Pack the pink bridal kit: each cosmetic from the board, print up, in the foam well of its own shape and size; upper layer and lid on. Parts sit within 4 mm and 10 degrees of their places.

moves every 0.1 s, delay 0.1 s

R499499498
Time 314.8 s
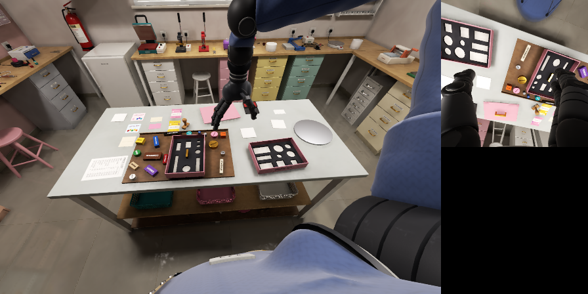C548 R516609387500600500405500468152t500408677i515590678m485590678e616490363

B503503498
R499498499 B512510491
B523519482
B532526475
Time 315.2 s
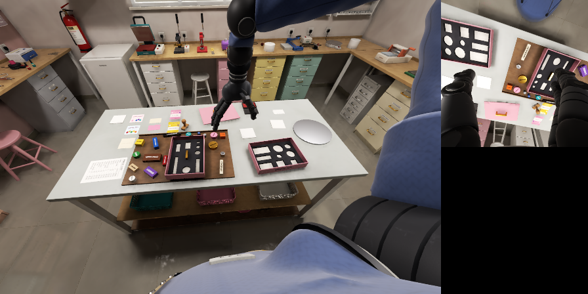C548 R515609388499600501405499468152t500408677i515590678m485590678e615490365

B540532470
B544536468
B544536467
B540533469
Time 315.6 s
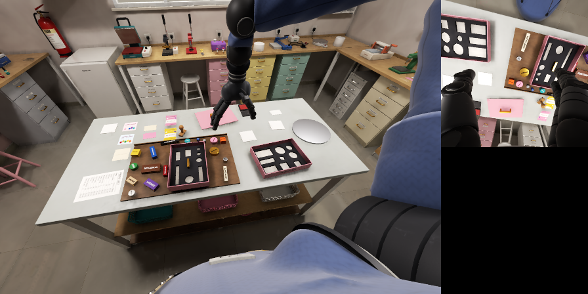C548 R515609388500600500405500468152t500408677i515590678m485590678e617490364

B533527475
B523519483
B513510491
hold
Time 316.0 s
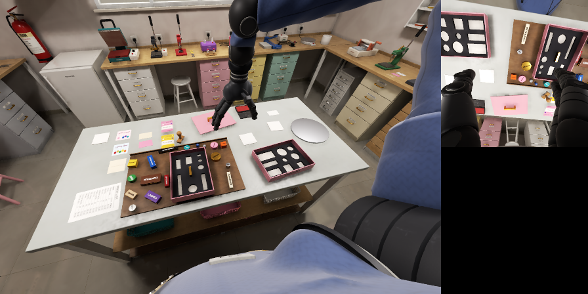C549 R517609387500600500405500468152t500408677i515590678m485590678e619490362

hold
hold
hold
R495505500t500501500i500499500m500499500
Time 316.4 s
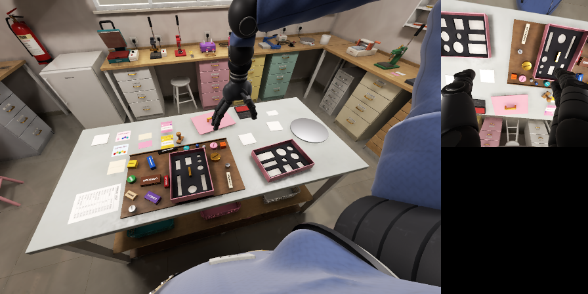C548 R515609387499600500405500468152t500408677i515590678m485590678e616490364

R495511500t500510500i500490500m500490500
R494522501t500512500i500488500m500488500
R491532501t500510499i500489499m500489499
R487540502t500508499i500490499m500490499e484520518
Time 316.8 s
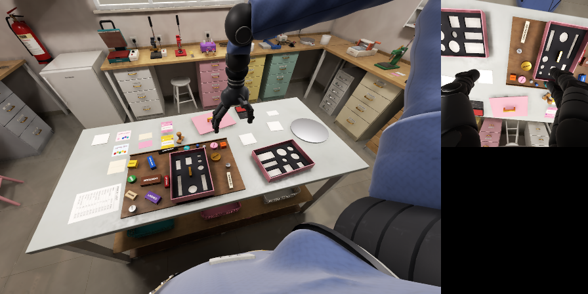C548 R514616388500600500405500468137t500419677i515579679m485579679e614493366

R483545504500501500500t500507500i500489500m500489500e479523521
R479547505t500506500i500488500m500488500e475525522
R476547506t500506500i500488500m500488500e473529523
R473546507501501501500t500507500i500488500m500488500e470529522
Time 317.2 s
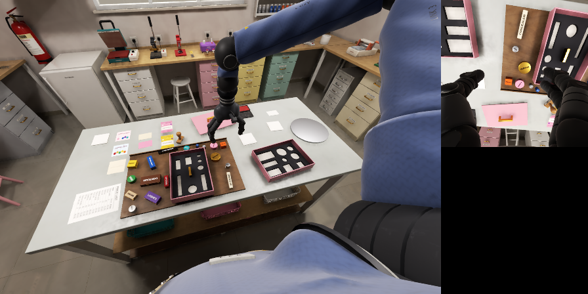C548 R506636390501600499405500469115t500428677i515565678m485565678e604502375

R470546508t500508500i500488500m500488500e467529521
R469542509501501501500t500509500i500488500m500488500e465529519
R468536509501502501500t500509500i500488500m500488500e466527517
R468525509t500509500i500488500m500488500
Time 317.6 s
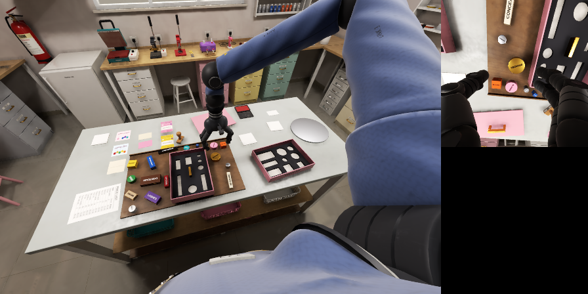C548 R494655394501600499405500470090t500438677i515550678m485550678e588513384

R467515510501501501500t500510500i500488500m500488500
R468505510501501500500t500509500i500488500m500488500
R468500509501502500500t500511500i500489500m500489500
R468498509t500512500i500495500m500495500e472503504
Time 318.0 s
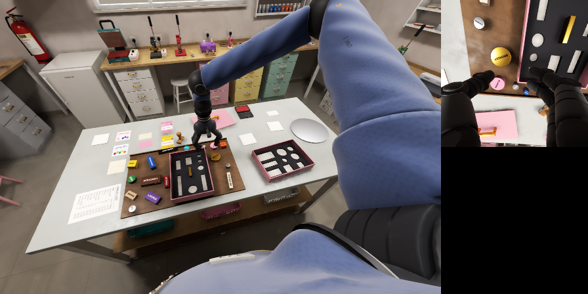C548 R480662399501600499404501472064t500449677i515536678m485536678e574520389

R469499509t500512500i500496500m500496500e472503503
R468499509500501500500t500512500e471505503
R468499509500502500500t500503499i500496499m500496499e472506503
R470498509t500511497i500490498m500490498e472505502
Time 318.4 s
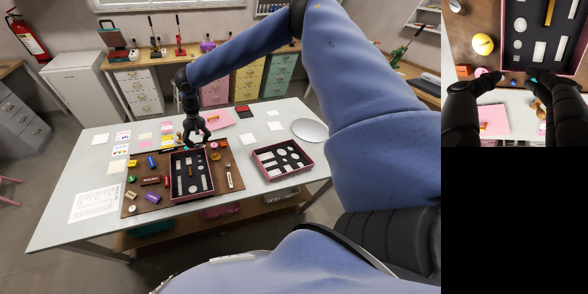C548 R467662403501600499403500474044t500464677i515530678m485530678e561520390

R472498508501501501500t500503500i500498500m500498500
R474498506501501501500t500510498i500495499m500495499
R478498506t500499501i500505501m500505501
R482499505t500498501i500505501m500505501
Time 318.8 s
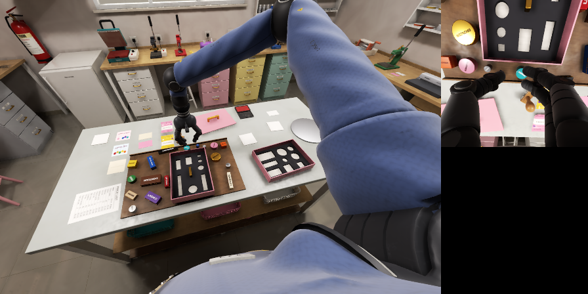C548 R455661407500600499403500476030t500472675i515525677m485525677e550522390

R485500504500501500500
R489501502
R492502501
R495508500
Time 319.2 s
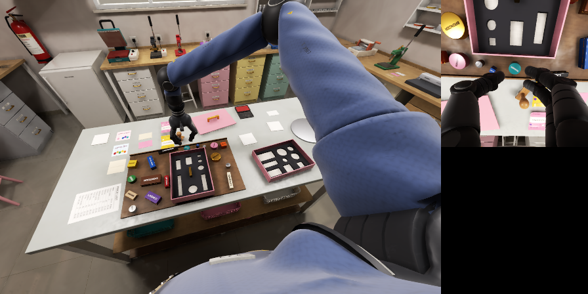C548 R450662409500600499403500477039t500469676i515530678m485530678e544524390

R497514499
R499513499e494509501
R499508499
R499503499501500500500
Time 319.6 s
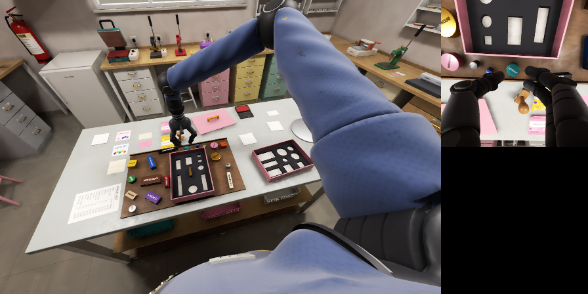C548 R449667409500600499403500477039t500469676i515530678m485530678e542527391

R500500498
hold
hold
hold
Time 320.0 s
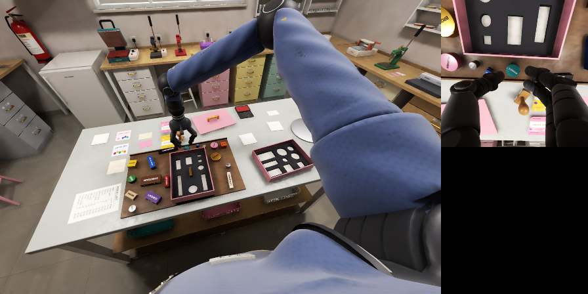C548 R449668409500600500403500477039t500469676i515530678m485530678e541527391

hold
R499498498
hold
hold
R499498499
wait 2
R501503500
R502508501
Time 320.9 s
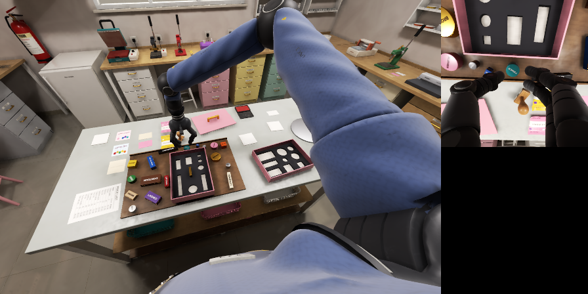C548 R449668409500600500403500477039t500469676i515530678m485530678e541527391

R502514501
R501518500
R500518499
R500515499
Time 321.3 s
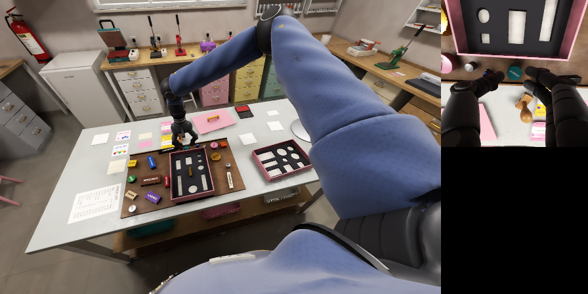C548 R450675410500600500403500477039t500469676i515530678m485530678e541531391

R499509499
R499504499
hold
hold
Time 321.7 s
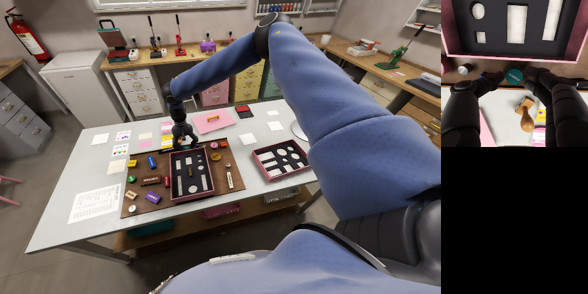C548 R450679410500600500403500477039t500469676i515530678m485530678e540535392

R500499498t500504500i500496500m500496500
Ri500495500m500495500
R500499499t500505500i500495500m500495500
Rt500504500i500495500m500495500
Rt500504500i500495500m500495500
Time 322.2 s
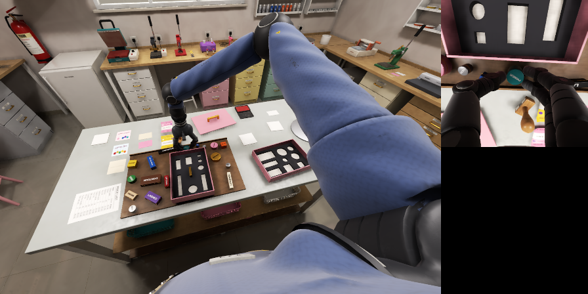C548 R450679410500600500403500477031t500473676i515526678m485526678e540535392

Rt500501500i500499500m500499500
Rt500504499i500497499m500498499
Rt500508497i500495498m500495498
Rt500510496i500492497m500493497
Rm500493498
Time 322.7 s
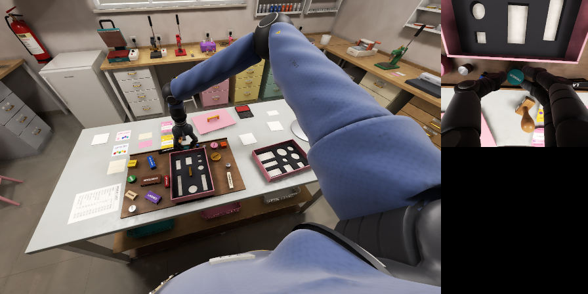C548 R450679410500600500403500477027t500475676i515524678m485523678e540535392

Rt500509497m500493498
hold
hold
R499493499
R499486499e500491499
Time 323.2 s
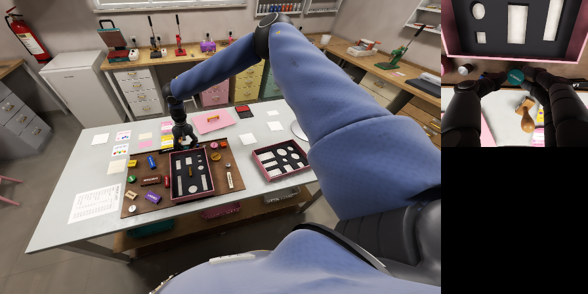C548 R450679410500600500403500477026t500475676i515524678m485523678e540535392

R500474499e503483498
R500464499e505478497
R501460499
R502462498
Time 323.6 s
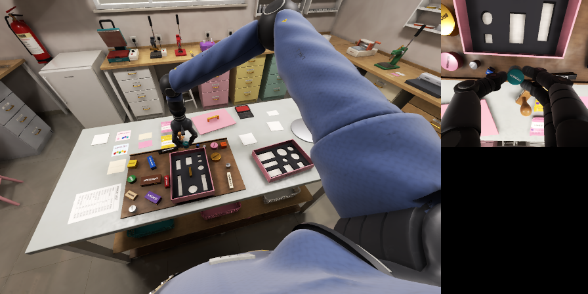C548 R450667410500600500403500477026t500475676i515524678m485523678e542528391

R511472499500498500500
R521483500500496499500
R535493500500495499500e527491499
R546496500500494499500e536491498
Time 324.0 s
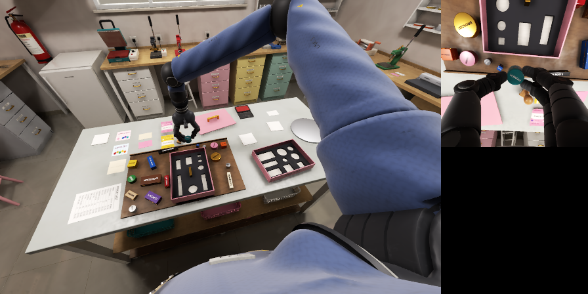C548 R457657410500600501404500473026t500475676i515524678m485523678e549520390

R555498500500492499500e544493497
R559499500500489498500e546493495
R562498500500487498500e548492493
R561499500500486498500e548492491
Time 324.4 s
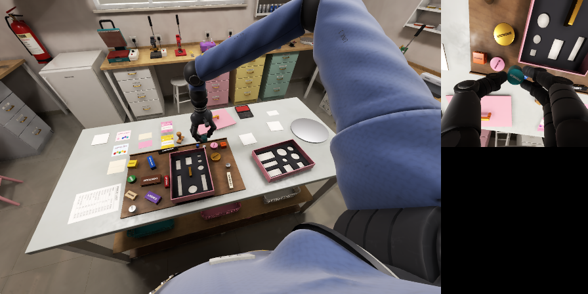C548 R481657411502600501409502460026t500475676i515524678m485523678e568515388

R561498501501485498500e547493489
R562499500501485498500e547493487
R561498500501485498500
R561498500501484497500
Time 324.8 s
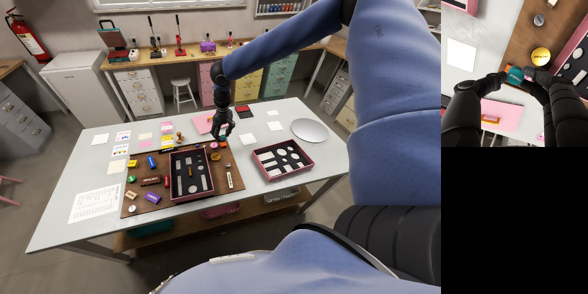C548 R507657412503600503420504441026t500475676i515524678m485523678e589511383

R563499500501484497500e547498482
R561498500501485498500e547497479
R561498499502485498500e549500477
R561498500502485498500e551502474
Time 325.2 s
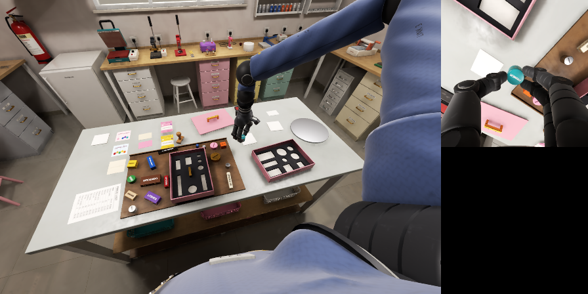C548 R534657412505600506436507423026t500475676i515524678m485523678e610509375

R561498500502484498500e550504472
R561499500502484498500e550507469
R561498500502485498500e553516466
R562498500502485499500e558524460
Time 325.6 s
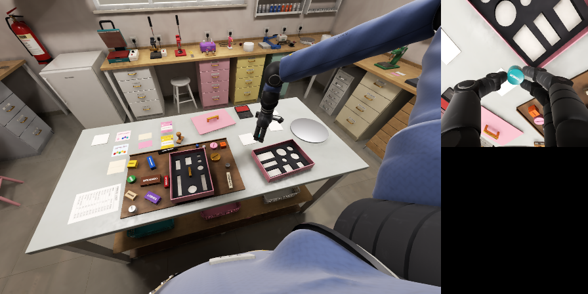C548 R561657413505599510456511411026t500475676i515524678m485523678e633510362

R562498500502486499500e557529457
R561499500502488499500e551532457
R558499500501490499500e545532458
R553499501501492499500e538532461
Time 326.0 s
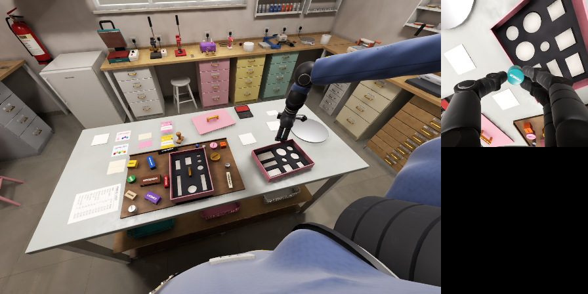C548 R584657414503599513473513405026t500475676i515524678m485523678e657522344

R542505501501494498500e529535470
R532512500501496498500e519534480
R519521500501498499500e509525491
R509527500
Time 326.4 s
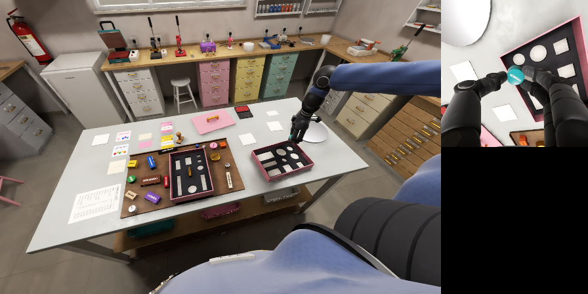C548 R604661415503599514483514402026t500475676i515524678m485523678e671537330

R502526499
R500522498e499512503
R499515499e500515502
R500509498
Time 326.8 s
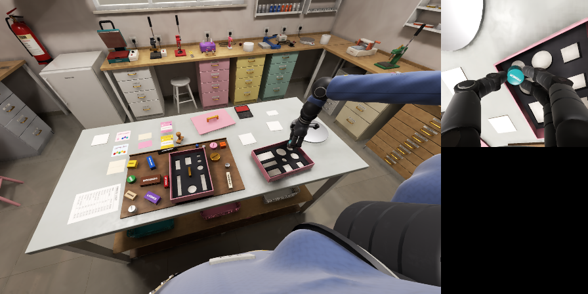C548 R607673415503599514483514402026t500475676i515524678m485523678e671541331

hold
hold
R498498499
hold
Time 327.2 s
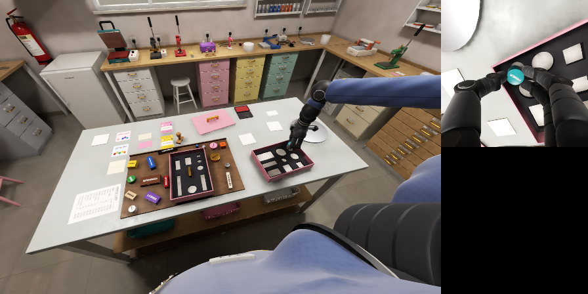C548 R606675415503599514483515402026t500475676i515524678m485523678e671544331

hold
hold
R501499496
R503501494e505508493
R502502495e503509496
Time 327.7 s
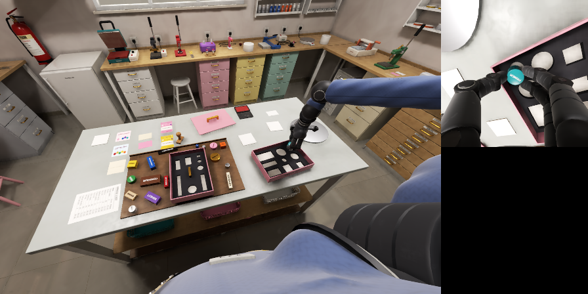C548 R607675414503599514483515402026t500475676i515524678m485523678e671544330

R501502497e501507499
R499502500e500506501
R499505499
R499504498
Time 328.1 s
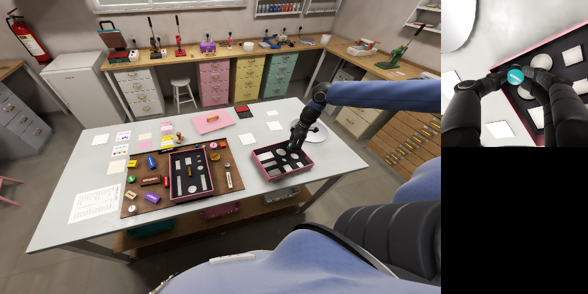C548 R607677414503599514483515402026t500475676i515524678m485523678e672547329

R499503498
Re501505499
hold
hold
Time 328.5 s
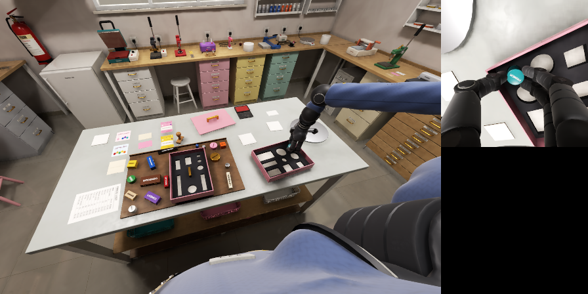C548 R607679413503599514483515402026t500475676i515524678m485523678e672548329

R499498499
Rt500507498i500494498m500495499
Rt500502500i500498500m500498500
Rt500499500i500501500m500501500
Rt500498500i500502500m500502500
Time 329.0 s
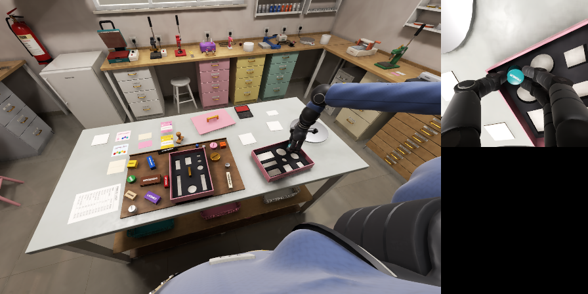C548 R607679413503599514483515402027t500474676i515524678m485523678e672549329

Rt500497500i500503500m500503500
hold
Ri500502500m500503500
hold
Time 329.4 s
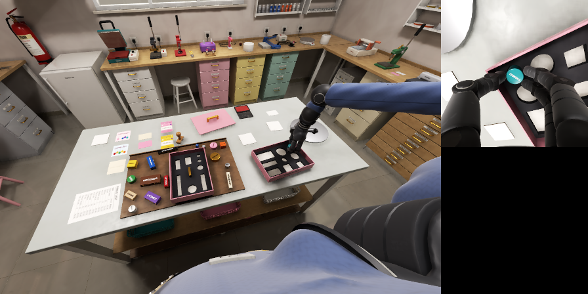C548 R607679413503599514483515402033t500471676i515527678m485526678e672549329

Rt500499500i500502500m500503500
R499496499
R499494499
R500492499t500499500i500501500e503506497
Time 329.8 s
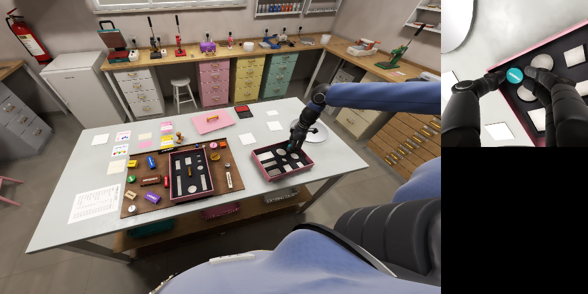C548 R607678414503599514483515402037t500470677i515529678m485529678e672549329

R500491499t500499500
R500490498t500499500
R499488499t500499500m500501500
R499492499
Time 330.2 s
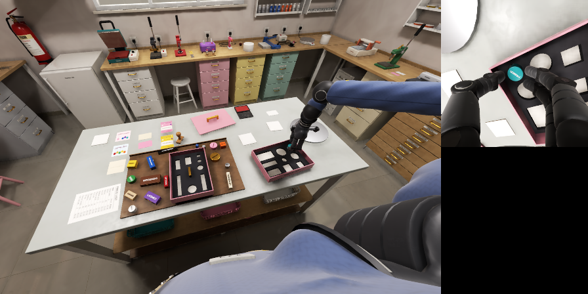C548 R607675413503599514483515402038t500469677i515530678m485530678e673550328

hold
hold
R500493499t500501500i500499500m500499500
R499487498t500504499i500497499m500497499
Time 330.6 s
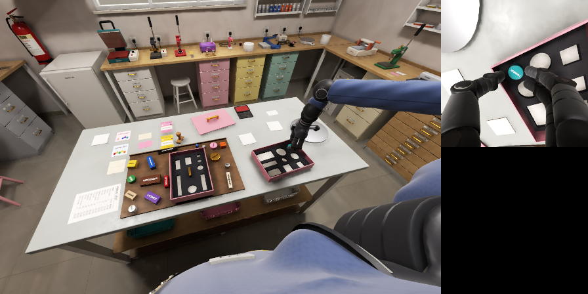C548 R607674413503599514483515402039t500469677i515530678m485530678e673550327

R495480498t500501500i500499500m500499500
R489476498m500499500
R478481496500501500500
R466490494499502500500
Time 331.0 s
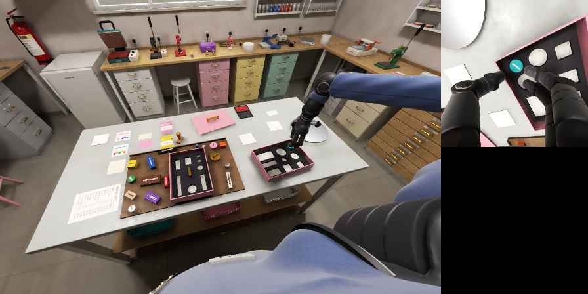C548 R604665413502599515483515403036t500470676i515529678m485529678e674549327

R454497493499503499500
R445498493499503499500e474490537
R440498491499504500500e469488540
R438497490499505501500
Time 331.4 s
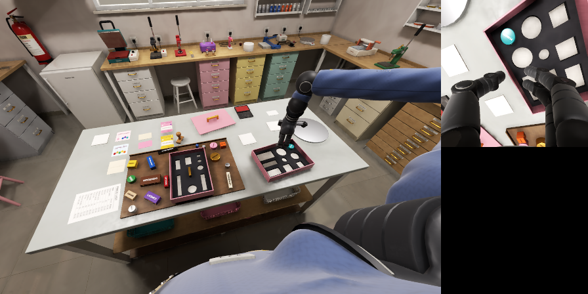C548 R584664410504599514479514403036t500470677i515529678m485529678e666546338

R438499490499506501500
R440499491499506500500
R438499490498507501500e455494541
R438498490498508501500
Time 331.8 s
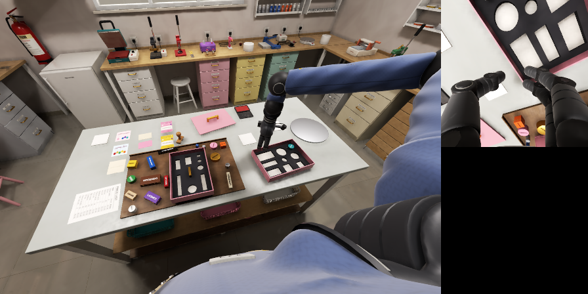C548 R561664407504599512471513405036t500470677i515529678m485529678e649542357

R439498491499508501500
R438499490498509501500e450499534
R439498491498509501500e450499531
R439498491499509501500e447501529
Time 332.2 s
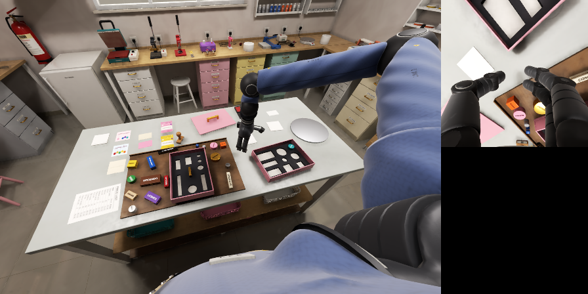C548 R534665403505599509459510409036t500470677i515529678m485529678e627540373

R439498490499510501500e448502526
R437498490498510501500e446504524
R438499491498510501500e446505521
R439498490499510502500e444495517
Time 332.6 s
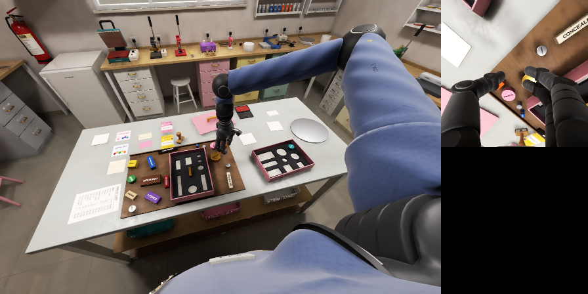C548 R508665399505600506446508416036t500470677i515529678m485529678e603540385

R440499490499509502500e443489514
R441499491499509502500e446495511
R441497491499509501500e446497509
R439498490499510502500e442492506
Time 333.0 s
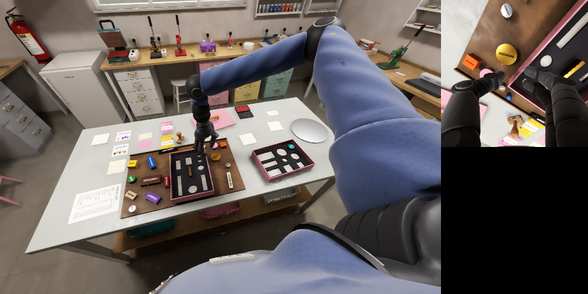C548 R479665395504600504433505426036t500470677i515529678m485529678e578537391

R438498491499509502500e440493503
R438499491499508501500e444502502
R438499490499508502500e447508500
R438498491500507502500e448510498
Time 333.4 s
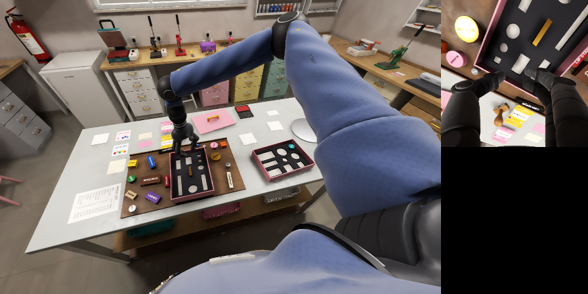C548 R453664391503600501424503435036t500470677i515529678m485529678e552535393

R439499491500506502500e448513496
R439499490500505501500e446510493
R439499490500505501500e447510491
R441499490500504501500e449511489
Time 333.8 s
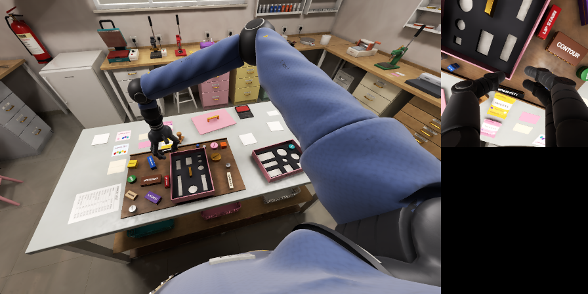C548 R427665387502600500418501442036t500470677i515529678m485529678e529538390

R449500492501503501500e454508488
R459504493501502501500
R472506495
R483506497500501501500
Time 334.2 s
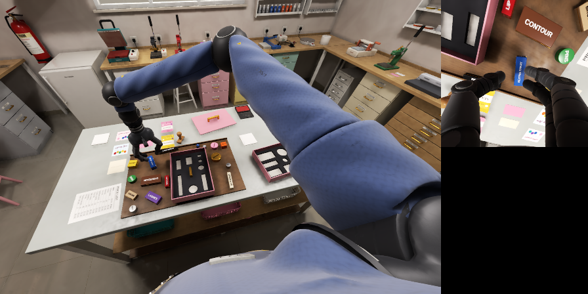C548 R407666384501600500416501446036t500470677i515529678m485529678e509542385

R492504498
hold
hold
hold
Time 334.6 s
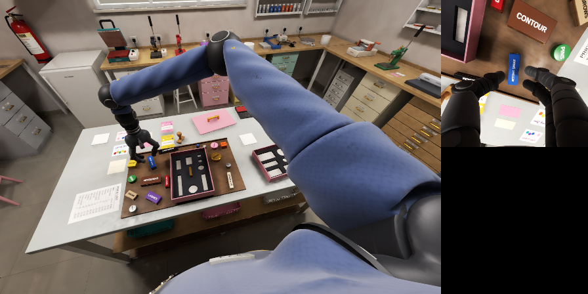C548 R403668384500600499415500447036t500470677i515529678m485529678e505544384

R499503500501500500500
R499509502
R499516501
R499521499
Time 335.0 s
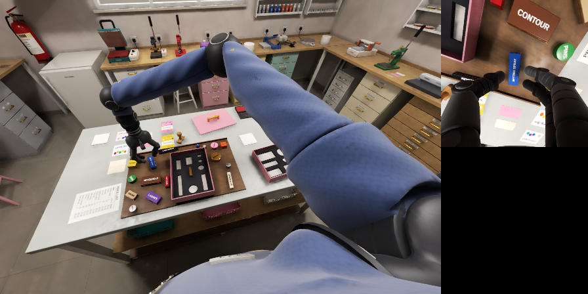C548 R403670385500600500415500447036t500470677i515529678m485529678e504545384

R499521498
R499516498501500501500
R500509498
R500506498
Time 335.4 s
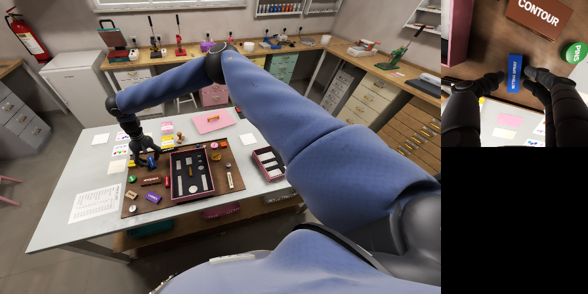C548 R403679384500600500415500447036t500470677i515529678m485529678e503551384

Re497500500
hold
hold
Rt500504500i500495500m500496500
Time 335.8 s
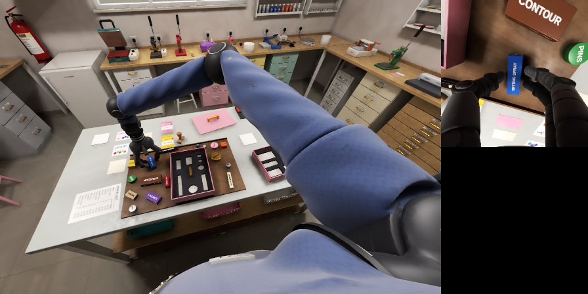C548 R403680384500600501415500447036t500470677i515529678m485529678e503551384

R500499499t500505500i500494500m500495500
Rt500505500i500494500m500495500
Rt500505500i500494500m500495500
Rt500500501i500498500m500495500
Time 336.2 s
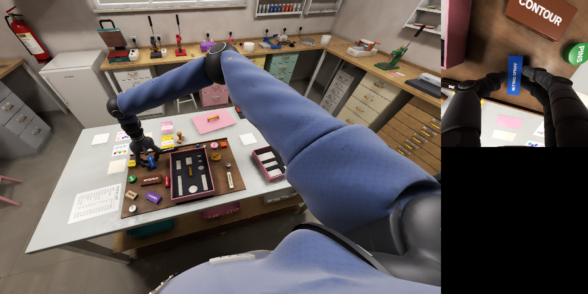C548 R403680384500600501415500447026t500475677i515523678m485524678e503551384

Rt500501500m500499500
Rt500505498i500496498m500498499
Rt500509497i500493498m500496498
Rt500511496i500492497m500493497
hold
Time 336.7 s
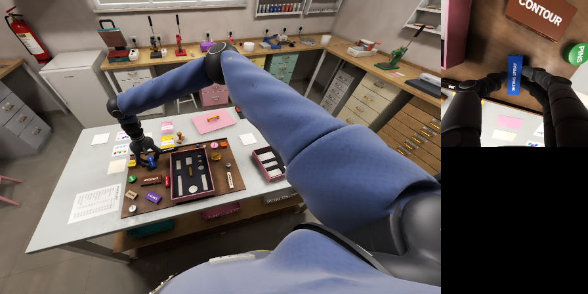C548 R403680384500600501415500447024t500476677i515522678m485522678e503551384

Ri500491498m500493498
hold
hold
R499493499
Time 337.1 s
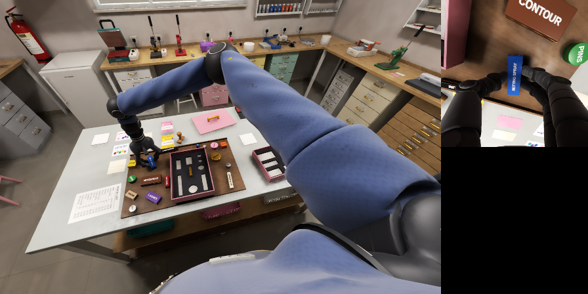C548 R403680384500600501415500447023t500476676i515522679m485522678e503551384

R499486499
R500474499
R502465498
R507461499500499500500e507471501
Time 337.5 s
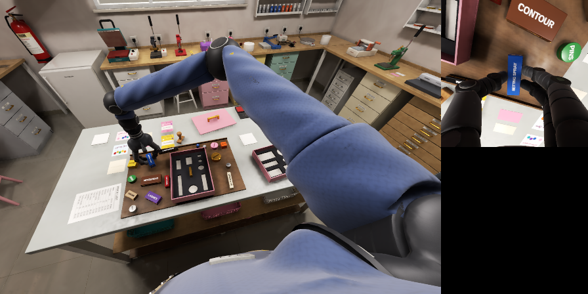C548 R403672384499600501415500447023t500476676i515522679m485522678e504548384

R515465499500498499500e512462501
R528474499500496499500e522467504
R539486498499494500500e533481508
R551494500499491500500
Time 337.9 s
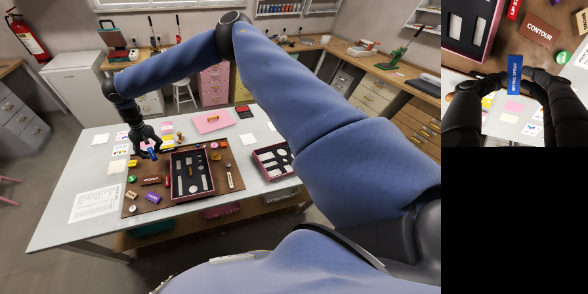C548 R413660385500600501418501443023t500476676i515522679m485522678e511534385

R559498499499489500500
R564498499499487500500e557492510
R563498498499485499500e556493507
R560499498500485499500e557501506
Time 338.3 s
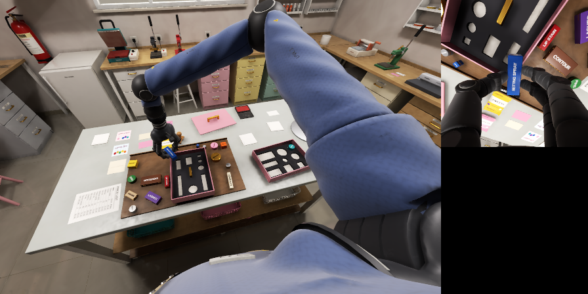C548 R438659384499600501429499430023t500476676i515522679m485522678e534528390

R560499499500484499500e560502504
R561499499499484500500e559498500
R561499498499484500500e557494496
R563499498499483499500e558495494
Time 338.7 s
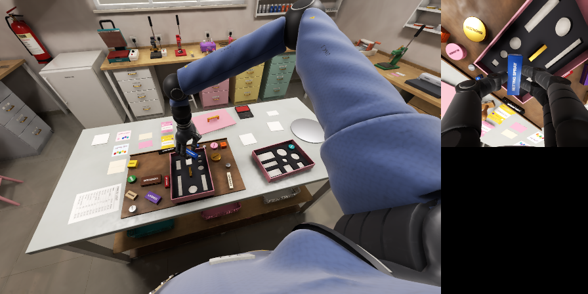C548 R464660384498600500448499415023t500476676i515522679m485522678e559527391

R562498498500483499500e558495491
R562498499500483499500e560495488
R562499498499483499500e560496485
R562499498499484500500e560499482
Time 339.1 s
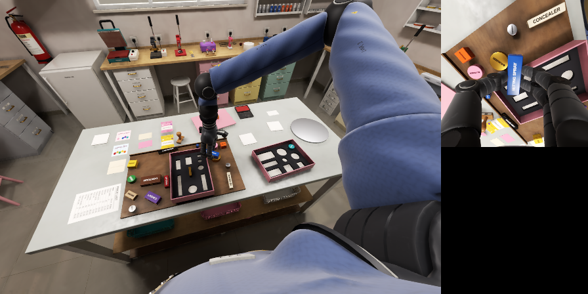C548 R491659384499600500471500404023t500476676i515522679m485522678e585524388

R562499498499484500500e560501479
R562498499500484499500e560501476
R562498499500483499500e558502473
R561498498500483499500e557503470
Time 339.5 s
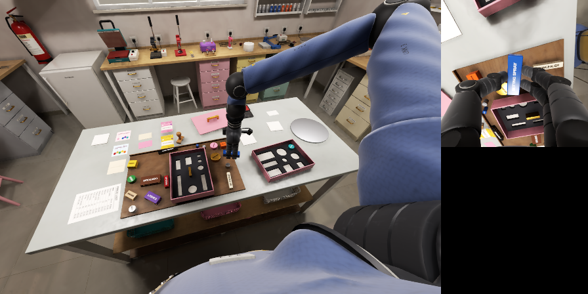C548 R518659384499600499496499400023t500476676i515522679m485522678e611523379

R562498498500484499500e558505466
R563499498500485499500e559508462
R562499499500486499500e556510460
R559499499500488499500e552512459
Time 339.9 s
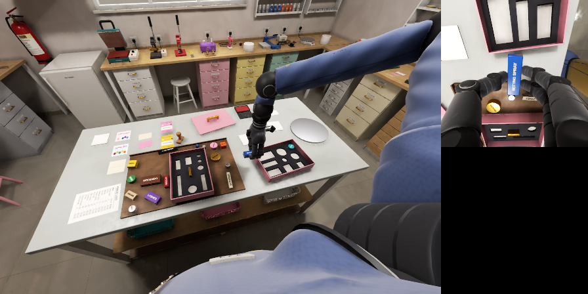C548 R545659384499600499520499402023t500476676i515522679m485522678e637525364

R555499499500491499500e546515460
R545504499500493499500e538523466
R534511499500494499500e529530474
R521521500e517526486
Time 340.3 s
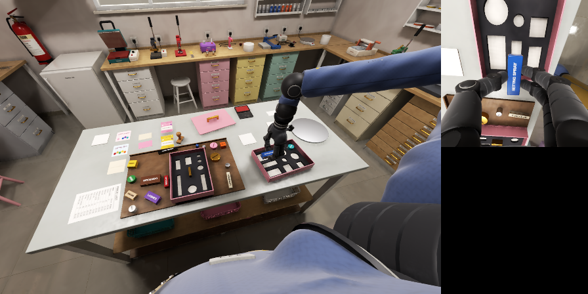C548 R567661385499600498533499406023t500476676i515522679m485522678e657532347

R510529500500499499500
R503529499
R500523499e500518502
R499515498e501517500
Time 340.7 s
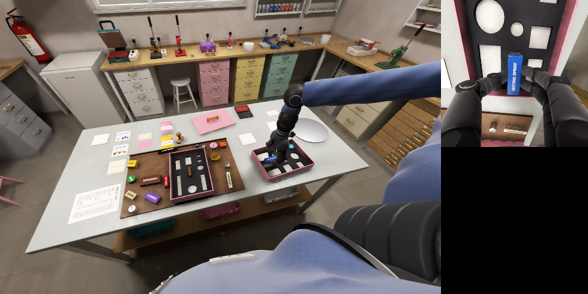C548 R572673385500600498535498406023t500476676i515522679m485522678e660540345

R500509498
R500503499
hold
hold
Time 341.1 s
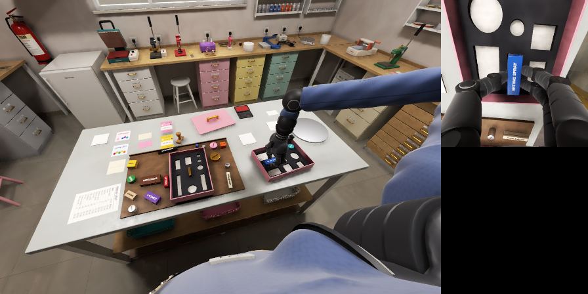C548 R572677385500600498535498406023t500476676i515522679m485522678e660545346

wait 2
R498499499501500499500i500491496
R496501500501500498500
R497501500
R498501500
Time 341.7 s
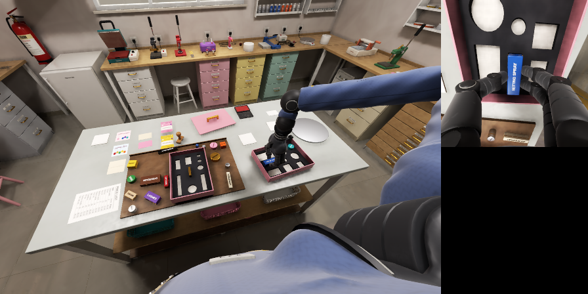C548 R571677385501600499535498406023t500476676i515522678m485522678e659544347

R500502499
R500503498e502509498
R500503498e502510498
R499503499e504509497
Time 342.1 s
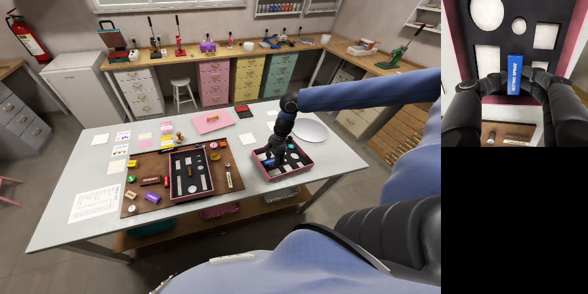C548 R571679385502600499535498406023t500476676i515522678m485522678e658546348

hold
hold
hold
hold
hold
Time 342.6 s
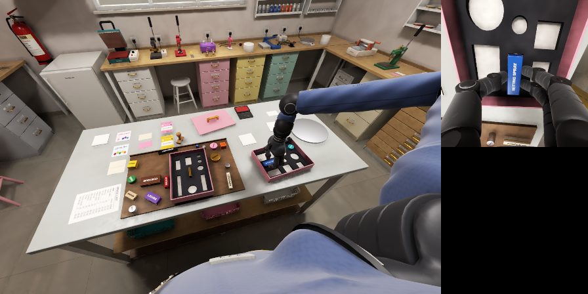C548 R571681385502600499535498406023t500476676i515522678m485522678e659549347

Rt500507498i500493498m500495499
Rt500502499i500498499m500498499
Rt500499500i500501500m500501500
Rt500498500i500502500m500502500
Rt500497500i500503500m500503500
Rt500496500i500504500m500504500
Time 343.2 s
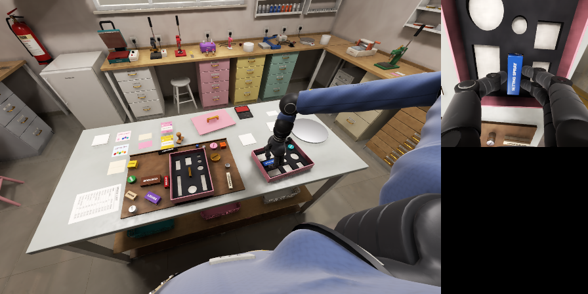C548 R571681385502600499535498406027t500474677i515523678m485524678e659549347

Ri500505500m500504500
Rt500498500m500503500
Rt500499500
Rm500501500
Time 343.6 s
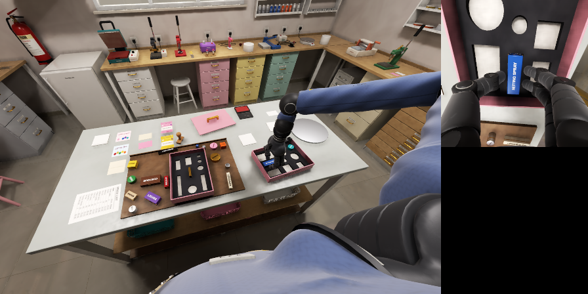C548 R571681385502600499535498406036t500470677i515529678m485528678e659549347

hold
R500497499
R500494499
R499492498
R499491498
R499490499
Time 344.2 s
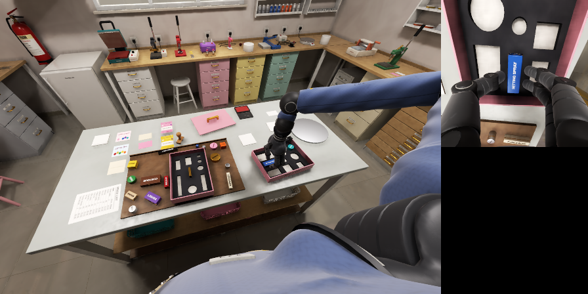C548 R571679385502600499535498406036t500470677i515529678m485529678e659548347

R499489499
hold
R500497499
hold
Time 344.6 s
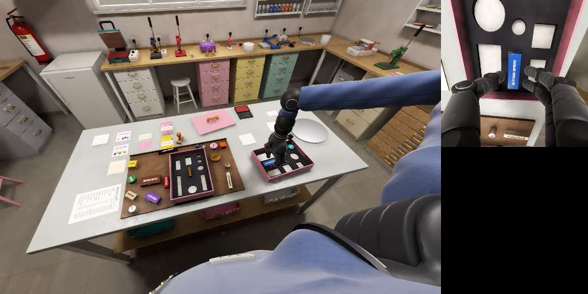C548 R571676385501600499535499406036t500470677i515529678m485529678e660548346

hold
R499493499
R499486499t500496500i500504500m500504500
R496478500t500492500i500507500m500508500
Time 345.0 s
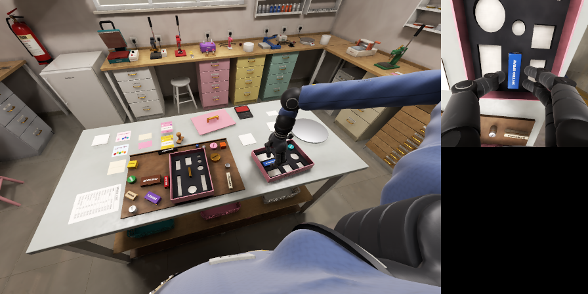C548 R571674385502600499535498406037t500470677i515529678m485529678e660547346

R492474501500501500500
R482479505500503500500t500496500m500504500e489490511
R471489510500505500500
R458495516500507499500
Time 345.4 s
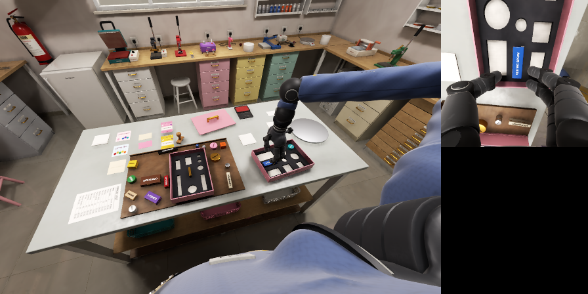C548 R565665387501600499532499405051t500462677i515536678m485536678e658543347

R449497520500510500500
R443498522500512500500
R441499522500514500500e449496540
R440498522501516500500e448496537
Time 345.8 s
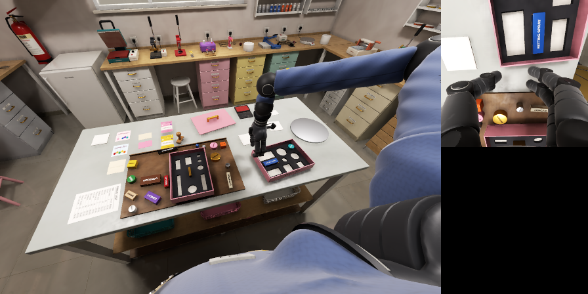C548 R544664396502600499516498401051t500462677i515536678m485536678e641541363

R442498521501517501500e451500531
R440498522501517501500e450503529
R441499523501515501500e449503526
R441499523501513500500
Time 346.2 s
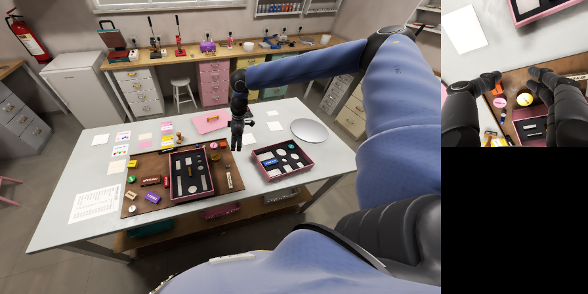C548 R519665406501600499492499400051t500462677i515536678m485536678e617539378

R443499521502512500500
R450500518502510501500
R460503514501507501500
R473505510501505501500
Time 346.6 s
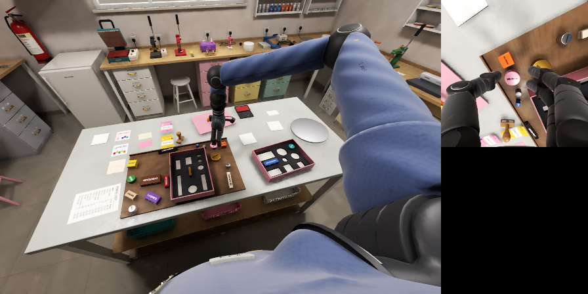C548 R496665414501600499475500403051t500462677i515536678m485536678e595541387

R484506505
R493503502501501500500
hold
hold
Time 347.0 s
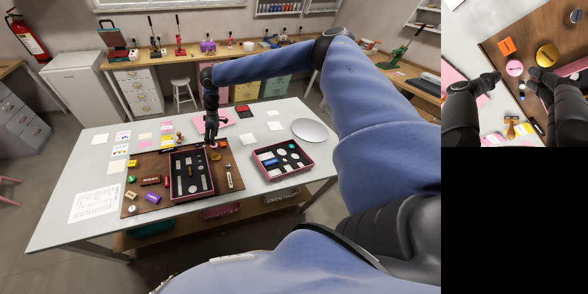C548 R490667417501600500472500404051t500462677i515536678m485536678e587543390

hold
R500503498
R501509498500500501500e501505500
R501517499
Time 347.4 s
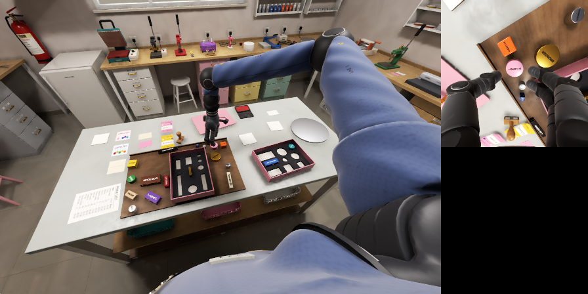C548 R490669417500600500472500404051t500462677i515536678m485536678e587544390

R500521499
R499521499
R499515499
R500511498501500500500
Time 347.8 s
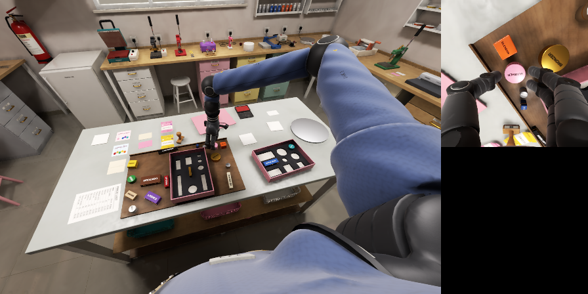C548 R490678417500600500472500404051t500462677i515536678m485536678e586548390

R500506499
R499501499
hold
Rt500504500i500496500m500496500
Rt500505500i500495500m500495500
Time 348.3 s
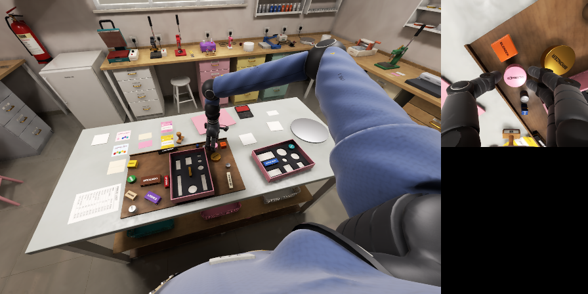C548 R490681417500600500472500404051t500462677i515536678m485536678e586551390

Rt500505500i500495500m500495500
Rt500505500i500495500m500495500
Rt500505500i500495500m500495500
Rt500500499i500499500m500499500
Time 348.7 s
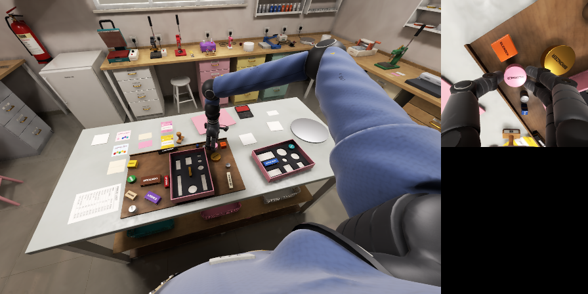C548 R490681417500600500472500404040t500468677i515531678m485530678e586551390

Rt500504499i500497499m500498499
Rt500508497i500494498m500495498
Rt500511497i500492498m500493498
hold
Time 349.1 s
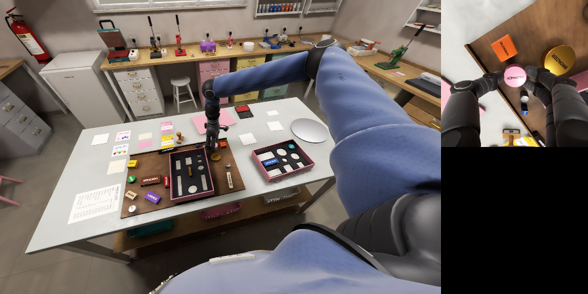C548 R490681417500600500472500404039t500468676i515530678m485530678e586551390

hold
R500493499
R500486499
R499475498
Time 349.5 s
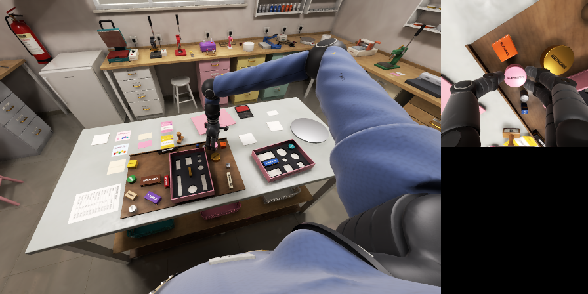C548 R491679417500600500472500404038t500469676i515530678m485529678e586550390

R500466498e506482498
R506465498e508480497
R512469497
R523478495
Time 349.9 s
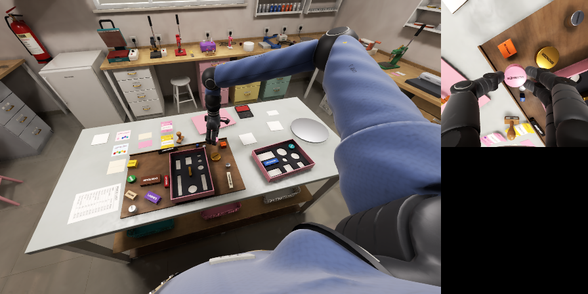C548 R492666416499600501472501404038t500469676i515530678m485529678e589543389

R535489493500501500500
R546495492500502500500
R555498491e548499481
R559499490500501499500e552498477
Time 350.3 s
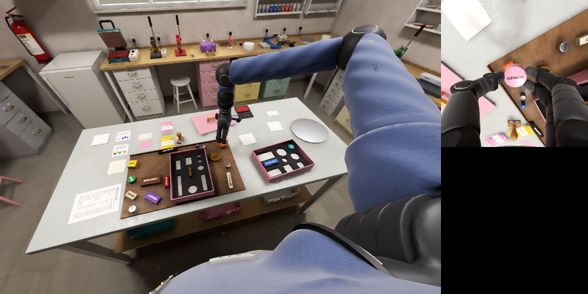C548 R509662414499600501470501405038t500469676i515530678m485529678e604541384

R560498489501502499500e553502474
R560498489501503499500e553503471
R560498489501502499500e551502469
R560499489501502499500e548505467
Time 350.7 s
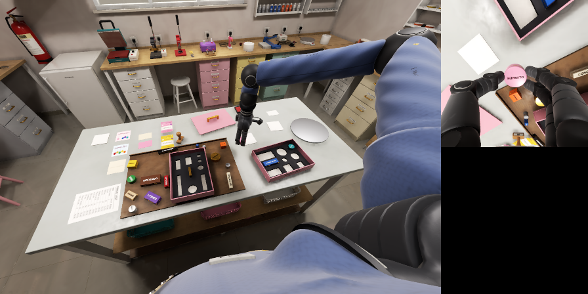C548 R535662410500600503467502405038t500469676i515530678m485529678e626539373

R560498489501503499500e548506464
R561499489501503499500e547507461
R559499490501503499500e544507460
R559499490501503499500e542509458
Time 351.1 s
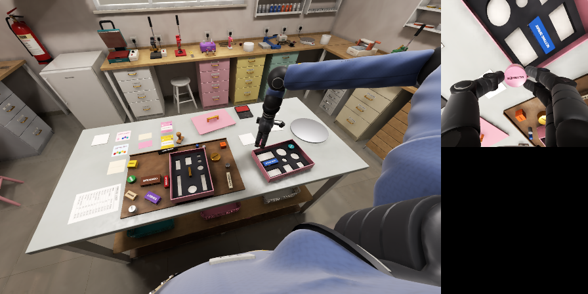C548 R561662406501600504464504407038t500469676i515530678m485529678e648541358

R559498490501502499500e540509456
R561498489500502499500e537510455
R559498489500502499500e534511455
R555498490501502499500e529510457
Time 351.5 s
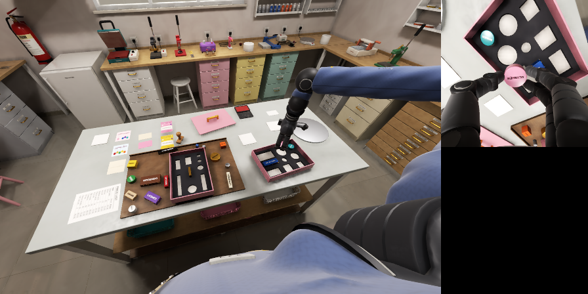C548 R587662403501600505461505408038t500469676i515530678m485529678e666545338

R551500491
R541502493
R529507494500501499500
R517516497
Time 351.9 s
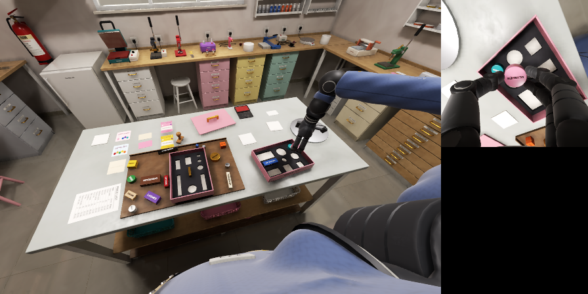C548 R607663400501600506459506409038t500469676i515530678m485529678e677549322

R507523498
R502524499
R500520499
R500514498
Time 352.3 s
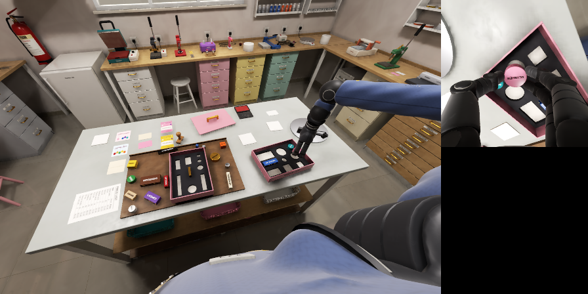C548 R611673400502600505459506409038t500469676i515530678m485529678e678551320

R499508498
R499503498
hold
hold
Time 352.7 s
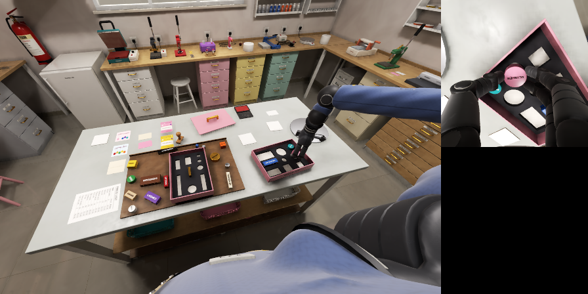C548 R611677399502600505459506409038t500469676i515530678m485529678e677552321

hold
hold
hold
R499497499
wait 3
R499501498
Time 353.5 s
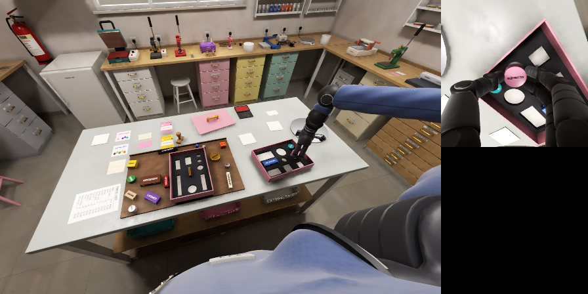C548 R611677400502600506459506409038t500469676i515530678m485529678e677552321

R500503498
R500503498
R499502499
R499501499
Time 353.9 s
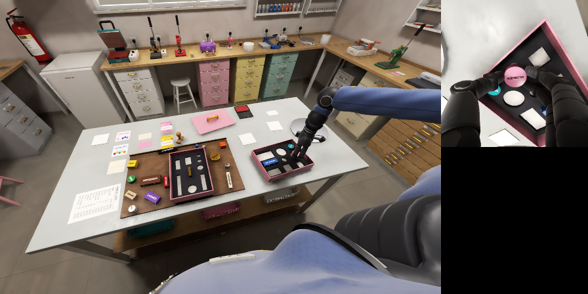C548 R611678399502600505459506409038t500469676i515530678m485529678e677552321

R499501499
hold
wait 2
Rt500505499i500496499m500496499
Rt500499500i500499500m500499500
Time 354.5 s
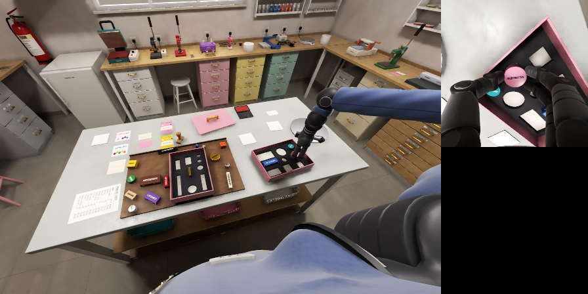C548 R611679399502600506459506409038t500469676i515530678m485529678e677553322

Rt500499500i500502500m500502500
Rt500498500i500503500m500503500
Rt500497500i500504500m500504500
hold
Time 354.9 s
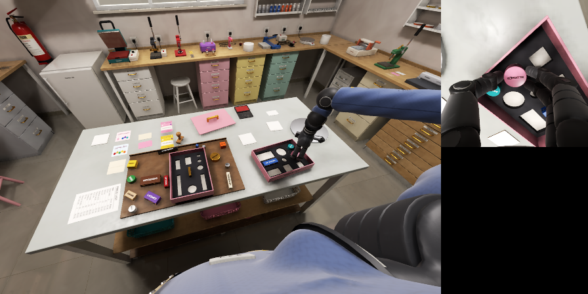C548 R611679399502600506459506409042t500467676i515532678m485531678e677553322

hold
Rm500501500
R500497498t500498500i500502500m500502500
R500495498m500502500
R499493499
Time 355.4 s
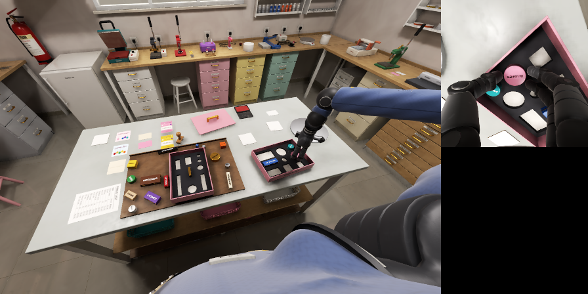C548 R611679399502600506459506409048t500464676i515535678m485534678e677553321

R499492499
R499490499
R499489499
R499490499
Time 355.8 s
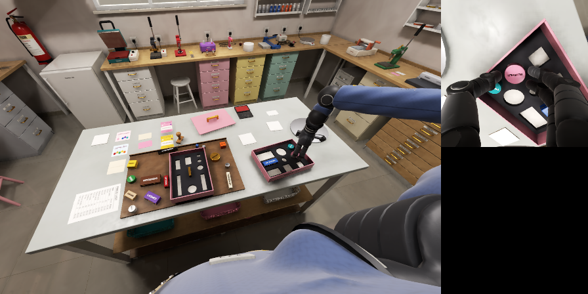C548 R611676399502600506459506409051t500463676i515536678m485536678e677552321

hold
hold
hold
R500493498
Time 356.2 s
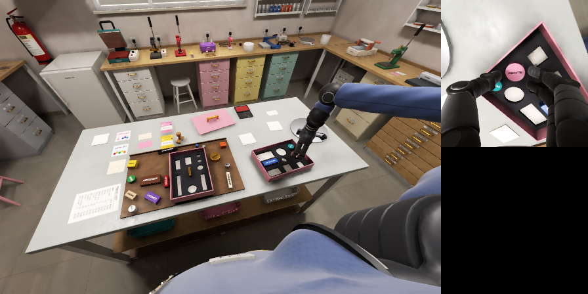C548 R611674399502600506459506409051t500463676i515536678m485536678e678552320

R499486498t500496500i500504500m500504500
R495478497t500487500i500513500m500513500
R490475495500498499500t500485500i500515500m500515500
R478481492500496499500
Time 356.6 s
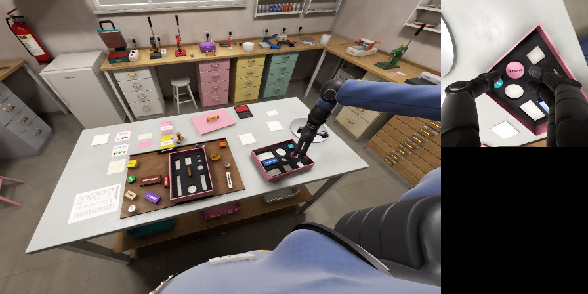C548 R610669399502600506459506409060t500458677i515541678m485540678e678552319

R466490489500495500500e491493514
R454496484499493500500e487491523
R446498481499491500500e483492529
R440499479499489500500e479494534
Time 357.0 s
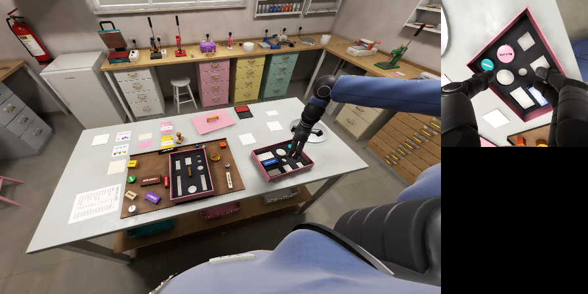C548 R597665395502600506466506406081t500447676i515551678m485551678e675549325

R439499478499487500500e475494537
R439499478499486501500e473493537
R439499478499484501500e468494539
R438498478499483501500e462492542
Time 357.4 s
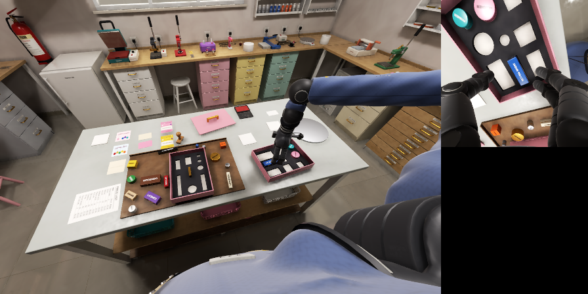C548 R571665386501600506484506402082t500447676i515551678m485551678e664545341

R438498478499484501500
R438498478499484501500
R439500478499483500500e449497542
R439499478499483500500e447497540
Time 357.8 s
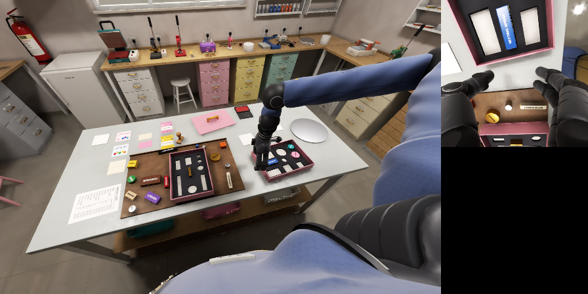C548 R545665376500600505508505400082t500447676i515551678m485551678e644543361

R438498478499484500500e444497538
R438498478498484501500e442498534
R438499478499484501500e438499531
R438499478499483500500e435500529
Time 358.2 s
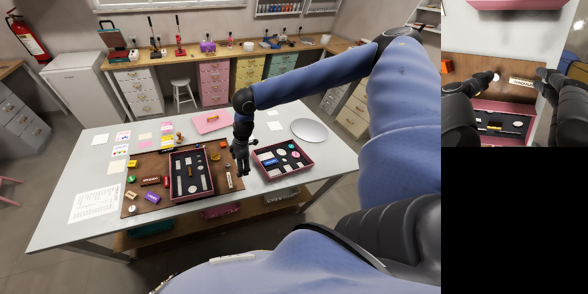C548 R519665367500600503532503405082t500447676i515551678m485551678e617540378

R439499478499483500500e433502524
R439498479499484500500e436502520
R439499478499484500500e433504516
R438498478500484501500e432501512
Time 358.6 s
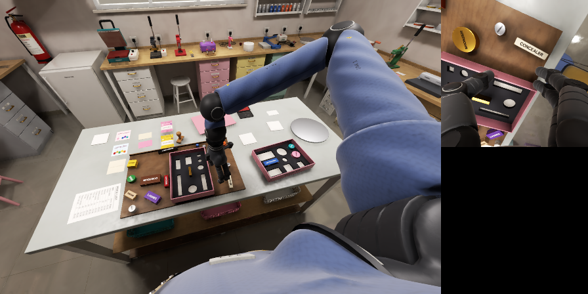C548 R493664358500600502555502416082t500447676i515551678m485551678e587539390

R438500477499483501500e432503507
R439498479499483500500
R439499479500484500500
R439499478500485500500
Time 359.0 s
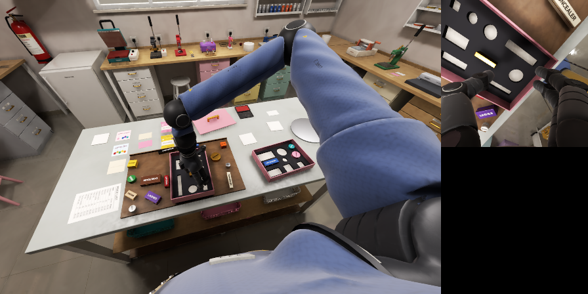C548 R470665350500600501572501430082t500447676i515551678m485551678e555540393

R439499478500486500500e437502494
R439499479500488501500e439500490
R441499479500490501500e441499487
R449501481500492501500e447488485
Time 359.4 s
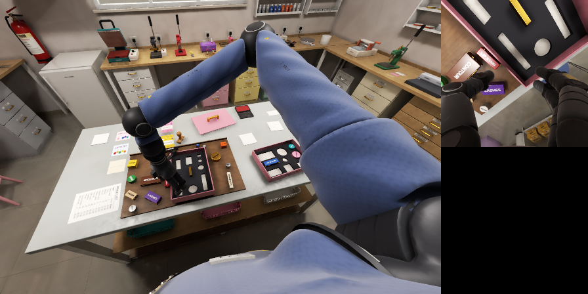C548 R440665340501600500586500450082t500447676i515551678m485551678e526540390

R459503485500494501500e456486485
R472505490500496501500e472494490
R484506494500497500500e485504495
R493504497
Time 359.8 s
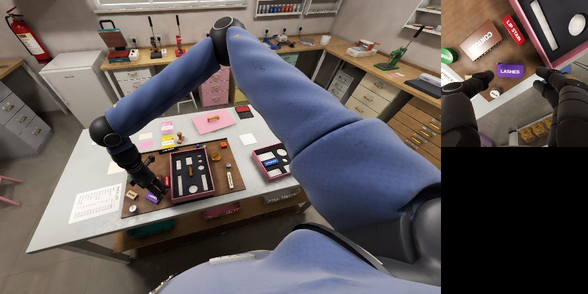C548 R423667334501600500591499458082t500447676i515551678m485551678e506536384

R498501499500500501500
hold
R500499498
hold
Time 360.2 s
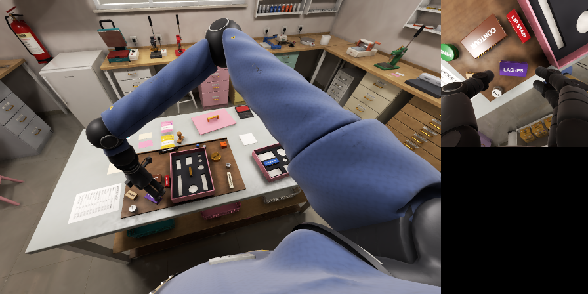C548 R421668333500600500591500459082t500447676i515551678m485551678e504537383

hold
hold
R500500499
hold
hold
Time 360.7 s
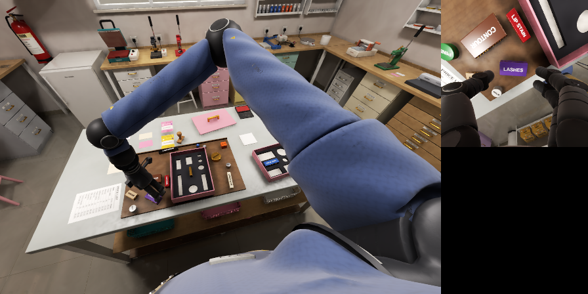C548 R421668333500600500591500459082t500447676i515551678m485551678e504537383

hold
R498504499
R497510499
R497517498
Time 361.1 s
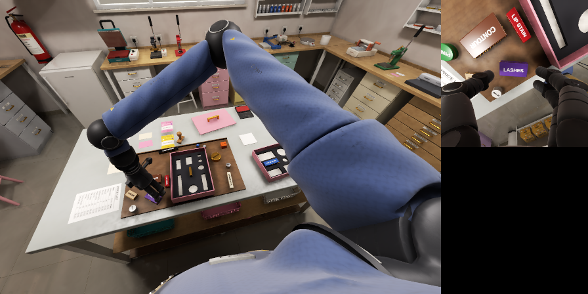C548 R420669333500600500591500459082t500447676i515551678m485551678e504538383

R498522498
R499521499
R500516499
R500510499
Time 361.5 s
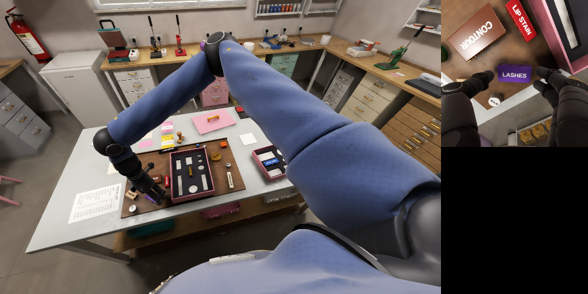C548 R420678333500600500591500459082t500447676i515551678m485551678e502544383

R500506499
hold
hold
Rt500504500i500496500m500496500
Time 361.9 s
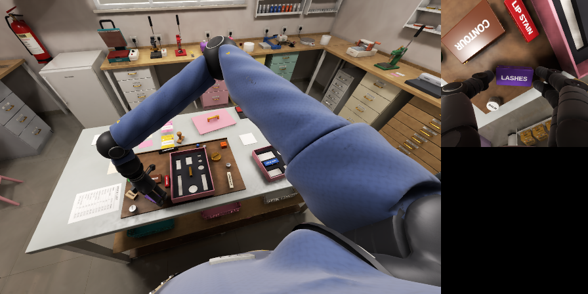C548 R420681333500600500591500459082t500447676i515551678m485551678e502547383

Rt500505500i500495500m500495500
Rt500505500i500495500m500495500
Rt500505500i500495500m500495500
Rt500505500i500495500m500495500
Rt500501500i500499500m500499500
Rt500504499i500497499m500497499
Rt500509499i500494499m500494499
Rt500511499i500492499m500492499
hold
Rt500511498i500491499m500491499
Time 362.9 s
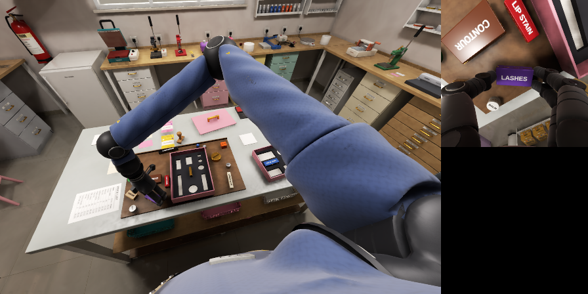C548 R420681333500600500591500459069t500454676i515546678m485545678e502547383

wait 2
R499494498
R499487498
R500475499e503482500
R500465500e505475500
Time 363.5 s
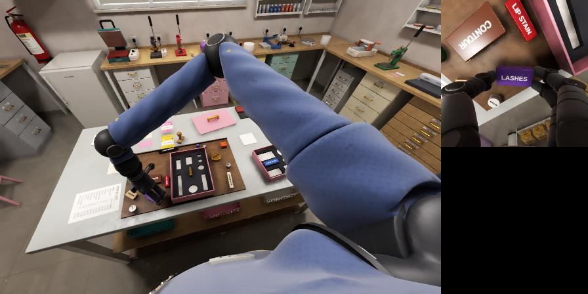C548 R420677333500600500591500459069t500454676i515546678m485545678e502545383

R503460500500502500500e511473502
R510462501499504499500
R521470504499509499500
R532480507500513498500
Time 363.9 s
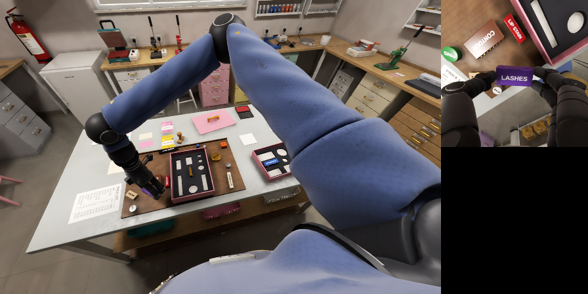C548 R423662334500600500589500455069t500454676i515546678m485545678e507534384

R544490510499519498500
R552497512498523498500e554501514
R558500513498525498500e557494511
R560499513499526498500e558482507
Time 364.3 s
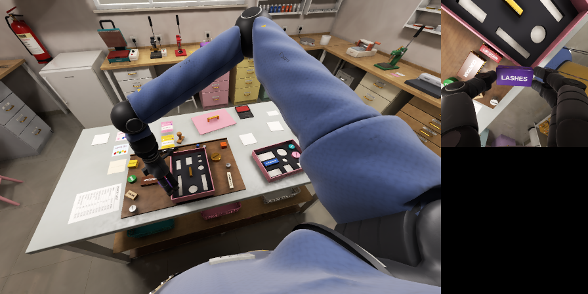C548 R440658338501600498576498435069t500454676i515546678m485545678e525532389

R560498513498526498500e563487505
R559499513498526498500e570499505
R560499514498526498500e574505502
R561499514498526498500e575505497
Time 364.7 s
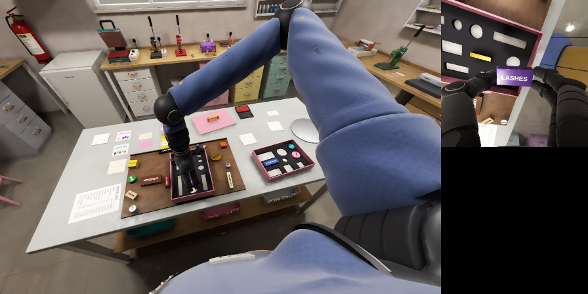C548 R469658345501600495540495409069t500454676i515546678m485545678e552527392

R560499514498526498500e579505493
R558499513498526499500e579505487
R557499512498525499500e581506483
R557498512498525499500e580507477
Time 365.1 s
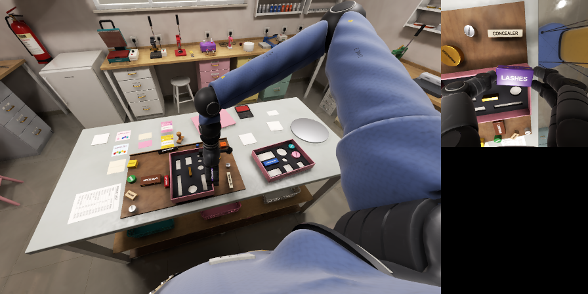C548 R495658351499600491502491400069t500454676i515546678m485545678e585529389

R556498512498524499500e578508472
R556499512498524500500e576509466
R553498512498523500500e572508463
R552499512498523500500e568510459
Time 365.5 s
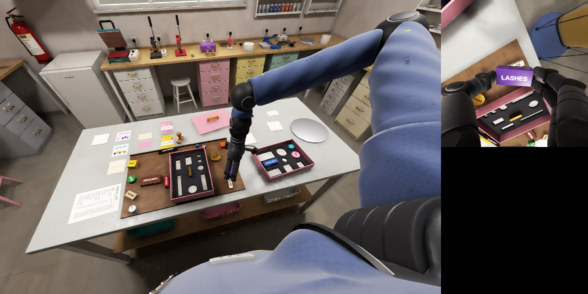C548 R519658357495599489466488407069t500454676i515546678m485545678e618533377

R552499511498523500500e568512454
R553499512499523500500e563513451
R553498512499523500500e559514448
R552499511499523501500e556517444
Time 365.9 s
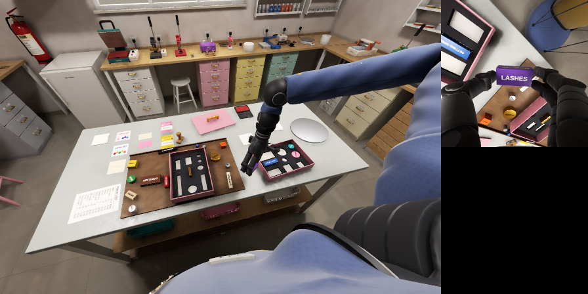C548 R541658363490599489437485424069t500454676i515546678m485545678e647537358

R553499511499523501500e551520442
R552498511500522500500e546521443
R550500511500522500500e539521445
R540506508500518500500e528516457
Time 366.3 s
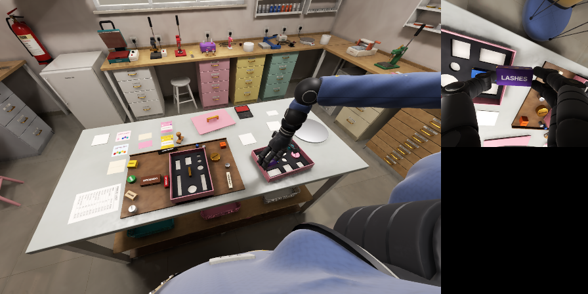C548 R564658368484598492415482450069t500454676i515546678m485545678e669544334

R530514507500513500500
R516523504500507500500
R507529501500503500500
R501528500
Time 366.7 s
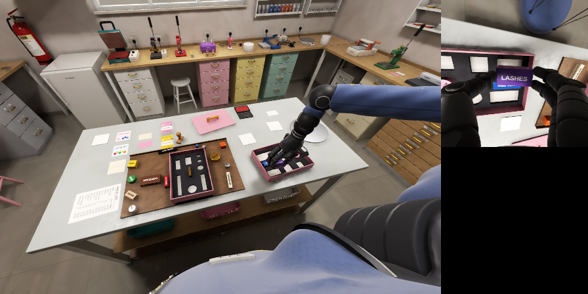C548 R575666372482598493408481465069t500454676i515546678m485545678e677550322

R500523499
R500515498
R500508498
R499503498
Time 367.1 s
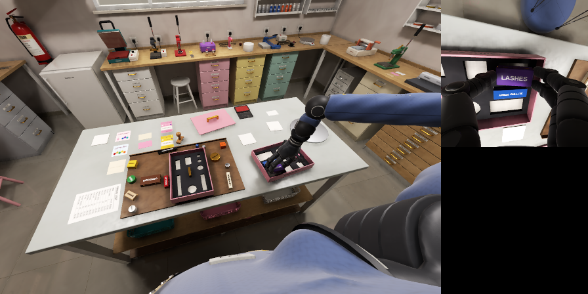C548 R576676371482598493408481465069t500454676i515546678m485545678e676552323

hold
hold
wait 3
R499497499
hold
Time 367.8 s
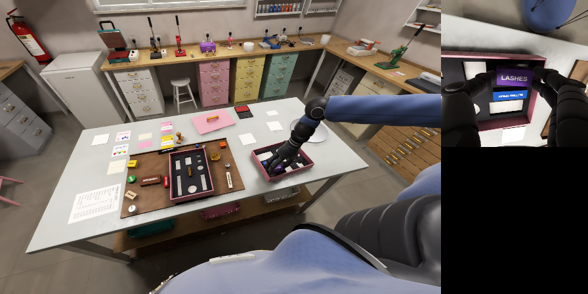C548 R576676371482598494408481465069t500454676i515546678m485545678e676552324

hold
hold
R499501499
R499503499
R499502498
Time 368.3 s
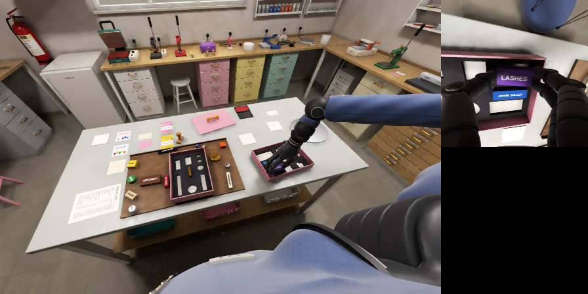C548 R576677372482598494408481465069t500454676i515546678m485545678e676552324

R500501498
hold
hold
R499499499
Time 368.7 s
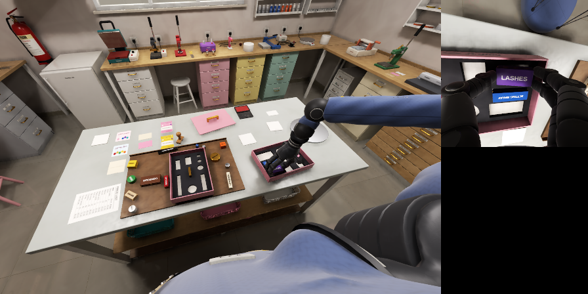C548 R576678371482598494408481465069t500454676i515546678m485545678e676552324

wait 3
Rt500505500i500496500m500496500
Rt500499500i500499500m500499500
Rt500499500i500501500m500501500
Rt500498500i500503500m500503500
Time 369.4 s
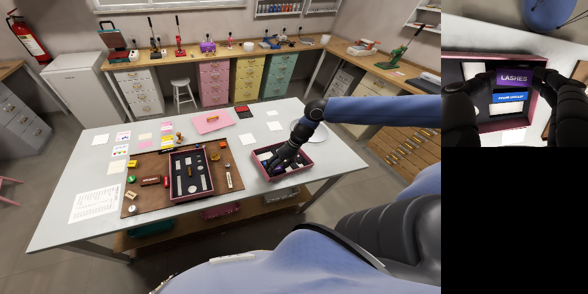C548 R576678371482598494408481465071t500453677i515546678m485546678e676552324

Rt500498500i500503500m500503500
hold
R499497499t500497500i500502500m500502500
R499496499m500502500
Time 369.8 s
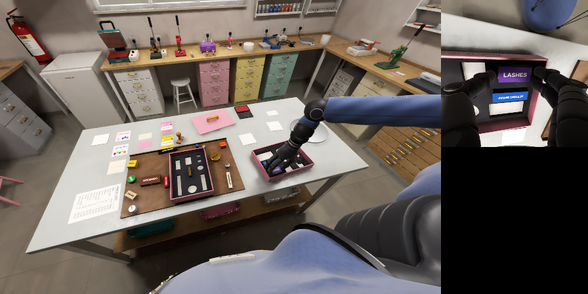C548 R576678371482598494408481465076t500450676i515549678m485549678e676552324

R500494499t500496500i500504500m500504500
R500492498
R499490498
R499489499
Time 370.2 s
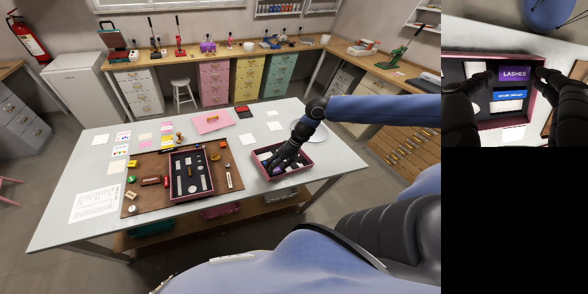C548 R576676371482598494408481465083t500446676i515552678m485552678e676552323

R499490499
hold
hold
hold
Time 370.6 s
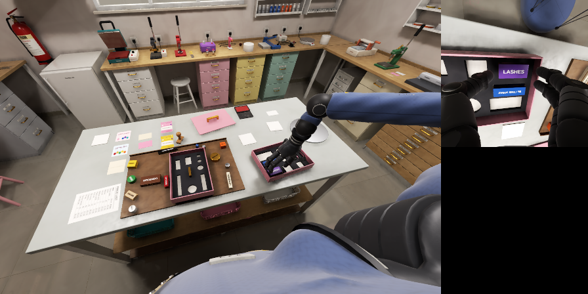C548 R576673371482598494408481465084t500446676i515553678m485552678e677552322

R499493499t500509500i500492500m500491500
R498486499t500512500i500488500m500488500
R491480498500499500500t500512500i500488500m500488500
R482480497500497499500t500502500i500499500m500499500e493491512
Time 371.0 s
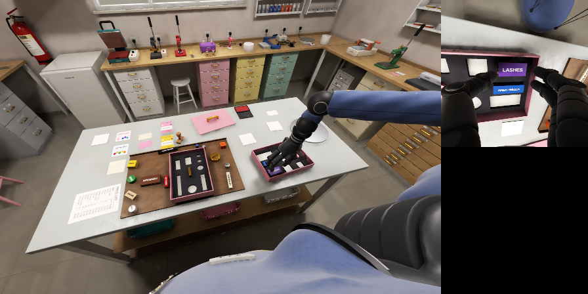C548 R575669371482598494408481465066t500455677i515544678m485544678e677552322

R469486497500495499500t500505499i500496499m500496499e482487528
R456493497500493499500t500501500i500499500m500499500
R446498496500490498500t500505500i500495500m500496500
R441499494501488498500t500501500i500497500
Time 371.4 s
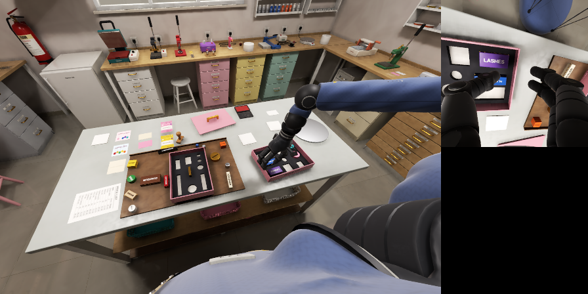C548 R560664370484598493411483457058t500459676i515540678m485540678e669546334

R439498494501486499500t500503500e449488556
R441498493501485499500t500499500
R440498494501484499500
R440500494501484499500e440495546
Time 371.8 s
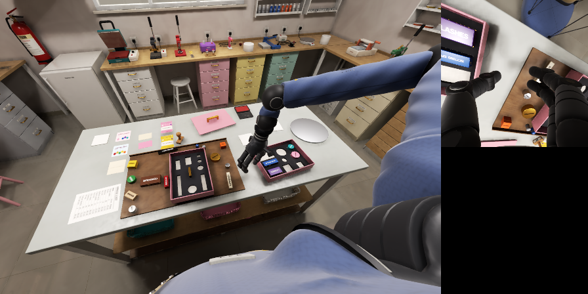C548 R535665368489599491422486439054t500461676i515538678m485538678e646541359

R440499494502484499500e437494542
R441498494502484499500e437495537
R440498494501483499500e433494534
R439499494501483499500e430496530
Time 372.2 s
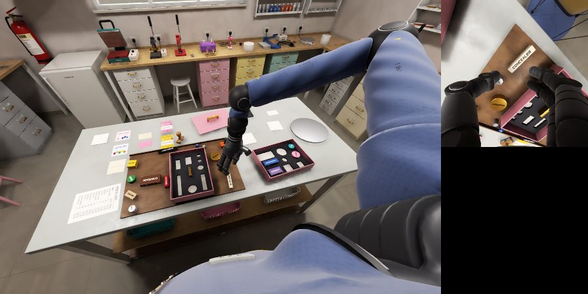C548 R509665366493599491439489422055t500460676i515538678m485538678e617538378

R437499493502483499500e430497526
R436498494503482500500e428498520
R434498494503482500500e428497516
R435499493502482500500e428498511
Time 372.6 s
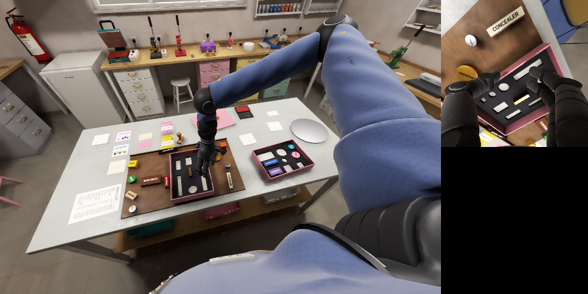C548 R482665363497600493462492408055t500460676i515538678m485538678e585536390

R435499493502482500500e427498506
R434499493503482500500e430499503
R434499493503483500500e432499499
R434498493503483500500e432500495
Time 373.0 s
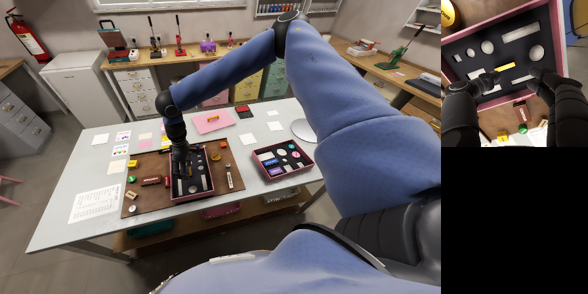C548 R455665361500600495488495401055t500460676i515538678m485538678e552534393

R435499493503484501500e435499491
R437499493502486501500e441499489
R440500494502488501500e444502487
R446501495502490501500e451504487
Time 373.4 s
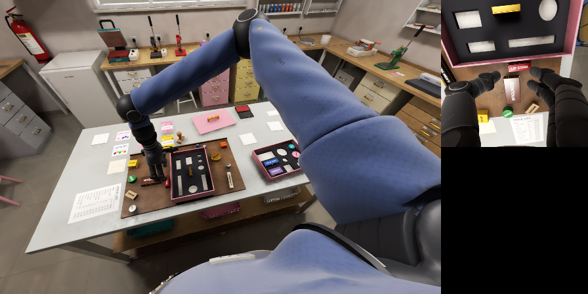C548 R427665358501600498511498401055t500460676i515538678m485538678e523533389

R458504495502493501500e463505489
R473506497501495501500
R484506498501497501500
R493503499
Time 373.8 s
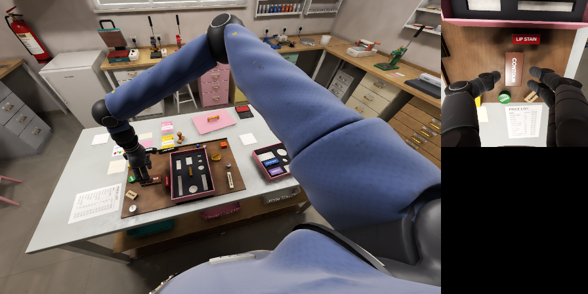C548 R412667357501600499521499402055t500460676i515538678m485538678e506534384

hold
hold
hold
hold
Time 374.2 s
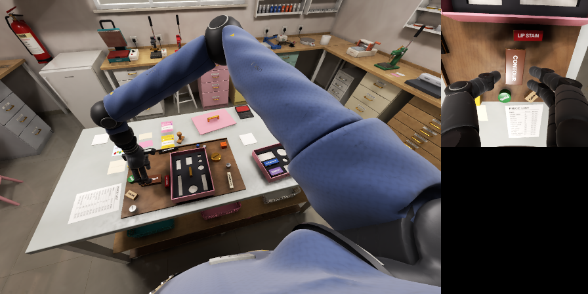C548 R410668357500600500521500402055t500460676i515538678m485538678e504535383

R500504499
R501510499
R501517499
R500522499
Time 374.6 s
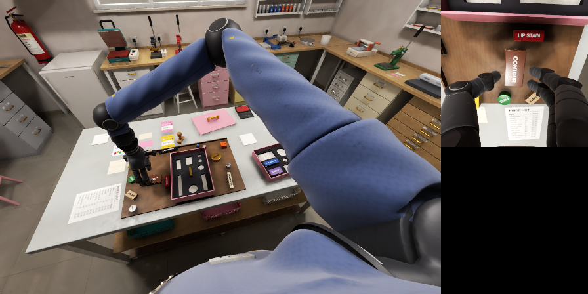C548 R411671357500600500521500402055t500460676i515538678m485538678e504537383

R499521499500499501500
R499516499
R500511498
R500507499
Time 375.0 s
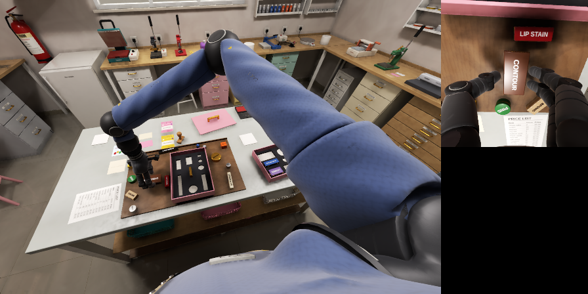C548 R411680357500600500522500402055t500460676i515538678m485538678e503543383

R499502502
R498500505
R497499510
R497499512
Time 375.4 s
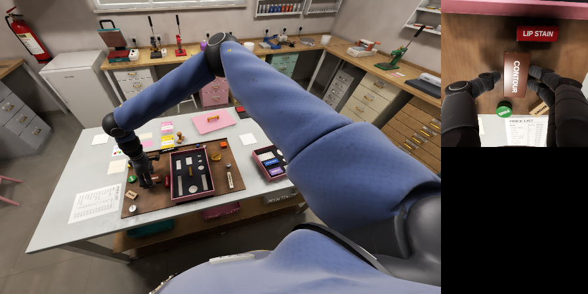C548 R410681358500600500522500402055t500460676i515538678m485538678e503545384

R497499511e498498499
R498499507
R498498503
hold
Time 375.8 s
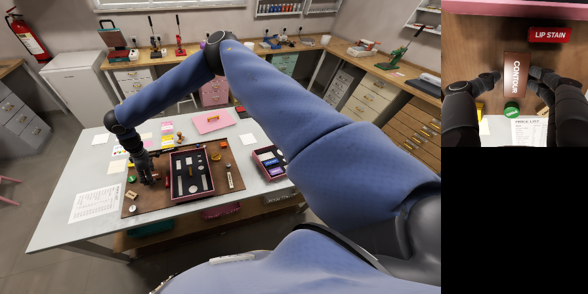C548 R410681363500600500522500402055t500460676i515538678m485538678e503544383

hold
hold
R499493499
R499486499
R500476499
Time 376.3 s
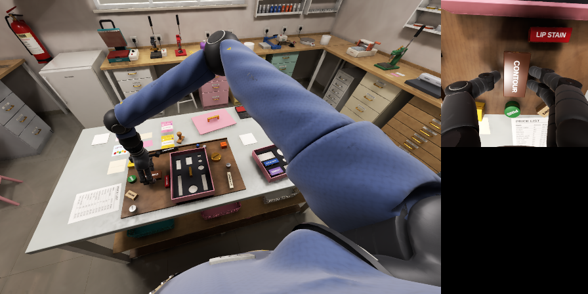C548 R409680363500600500522500402055t500460676i515538678m485538678e503543383

R500469498t500495500i500505500m500505500
R500469499500501499500t500487500i500513500m500513500
R499476499500504499500t500480500i500521500m500521500
R500488499500509499500t500479500i500522500m500522500
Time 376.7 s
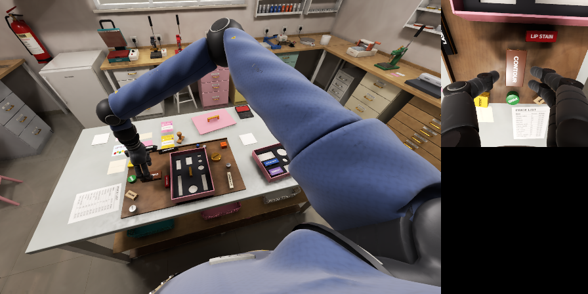C548 R409670363499600500522500402060t500458676i515540678m485540678e505536383

R500495499500515500500
R499499499500522500500i500507500m500507500e500508501
R499499499500528499500
R500499498500530499500
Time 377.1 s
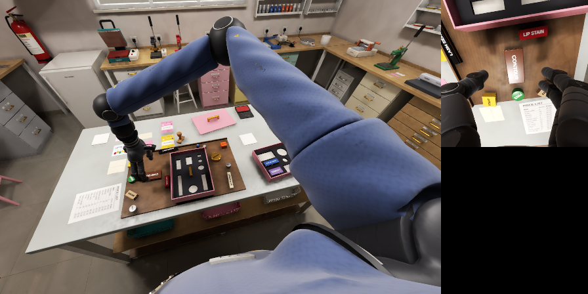C548 R409666364500600500500500400107t500435676i515564678m485564678e507536384

R500500498501531500500e503510502
R500499498501532500500e496496498
R500499498500532500500
R499498498500531500500e501507501
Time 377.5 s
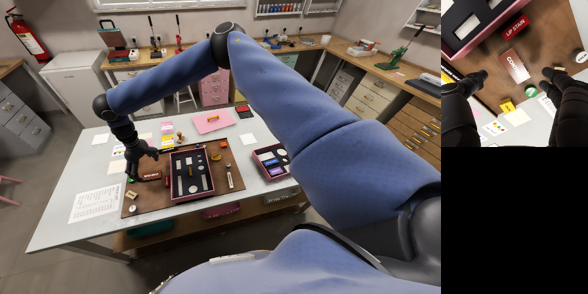C548 R410666363500600500454500411108t500434676i515564678m485564678e507538384

R500500498500532499500e501507501
R500499499500532499500e496495498
R499499498500532500500e498497499
R499499498500528500500
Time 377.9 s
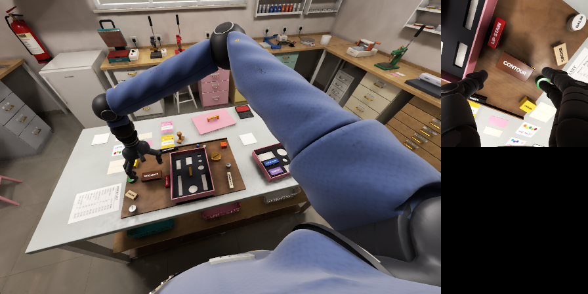C548 R410666363500600500418500443108t500434676i515564678m485564678e507538384

R500501498500523500500
R500503499500516500500
R500505499500510500500
R499504499
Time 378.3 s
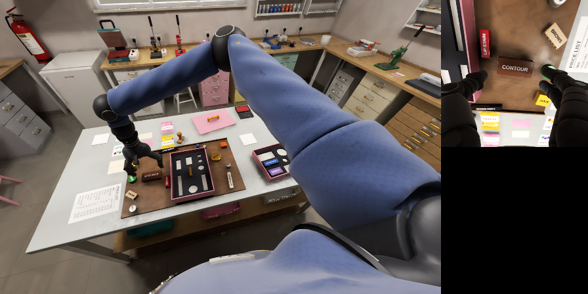C548 R410667363500600500403500474108t500434676i515564678m485564678e508542385

hold
hold
hold
R499504498501500500500
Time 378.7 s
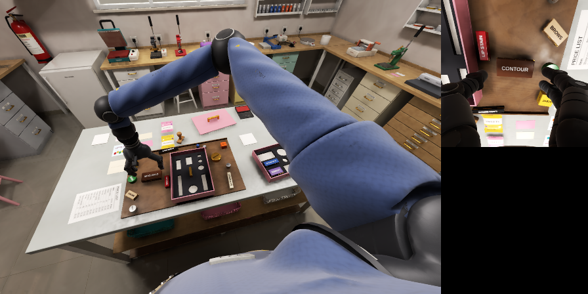C548 R410668363500600500402500478108t500434676i515564678m485564678e508543385

R498510498e494506498
R498517498e495510499
R499521499e496516499
R500521499e498516500
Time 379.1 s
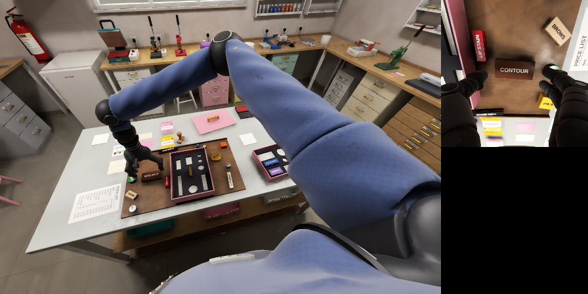C548 R409673363500600500402500478108t500434676i515564678m485564678e506545385

R500518499e498513500
R499510499
R500506498
R500503499
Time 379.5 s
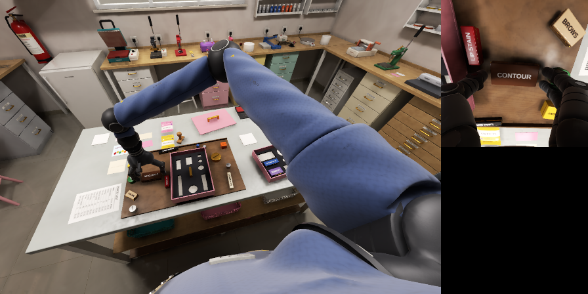C548 R409680363500600500402500478108t500434676i515564678m485564678e505550384

hold
hold
Rt500509500i500496500m500496500
Rt500510500m500495500
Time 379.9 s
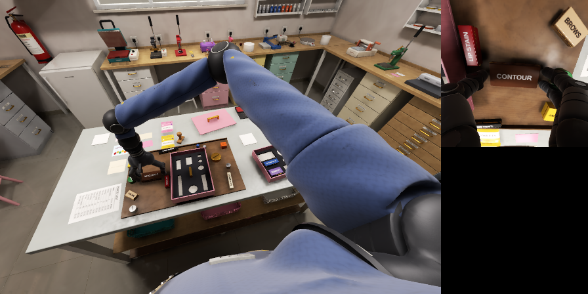C548 R409681363500600500402500478107t500435676i515564678m485564678e505551384

Rt500507500i500495500m500495500
Rt500496500i500495500m500499500
Rt500499500i500498500m500497500
Rt500504500i500496500m500494500
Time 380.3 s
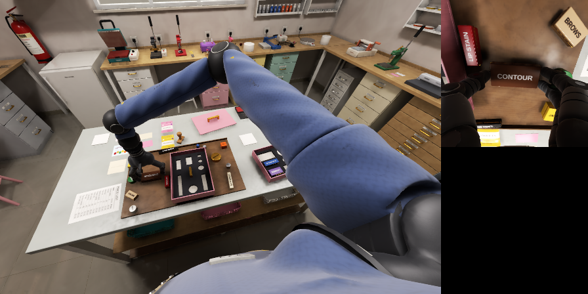C548 R409681363500600501402500478099t500439676i515560678m485561678e505551384

Rt500509500i500494500m500492500
Ri500493500
Rt500510500i500491500m500491500
hold
Rt500511500m500491500
R500498498
R500493498
R499486499
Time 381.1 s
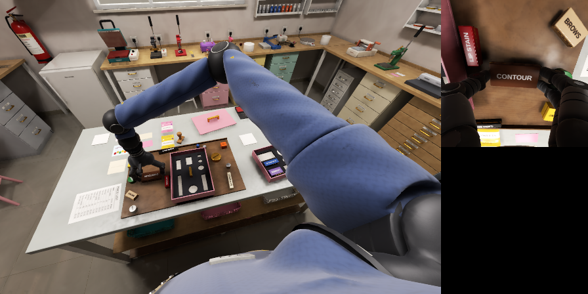C548 R409681363500600501402500478095t500440676i515558678m485558678e505551384

R499475499
R500464499
R504458500e506468500
R510460501e507455498
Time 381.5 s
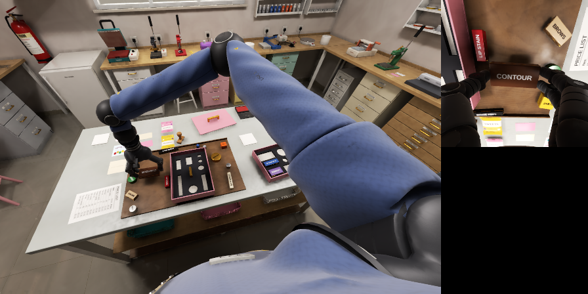C548 R410669363500600501402500478095t500440677i515558678m485558678e507545385

R520469503e519463502
R532480506e531481507
R545490510499500500500e546493512
R555496512499499501500e554496512
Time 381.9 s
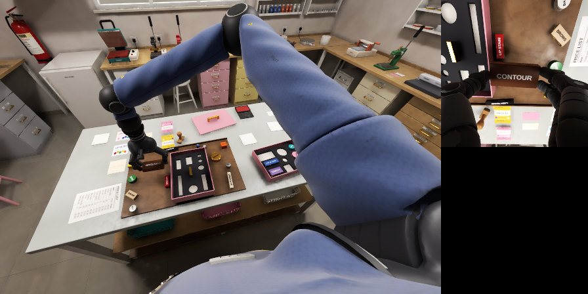C548 R420658366499600501402500478095t500440677i515558678m485558678e516530386

R560499512e560496511
R561499512500499501500e562496508
R556498511500499501500
R552498509499499501500
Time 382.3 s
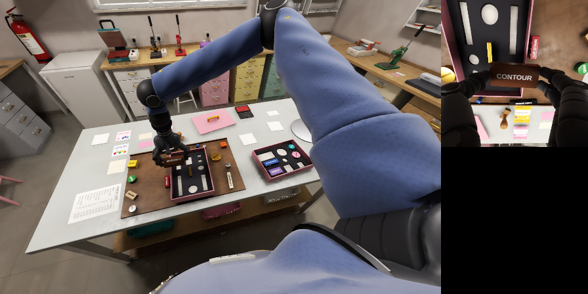C548 R445657371497600501403497477095t500440677i515558678m485558678e541527391

R554499511499498501500e564509501
R558499512500498501500e570510498
R561499512500498502500e573507493
R561498512500498502500e572503488
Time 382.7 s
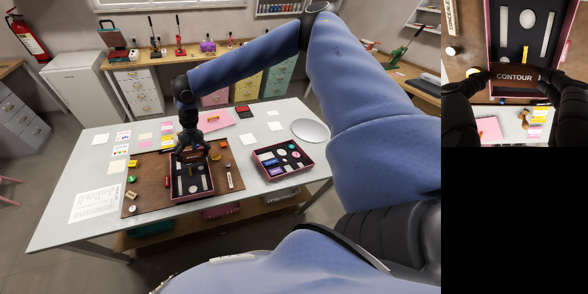C548 R470657376494600500404494474095t500440677i515558678m485558678e569529391

R562498513499498502500e573503483
R560498512499498502500e572503479
R561499512499498502500e572504475
R560499512500498502500e567507472
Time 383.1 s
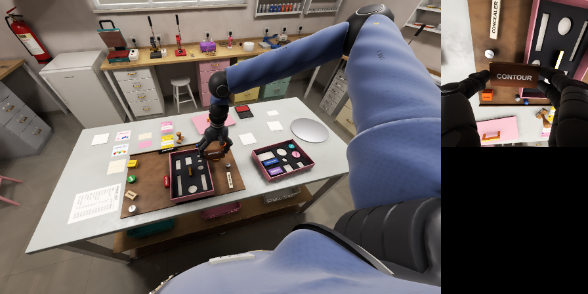C548 R496657382490599499405490471095t500440677i515558678m485558678e600530384

R561499513500498502500e566508468
R561498512e564507465
R560498512499499501500e557508464
R560498512499498501500e554509462
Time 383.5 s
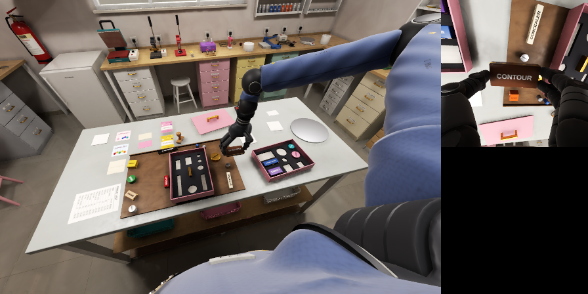C548 R522657388487599498406487469095t500440677i515558678m485558678e629532371

R560498513500498501500e552509460
R561499512500499501500e548510459
R558499512e541510462
R554499511500500500500e533510466
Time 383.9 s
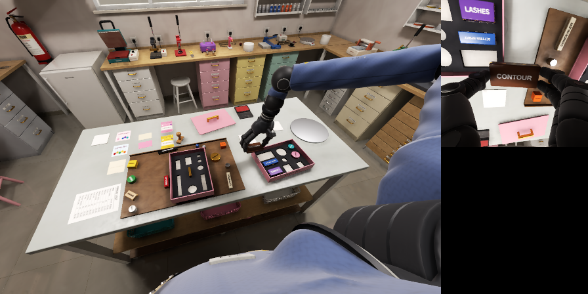C548 R549658395484599497407484466095t500440677i515558678m485558678e651536354

R546503510e525510473
R535510507e519510480
R522520504500500500500e509510490
R510528502e502510499
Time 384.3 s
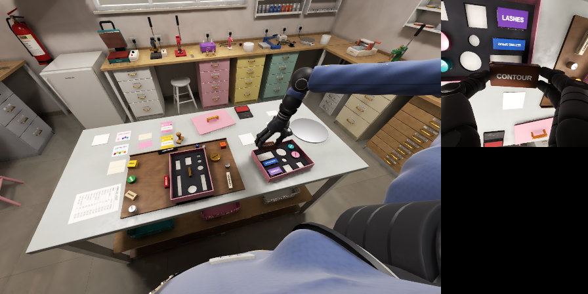C548 R567661399483599496407483466095t500440677i515558678m485558678e663541342

R504529501e499513503
R500525499501500499500
R500518498
R499510498
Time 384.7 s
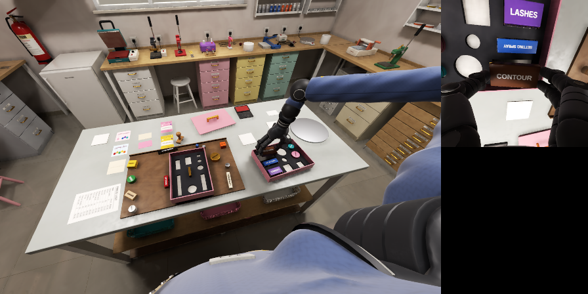C548 R569673399484599496407484466095t500440677i515558678m485558678e662545343

R499504498
hold
hold
hold
R499499500500499500500
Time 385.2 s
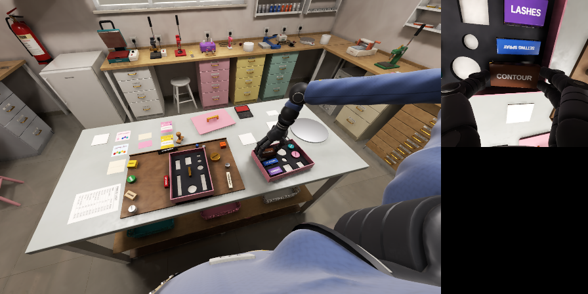C548 R569675399484599497407484466095t500440677i515558678m485558678e662546343

R499500500499499501500
R499501500499499501500
R500501499
R500501499
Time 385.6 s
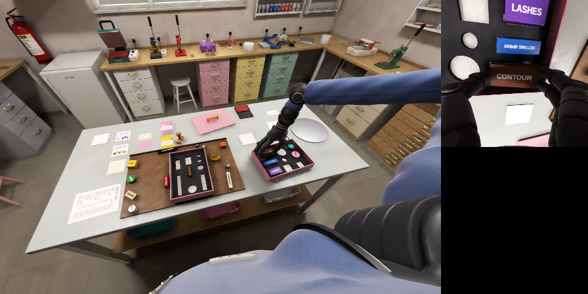C548 R569676399483598495408483465095t500440677i515558678m485558678e662546344

hold
R499499499
R499499499
hold
hold
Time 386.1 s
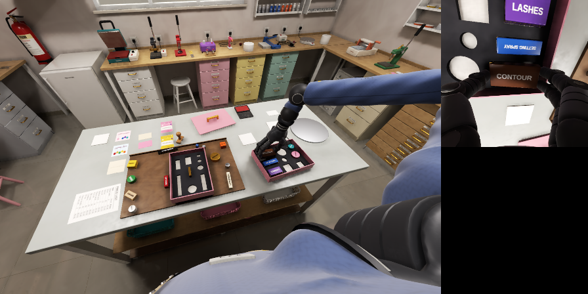C548 R569677399483598495408483465095t500440677i515558678m485558678e661546344

hold
R499499499t500505500i500496500m500496500
Rt500501500i500500501m500500501
Rt500499500i500502500m500502500
Rt500497500i500503500m500503500
Rt500497500i500503500m500503500
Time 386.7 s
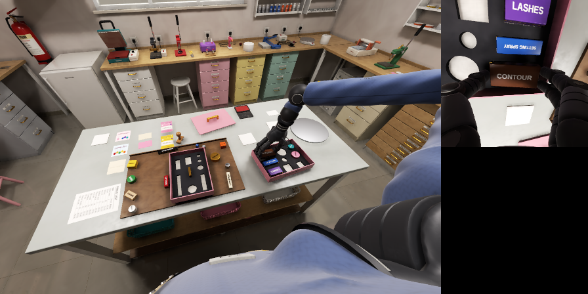C548 R569678400483598495408483465098t500439676i515560678m485560678e661547344

Ri500502500m500502500
hold
hold
R500497499
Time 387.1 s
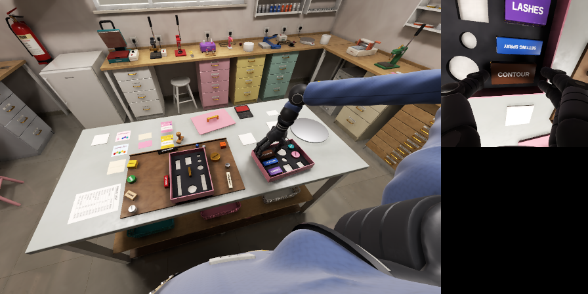C548 R569677400483598495408483465103t500437677i515562678m485562678e661547344

R500495499
R499493499t500497500i500503500m500503500
R499492499
R499490499
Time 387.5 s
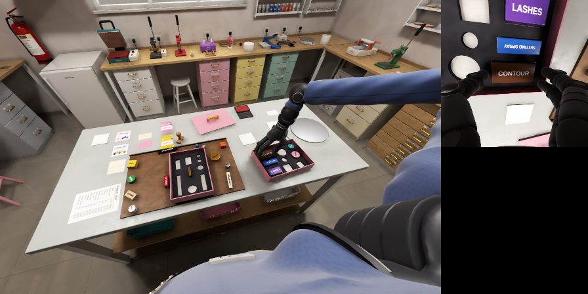C548 R569676400483598496408483465106t500435677i515564678m485564678e662546344

R499489498
R499491498
R500495498
hold
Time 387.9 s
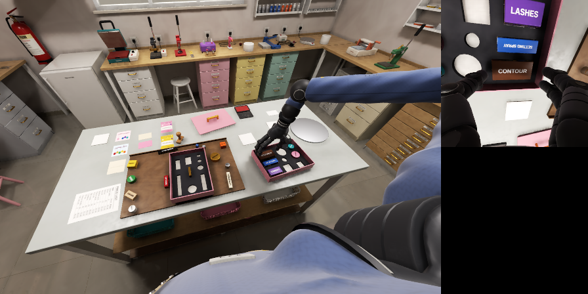C548 R569672400483598496408483465108t500434677i515565678m485565678e662546343

hold
hold
R499493499t500510500i500493500m500492500
R497487499500499499500t500514500i500489500m500489500
R491482498500496499500i500489500m500489500
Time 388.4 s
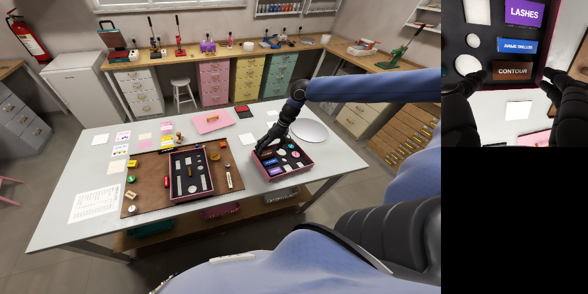C548 R569672400483598495408483465105t500436677i515563678m485563678e663545342

R483480498500493499500i500489500m500488500e490490511
R471485498500488498500i500488500m500488500e478488524
R460492498501483497500t500503500i500489500m500490500e468488534
R449498497502478497500t500509500i500495500m500495500e458489541
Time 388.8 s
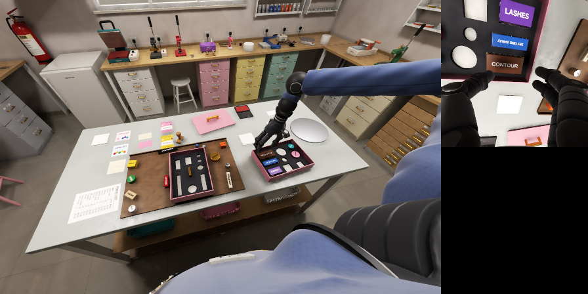C548 R562665399485599494412484455078t500447677i515549678m485548678e658541348

R442499497502475497500t500505500i500497500m500497500e451489544
R438498495502473497500t500505500e443488545
R438498495503472497500t500501500i500497500m500497500
R439498495503473498500t500505499i500495499m500495499
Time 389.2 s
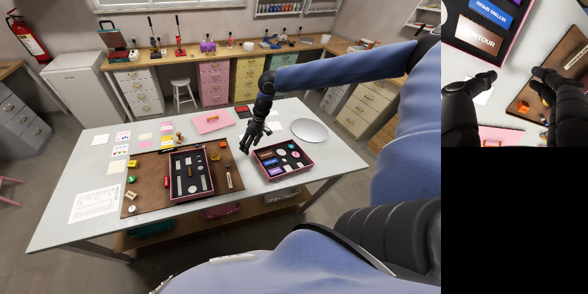C548 R538665398492599493433490426066t500454677i515543678m485542678e636536366

R438498495503473498500t500502500i500500499m500500499e439492534
R439499495503473498500i500501500m500502500e436492531
R441499496504474499500e439494525
R449501496504478500500e450498518
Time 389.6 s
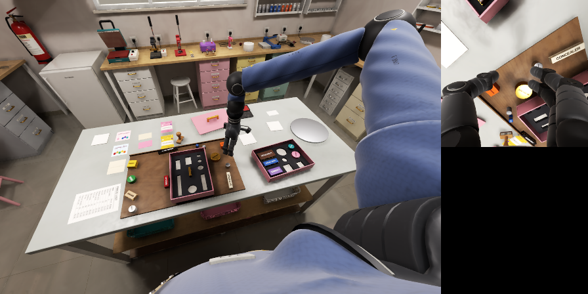C548 R516665396498600495463495407061t500457676i515540678m485540678e608532381

R460504496503483500500e461501513
R474505497502488500500
R484505498501493500500
R492503499501497501500
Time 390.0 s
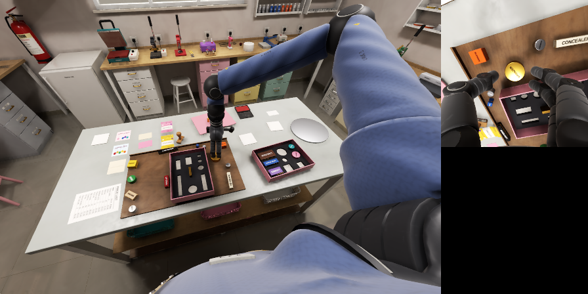C548 R495667395501600499494499400063t500457677i515542678m485542678e590531388

hold
hold
R500498498500500500500
R499499499
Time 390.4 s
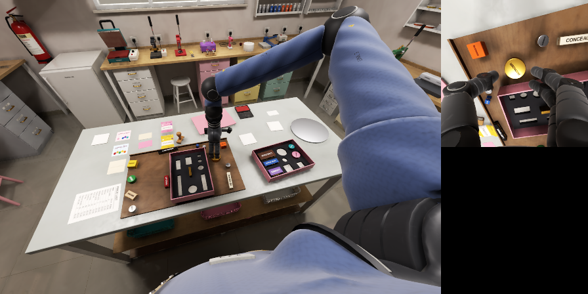C548 R493668395500600500497500400063t500457677i515542678m485542678e588531388

R499504499
R500509499
R500516498
R500521498
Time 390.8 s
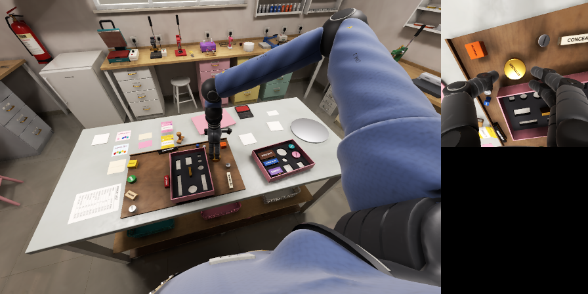C548 R493670395500600500497500400063t500457677i515542678m485542678e588533389

R500520498
R499516499e497510502
R499511499
R499506499
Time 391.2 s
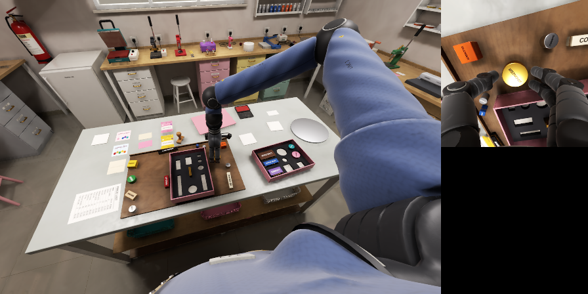C548 R493679395500600500497500400063t500457677i515542678m485542678e586538389

hold
hold
Rt500504500i500496500m500496500
Rt500505500i500495500m500495500
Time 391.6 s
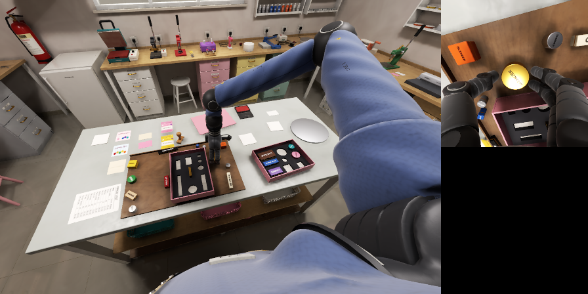C548 R493681395500600500497500400062t500457677i515542678m485542678e586539390

Rt500505500i500495500m500495500
Rt500505500i500495500m500495500
Rt500505500i500495500m500495500
Rt500501500i500499500m500499500
Rt500504499i500497499m500497499
Rt500508498i500494499m500494499
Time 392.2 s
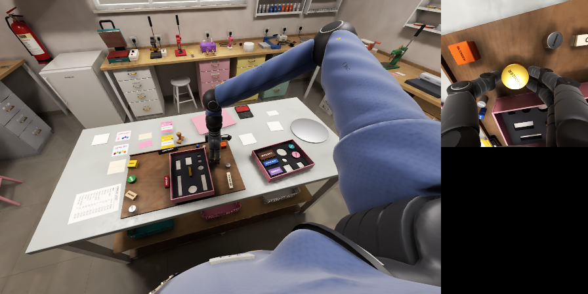C548 R493681395500600500497500400052t500462677i515536678m485536678e586539390

Rt500511497i500492498m500492498
hold
Ri500492498m500492498
Rt500510498
hold
R499498498
R499493498
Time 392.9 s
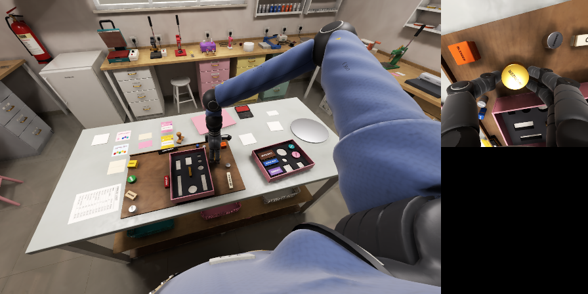C548 R493681395500600500497500400049t500463676i515535678m485535678e586539390

R500487499
R500476499
R500466499
R500462499e508478495
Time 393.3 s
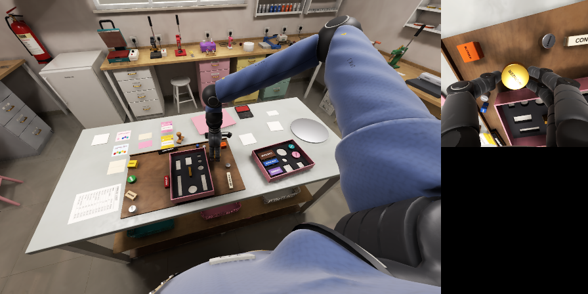C548 R493674395500600500497500400049t500463676i515535678m485535678e587536389

R503464499e510477494
R511474500500502500500
R521484502500503500500
R535492503499505499500
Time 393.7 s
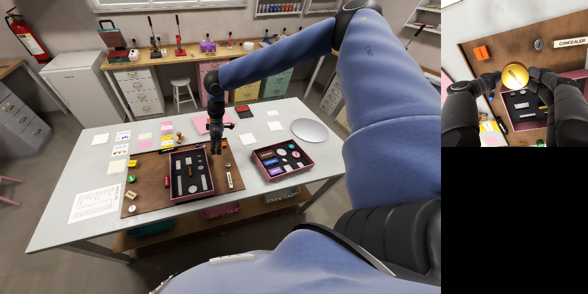C548 R497661396500600500496500400049t500463676i515535678m485535678e592527387

R545497504499507499500
R553498505500508500500e551502480
R558498505500510500500e554502476
R560498506500512499500e554505474
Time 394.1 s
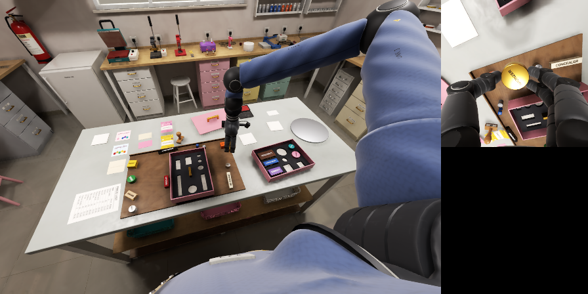C548 R517660398500600500485500401049t500463676i515535678m485535678e610527380

R560499506500514499500e552508472
R560499506500515499500e549508470
R560499505499515499500e548509468
R560498505499514499500e547510466
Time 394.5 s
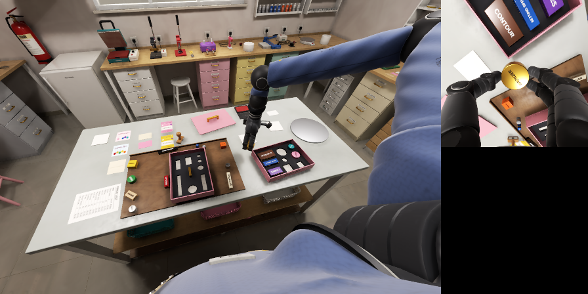C548 R544660401500600499465499406049t500463676i515535678m485535678e633529368

R559497506500514499500e544510465
R559498506500513499500e539511466
R559499506500512499500e536511466
R555499505500509499500e530511469
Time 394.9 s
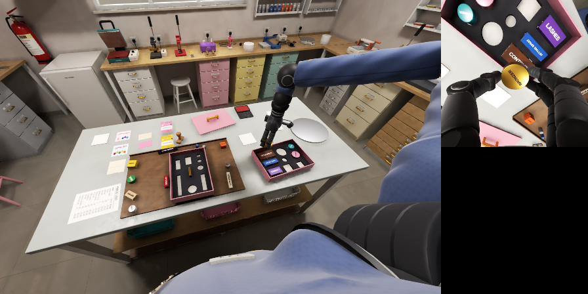C548 R570660405499600498447498415049t500463676i515535678m485535678e652534352

R550500505500507499500e527511471
R541506504500506499500e520512478
R530514503501505499500e511509487
R516523501
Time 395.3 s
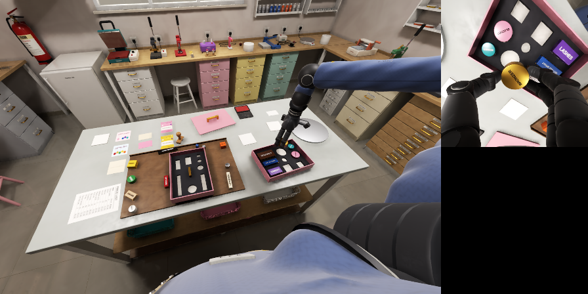C548 R590662407499600498438498422049t500463676i515535678m485535678e664539340

R506528500
R501526499500500499500e497514506
R500521499e500515503
R500514498e500513501
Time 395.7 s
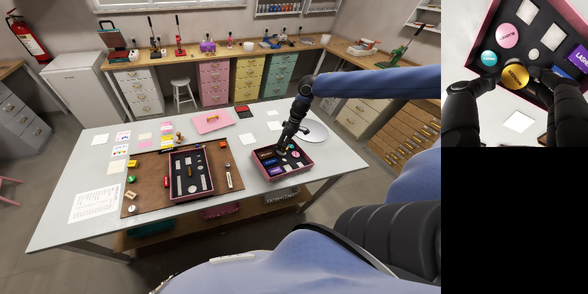C548 R593674408500600498437499423049t500463676i515535678m485535678e664543340

R500508498e502509499
Re501507499
hold
hold
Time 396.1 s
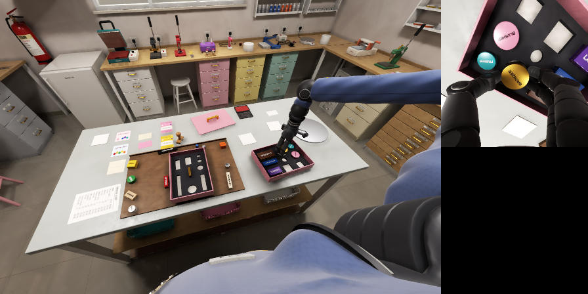C548 R593677407500600498437499423049t500463676i515535678m485535678e664546341

hold
R499500499
R499502499
R499503499
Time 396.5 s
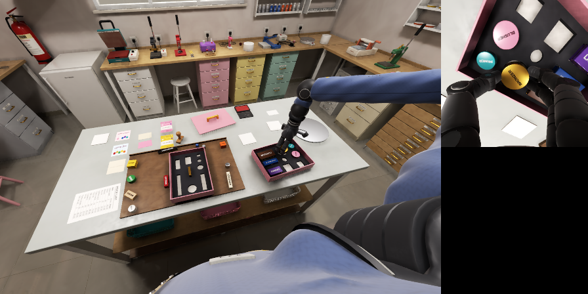C548 R593677407500600498437499423049t500463676i515535678m485535678e664546341

R500502499
R500502498
R499501498
hold
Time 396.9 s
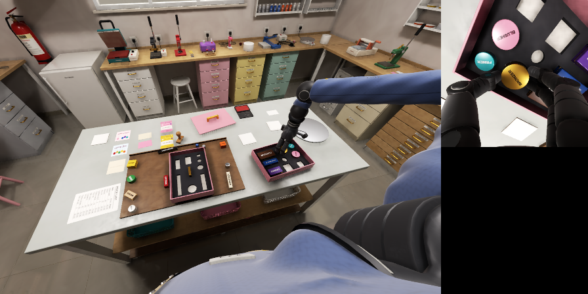C548 R593679407500600498437499423049t500463676i515535678m485535678e664546341

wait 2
Rt500505499i500496499m500496499
Rt500501500i500499500m500499500
Rt500498500i500501500m500501500
Rt500497500i500503500m500503500
Rt500497500i500504500m500504500
Rt500497500i500504500m500504500
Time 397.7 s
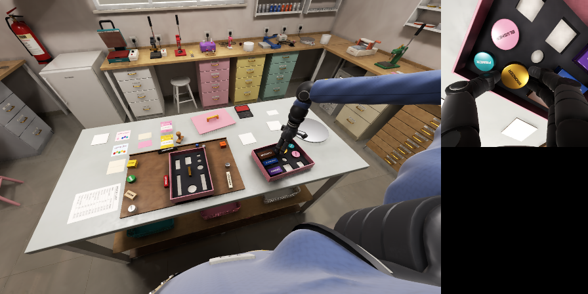C548 R593679407500600498437499423055t500460677i515537678m485538678e664546341

Ri500503500
R500499499t500498500i500502500
R500498499m500501500
R500495499
R499493499
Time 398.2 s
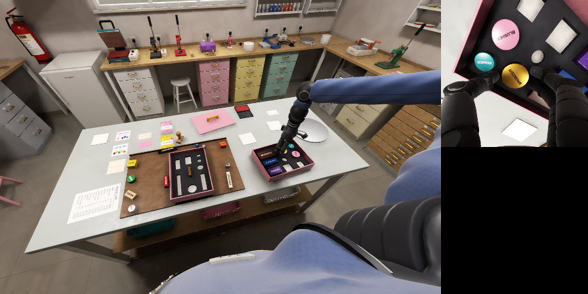C548 R593679407500600498437499423061t500458677i515541678m485541678e664546341

R499491499
R499490499
R499489499
R499491498
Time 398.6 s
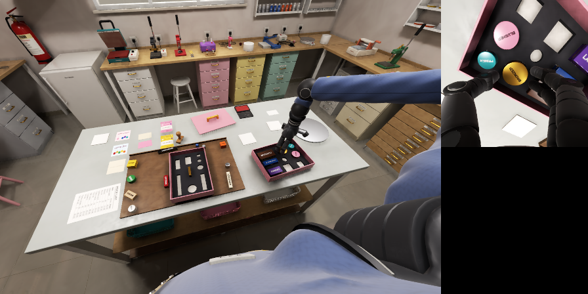C548 R593676408500600499437499423061t500457677i515541678m485541678e664546340

R499494498
hold
hold
hold
R499493499t500501500i500499500m500499500
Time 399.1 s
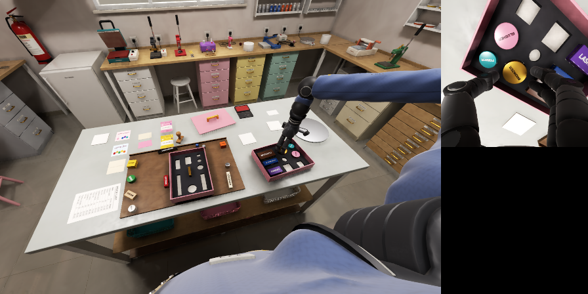C548 R593674407500600499437499423061t500457677i515541678m485541678e665546340

R499487499t500504500i500497500m500497500
R497479498t500503500
R492475498500501500500
R482479497t500506499i500495499m500495499e493492508
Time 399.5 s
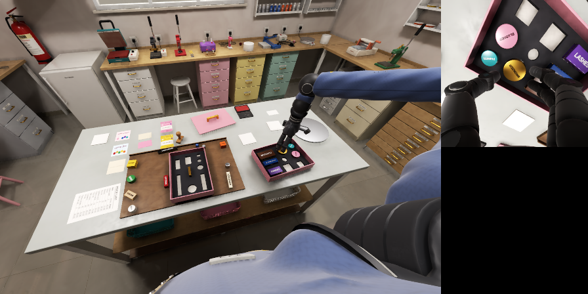C548 R593670407500600499437499423056t500460677i515539678m485539678e665545339

R471488496500501500500t500502500i500499500m500499500e488492515
R457495495500502500500t500505499i500496499m500496499e480493524
R448498493500503500500t500499501i500500501m500500501e473495530
R442498492500503500500e469495533
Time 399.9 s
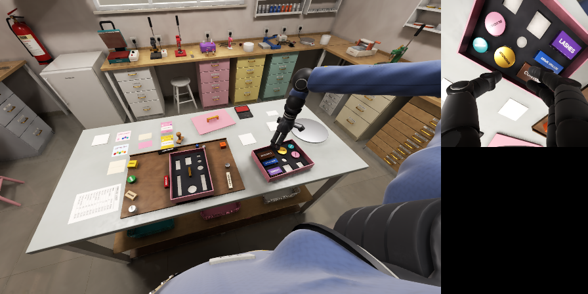C548 R581665406500600499435499424050t500464676i515536678m485536677e660542345

R440498492500504500500e466496534
R438498491500505500500t500499500e463497535
R438498491500505500500e459498535
R438498492500505501500e457498533
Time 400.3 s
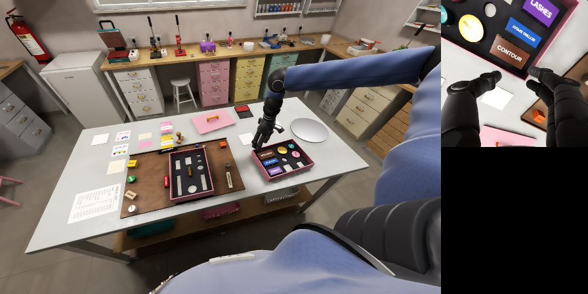C548 R555665403500600499430500428051t500462677i515536678m485536678e645539360

R438499492500506501500e457500531
R438498492500507501500e453501530
R438498492500508500500e451501529
R438499491500508500500e449503527
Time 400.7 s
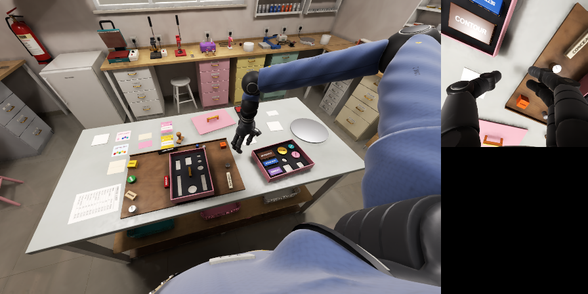C548 R529665400500600499424500435052t500462677i515536678m485536678e625538374

R439498491500508501500e450504523
R439498492500509501500e449504521
R439498492500509501500e447504519
R438498491500509500500e447504517
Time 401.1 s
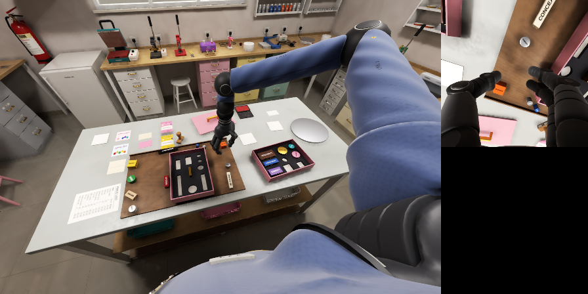C548 R502665396500600499416500445052t500462677i515536678m485536678e601538385

R439499492501509500500e445507515
R438498492501509500500e443506512
R438498492501509501500e444506509
R439500491500509501500e444507506
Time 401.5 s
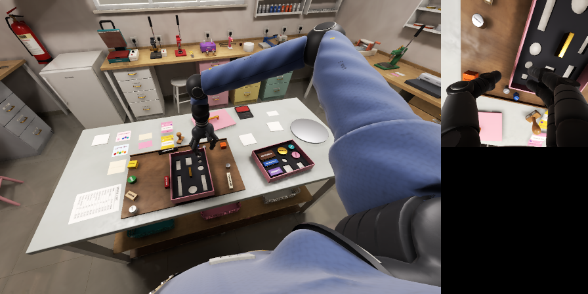C548 R476665393500600499410500457052t500462677i515536678m485536678e576540392

R437497492500509501500e439491503
R438499492500509500500e437491500
R438497492501508500500e441500498
R440499491501507500500e444509496
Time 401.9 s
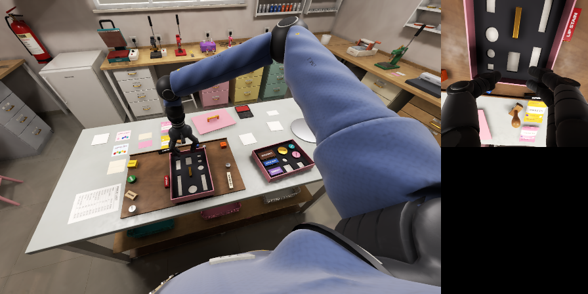C548 R453664390500600499405500469052t500462677i515536678m485536678e549537393

R439499492501507501500e443508493
R439499492501506501500e445509491
R438498492501506501500e444508488
R437499491501505500500e437497482
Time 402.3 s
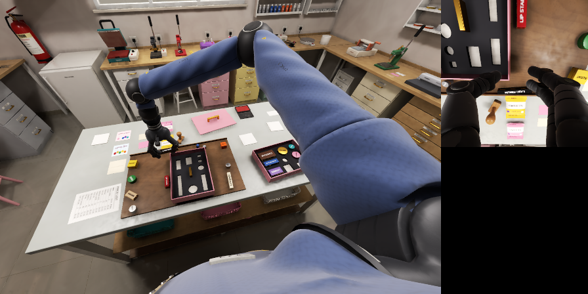C548 R427665387500600499402500479052t500462677i515536678m485536678e524540390

R437499491501504500500e436493478
R439498492501504501500e441501477
R442498493501504501500e448506477
R451501494
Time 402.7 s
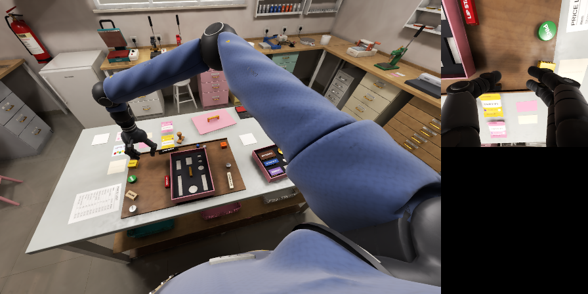C548 R397665384501600499401501488052t500462677i515536678m485536678e498539381

R460504495501501501500
R473506496501501501500
R484506497
R493503498
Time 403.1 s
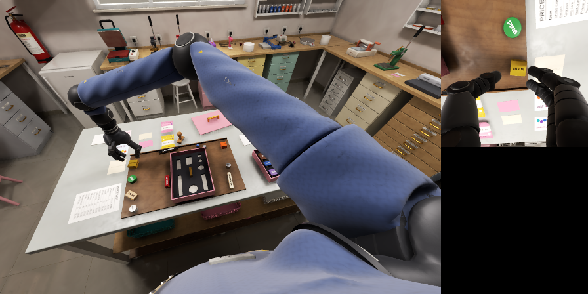C548 R381666382500600500400500490052t500462677i515536678m485536678e482543372

hold
hold
hold
R500499499500501500500
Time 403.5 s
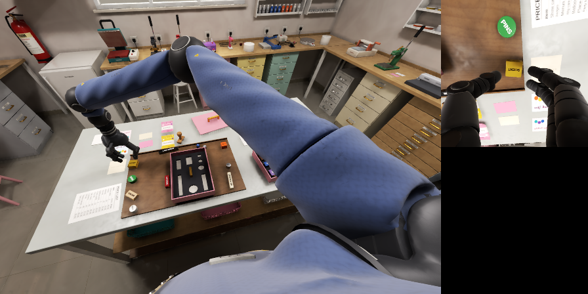C548 R378667381500600500400500490052t500462677i515536678m485536678e480544371

hold
R500501499
R501505500
R501512500
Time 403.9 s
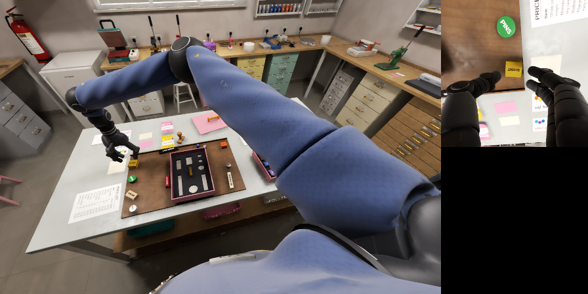C548 R378668381500600500400500491052t500462677i515536678m485536678e480544371

R501519500
R500521499
R500519499e494512497
R500514499
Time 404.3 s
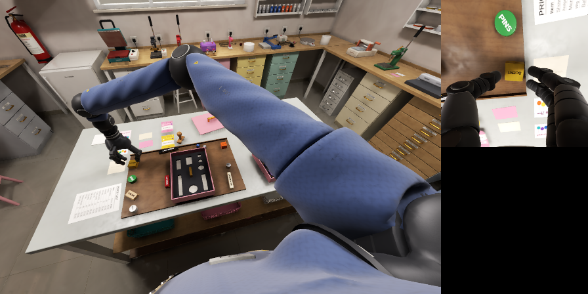C548 R378675382500600500400500491052t500462677i515536678m485536678e479550371

R500508498
R501504498
R501501499
hold
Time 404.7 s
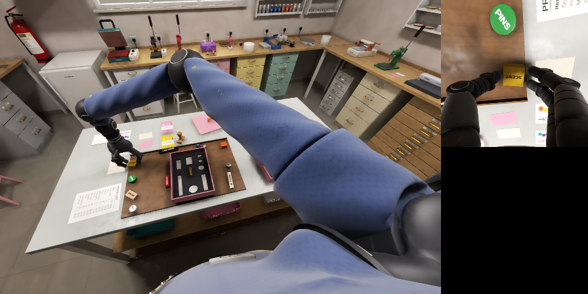C548 R378680382500600500400500491052t500462677i515536678m485536678e478552370

Rt500505500i500495500m500495500
Ri500494500m500494500
Rt500506500i500494500m500494500
Rt500506500i500494500m500494500
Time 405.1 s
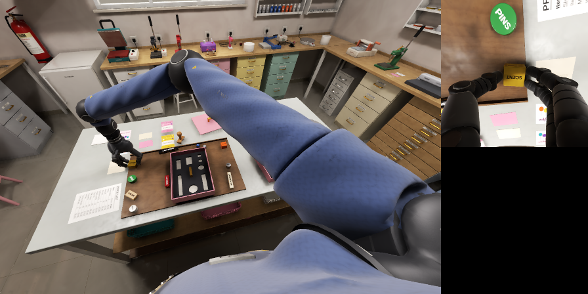C548 R378680382500600500400500491043t500466677i515532679m485532678e478552370

Rt500501500i500499500m500499500
Rt500504499i500496499m500497499
Rt500508497i500493498m500494498
Rt500511496i500491497m500492497
Rt500510497m500492498
Rt500511497m500492498
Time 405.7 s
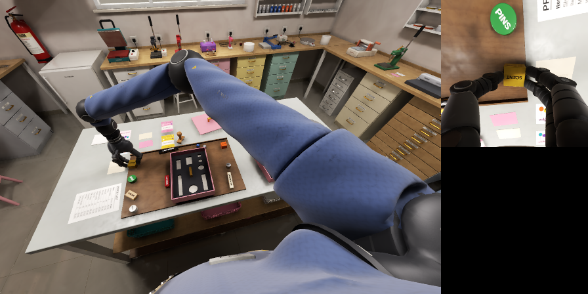C548 R378680382500600500400500491039t500468676i515530678m485530678e478552370

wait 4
R501499499
hold
hold
hold
R501493499
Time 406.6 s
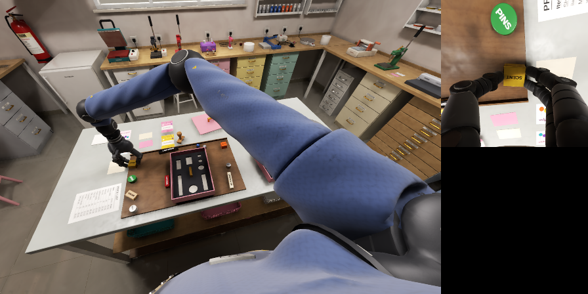C548 R378680382500600500400500491039t500468676i515530678m485530678e478552370

R501485499
R500472499
R502463499
R509460499
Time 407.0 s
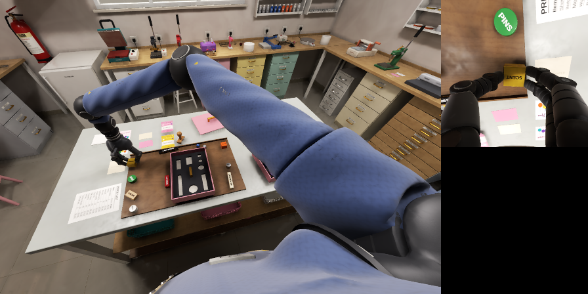C548 R378674382500600500400500491039t500468676i515530678m485530678e480548371

R518465498e518476509
R531476499
R544487499
R556495499499499499500
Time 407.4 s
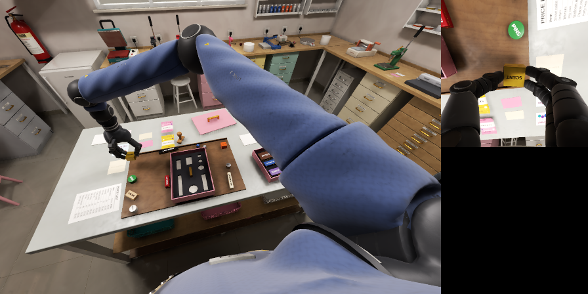C548 R386660382500600501400500491039t500468676i515530678m485530678e489538376

R563498498e556495523
R565500497499498499500e559495521
R566499497e559495518
R564499497499498499500e557494514
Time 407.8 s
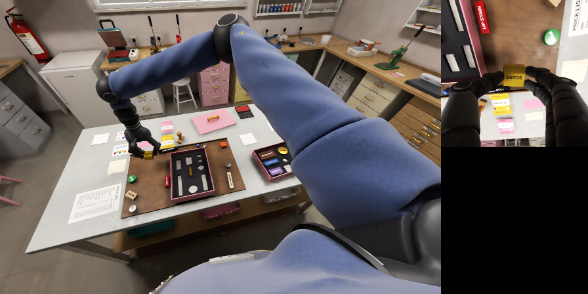C548 R411659381499600501401500489039t500468676i515530678m485530678e513534386

R564500498499498499500e559497512
R565500497499498499500e559497509
R566499498500498499500e560496506
R565499497500497499500e560497503
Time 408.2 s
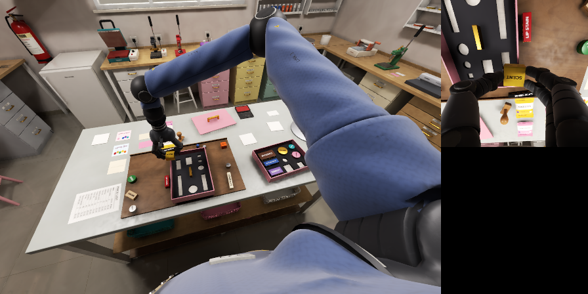C548 R435659381499600500401499487039t500468676i515530678m485530678e539532391

R565499498499497499500e563499501
R565499497499497499500e564499498
R565500497499497499500e562497494
R564500497500496499500e562498491
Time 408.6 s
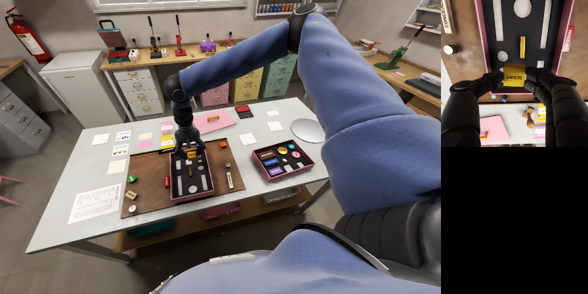C548 R467659380499600500402499482039t500468676i515530678m485530678e565530392

R563498498500496499500e563499488
R563499498500496499500e564501485
R564499497499496499500e566502481
R564499497499497499500e566502477
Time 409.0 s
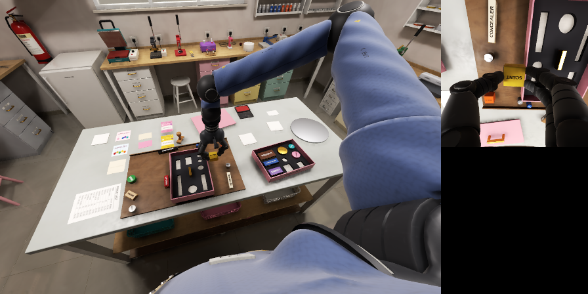C548 R494659380499600500403499477039t500468676i515530678m485530678e593529387

R563499497500497500500e566503472
R564499497500497499500e565505469
R564498498500497499500e563506465
R564498498500498499500e565508460
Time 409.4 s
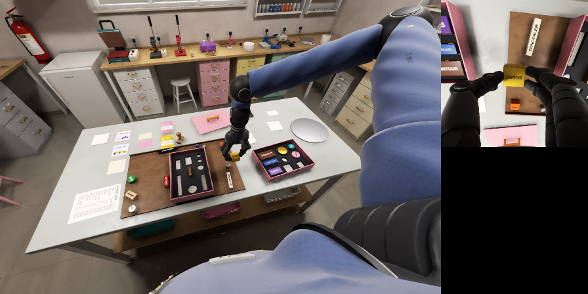C548 R522659379499600500404499472039t500468676i515530678m485530678e621530375

R563499497500498499500e561510457
R564499497500498499500e561512452
R564498498500498499500e559514448
R565498498e554516446
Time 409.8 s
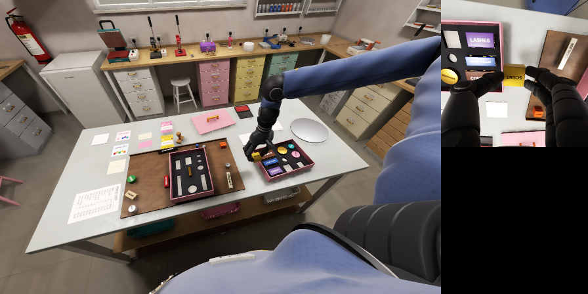C548 R546659379499600500405499469039t500468676i515530678m485530678e648534357

R564499497500499499500e549519444
R561498498500499499500e545519444
R557500498500499499500
R548504498
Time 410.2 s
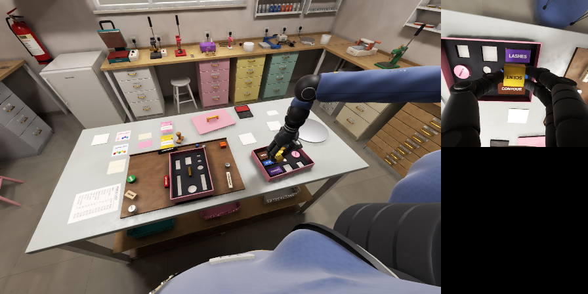C548 R577659379498600500406498467039t500468676i515530678m485530678e670542333

R536512498
R521521499
R510529500
R503529499501499499500
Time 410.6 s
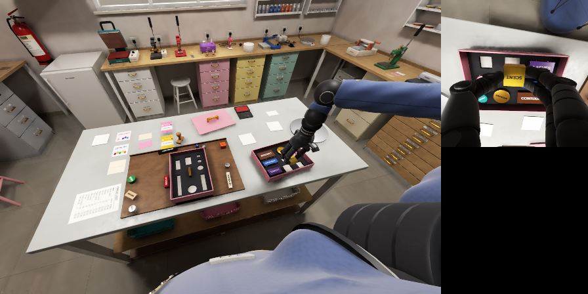C548 R594665379499600499406499466039t500468676i515530678m485530678e678549320

R501524499
R500515499
R499508499e501507500
R499503498
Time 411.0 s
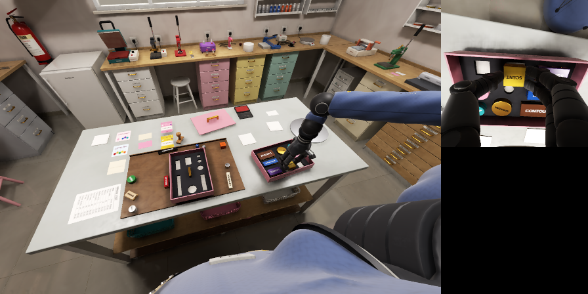C548 R595676378500600500406500465039t500468676i515530678m485530678e677550321

R499500498
hold
hold
hold
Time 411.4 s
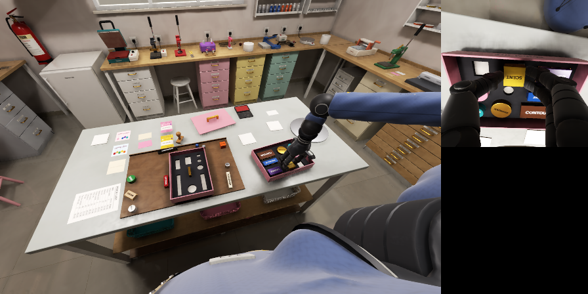C548 R595677378499600500406500465039t500468676i515530678m485530678e677551321

hold
hold
hold
R498498499
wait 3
R500500498
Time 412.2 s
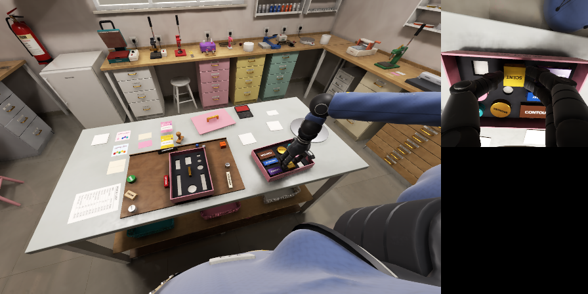C548 R595677378499600500406500465039t500468676i515530678m485530678e677551321

R500502498
R500503498
R499503499
R499503499
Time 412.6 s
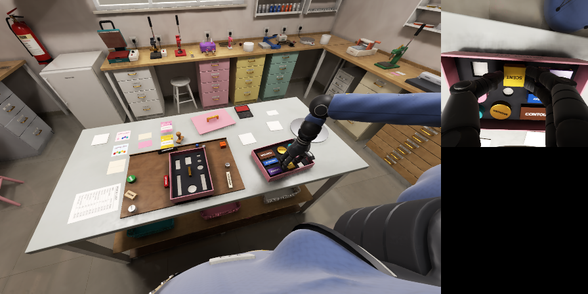C548 R595678378500600500406500465039t500468676i515530678m485530678e677551322

R499504499
hold
hold
hold
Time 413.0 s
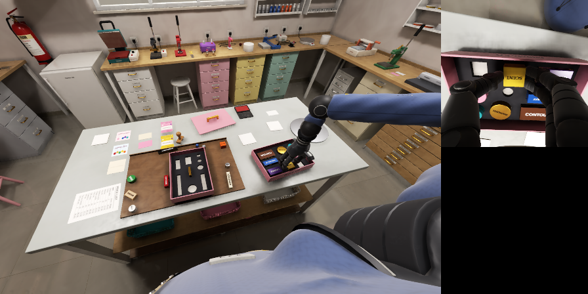C548 R595678379500600500406500465039t500468676i515530678m485530678e677551322

R500497498
R500491498
R499491498
hold
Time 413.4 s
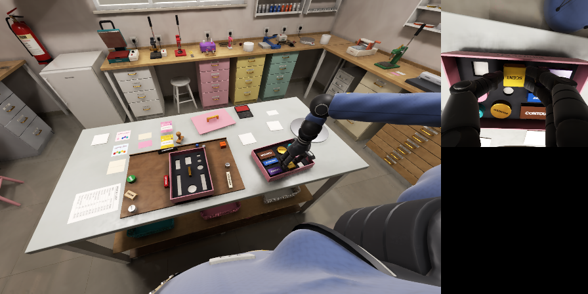C548 R595677378499600500406500465039t500468676i515530678m485530678e677551321

hold
hold
R499500500500500501500
R499502500501500502500
R499502499
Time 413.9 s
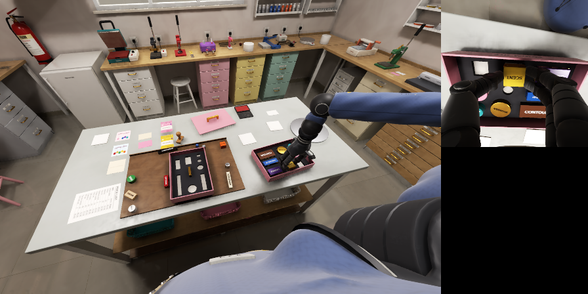C548 R595676378499600500406499465039t500468676i515530678m485530678e678551321

R499502498
R498502499
R499503499
R499502499
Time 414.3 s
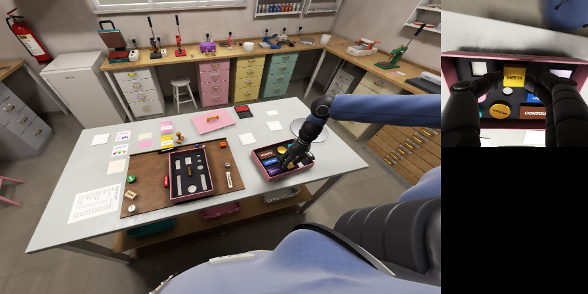C548 R594678378498600501406498465039t500468676i515530678m485530678e678552320

R500501499
R500500499
hold
hold
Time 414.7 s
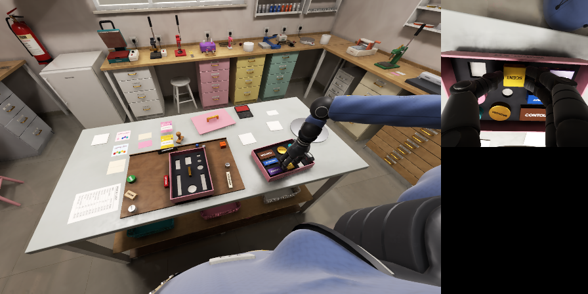C548 R595679378498600501406498465039t500468676i515530678m485530678e678552320

Rt500508499i500493499m500494499
Rt500503500i500498500m500498500
Rt500499500i500501500m500501500
Rt500498500i500502500m500502500
Rt500497499i500503499m500503499
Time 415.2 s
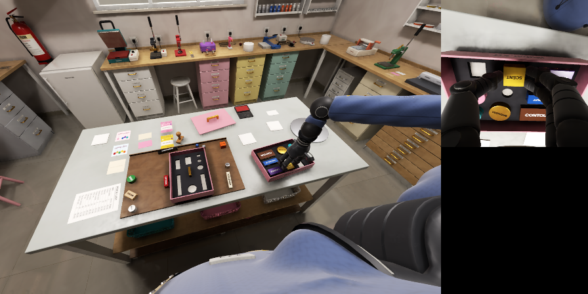C548 R595680378498600501406498465042t500466677i515531678m485531678e678552320

hold
Ri500502500m500503500
hold
Rt500497500i500504500m500504500
R499497499m500503500
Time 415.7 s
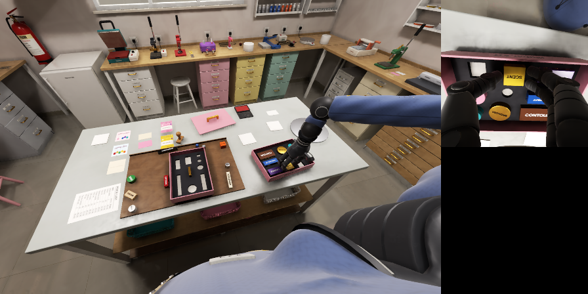C548 R595679378498600501406498465048t500464676i515534678m485535678e678552320

R499494499i500503500
R499492499
R499491498
R499490498
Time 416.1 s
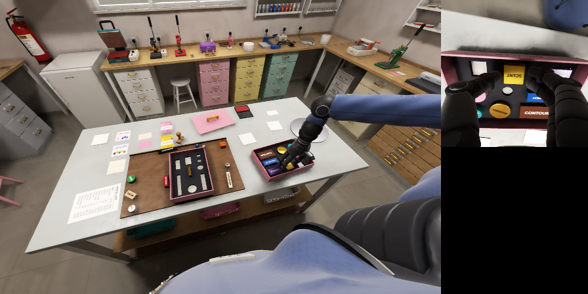C548 R594677378498600501406498465053t500462676i515537678m485537678e678552320

R499489499
R500493499
hold
hold
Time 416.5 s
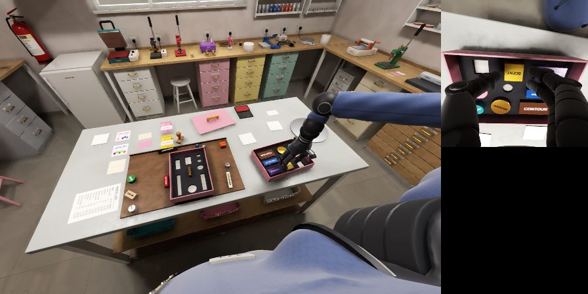C548 R595675378498600501406498465053t500461676i515537678m485537678e679552319

R499498499
R499497499t500503500i500496500m500496500
R499493499t500504500
R499488499i500496500m500496500
R496483500t500500501i500500501m500500501
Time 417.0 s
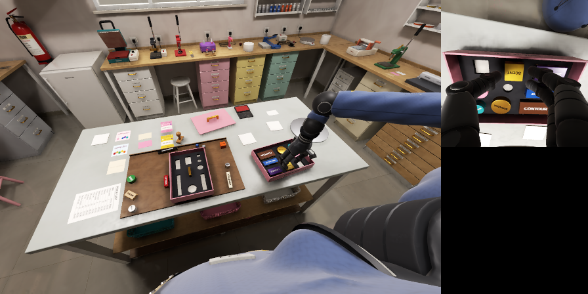C548 R595674378498600501406498465048t500464676i515535678m485534678e679552319

R492481502t500503500i500498500m500498500
R483486506t500502500i500498500m500498500
R472494511500501500500t500503499i500497499m500497499
R461498517t500499500i500499500m500499500e473485543
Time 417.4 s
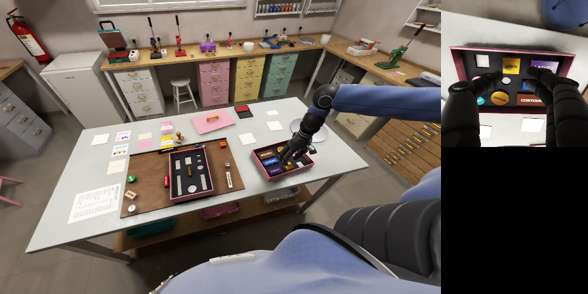C548 R591667380497600501406498465044t500466676i515533678m485532678e677550321

R451498521500501499500t500503500i500498500m500497500e465484553
R446498523500501499500t500507499i500495499m500495499e459487555
R444499523500502500500t500500501i500500501m500501500e456491552
R444497524i500502501e454493548
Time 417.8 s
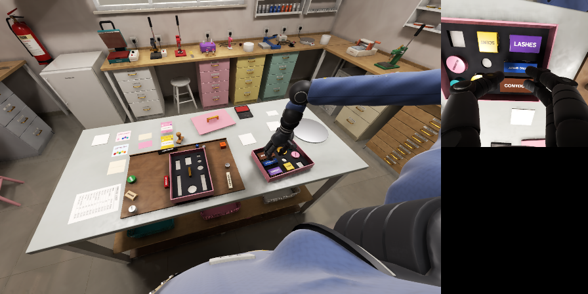C548 R571668389499600501406499467037t500470676i515530678m485529678e662544343

R444497524500502500500t500496501e454492545
R442498524500502500500i500501500e449495544
R441499524500502500500e447496541
R443499524e448498536
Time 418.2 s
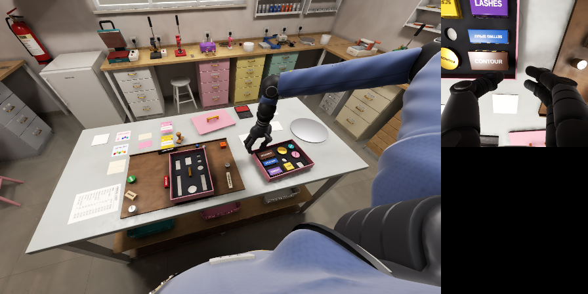C548 R547668399499600500405499470042t500467677i515531678m485531678e640540364

R443497525500501500500e448499533
R444498524500501500500e449501529
R445498523501502500500e448502526
R452498519e456501520
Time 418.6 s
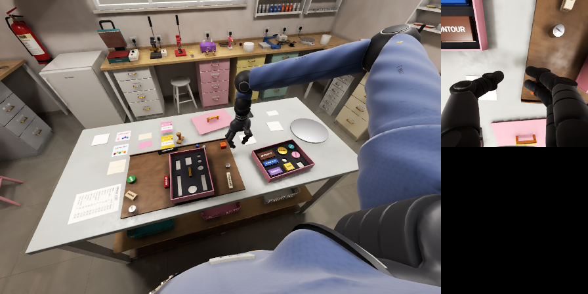C548 R523668410500600499404500472042t500467677i515531678m485531678e617539379

R462498515
R475499510
R485498506
R493498502
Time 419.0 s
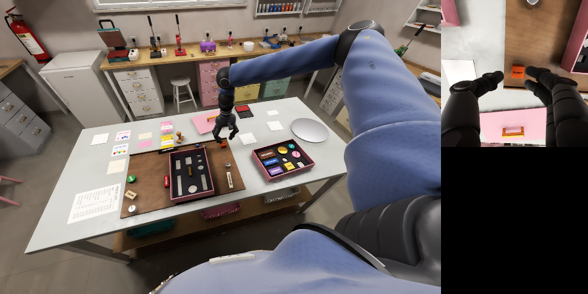C548 R507667417500600500404500473042t500467677i515531678m485531678e600538385

hold
hold
hold
R499503498500501500500
R499508498
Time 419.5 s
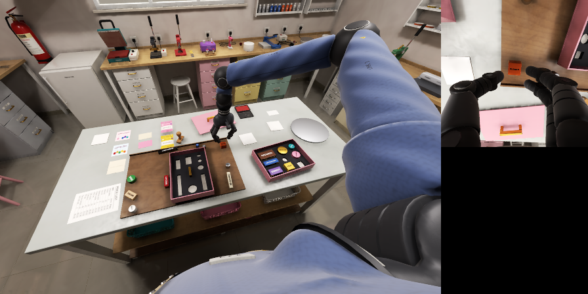C548 R505667418500600500404500473042t500467677i515531678m485531678e599538386

R500514499
R500518499500500500500
R499518498
R499515498
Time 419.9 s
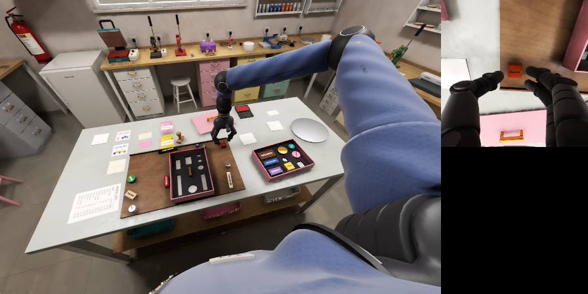C548 R505673418500600500403500474042t500467677i515531678m485531678e598542387

R499509499
R499505499e498503501
hold
hold
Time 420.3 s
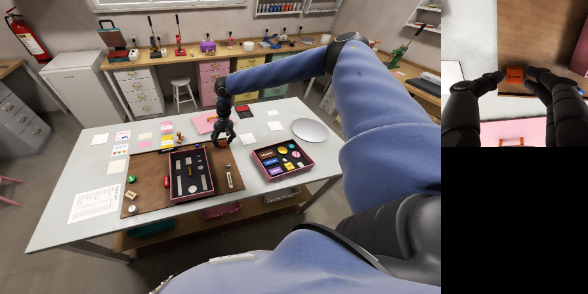C548 R505678418500600500404500474042t500467677i515531678m485531678e597545387

R500499498
Rt500506500i500494500m500496501
hold
Rt500506500i500494500m500495500
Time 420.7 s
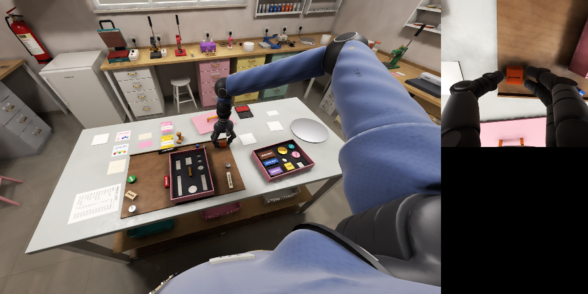C548 R505679418500600500404500474040t500468677i515530678m485531678e597545387

Rt500506500i500494500m500494500
Rt500501500i500499500m500494500
Rt500503499i500497499m500498499
Rt500507497i500495498m500496498
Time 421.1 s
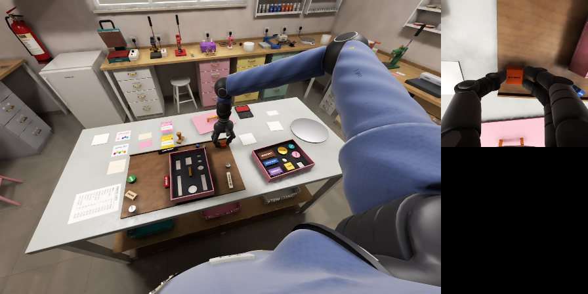C548 R505679418500600500404500474031t500473678i515526679m485526679e597545387

Rt500511496i500492497m500494497
Rt500511496i500491497m500492497
Rm500492498
hold
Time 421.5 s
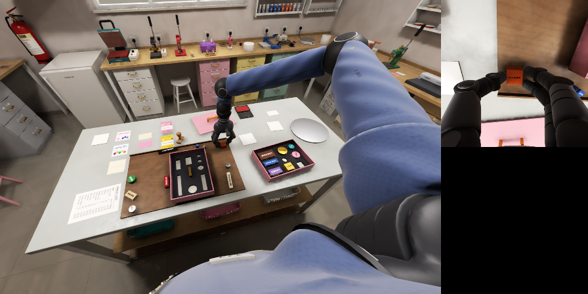C548 R505679418500600500404500474029t500474676i515525678m485526678e597545387

hold
R499493499
R499485499
R500474499
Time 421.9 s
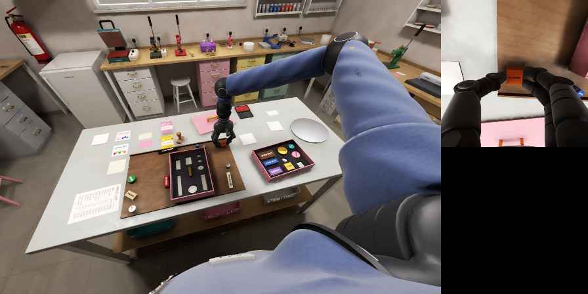C548 R505678418500600500404500474029t500474676i515525678m485526678e597545387

R501466498
R506465496e510482495
R514470494e515484493
R527481491e526492489
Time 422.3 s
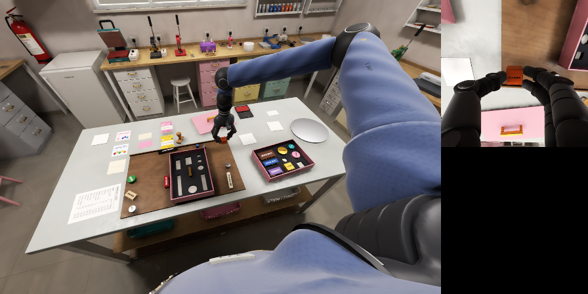C548 R506666417500600500404500474029t500474676i515525678m485526678e601539385

R538491487e537497484
R549497483499499500500e546502479
R556498481e552503474
R559498480500499500500e555503469
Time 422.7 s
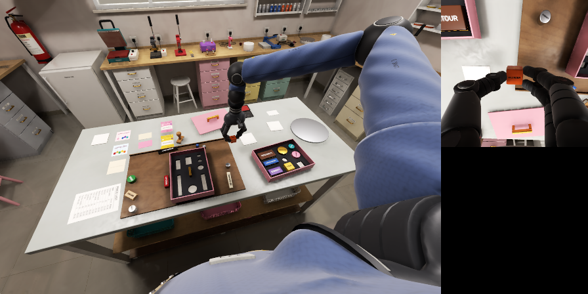C548 R522661413500600500404500473029t500474676i515525678m485526678e616536378

R558498479e552506467
R559499479499499499500e552506464
R559499480499498500500e549507461
R559499481e548509458
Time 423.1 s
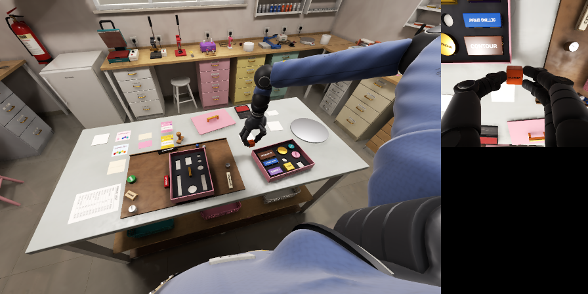C548 R544661406499600500404499472029t500474676i515525678m485526678e640537364

R558498480500499500500e547510455
R559498480500498499500
R559499479
R560499479499499499500
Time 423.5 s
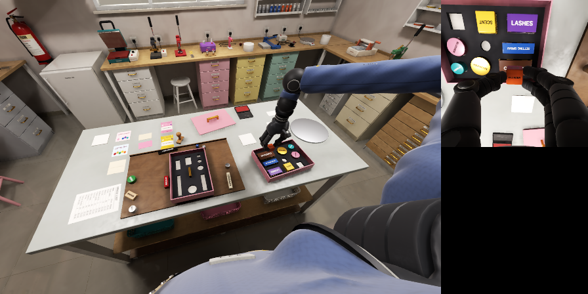C548 R573662397499600500405499469029t500474676i515525678m485526678e661542344

R558498480
R556498482500499500500
R552499483
R542502485
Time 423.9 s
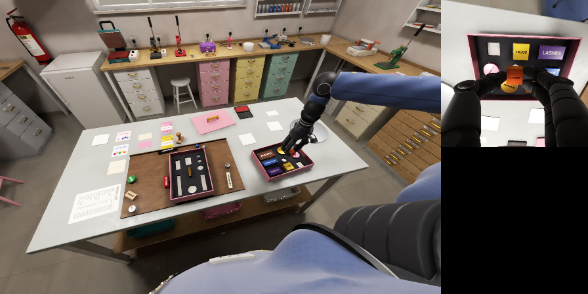C548 R598662389498600499405498468029t500474676i515525678m485526678e677549320

R531506489
R518515494
R508523497
R503525498
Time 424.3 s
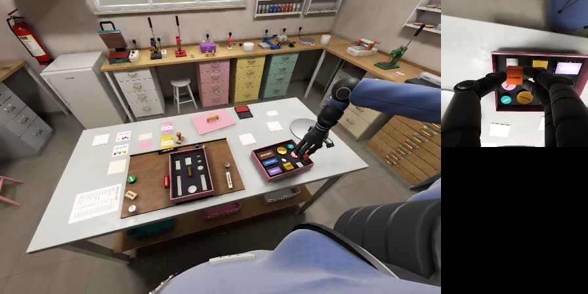C548 R613665385498600499405498468029t500474676i515525678m485526678e683554308

R500521498
R500515498
R499508498
R499502499
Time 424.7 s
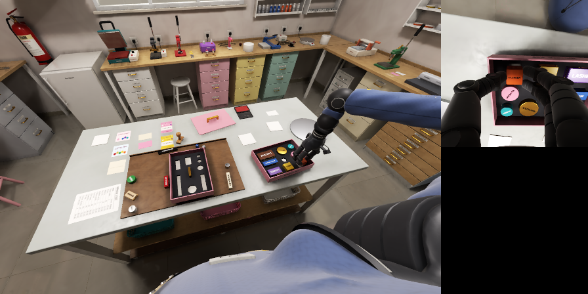C548 R614676384499600499405499468029t500474676i515525678m485526678e683554310

hold
hold
hold
R499500499
R499502498
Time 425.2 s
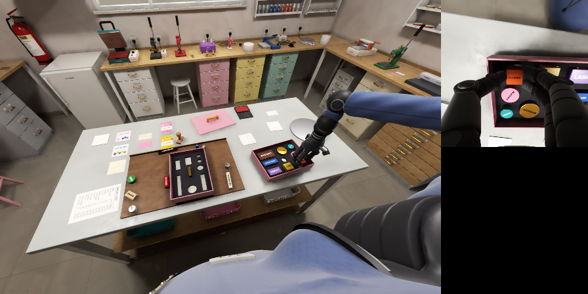C548 R614677384499600499405499468029t500474676i515525678m485526678e682554310

R500504498
R500505499
R499504499
R499503499
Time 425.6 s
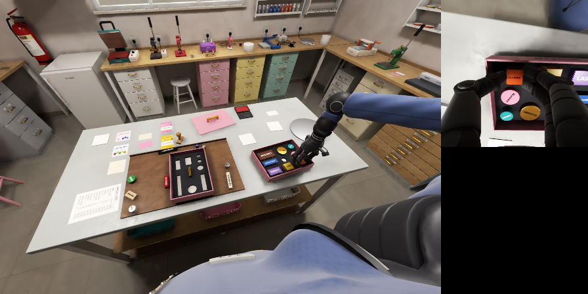C548 R614679384499600499405499468029t500474676i515525678m485526678e682554311

hold
R499499498
hold
hold
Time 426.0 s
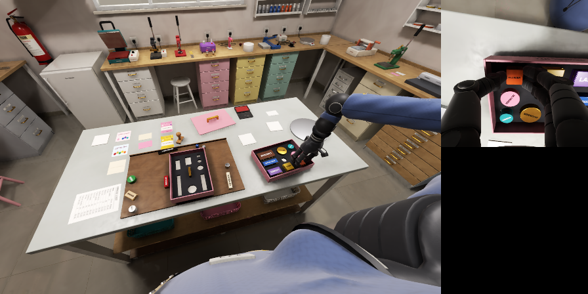C548 R614680384499600499405499468029t500474676i515525678m485526678e682554311

Rt500507498i500493498m500494498
Rt500502499i500498499m500498499
Rt500499500i500501500m500501500
Rt500498500i500502500m500502500
Rt500498500i500503500m500503500
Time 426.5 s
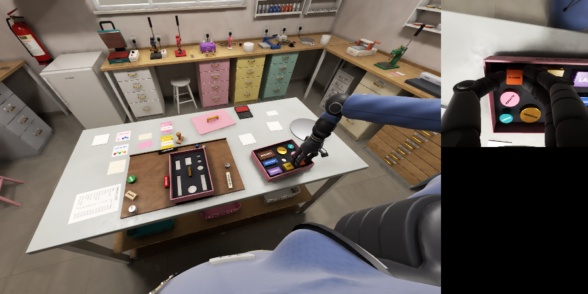C548 R614680384499600499405499468031t500473676i515526678m485526678e682554311

hold
Rt500497500i500503500m500503500
R500497499
R500494499t500496500i500504500m500503500
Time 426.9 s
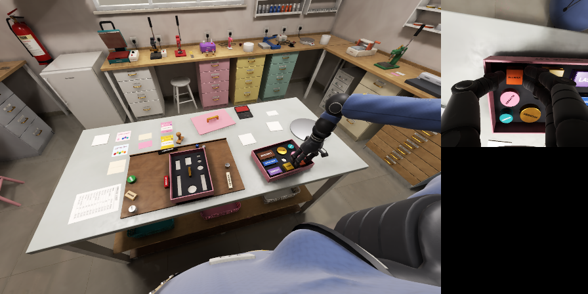C548 R614680384499600499405499468038t500469677i515530678m485530678e682554311

R499492499
R499491499
R499489499t500499500
R499489499
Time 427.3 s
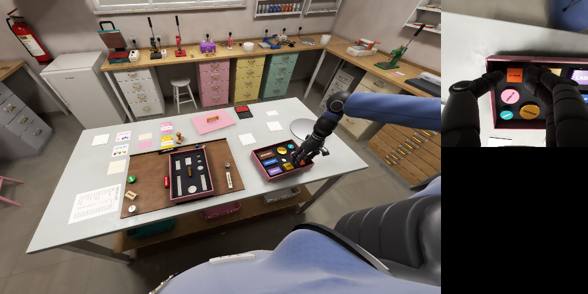C548 R614677384499600499405499468044t500466677i515533678m485532678e682554310

R500493499
R500497499
hold
hold
R499492498t500505500i500494500m500495500
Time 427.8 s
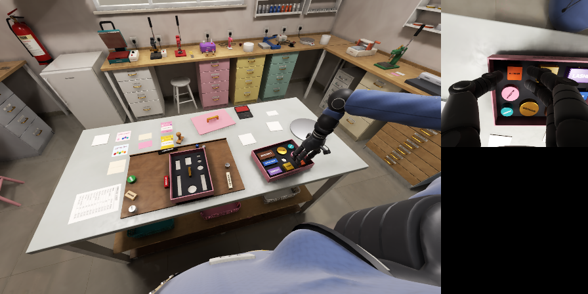C548 R614675384499600499405499468044t500466677i515533678m485533678e683554310

R499486498
R495483499t500505500i500494500m500495500
R489483499t500501500i500499500m500499500
R478488498t500504499i500497499m500497499
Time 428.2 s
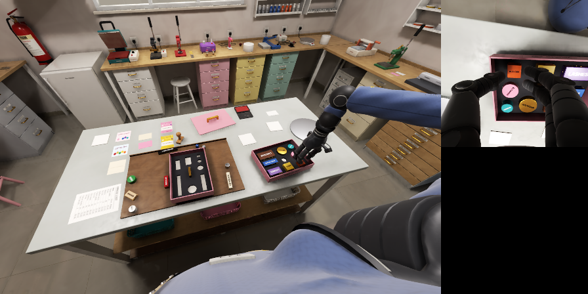C548 R613671384499600499405499468034t500471677i515527678m485528678e683554309

R467495498t500503500i500498500m500497500
R453498498500501500500t500503499i500497499
R443498497t500506499i500495499m500495499
R438498496500501499500t500500501i500500501m500499500e471485548
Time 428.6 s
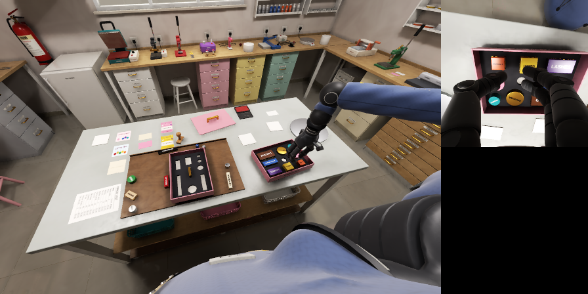C548 R599668384499600500405499468029t500474676i515525678m485525678e679552318

R437499496500502500500t500498501i500501501m500501500e467483551
R433497496500502500500e462482554
R432497496500502500500t500499500e457488554
R436499496500502500500e456494549
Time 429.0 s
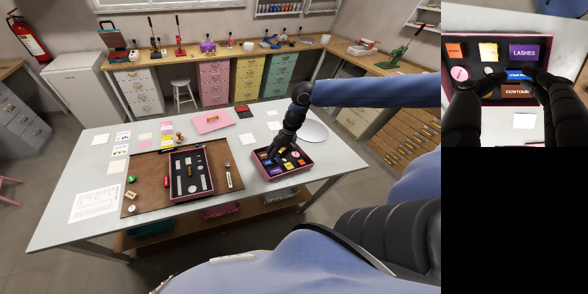C548 R573668383500600500404500471028t500474677i515524678m485524678e664545341

R437499497500502501500e454493546
R437499496500502501500
R435498496500502501500
R437498496500502500500e446499539
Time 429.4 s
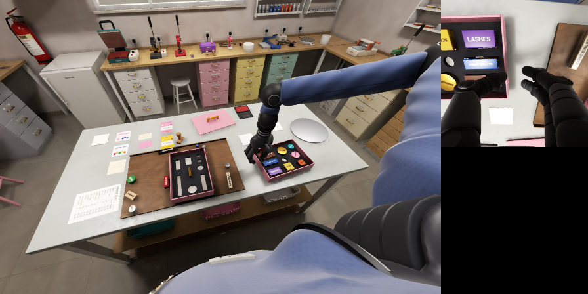C548 R545668381500600500404500474028t500474677i515524678m485525678e642542362

R439498497e446497535
R446498497500501501500e452500527
R457498497e463500519
R471499497e475501512
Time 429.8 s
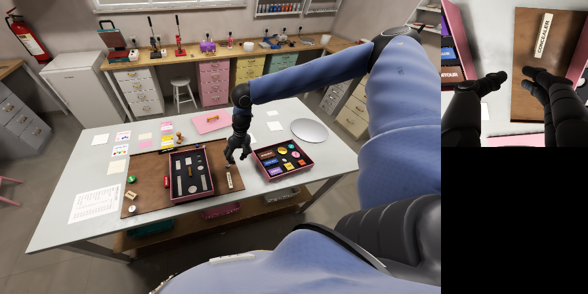C548 R520668380501600500403501476028t500474677i515524678m485525678e618540378

R482498498e487502506
R492499498
hold
hold
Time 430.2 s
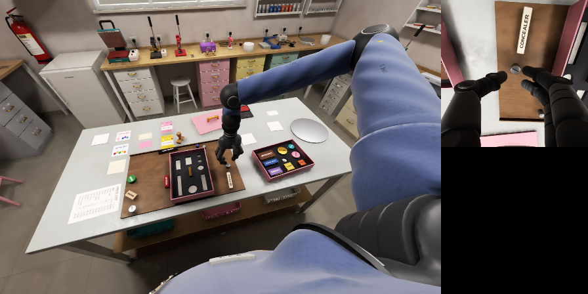C548 R511668379500600500403500476028t500474677i515524678m485525678e610540382

hold
R499503499501501500500
R499508499501501499500
R499515499
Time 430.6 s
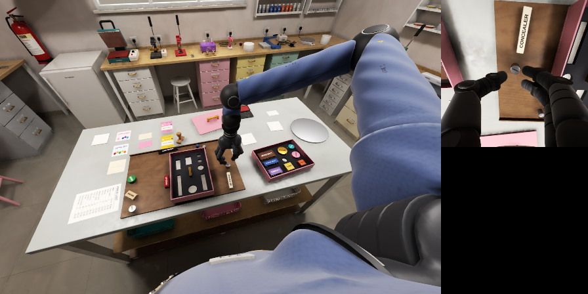C548 R511668380500600500403500477028t500474677i515524678m485525678e610540382

R499520499
R500519499
R500515499
R500510499
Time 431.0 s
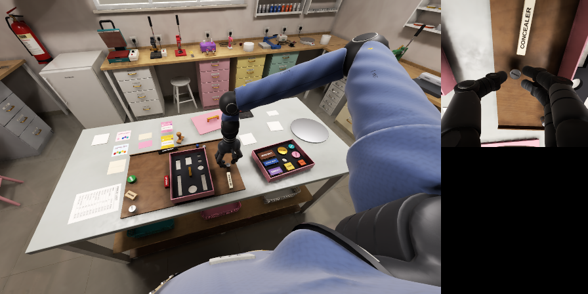C548 R511676379501600500403501477028t500474677i515524678m485525678e608545383

R499506498
hold
hold
Rt500504500i500495500m500497500
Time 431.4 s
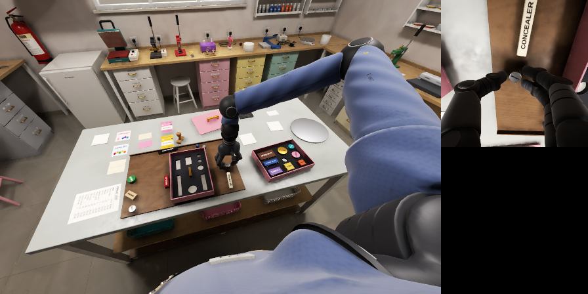C548 R511680379501600500403501477028t500474677i515524678m485525678e607548384

Rt500505500i500494500m500496500
Rt500505500i500494500m500496500
Rt500505500i500494500m500496500
Rt500501500i500499500m500496501
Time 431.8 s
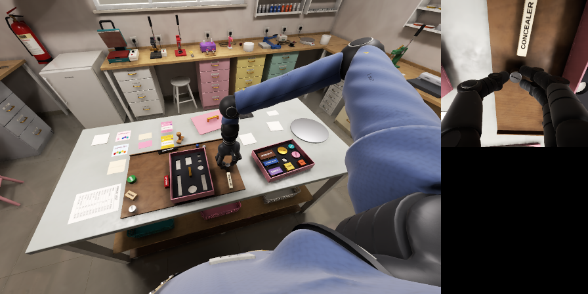C548 R511680380501600500403501477019t500479677i515519679m485521678e607548384

Rm500496500
Rt500502499i500497499m500499500
R500499499t500506498i500494498m500498499
Rt500509497i500492497m500496498
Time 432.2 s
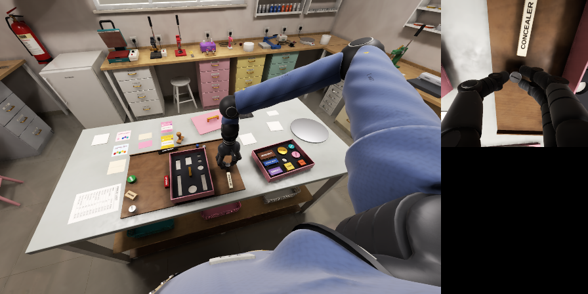C548 R511680380500600500403501477018t500479677i515518679m485519678e607548384

hold
hold
hold
R499493499t500508497m500495498
R499486498e505492498
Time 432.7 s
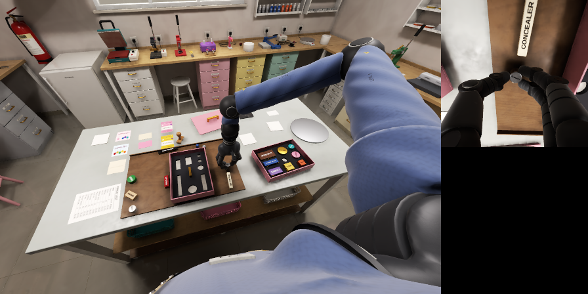C548 R511680380500600500403501477016t500480677i515518678m485519678e608548383

R499475498e507484497
R501467499e509482495
R506466500t500509497i500492497m500494498e513481493
R513471501t500510497i500491497e520485490
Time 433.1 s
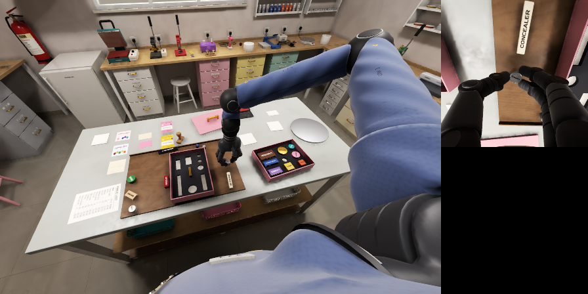C548 R511670379500600501403500477015t500480676i515518678m485519678e610541382

R524479503500499500500e529490485
R537491504500498500500e539498479
R549496506500498500500m500493498e551502471
R556498507500498500500e553505466
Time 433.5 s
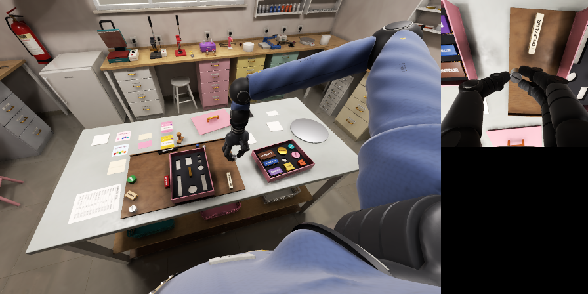C548 R522662381500600501403500475015t500481677i515518678m485519678e622537376

R560498507500498500500e555506461
R559498507500497500500e553507459
R560499507500496499500e549509458
R561499508500497499500e547508456
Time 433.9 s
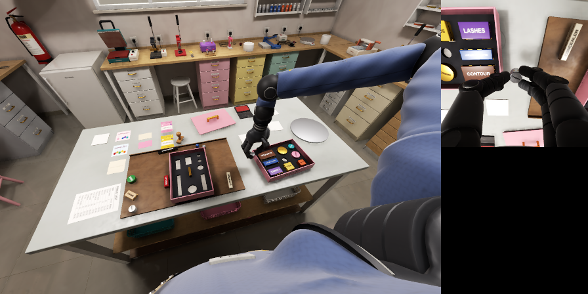C548 R547662385499600500404499472015t500481677i515518678m485518678e645539360

R561499508500497499500
R560498508500497499500
R556499507500498499500
R551499506500498500500
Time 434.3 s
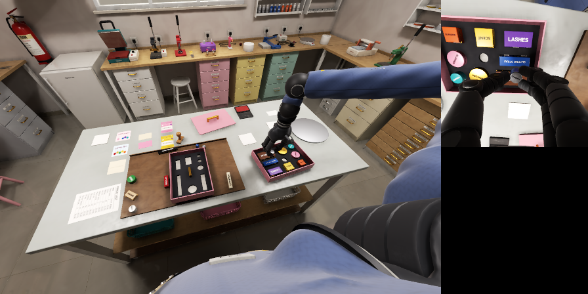C548 R573662389499600500406499467015t500481677i515518678m485518678e664543341

R541502505
R530507503
R518516502e505503492
R507523501501499499500
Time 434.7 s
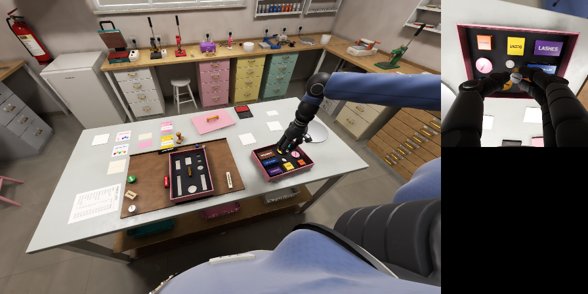C548 R590663392498600499406498465015t500481677i515518678m485518678e673548328

R501524500
R500522498
R500514498
R499507498
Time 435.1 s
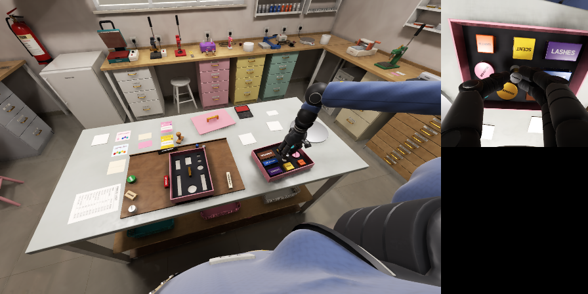C548 R594674392499600500407499464015t500481677i515518678m485518678e672549329

R499502499
hold
hold
hold
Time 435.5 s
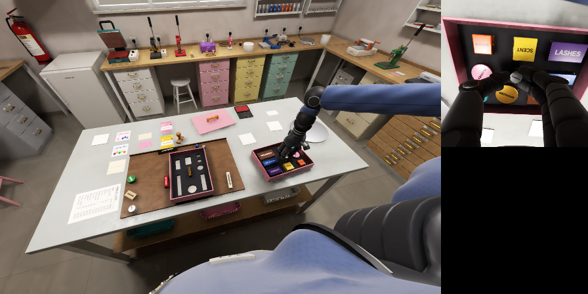C548 R594677392499600500407499465015t500481677i515518678m485518678e672549330

R500500499
R500502499
R500504499
R499504499
R499504499
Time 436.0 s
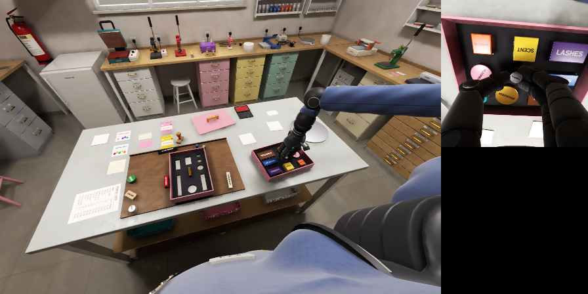C548 R594678392499600500406499465015t500481677i515518678m485518678e672550330

R499503499
hold
hold
hold
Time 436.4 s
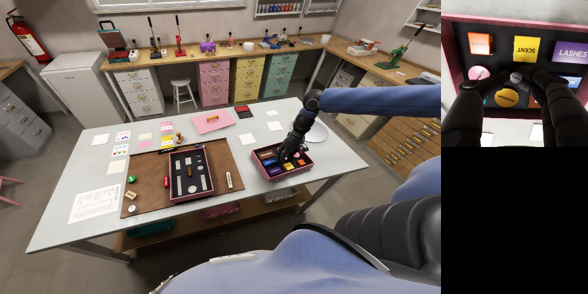C548 R594680392499600500406500465015t500481677i515518678m485518678e671550331

Rt500505498i500496499m500496499
Rt500501500i500499500m500499500
Rt500498500i500501500m500501500
Rt500497500i500503500m500503500
Rt500496500i500504500m500504500
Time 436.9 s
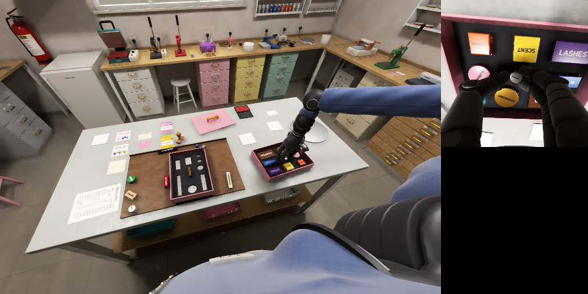C548 R594680392499600500407499465017t500479677i515519679m485519678e671550331

Rt500495500i500507500m500506500
Ri500505500m500504500
Rm500502500
hold
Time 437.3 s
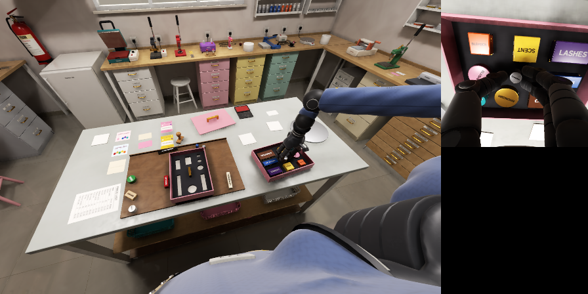C548 R594680392499600500406499465028t500474677i515525679m485525678e671550331

hold
R500497499
R500495499
R499493498
R499492498
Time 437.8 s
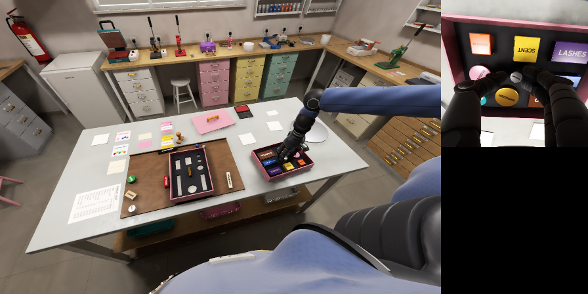C548 R594679392499600500406499465030t500473677i515526679m485525678e672550330

R499490499
R499489499
R499491499
R500495499
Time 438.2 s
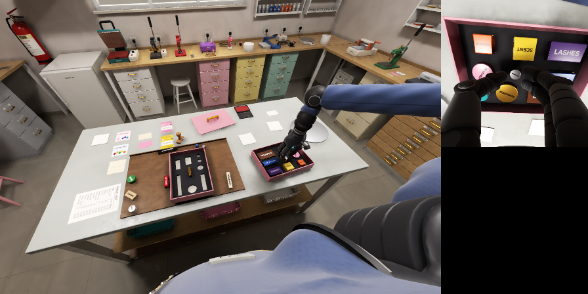C548 R594675392499600500407499464030t500473677i515526679m485525678e672550329

hold
hold
hold
R499493499t500502499i500497499m500499499
R499487499t500506498i500495498m500496499
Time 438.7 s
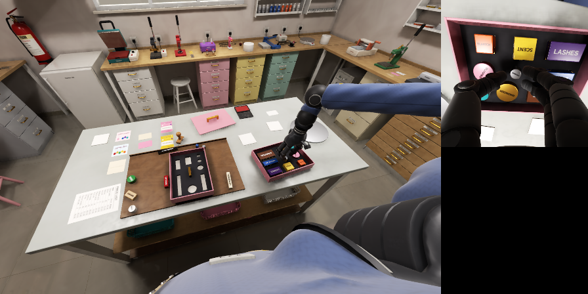C548 R594675392499600500407499465030t500473677i515526679m485525678e672549329

R496479498t500502500i500498500m500499500
R492475497t500504499i500497499m500497499e500493499
R483479495t500507498i500494499m500495499
R472488494t500501500i500499500m500500501
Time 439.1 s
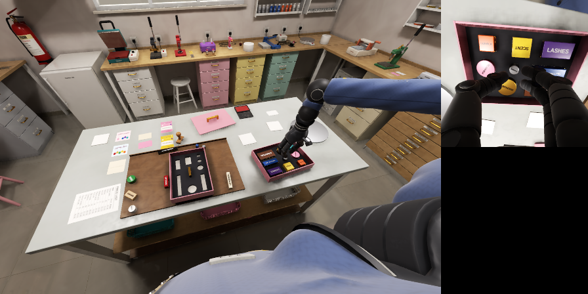C548 R593667392499600500406499465023t500477676i515522678m485523677e673548328

R458495492499501499500t500497501i500502501m500501501
R449497491
R442498489500501500500e468489540
R440499487500501500500
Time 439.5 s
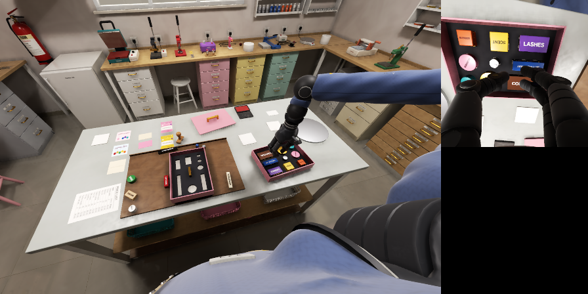C548 R576664389500600500406500465021t500478676i515521678m485522678e665544340

R439498487500501500500
R439498487500502501500e458494540
R440498487
R439498488500502501500
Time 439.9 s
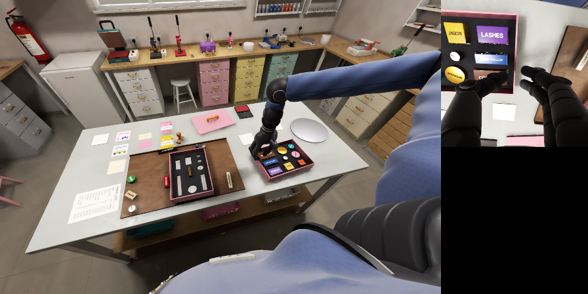C548 R551665384501600500405501468022t500477676i515522678m485522678e647540359

R439499488499502500500e450499537
R439499488499502500500e446498535
R439498488500502501500e447498530
R440499487500502501500e446501527
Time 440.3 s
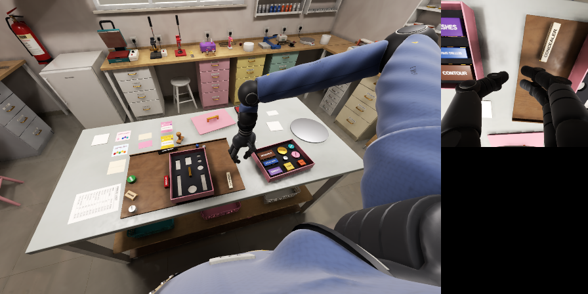C548 R525665379501600500404501470022t500477676i515522678m485522678e623538375

R440499487e444502525
R439498488500501500500e441502523
R439498488500502500500e441503520
R439499487e440504516
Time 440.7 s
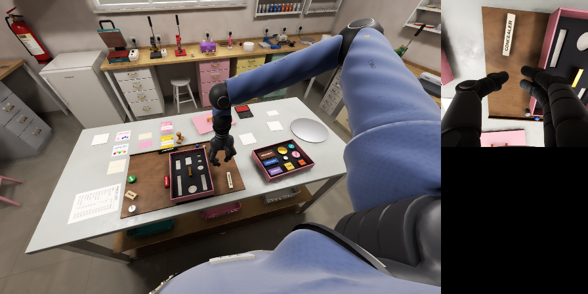C548 R499664374501600500404501473022t500477676i515522678m485522678e596537387

R440499488500501501500e442504512
R444499488e445505508
R450498490501501501500e453504506
R460501492e464506504
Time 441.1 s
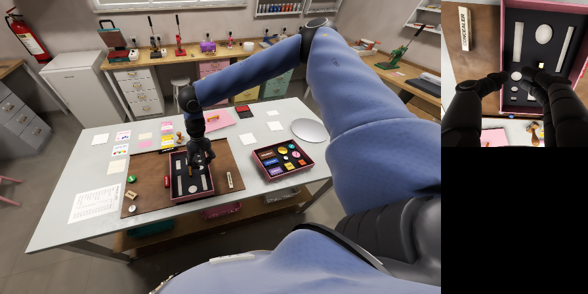C548 R474664369501600500403500475022t500477676i515522678m485522678e570538392

R473502494e476506502
R485504495e488506501
R493502497
hold
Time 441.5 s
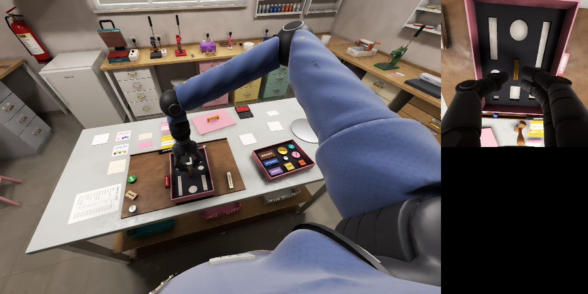C548 R461666366500600500403500475023t500477676i515522678m485522678e557540393

hold
R499499499
hold
hold
R499502499
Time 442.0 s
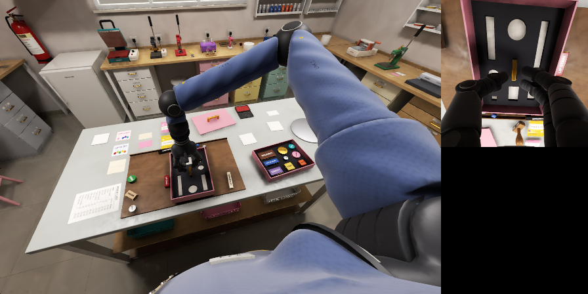C548 R461666366500600500403500475023t500477676i515522678m485522678e556540393

R499507499
R499513499
R500517498
R500516498
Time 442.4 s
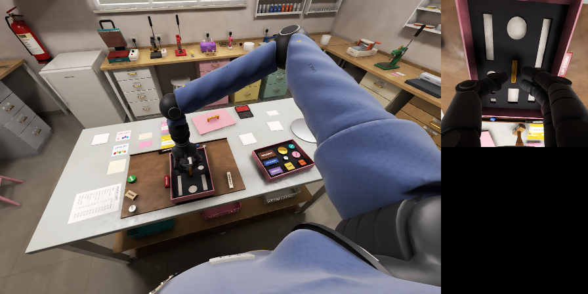C548 R460671367500600500403500475023t500477676i515522678m485522678e556543394

R500513498500500500500
R499508499
R499505499
hold
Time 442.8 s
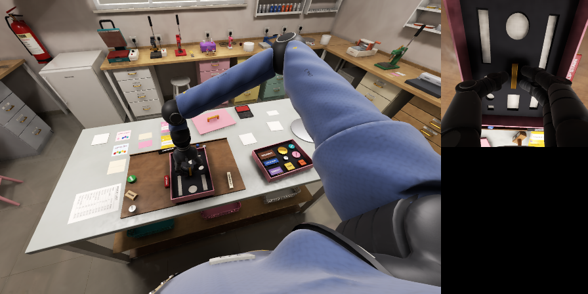C548 R461676366500600500403500475023t500477676i515522678m485522678e555547394

hold
Rt500503500i500496500m500496500
Rt500504500i500495500m500495500
Ri500495500
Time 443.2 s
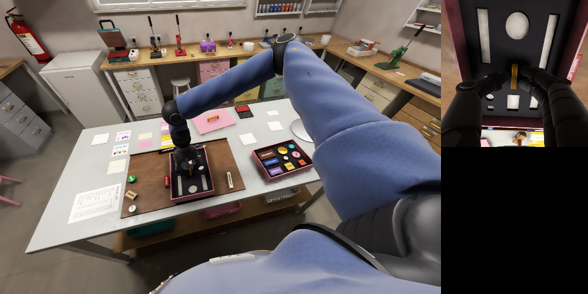C548 R461676366500600500403500475021t500477676i515521678m485521678e555548394

Rt500504501i500495500m500495500
Rt500504501i500495500m500495500
Rt500504500i500495500m500495500
Rt500500499i500499500m500495500
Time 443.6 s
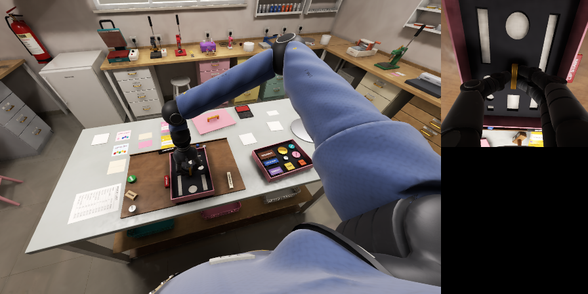C548 R461676366500600500403500475009t500483677i515515679m485515678e555548394

Rt500509496i500494497m500494497
Rt500517492i500487494m500489494
Rt500524489i500483492m500484492
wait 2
R499494498i500483493
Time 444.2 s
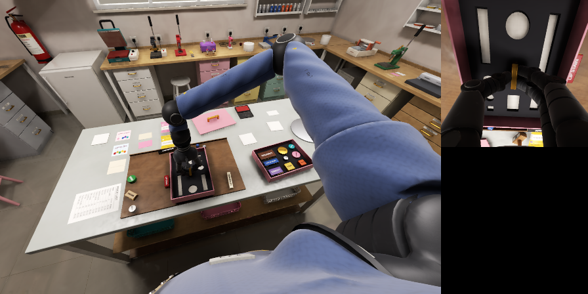C548 R461676366500600500403500475006t500485676i515513678m485513677e555548394

R499488498m500484493
R500477499e503484499
R500468499e506478499
R503464500500501500500e510478498
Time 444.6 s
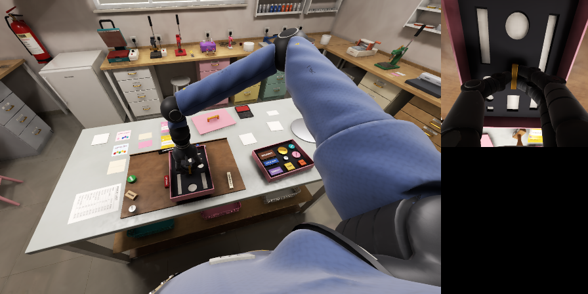C548 R461670366500600500403500475006t500485676i515513678m485513677e556545393

R508467500500502499500e510469497
R517475503500505499500e514465495
R526483504500507499500e527476496
R537492506500510500500e539494495
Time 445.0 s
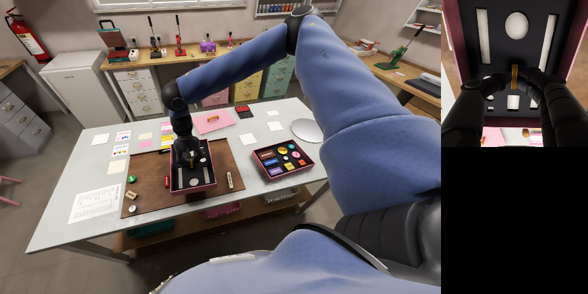C548 R466659368500600500402500480006t500485676i515513678m485513677e560531392

R546497508500513500500e549501494
R551499509500516499500e553502492
R551497509500517499500e555503490
R549497508500518499500e554503488
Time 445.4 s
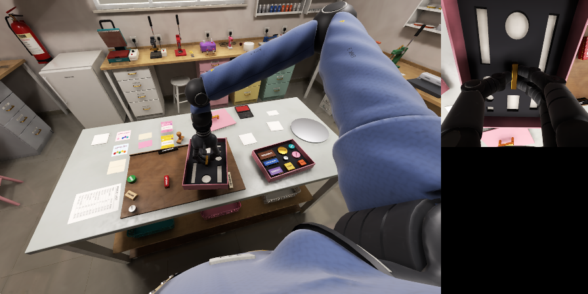C548 R486658371500600500400500501006t500485676i515513678m485513677e579529390

R550497508500518499500e554504485
R550498508500517498500e553503483
R551498508500518498500e554502480
R551498509500518499500e553504477
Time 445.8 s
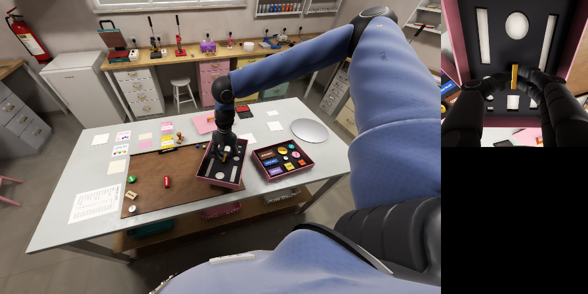C548 R508658376501600500404501527006t500485676i515513678m485513677e603531384

R551497509500518499500e552505475
R550497508500518499500e551506473
R551497508500518498500e548506472
R551498509500518498500e547507470
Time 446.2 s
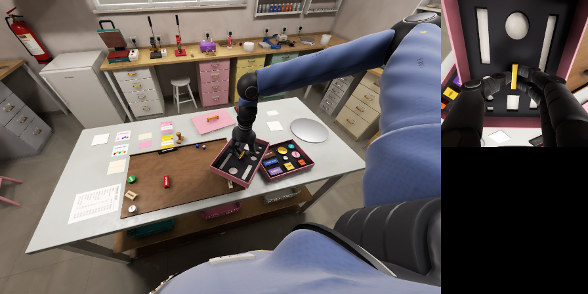C548 R530658380502600499415502552006t500485676i515513678m485513677e625532373

R551498509501518498500e546507468
R552497509501518499500e544508465
R550496509500518499500e540508466
R550497509500518499500e537509466
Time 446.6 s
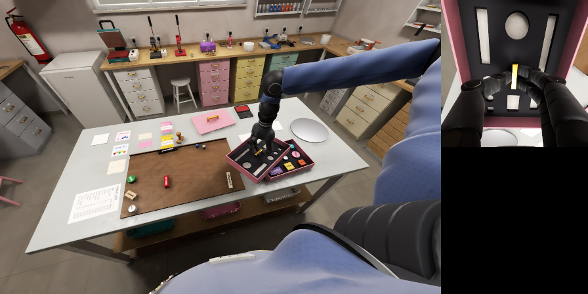C548 R553658385502600499432502573006t500485676i515513678m485513678e645535359

R550498509500518498500e534510467
R549499508500516498500e532511467
R548501508500514499500e529511467
R541505507500512499500t500521491i500482492
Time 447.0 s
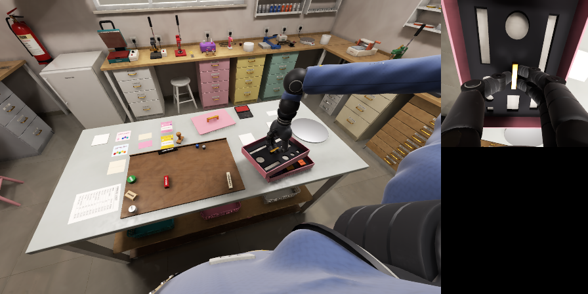C548 R574659389503600497453504588006t500485676i515513678m485513677e660540345

R533510506500509499500
R522509504500506499500
R513505502501504499500
R505500500
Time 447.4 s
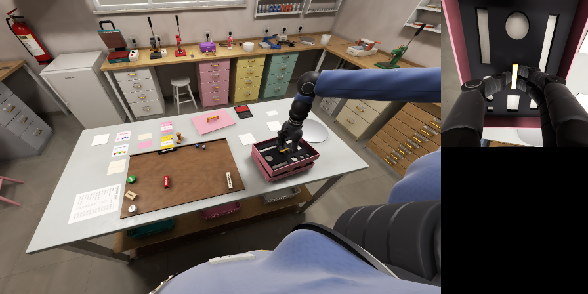C548 R587663392503600496464505593006t500485676i515513678m485513678e667544336

hold
hold
hold
R500501499501500501500
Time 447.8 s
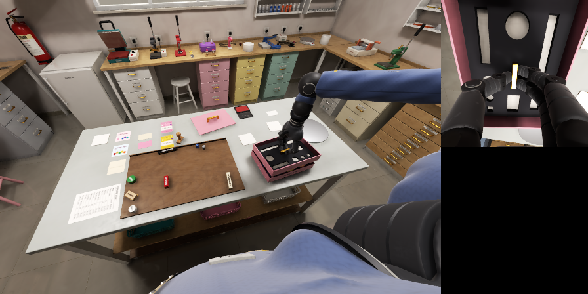C548 R589664392504600497465504594006t500485676i515513678m485513678e668544335

R500504498502500502500
R500504498
R499502498
R497501500
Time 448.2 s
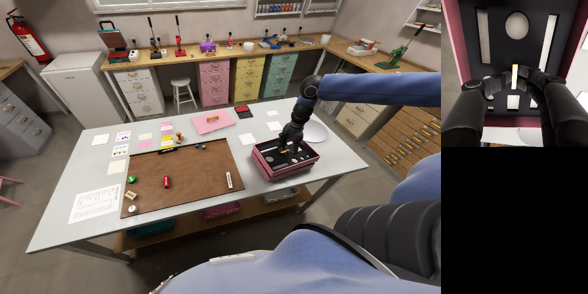C548 R589666392502600499465502594006t500485676i515513678m485513678e669545333

R496500500
R496500500501500501500
R498500499502500502500
R500501498502500502500
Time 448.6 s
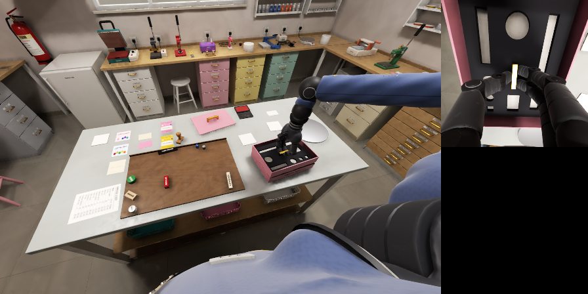C548 R588668392501600499465501594006t500485676i515513678m485513678e669546334

R501502498502500502500
hold
R501498498
hold
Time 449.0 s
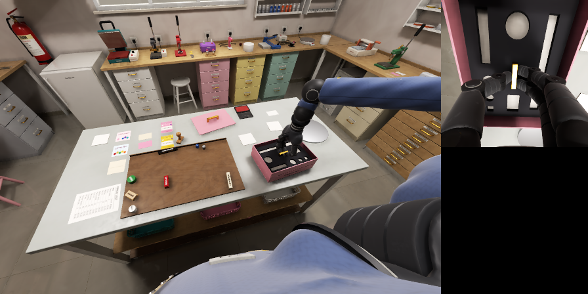C548 R588669392499600501465498594006t500485676i515513678m485513678e671547332

hold
R499498499
hold
R499499499t500516493i500486494m500487495
Rt500505498i500495498m500495498
Rt500499500i500501500m500501500
Rt500498500i500502500m500502500
Rt500497500i500503500m500503500
Rt500496500i500504500m500504500
Rt500495500i500505500m500505500
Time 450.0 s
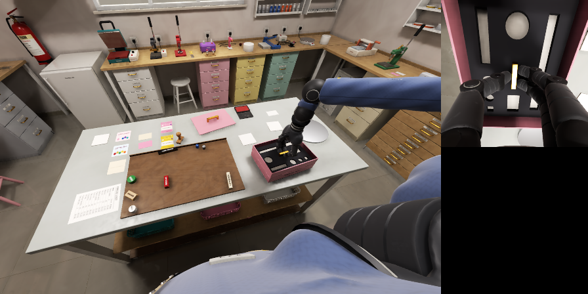C548 R588669392499600501465498594012t500482677i515516678m485516678e671547331

Rt500497500
hold
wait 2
R500497499
R500495498
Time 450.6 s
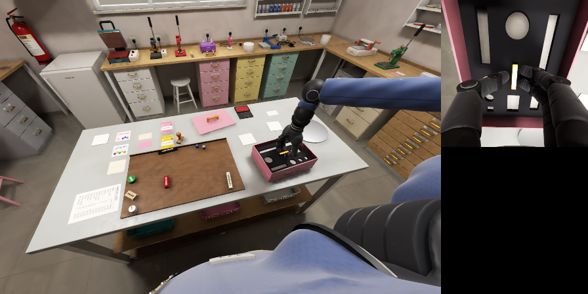C548 R588669392499600501465498594021t500478677i515521678m485521678e671547331

R499492498
R499490499
R499489499
R499489499
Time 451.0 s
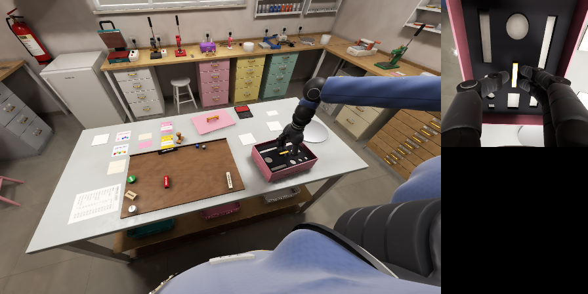C548 R588667392499600502465498594021t500478677i515521678m485521678e671547330

hold
hold
hold
hold
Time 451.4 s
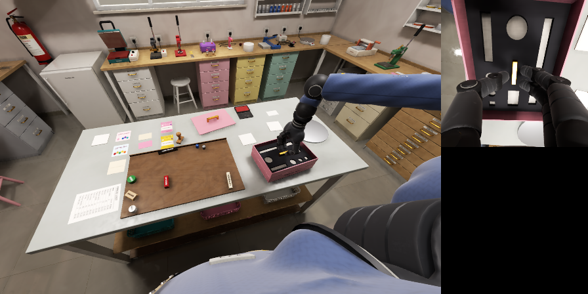C548 R588664392499600502465498594021t500478677i515521678m485521678e672547330

R499493498
R499487498t500496500i500504500m500504500
R496482498t500488500i500512500m500513500e501494498
R491481498500499500500t500488500i500512500
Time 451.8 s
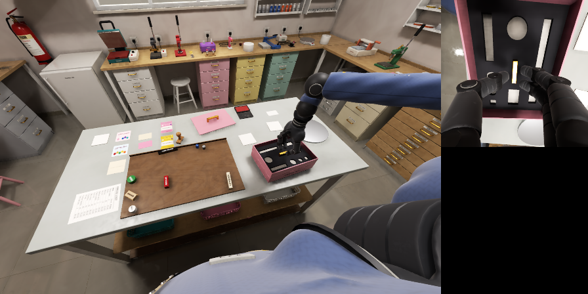C548 R588662392499600501465498594022t500477677i515522678m485522678e672546329

R481486497499496500500
R471494495499494500500
R458498493500492500500
R447498490500489500500e472488536
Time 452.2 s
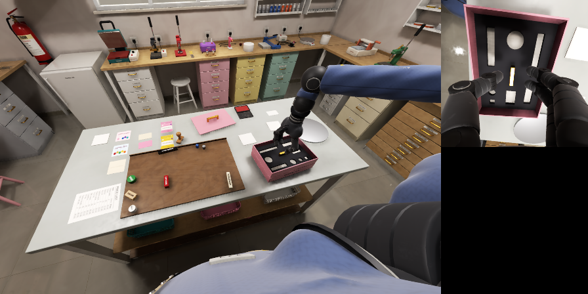C548 R581656391498600501460498592046t500465677i515533678m485533678e669543334

R441498489500486500500e465486541
R439498489500484500500e461488542
R439499488500483500500e458491541
R438499489500482501500e454492540
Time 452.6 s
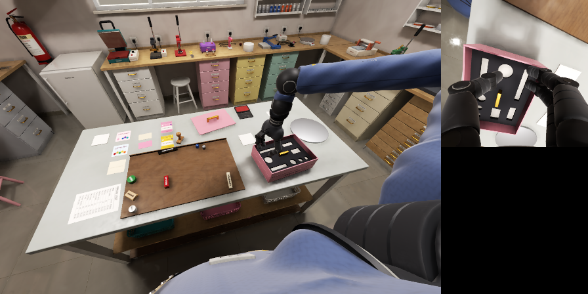C548 R557657387499600501443499582046t500465677i515533678m485534678e653537352

R438498489499482501500e450493539
R439498490499482501500e449494536
R439498489500481501500e448495533
R438498489500481501500e446496531
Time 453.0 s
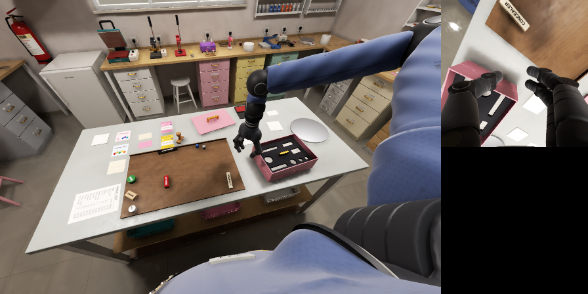C548 R530656383499600500423499564046t500465677i515533678m485534678e630532370

R438498489500482500500e441496530
R438499489500482500500e440499527
R438499489500482501500e441500522
R438498489500481501500e441498518
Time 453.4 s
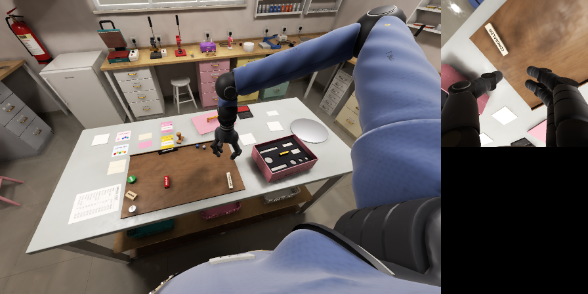C548 R504657378500600500408500540046t500465677i515533678m485534678e603530384

R438498489500481501500e439498515
R439499489500482501500e440500512
R438499489500482501500e439500509
R438499489500481501500e439501506
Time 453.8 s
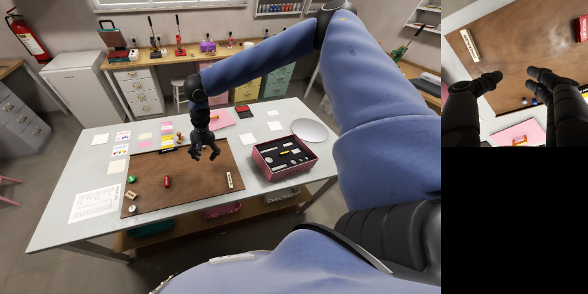C548 R478656374500600499401500513046t500465677i515533678m485534678e575528390

R438498489501481501500e440502503
R437498489501482501500e439500500
R439499489500482500500e440500497
R438498489500481500500e440500494
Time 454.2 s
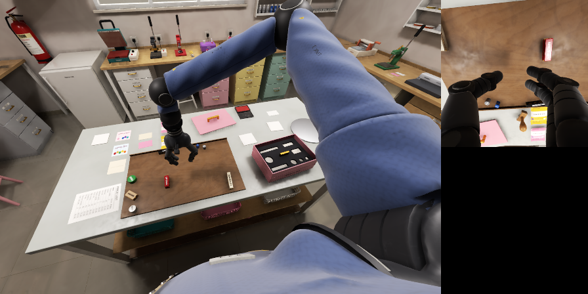C548 R451657369500600499401500485046t500465677i515533678m485534678e548527391

R438498489501482501500e442500491
R437499489501482501500e441500488
R438499489501482501500e441501485
R438501489500483501500e443503483
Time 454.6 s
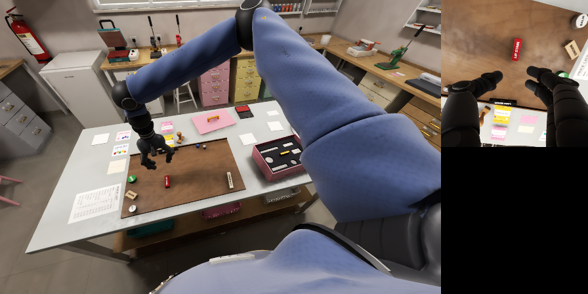C548 R425656365500600499409500459046t500465677i515533678m485534678e521527387

R440508489500485501500
R442515490501487501500
R449520491501489501500
R458520492501491501500e460517482
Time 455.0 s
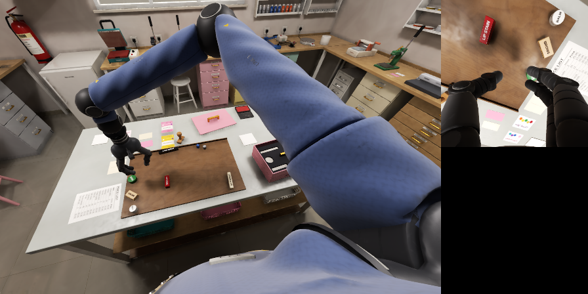C548 R399660361501600499421500439046t500465677i515533678m485534678e496530379

R472515495501494501500e473513487
R484510496501497501500e484509492
R494504498
hold
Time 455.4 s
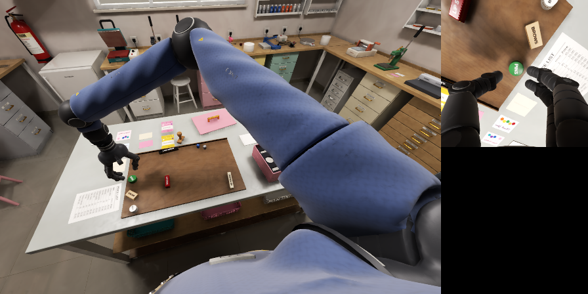C548 R386667359501600499427500431046t500465677i515534678m485534678e483535372

hold
hold
hold
hold
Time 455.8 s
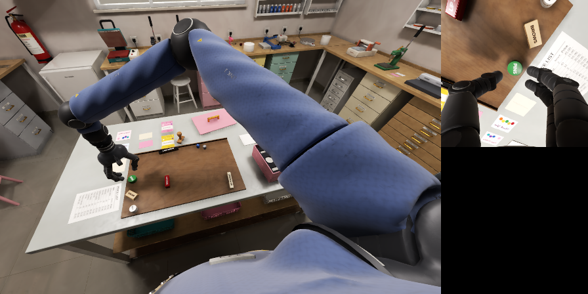C548 R385667358500600500427500431046t500465677i515534678m485534678e483535372

hold
R501500500
hold
R500499499
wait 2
R500504499
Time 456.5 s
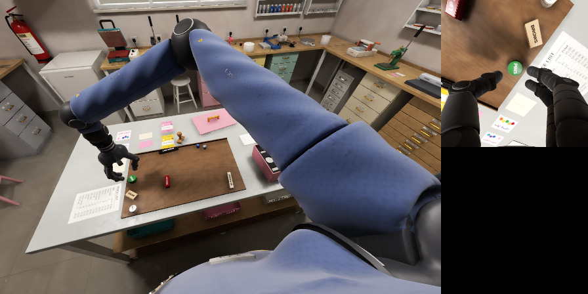C548 R386668359500600500427500431046t500465677i515534678m485534678e483535372

R500510499
R500517499
R500521499
R500521499
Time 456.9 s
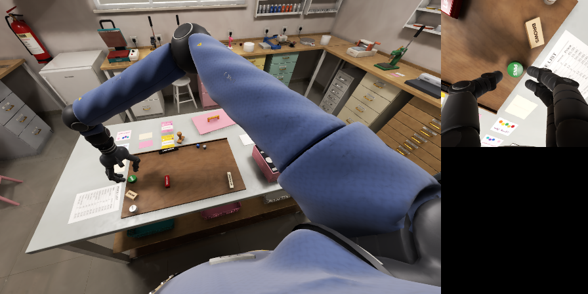C548 R385672359500600500427500431046t500465677i515534678m485534678e482538372

R500517499
R500511499
R501507499
R500502499
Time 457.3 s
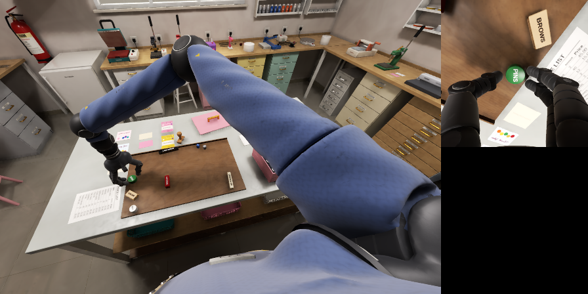C548 R385680359500600500427500431046t500465677i515534678m485534678e481544372

Re497499498
Rt500504500i500495500m500496500
Rt500505500m500495500
Rt500505500i500495500m500495500
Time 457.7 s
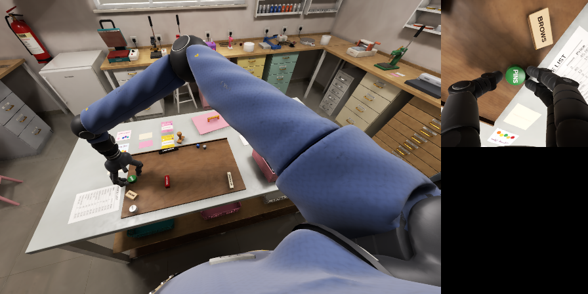C548 R385681359500600500427500431045t500466677i515533678m485533678e481543372

Rt500505500i500495500m500495500
Rt500501500i500499500m500495500
Rm500495500
Rt500503499i500497499m500499500
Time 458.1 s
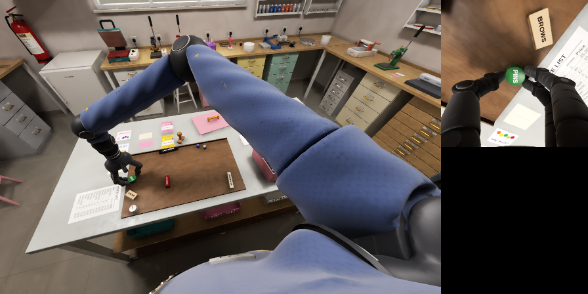C548 R385681359500600500427500431035t500470677i515529679m485527678e481544372

Rt500507498i500495499m500498499
Rt500509497i500493498m500497498
Rt500508498m500496499
hold
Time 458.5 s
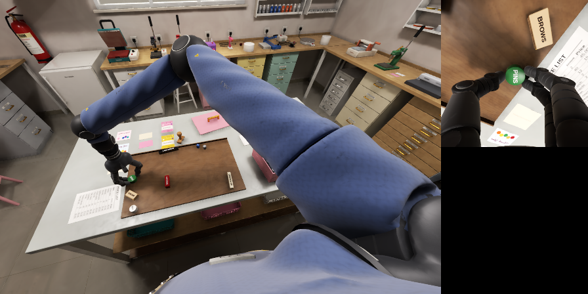C548 R385681359500600500427500431034t500471676i515528678m485527678e481544372

Rm500495499
hold
R501498499t500508498
R501493499i500493498
R500486499m500494498
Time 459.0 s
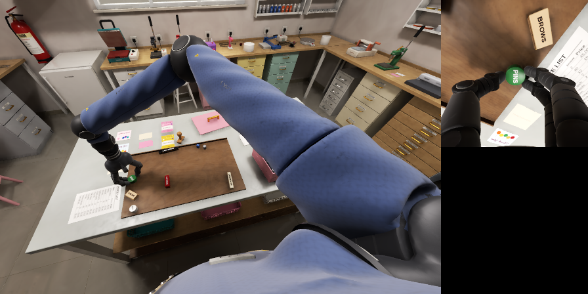C548 R386681359500600500427500431033t500471676i515528678m485526678e481543372

R500475499
R501464500500499500500
R507455501
R516453501500499500500t500509497i500492498e519468506
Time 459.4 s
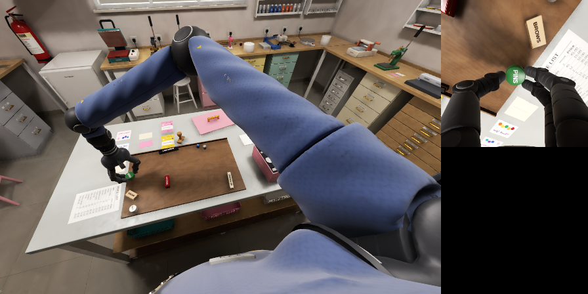C548 R386671359500600500428500431033t500471676i515528678m485526678e483537373

R528459503500498500500t500510497m500494498e529468510
R541469505500497499500e537475514
R552481506499496499500m500493498e545482517
R560490507499495499500
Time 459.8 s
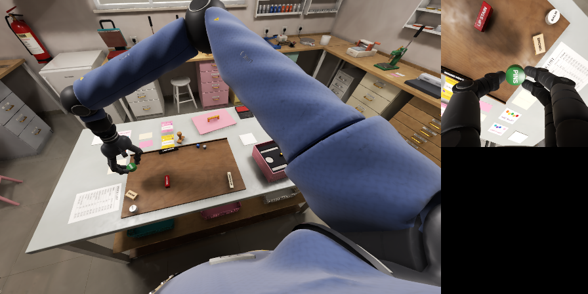C548 R397654360499600501430500429033t500472676i515528678m485526678e495524377

R562497508499493499500
R562499508499492499500e555493516
R563500507499491499500e556492513
R563499507500491499500e556491510
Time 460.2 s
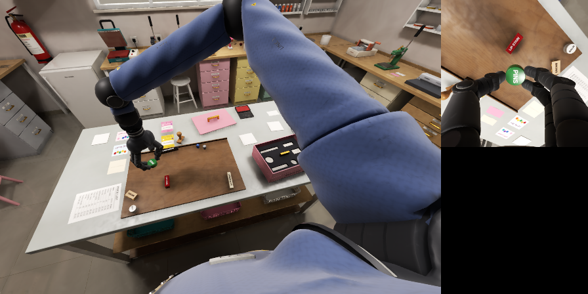C548 R419651364499600500436500423033t500472676i515528678m485526678e519518385

R563499507500490499500e558493508
R562499508499489499500e559494506
R563499507499488499500e560495503
R562499507500488500500e561496500
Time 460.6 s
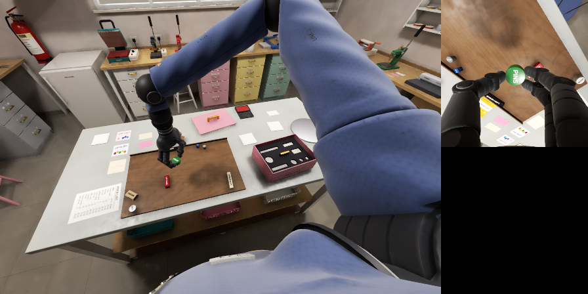C548 R447652367499600500448500415033t500472676i515528678m485526678e544515388

R562500507500488500500e561496497
R562499508499488499500e561496494
R561498508499489499500e561498491
R561499507500489499500e562500489
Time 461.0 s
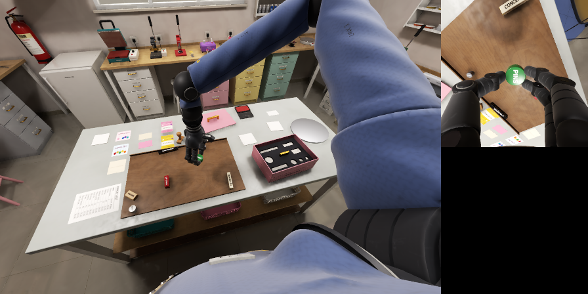C548 R477652372499600499466499406033t500472676i515528678m485526678e571512387

R562499507500488499500e563499485
R562499507500488499500e564502482
R561498507500489499500e563504479
R562498507500489499500e563503475
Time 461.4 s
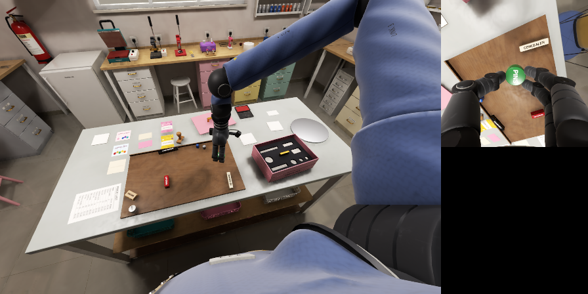C548 R504652376499600499483499401033t500472676i515528678m485526678e598512381

R562499508500490499500e564504471
R561499507500491499500e560508469
R562498507500493499500e560511465
R561498508500494499500e558513463
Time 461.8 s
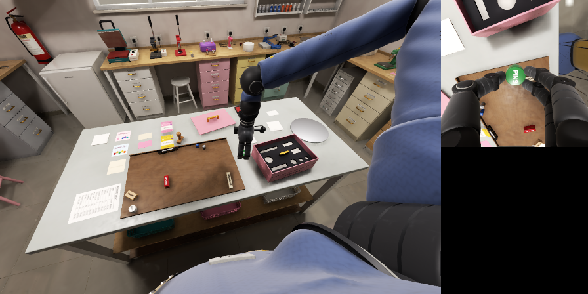C548 R531652379499600499499499400033t500472676i515528678m485526678e625514369

R559499508500494499500e554514462
R555499507500495499500
R544502505500497499500e541527469
R532506504501498499500e533534476
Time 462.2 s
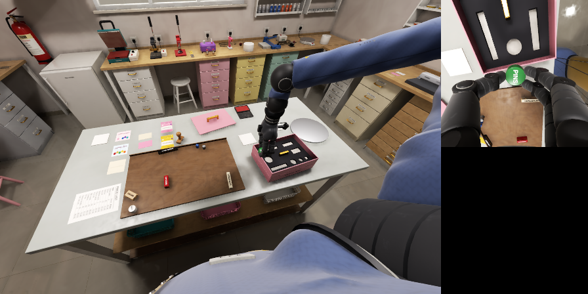C548 R556652383499600498508498400033t500472676i515528678m485526678e649520352

R519515502e517532489
R508523501e506528499
R502525500500500499500e503525502
R500523499
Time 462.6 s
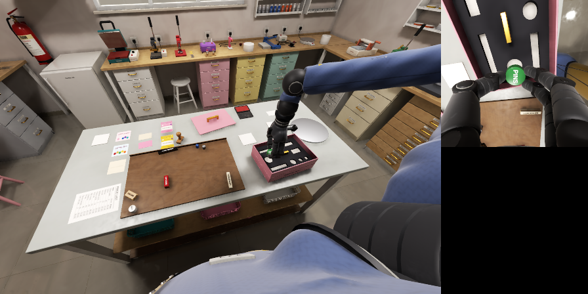C548 R566659385500600499509499400033t500472676i515528678m485526678e657533347

R500515498
R499508498
hold
R499500499
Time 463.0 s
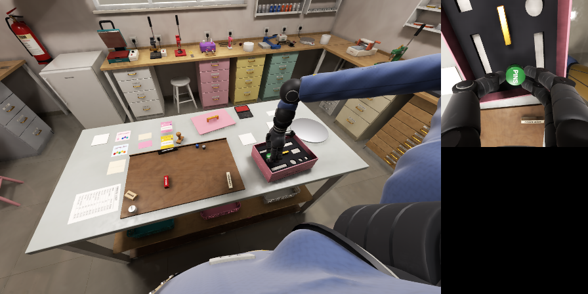C548 R567666385500600498510498400033t500472676i515528678m485526678e657538348

hold
hold
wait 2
R499498498
R498498498
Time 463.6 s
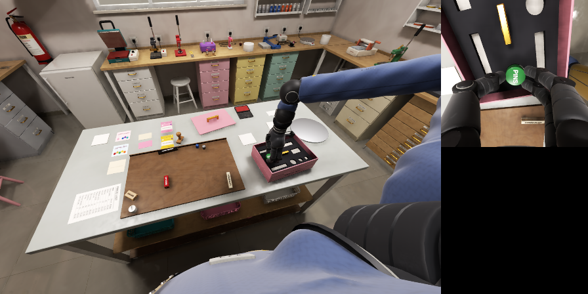C548 R566667385500600499509499400033t500472676i515528678m485526678e657538348

hold
R499498499
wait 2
R500500499
R500502499
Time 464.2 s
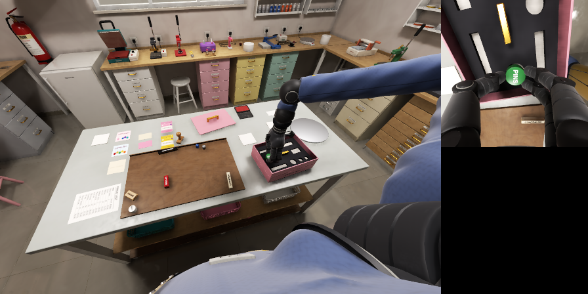C548 R566667385500600499509499400033t500472676i515528678m485526678e657538348

R499503499
R499502499
R499501499
R500501499e504508497
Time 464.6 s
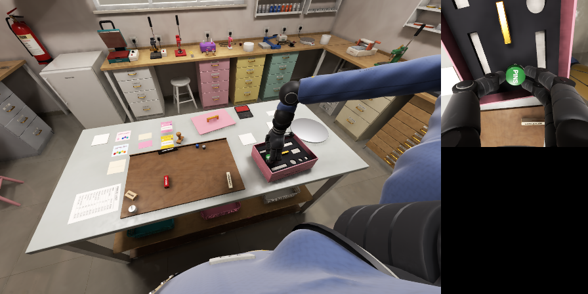C548 R566668385500600499510499400033t500472676i515528678m485526678e657538349

hold
hold
hold
hold
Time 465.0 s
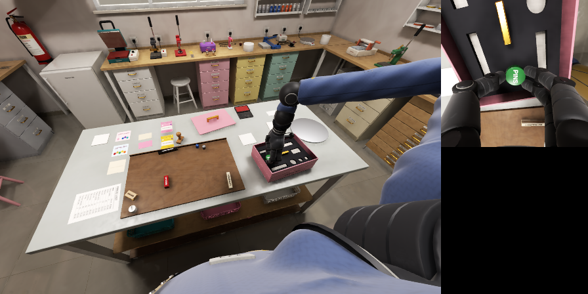C548 R566669385500600499509499400033t500472676i515528678m485526678e657540348

Rt500505499i500496499m500496499
Rt500501500i500499500m500499500
Rt500499500i500502500m500502500
Rt500497500i500503500m500503500
Rt500496500i500504500m500504500
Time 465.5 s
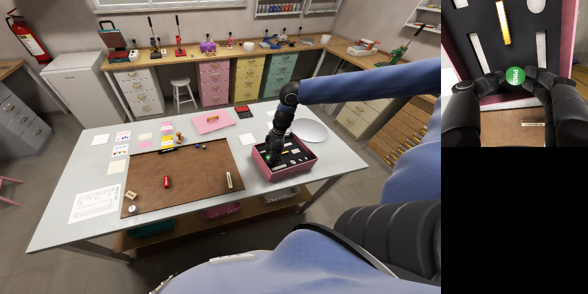C548 R566669385500600499509499400036t500470677i515530678m485528678e657540348

Rt500495500i500504500m500505500
hold
Rm500503500
hold
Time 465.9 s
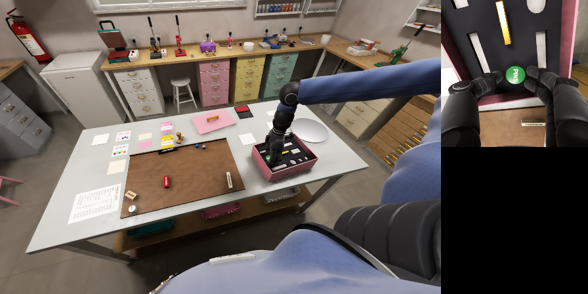C548 R566669385500600499509499400046t500465677i515534678m485533678e657540348

hold
R499498499
R499496499
R499493499
R499491499
R499490498
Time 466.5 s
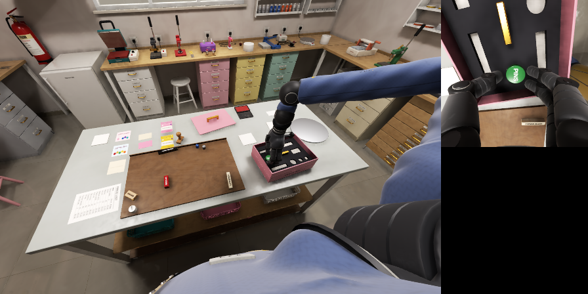C548 R566668385500600499510499400047t500465677i515534678m485534678e657540348

R499489498
R500491498
hold
R499498499
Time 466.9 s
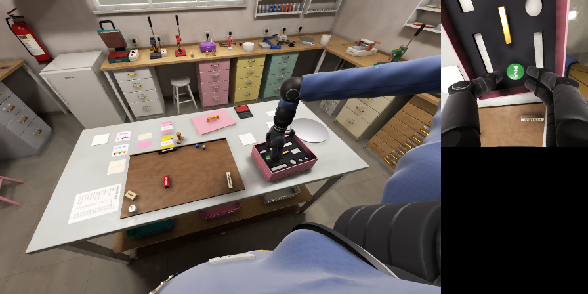C548 R566664385500600499510499400047t500465677i515534678m485534678e658539347

hold
hold
R499493499t500501500i500499500
R499487498t500505499i500496499m500497500
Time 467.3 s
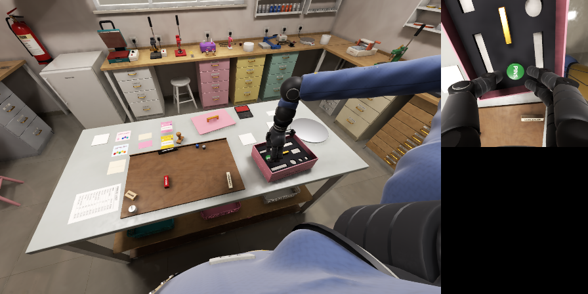C548 R566664385500600499509499400047t500465677i515534678m485534678e658539347

R496482498t500504500i500496500
R492481497t500502500i500498500m500498500
R482487494t500506499i500495499m500495499
R471494491500501500500t500502500i500499500m500499500e481491518
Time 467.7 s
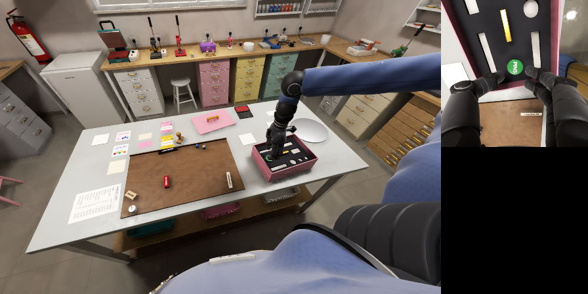C548 R565658385500600499509499400040t500468677i515531678m485531678e658537347

R457498488500502500500t500505499i500496499m500496499
R447498485500502500500t500498501i500501501m500500501
R442499483500503500500e455492538
R440499482500503500500e448492539
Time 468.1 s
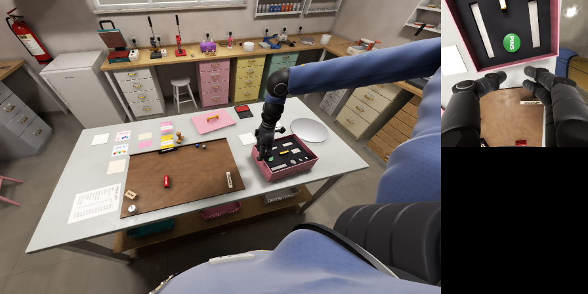C548 R548656380500600499507499400033t500472676i515528678m485528677e645532359

R438498482500504500500i500501500e444493538
R440499481500504500500e444497534
R439499482500505501500e444498530
R439499482500506501500e442498527
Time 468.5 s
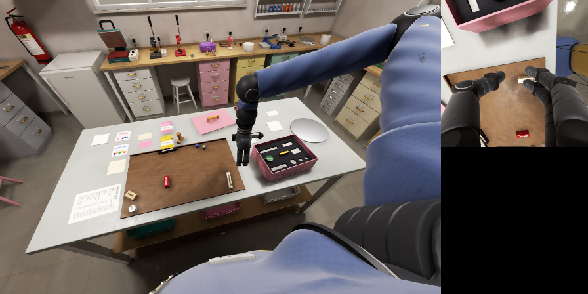C548 R522657372501600499501499400037t500470677i515529678m485529678e620529376

R438498482500506501500e439500525
R439498482500506500500e438502522
R439499482500507501500e439504518
R439500482500508501500e439504514
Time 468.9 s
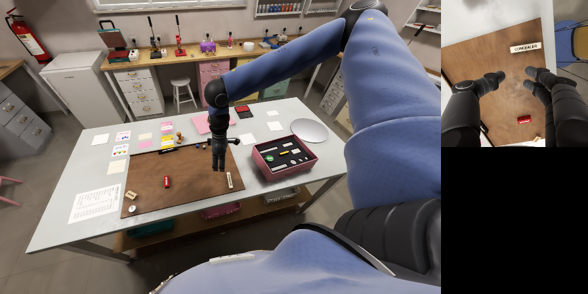C548 R496656365501600500492500400037t500470677i515530678m485529678e591527387

R439498483500508501500e437503510
R440499482500508500500
R439498482500507500500
R439499482500507501500e439507501
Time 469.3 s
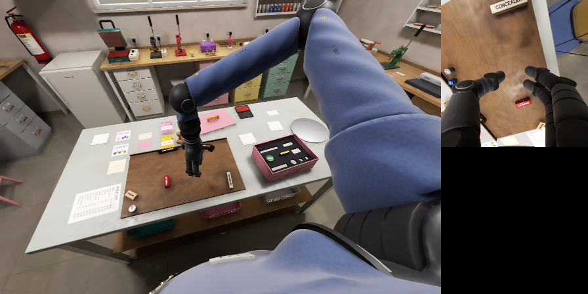C548 R470656358501600499480499402037t500470677i515530678m485529678e562528392

R438499482501507501500e439504498
R439499482501506501500e441505495
R438499482500505501500e443508493
R439498482500505501500e444507490
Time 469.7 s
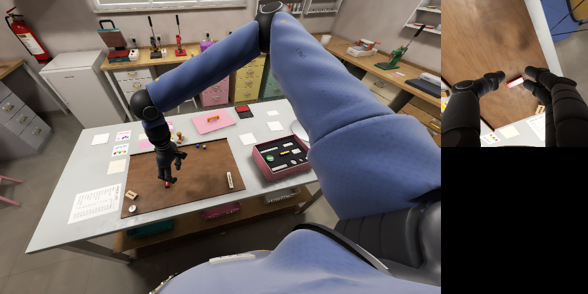C548 R445656350501600500471500404037t500470677i515530678m485529678e535530391

R439499483501504501500
R439501482501504500500
R440508482500503500500
R443515483500503501500e447512480
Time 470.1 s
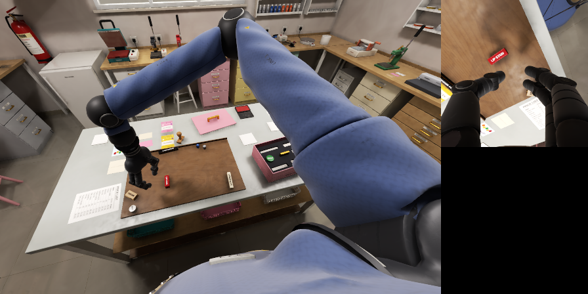C548 R418657343501600500464500407037t500470677i515530678m485529678e509533385

R450520485e450498477
R460520488501502501500e457499478
R472514492
R484509495
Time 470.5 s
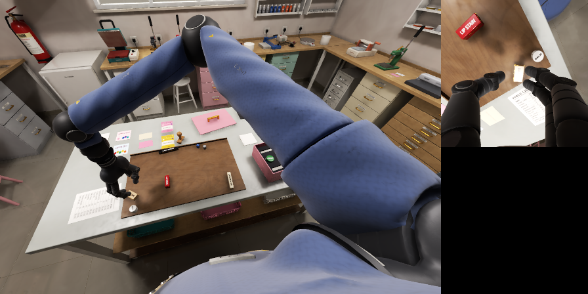C548 R397665337501600499461500408037t500470677i515530678m485529678e487534375

R494503499
hold
hold
hold
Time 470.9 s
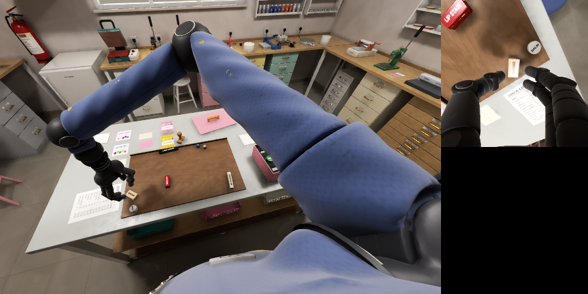C548 R393667336501600500460500408037t500470677i515530678m485529678e483537373

hold
hold
R500500500
R501500500
hold
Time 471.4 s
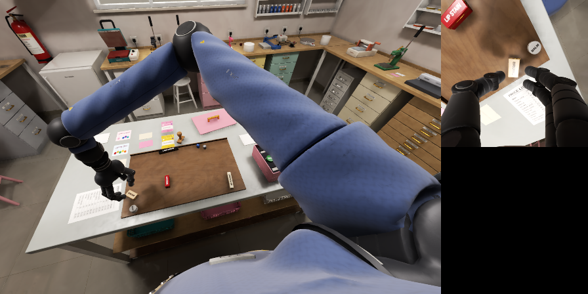C548 R393667336500600500460500408037t500470677i515530678m485529678e484537373

hold
hold
R499504499
R499510499
R500518499
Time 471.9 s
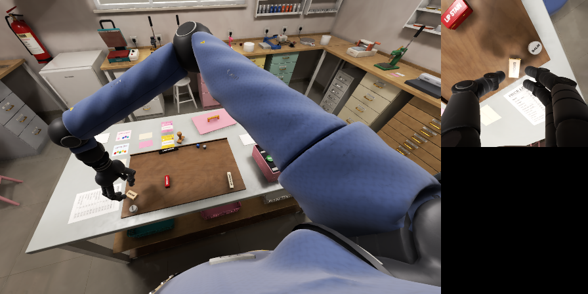C548 R393668336500600500460500408037t500470677i515530678m485529678e484537373

R500523499
R500522499501501501500
R500517499
R501511499
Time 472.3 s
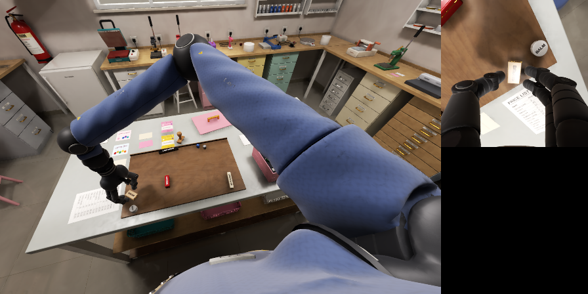C548 R393677336500600500460500408037t500470677i515530678m485529678e482544373

R500506499
R500502499
hold
Rt500505500i500495500m500495500
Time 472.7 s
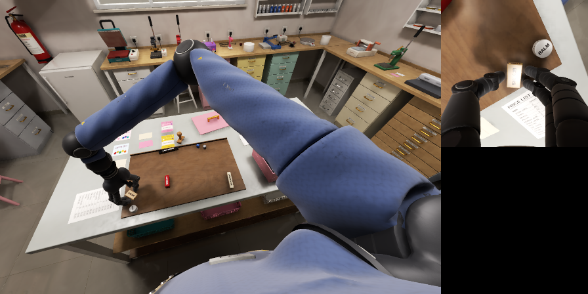C548 R393681336500600500460500408037t500470677i515530678m485529678e482546373

Rt500506500m500494500
Rt500506500i500494500m500494500
Rt500506500i500494500m500494500
Rt500502499i500499499m500498499
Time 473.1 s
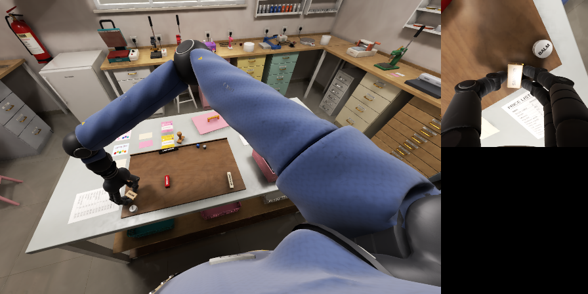C548 R393681336499600500460500408028t500474677i515525678m485525679e482547373

Rt500505498i500497499m500496498
Rt500509496i500494497m500493497
Rt500511496i500492497m500492497
Ri500492498
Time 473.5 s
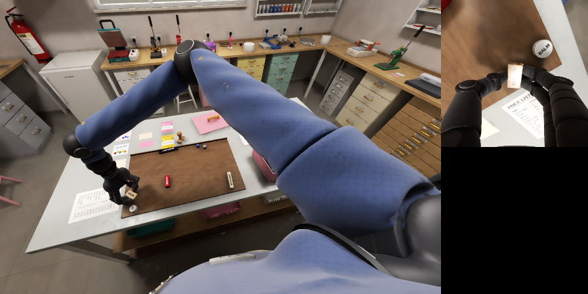C548 R393681336499600500460500408026t500476676i515524678m485524678e482547373

Rm500492498
hold
hold
R500494499
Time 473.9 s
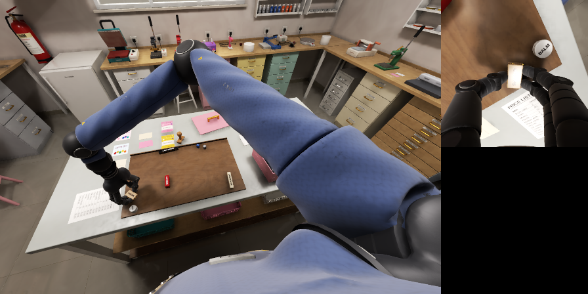C548 R393681336499600500460500408025t500476676i515524678m485524678e482547373

R500486499
R500474500e502482500
R502463500e504474500
R508455501500499499500e512471504
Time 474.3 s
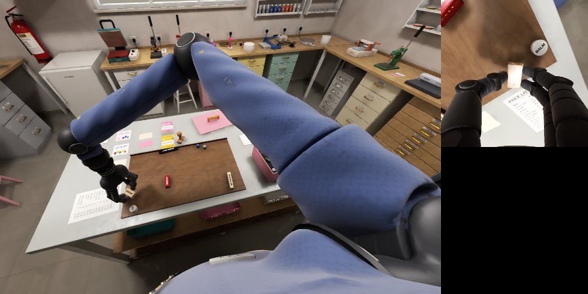C548 R393674336499600501460500409025t500476676i515524678m485524678e483543373

R516453503e520469507
R528460507499499500500e531472512
R540470511499498500500
R551481515500497499500
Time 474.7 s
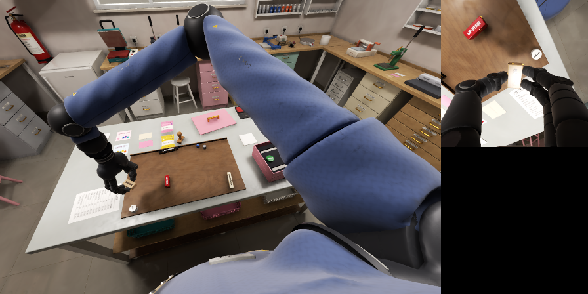C548 R402656339499600501461500408025t500476676i515524678m485524678e492529376

R558491516500497499500
R561497517499496499500e557493519
R563499517499495499500e560493517
R562499516500495499500e560494514
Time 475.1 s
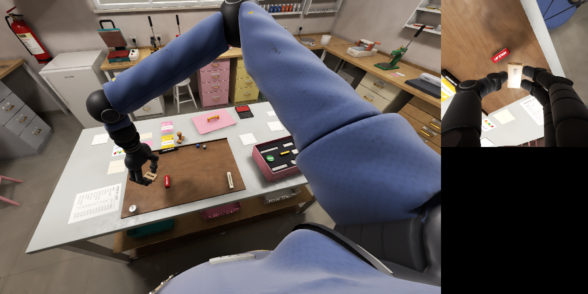C548 R426652346499600500466500406025t500476676i515524678m485524678e514524384

R561500516500495499500e560495511
R560499517499494499500e562496508
R561499517499493499500e563497505
R561499516500492499500e566498503
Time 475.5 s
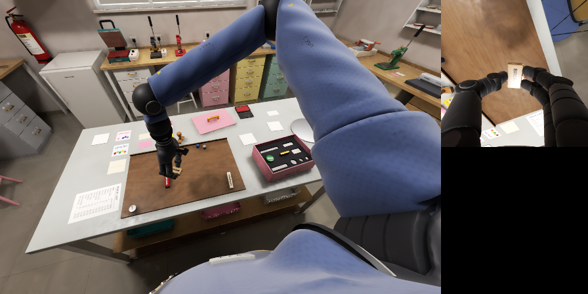C548 R452652354499600500474500403025t500476676i515524678m485524678e540520390

R561499516500492499500e565498499
R560499516500492499500e566498496
R560499517500491499500e566497492
R560499517500491499500e568500489
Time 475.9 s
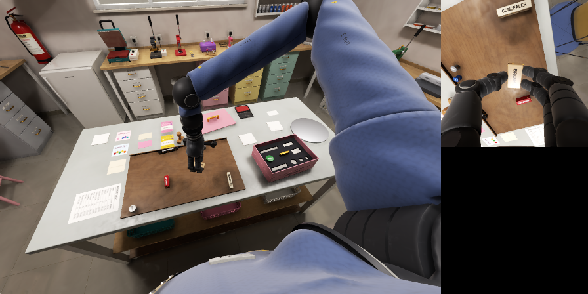C548 R479652361499600500487500401025t500476676i515524678m485524678e568519389

R560499516500491499500e568501485
R561498516500491499500e569502481
R561498517500491499500e568505478
R560498517500491499500e568503474
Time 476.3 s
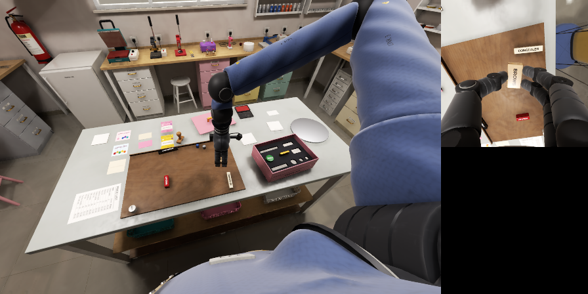C548 R505652369499600499500499400025t500476676i515524678m485524678e597519383

R559499516500491499500e564504471
R559499516500491499500e562508468
R560498516500491499500e561509465
R560499516500492499500e558511463
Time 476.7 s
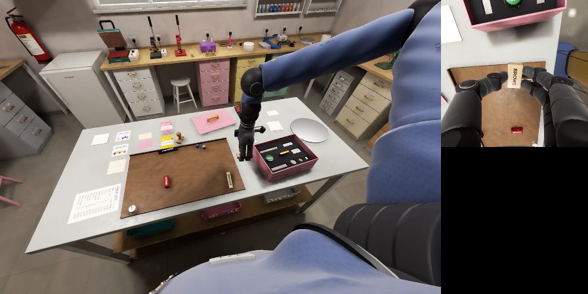C548 R531652377499600499514499401025t500476676i515524678m485524678e625521371

R560499517500493499500e553512462
R560499517501493499500e550512460
R560498517501494499500e545515460
R560498517500495499500e542517460
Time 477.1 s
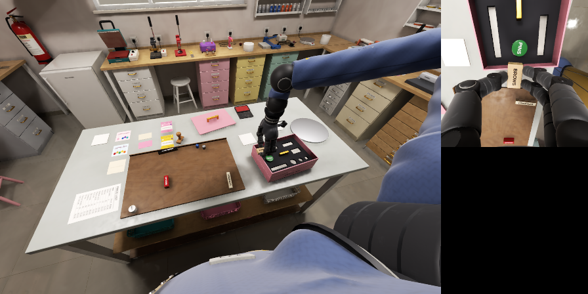C548 R557653385499600499525499403025t500476676i515524678m485524678e649526354

R560498517500495499500e536518462
R559498517501495499500e532517463
R560498518501496499500
R558498517501497499500
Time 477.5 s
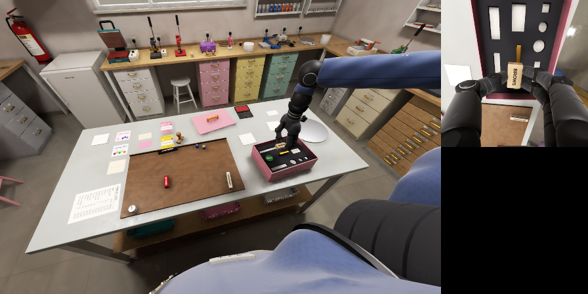C548 R583652393499600498533499406025t500476676i515524678m485524678e666533337

R554498516501498498500
R544501513500498498500
R532505510
R519514506
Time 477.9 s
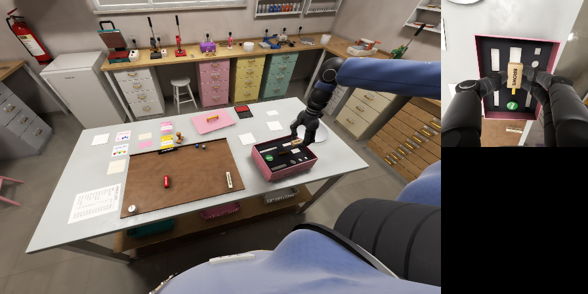C548 R604653399499600498536498407025t500476676i515524678m485524678e674541325

R509522503501500499500
R503525500e500510502
R500522499e499511503
R500515498e499508502
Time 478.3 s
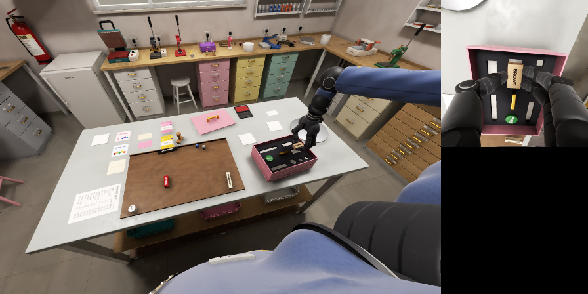C548 R609663401500600498536498407025t500476676i515524678m485524678e675544324

R499508499
hold
R499499499
hold
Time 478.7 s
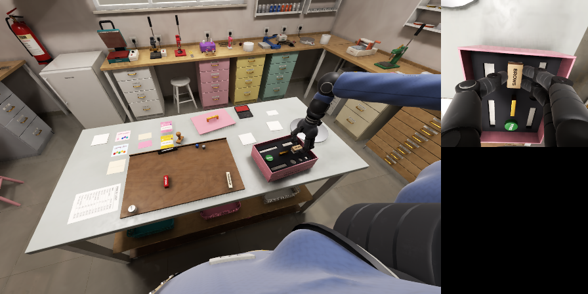C548 R609667401500600498536498407025t500476676i515524678m485524678e675546325

hold
hold
hold
R499498498
R498497498
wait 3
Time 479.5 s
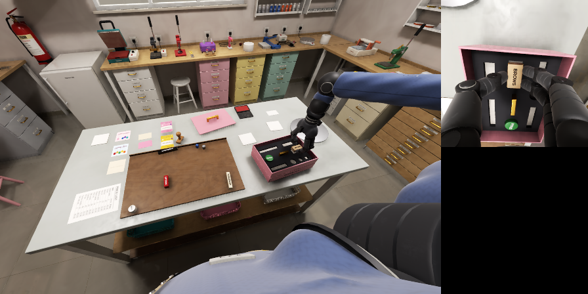C548 R608667401500600499536499407025t500476676i515524678m485524678e675546325

R500501498
R500503498
R499503498
R499501499
R499500499
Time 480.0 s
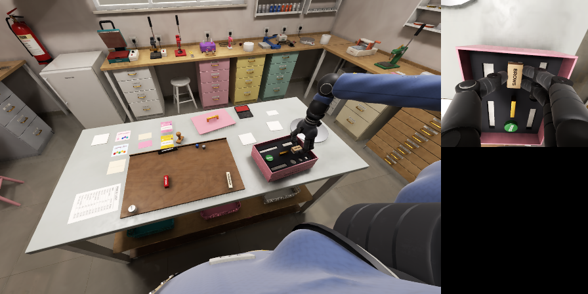C548 R608668400500600498536498407025t500476676i515524678m485524678e675546325

R499500499
hold
hold
hold
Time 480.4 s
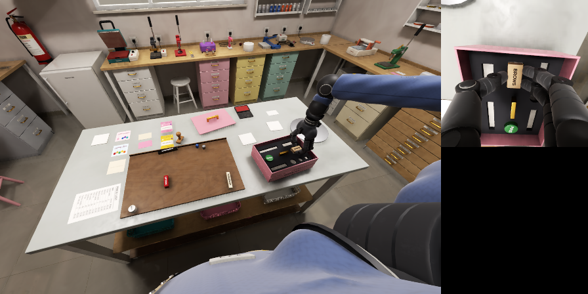C548 R608669400500600499536499407025t500476676i515524678m485524678e675546325

Rt500505499i500496499m500496499
Rt500500501i500499500m500499500
Rt500499500i500502500m500501500
Rt500498500i500503500m500503500
Rt500496499i500504500m500504500
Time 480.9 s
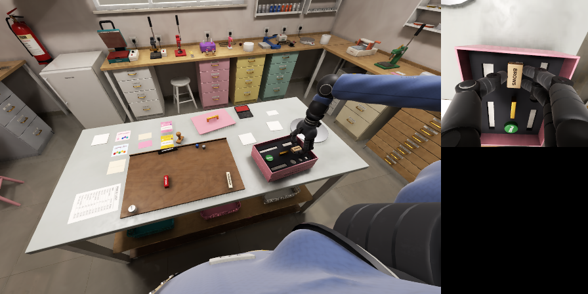C548 R608669401500600499536499407029t500474677i515526678m485525679e675546325

Rt500494500i500505500m500505500
Rt500495500i500503500
hold
hold
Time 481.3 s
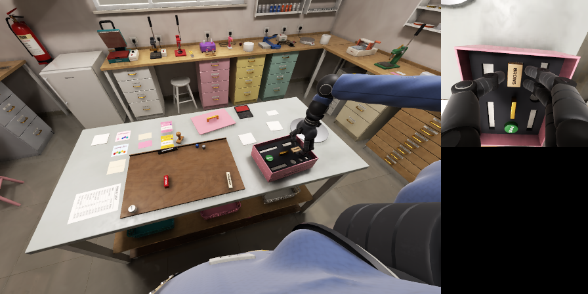C548 R608669400500600499536499407038t500469677i515530678m485530679e675546325

hold
R499497499
R499495499
R499493499
R500492498
R500490498
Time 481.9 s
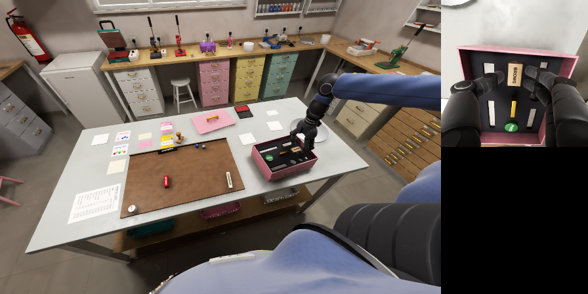C548 R608668401500600499536499407039t500468677i515530678m485530679e675546325

R500489499
R499491499
R499495499
hold
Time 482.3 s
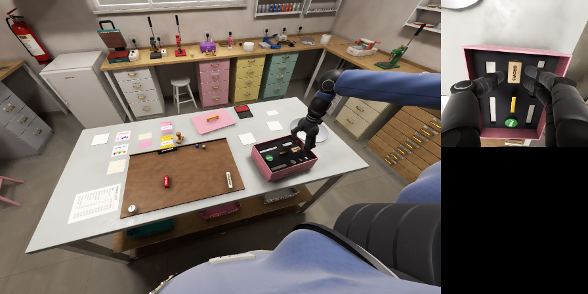C548 R608664401500600499536499407040t500468677i515530678m485530679e675546324

hold
R500492498t500509500i500494500m500494500
R499486498t500511500
R496481499t500506500i500494500m500494500
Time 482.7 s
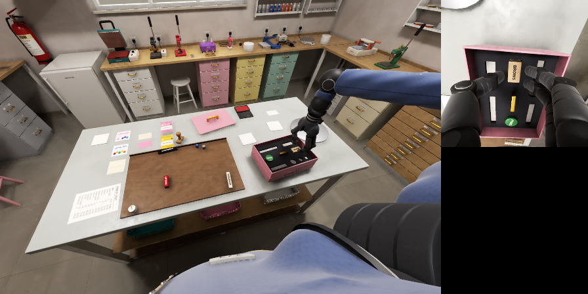C548 R608663400500600499536499407036t500470677i515529678m485529679e676546323

R491481500t500504500i500494500m500494500
R480487501500501500500t500502499i500498499m500497499
R468494503500503500500t500506498i500496498m500496498
R454498505500504499500t500501500i500498500m500498500e478485534
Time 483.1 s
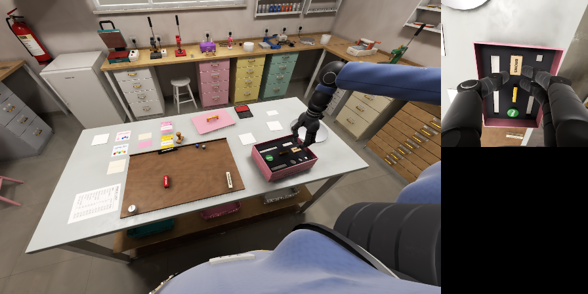C548 R604657401500600499536499407021t500479677i515522678m485522678e675545325

R444498506500504500500t500499501e470481541
R438498506500505500500
R437498505500507500500
R436498505500508501500
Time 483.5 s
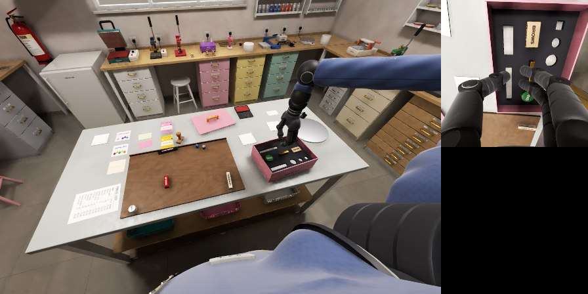C548 R582656404501600499529499404018t500480677i515520678m485520678e662537342

R436498506500509501500e458490541
R436498507501510501500e454489540
R435498507501511500500
R436498506500511501500
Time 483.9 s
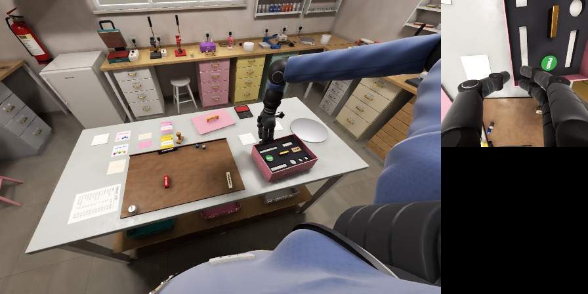C548 R554657406501600499516499401018t500479677i515520678m485520678e643532361

R435499506500511501500
R436499506501512500500e450500531
R435498506501512500500e447498529
R436498506501510501500e448500525
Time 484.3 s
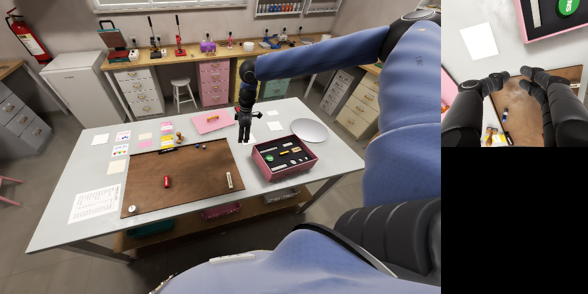C548 R527657409501600499499499400018t500479677i515520678m485520678e620531376

R435498507501510501500e447502523
R436498507501509500500
R436500506500507500500
R437507506500506501500
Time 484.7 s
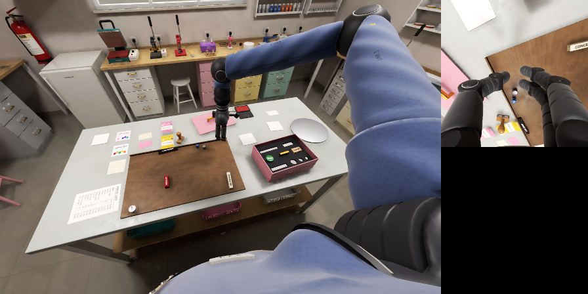C548 R499657413501600500484500401018t500479677i515520678m485520678e595531386

R439514506501506501500e444513513
R447519505501505500500
R456520504501503500500
R470515503501502501500
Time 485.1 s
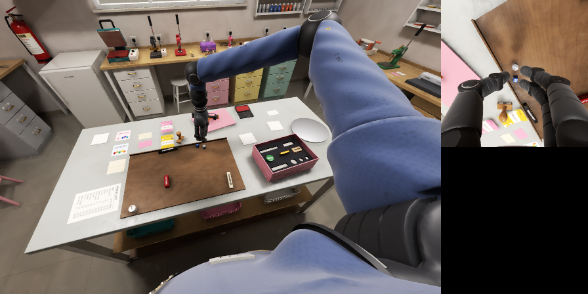C548 R474662415501600499475499403018t500479677i515520678m485520678e570535392

R482510501
R493503500
hold
hold
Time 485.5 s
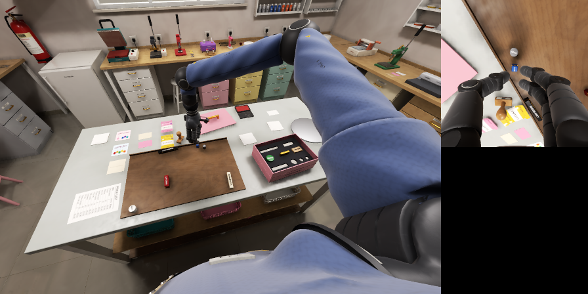C548 R465667416500600499473500404018t500479677i515520678m485520678e562539393

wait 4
R500499499
hold
hold
hold
R500503498
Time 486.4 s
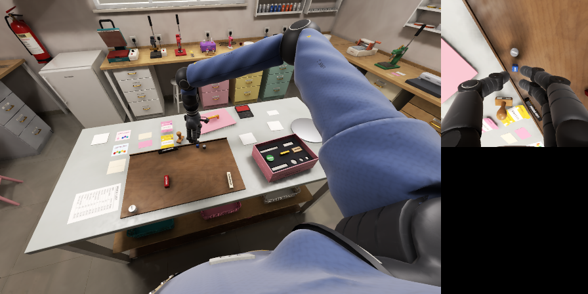C548 R465667417500600500474500404018t500479677i515520678m485520678e562539393

R501509498
R500516499
R499520499
R499519498
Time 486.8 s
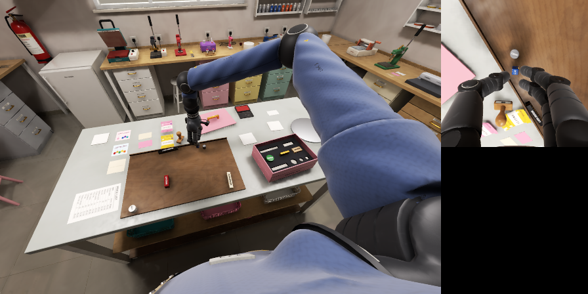C548 R465672417500600500473500404018t500479677i515520678m485520678e562542393

R500516498
R500510499e496506501
R499505499
R498501496
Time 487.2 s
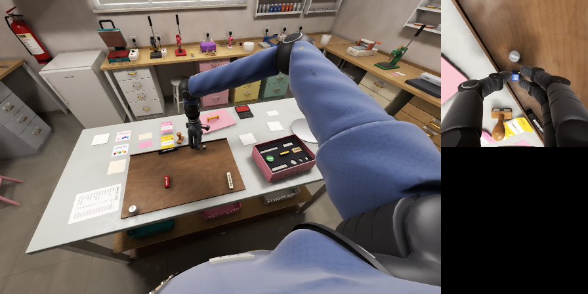C549 R465681416500600500474500404018t500479677i515520678m485520678e560549393

R498501491
R497498491
R497498492
R498498494
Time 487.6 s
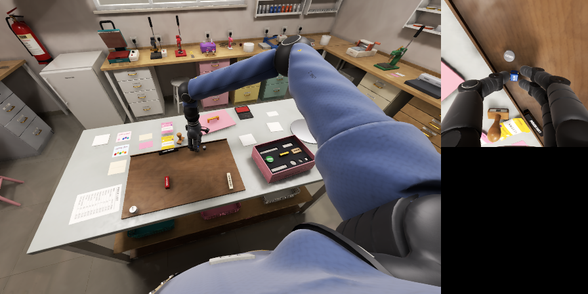C548 R465682414500600500474500404018t500479677i515520678m485520678e560549393

hold
hold
hold
R500495499
R500489499t500498500i500501500m500501500
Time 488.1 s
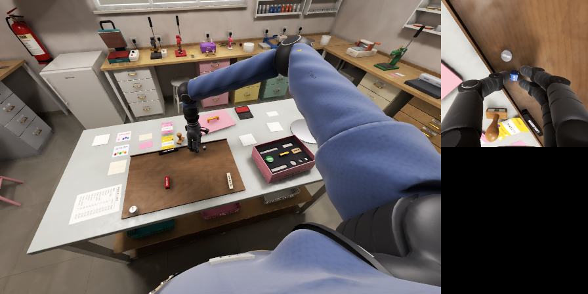C548 R464682413500600500474500404018t500479677i515520678m485520678e560549394

R499480499
R499474499500501500500
R499475499500504499500
R499480500500508499500
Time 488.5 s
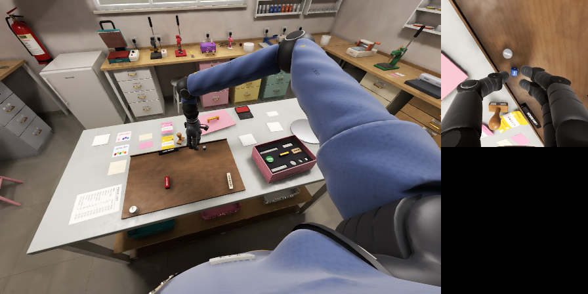C548 R464675413500600500473500404021t500478677i515521678m485521678e562545393

R497488500500514500500
R497495501500518500500
R497499501500519499500e497505501
R497499501500517499500
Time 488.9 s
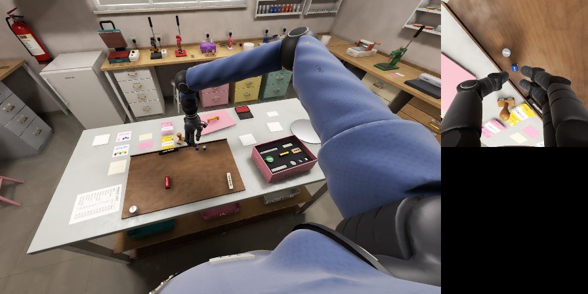C548 R464670414500600500455500411021t500477677i515521678m485521678e562544393

R497498501500512500500
R499499500500508500500
hold
hold
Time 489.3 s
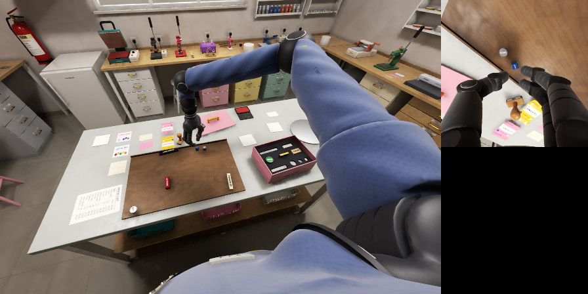C548 R463670415500600500439500420021t500477677i515521678m485521678e562546393

hold
R499503498501502500500
R498509498501504500500
R499516498
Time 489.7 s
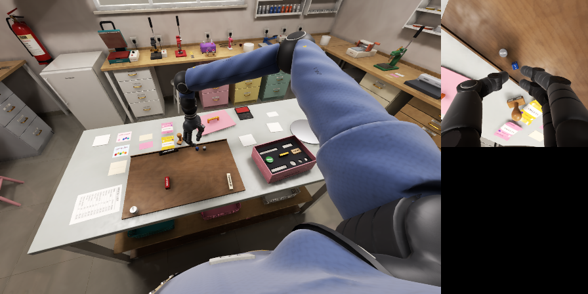C548 R463671415500600500437500422021t500477677i515521678m485521678e562547393

R499520499
R500520499
R500516499
R499510499
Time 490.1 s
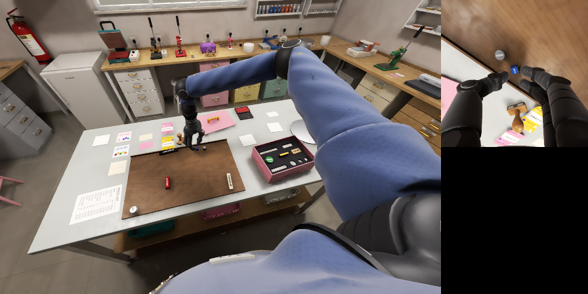C548 R463679414501600500435501424021t500477677i515521678m485521678e560552393

R499505499
hold
R500500498
Rt500505500i500495500m500495500
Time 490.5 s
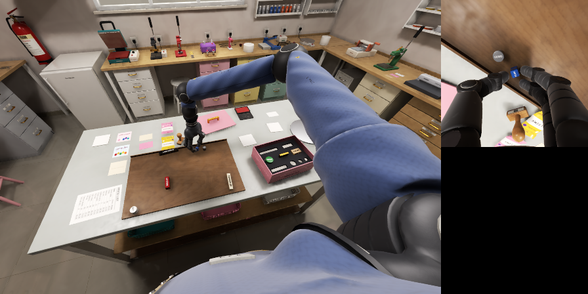C548 R463683415500600501435501424021t500477677i515521678m485521678e560555393

Rt500506500m500494500
Rt500506500i500495500m500494500
Rt500506500i500494500m500494500
Rt500501500i500499500m500494500
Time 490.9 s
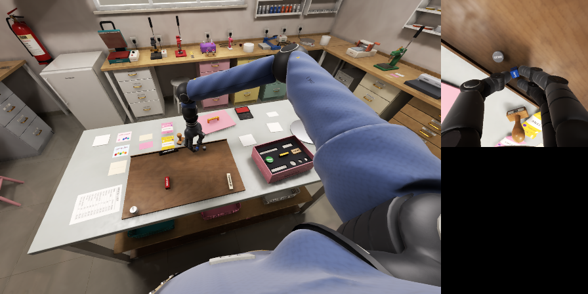C548 R463683414500600501435501424011t500483677i515517678m485516678e560555393

Rm500494499
Rt500503499i500497499m500499499
Rt500507498i500494498m500498499
Rt500510496i500491497m500496498
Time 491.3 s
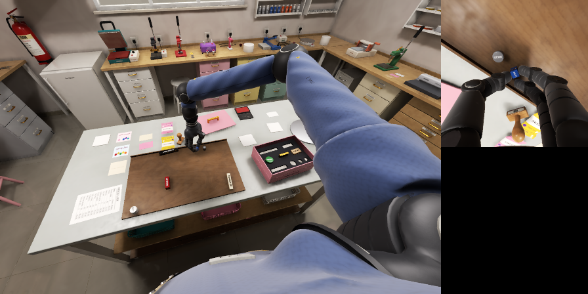C548 R463683414500600501435501424007t500483677i515516679m485510678e560555394

Rt500511495i500489496m500494497
Rt500510496m500495498
Rt500508497
hold
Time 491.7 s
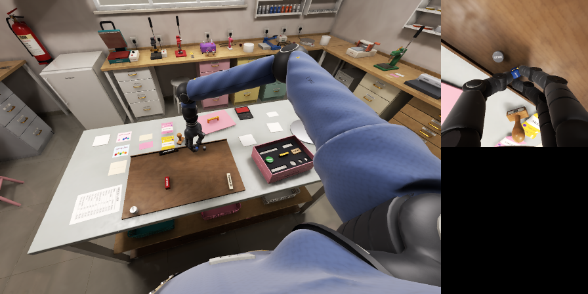C548 R463683414500600501435501424002t500487676i515516679m485505676e560555393

Ri500488496
hold
R499497499
R499493499
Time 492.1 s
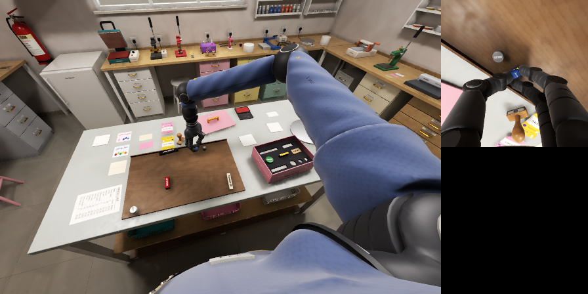C548 R463683414500600501435501424001t500487676i515517679m485504675e560555393

R500486499e501492501
R500474499e503484500
R501462499e506479500
R507454497e513475498
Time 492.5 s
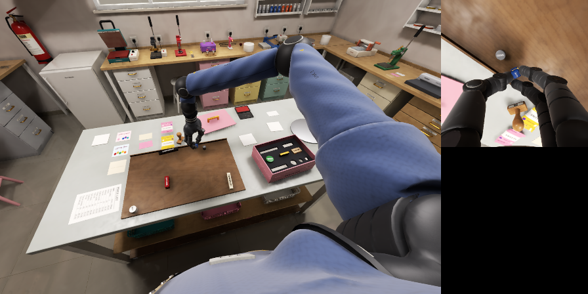C549 R463674414500600501435501424001t500487676i515517679m485504675e561549393

R515453496499499500500e519472497
R528462493e526465494
R539467493499498500500e534465492
R552481490498496500500e547482490
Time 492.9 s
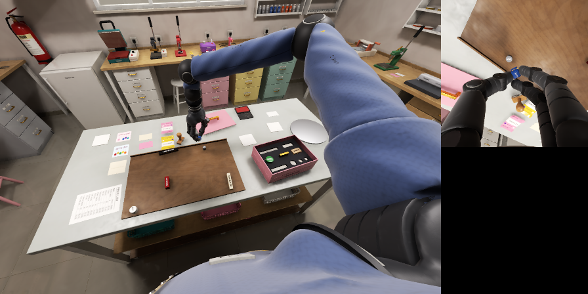C548 R472656413499600501436500423001t500487676i515517679m485504675e570536392

R560490489498496500500e555494488
R563497488498495500500e558499485
R562499488497494500500e555500483
R561499488497494499500
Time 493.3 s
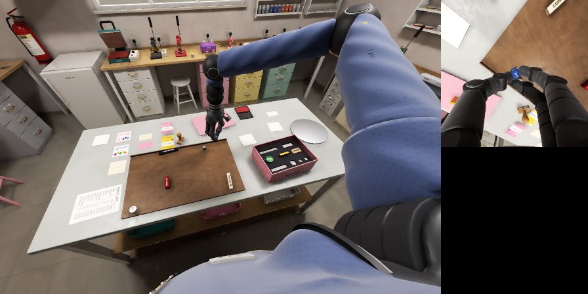C548 R497653409499600499442498419001t500487676i515517679m485504675e593530386

R562498488497493499500
R563499488497492499500
R562499488497492500500e552502473
R561499488496491499500e547501473
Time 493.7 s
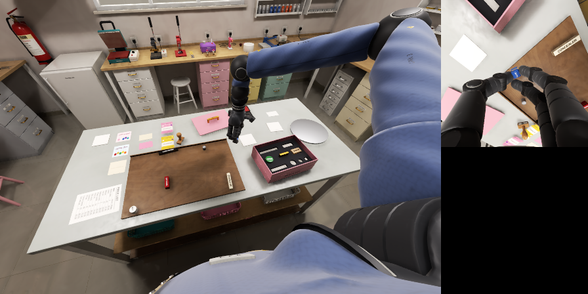C548 R524653404499600494451495413001t500487676i515517679m485504675e618531377

R562498489496490499500e546503471
R561499489496490499500e544505470
R562499489496491499500t500507497i500487495e542507469
R562499488497491498500e538507469
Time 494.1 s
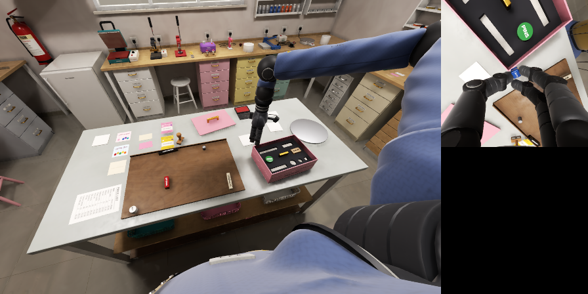C548 R548653400500599490462491408001t500487676i515517679m485504675e638531364

R562499488497492498500e539507466
R561498488497493498500e536509466
R560498488498494498500e534511465
R557498490498494499500e532511465
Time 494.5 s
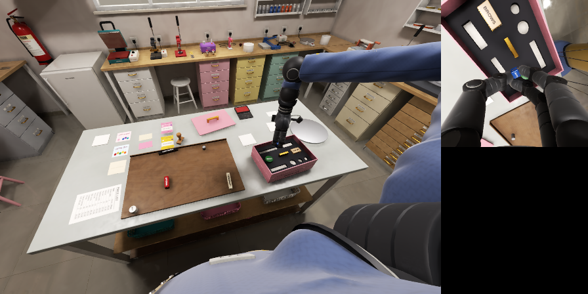C548 R578653395503599485475487404001t500487676i515516679m485504675e655535349

R553499490498495499500e527510468
R546498491499497498500e519502474
R540498492500497498500e514497478
R535498494500498498500e512496481
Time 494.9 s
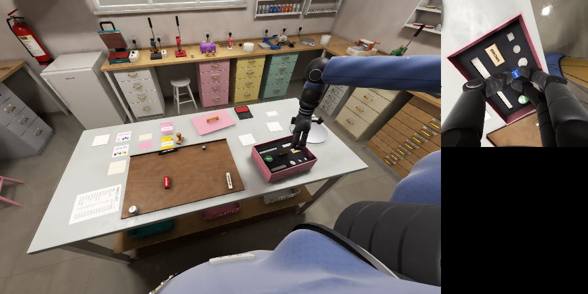C548 R597653392504599484480485403001t500487676i515516679m485504675e668538334

R534499494499498498500e511497483
R532503494499498499500e510500484
R525510495e508505488
R515519496500499499500e503509496
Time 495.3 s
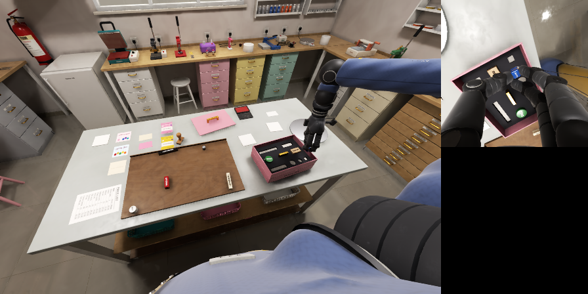C548 R614655389505598483484484403001t500487676i515516679m485504675e674537326

R506525498e499509503
R501525498e498512505
R499519499e499511504
R499512498e500509502
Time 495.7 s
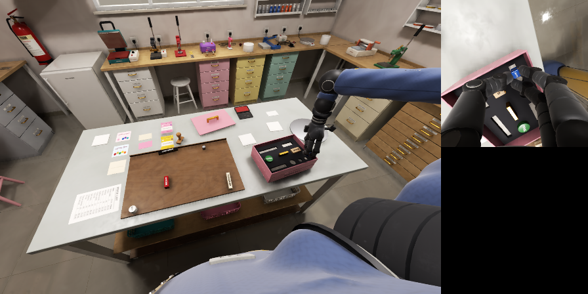C548 R617665389507598482484483403001t500487676i515516679m485504675e674541325

R499506499e500505501
Re500503500
hold
hold
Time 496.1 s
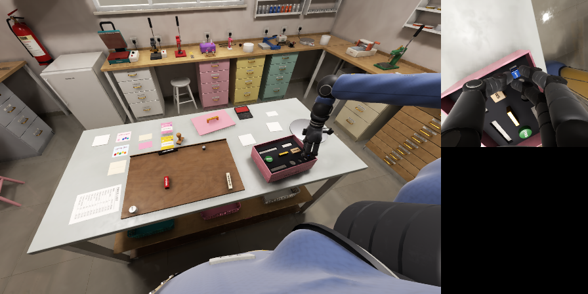C548 R617668389507598482484484403001t500487676i515516679m485504675e674543326

hold
hold
Rt500506498i500486494
R499498498
hold
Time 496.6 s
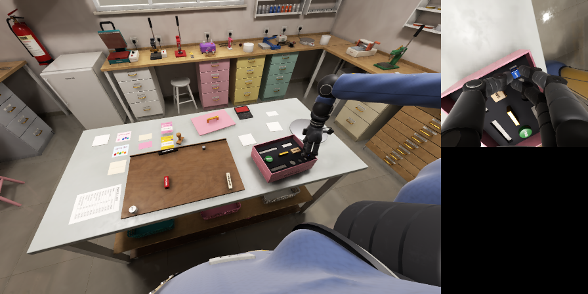C548 R617668389507598483484484403001t500487676i515516679m485504675e674544326

hold
R499501498
R498504497
R499504497e501506500
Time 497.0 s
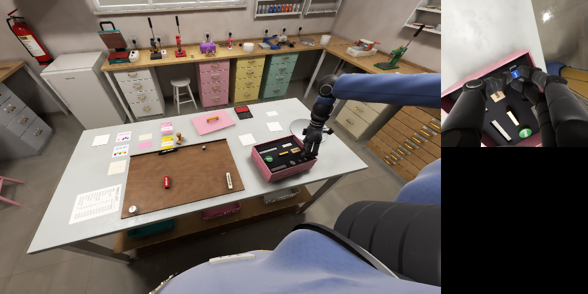C548 R617668389507598483484484403001t500486677i515516678m485504675e674544326

R499502498e500509500
R500502498e499506501
R499502499t500507497i500488495e500501501
Re498500502
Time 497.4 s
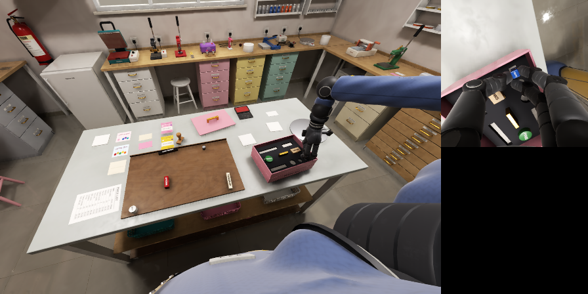C548 R617670388507598483484484403001t500486677i515515678m485504675e674546326

hold
hold
hold
R499496498
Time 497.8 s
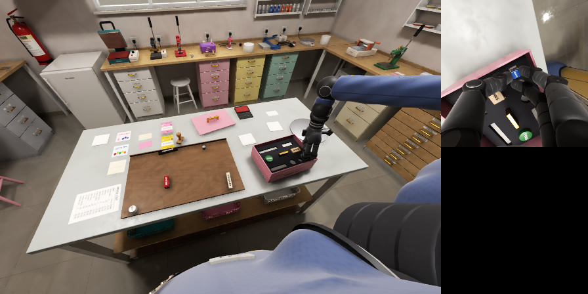C548 R617670389507598483484484403001t500487676i515516678m485504675e674545326

R499493498
hold
hold
hold
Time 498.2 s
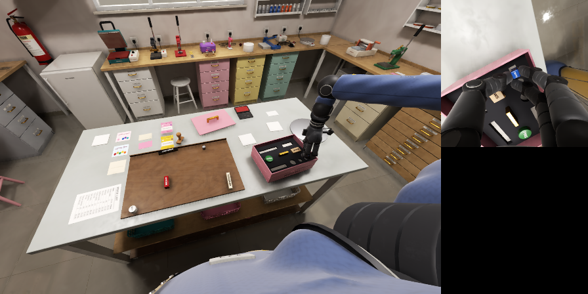C548 R616668388507598483484484403001t500486676i515516678m485504675e674545325

R498499500499498492500
R497500501498497485500
R496500501498497488500
R498500499
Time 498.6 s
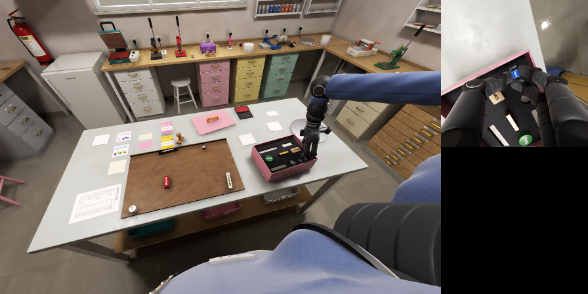C548 R616669389517597482485484402001t500486676i515516678m485504675e669542334

R501500497
R501501498
R499501499
R498501499500500499500
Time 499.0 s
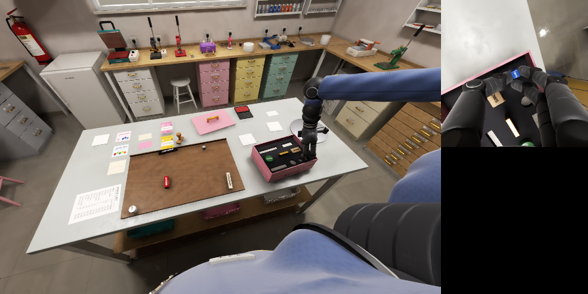C548 R617670389521596481485484402001t500486676i515516678m485504675e667541336

hold
R499500499
hold
hold
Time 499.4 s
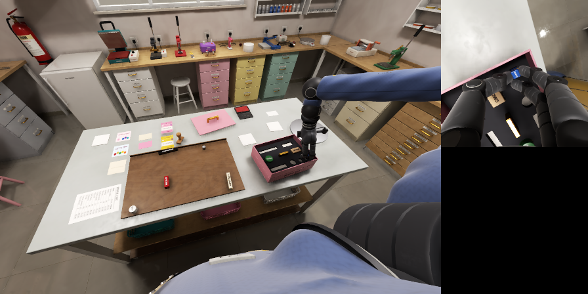C548 R616670389522596481485484402001t500487676i515516678m485504675e667541337

R499496498
R499493498
R499494499e499497501
hold
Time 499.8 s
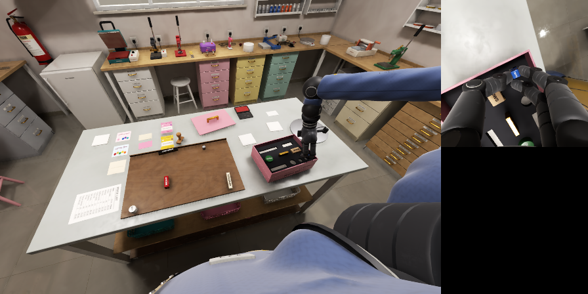C548 R616668389522596481485484402001t500486676i515516678m485504675e667541337

hold
hold
R500498499501500505500
R501499499502500510500
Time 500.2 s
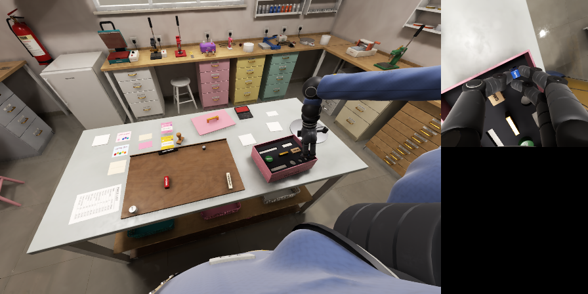C548 R616669389521596481485484402001t500486676i515516678m485504675e666541337

hold
R501500498500500503500
R499500500500500501500
R499501499
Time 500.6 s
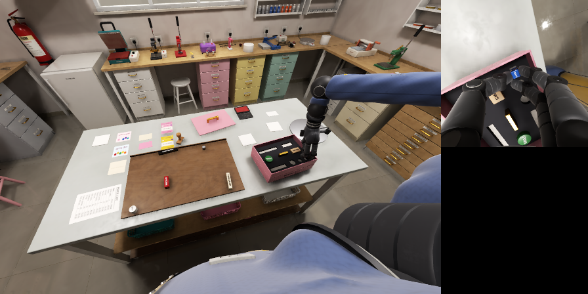C548 R616669389513598482487484402001t500486676i515516678m485504675e671543331

R499501498
R500500498
hold
hold
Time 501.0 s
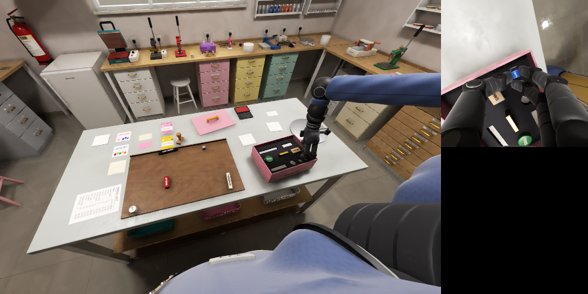C548 R617670389513598482487484402001t500486676i515516678m485504675e671544330

R499499499
hold
Rt500505498i500490497
Rt500502499i500497499
Rt500499500i500501500m500501500
Rt500498500i500502500m500503500
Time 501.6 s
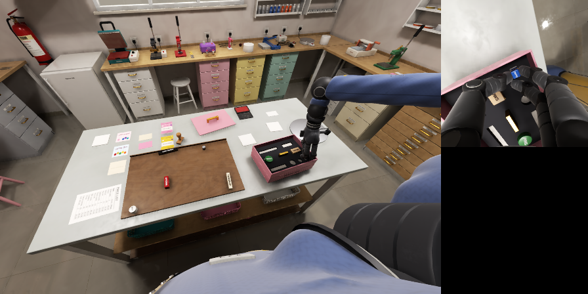C548 R616670389513598482487484402001t500486676i515517678m485504675e671544330

Rt500496500i500502499m500504500
Rt500495500i500503499m500505500
Rt500491501i500506500m500512502
Rt500491501i500504500m500512502
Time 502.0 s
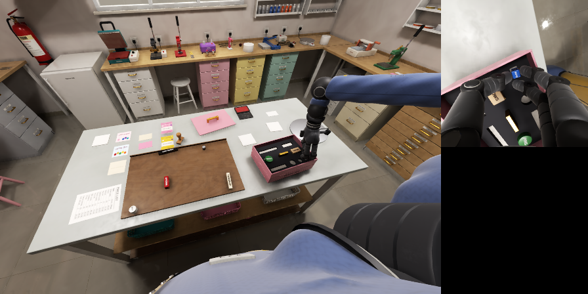C548 R616670389513598482487484402007t500484676i515520678m485507675e671544330

Rt500491501i500500501m500510502
Rt500493501i500498500
Rt500494501m500503501
R500497499t500495502
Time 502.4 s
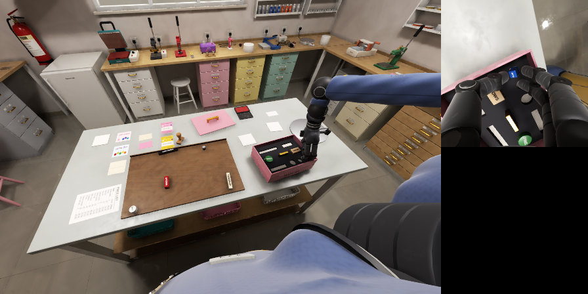C548 R616670389513598482487484402021t500477676i515522678m485519677e671544330

R500495499
R499493499
R499491498t500502500
R499489498t500504499
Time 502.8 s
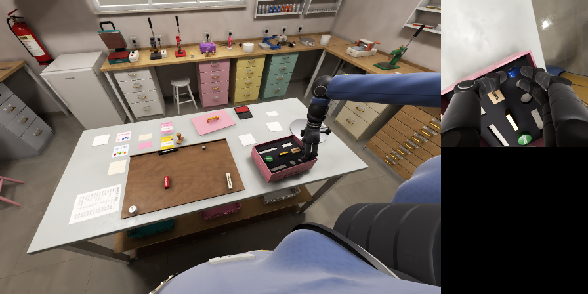C548 R617669389513598482487484402026t500473677i515521678m485521678e672544330

R499489499
R499492499
Rt500501500
Rt500501500
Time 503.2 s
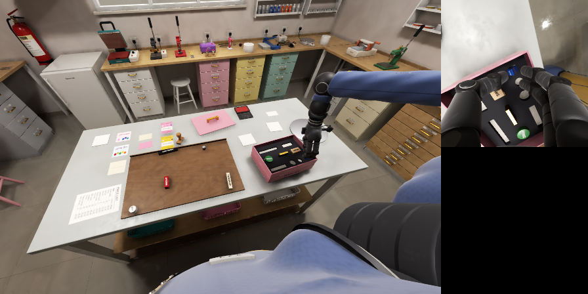C548 R617665389513598482487484402023t500476677i515521678m485521678e672543329

hold
hold
R499498499501499502500t500503499i500497499m500498499
R499499500502497504500t500501500i500499500m500501500
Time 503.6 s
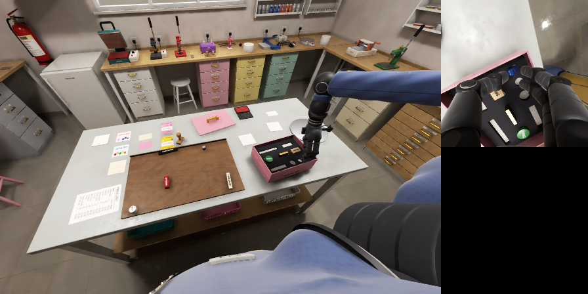C548 R617665389513598482487484402022t500477677i515521678m485521678e672543329

R499502500503496505500t500503499i500498499m500498499
R499506500503496505500t500500501i500500501m500500501
R499508500503497504500
R499508499
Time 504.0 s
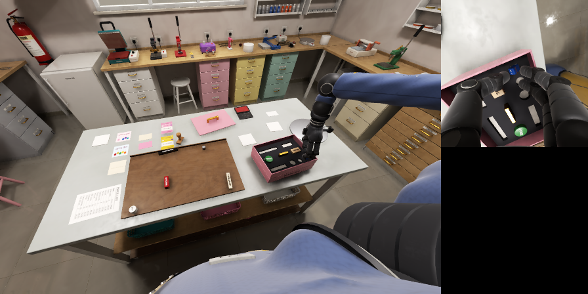C548 R616667389507599486493486401018t500479676i515520678m485520678e675546324

R498506499
R499504499500500501500
hold
Rt500499500
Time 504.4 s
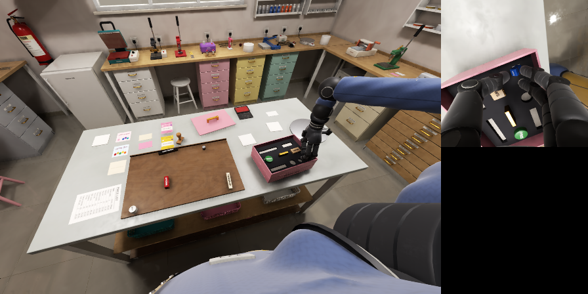C548 R616670390505599487494488401019t500479677i515520679m485520678e676547323

hold
Rt500504500i500495500m500495500
Rt500505500i500494500m500494500
Rt500505500i500494499m500494499
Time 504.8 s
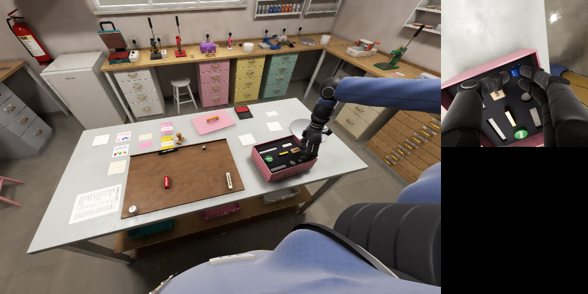C548 R616670390505599488494488401017t500480677i515519679m485519679e676547323

Rt500505500i500499499m500494499
Rt500499500m500494500
Rt500499500
Rm500495500
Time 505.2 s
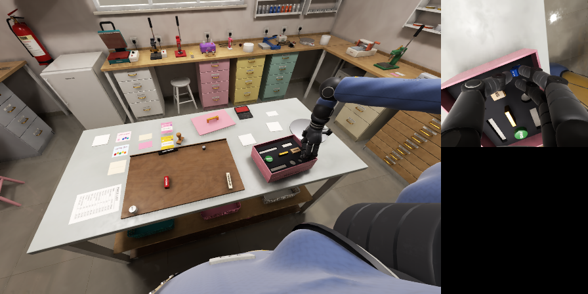C548 R616670390505599487494488401008t500484677i515517678m485512678e676547323

Rt500503499i500498499m500499499
Rt500505499i500496499m500499499
hold
hold
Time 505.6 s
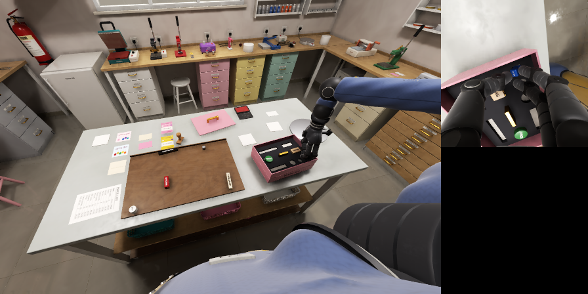C548 R616670390505599487494488401006t500484676i515517678m485508677e676547323

R499498498t500503499
R499498498501500500500
R499497498503500501500
R500496497505500502500
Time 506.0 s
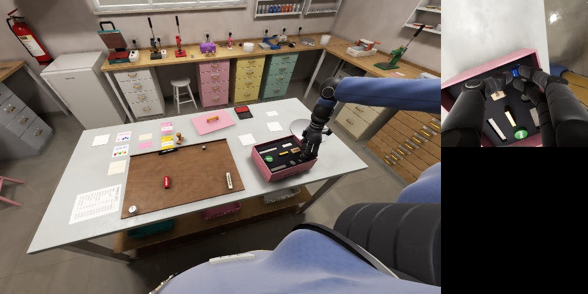C548 R616670390505599488494488401005t500485676i515517678m485508677e676547323

R500495497506500502500
R500495497506500502500t500504499i500496499
R499496498504500501500m500499499
hold
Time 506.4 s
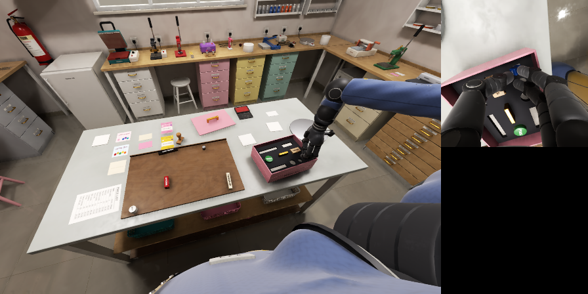C548 R616669389502600495495495400001t500488676i515514678m485508677e680550315

Rt500498501i500501501m500501501
Rt500502501m500499501
Rt500503501m500499501
Rt500499500i500499500m500501500
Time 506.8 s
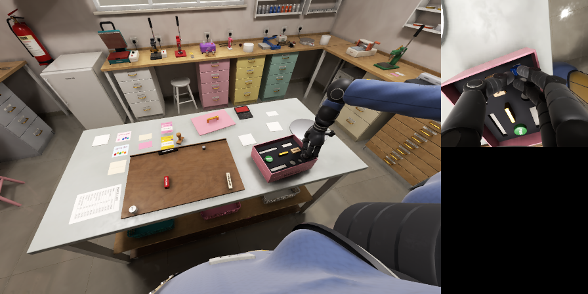C548 R616669389502600497495497400000t500488676i515514678m485508678e681551314

R500494498t500502499i500495499m500498499
R499488499t500503498m500497499
R499482499t500501499i500498499m500499500
R499478499t500494501i500504500m500507501
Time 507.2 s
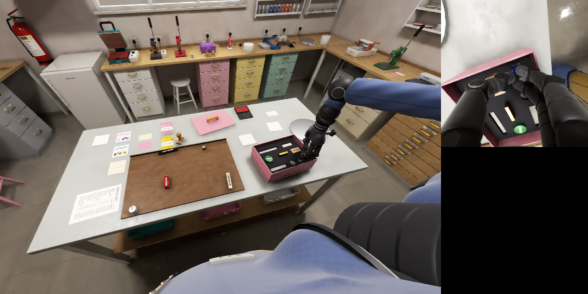C548 R616667389502600497495497400000t500491676i515511678m485506677e681551313

R500481498500504500500t500488502i500509501m500513501
R500489499500509500500t500488501i500509501m500513501
R500496499500515499500
R499498499500521499500i500503500m500504500
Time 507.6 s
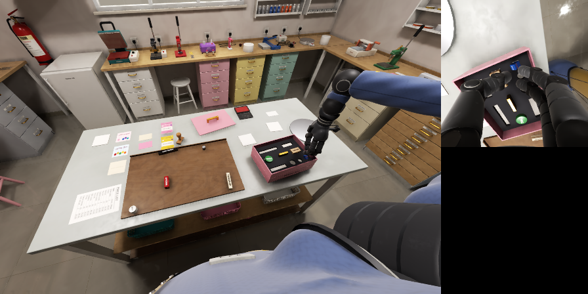C548 R616660389501600497488497401014t500481677i515518678m485517678e682551312

R499498498500527500500
R499498498501530500500
R500498498501532500500
R500498498501532500500
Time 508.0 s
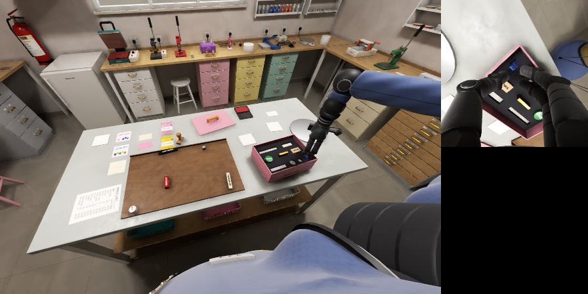C548 R616660389500600497453498412020t500478677i515520678m485520678e682552311

R499498498500531499500
R499499497500532499500
R500499497501532499500
R500498497501531500500
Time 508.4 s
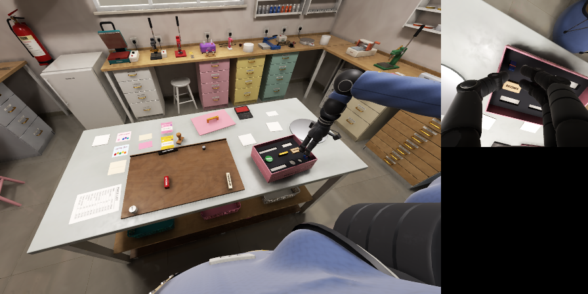C548 R616660389500600498417499444020t500478677i515520678m485521678e683552310

R500498497501532500500
R500499498500532499500
R500499498500531499500
R499498498500531499500
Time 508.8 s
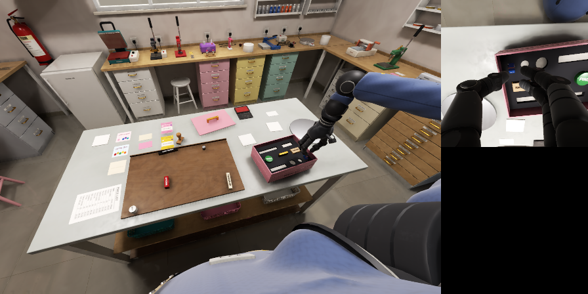C548 R616660388500600499401500489020t500478677i515520678m485521678e683553308

R499498497500532499500
R499498498501532499500
R500498499501531499500
R500498498500530500500
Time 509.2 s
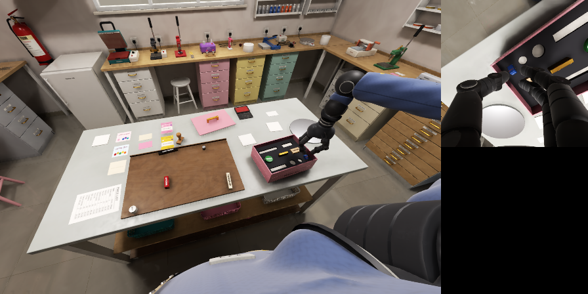C548 R616660388501600500407501536020t500478677i515520678m485521678e683553308

R499499498500525500500
R499499499500520499500
R499502499500513499500
R499508499500506500500
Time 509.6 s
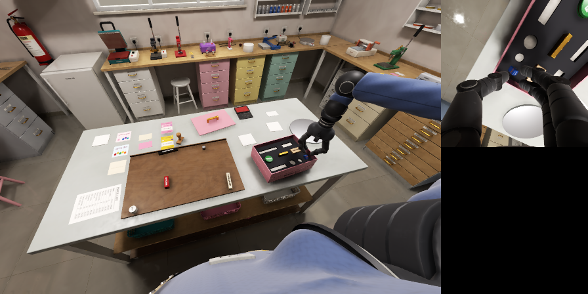C548 R617660388501600500427501568020t500478677i515520678m485521678e683553308

R500511498500502500500
R500508498
R499503499
R499500499
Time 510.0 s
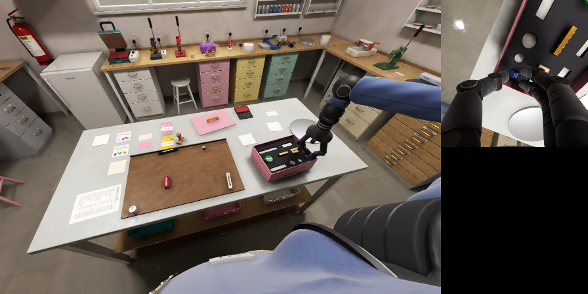C548 R617664388502600499431502573020t500478677i515520678m485521678e683553309

hold
hold
R499503498501500501500
R500508498501500502500
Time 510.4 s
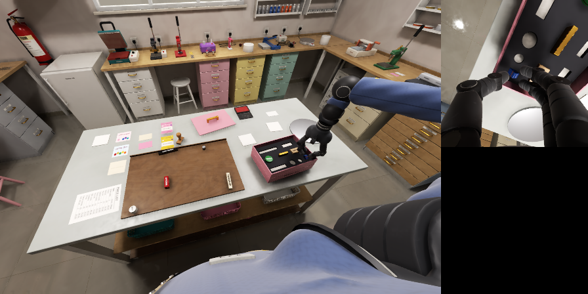C548 R617665388501600499431501572020t500478677i515520678m485521678e683553309

R500511498
R499510498
R499507499
R499504499
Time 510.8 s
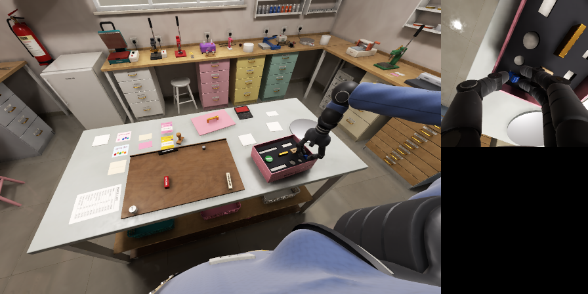C548 R617670388500600500431500573020t500478677i515520678m485521678e683554309

hold
hold
Rt500504500i500496500m500495500
Ri500495500
Rt500504500i500495500m500495500
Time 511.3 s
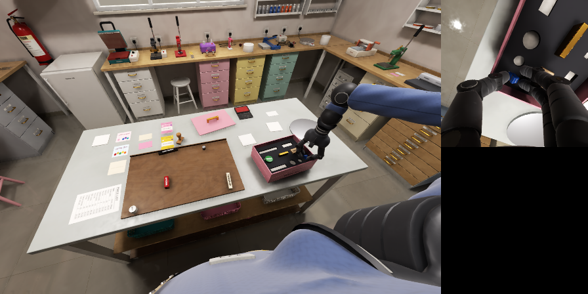C548 R617671388500600500431500572018t500479676i515520678m485520678e683554309

Rt500499500i500495500m500499500
Rt500499500i500495500
Ri500495500
Ri500495500
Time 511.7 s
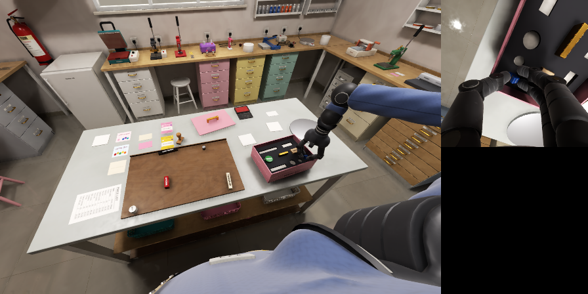C548 R617671388500600500431500573013t500480677i515513678m485517679e683554309

Ri500498500m500498500
Rt500504499i500499499m500496499
Ri500499499
Rt500504499m500496499
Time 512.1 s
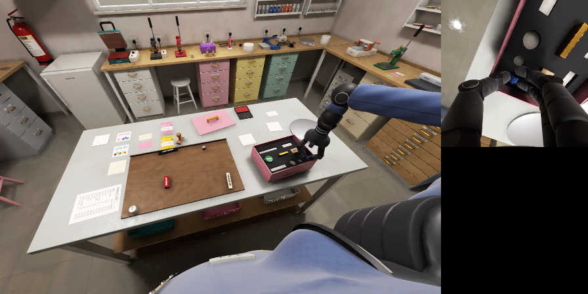C548 R617671388500600500431500573010t500480677i515509678m485517679e683554309

R500498498502500501500
R500497498504500502500i500499499m500495498
R499497498506500502500
R499497498507501502500t500503499i500499500
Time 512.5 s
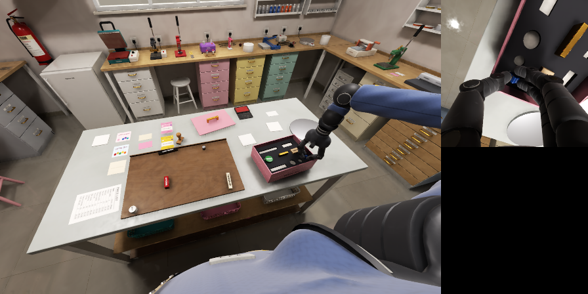C548 R617670387498600503431497572007t500483676i515509677m485516678e684555306

R499497498506501502500t500502499m500499500
R499497499505500502500
hold
Rt500501500
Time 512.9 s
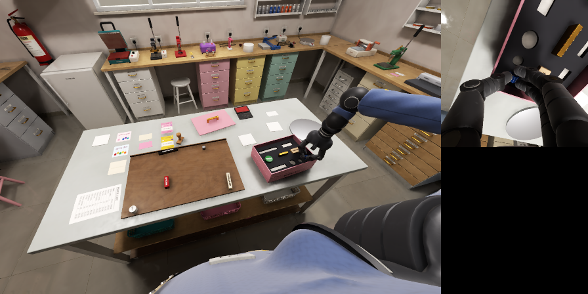C548 R617670388496599511432489572004t500484676i515508677m485512677e687556299

hold
hold
R498497501494500498500t500501500i500501500
R497495502489500496500t500498500i500506500m500503500
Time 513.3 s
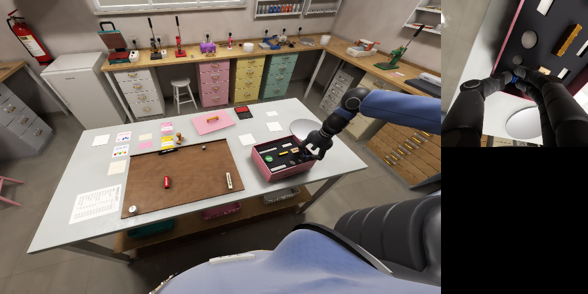C548 R617670388495599511432488572004t500484676i515508677m485512677e687557298

R496493503491500496500t500495501i500511501m500507501
R499491502t500494501i500511501m500508501
R500489502
R501490504
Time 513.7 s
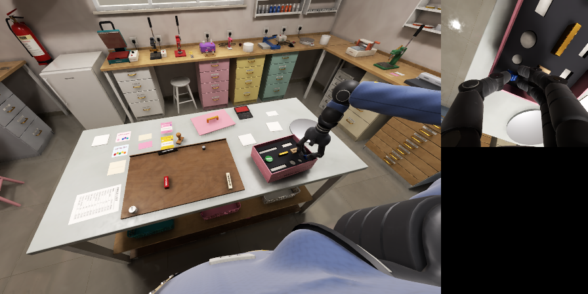C548 R616668388500600501432499573013t500481676i515515678m485517678e683554308

R502493508
R502495512
R502497511
R501498507
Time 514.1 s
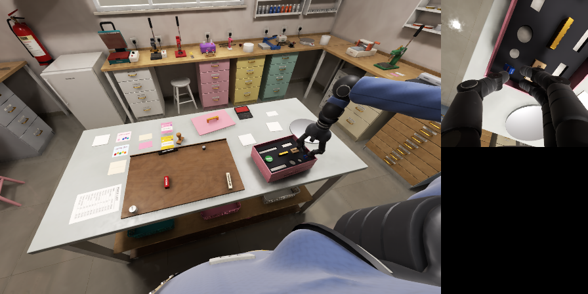C548 R617665392500600501432499573020t500478677i515520678m485521678e682553311

R501499503
hold
hold
hold
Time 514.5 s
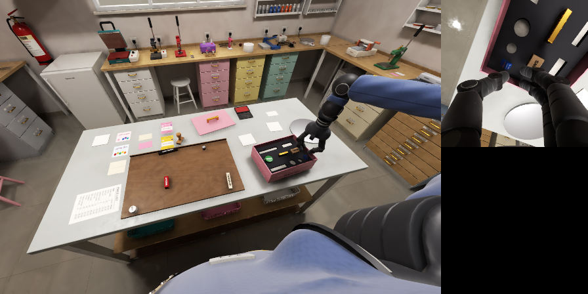C548 R618665395500600500432499573020t500478677i515520678m485521678e682553312

hold
R499500499
R499501499
R499502499
R499502499
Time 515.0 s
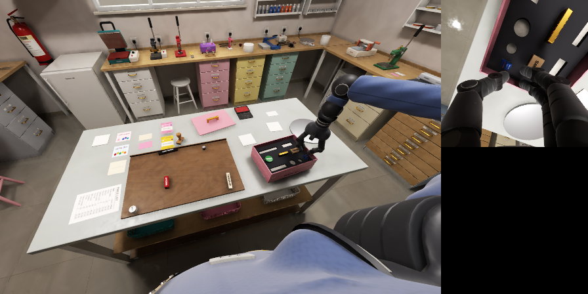C548 R618666395500600501432499573020t500478677i515520678m485521678e682553312

R498501498
R496500498
R495499497
R495498497
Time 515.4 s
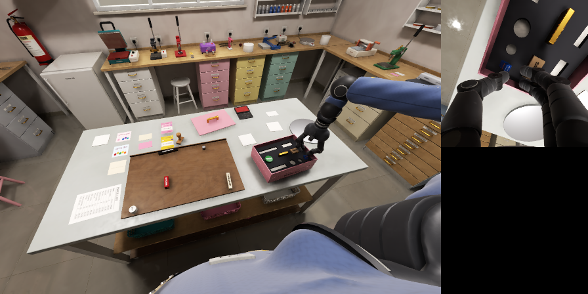C548 R617667395500600501432499573020t500478677i515520678m485521678e681553313

R495498497
R494498497
R494498497
R494497497
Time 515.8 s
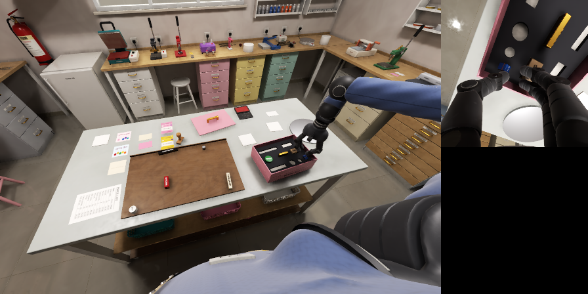C548 R615667394500600501431499573020t500478677i515520678m485521678e681553313

R495496497
R495496497
R495497497
hold
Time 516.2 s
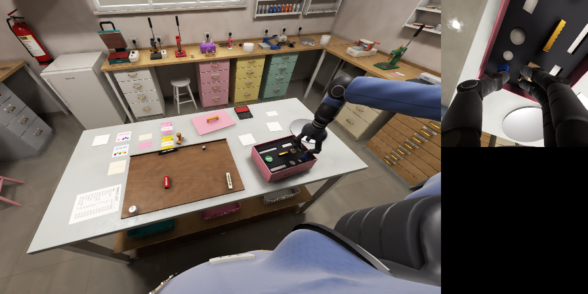C548 R613666393500600501432499573020t500478677i515520678m485521678e681553314

hold
hold
R498499498
R496499497
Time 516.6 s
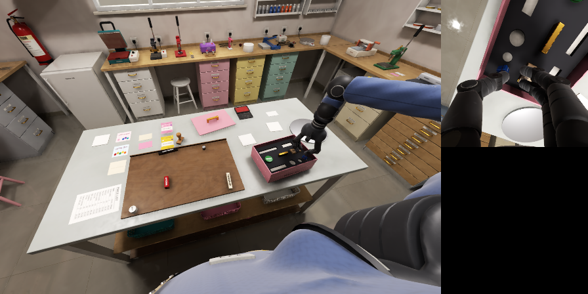C548 R613666393500600501432499573020t500478677i515520678m485521678e681553314

R495499497
R495499497
R496498498
R499497498
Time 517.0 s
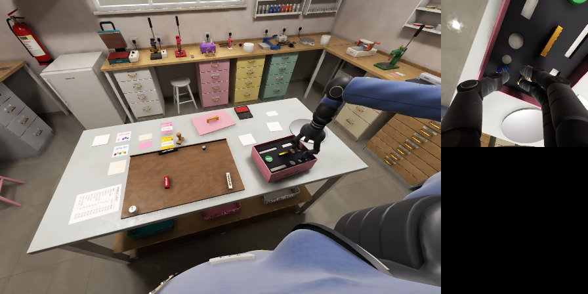C548 R611666392500600501432499573020t500478677i515520678m485521678e681553315

R502494497
R506492495
R509492493
R509494492
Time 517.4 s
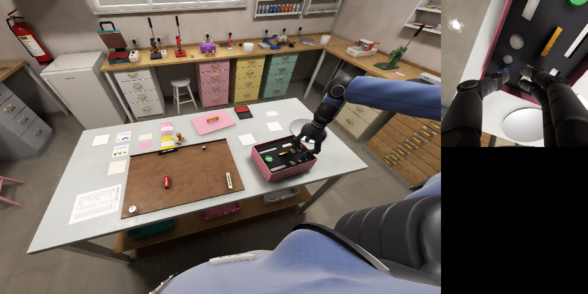C548 R612665392500600501432499573020t500478677i515520678m485521678e681553313

R505496495
R501497498
hold
hold
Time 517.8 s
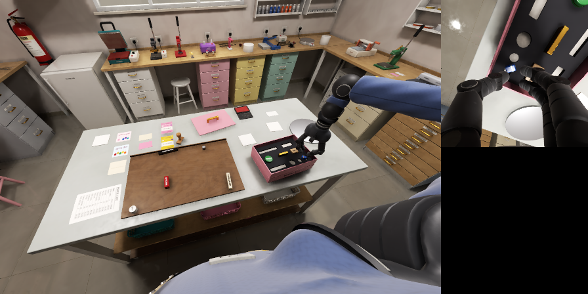C548 R615663390500600501432499573020t500478677i515520678m485521678e683553310

R499501498500503500500
R499503498500506500500
R499502498500512500500
R498499497500517500500
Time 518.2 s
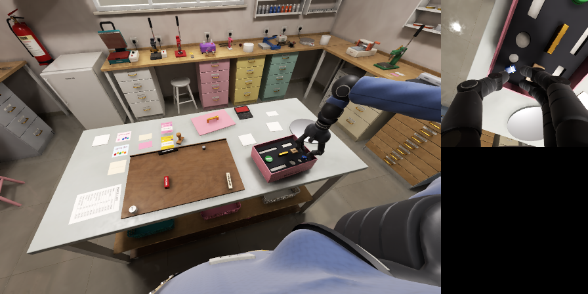C548 R615664390500600501435499576020t500478677i515520678m485521678e683553310

R497498496500522500500
R496498496500526500500
R496499496500528500500
R496499496500528500500
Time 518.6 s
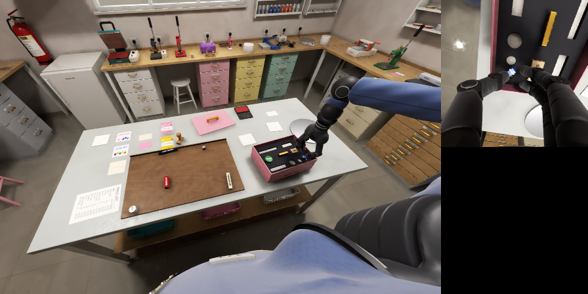C548 R614664389500600501457499590020t500478677i515520678m485521678e683553310

R497498496500524500500
R497498496499520500500
R498498497499514500500
R499499498500508500500
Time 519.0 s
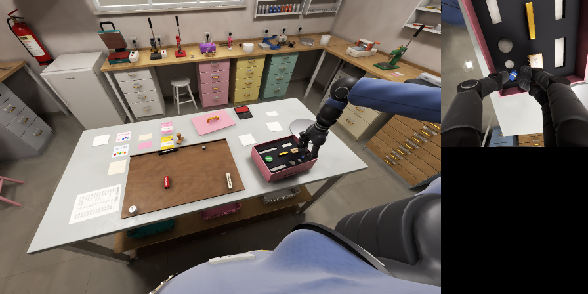C548 R613665387500600500498500600020t500478677i515520678m485521678e683553310

hold
R499498498
hold
R499498499
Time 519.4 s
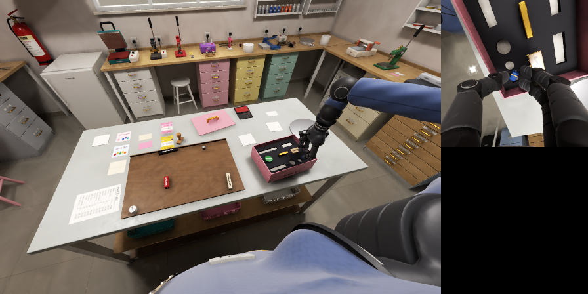C548 R613665387500600500505500600020t500478677i515520678m485521678e683554310

R499499499
R499503499
R499507499501500500500
R499510499
R499510498
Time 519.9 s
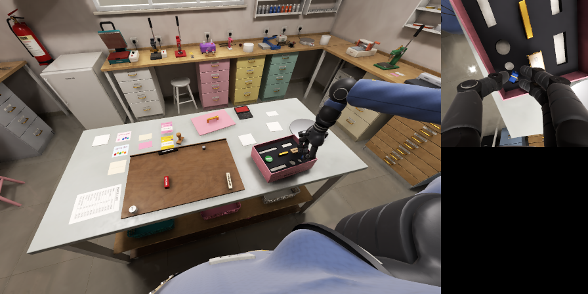C548 R612666387500600501505499600020t500478677i515520678m485521678e683554310

R499507499
R499504499
hold
hold
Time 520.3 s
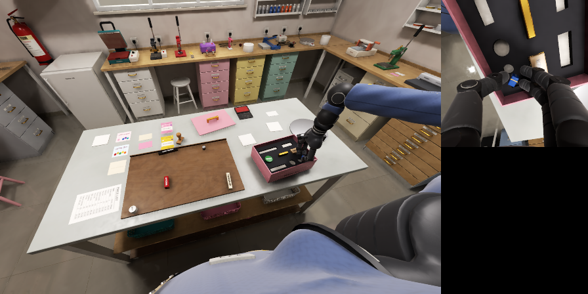C548 R612670387500600501505499600020t500478677i515520678m485521678e682554311

Rt500505500i500496500m500495500
Ri500495500m500494500
Rt500506500i500495500m500494500
Rt500505500i500495500m500494500
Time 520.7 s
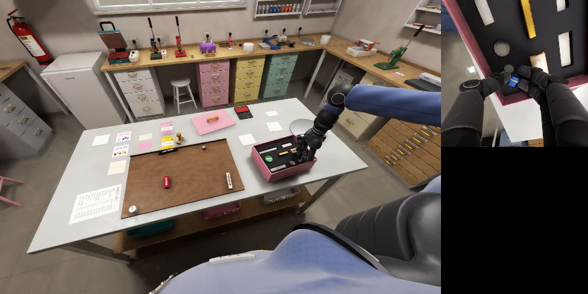C548 R612671387500600501505499600012t500482677i515517678m485517679e682554311

Rt500501500i500495500m500499500
Ri500495500m500499499
Rt500500499i500494500
Rt500503499i500499500m500497499
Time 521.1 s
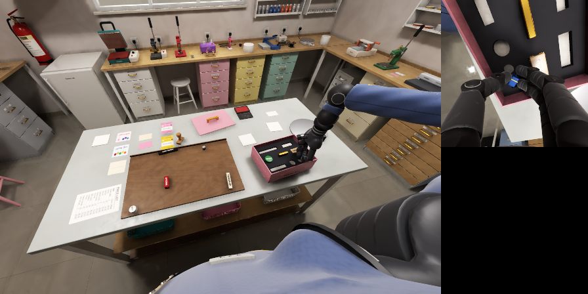C548 R612670387500600501505499600008t500483677i515511678m485516679e682554311

Rt500506498i500498498m500494498
Rt500510496i500496497m500491497
Rt500511496i500495497m500490496
Rt500509496m500489496
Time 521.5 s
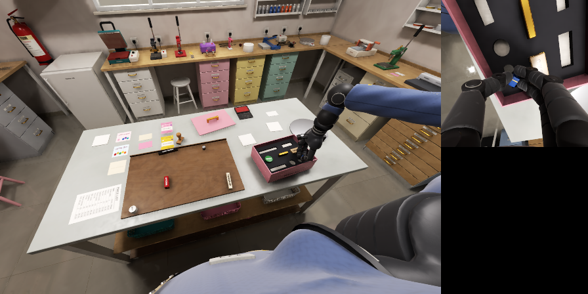C548 R612671387500600501505499600004t500485676i515508677m485516679e682554311

Rt500508497
hold
hold
R499494499
R499488499
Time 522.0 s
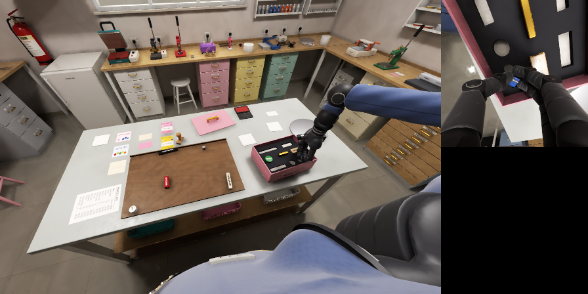C548 R612670387500600501505499600001t500486676i515504675m485516679e682554311

R500478499
R499469498
R498465499
R496467499500500500500
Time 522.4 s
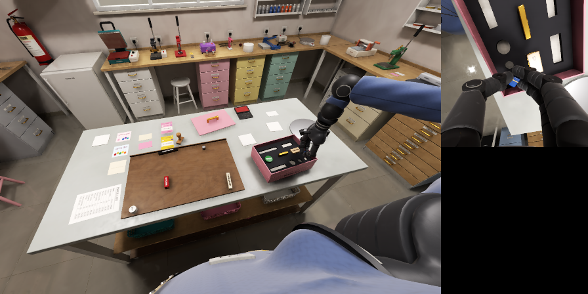C548 R612660387499600501505499600001t500486676i515504675m485516679e683554309

R489475501501498502500
R481483504502496506500
R471491506502494509500
R462496508503492512500
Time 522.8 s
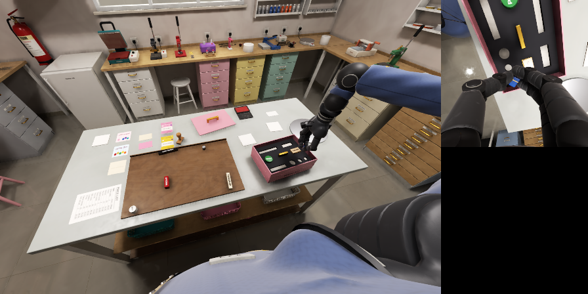C548 R607652389493600503501497600001t500486676i515504675m485516679e684553308

R455499510504490515500
R452499511505489517500
R452499511505489519500
R453499510504489520500
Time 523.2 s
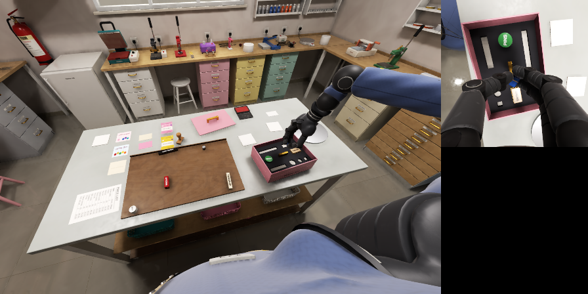C548 R587651393472596506487490599001t500486676i515504675m485516679e683553310

R451499511504489520500
R451500512503489520500
R451500512503489520500
R452500512503489520500e491500519
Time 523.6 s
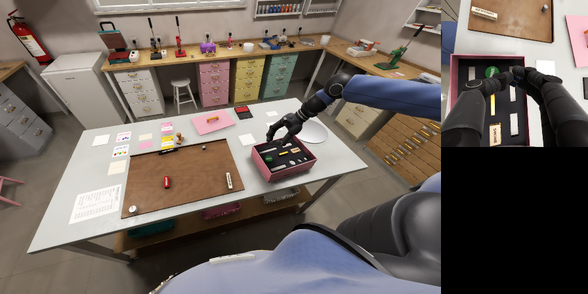C548 R565652399446584502475482595001t500486676i515504675m485516679e681553315

R452500511502489520500e487500524
R451499512501489520500e482501530
R451501512501489520500
R450501513501489520500
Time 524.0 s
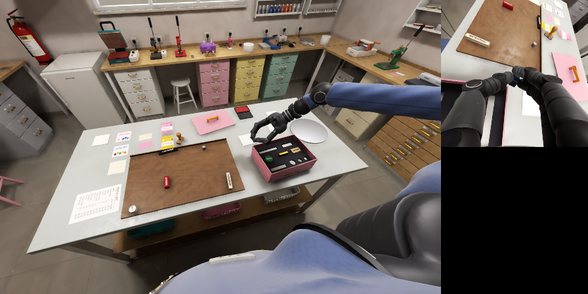C548 R544651404426567492466472590001t500486676i515504675m485516679e674553326

R450503512500489520500t500507497m500487495
R450504512499489520500
R451512512499490519500
R454521512499491517500
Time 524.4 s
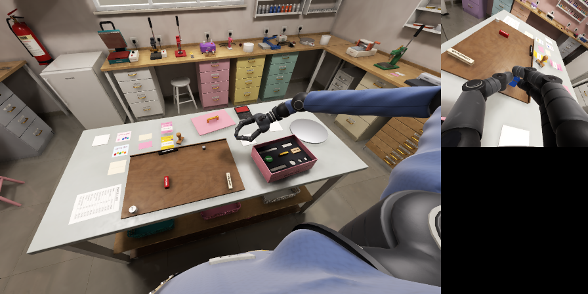C548 R522653409413544478460463584001t500486676i515504675m485516679e662559343

R462530509498493514500e461535534
R469535506498495511500e463536529
R481534503499498507500
R490532501500499504500
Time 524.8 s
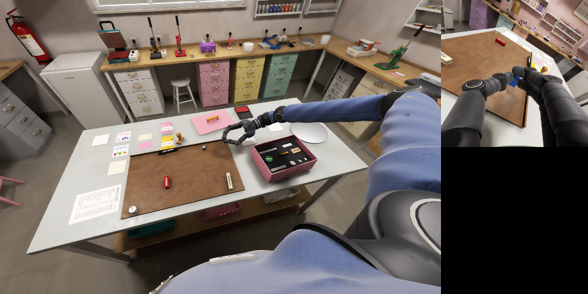C548 R507666412410527467458458580001t500486676i515504675m485516679e646572358

R496528499
R498524499
R499519499
R500514499
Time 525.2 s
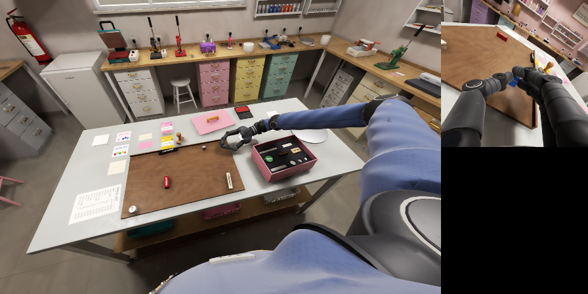C548 R506676413409525466458457580001t500486676i515504675m485516679e639581361

R500509499
R499505499
hold
hold
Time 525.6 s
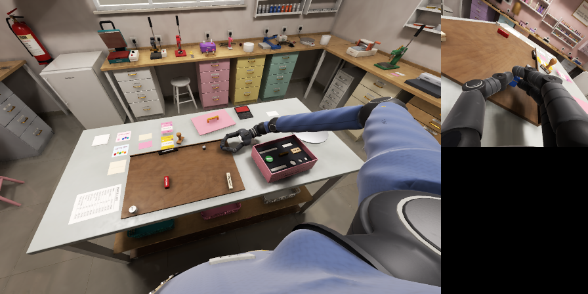C548 R506681413409525466458457580001t500486676i515504675m485516679e638584362

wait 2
R500499498
R500500499t500506498
R499500499
R499500499
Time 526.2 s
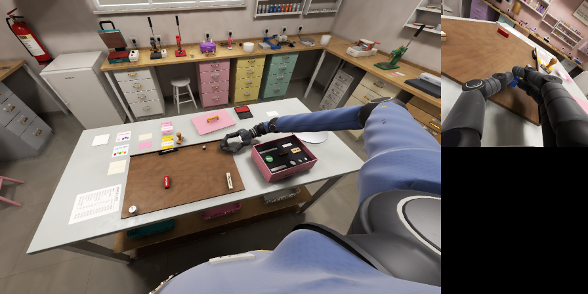C548 R506682413409525467459457580001t500486676i515504675m485516679e638584362

hold
R500500499
hold
R499500498
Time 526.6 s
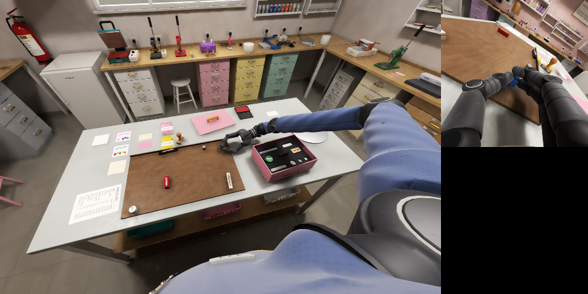C548 R506682413409525467459457580002t500486676i515504675m485516679e638584362

R499500498
R499500499
hold
R500500499
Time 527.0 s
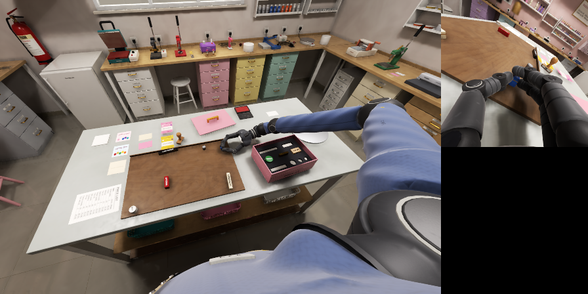C548 R506683413409525467459457580002t500486676i515504675m485516679e637584362

R500501499
R499498499
hold
hold
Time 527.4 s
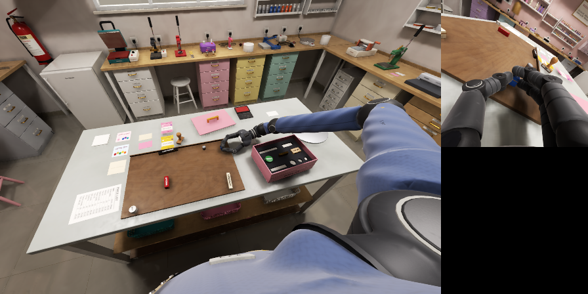C548 R506683413409525467459457580002t500486676i515504675m485516679e637585362

hold
hold
hold
Rt500506498m500488495
Rt500503499m500495498
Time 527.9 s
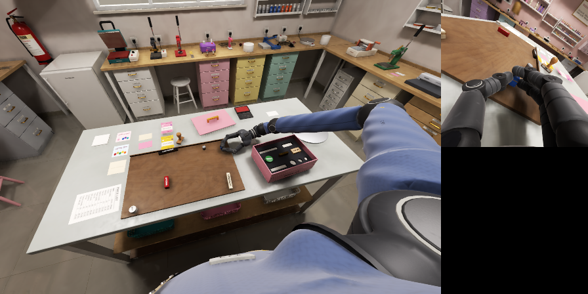C548 R506683413409525467459457580002t500486676i515504675m485516679e637585362

Rt500499500m500501500
Rt500498500i500502500m500502500
Rt500497500i500504500m500503500
Rt500496500i500505501m500503500
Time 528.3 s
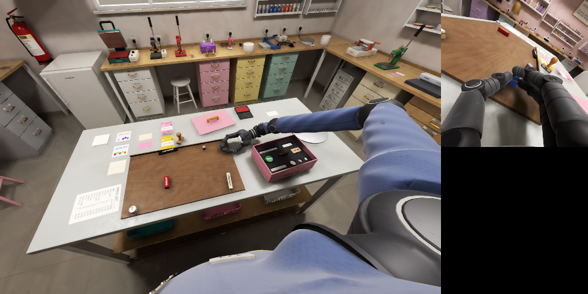C548 R506683413409525467459457580005t500484677i515505675m485518679e637585362

Rt500492500i500513502m500507500
Rt500494500i500513502m500504499
Rt500496500i500511502
hold
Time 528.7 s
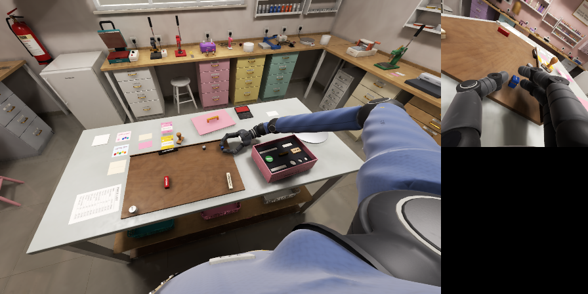C548 R506683413409525467459457580021t500477677i515518677m485523678e637585362

Ri500503501
hold
R500498499
R501496499i500501500
R504493500
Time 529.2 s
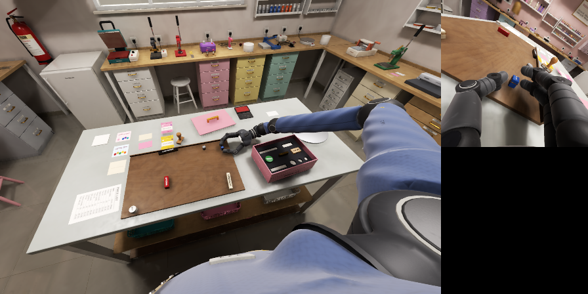C548 R506683413409525467459457580024t500476677i515522678m485523678e637584362

R508488502
R511481503
R509475503
R504472501
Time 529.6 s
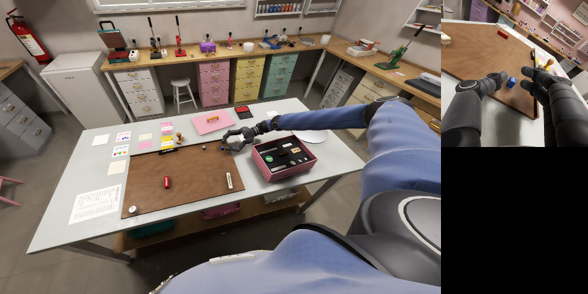C548 R510677414409525467459457580025t500476677i515523678m485523678e640582360

R500478499
R499489499
hold
hold
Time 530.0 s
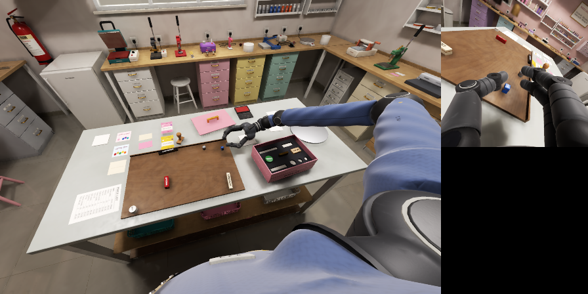C548 R510670415409525467459457580025t500476677i515523678m485523678e643578359

hold
hold
R499497498500498499500t500501500
R499496499501495497500t500504499i500498500m500498500
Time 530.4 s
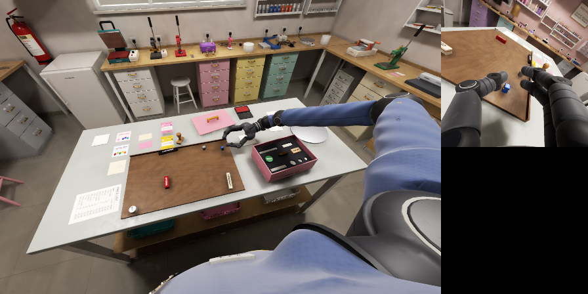C548 R510670414409525466458457580025t500476677i515523678m485523678e643578359

R497496500502490494500t500502500
R496498500503485492500t500503499
R495497501504480489500t500499500
R495497501506477487500e434455546
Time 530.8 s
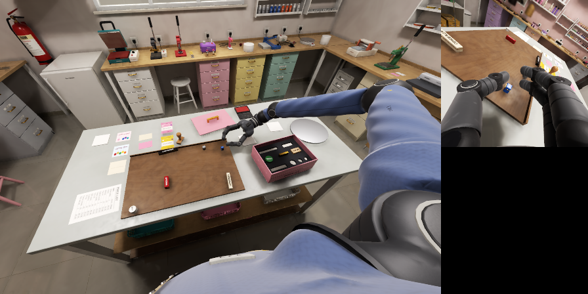C548 R509670414418534453442459570020t500479676i515521678m485521678e635571367

R494495502507475488500e423456545
R494496500508476488500e421459538
R494496500509476489500e417460533
R494495499510475490500e413460528
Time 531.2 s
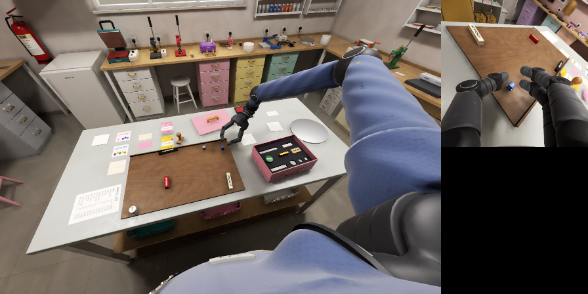C549 R509670414444551435417464543021t500477676i515521678m485521678e609554382

R493497499511475490500e413463522
R492496498512474491500e416467516
R492497498513474492500e424473510
R492497497514474494500e436478505
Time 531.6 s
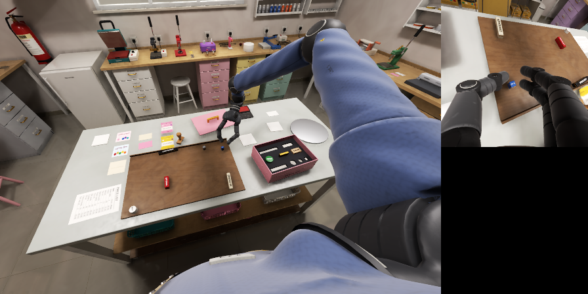C549 R508670414472565430405470510021t500477676i515521678m485521678e579538391

R493497497514474496500e448482502
R493497497514474497500e460487501
R493499496515474498500e474492500
R493498496515474500500e487492499
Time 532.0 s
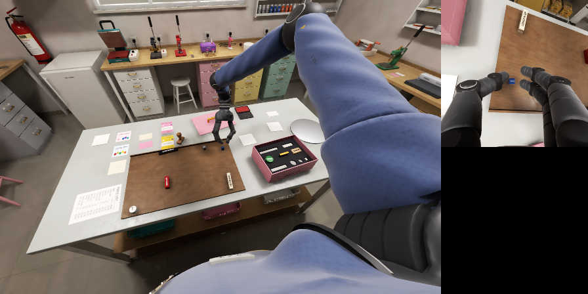C549 R506670414503581442409478465021t500477676i515521678m485521678e561530392

R494498496514475501500e498496499
R494497496514475503500e505500500
R495498496513475505500e512498499
R496498496513476506500e517501499
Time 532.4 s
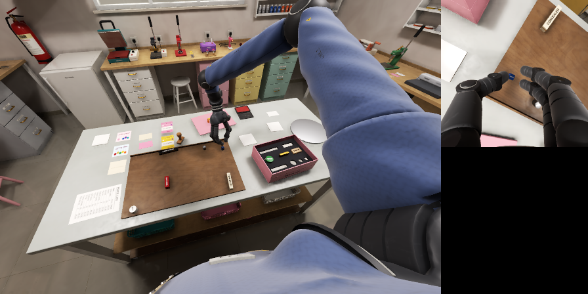C548 R504669414518591464429486431021t500477676i515521678m485521678e562526391

R496498496512476507500e524501498
R497498496511475509500e530507498
R498498497510475510500e535504496
R499499497509477511500e537506495
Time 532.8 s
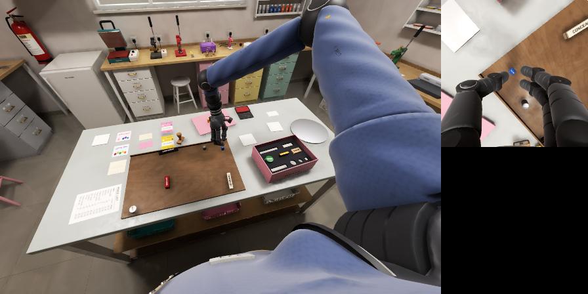C548 R502669414516598486461493408021t500477676i515521678m485521678e572526390

R499498498507479511500e539514495
R499498498505481510500
R500499498504486507500
R499498499503492505500
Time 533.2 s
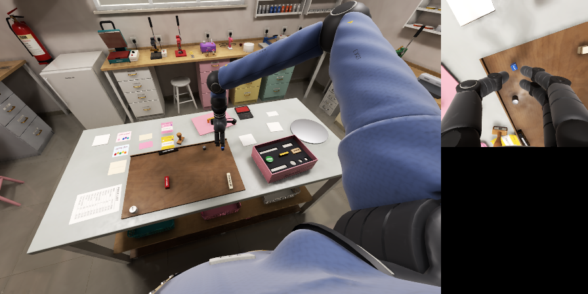C548 R501670414504600498491499400021t500477676i515521678m485521678e587529388

R499498499501496503500
hold
R499499498
hold
hold
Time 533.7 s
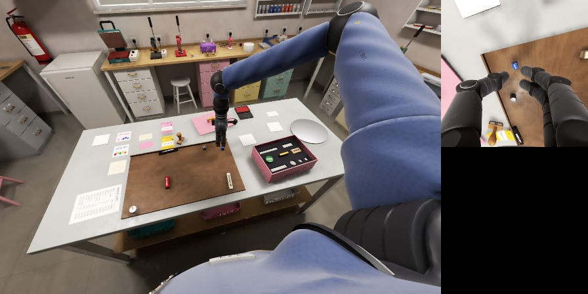C548 R501670414500600500496500400021t500477676i515521678m485521678e591529387

hold
R500503499
R500509499500499500500
R500516498
R500520499
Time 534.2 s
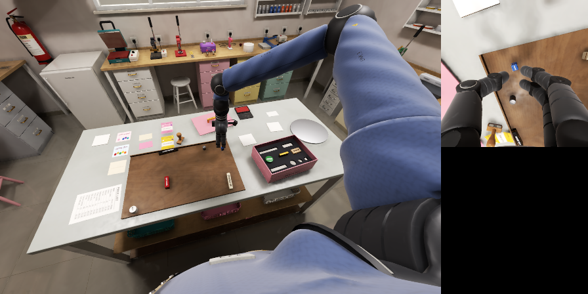C548 R502673414500600500497500400021t500477676i515521678m485521678e591530387

R500520499
R499515499500500501500
R499510498
R499505498
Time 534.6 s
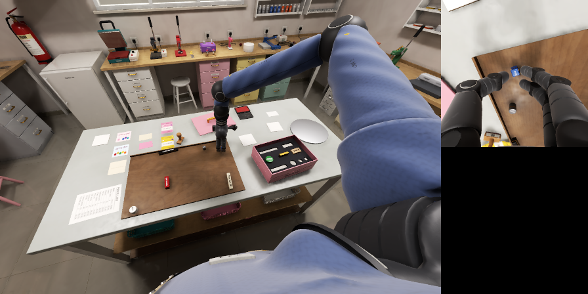C548 R502681414500600499497499400021t500477676i515521678m485521678e590536388

R499501499
hold
hold
Rt500503500i500496500m500496500
Rt500504500
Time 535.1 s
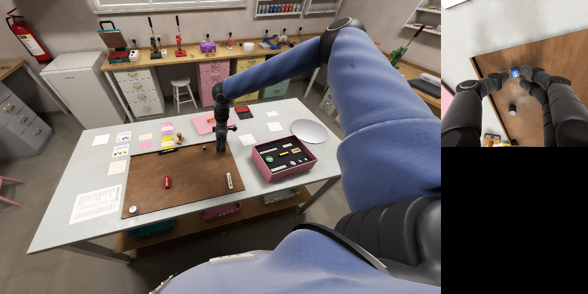C548 R502682414499600500497500400021t500478676i515520678m485521678e590537388

Rt500504500i500495500m500496500
Rt500504500i500495500m500496500
Rt500504500i500495500m500496500
Rt500499500i500499500m500495500
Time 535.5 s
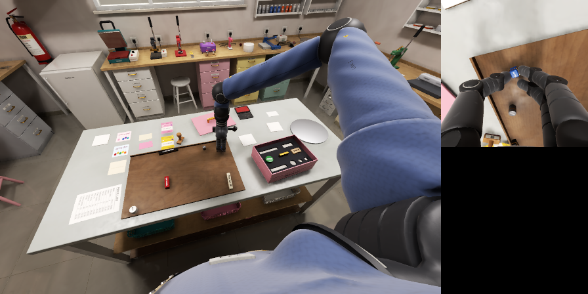C548 R502682414499600500497500400011t500482676i515515678m485516678e590537388

Ri500501500m500495500
Rm500495500
Rm500495500
Ri500498499m500500499
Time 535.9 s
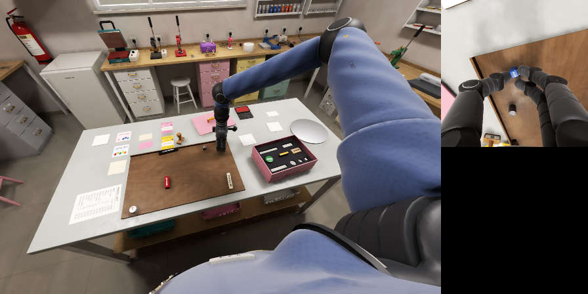C548 R502682414499600500497500400010t500481676i515516678m485510678e590537388

Rt500504499i500495499m500498499
Rt500503500i500496500m500498500
Rt500501500i500499500m500501501
Rt500503498i500497498m500499499
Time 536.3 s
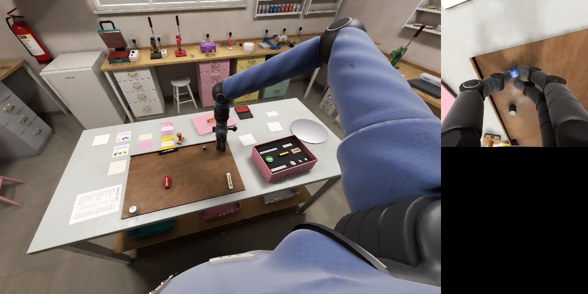C548 R502682414499600500497500400007t500482677i515514679m485508678e590537388

Rt500507497i500494497m500496498
Rt500508497i500493497m500495498
Ri500492497
Ri500491497m500497499
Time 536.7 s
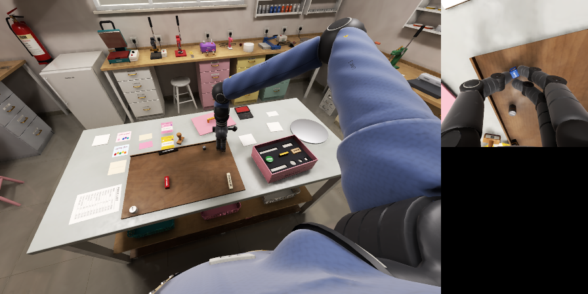C548 R502682414499600500497500400003t500484675i515515678m485505676e590537388

hold
hold
R500493498t500506498
R500485498
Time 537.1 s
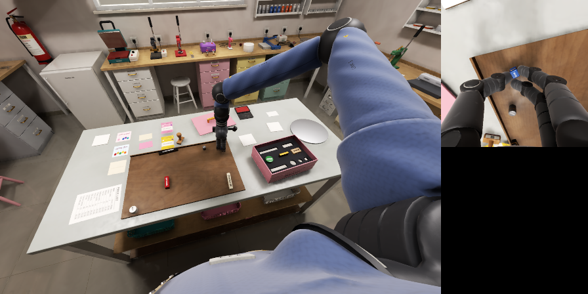C548 R502682414499600500497500400002t500484675i515515678m485503675e590537388

R499472499e503484497
R501462499e505477495
R507454497
R516452495499500499500
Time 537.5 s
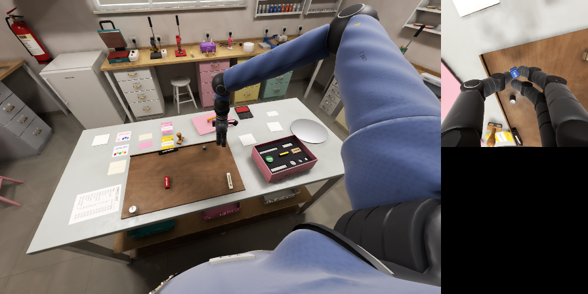C548 R502669413499600500497500400002t500484675i515515678m485503675e592530387

R529459492
R541470489498501499500
R552482487497502499500i500490496e545492479
R559492486497502498500e549496476
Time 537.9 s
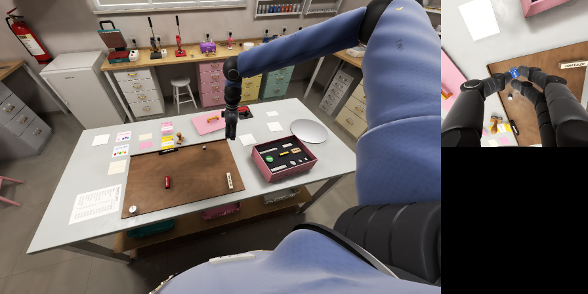C548 R516653410500600499496499400002t500484675i515515678m485503675e607521380

R563497485497502498500e550503474
R563499484497502498500e550507472
R563499485496502498500e547507471
R563499484496502497500
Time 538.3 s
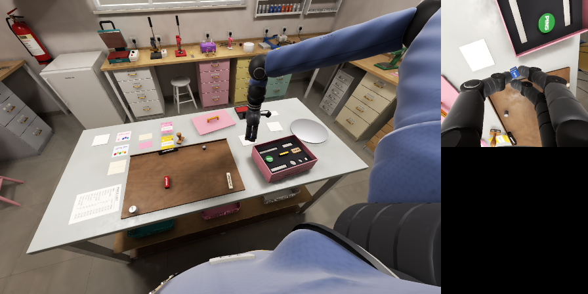C548 R540652405501600496494496400002t500484675i515515678m485503675e628521369

R563498485496502497500
R562499485495503497500e541510468
R563499485495503497500e537511468
R563499484496502497500e538514465
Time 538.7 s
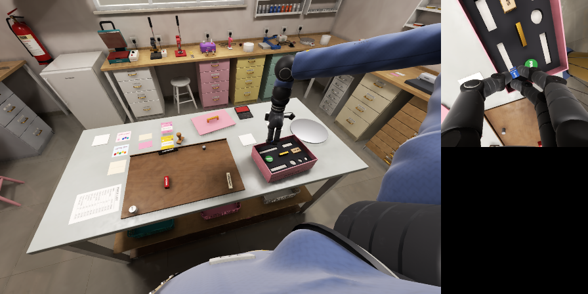C548 R570652399503599488489489401002t500484675i515515678m485503675e648525355

R563499485497502498500e536515463
R562499485497502498500
R553498487497502498500
R543498489
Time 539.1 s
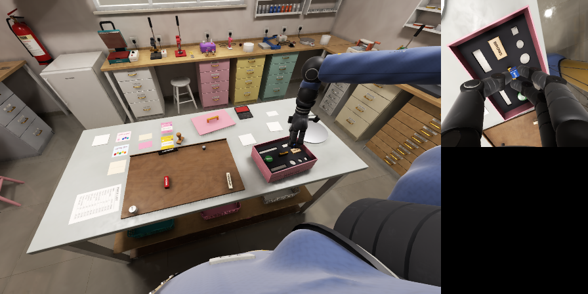C548 R597652393504599484486485402002t500484675i515515678m485503675e665531338

R537499491499500498500e516510478
R534502492499500498500e512503482
R529507493e508503487
R519517495499501499500e504508494
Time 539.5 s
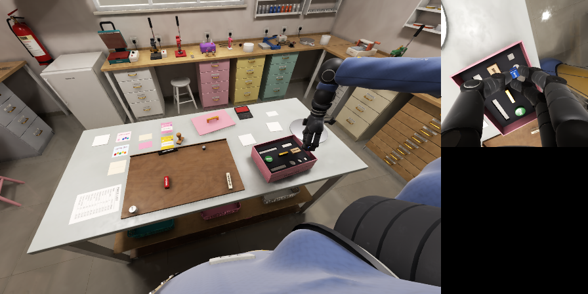C548 R613654389505598482485483403002t500484675i515515678m485503675e673537327

R509525497e500512502
R503527498e498512505
R499523499e498510505
R499515499e499510503
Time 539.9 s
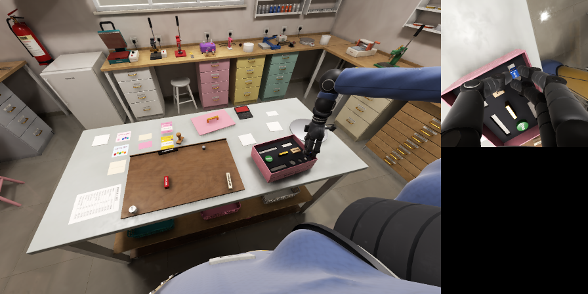C548 R617664388506598481485482403002t500484675i515515678m485503675e674539326

R499507498e500507501
R499502498e500504500
hold
hold
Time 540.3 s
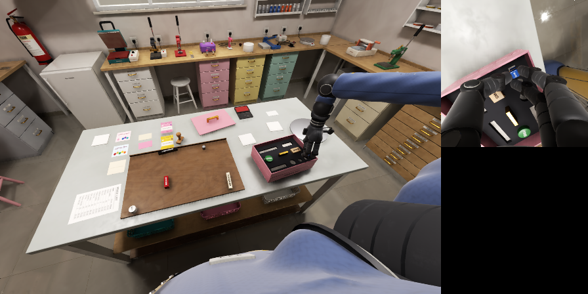C548 R617667388506598481485482403002t500484675i515515678m485503675e674542327

Ri500489496
R500499499
R500500499
Re500505501
R499500498
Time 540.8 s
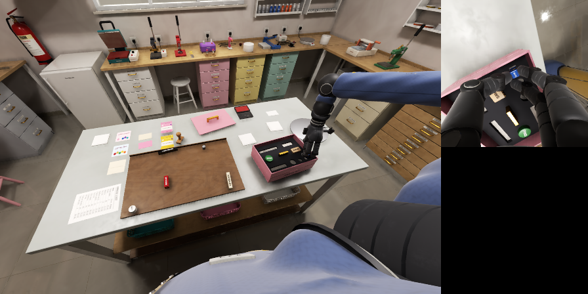C548 R617667388506598481485482403002t500484675i515514678m485503675e674542326

R500501498
hold
R499498499
hold
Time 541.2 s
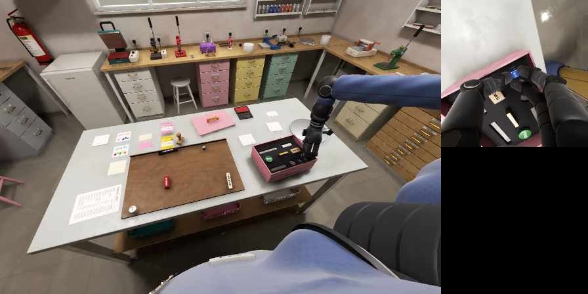C548 R617669388506598481485482403002t500484676i515514678m485503675e674545326

hold
hold
R498499498
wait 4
R500499499
R500500499
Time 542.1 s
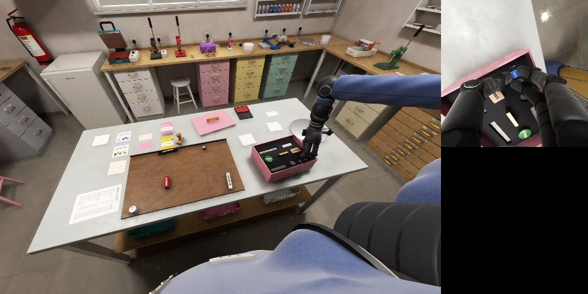C548 R616669388506598481485482403002t500484676i515514678m485503675e674544326

hold
R499500498
hold
hold
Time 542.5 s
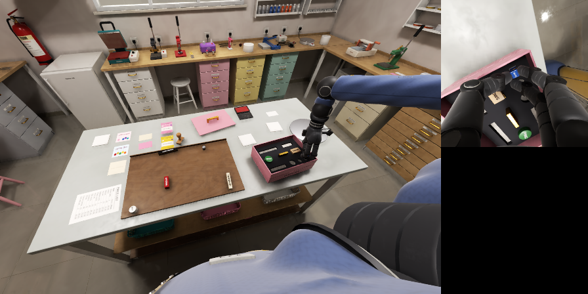C548 R617670388506598481485482403002t500484676i515514678m485503675e674545327

hold
R500499499
R500500499
R499500499
R499500499
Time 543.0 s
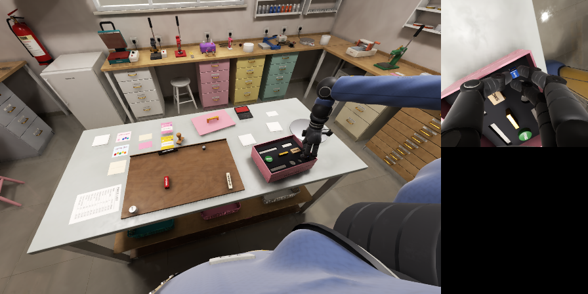C548 R617671388506598481485482403002t500484675i515514678m485503675e674545327

Rt500505499i500488495m500499500
hold
hold
R500499499
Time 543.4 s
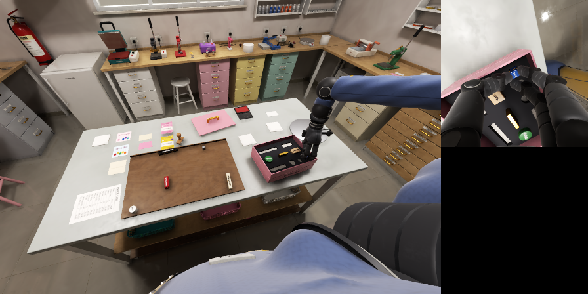C548 R617671389506598481485483403001t500485676i515514678m485502675e674545327

hold
hold
hold
R499499498t500503499i500493497
Rt500501500i500499500
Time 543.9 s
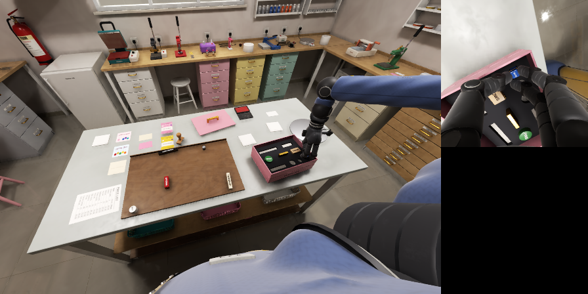C548 R617670389506598481485482403001t500485676i515515678m485502675e674545327

Rt500499500i500501500m500501500
Rt500497500i500502500m500503500
Rt500496500i500503499m500505500
Rt500495500i500503499m500505500
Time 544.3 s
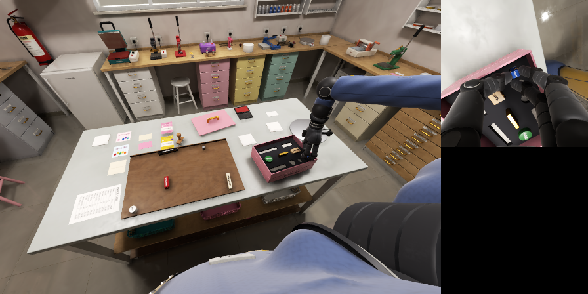C548 R617670388506598481485482403004t500484675i515518679m485503675e674545327

Rt500495501
R499499499t500495501i500501500
Rt500494501m500509501
R499498499t500493501m500511502
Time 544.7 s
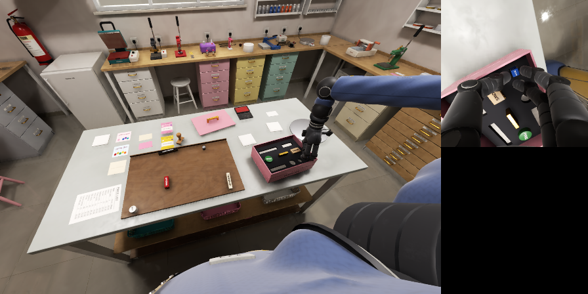C548 R617670388506598481485482403010t500481675i515519678m485508675e674545327

R499497499t500491502i500502500m500511502
R500495499t500491502m500507502
R500494498m500504501
R499492498t500499501
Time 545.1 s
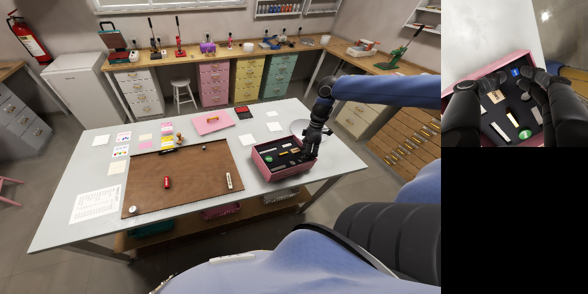C548 R617669388506598481485482403026t500472677i515521678m485520678e674545326

R499490498t500506499
R499489499m500501500
R499491499
Rt500502500
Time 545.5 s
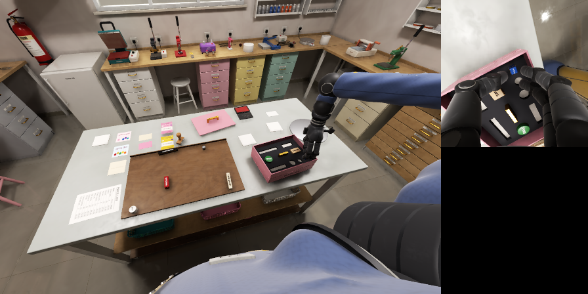C548 R617666388506598481485482403023t500476676i515521678m485521678e675545325

R499497499
hold
hold
R500493499
R499487499
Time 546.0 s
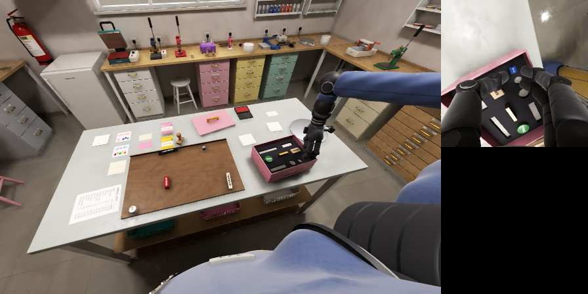C548 R616665388506598481485482403022t500477676i515521678m485521678e675545325

R496482499e499491500
R490482500500501499500e495486507
R479485503500502500500e490482514
R467492505501504500500
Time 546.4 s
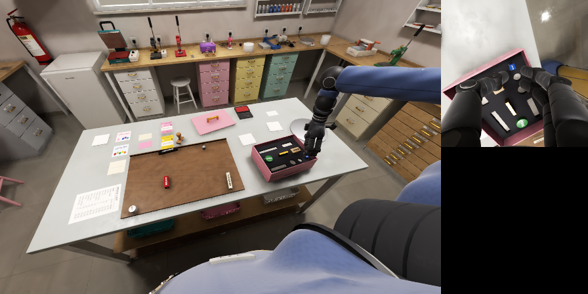C548 R615659389506598482484483403022t500477676i515521678m485521678e674542325

R456499507501506500500
R445499509501507500500
R440499510502509501500e470485537
R437498511503510501500e467486537
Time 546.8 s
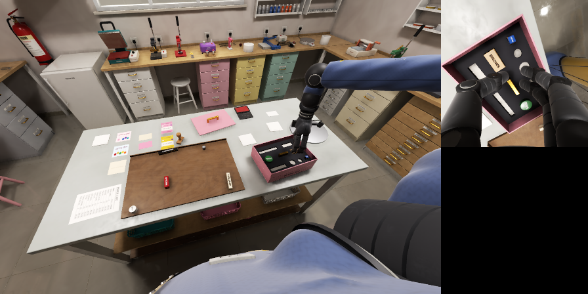C548 R597658392505598482476484404022t500477676i515521678m485521678e665534338

R437498510503512501500e467490535
R438499510503514501500e467494533
R437498510503515502500e465496532
R436499510504515501500e465497531
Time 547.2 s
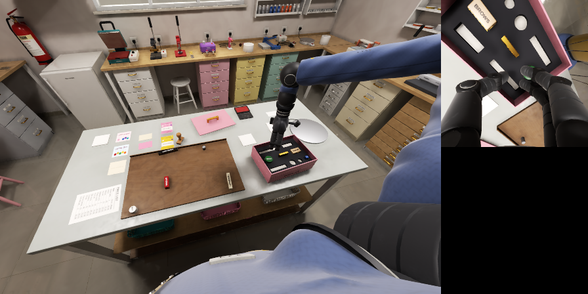C548 R570658397502599486460488409022t500477676i515521678m485521678e650528354

R437499511504515501500e463498530
R437498511503515501500e459499530
R436498511503515500500e457500530
R436499510504515500500e453501529
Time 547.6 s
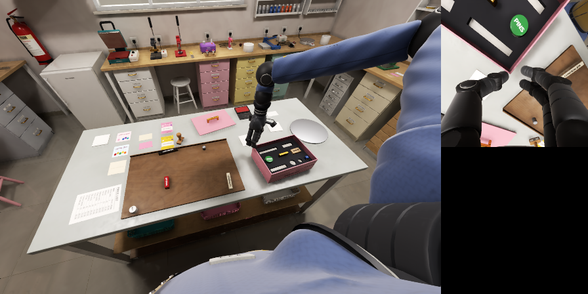C548 R547659401500599490443491418022t500477676i515521678m485521678e632526368

R436499511504514500500e452500527
R437499511504514500500
R437498510503513500500
R437500510503512499500e446504522
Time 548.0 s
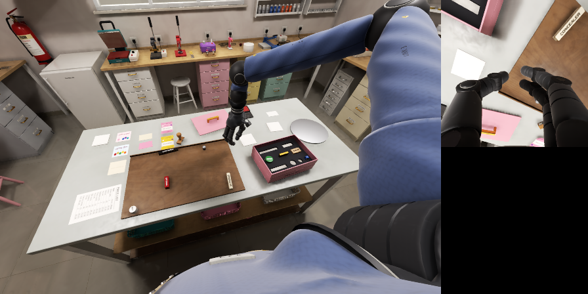C548 R516658407499600495425496434022t500477676i515521678m485521678e610525380

R438507511503510499500e441509521
R439514510502509500500e442513518
R449520508502507500500
R458520507502505500500
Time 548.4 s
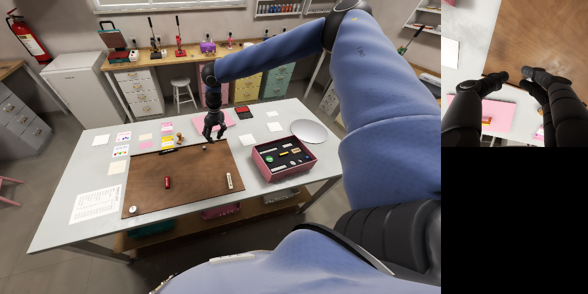C548 R490662412500600498415499447022t500477676i515521678m485521678e584528389

R471516504501503500500
R483509503501502501500
R493503500
hold
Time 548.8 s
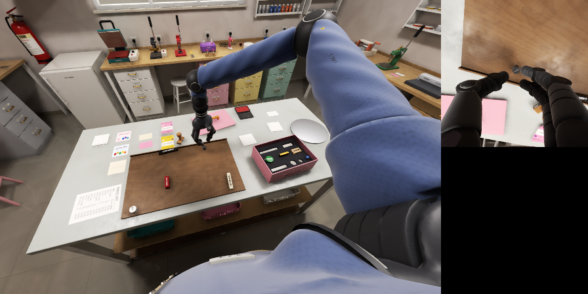C549 R477669414501600499413500451022t500477676i515521678m485521678e570534391

R500499499501500500500
hold
hold
R499503499
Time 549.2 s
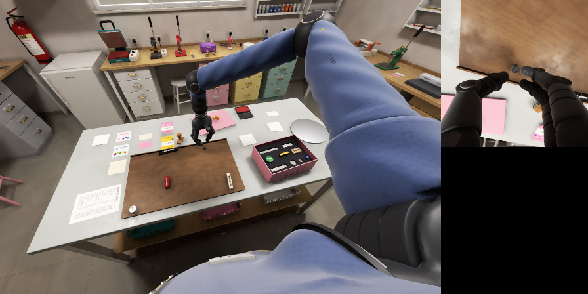C548 R476669414500600500412500452022t500477676i515521678m485521678e570534392

R500509499
R500516499
R500521499
R500521499e495514502
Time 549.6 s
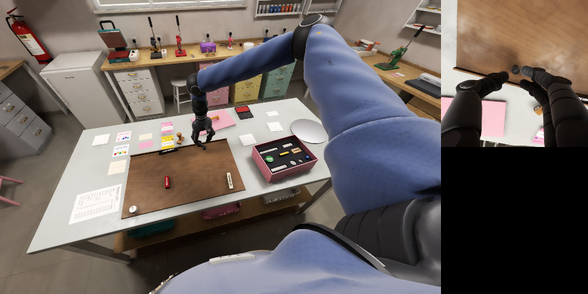C548 R476673415500600500412500452022t500477676i515521678m485521678e569537392

R499516499e496509501
R499510498
R500506498
hold
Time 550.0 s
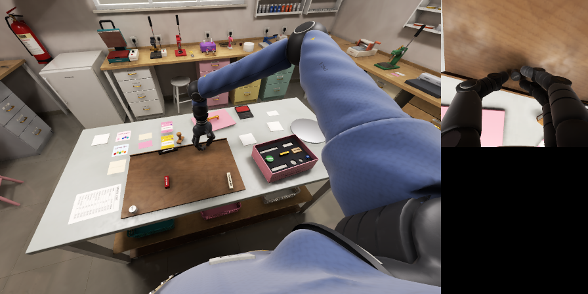C548 R476680414500600500412500452022t500477676i515521678m485521678e568540393

hold
hold
Rt500505500i500496500m500496500
hold
Rt500505500i500496500m500496500
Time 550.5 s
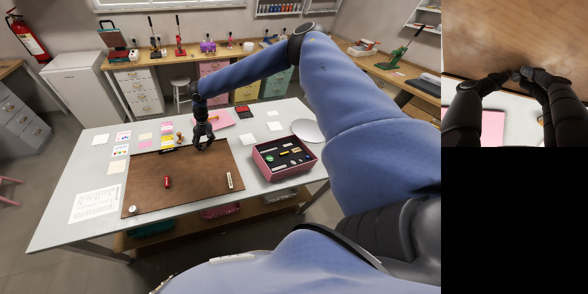C548 R476681415500600500412500452020t500478676i515521678m485521678e568541393

Rt500505500i500496500m500495500
Rt500505500i500496500
Rt500501500i500499500m500499500
Rt500504498i500497499m500498499
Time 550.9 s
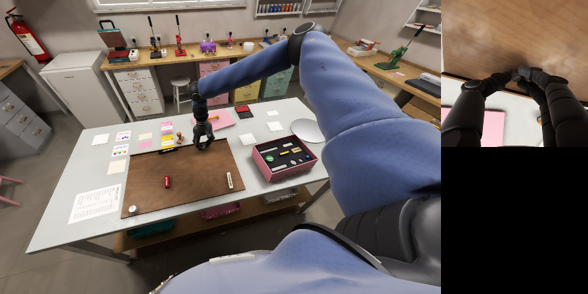C548 R476681415500600500412500452011t500483677i515517678m485516678e568541393

Rt500507497i500495498m500495498
Rt500509496i500493497m500493497
hold
Rt500509496i500492497m500492497
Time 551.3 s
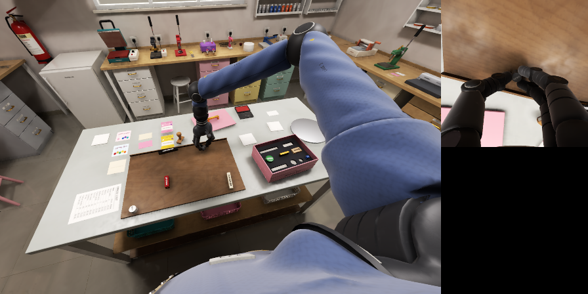C548 R476681415500600500412500452009t500485676i515516678m485516678e568541393

hold
Rt500509497
hold
hold
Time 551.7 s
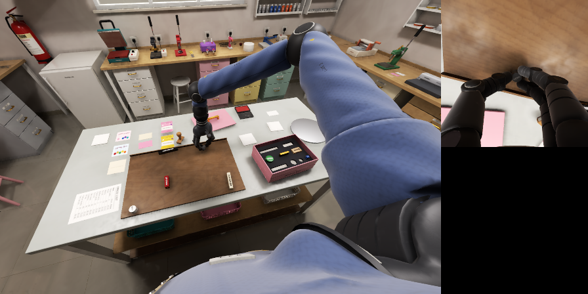C548 R476681415500600500412500452008t500485676i515516678m485516678e568541393

R499494499
R499486499
R500474498
R501464498
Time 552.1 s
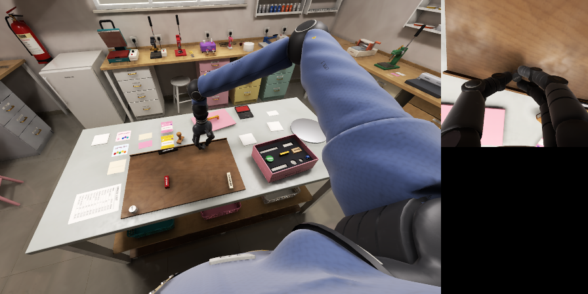C549 R476677414500600500412500452008t500485676i515516678m485516678e568539392

R506456498501501500500e513474495
R514454495500502500500e520472493
R525458493500504500500
R536468490499505499500
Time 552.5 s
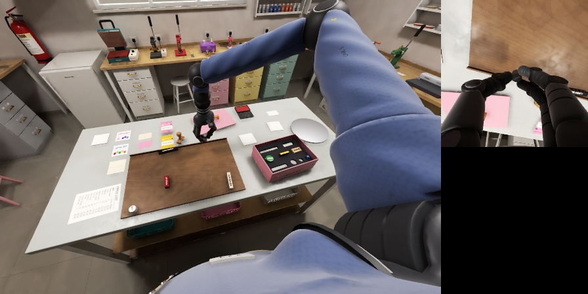C548 R480659414499600501411500454008t500485676i515516678m485516678e575528390

R548480488499507499500
R557490486499509499500e554497485
R561496484499510499500e558500482
R560498484500511500500e557504479
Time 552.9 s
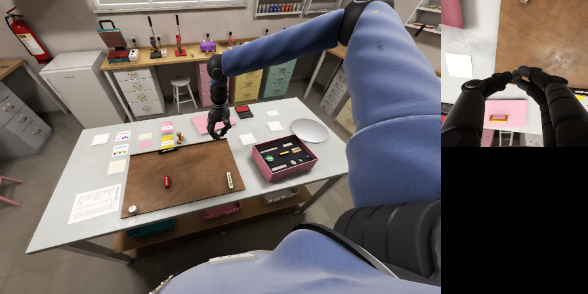C548 R502652409500600501407500464008t500485676i515516678m485516678e595524385

R559498484500513500500e557506476
R560498484499515499500e558507473
R559499484499515499500e555510471
R560499484499515499500e556511467
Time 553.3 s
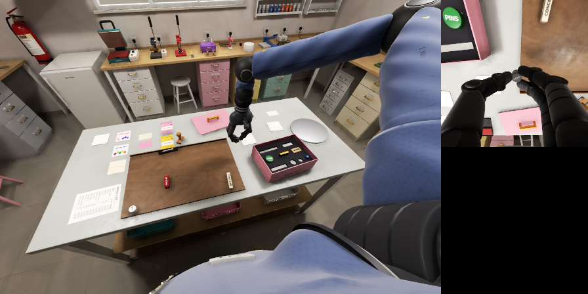C548 R528652402500600501401500484008t500485676i515516678m485516678e620525374

R560498484500515499500e554510464
R560499484500514499500e552512461
R560499484500514499500e550513458
R559499485500515499500
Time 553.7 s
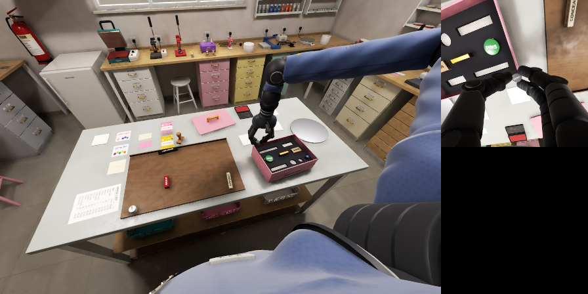C548 R554652396500600501400500505008t500485676i515516678m485516678e645529359

R560498485499515499500
R560499484499514499500
R560499484500512499500
R558498485500510499500
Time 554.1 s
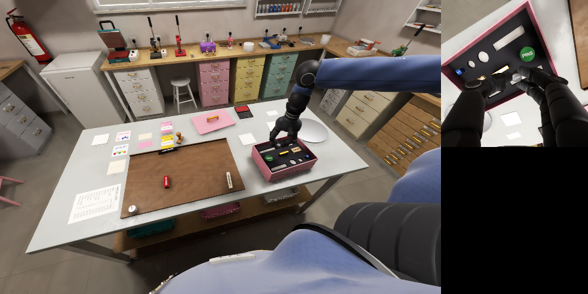C548 R580652390500600500404500527008t500485676i515516678m485516678e666538338

R556498485500509499500
R550499487500507499500
R531499492500504499500
R512499497
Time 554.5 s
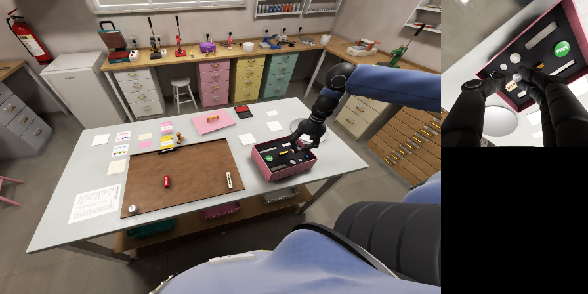C548 R603652385499600500408499538008t500485676i515516678m485516678e680549315

R503499499500501498500
R503500499
R504500498
R504499497
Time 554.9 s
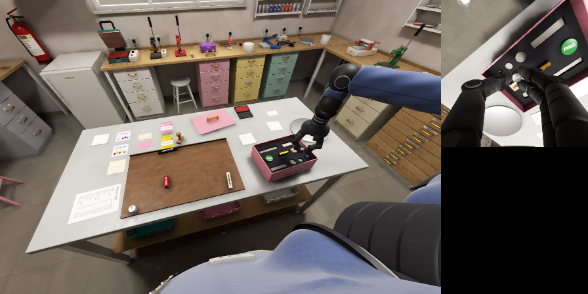C548 R606653385501600500408500539008t500485676i515516678m485516678e682550312

R503499497
R503500498500501500500
R503500499
R503499499
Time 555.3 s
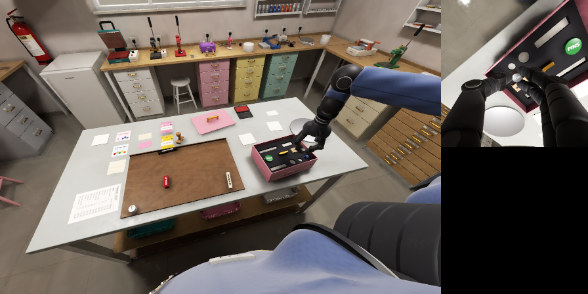C548 R607653384500600500408500540008t500485676i515516678m485516678e682551311

R504499498e502499496
R504500497500501500500
R503500497
R503509497
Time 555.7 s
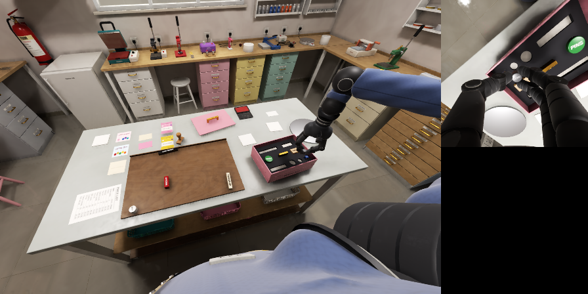C548 R609655384500600500409500541008t500485676i515516678m485516678e683552309

R503520498
R503525498
R501523498
R499516499
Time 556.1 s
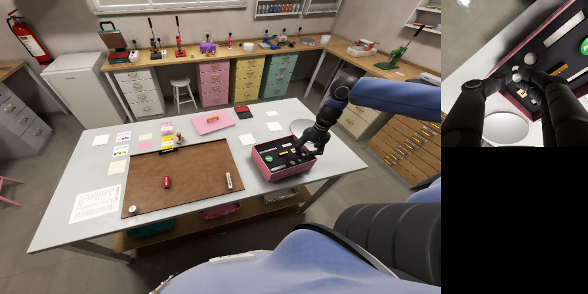C548 R611664384501600499409501541008t500485676i515516678m485516678e683553309

R499510498
R499504499
hold
hold
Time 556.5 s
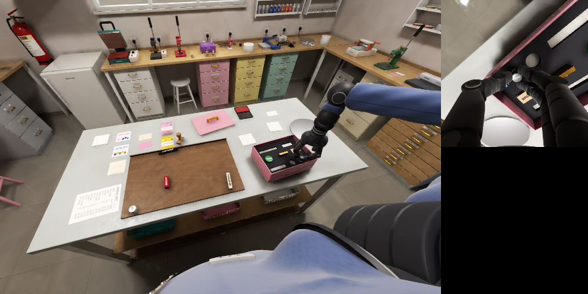C548 R611668384500600500409501541008t500485676i515516678m485516678e683553310

R499500498
R499501498
R499502499
R499502499
R499502499
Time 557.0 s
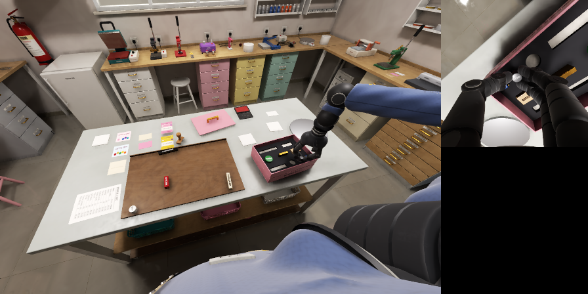C548 R611669383500600500409500541008t500485676i515516678m485516678e682553310

R499501499
hold
hold
hold
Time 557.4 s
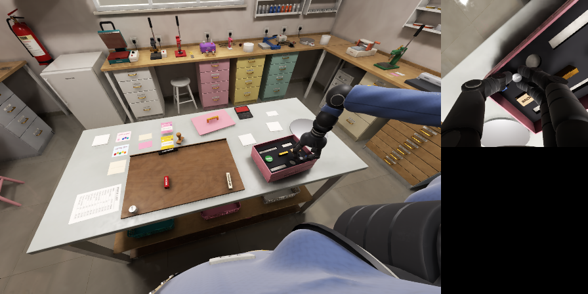C548 R611670383500600500409500541008t500485676i515516678m485516678e682553311

Rt500504498i500496499m500496499
Rt500501500i500499500m500499500
Rt500499500i500501500m500502500
Rt500497500i500503500m500503500
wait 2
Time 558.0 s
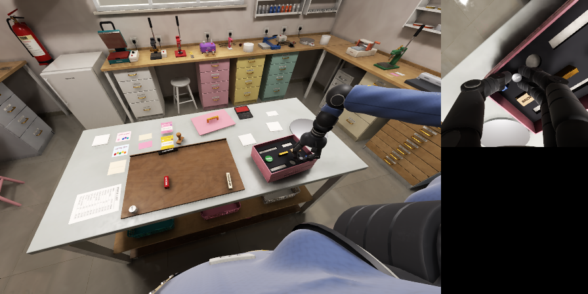C548 R611670383500600500409500541013t500483677i515517678m485518678e682553311

Rt500498500
hold
Rt500497500i500502500m500502500
R500496498
R500493498t500496500i500504500m500504500
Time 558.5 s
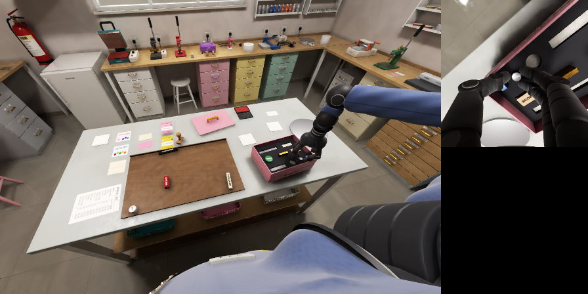C548 R611670383500600500409500541017t500480677i515519678m485519678e682553311

R499491499t500496500
R499490499
R499489499t500499500
R499491499
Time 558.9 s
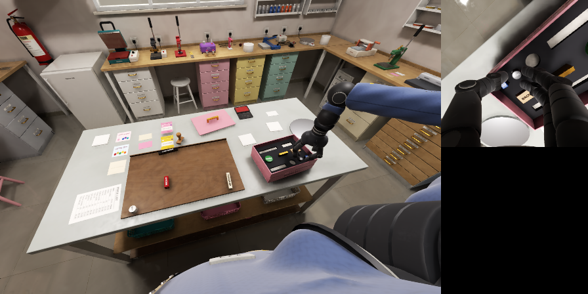C548 R611667383500600500409500541025t500475677i515523678m485523678e683553310

hold
hold
hold
R499493498
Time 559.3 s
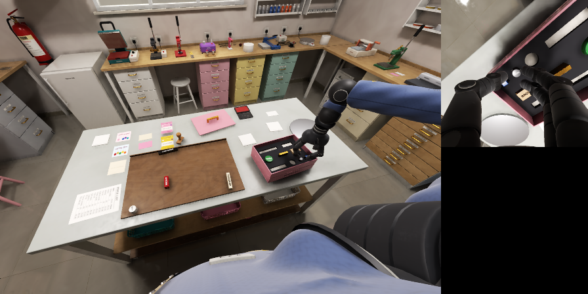C548 R611665384500600500409500541026t500475677i515523678m485523678e683553309

R499486498t500496500i500504500m500504500
R497482498
R492481497
R482487494
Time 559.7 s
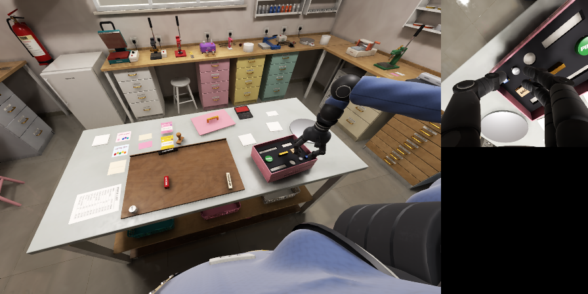C548 R610660383500600500409500541032t500472677i515526678m485526678e683553308

R471493491
R459498487500499499500
R449499484
R444499482500498500500e479485537
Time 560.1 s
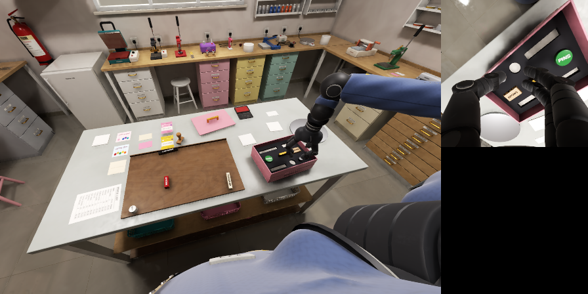C548 R596658379501600500408501540034t500471677i515527678m485527678e680550316

R441498481499498501500e476481541
R440497481499498501500
R439499481499497501500
R439500481500497501500e460489548
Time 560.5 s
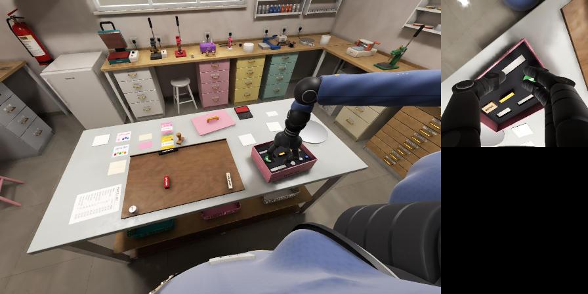C548 R571658371502600500407501537034t500471677i515527678m485527678e668543335

R438498481500497501500e457488548
R440498481500497501500e454489546
R438498481500496501500e447490547
R439499481499496501500e443492544
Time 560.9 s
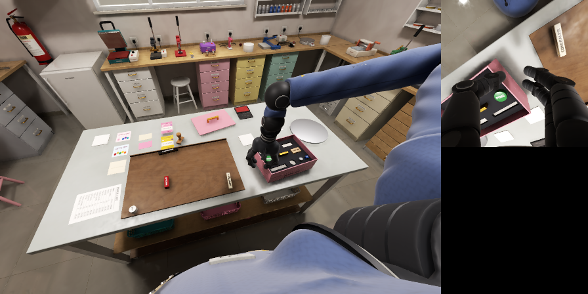C548 R545658363501600501406501533034t500471677i515527678m485527678e647537358

R439499481499495501500e440495541
R440498482500495501500e438496537
R440499482500495501500e436497533
R440499481500495501500e434499529
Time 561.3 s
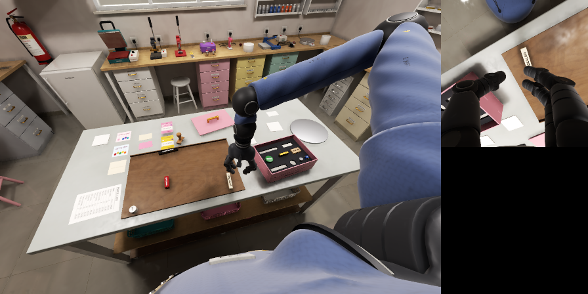C548 R519658355501600501404501526034t500471677i515527678m485527678e618533377

R441498481500495501500e434500524
R441499481500495501500e434501520
R440499481499495501500e432502515
R440499482499495501500e434502511
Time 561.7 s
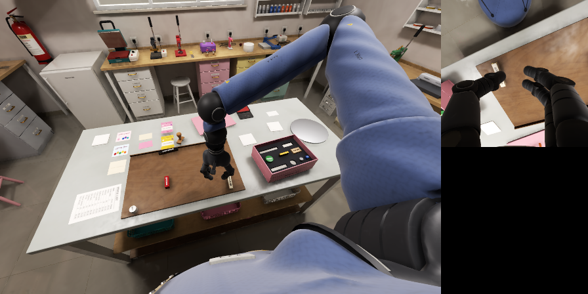C548 R497658348501600501402501520034t500471677i515527678m485527678e586531389

R440499481500495501500
R440499481500496501500
R440499481500496501500e436504500
R440499482500496500500e436502497
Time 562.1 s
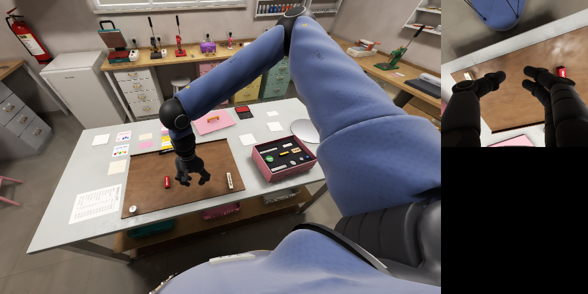C548 R468658340501600500401501512034t500471677i515527678m485527678e555532393

R439498481500496501500e438503493
R440499481500497501500e442504491
R440499481500497501500
R440499481
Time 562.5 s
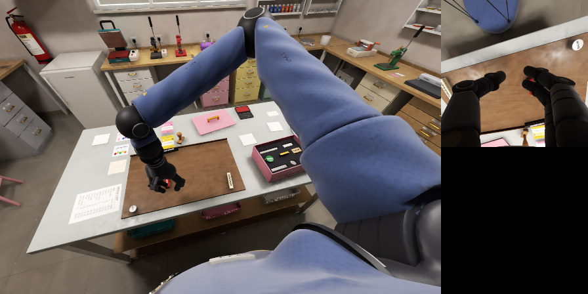C548 R443658332501600500400501507034t500471677i515527678m485527678e526532390

R440502481500498501500e446506484
R440508481501498501500
R442515482501498501500e446512479
R450520484e451501477
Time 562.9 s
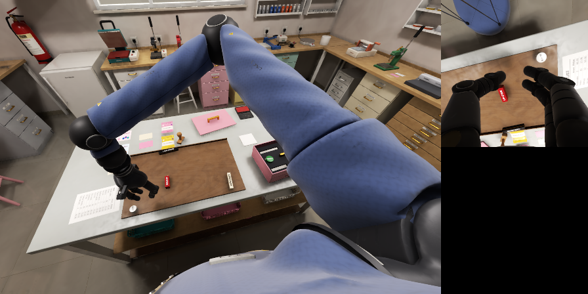C548 R417661324501600500400501504034t500471677i515527678m485527678e501535382

R460521487500499501500e461499480
R474515491e477505488
R485509495e488507494
R494503498
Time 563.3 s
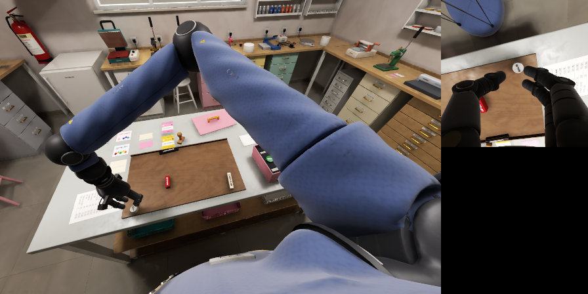C548 R403668320501600500400501503034t500471677i515527678m485527678e484536373

hold
hold
hold
hold
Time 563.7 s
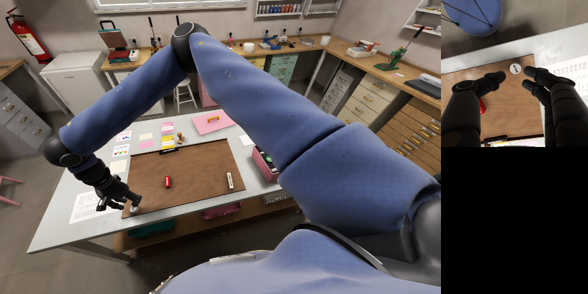C548 R401669319501600500400501503034t500471677i515527678m485527678e482537372

R500500499
hold
R501501500
hold
hold
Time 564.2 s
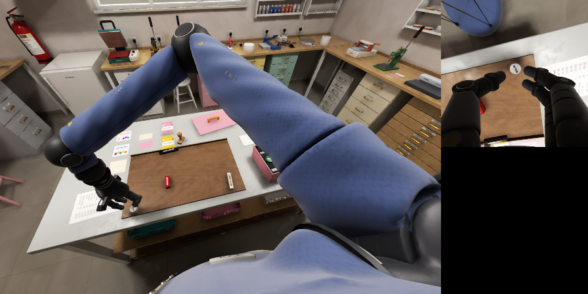C548 R401670320500600500400500503034t500471677i515527678m485527678e483537373

hold
R499504498
R499511498500499501500
R499518498
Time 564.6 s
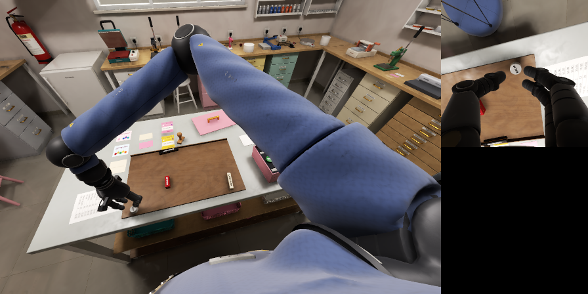C548 R401671319500600500400500503034t500471677i515527678m485527678e482538373

R500521499
R500520499
R500516499
R500510499
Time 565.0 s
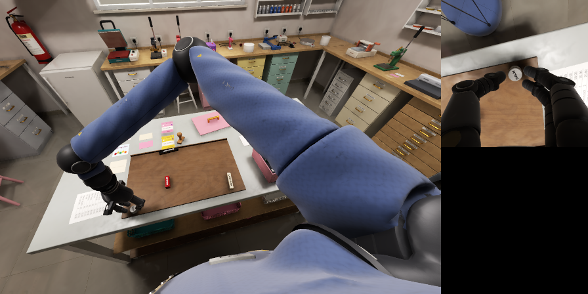C548 R401680319500600500400500502034t500471677i515527678m485527678e482545373

R501506499
Re500500500
hold
hold
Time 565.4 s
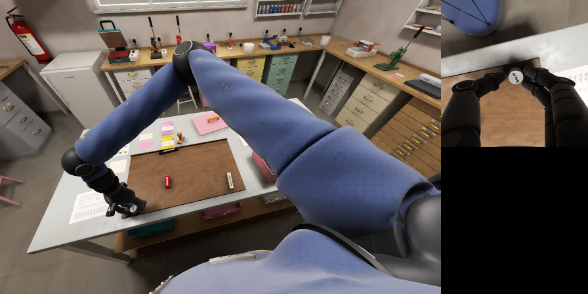C548 R401683319500600500400500502034t500471677i515527678m485527678e481547372

Rt500504500i500496500m500495500
Rt500505500i500495500
Rt500505500i500495500m500495500
Rt500505500i500495500m500495500
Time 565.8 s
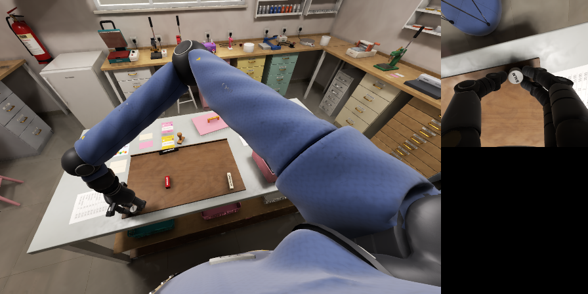C548 R401683319500600500400500502028t500474677i515524678m485524678e481547372

Rt500505500i500495500m500495500
Rt500502499i500499499m500498499
Rt500505498i500496498m500496498
Rt500509496i500494497m500494497
Rt500510497i500493498m500493498
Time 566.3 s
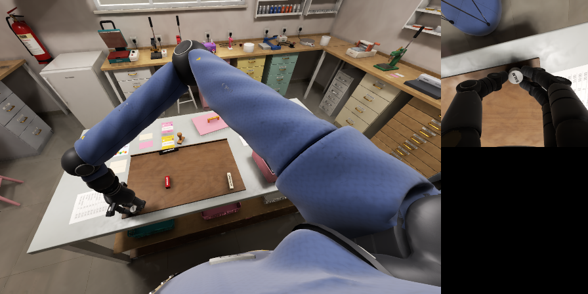C548 R401683319500600500400500502022t500477677i515522678m485521678e481547372

Rt500510497i500493498m500493498
Rt500509497
Ri500492498
hold
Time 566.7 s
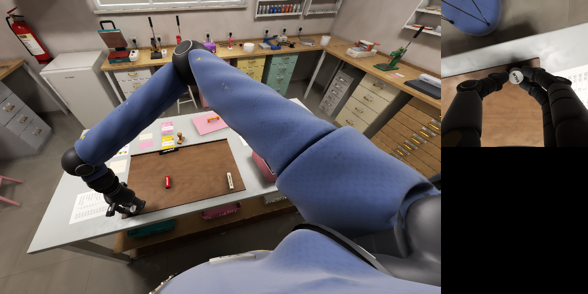C548 R401683319500600500400500502020t500478676i515521678m485520678e481547372

hold
hold
hold
R500498499
hold
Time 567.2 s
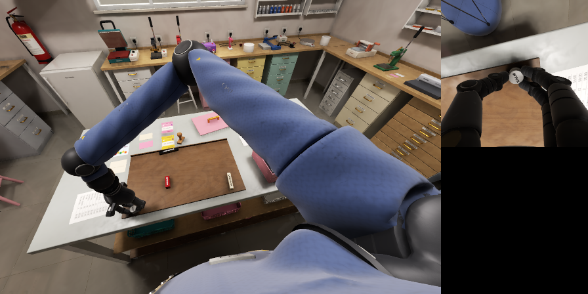C548 R401683319500600500400500502020t500478676i515522678m485519678e481547372

hold
hold
R499494499
R499486499
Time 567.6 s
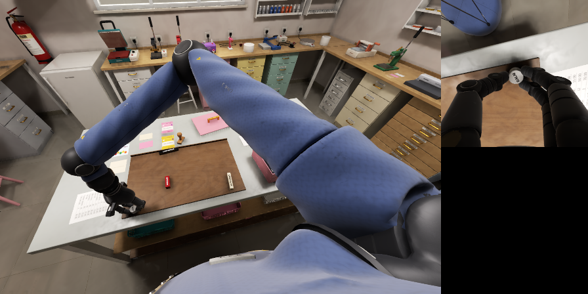C548 R401682319500600500400500502020t500478676i515521678m485520678e481546372

R500475499
R502465500
R508456502e513468504
R516454504
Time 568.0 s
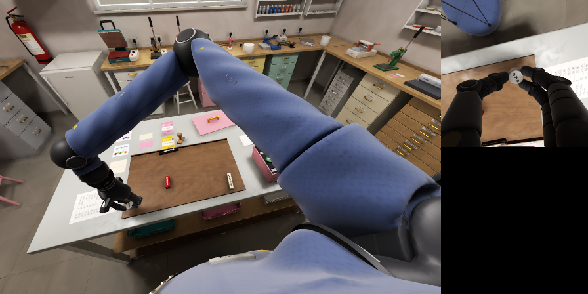C548 R401673319499600500400499502020t500478676i515521678m485520678e483540373

R527459506
R539469510500501499500
R550482514e545484518
R557492516e552490520
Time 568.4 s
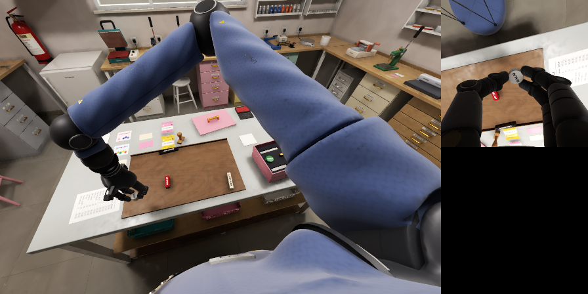C548 R415655324499600501400499503020t500478676i515521678m485520678e495527378

R560497517e555495519
R561499517500501499500e560497519
R560499516e559498515
R560499516500501499500e563497513
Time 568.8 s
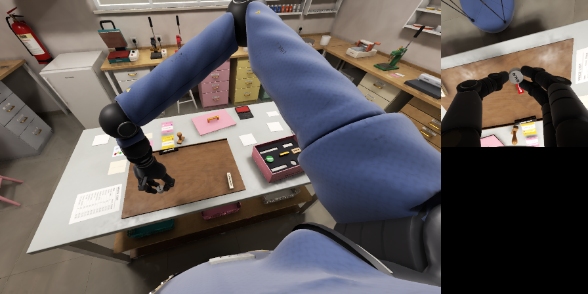C548 R441654331499600500400499504020t500478676i515521678m485520678e519524386

R559500517500502499500e564499510
R559499517e566499507
R559499516500501499500e567499503
R559499516500501499500e571500500
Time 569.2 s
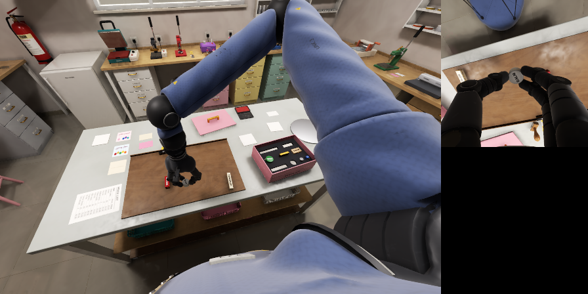C548 R467654339499600500400499506020t500478676i515521678m485520678e546523391

R559499516500502499500e573501496
R560499516500502499500e577502492
R559499516500502500500e577503486
R558498517500502500500e579503481
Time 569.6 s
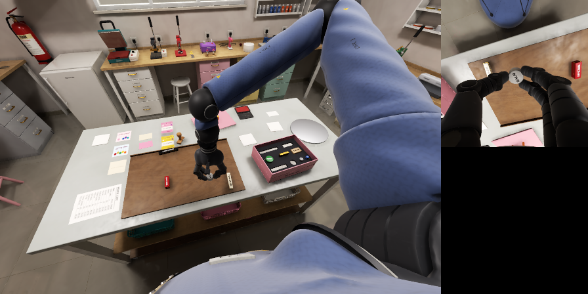C548 R492654347498600500400498508020t500478676i515521678m485520678e577522389

R558498516500502499500e577505477
R556499515501502499500e573507473
R556499516501502499500e572508468
R557498516500502499500e575509462
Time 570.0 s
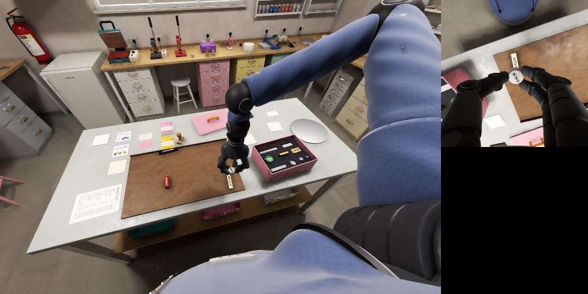C548 R517653355498600501401498511020t500478676i515521678m485520678e610524380

R557499515500502499500e570511459
R556499516e566512456
R556498516501501499500e563515452
R558498517501502500500e561518446
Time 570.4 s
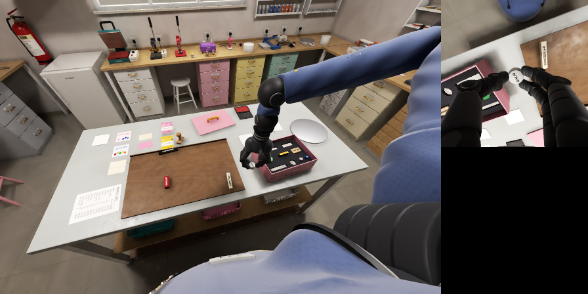C548 R539654361498600500401498513020t500478676i515521678m485520678e640528363

R559499517e555520445
R559498517500501499500e551522445
R559498516500501499500e542523447
R559498517e537524448
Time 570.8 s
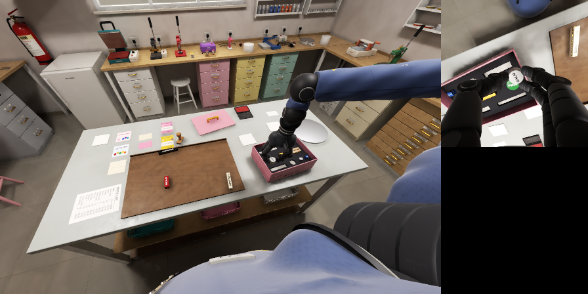C548 R567653370497600500401497515020t500478676i515521678m485520678e664537339

R557499517501501499500e532524451
R553499516
R544500513
R533503510
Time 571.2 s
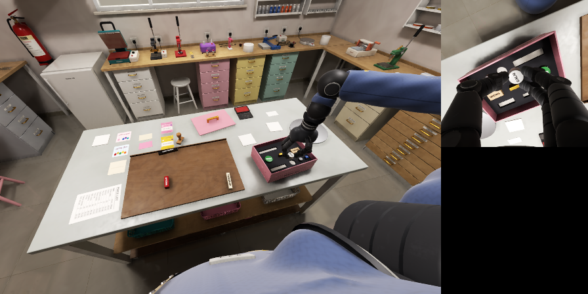C548 R591654378496600500401496516020t500478676i515521678m485520678e679547318

R521512507
R510522504
R504526501
R500522499
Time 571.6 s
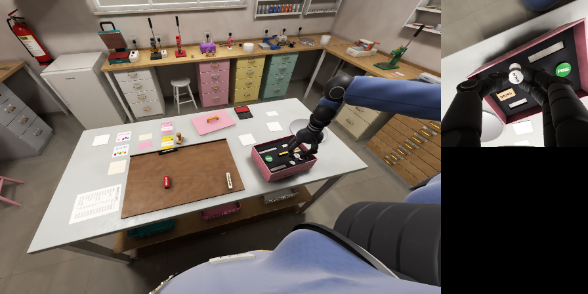C548 R600661380497600500401497516020t500478676i515521678m485520678e681551313

R500516499
R499510499
R499504499i500491497m500495498
hold
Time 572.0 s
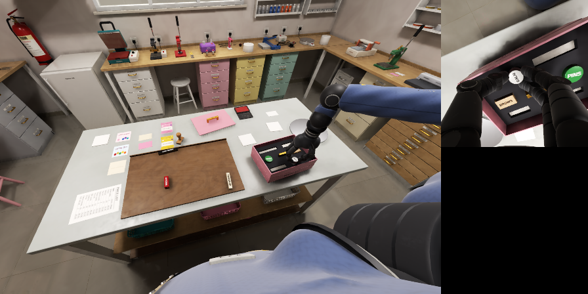C548 R600668380498600500401498516020t500478676i515521678m485520678e681551314

hold
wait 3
R498498498
hold
hold
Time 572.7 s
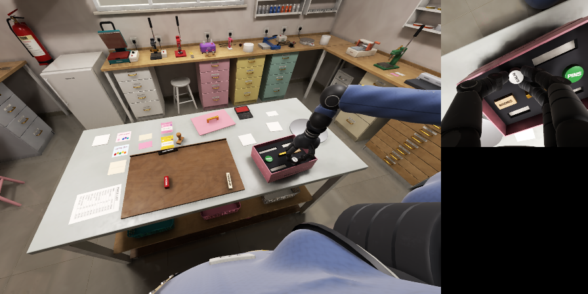C548 R600668380498600501401498516020t500478676i515521678m485520678e681551314

R499499499
R498500499
R499500499
R499501499
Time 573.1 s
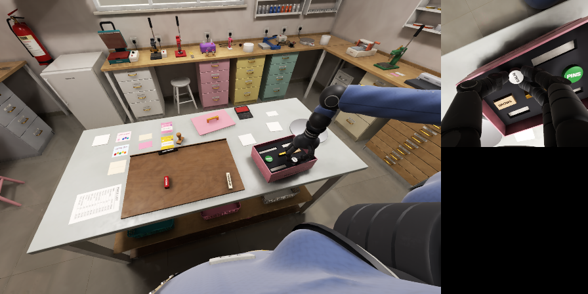C548 R599669380498600501401498516020t500478676i515521678m485520678e680551315

R499501499
R499501499
R499501499
hold
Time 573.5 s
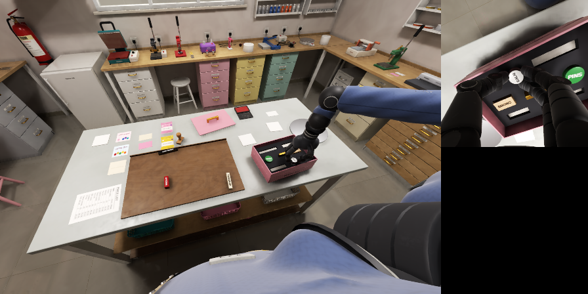C548 R599670380498600501401498516020t500478676i515521678m485520678e680551315

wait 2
Rt500504498i500495498m500497499
Rt500501500i500499500m500499500
Rt500499500i500502500m500502500
Rt500498500i500503500m500503500
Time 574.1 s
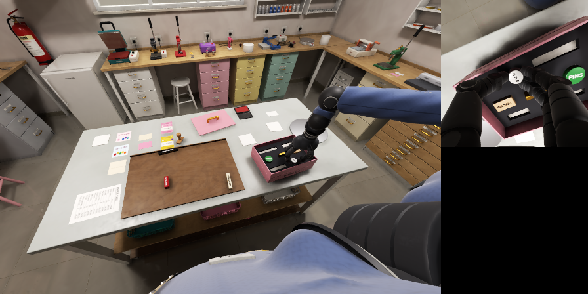C548 R599670380498600501401498516022t500477677i515522678m485520678e680551315

Rt500497500i500504500m500504500
Rt500495500i500505500m500506500
hold
Rt500497500i500502500
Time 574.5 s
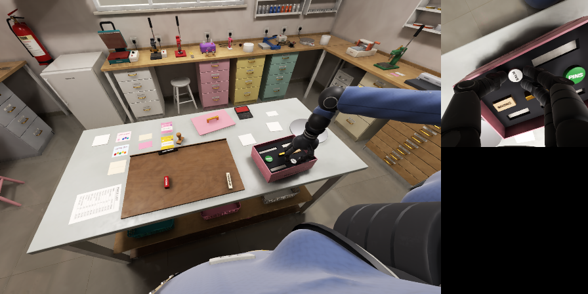C548 R599670380498600501401498516031t500473677i515527678m485526678e680551315

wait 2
R500498499
R500496499
R499493498
R499491498
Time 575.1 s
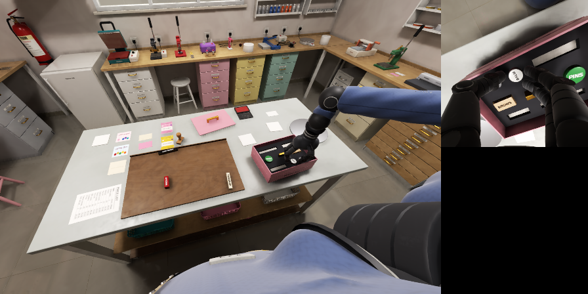C548 R600670380498600501401498516035t500471677i515528678m485528678e680551315

R499490499
R499489499
R499491499
hold
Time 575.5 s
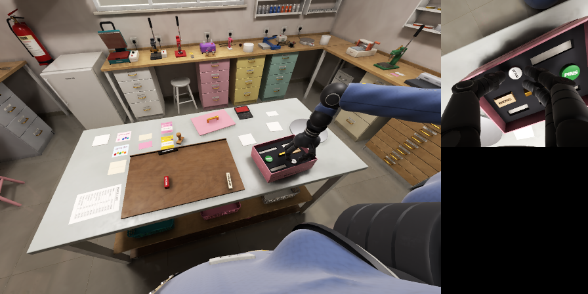C548 R599666380498600501401498516035t500471677i515528678m485528678e681551314

hold
hold
R500492498
R499486498t500496500i500504500m500504500
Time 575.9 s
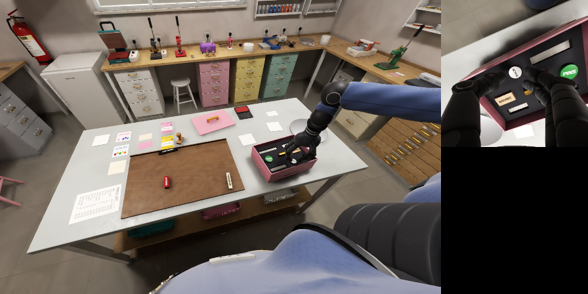C548 R599665380498600501401498516035t500471677i515528678m485528678e681551314

R496482498t500487500i500512500m500512500
R491482498500498500500t500482500i500518500m500518500
R480487497500495500500
R468494495500491499500
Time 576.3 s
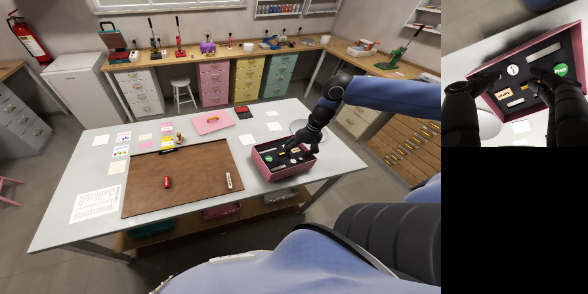C548 R597658380497600501401497514063t500456677i515542678m485542678e681551314

R455498493500487499500
R444499492500484500500
R438499490499480500500
R437498490499478500500e464485551
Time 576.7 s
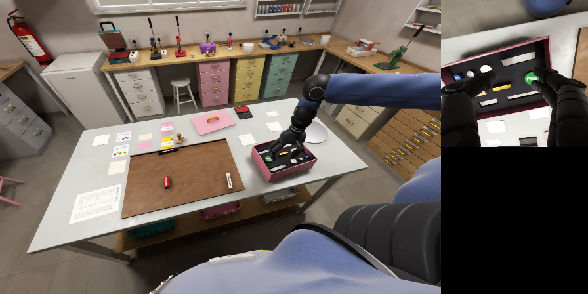C548 R577658377499600501400499493072t500452677i515546678m485546678e672545329

R437498490500478500500e459483551
R437498489500478501500e454485549
R436498489500477501500e450487548
R436499490500477501500e446490546
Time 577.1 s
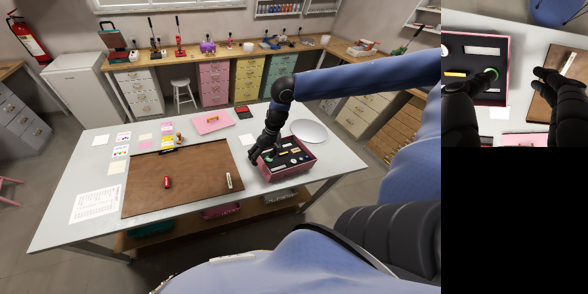C548 R550658373499600500408499461072t500452677i515546678m485547678e652537353

R436499491500477501500e443492543
R436499490500477501500e438494540
R437498490500478500500e437495537
R437498490500478500500e436496533
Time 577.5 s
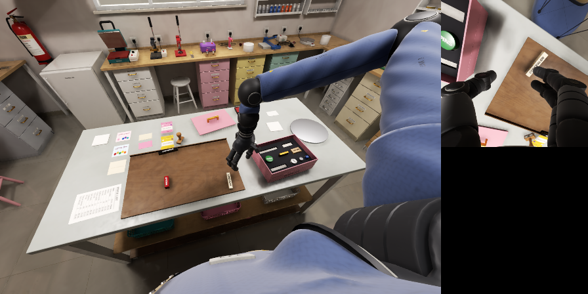C548 R523658369500600500427500432072t500452677i515546678m485547678e625532373

R436499490500477501500e436497528
R437499490500478501500e438498523
R436498490500478501500e435498519
R437498490500478501500e436500515
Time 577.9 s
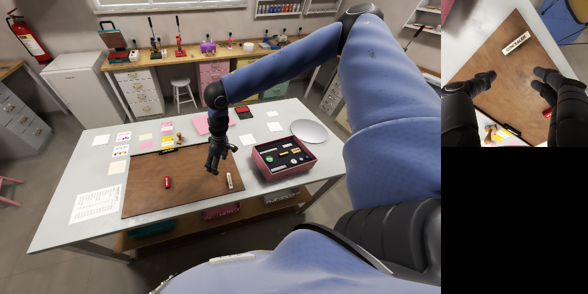C548 R496658365500600499453500412072t500452677i515546678m485547678e595530386

R436498490500477501500e436499512
R438499490500478500500e435499508
R437500490500478501500e436501504
R436500490501478501500e436502501
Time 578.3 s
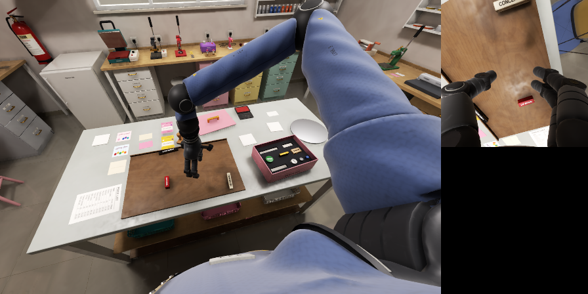C548 R472658361501600499481499402072t500452677i515546678m485547678e564528391

R437506490501479501500e438506499
R439514490500481501500e440513497
R448520492500484501500e450515496
R458521493501488501500
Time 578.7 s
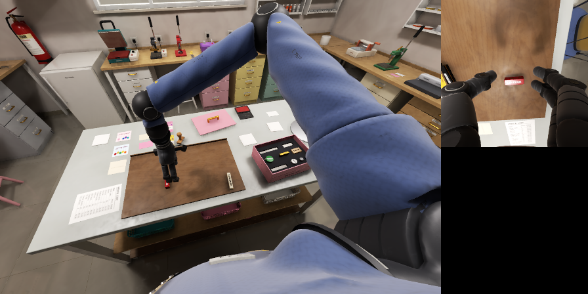C548 R442662357501600499516499401072t500452677i515546678m485547678e536530391

R472516495501492501500
R484509497501495501500
R493504498
hold
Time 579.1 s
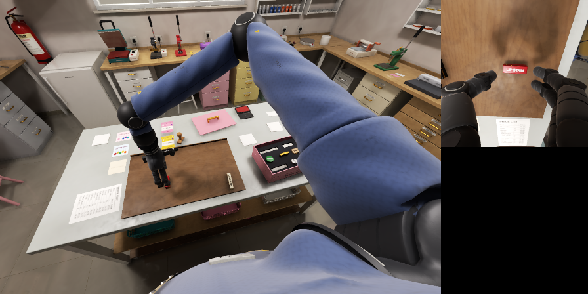C548 R432669355501600500527500404072t500452677i515546678m485547678e522534389

hold
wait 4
R500499499
hold
hold
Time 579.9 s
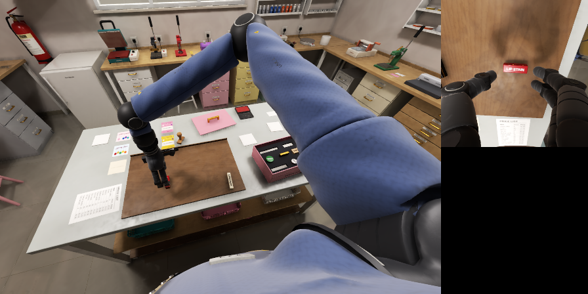C548 R431669355500600500527500404072t500452677i515546678m485547678e522535389

hold
R499504499
R500510498
R500517498
R499522499500500501500
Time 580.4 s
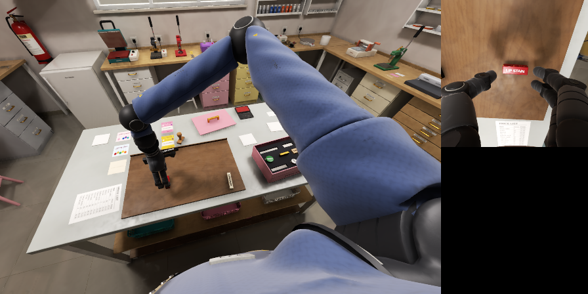C548 R432672355500600500527500404072t500452677i515546678m485547678e521537389

R499521498
R500516499
R500511499500500500500
R500507498
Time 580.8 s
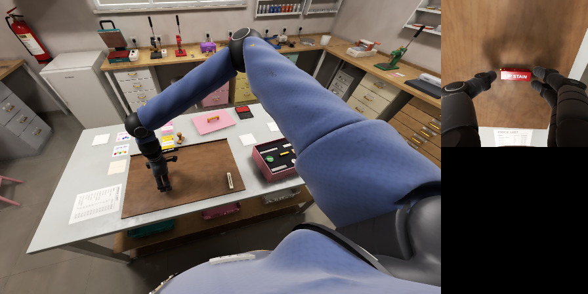C548 R432681355500600500527500404072t500452677i515546678m485547678e521543389

R499502498e499500500
hold
hold
Rt500504500i500496500m500496500
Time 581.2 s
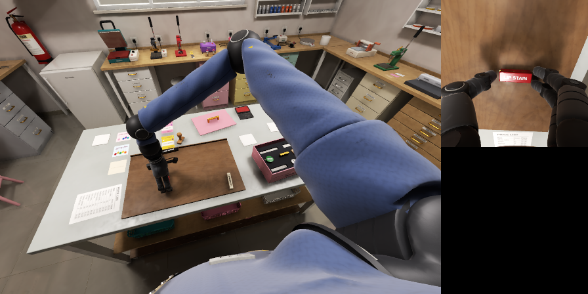C548 R432682355500600500527500404072t500452677i515546678m485547678e520544389

Rt500505500i500495500m500495500
Rt500505500i500495500m500495500
Rt500505500i500495500m500495500
Rt500501500i500495500m500495500
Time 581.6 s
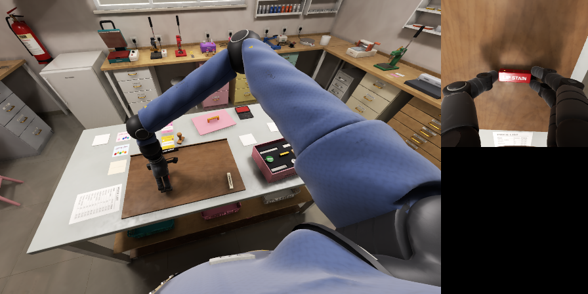C548 R432682355500600500527500404063t500457677i515542678m485542678e520544389

Rt500502500i500498500m500499500
Rt500506499i500497499m500497500
Rt500511498i500494499m500495499
Rt500511498i500493499m500493499
Rt500511498i500491499m500491499
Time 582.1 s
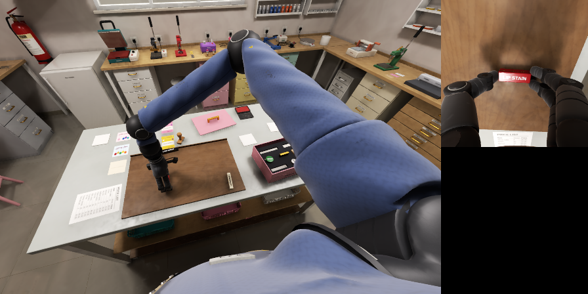C548 R432682355500600500527500404061t500458677i515541678m485541678e520544389

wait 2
R500493499
R500486499
R499475499
R500465499
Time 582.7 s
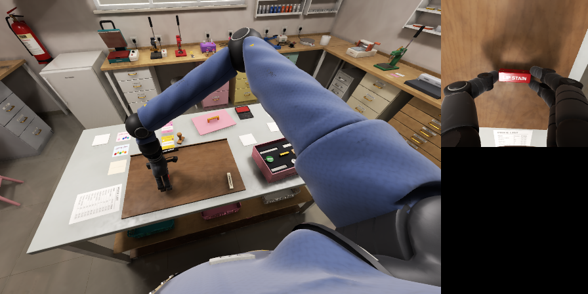C548 R432680355500600500527500404060t500458676i515540678m485541678e521543389

R505457501500501500500
R512453503500502500500e521468500
R524458507500504499500e529471501
R535466510500506499500e541477503
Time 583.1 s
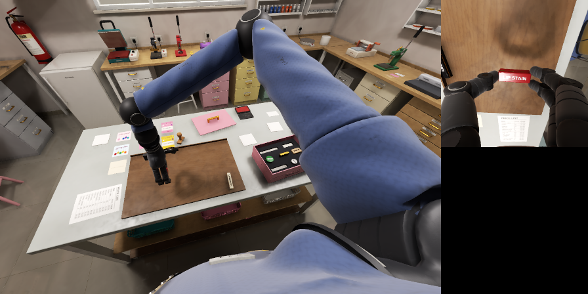C548 R434662356499600500526501403060t500458676i515540678m485541678e527531389

R546479515500509500500e553486504
R554490517500511500500e560494504
R559496518500512499500e564500503
R559497518500514499500e562500499
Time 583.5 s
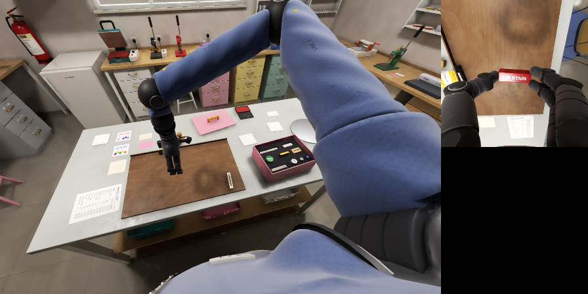C548 R453653362499600501513501401060t500458676i515540678m485541678e548523391

R558499518500516499500e563501496
R557499518501516499500
R558499518501517499500
R558499517501517500500e565503486
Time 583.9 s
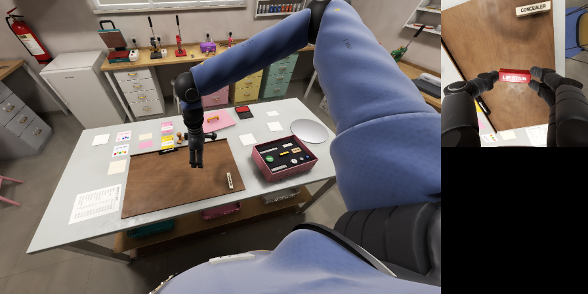C548 R478652371499600501491501400060t500458676i515540678m485541678e576523389

R558499518501516499500
R558498518501516499500
R559498518501517499500e561507478
R560499518501517499500e559507475
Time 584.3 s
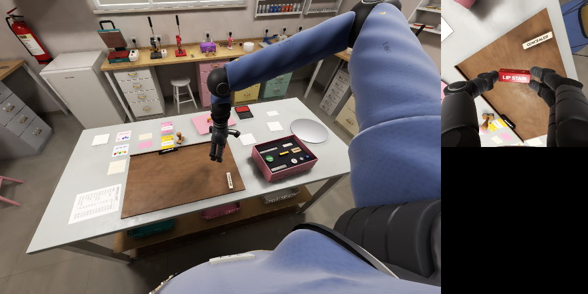C548 R503652379499600503467502406060t500458676i515540678m485541678e603525383

R557499518501517499500e556506473
R558499519501517499500e555508470
R559498519501517499500e552508468
R559498518501517499500e548508467
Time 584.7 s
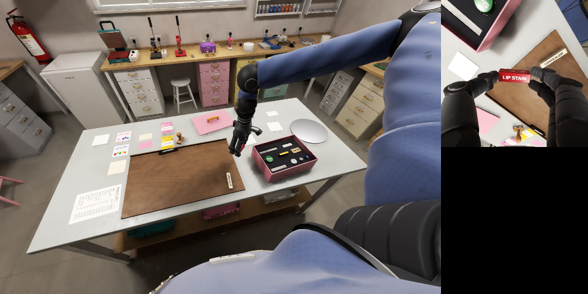C548 R529653388500600504444503417060t500458676i515540678m485541678e628528371

R558498518501517499500
R558498518501517499500
R559498519501517498500
R557498519501516498500e532511470
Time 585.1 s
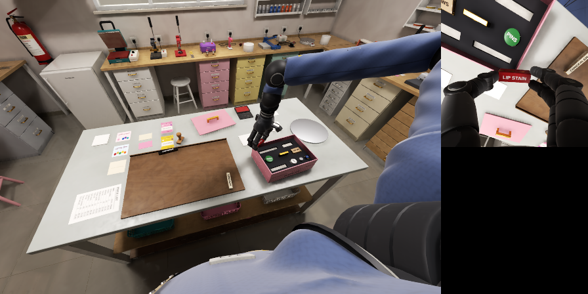C548 R555652397501600504425504434060t500458676i515540678m485541678e648532356

R557498519501514498500e530509470
R557498518501513499500e527508470
R555499516501511499500
R550498516501510498500
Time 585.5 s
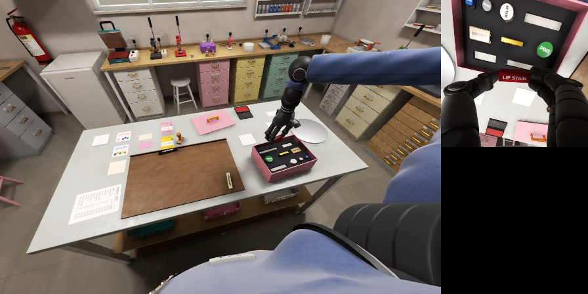C548 R580652405503600504412504453060t500458676i515540678m485541678e662536343

R540501513501507498500
R528506510501505499500
R516516505501503499500
R506524502e498505503
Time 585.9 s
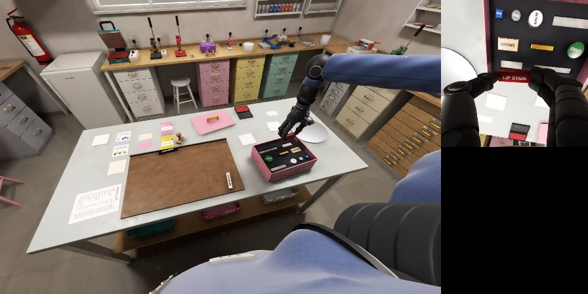C548 R598654412504600504407505463060t500458676i515540678m485541678e668540335

R501525500e496503506
R500521499
R499514498
R499509498
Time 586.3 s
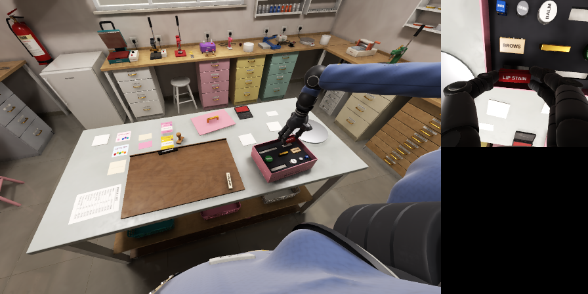C548 R600665412505600504407506464060t500458676i515540678m485541678e667542336

hold
hold
R499498499
hold
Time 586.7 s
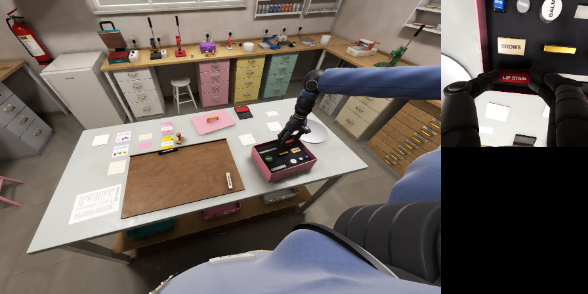C548 R600667412505600504407506464060t500458676i515540678m485541678e667543337

hold
R498499499
R498500499
R498500499
R499500499
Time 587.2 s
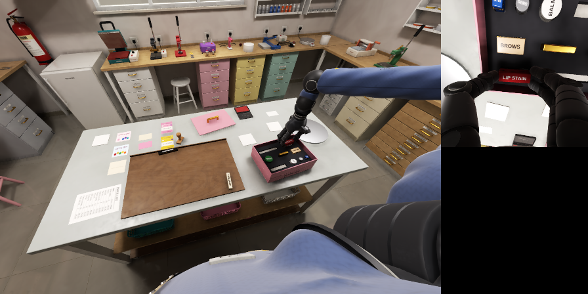C548 R600668412505600504407506464060t500458676i515540678m485541678e666543337

R500501498
R500502498
R499501498
R499501499
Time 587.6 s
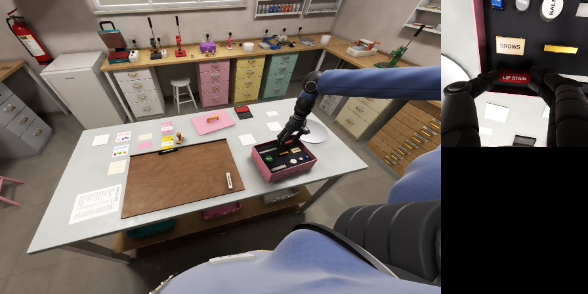C548 R600669412505600504407506464060t500458676i515540678m485541678e666543337

hold
hold
hold
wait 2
R499497498
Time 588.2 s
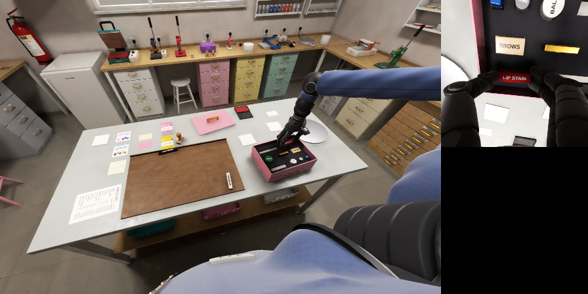C548 R600670412505600504407506464060t500458676i515540678m485541678e666543338

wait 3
Rt500505499i500496499m500496499
Rt500501500i500499500m500499500
Rt500499500i500502500m500502500
Rt500497500i500503500m500503500
Rt500496500i500504500m500504500
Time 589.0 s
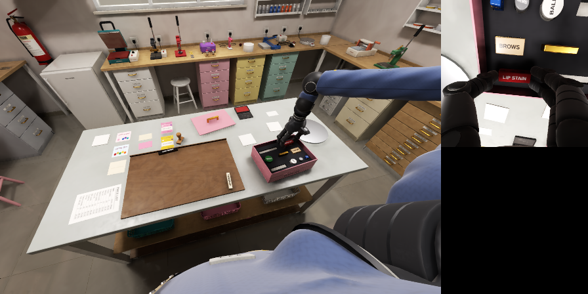C548 R600669412505600504407506464063t500456677i515542678m485542678e666543337

Rt500496500i500505500m500504500
Ri500503500
hold
R500497499
R500495499
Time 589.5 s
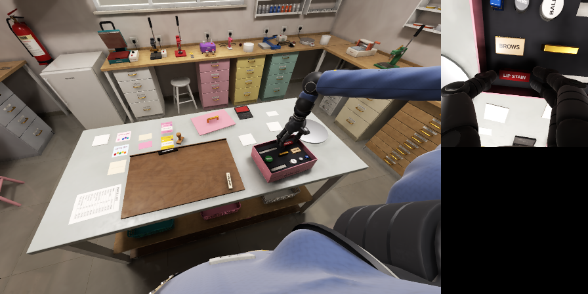C548 R600669412505600504407506464072t500452677i515546678m485546678e666543337

R499493498
R499492498
R499490499
R499488499
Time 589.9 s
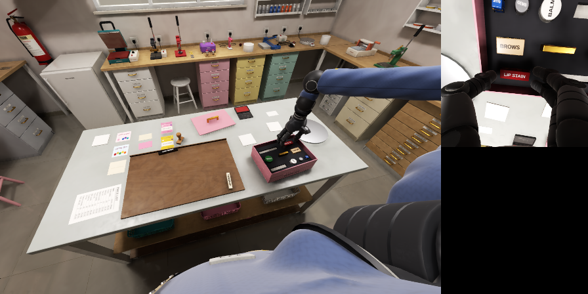C548 R600668412505600504407506464072t500452677i515546678m485546678e667543337

R499490499
hold
hold
hold
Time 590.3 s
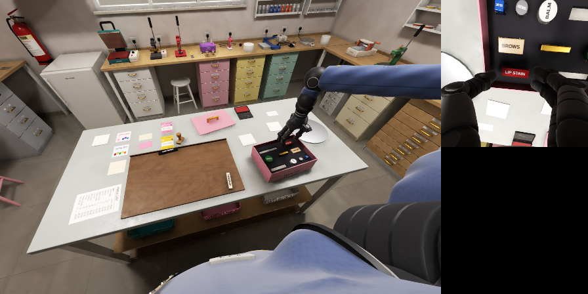C548 R600664412505600505407506464072t500452677i515546678m485547678e667543336

R499493499
R498487498t500496500i500504500m500504500
R495483496500499500500t500488500i500513500m500512500
R491483493500496500500t500486500i500514500m500514500
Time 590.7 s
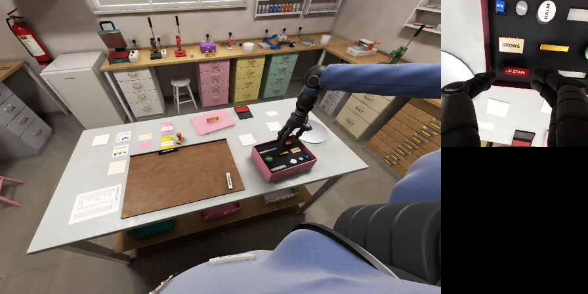C548 R600662412505600505407506464073t500451677i515547678m485547678e668542336

R482488488500491500500e497495503
R472495482499487500500e495495507
R461498475499482500500e490494512
R452499469499477500500
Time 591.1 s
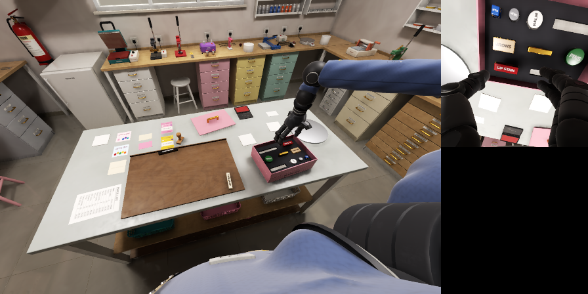C548 R594658409504600505411506456099t500438677i515560678m485560678e667540337

R448498467499474501500
R447498466498474501500
R446499466498473501500e478492525
R446499466498473501500e475490527
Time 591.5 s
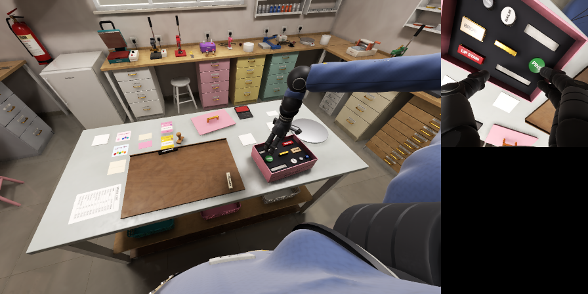C548 R571657394502600505435505425101t500438677i515561678m485561678e660537345

R446499466498473501500e470491529
R446499466498473501500e467493530
R447499466498474501500e462494531
R446500465498473501500e457495533
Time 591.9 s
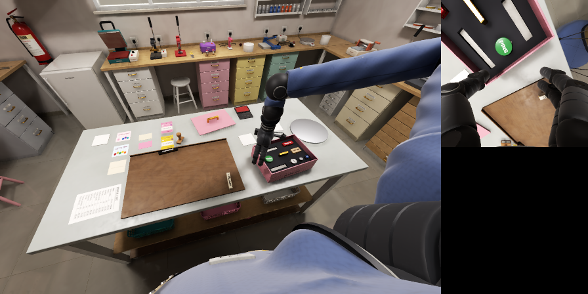C548 R548658380501600503470503405101t500438677i515561678m485561678e645532359

R446508466498473500500e451499536
R448515468498475500500e448505535
R455520472498479500500e452511530
R464520477499483501500e461514522
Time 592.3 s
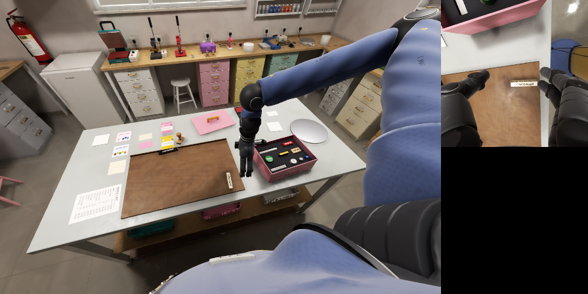C548 R526661366501600501509501400101t500438677i515561678m485561678e622531375

R475515484499488501500e474512514
R486509490500493501500e486507507
R494503494e496504502
Re503503499
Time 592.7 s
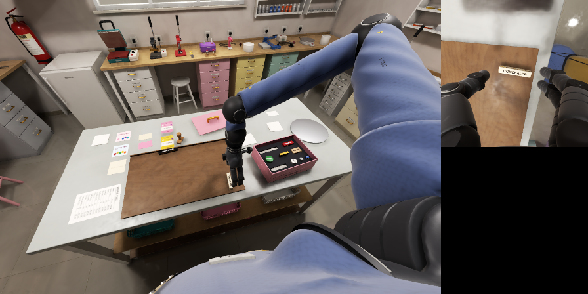C548 R515668359501600500527500404101t500438677i515561678m485561678e607534383

R499499499
hold
hold
hold
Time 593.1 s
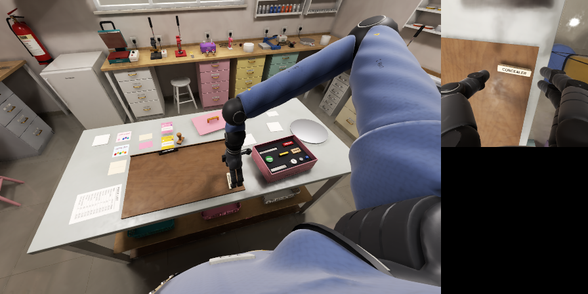C548 R514670358500600500528500404101t500438677i515561678m485561678e606535383

R499503499
R499510499500499500500
R499518498
R500522498
R500521499
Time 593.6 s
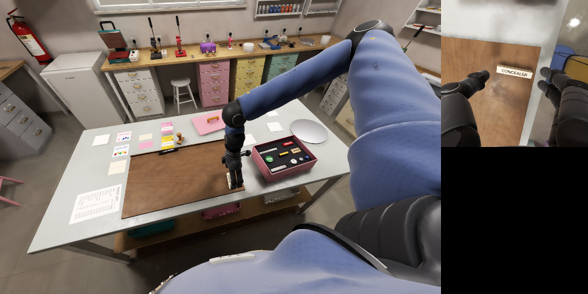C548 R514674358500600500529500404101t500438677i515561678m485561678e606539384

R499517499500500500500
R499511499
R499506499
R499502499
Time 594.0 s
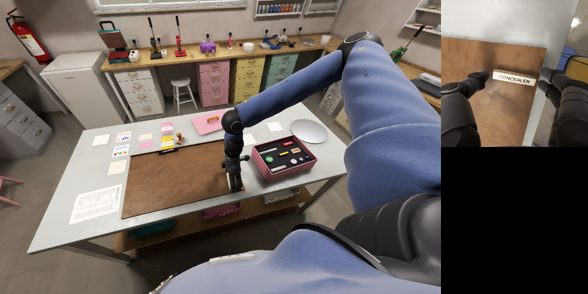C548 R514682358500600500529500404101t500438677i515561678m485561678e604545385

hold
hold
Rt500511500i500492500m500492500
Rt500514500i500489500m500488500
Ri500489500m500488500
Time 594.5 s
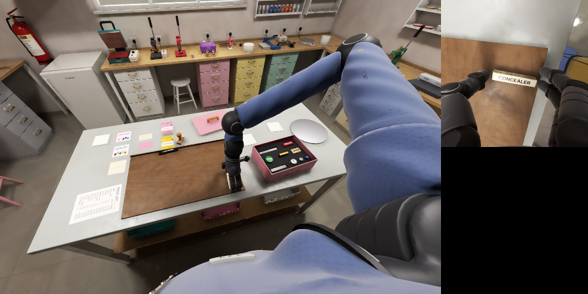C548 R514683358500600500529500404097t500440677i515559678m485559678e604546385

Rt500497500i500502500m500499500
Rt500501500i500502500m500496500
Rt500506500i500499500m500493500
Rt500508500
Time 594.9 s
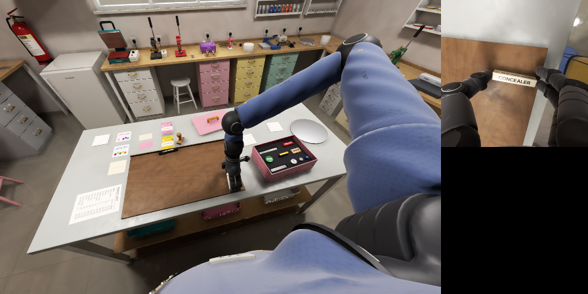C548 R514683358500600500529500404089t500444677i515552679m485557678e604546385

Rt500511499i500493499m500489499
Ri500494499
Rt500510499i500495499m500487499
Rt500510499i500497500m500485499
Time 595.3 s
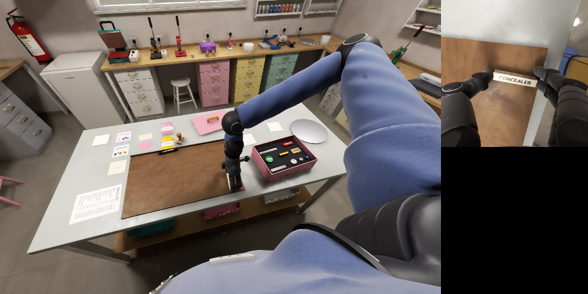C548 R514683358500600500529500404083t500446677i515547678m485557678e604546385

R500496499
R500490499
R499480498e505486497
R499469498e505476496
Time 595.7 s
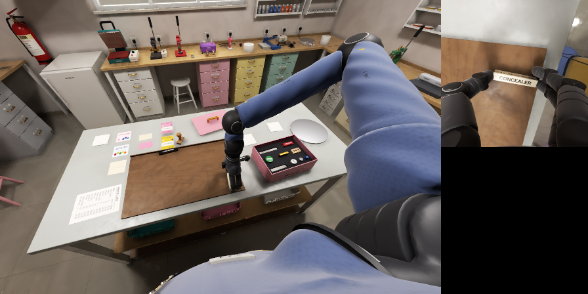C548 R514682358500600500529500404081t500447676i515544678m485557678e605545384

R500458499500499500500e511472492
R503452500500496500500e515470489
R509455500500491499500
R515458503501484500500
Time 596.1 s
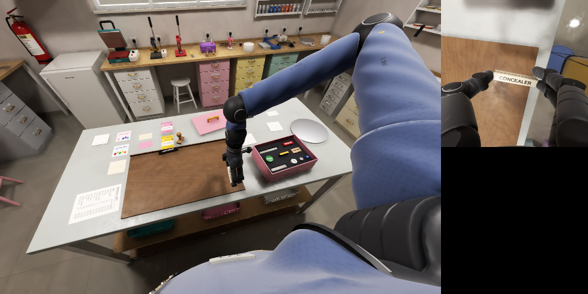C548 R515665358500600500531500405081t500447676i515544678m485557678e609532382

R523470504502477500500
R530482506502472501500e545494473
R536492507502470501500
R542496508502468502500
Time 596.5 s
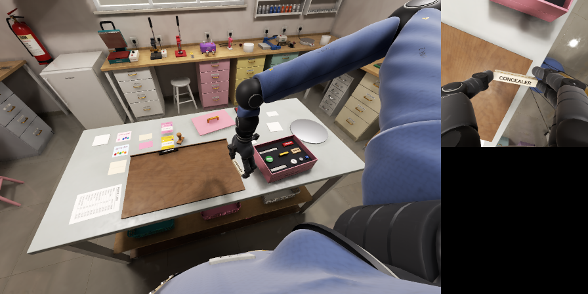C548 R524652360498600503559503420081t500447676i515544678m485557678e623525373

R544498508502469502500
R544499509502470502500e560517452
R542499509502470502500e556518450
R542498509502470503500e552521446
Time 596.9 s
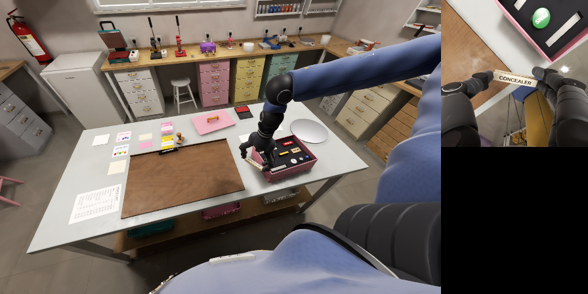C548 R543651365493600504589508455081t500447676i515544678m485557678e649531355

R542498510502470503500e547522446
R542499510501470503500
R540499509500470502500
R536499508500470502500
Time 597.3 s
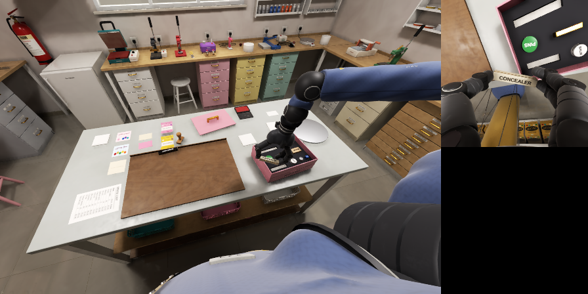C548 R561651370487599501599513499081t500447676i515544678m485557678e669539333

R529499507500472502500
R523502505500476502500
R516508503500482501500
R509518501500490500500
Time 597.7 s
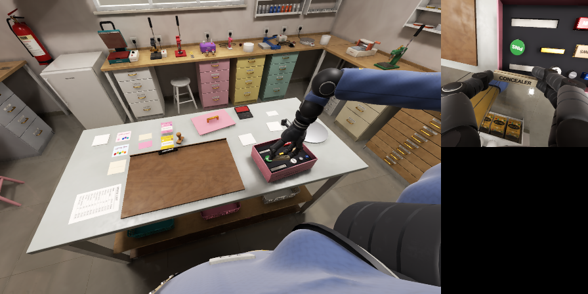C548 R574651373484599495591517538081t500447676i515544678m485557678e677546322

R503525501500496500500
R500525499
R500521499
R499513499501500500500
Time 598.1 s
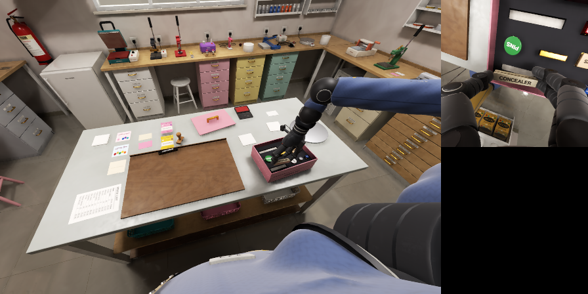C548 R577661374484598492586518547081t500447676i515544678m485557678e676547323

R499507498
hold
hold
hold
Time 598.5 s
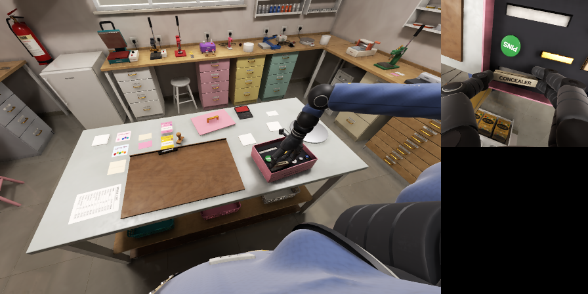C548 R577666374484598493586517547081t500447676i515544678m485557678e676548323

R499501498501500499500
R499503498
R499503498501500499500
hold
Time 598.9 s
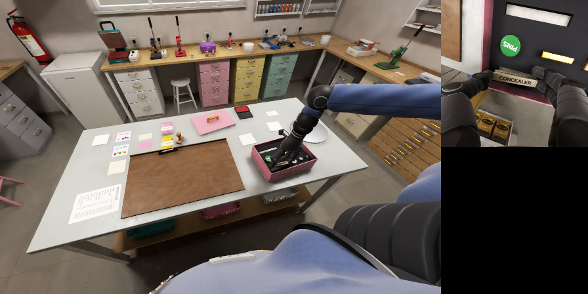C548 R577667374485599494587516547081t500447676i515544678m485557678e676548324

R499500499
hold
hold
hold
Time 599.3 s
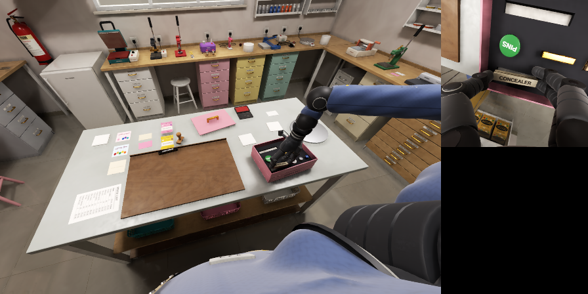C548 R577668374485599494587516547081t500447676i515544678m485557678e676548324

Rt500505500m500493500
Rt500499500m500500501
Rt500498500i500502500m500501500
Rt500497500i500503500m500502500
Rt500497500i500505500m500503500
Rt500495500i500510500m500505500
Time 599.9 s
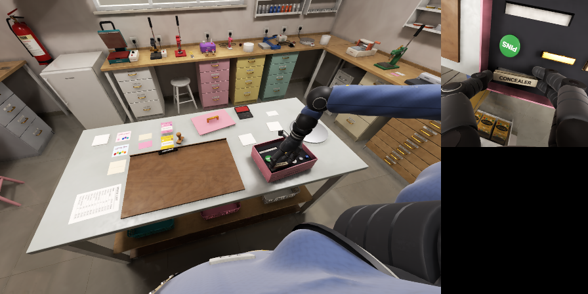C548 R577668374485599494587516547085t500444677i515545678m485559678e676548324

Ri500512500m500503500
Rt500498500m500499500
Rm500496500
Rm500496500
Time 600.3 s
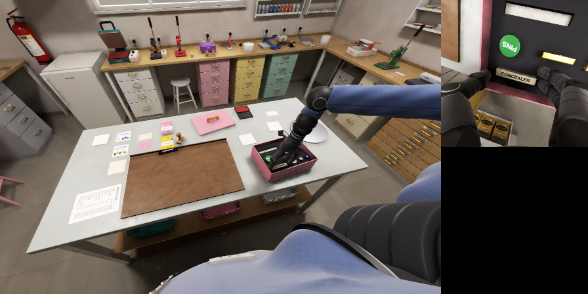C548 R577668374485599494587516547097t500440677i515557678m485563678e676548324

R500498498t500498500i500502500m500499500
R500496498
R499493499t500496500i500504500m500503500
R499491499
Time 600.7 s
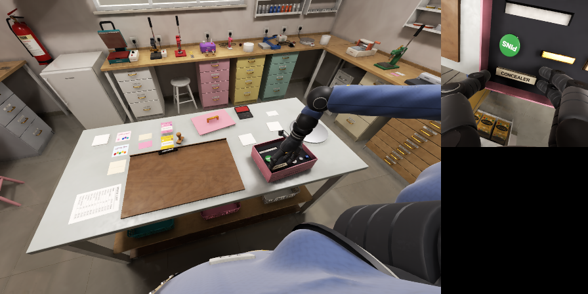C548 R577667373485599494587516547098t500439677i515559678m485560678e676548324

R499490499
R500489499
R499491499
hold
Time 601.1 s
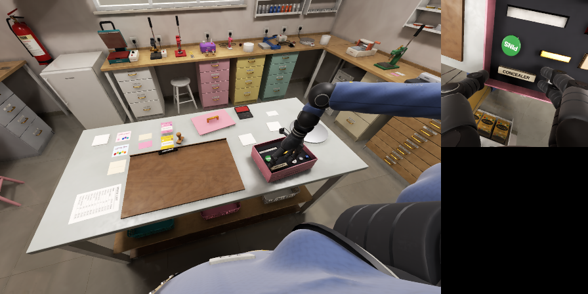C548 R577664374485599494587516547103t500436677i515562678m485562678e676548323

hold
hold
hold
R500492498t500507500i500495500m500496500
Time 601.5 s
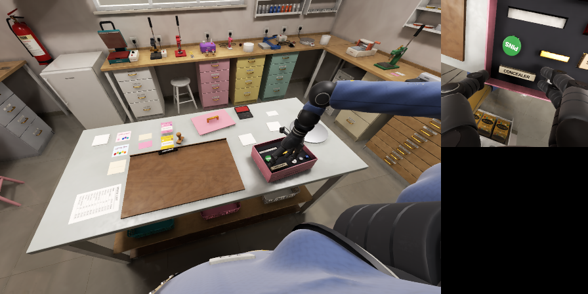C548 R577663374485599494587516547103t500436677i515562678m485562678e676548323

R498487499t500514500i500487500m500488500
R491486500500502500500i500487500
R482488503500504500500t500507500i500487500m500488500
R470493506500507499500i500488500m500488500
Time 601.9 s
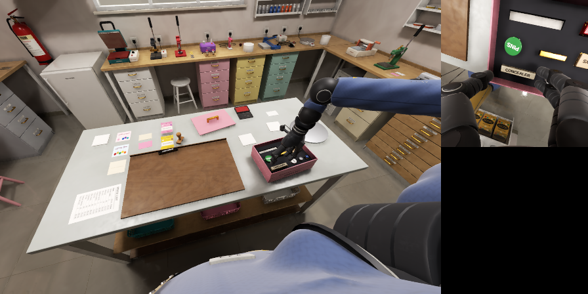C548 R576659374485599494587516546082t500448677i515552678m485553678e676547323

R458497508500511499500t500506500i500488500m500488500
R447498510501514498500t500511500i500488500m500488500e465482548
R440498512501517498500t500512500i500488500m500488500
R436498513500519498500t500512500i500489500m500488500
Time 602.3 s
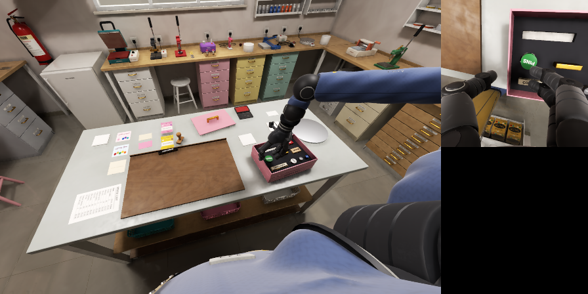C548 R559658378486599497594514532061t500455677i515538678m485539678e664541340

R436499512500521499500t500512500i500489500m500487500
R437498512501521499500t500512500i500489500m500487500e443490548
R436498512501522499500t500512500i500490500m500493500e439490546
R435498513500522499500t500511500i500495500m500494500e437494542
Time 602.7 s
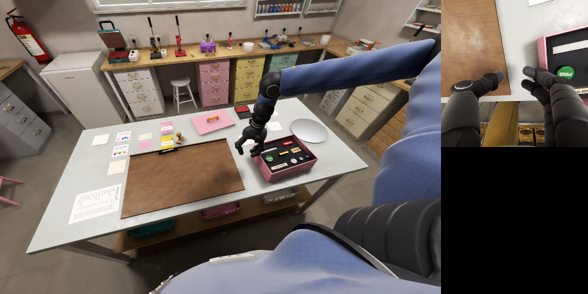C548 R532658383489599501599511503031t500471677i515524678m485524678e640535364

R436499513500521498500t500505500i500496500m500496500e436497538
R437499513500521498500i500499500m500498499e436498533
R437498513500521499500t500504498i500496499m500496498e436500528
R436498513500522499500t500503499i500499499m500498499e435503525
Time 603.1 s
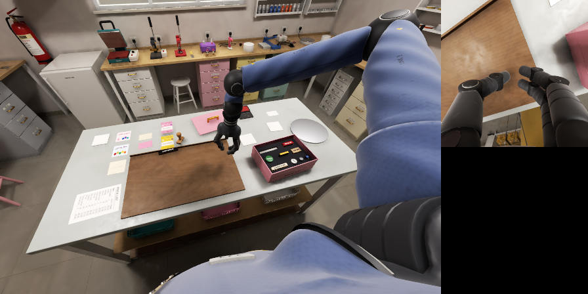C548 R505658389493600503595508471016t500480677i515518678m485518678e610532381

R435498513500522499500t500505498i500497499m500496499e433504521
R435498513500521499500t500507498i500496499m500495499e433505517
R435499513499521499500t500507498i500495499m500494499e434507513
R436498513499522499500t500496502i500502501m500503501
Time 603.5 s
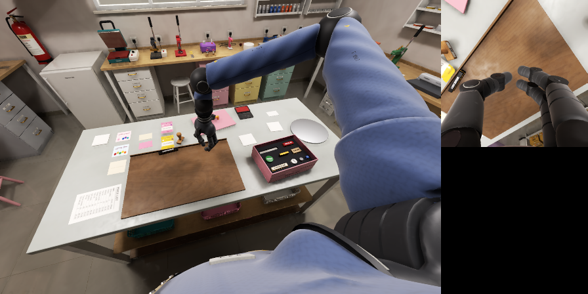C548 R477658395496600504581505442006t500485675i515515677m485514677e580532390

R437498513499521499500
R437498513500521499500
R437499512499520499500i500502501e436509500
R438499512499518500500e434496495
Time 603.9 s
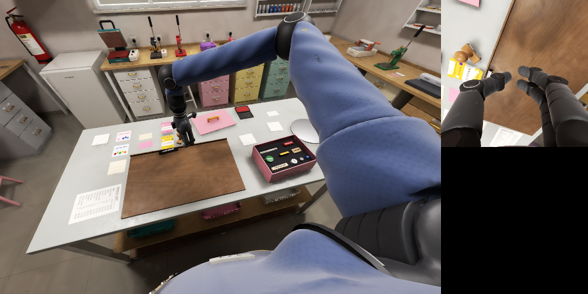C548 R450657401499600501559502419011t500482676i515516678m485516677e552536393

R443500512500515500500e439494492
R455506509501511500500
R467513507501508500500
R482519504501505501500
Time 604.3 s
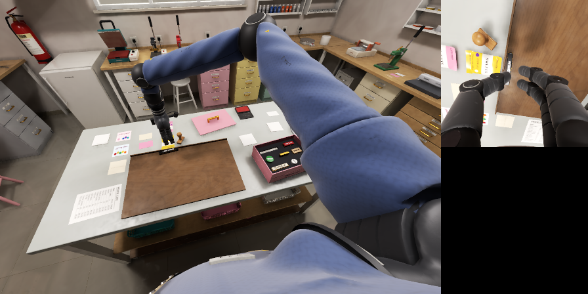C548 R427659406501600500539499408012t500482677i515517678m485516677e527536390

R492522501
R499517500
R500510499501500500500
hold
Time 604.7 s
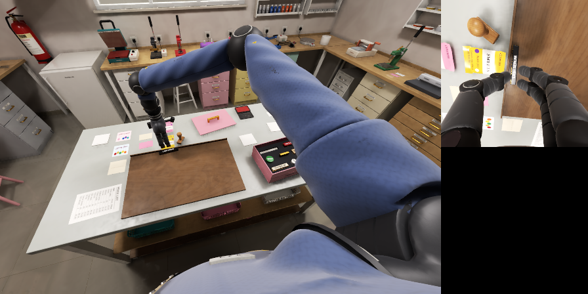C548 R421667408500600500534500406012t500482677i515517678m485516677e521542389

R499500498500500500500
hold
R500499499
hold
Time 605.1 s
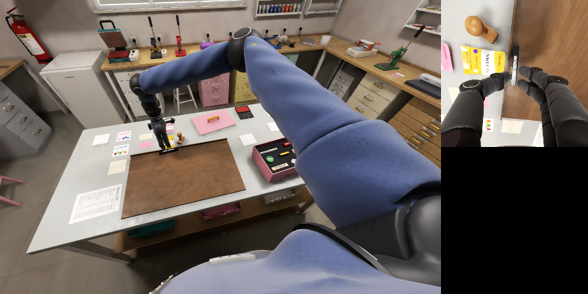C548 R421669408500600500534500406012t500482677i515517678m485516677e521543389

hold
hold
R500499499
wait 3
R499503498
R499508498
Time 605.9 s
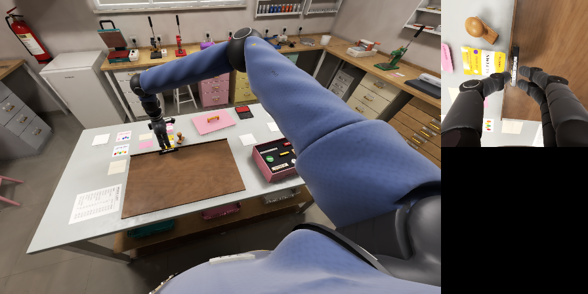C548 R422669408500600500534500406012t500482677i515517678m485516677e521543389

R500515498
R500518499
R499518499
R499514499
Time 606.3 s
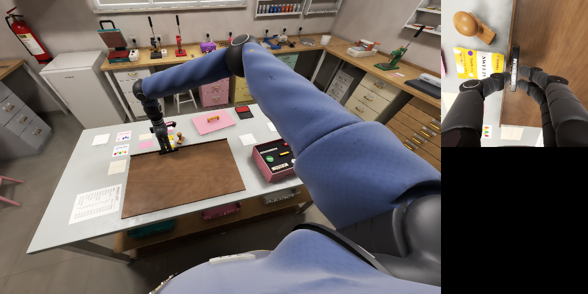C548 R422676408500600500534500406012t500482677i515517678m485516677e520547389

R499509499
R500505498
R501502495
R502500492
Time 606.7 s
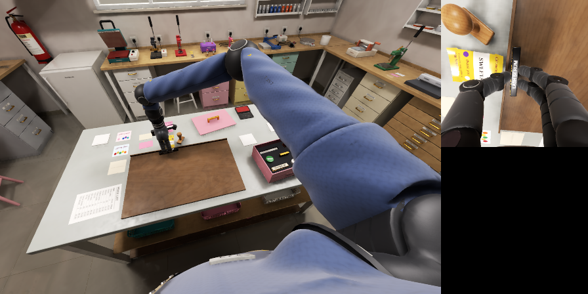C548 R422680408500600500534500406012t500482677i515517678m485516677e519551389

R502499490e501500501
R502499491e500498501
hold
hold
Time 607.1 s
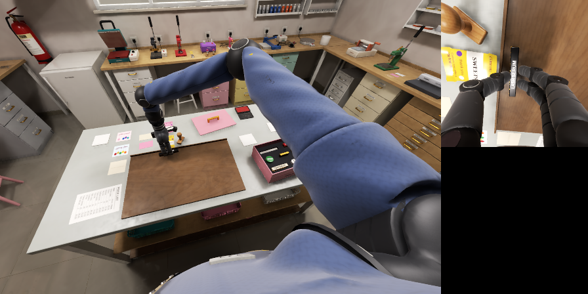C548 R423681404500600500534500406012t500482677i515517678m485516677e520550389

R500499499
hold
R500497499
R500493499
R500486499
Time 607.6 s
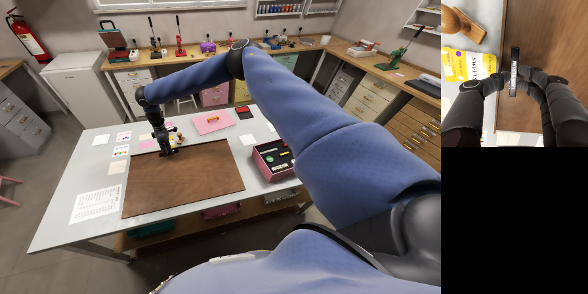C548 R423681404500600500534500406012t500482677i515517678m485516677e521550389

R499474499
R499465499t500496500i500505500m500505501
R499466498500499500500t500487500i500513500m500513501
R500474498500497500500t500480500i500520500m500521500
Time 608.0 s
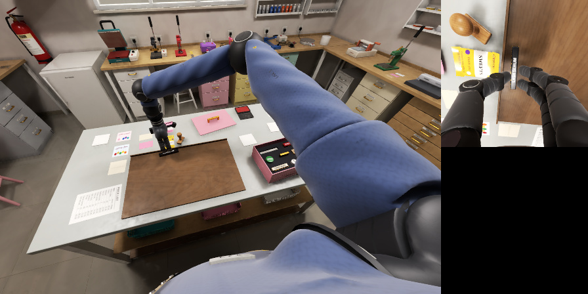C548 R423671404500600500534500406014t500481677i515518678m485517678e523544389

R500484499500493499500t500475500i500525500m500525500
R499493498500487499500t500474500i500526500m500527500
R498498498500479500500t500474500i500527500m500527500
R499499498500473500500t500474500i500527500m500527500
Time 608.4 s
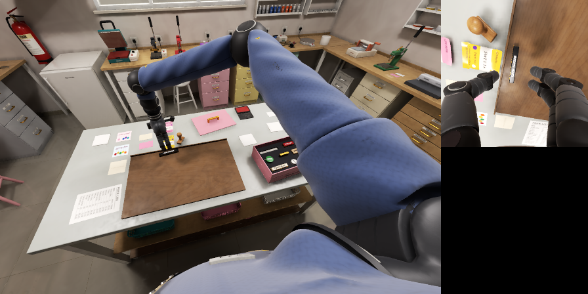C548 R423664404500600500544500410069t500453677i515545679m485545679e523539389

R500498498500470500500e494489497
R500498497500468500500i500510499m500510499
R500498498500467500500
R500499498500467500500
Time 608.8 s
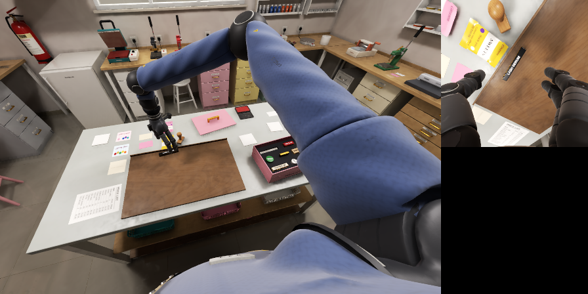C548 R423663404500600500574500433119t500428677i515570679m485570679e521533388

R500499497500468500500
R499499497500468501500e493487496
R500499498500468501500
R500498498500471500500
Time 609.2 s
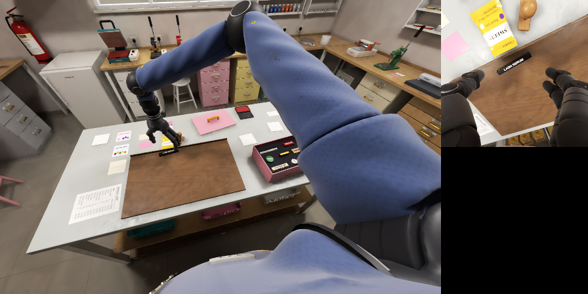C548 R423663403500600500598500483122t500427677i515572678m485572678e519527386

R500499498500476500500
R499500499500482500500
R499506499500489500500
R499512498500495500500
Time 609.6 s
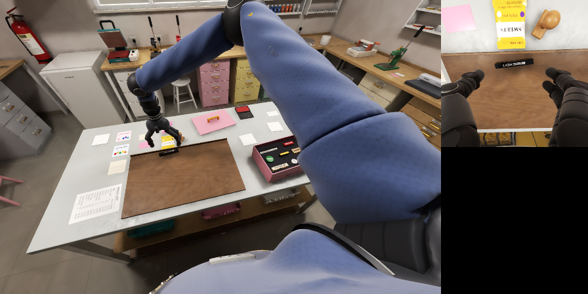C548 R423663403500600500598500519122t500427677i515572678m485572678e517523385

R500513498500498500500
R500508499
R500503499
hold
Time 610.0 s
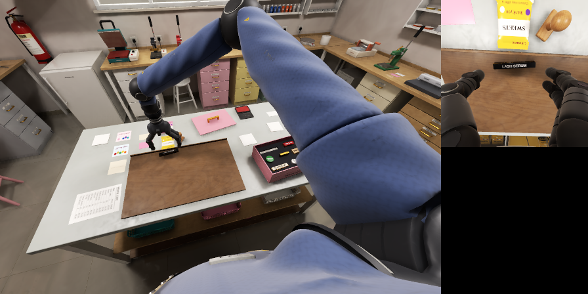C548 R423668403500600500597500524122t500427677i515572678m485572678e516526385

hold
R499504498
R499510498499500500500
R499518498
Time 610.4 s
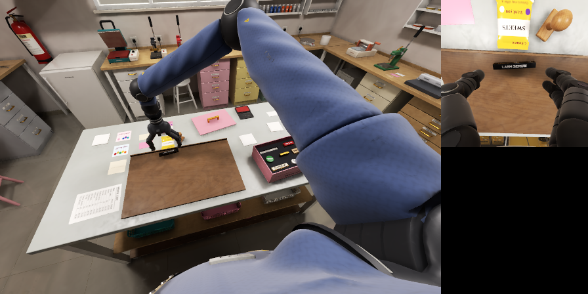C548 R423669403500600500597500524122t500427677i515572678m485572678e515526385

R499522499
R499522499
R500518499
R500511499
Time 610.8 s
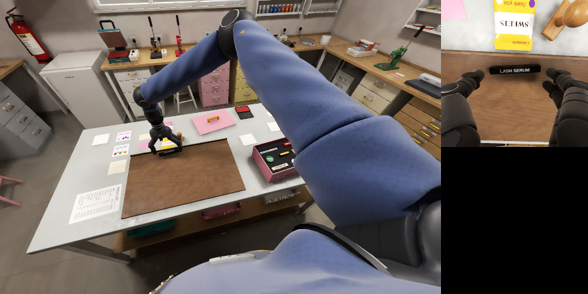C548 R423679403500600499597500524122t500427677i515572678m485572678e514533386

R500506498
hold
hold
Rt500506500i500496500m500495500
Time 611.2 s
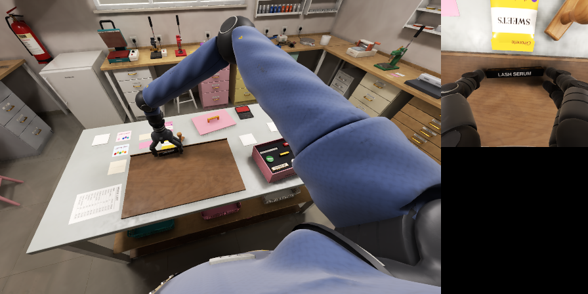C548 R423683403500600499597500524122t500427677i515572678m485572678e513536386

Rt500513500i500488500m500488500
Ri500488500m500488500
Rt500498500i500500501m500500501
Rt500501501i500496501m500502501
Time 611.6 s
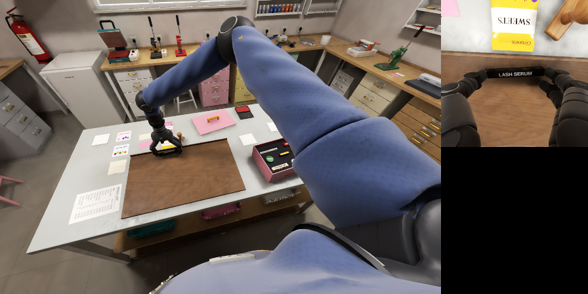C548 R423682403500600499597500524108t500434677i515568678m485562678e513536386

Rt500506501i500493501m500499501
Rt500508501m500495501
Rt500510500i500490501m500493500
hold
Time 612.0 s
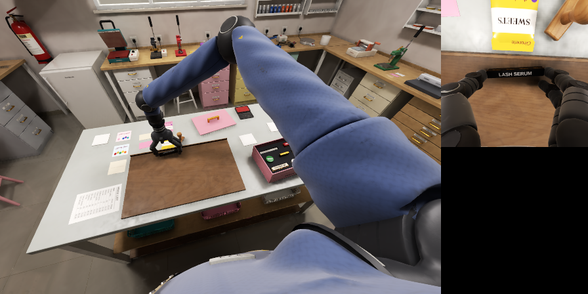C548 R423682403500600499597500524108t500434678i515567678m485562679e513536386

Rt500509500i500489501m500496500
Rt500509500i500487501m500497500
R499498499t500510500
R499494499i500487500
R500487499
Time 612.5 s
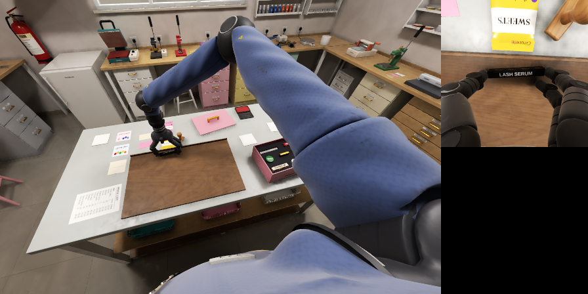C548 R423682403500600499597500524104t500435677i515568678m485556679e513536386

R500475499
R499464498
R499456499
R501454499e506471496
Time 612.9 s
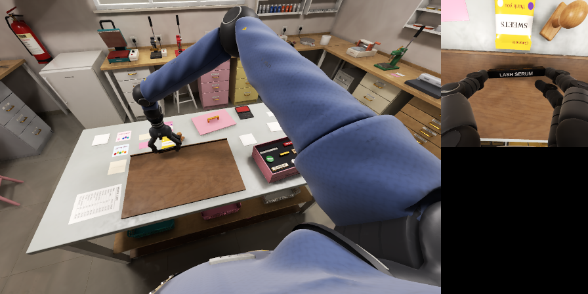C548 R423673403500600500597500524104t500436677i515569678m485555679e515529386

R505456499e508471496
R511462498
R523474498
R534484498
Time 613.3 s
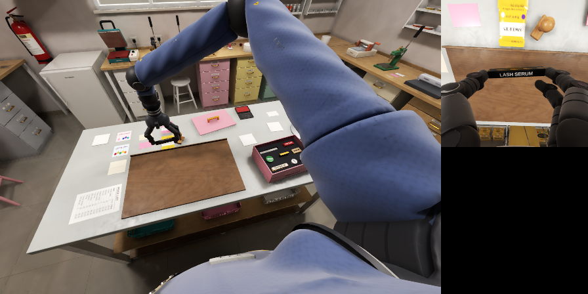C548 R425655403500600500597500524104t500436677i515569678m485555679e521516385

R547492498499500501500
R556497498
R560499498499500501500e556495504
R560499497e556495501
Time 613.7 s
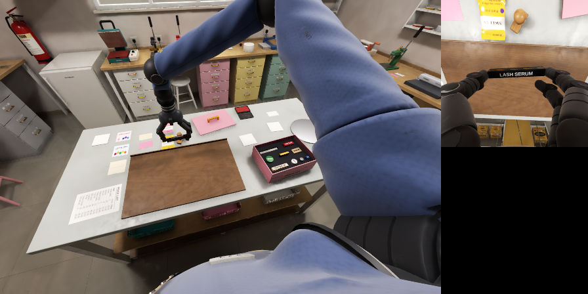C548 R445651403498600499597502524104t500436677i515569678m485555679e541512387

R560498497499500501500e558497499
R560499497498500501500e560499497
R561498498498500501500e561500494
R561499497498500501500e562502491
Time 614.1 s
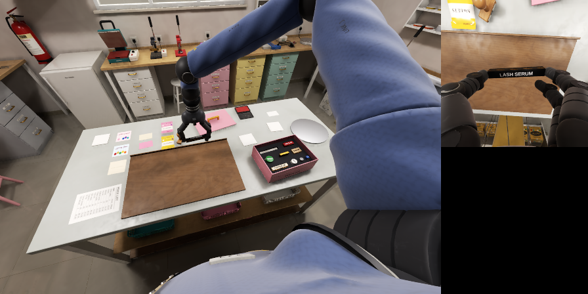C548 R471651402496600498597504524104t500436677i515569678m485555679e567509386

R561499497499500502500e563503488
R562499498499500502500e564502484
R561498497498500502500
R560498497498500501500
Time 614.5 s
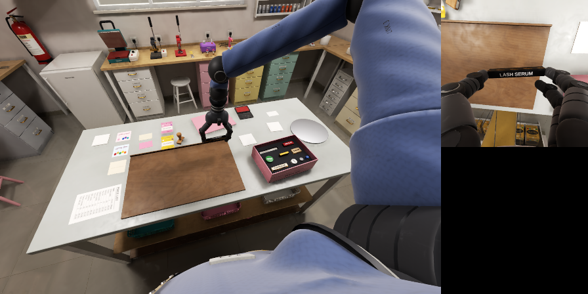C548 R498651402493600497597508524104t500436677i515569678m485555679e595509381

R561499497499500501500
R562499498499501501500e560507472
R561498497499501501500e555507470
R561498498499500501500e553509468
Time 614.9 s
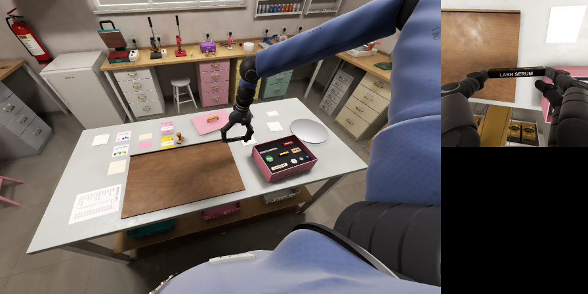C548 R524651401490599495597511524104t500436677i515569678m485555679e621512370

R561499497499500501500e550513467
R560499497e548516466
R556499497499500500500e548528466
R550499498e545540468
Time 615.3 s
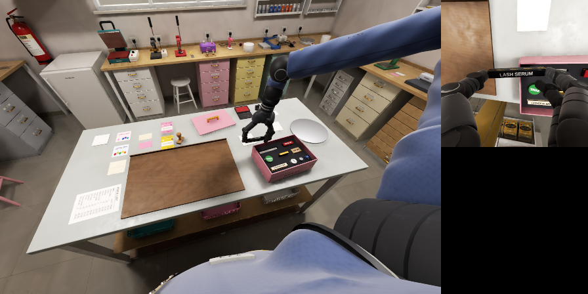C548 R550651401487599494596514523104t500436677i515569678m485555679e644517355

R541502499e535538474
R530506499500500500500e523531481
R517515499t500508500i500485501e512528491
R508524499500500499500e503524500
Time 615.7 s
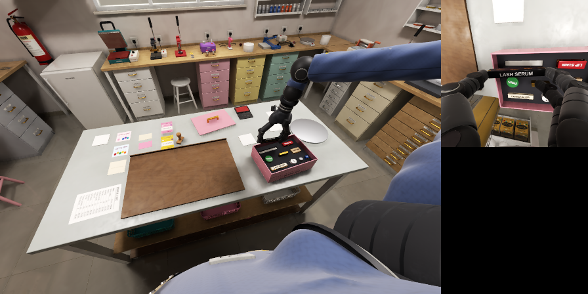C548 R568653401486599493596515523103t500436677i515569678m485555679e660532343

R502526499e499520504
R500522499e501518502
R500515499e499513502
R500509498
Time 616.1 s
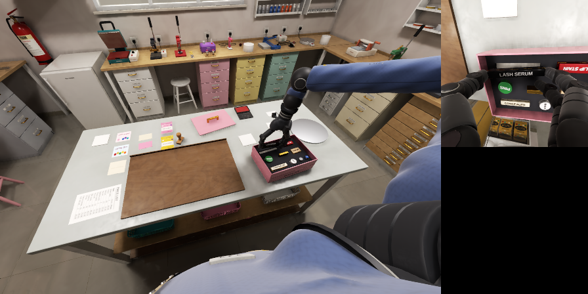C548 R571664400487599492596515523104t500436677i515568678m485555679e661541344

R499502499
hold
hold
hold
hold
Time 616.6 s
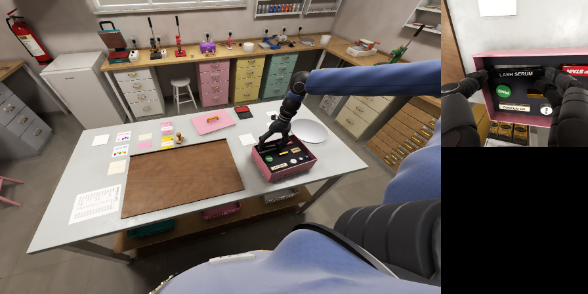C548 R571666401487599493596515523104t500436677i515568678m485555679e661542344

R499501498
R499502498500501500500
R499501498
R499500499
R499500499
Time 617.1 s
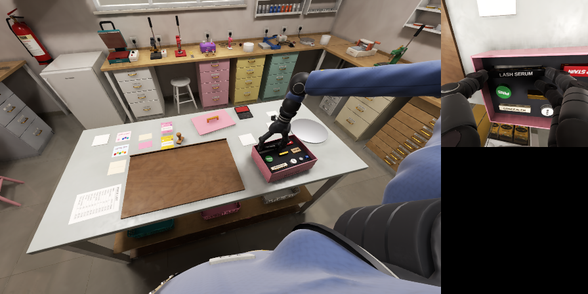C548 R571667400487599493596515522104t500436677i515568678m485555679e661542344

hold
hold
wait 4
R498498498
hold
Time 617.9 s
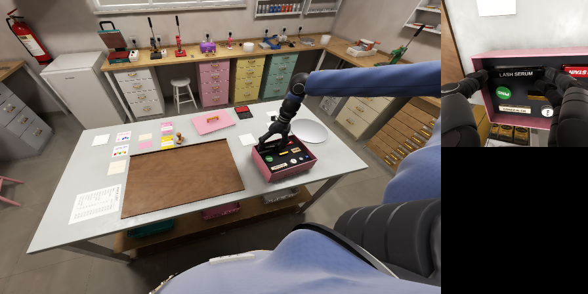C548 R571668400487599493596515522104t500436677i515568678m485555679e661542344

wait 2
R500499499t500504500i500493501
Rt500501500i500500501
Rt500499500i500502500m500502500
Rt500497500i500502500m500503500
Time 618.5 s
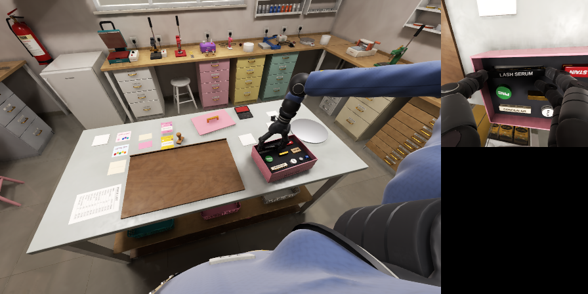C548 R570668400487599493596515522105t500435677i515570678m485555679e661542344

Rt500496500i500503500m500505500
Rt500494500i500505500m500511500
Rt500496500i500502500m500511499
Ri500497500
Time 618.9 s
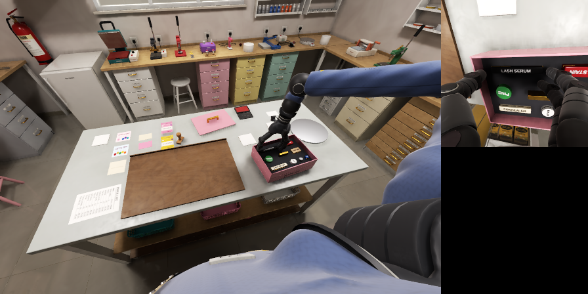C548 R570668400487599493596515522117t500430677i515574678m485564679e661542344

Ri500495500
hold
R499497499m500501500
R499495499
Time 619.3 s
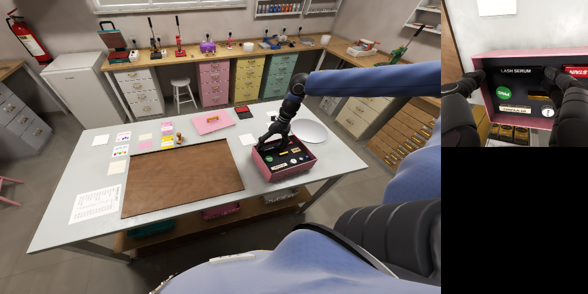C548 R570668400487599493596515522118t500429677i515570678m485569678e661542344

R499493499t500498500i500502500m500503500
R499492498
R500490498
R500489499
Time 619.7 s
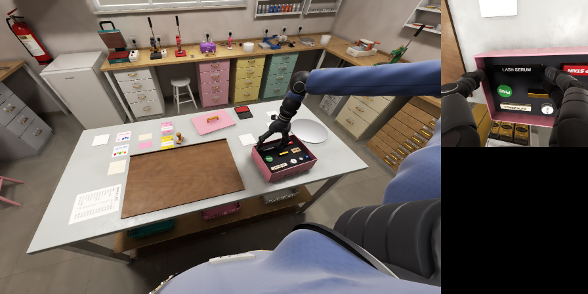C548 R570665400487599493596515522121t500427677i515571678m485571678e661542344

R499490499
hold
hold
hold
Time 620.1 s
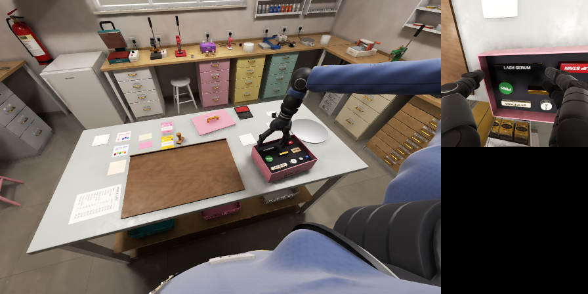C548 R570663400487599493596515522122t500427677i515571678m485571678e662541343

R499493499t500510500i500491500m500492500
R498488500t500513500i500487500m500488500
R494487504500502500500i500487500m500488500
R488489509500505499500t500505500i500487500m500488500
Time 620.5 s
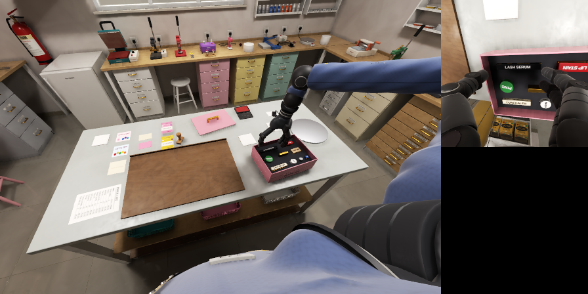C548 R570660401486599493596515522102t500437677i515562678m485563678e662541343

R479493518500508499500t500503500i500487500m500488500
R470496527501511498500t500504500i500488500m500488500e471491530
R462499535501515498500t500507500i500488500m500488500e462491537
R457498540501518498500t500509500i500488500m500488500e459495538
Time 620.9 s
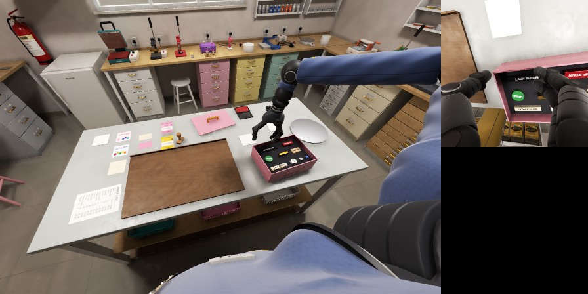C548 R560658411488599495599513508083t500442677i515547678m485548678e654538351

R456498541501520498500t500509500i500488500m500488500e456497537
R455498541501521497500t500511500i500488500m500488500e454498536
R455498541502521497500t500512500i500488500m500488500e452500534
R455498542501522497500t500512500i500488500m500488500e448501533
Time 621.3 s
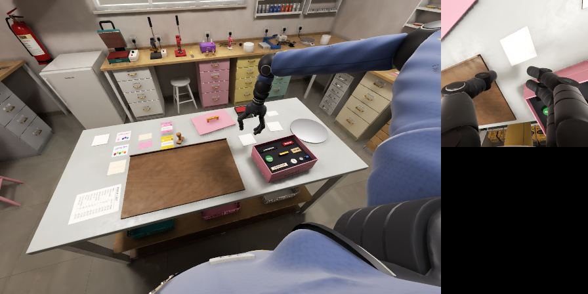C548 R541658429490600498597509479056t500455677i515532678m485534678e634535368

R455498543501522498500t500512500i500495500m500495500e446503531
R455498542501522498500t500513500i500495500m500494500
R455498541501522497500i500499500m500499500
R455498542501522497500t500502499i500496499m500495499
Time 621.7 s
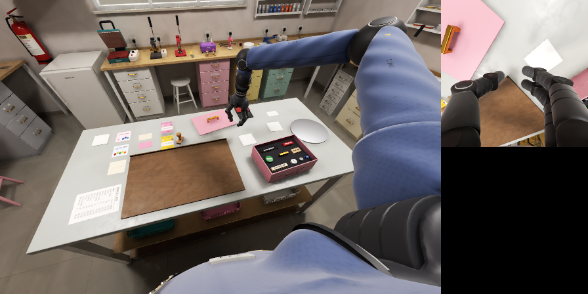C548 R522658447494600501585506448031t500471677i515523678m485524678e611536381

R455499542500522497500t500504500i500499500m500498500
R455501542500521498500t500504499i500498500m500498499
R457508541500519498500t500507498i500497499m500496499
R461515538500517498500t500501500i500500501m500499500
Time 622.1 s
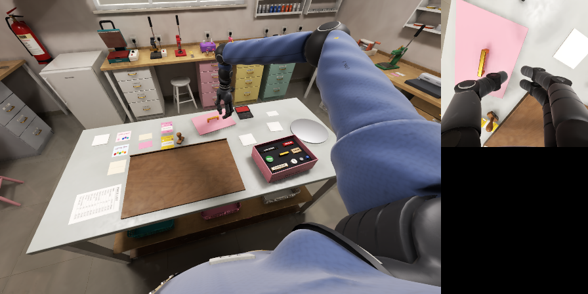C549 R503659466497600500565502424023t500475676i515521678m485522678e582540390

R464519534501515498500t500503500i500498500m500498500
R470521528501512498500t500499501i500502501m500502501
R478516520501509499500
R487509512502505499500
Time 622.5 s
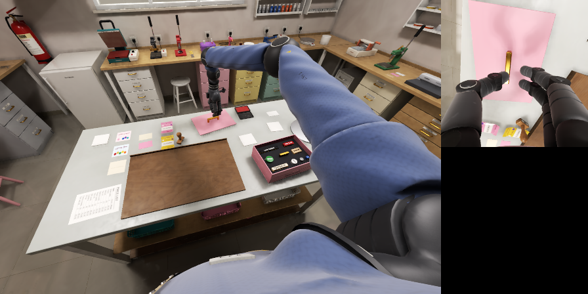C549 R488668479500600499548499412021t500478676i515521678m485521678e552550393

R495503505502502500500i500501500
R499500501
hold
hold
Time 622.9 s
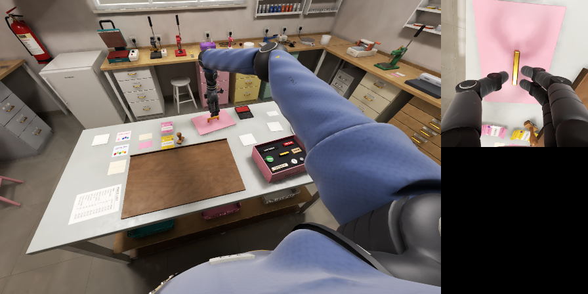C549 R486669482500600500545500411023t500477676i515522678m485522678e544554393

R501505498
R502512498500500499500
R502518497
R501519497
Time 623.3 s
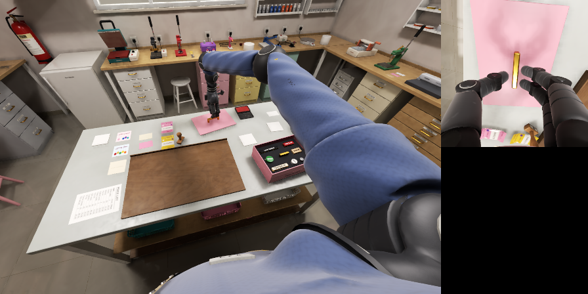C549 R487673482500600500545500411023t500477676i515522678m485522678e543555393

R501514498
R500507499
R499502498
R499500497
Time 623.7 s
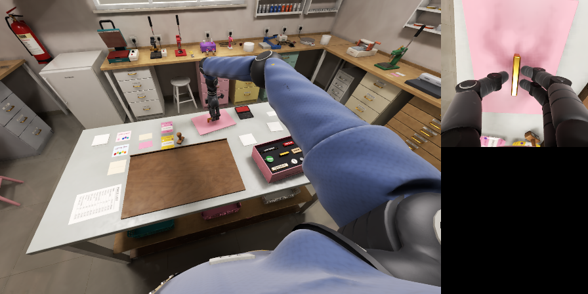C549 R487679482500600500545500411023t500477676i515522678m485522678e541560392

hold
Rt500504500i500495500m500496500
Rm500495500
Rt500505500i500495500m500495500
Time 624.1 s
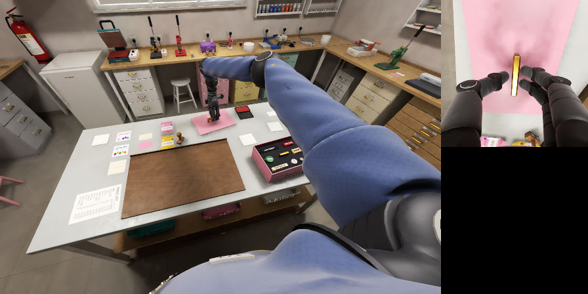C549 R487679482500600500545500411021t500478676i515521678m485521678e542560392

Rt500504500i500494500m500495500
Rt500504501i500499500m500499500
Rt500502500
Rt500507497i500493497m500493497
Rt500515492i500485494m500485494
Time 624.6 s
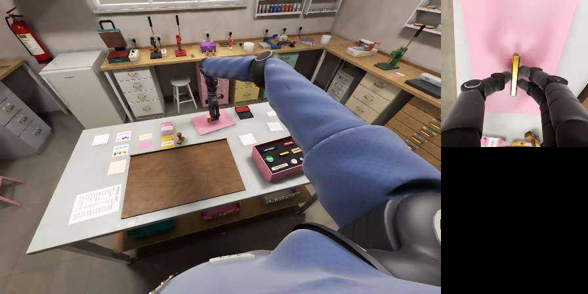C549 R487679482500600500545500411012t500483677i515517679m485517679e541560392

Rt500521489i500480492m500481492
hold
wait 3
R500497497
hold
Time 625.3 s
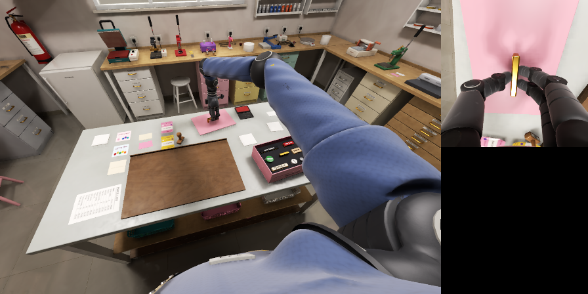C549 R487680482501600500545500411008t500484676i515515678m485515678e541560392

R500497498
hold
hold
R500493498
R500487498
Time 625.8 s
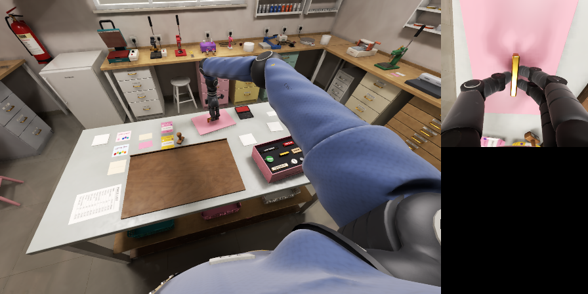C549 R487679482500600500545500411008t500484676i515515678m485515678e542560392

R500476498
R500466498
R502459497
R504457494e505474501
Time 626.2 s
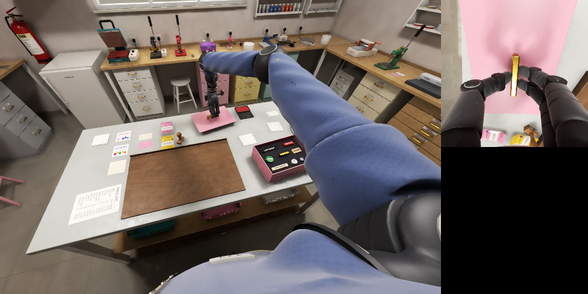C549 R487671482500600500545500411008t500484676i515515678m485515678e545554393

R510457489e516465500
R517458482500501500500e529464498
R526466475
R533476469e546478495
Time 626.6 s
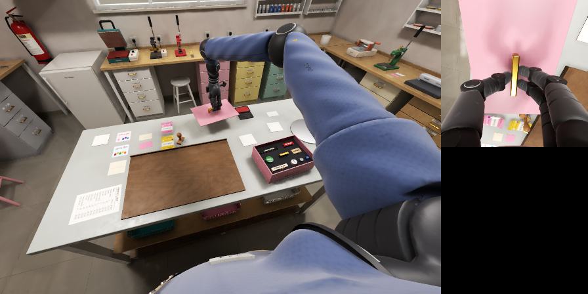C549 R491654478500600501544501410008t500484676i515515678m485515678e556539392

R538484466499501500500e551478492
R538493463e550487491
R539498462e552496489
R538497463499501501500e552499487
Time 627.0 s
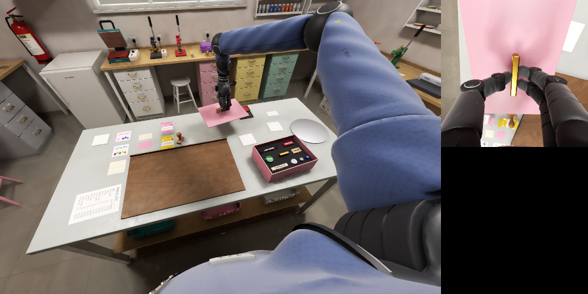C549 R507648465500600502543501410008t500485676i515515678m485515678e580529389

R539498463e551500485
R539497464499502501500e547500484
R540498463
R540498462499502500500
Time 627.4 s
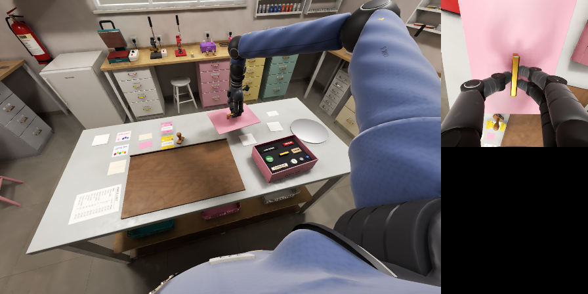C549 R523648450499600502542502409008t500485676i515515678m485515678e604527382

R539498462
R540498463499502501500
R539498463e546505473
R539497463500502501500e544505471
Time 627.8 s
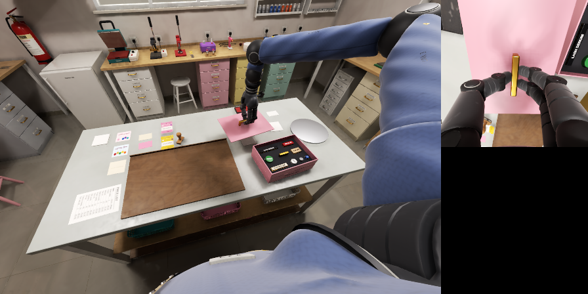C548 R540648434498600502539502408008t500485676i515515678m485515678e626529372

R538497463e542507470
R539498464499501500500e540508469
R539497463499501500500
R539498463
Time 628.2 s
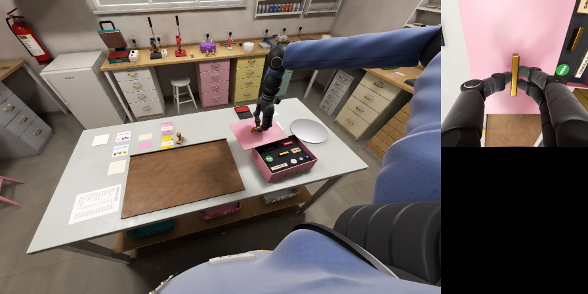C548 R557648419497600502537503407008t500485676i515515678m485515678e645531359

R539498463500501500500
R539498463
R537499465499501500500
R534501468499501500500e529515462
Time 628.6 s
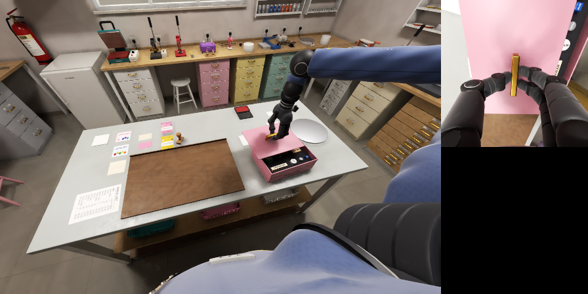C548 R572648406496600503536504407008t500485676i515515678m485515678e663537341

R526506475e523514469
R519511480
R512510487
R505505494
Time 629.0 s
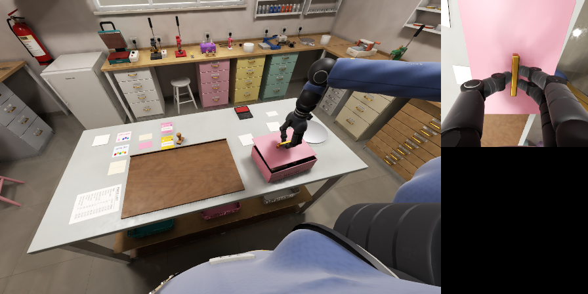C548 R586652393496600502535503406008t500485676i515515678m485515678e673544328

R501501497
R500499498
hold
hold
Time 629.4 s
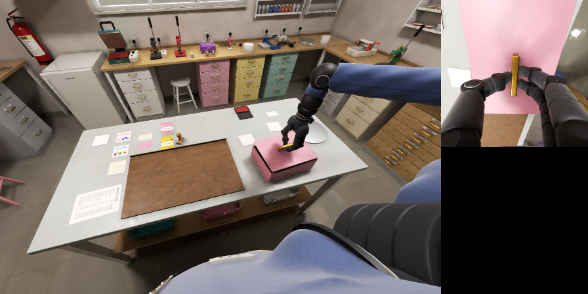C548 R588654392496600502535503407008t500485676i515515678m485515678e674545326

hold
hold
R499498499
hold
R499498499
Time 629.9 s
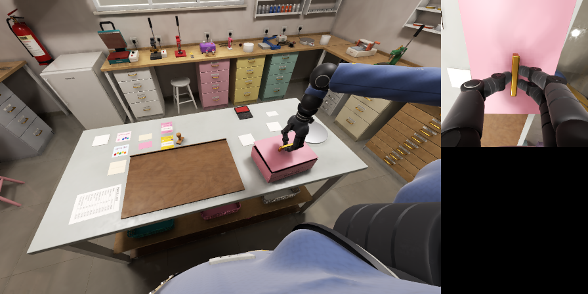C548 R588654392496600502535503406008t500485676i515515678m485515678e674545327

hold
R499497499
hold
R498499499499501500500
R498502500498501499500
R498504500498500499500
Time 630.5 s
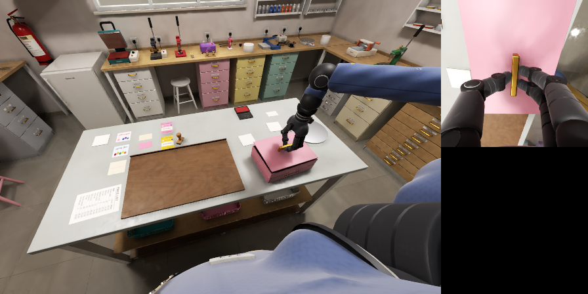C548 R588655392496600500535502406008t500485676i515515678m485515678e673545327

R499504500
R500502498
R502499497
R502499497500500500500
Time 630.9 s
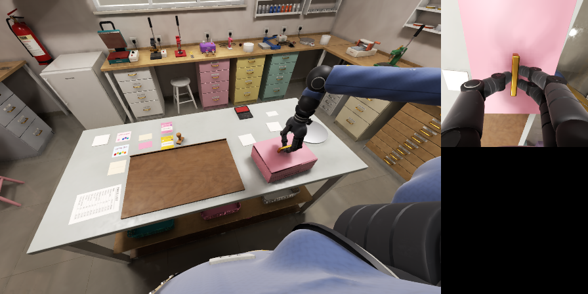C548 R588657392497600499535500406008t500485676i515515678m485515678e672544329

R501500498499500499500
R499502499498500498500
R498503500498500497500
R497502500
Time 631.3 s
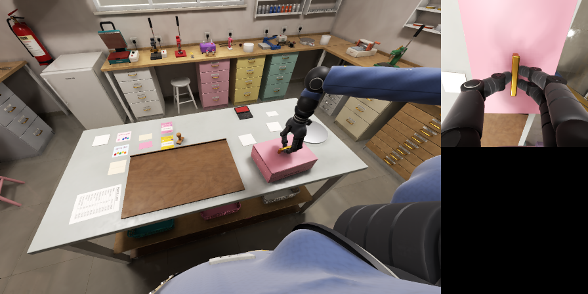C548 R588659392499600497535498406008t500485676i515515678m485515678e671544331

R498500499
R499500499
hold
R499500499
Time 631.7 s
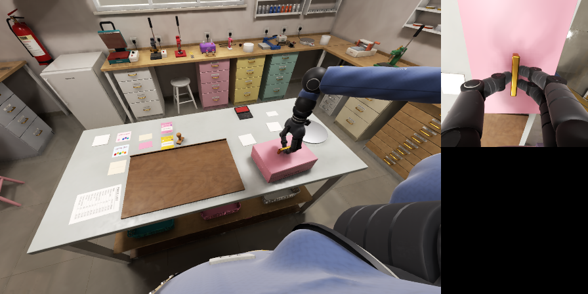C548 R588659392500600497535497406008t500485676i515515678m485515678e670544333

hold
hold
R499497499
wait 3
R499499498t500518492i500483493m500485494
Rt500508497i500492498m500493498
Rt500499500i500501500m500501500
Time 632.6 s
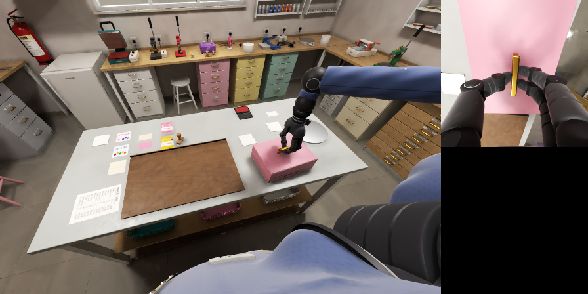C548 R588659392500600497535497406008t500484676i515515678m485515678e670544333

Rt500498500i500502500m500502500
Rt500498500i500503500m500503500
R500499499t500497500i500504500m500504500
Rt500495500i500505500m500505500
hold
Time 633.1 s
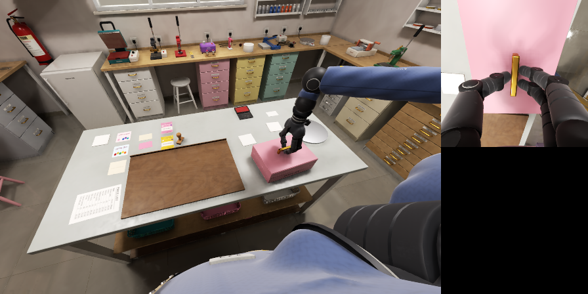C548 R588659392500600496535497406015t500481676i515518678m485518678e670544333

hold
hold
Rt500498501i500502500m500502500
R499496499t500490501i500510500m500510500
R499492499t500487500i500513500m500513500
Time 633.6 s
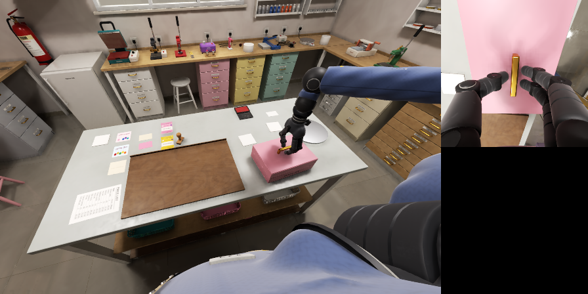C548 R588659392500600497535497406024t500476676i515522678m485522678e670544333

R499481498
R498469497
R497468495t500498500
R496474493
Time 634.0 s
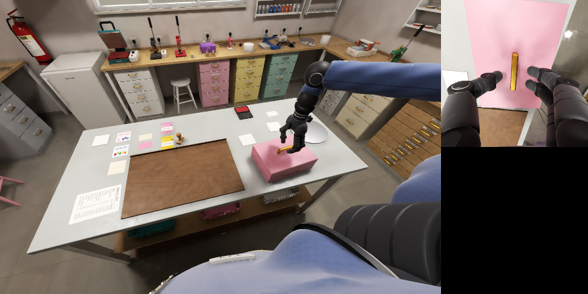C548 R588652392500600497535497406048t500464676i515535678m485535678e671543331

R496479492e501491497
R496480491e499485498
R495479490e499481497
R492479483e501484495
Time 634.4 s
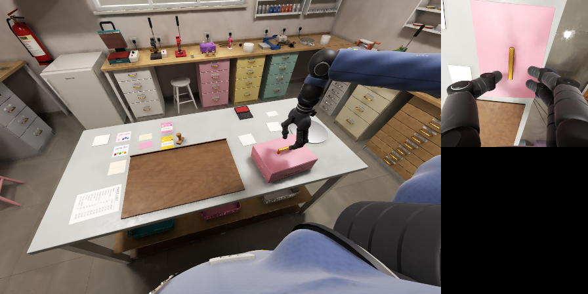C548 R586642389500600497535497406049t500463676i515535678m485535678e671539330

R488479475e501485494
R486481470e501486494
R484486468e501490495
R484492468
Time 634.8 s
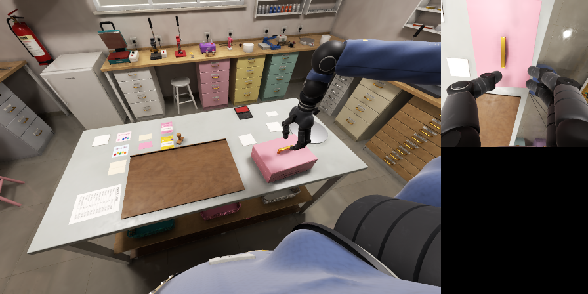C548 R582634380500600497535497406050t500463676i515535678m485535678e672532327

R488497475
R493498485
R496499493
hold
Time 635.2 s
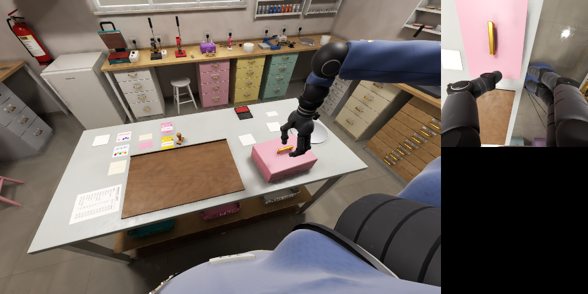C548 R577633370500600497535497406050t500463676i515535678m485535678e672530327

hold
hold
hold
hold
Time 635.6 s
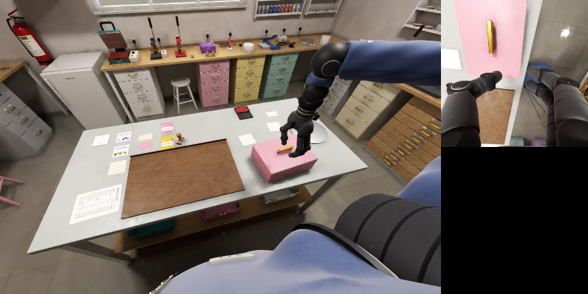C548 R577633370500600497535497406050t500463676i515535678m485535678e672530327

hold
hold
hold
hold
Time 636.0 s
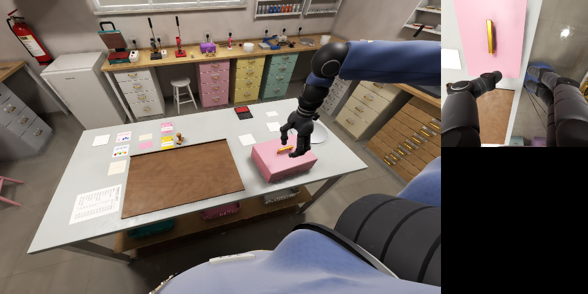C548 R577633370500600496535497406050t500463676i515535678m485535678e672530327

hold
hold
hold
hold
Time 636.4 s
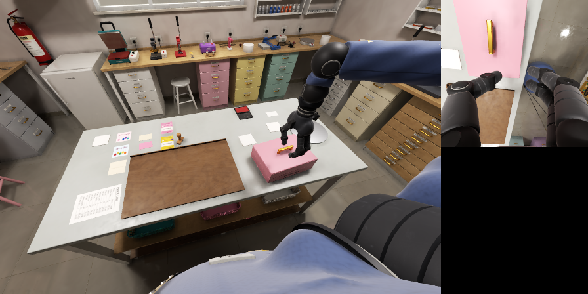C548 R577633370500600496535497406050t500463676i515535678m485535678e672530327

done
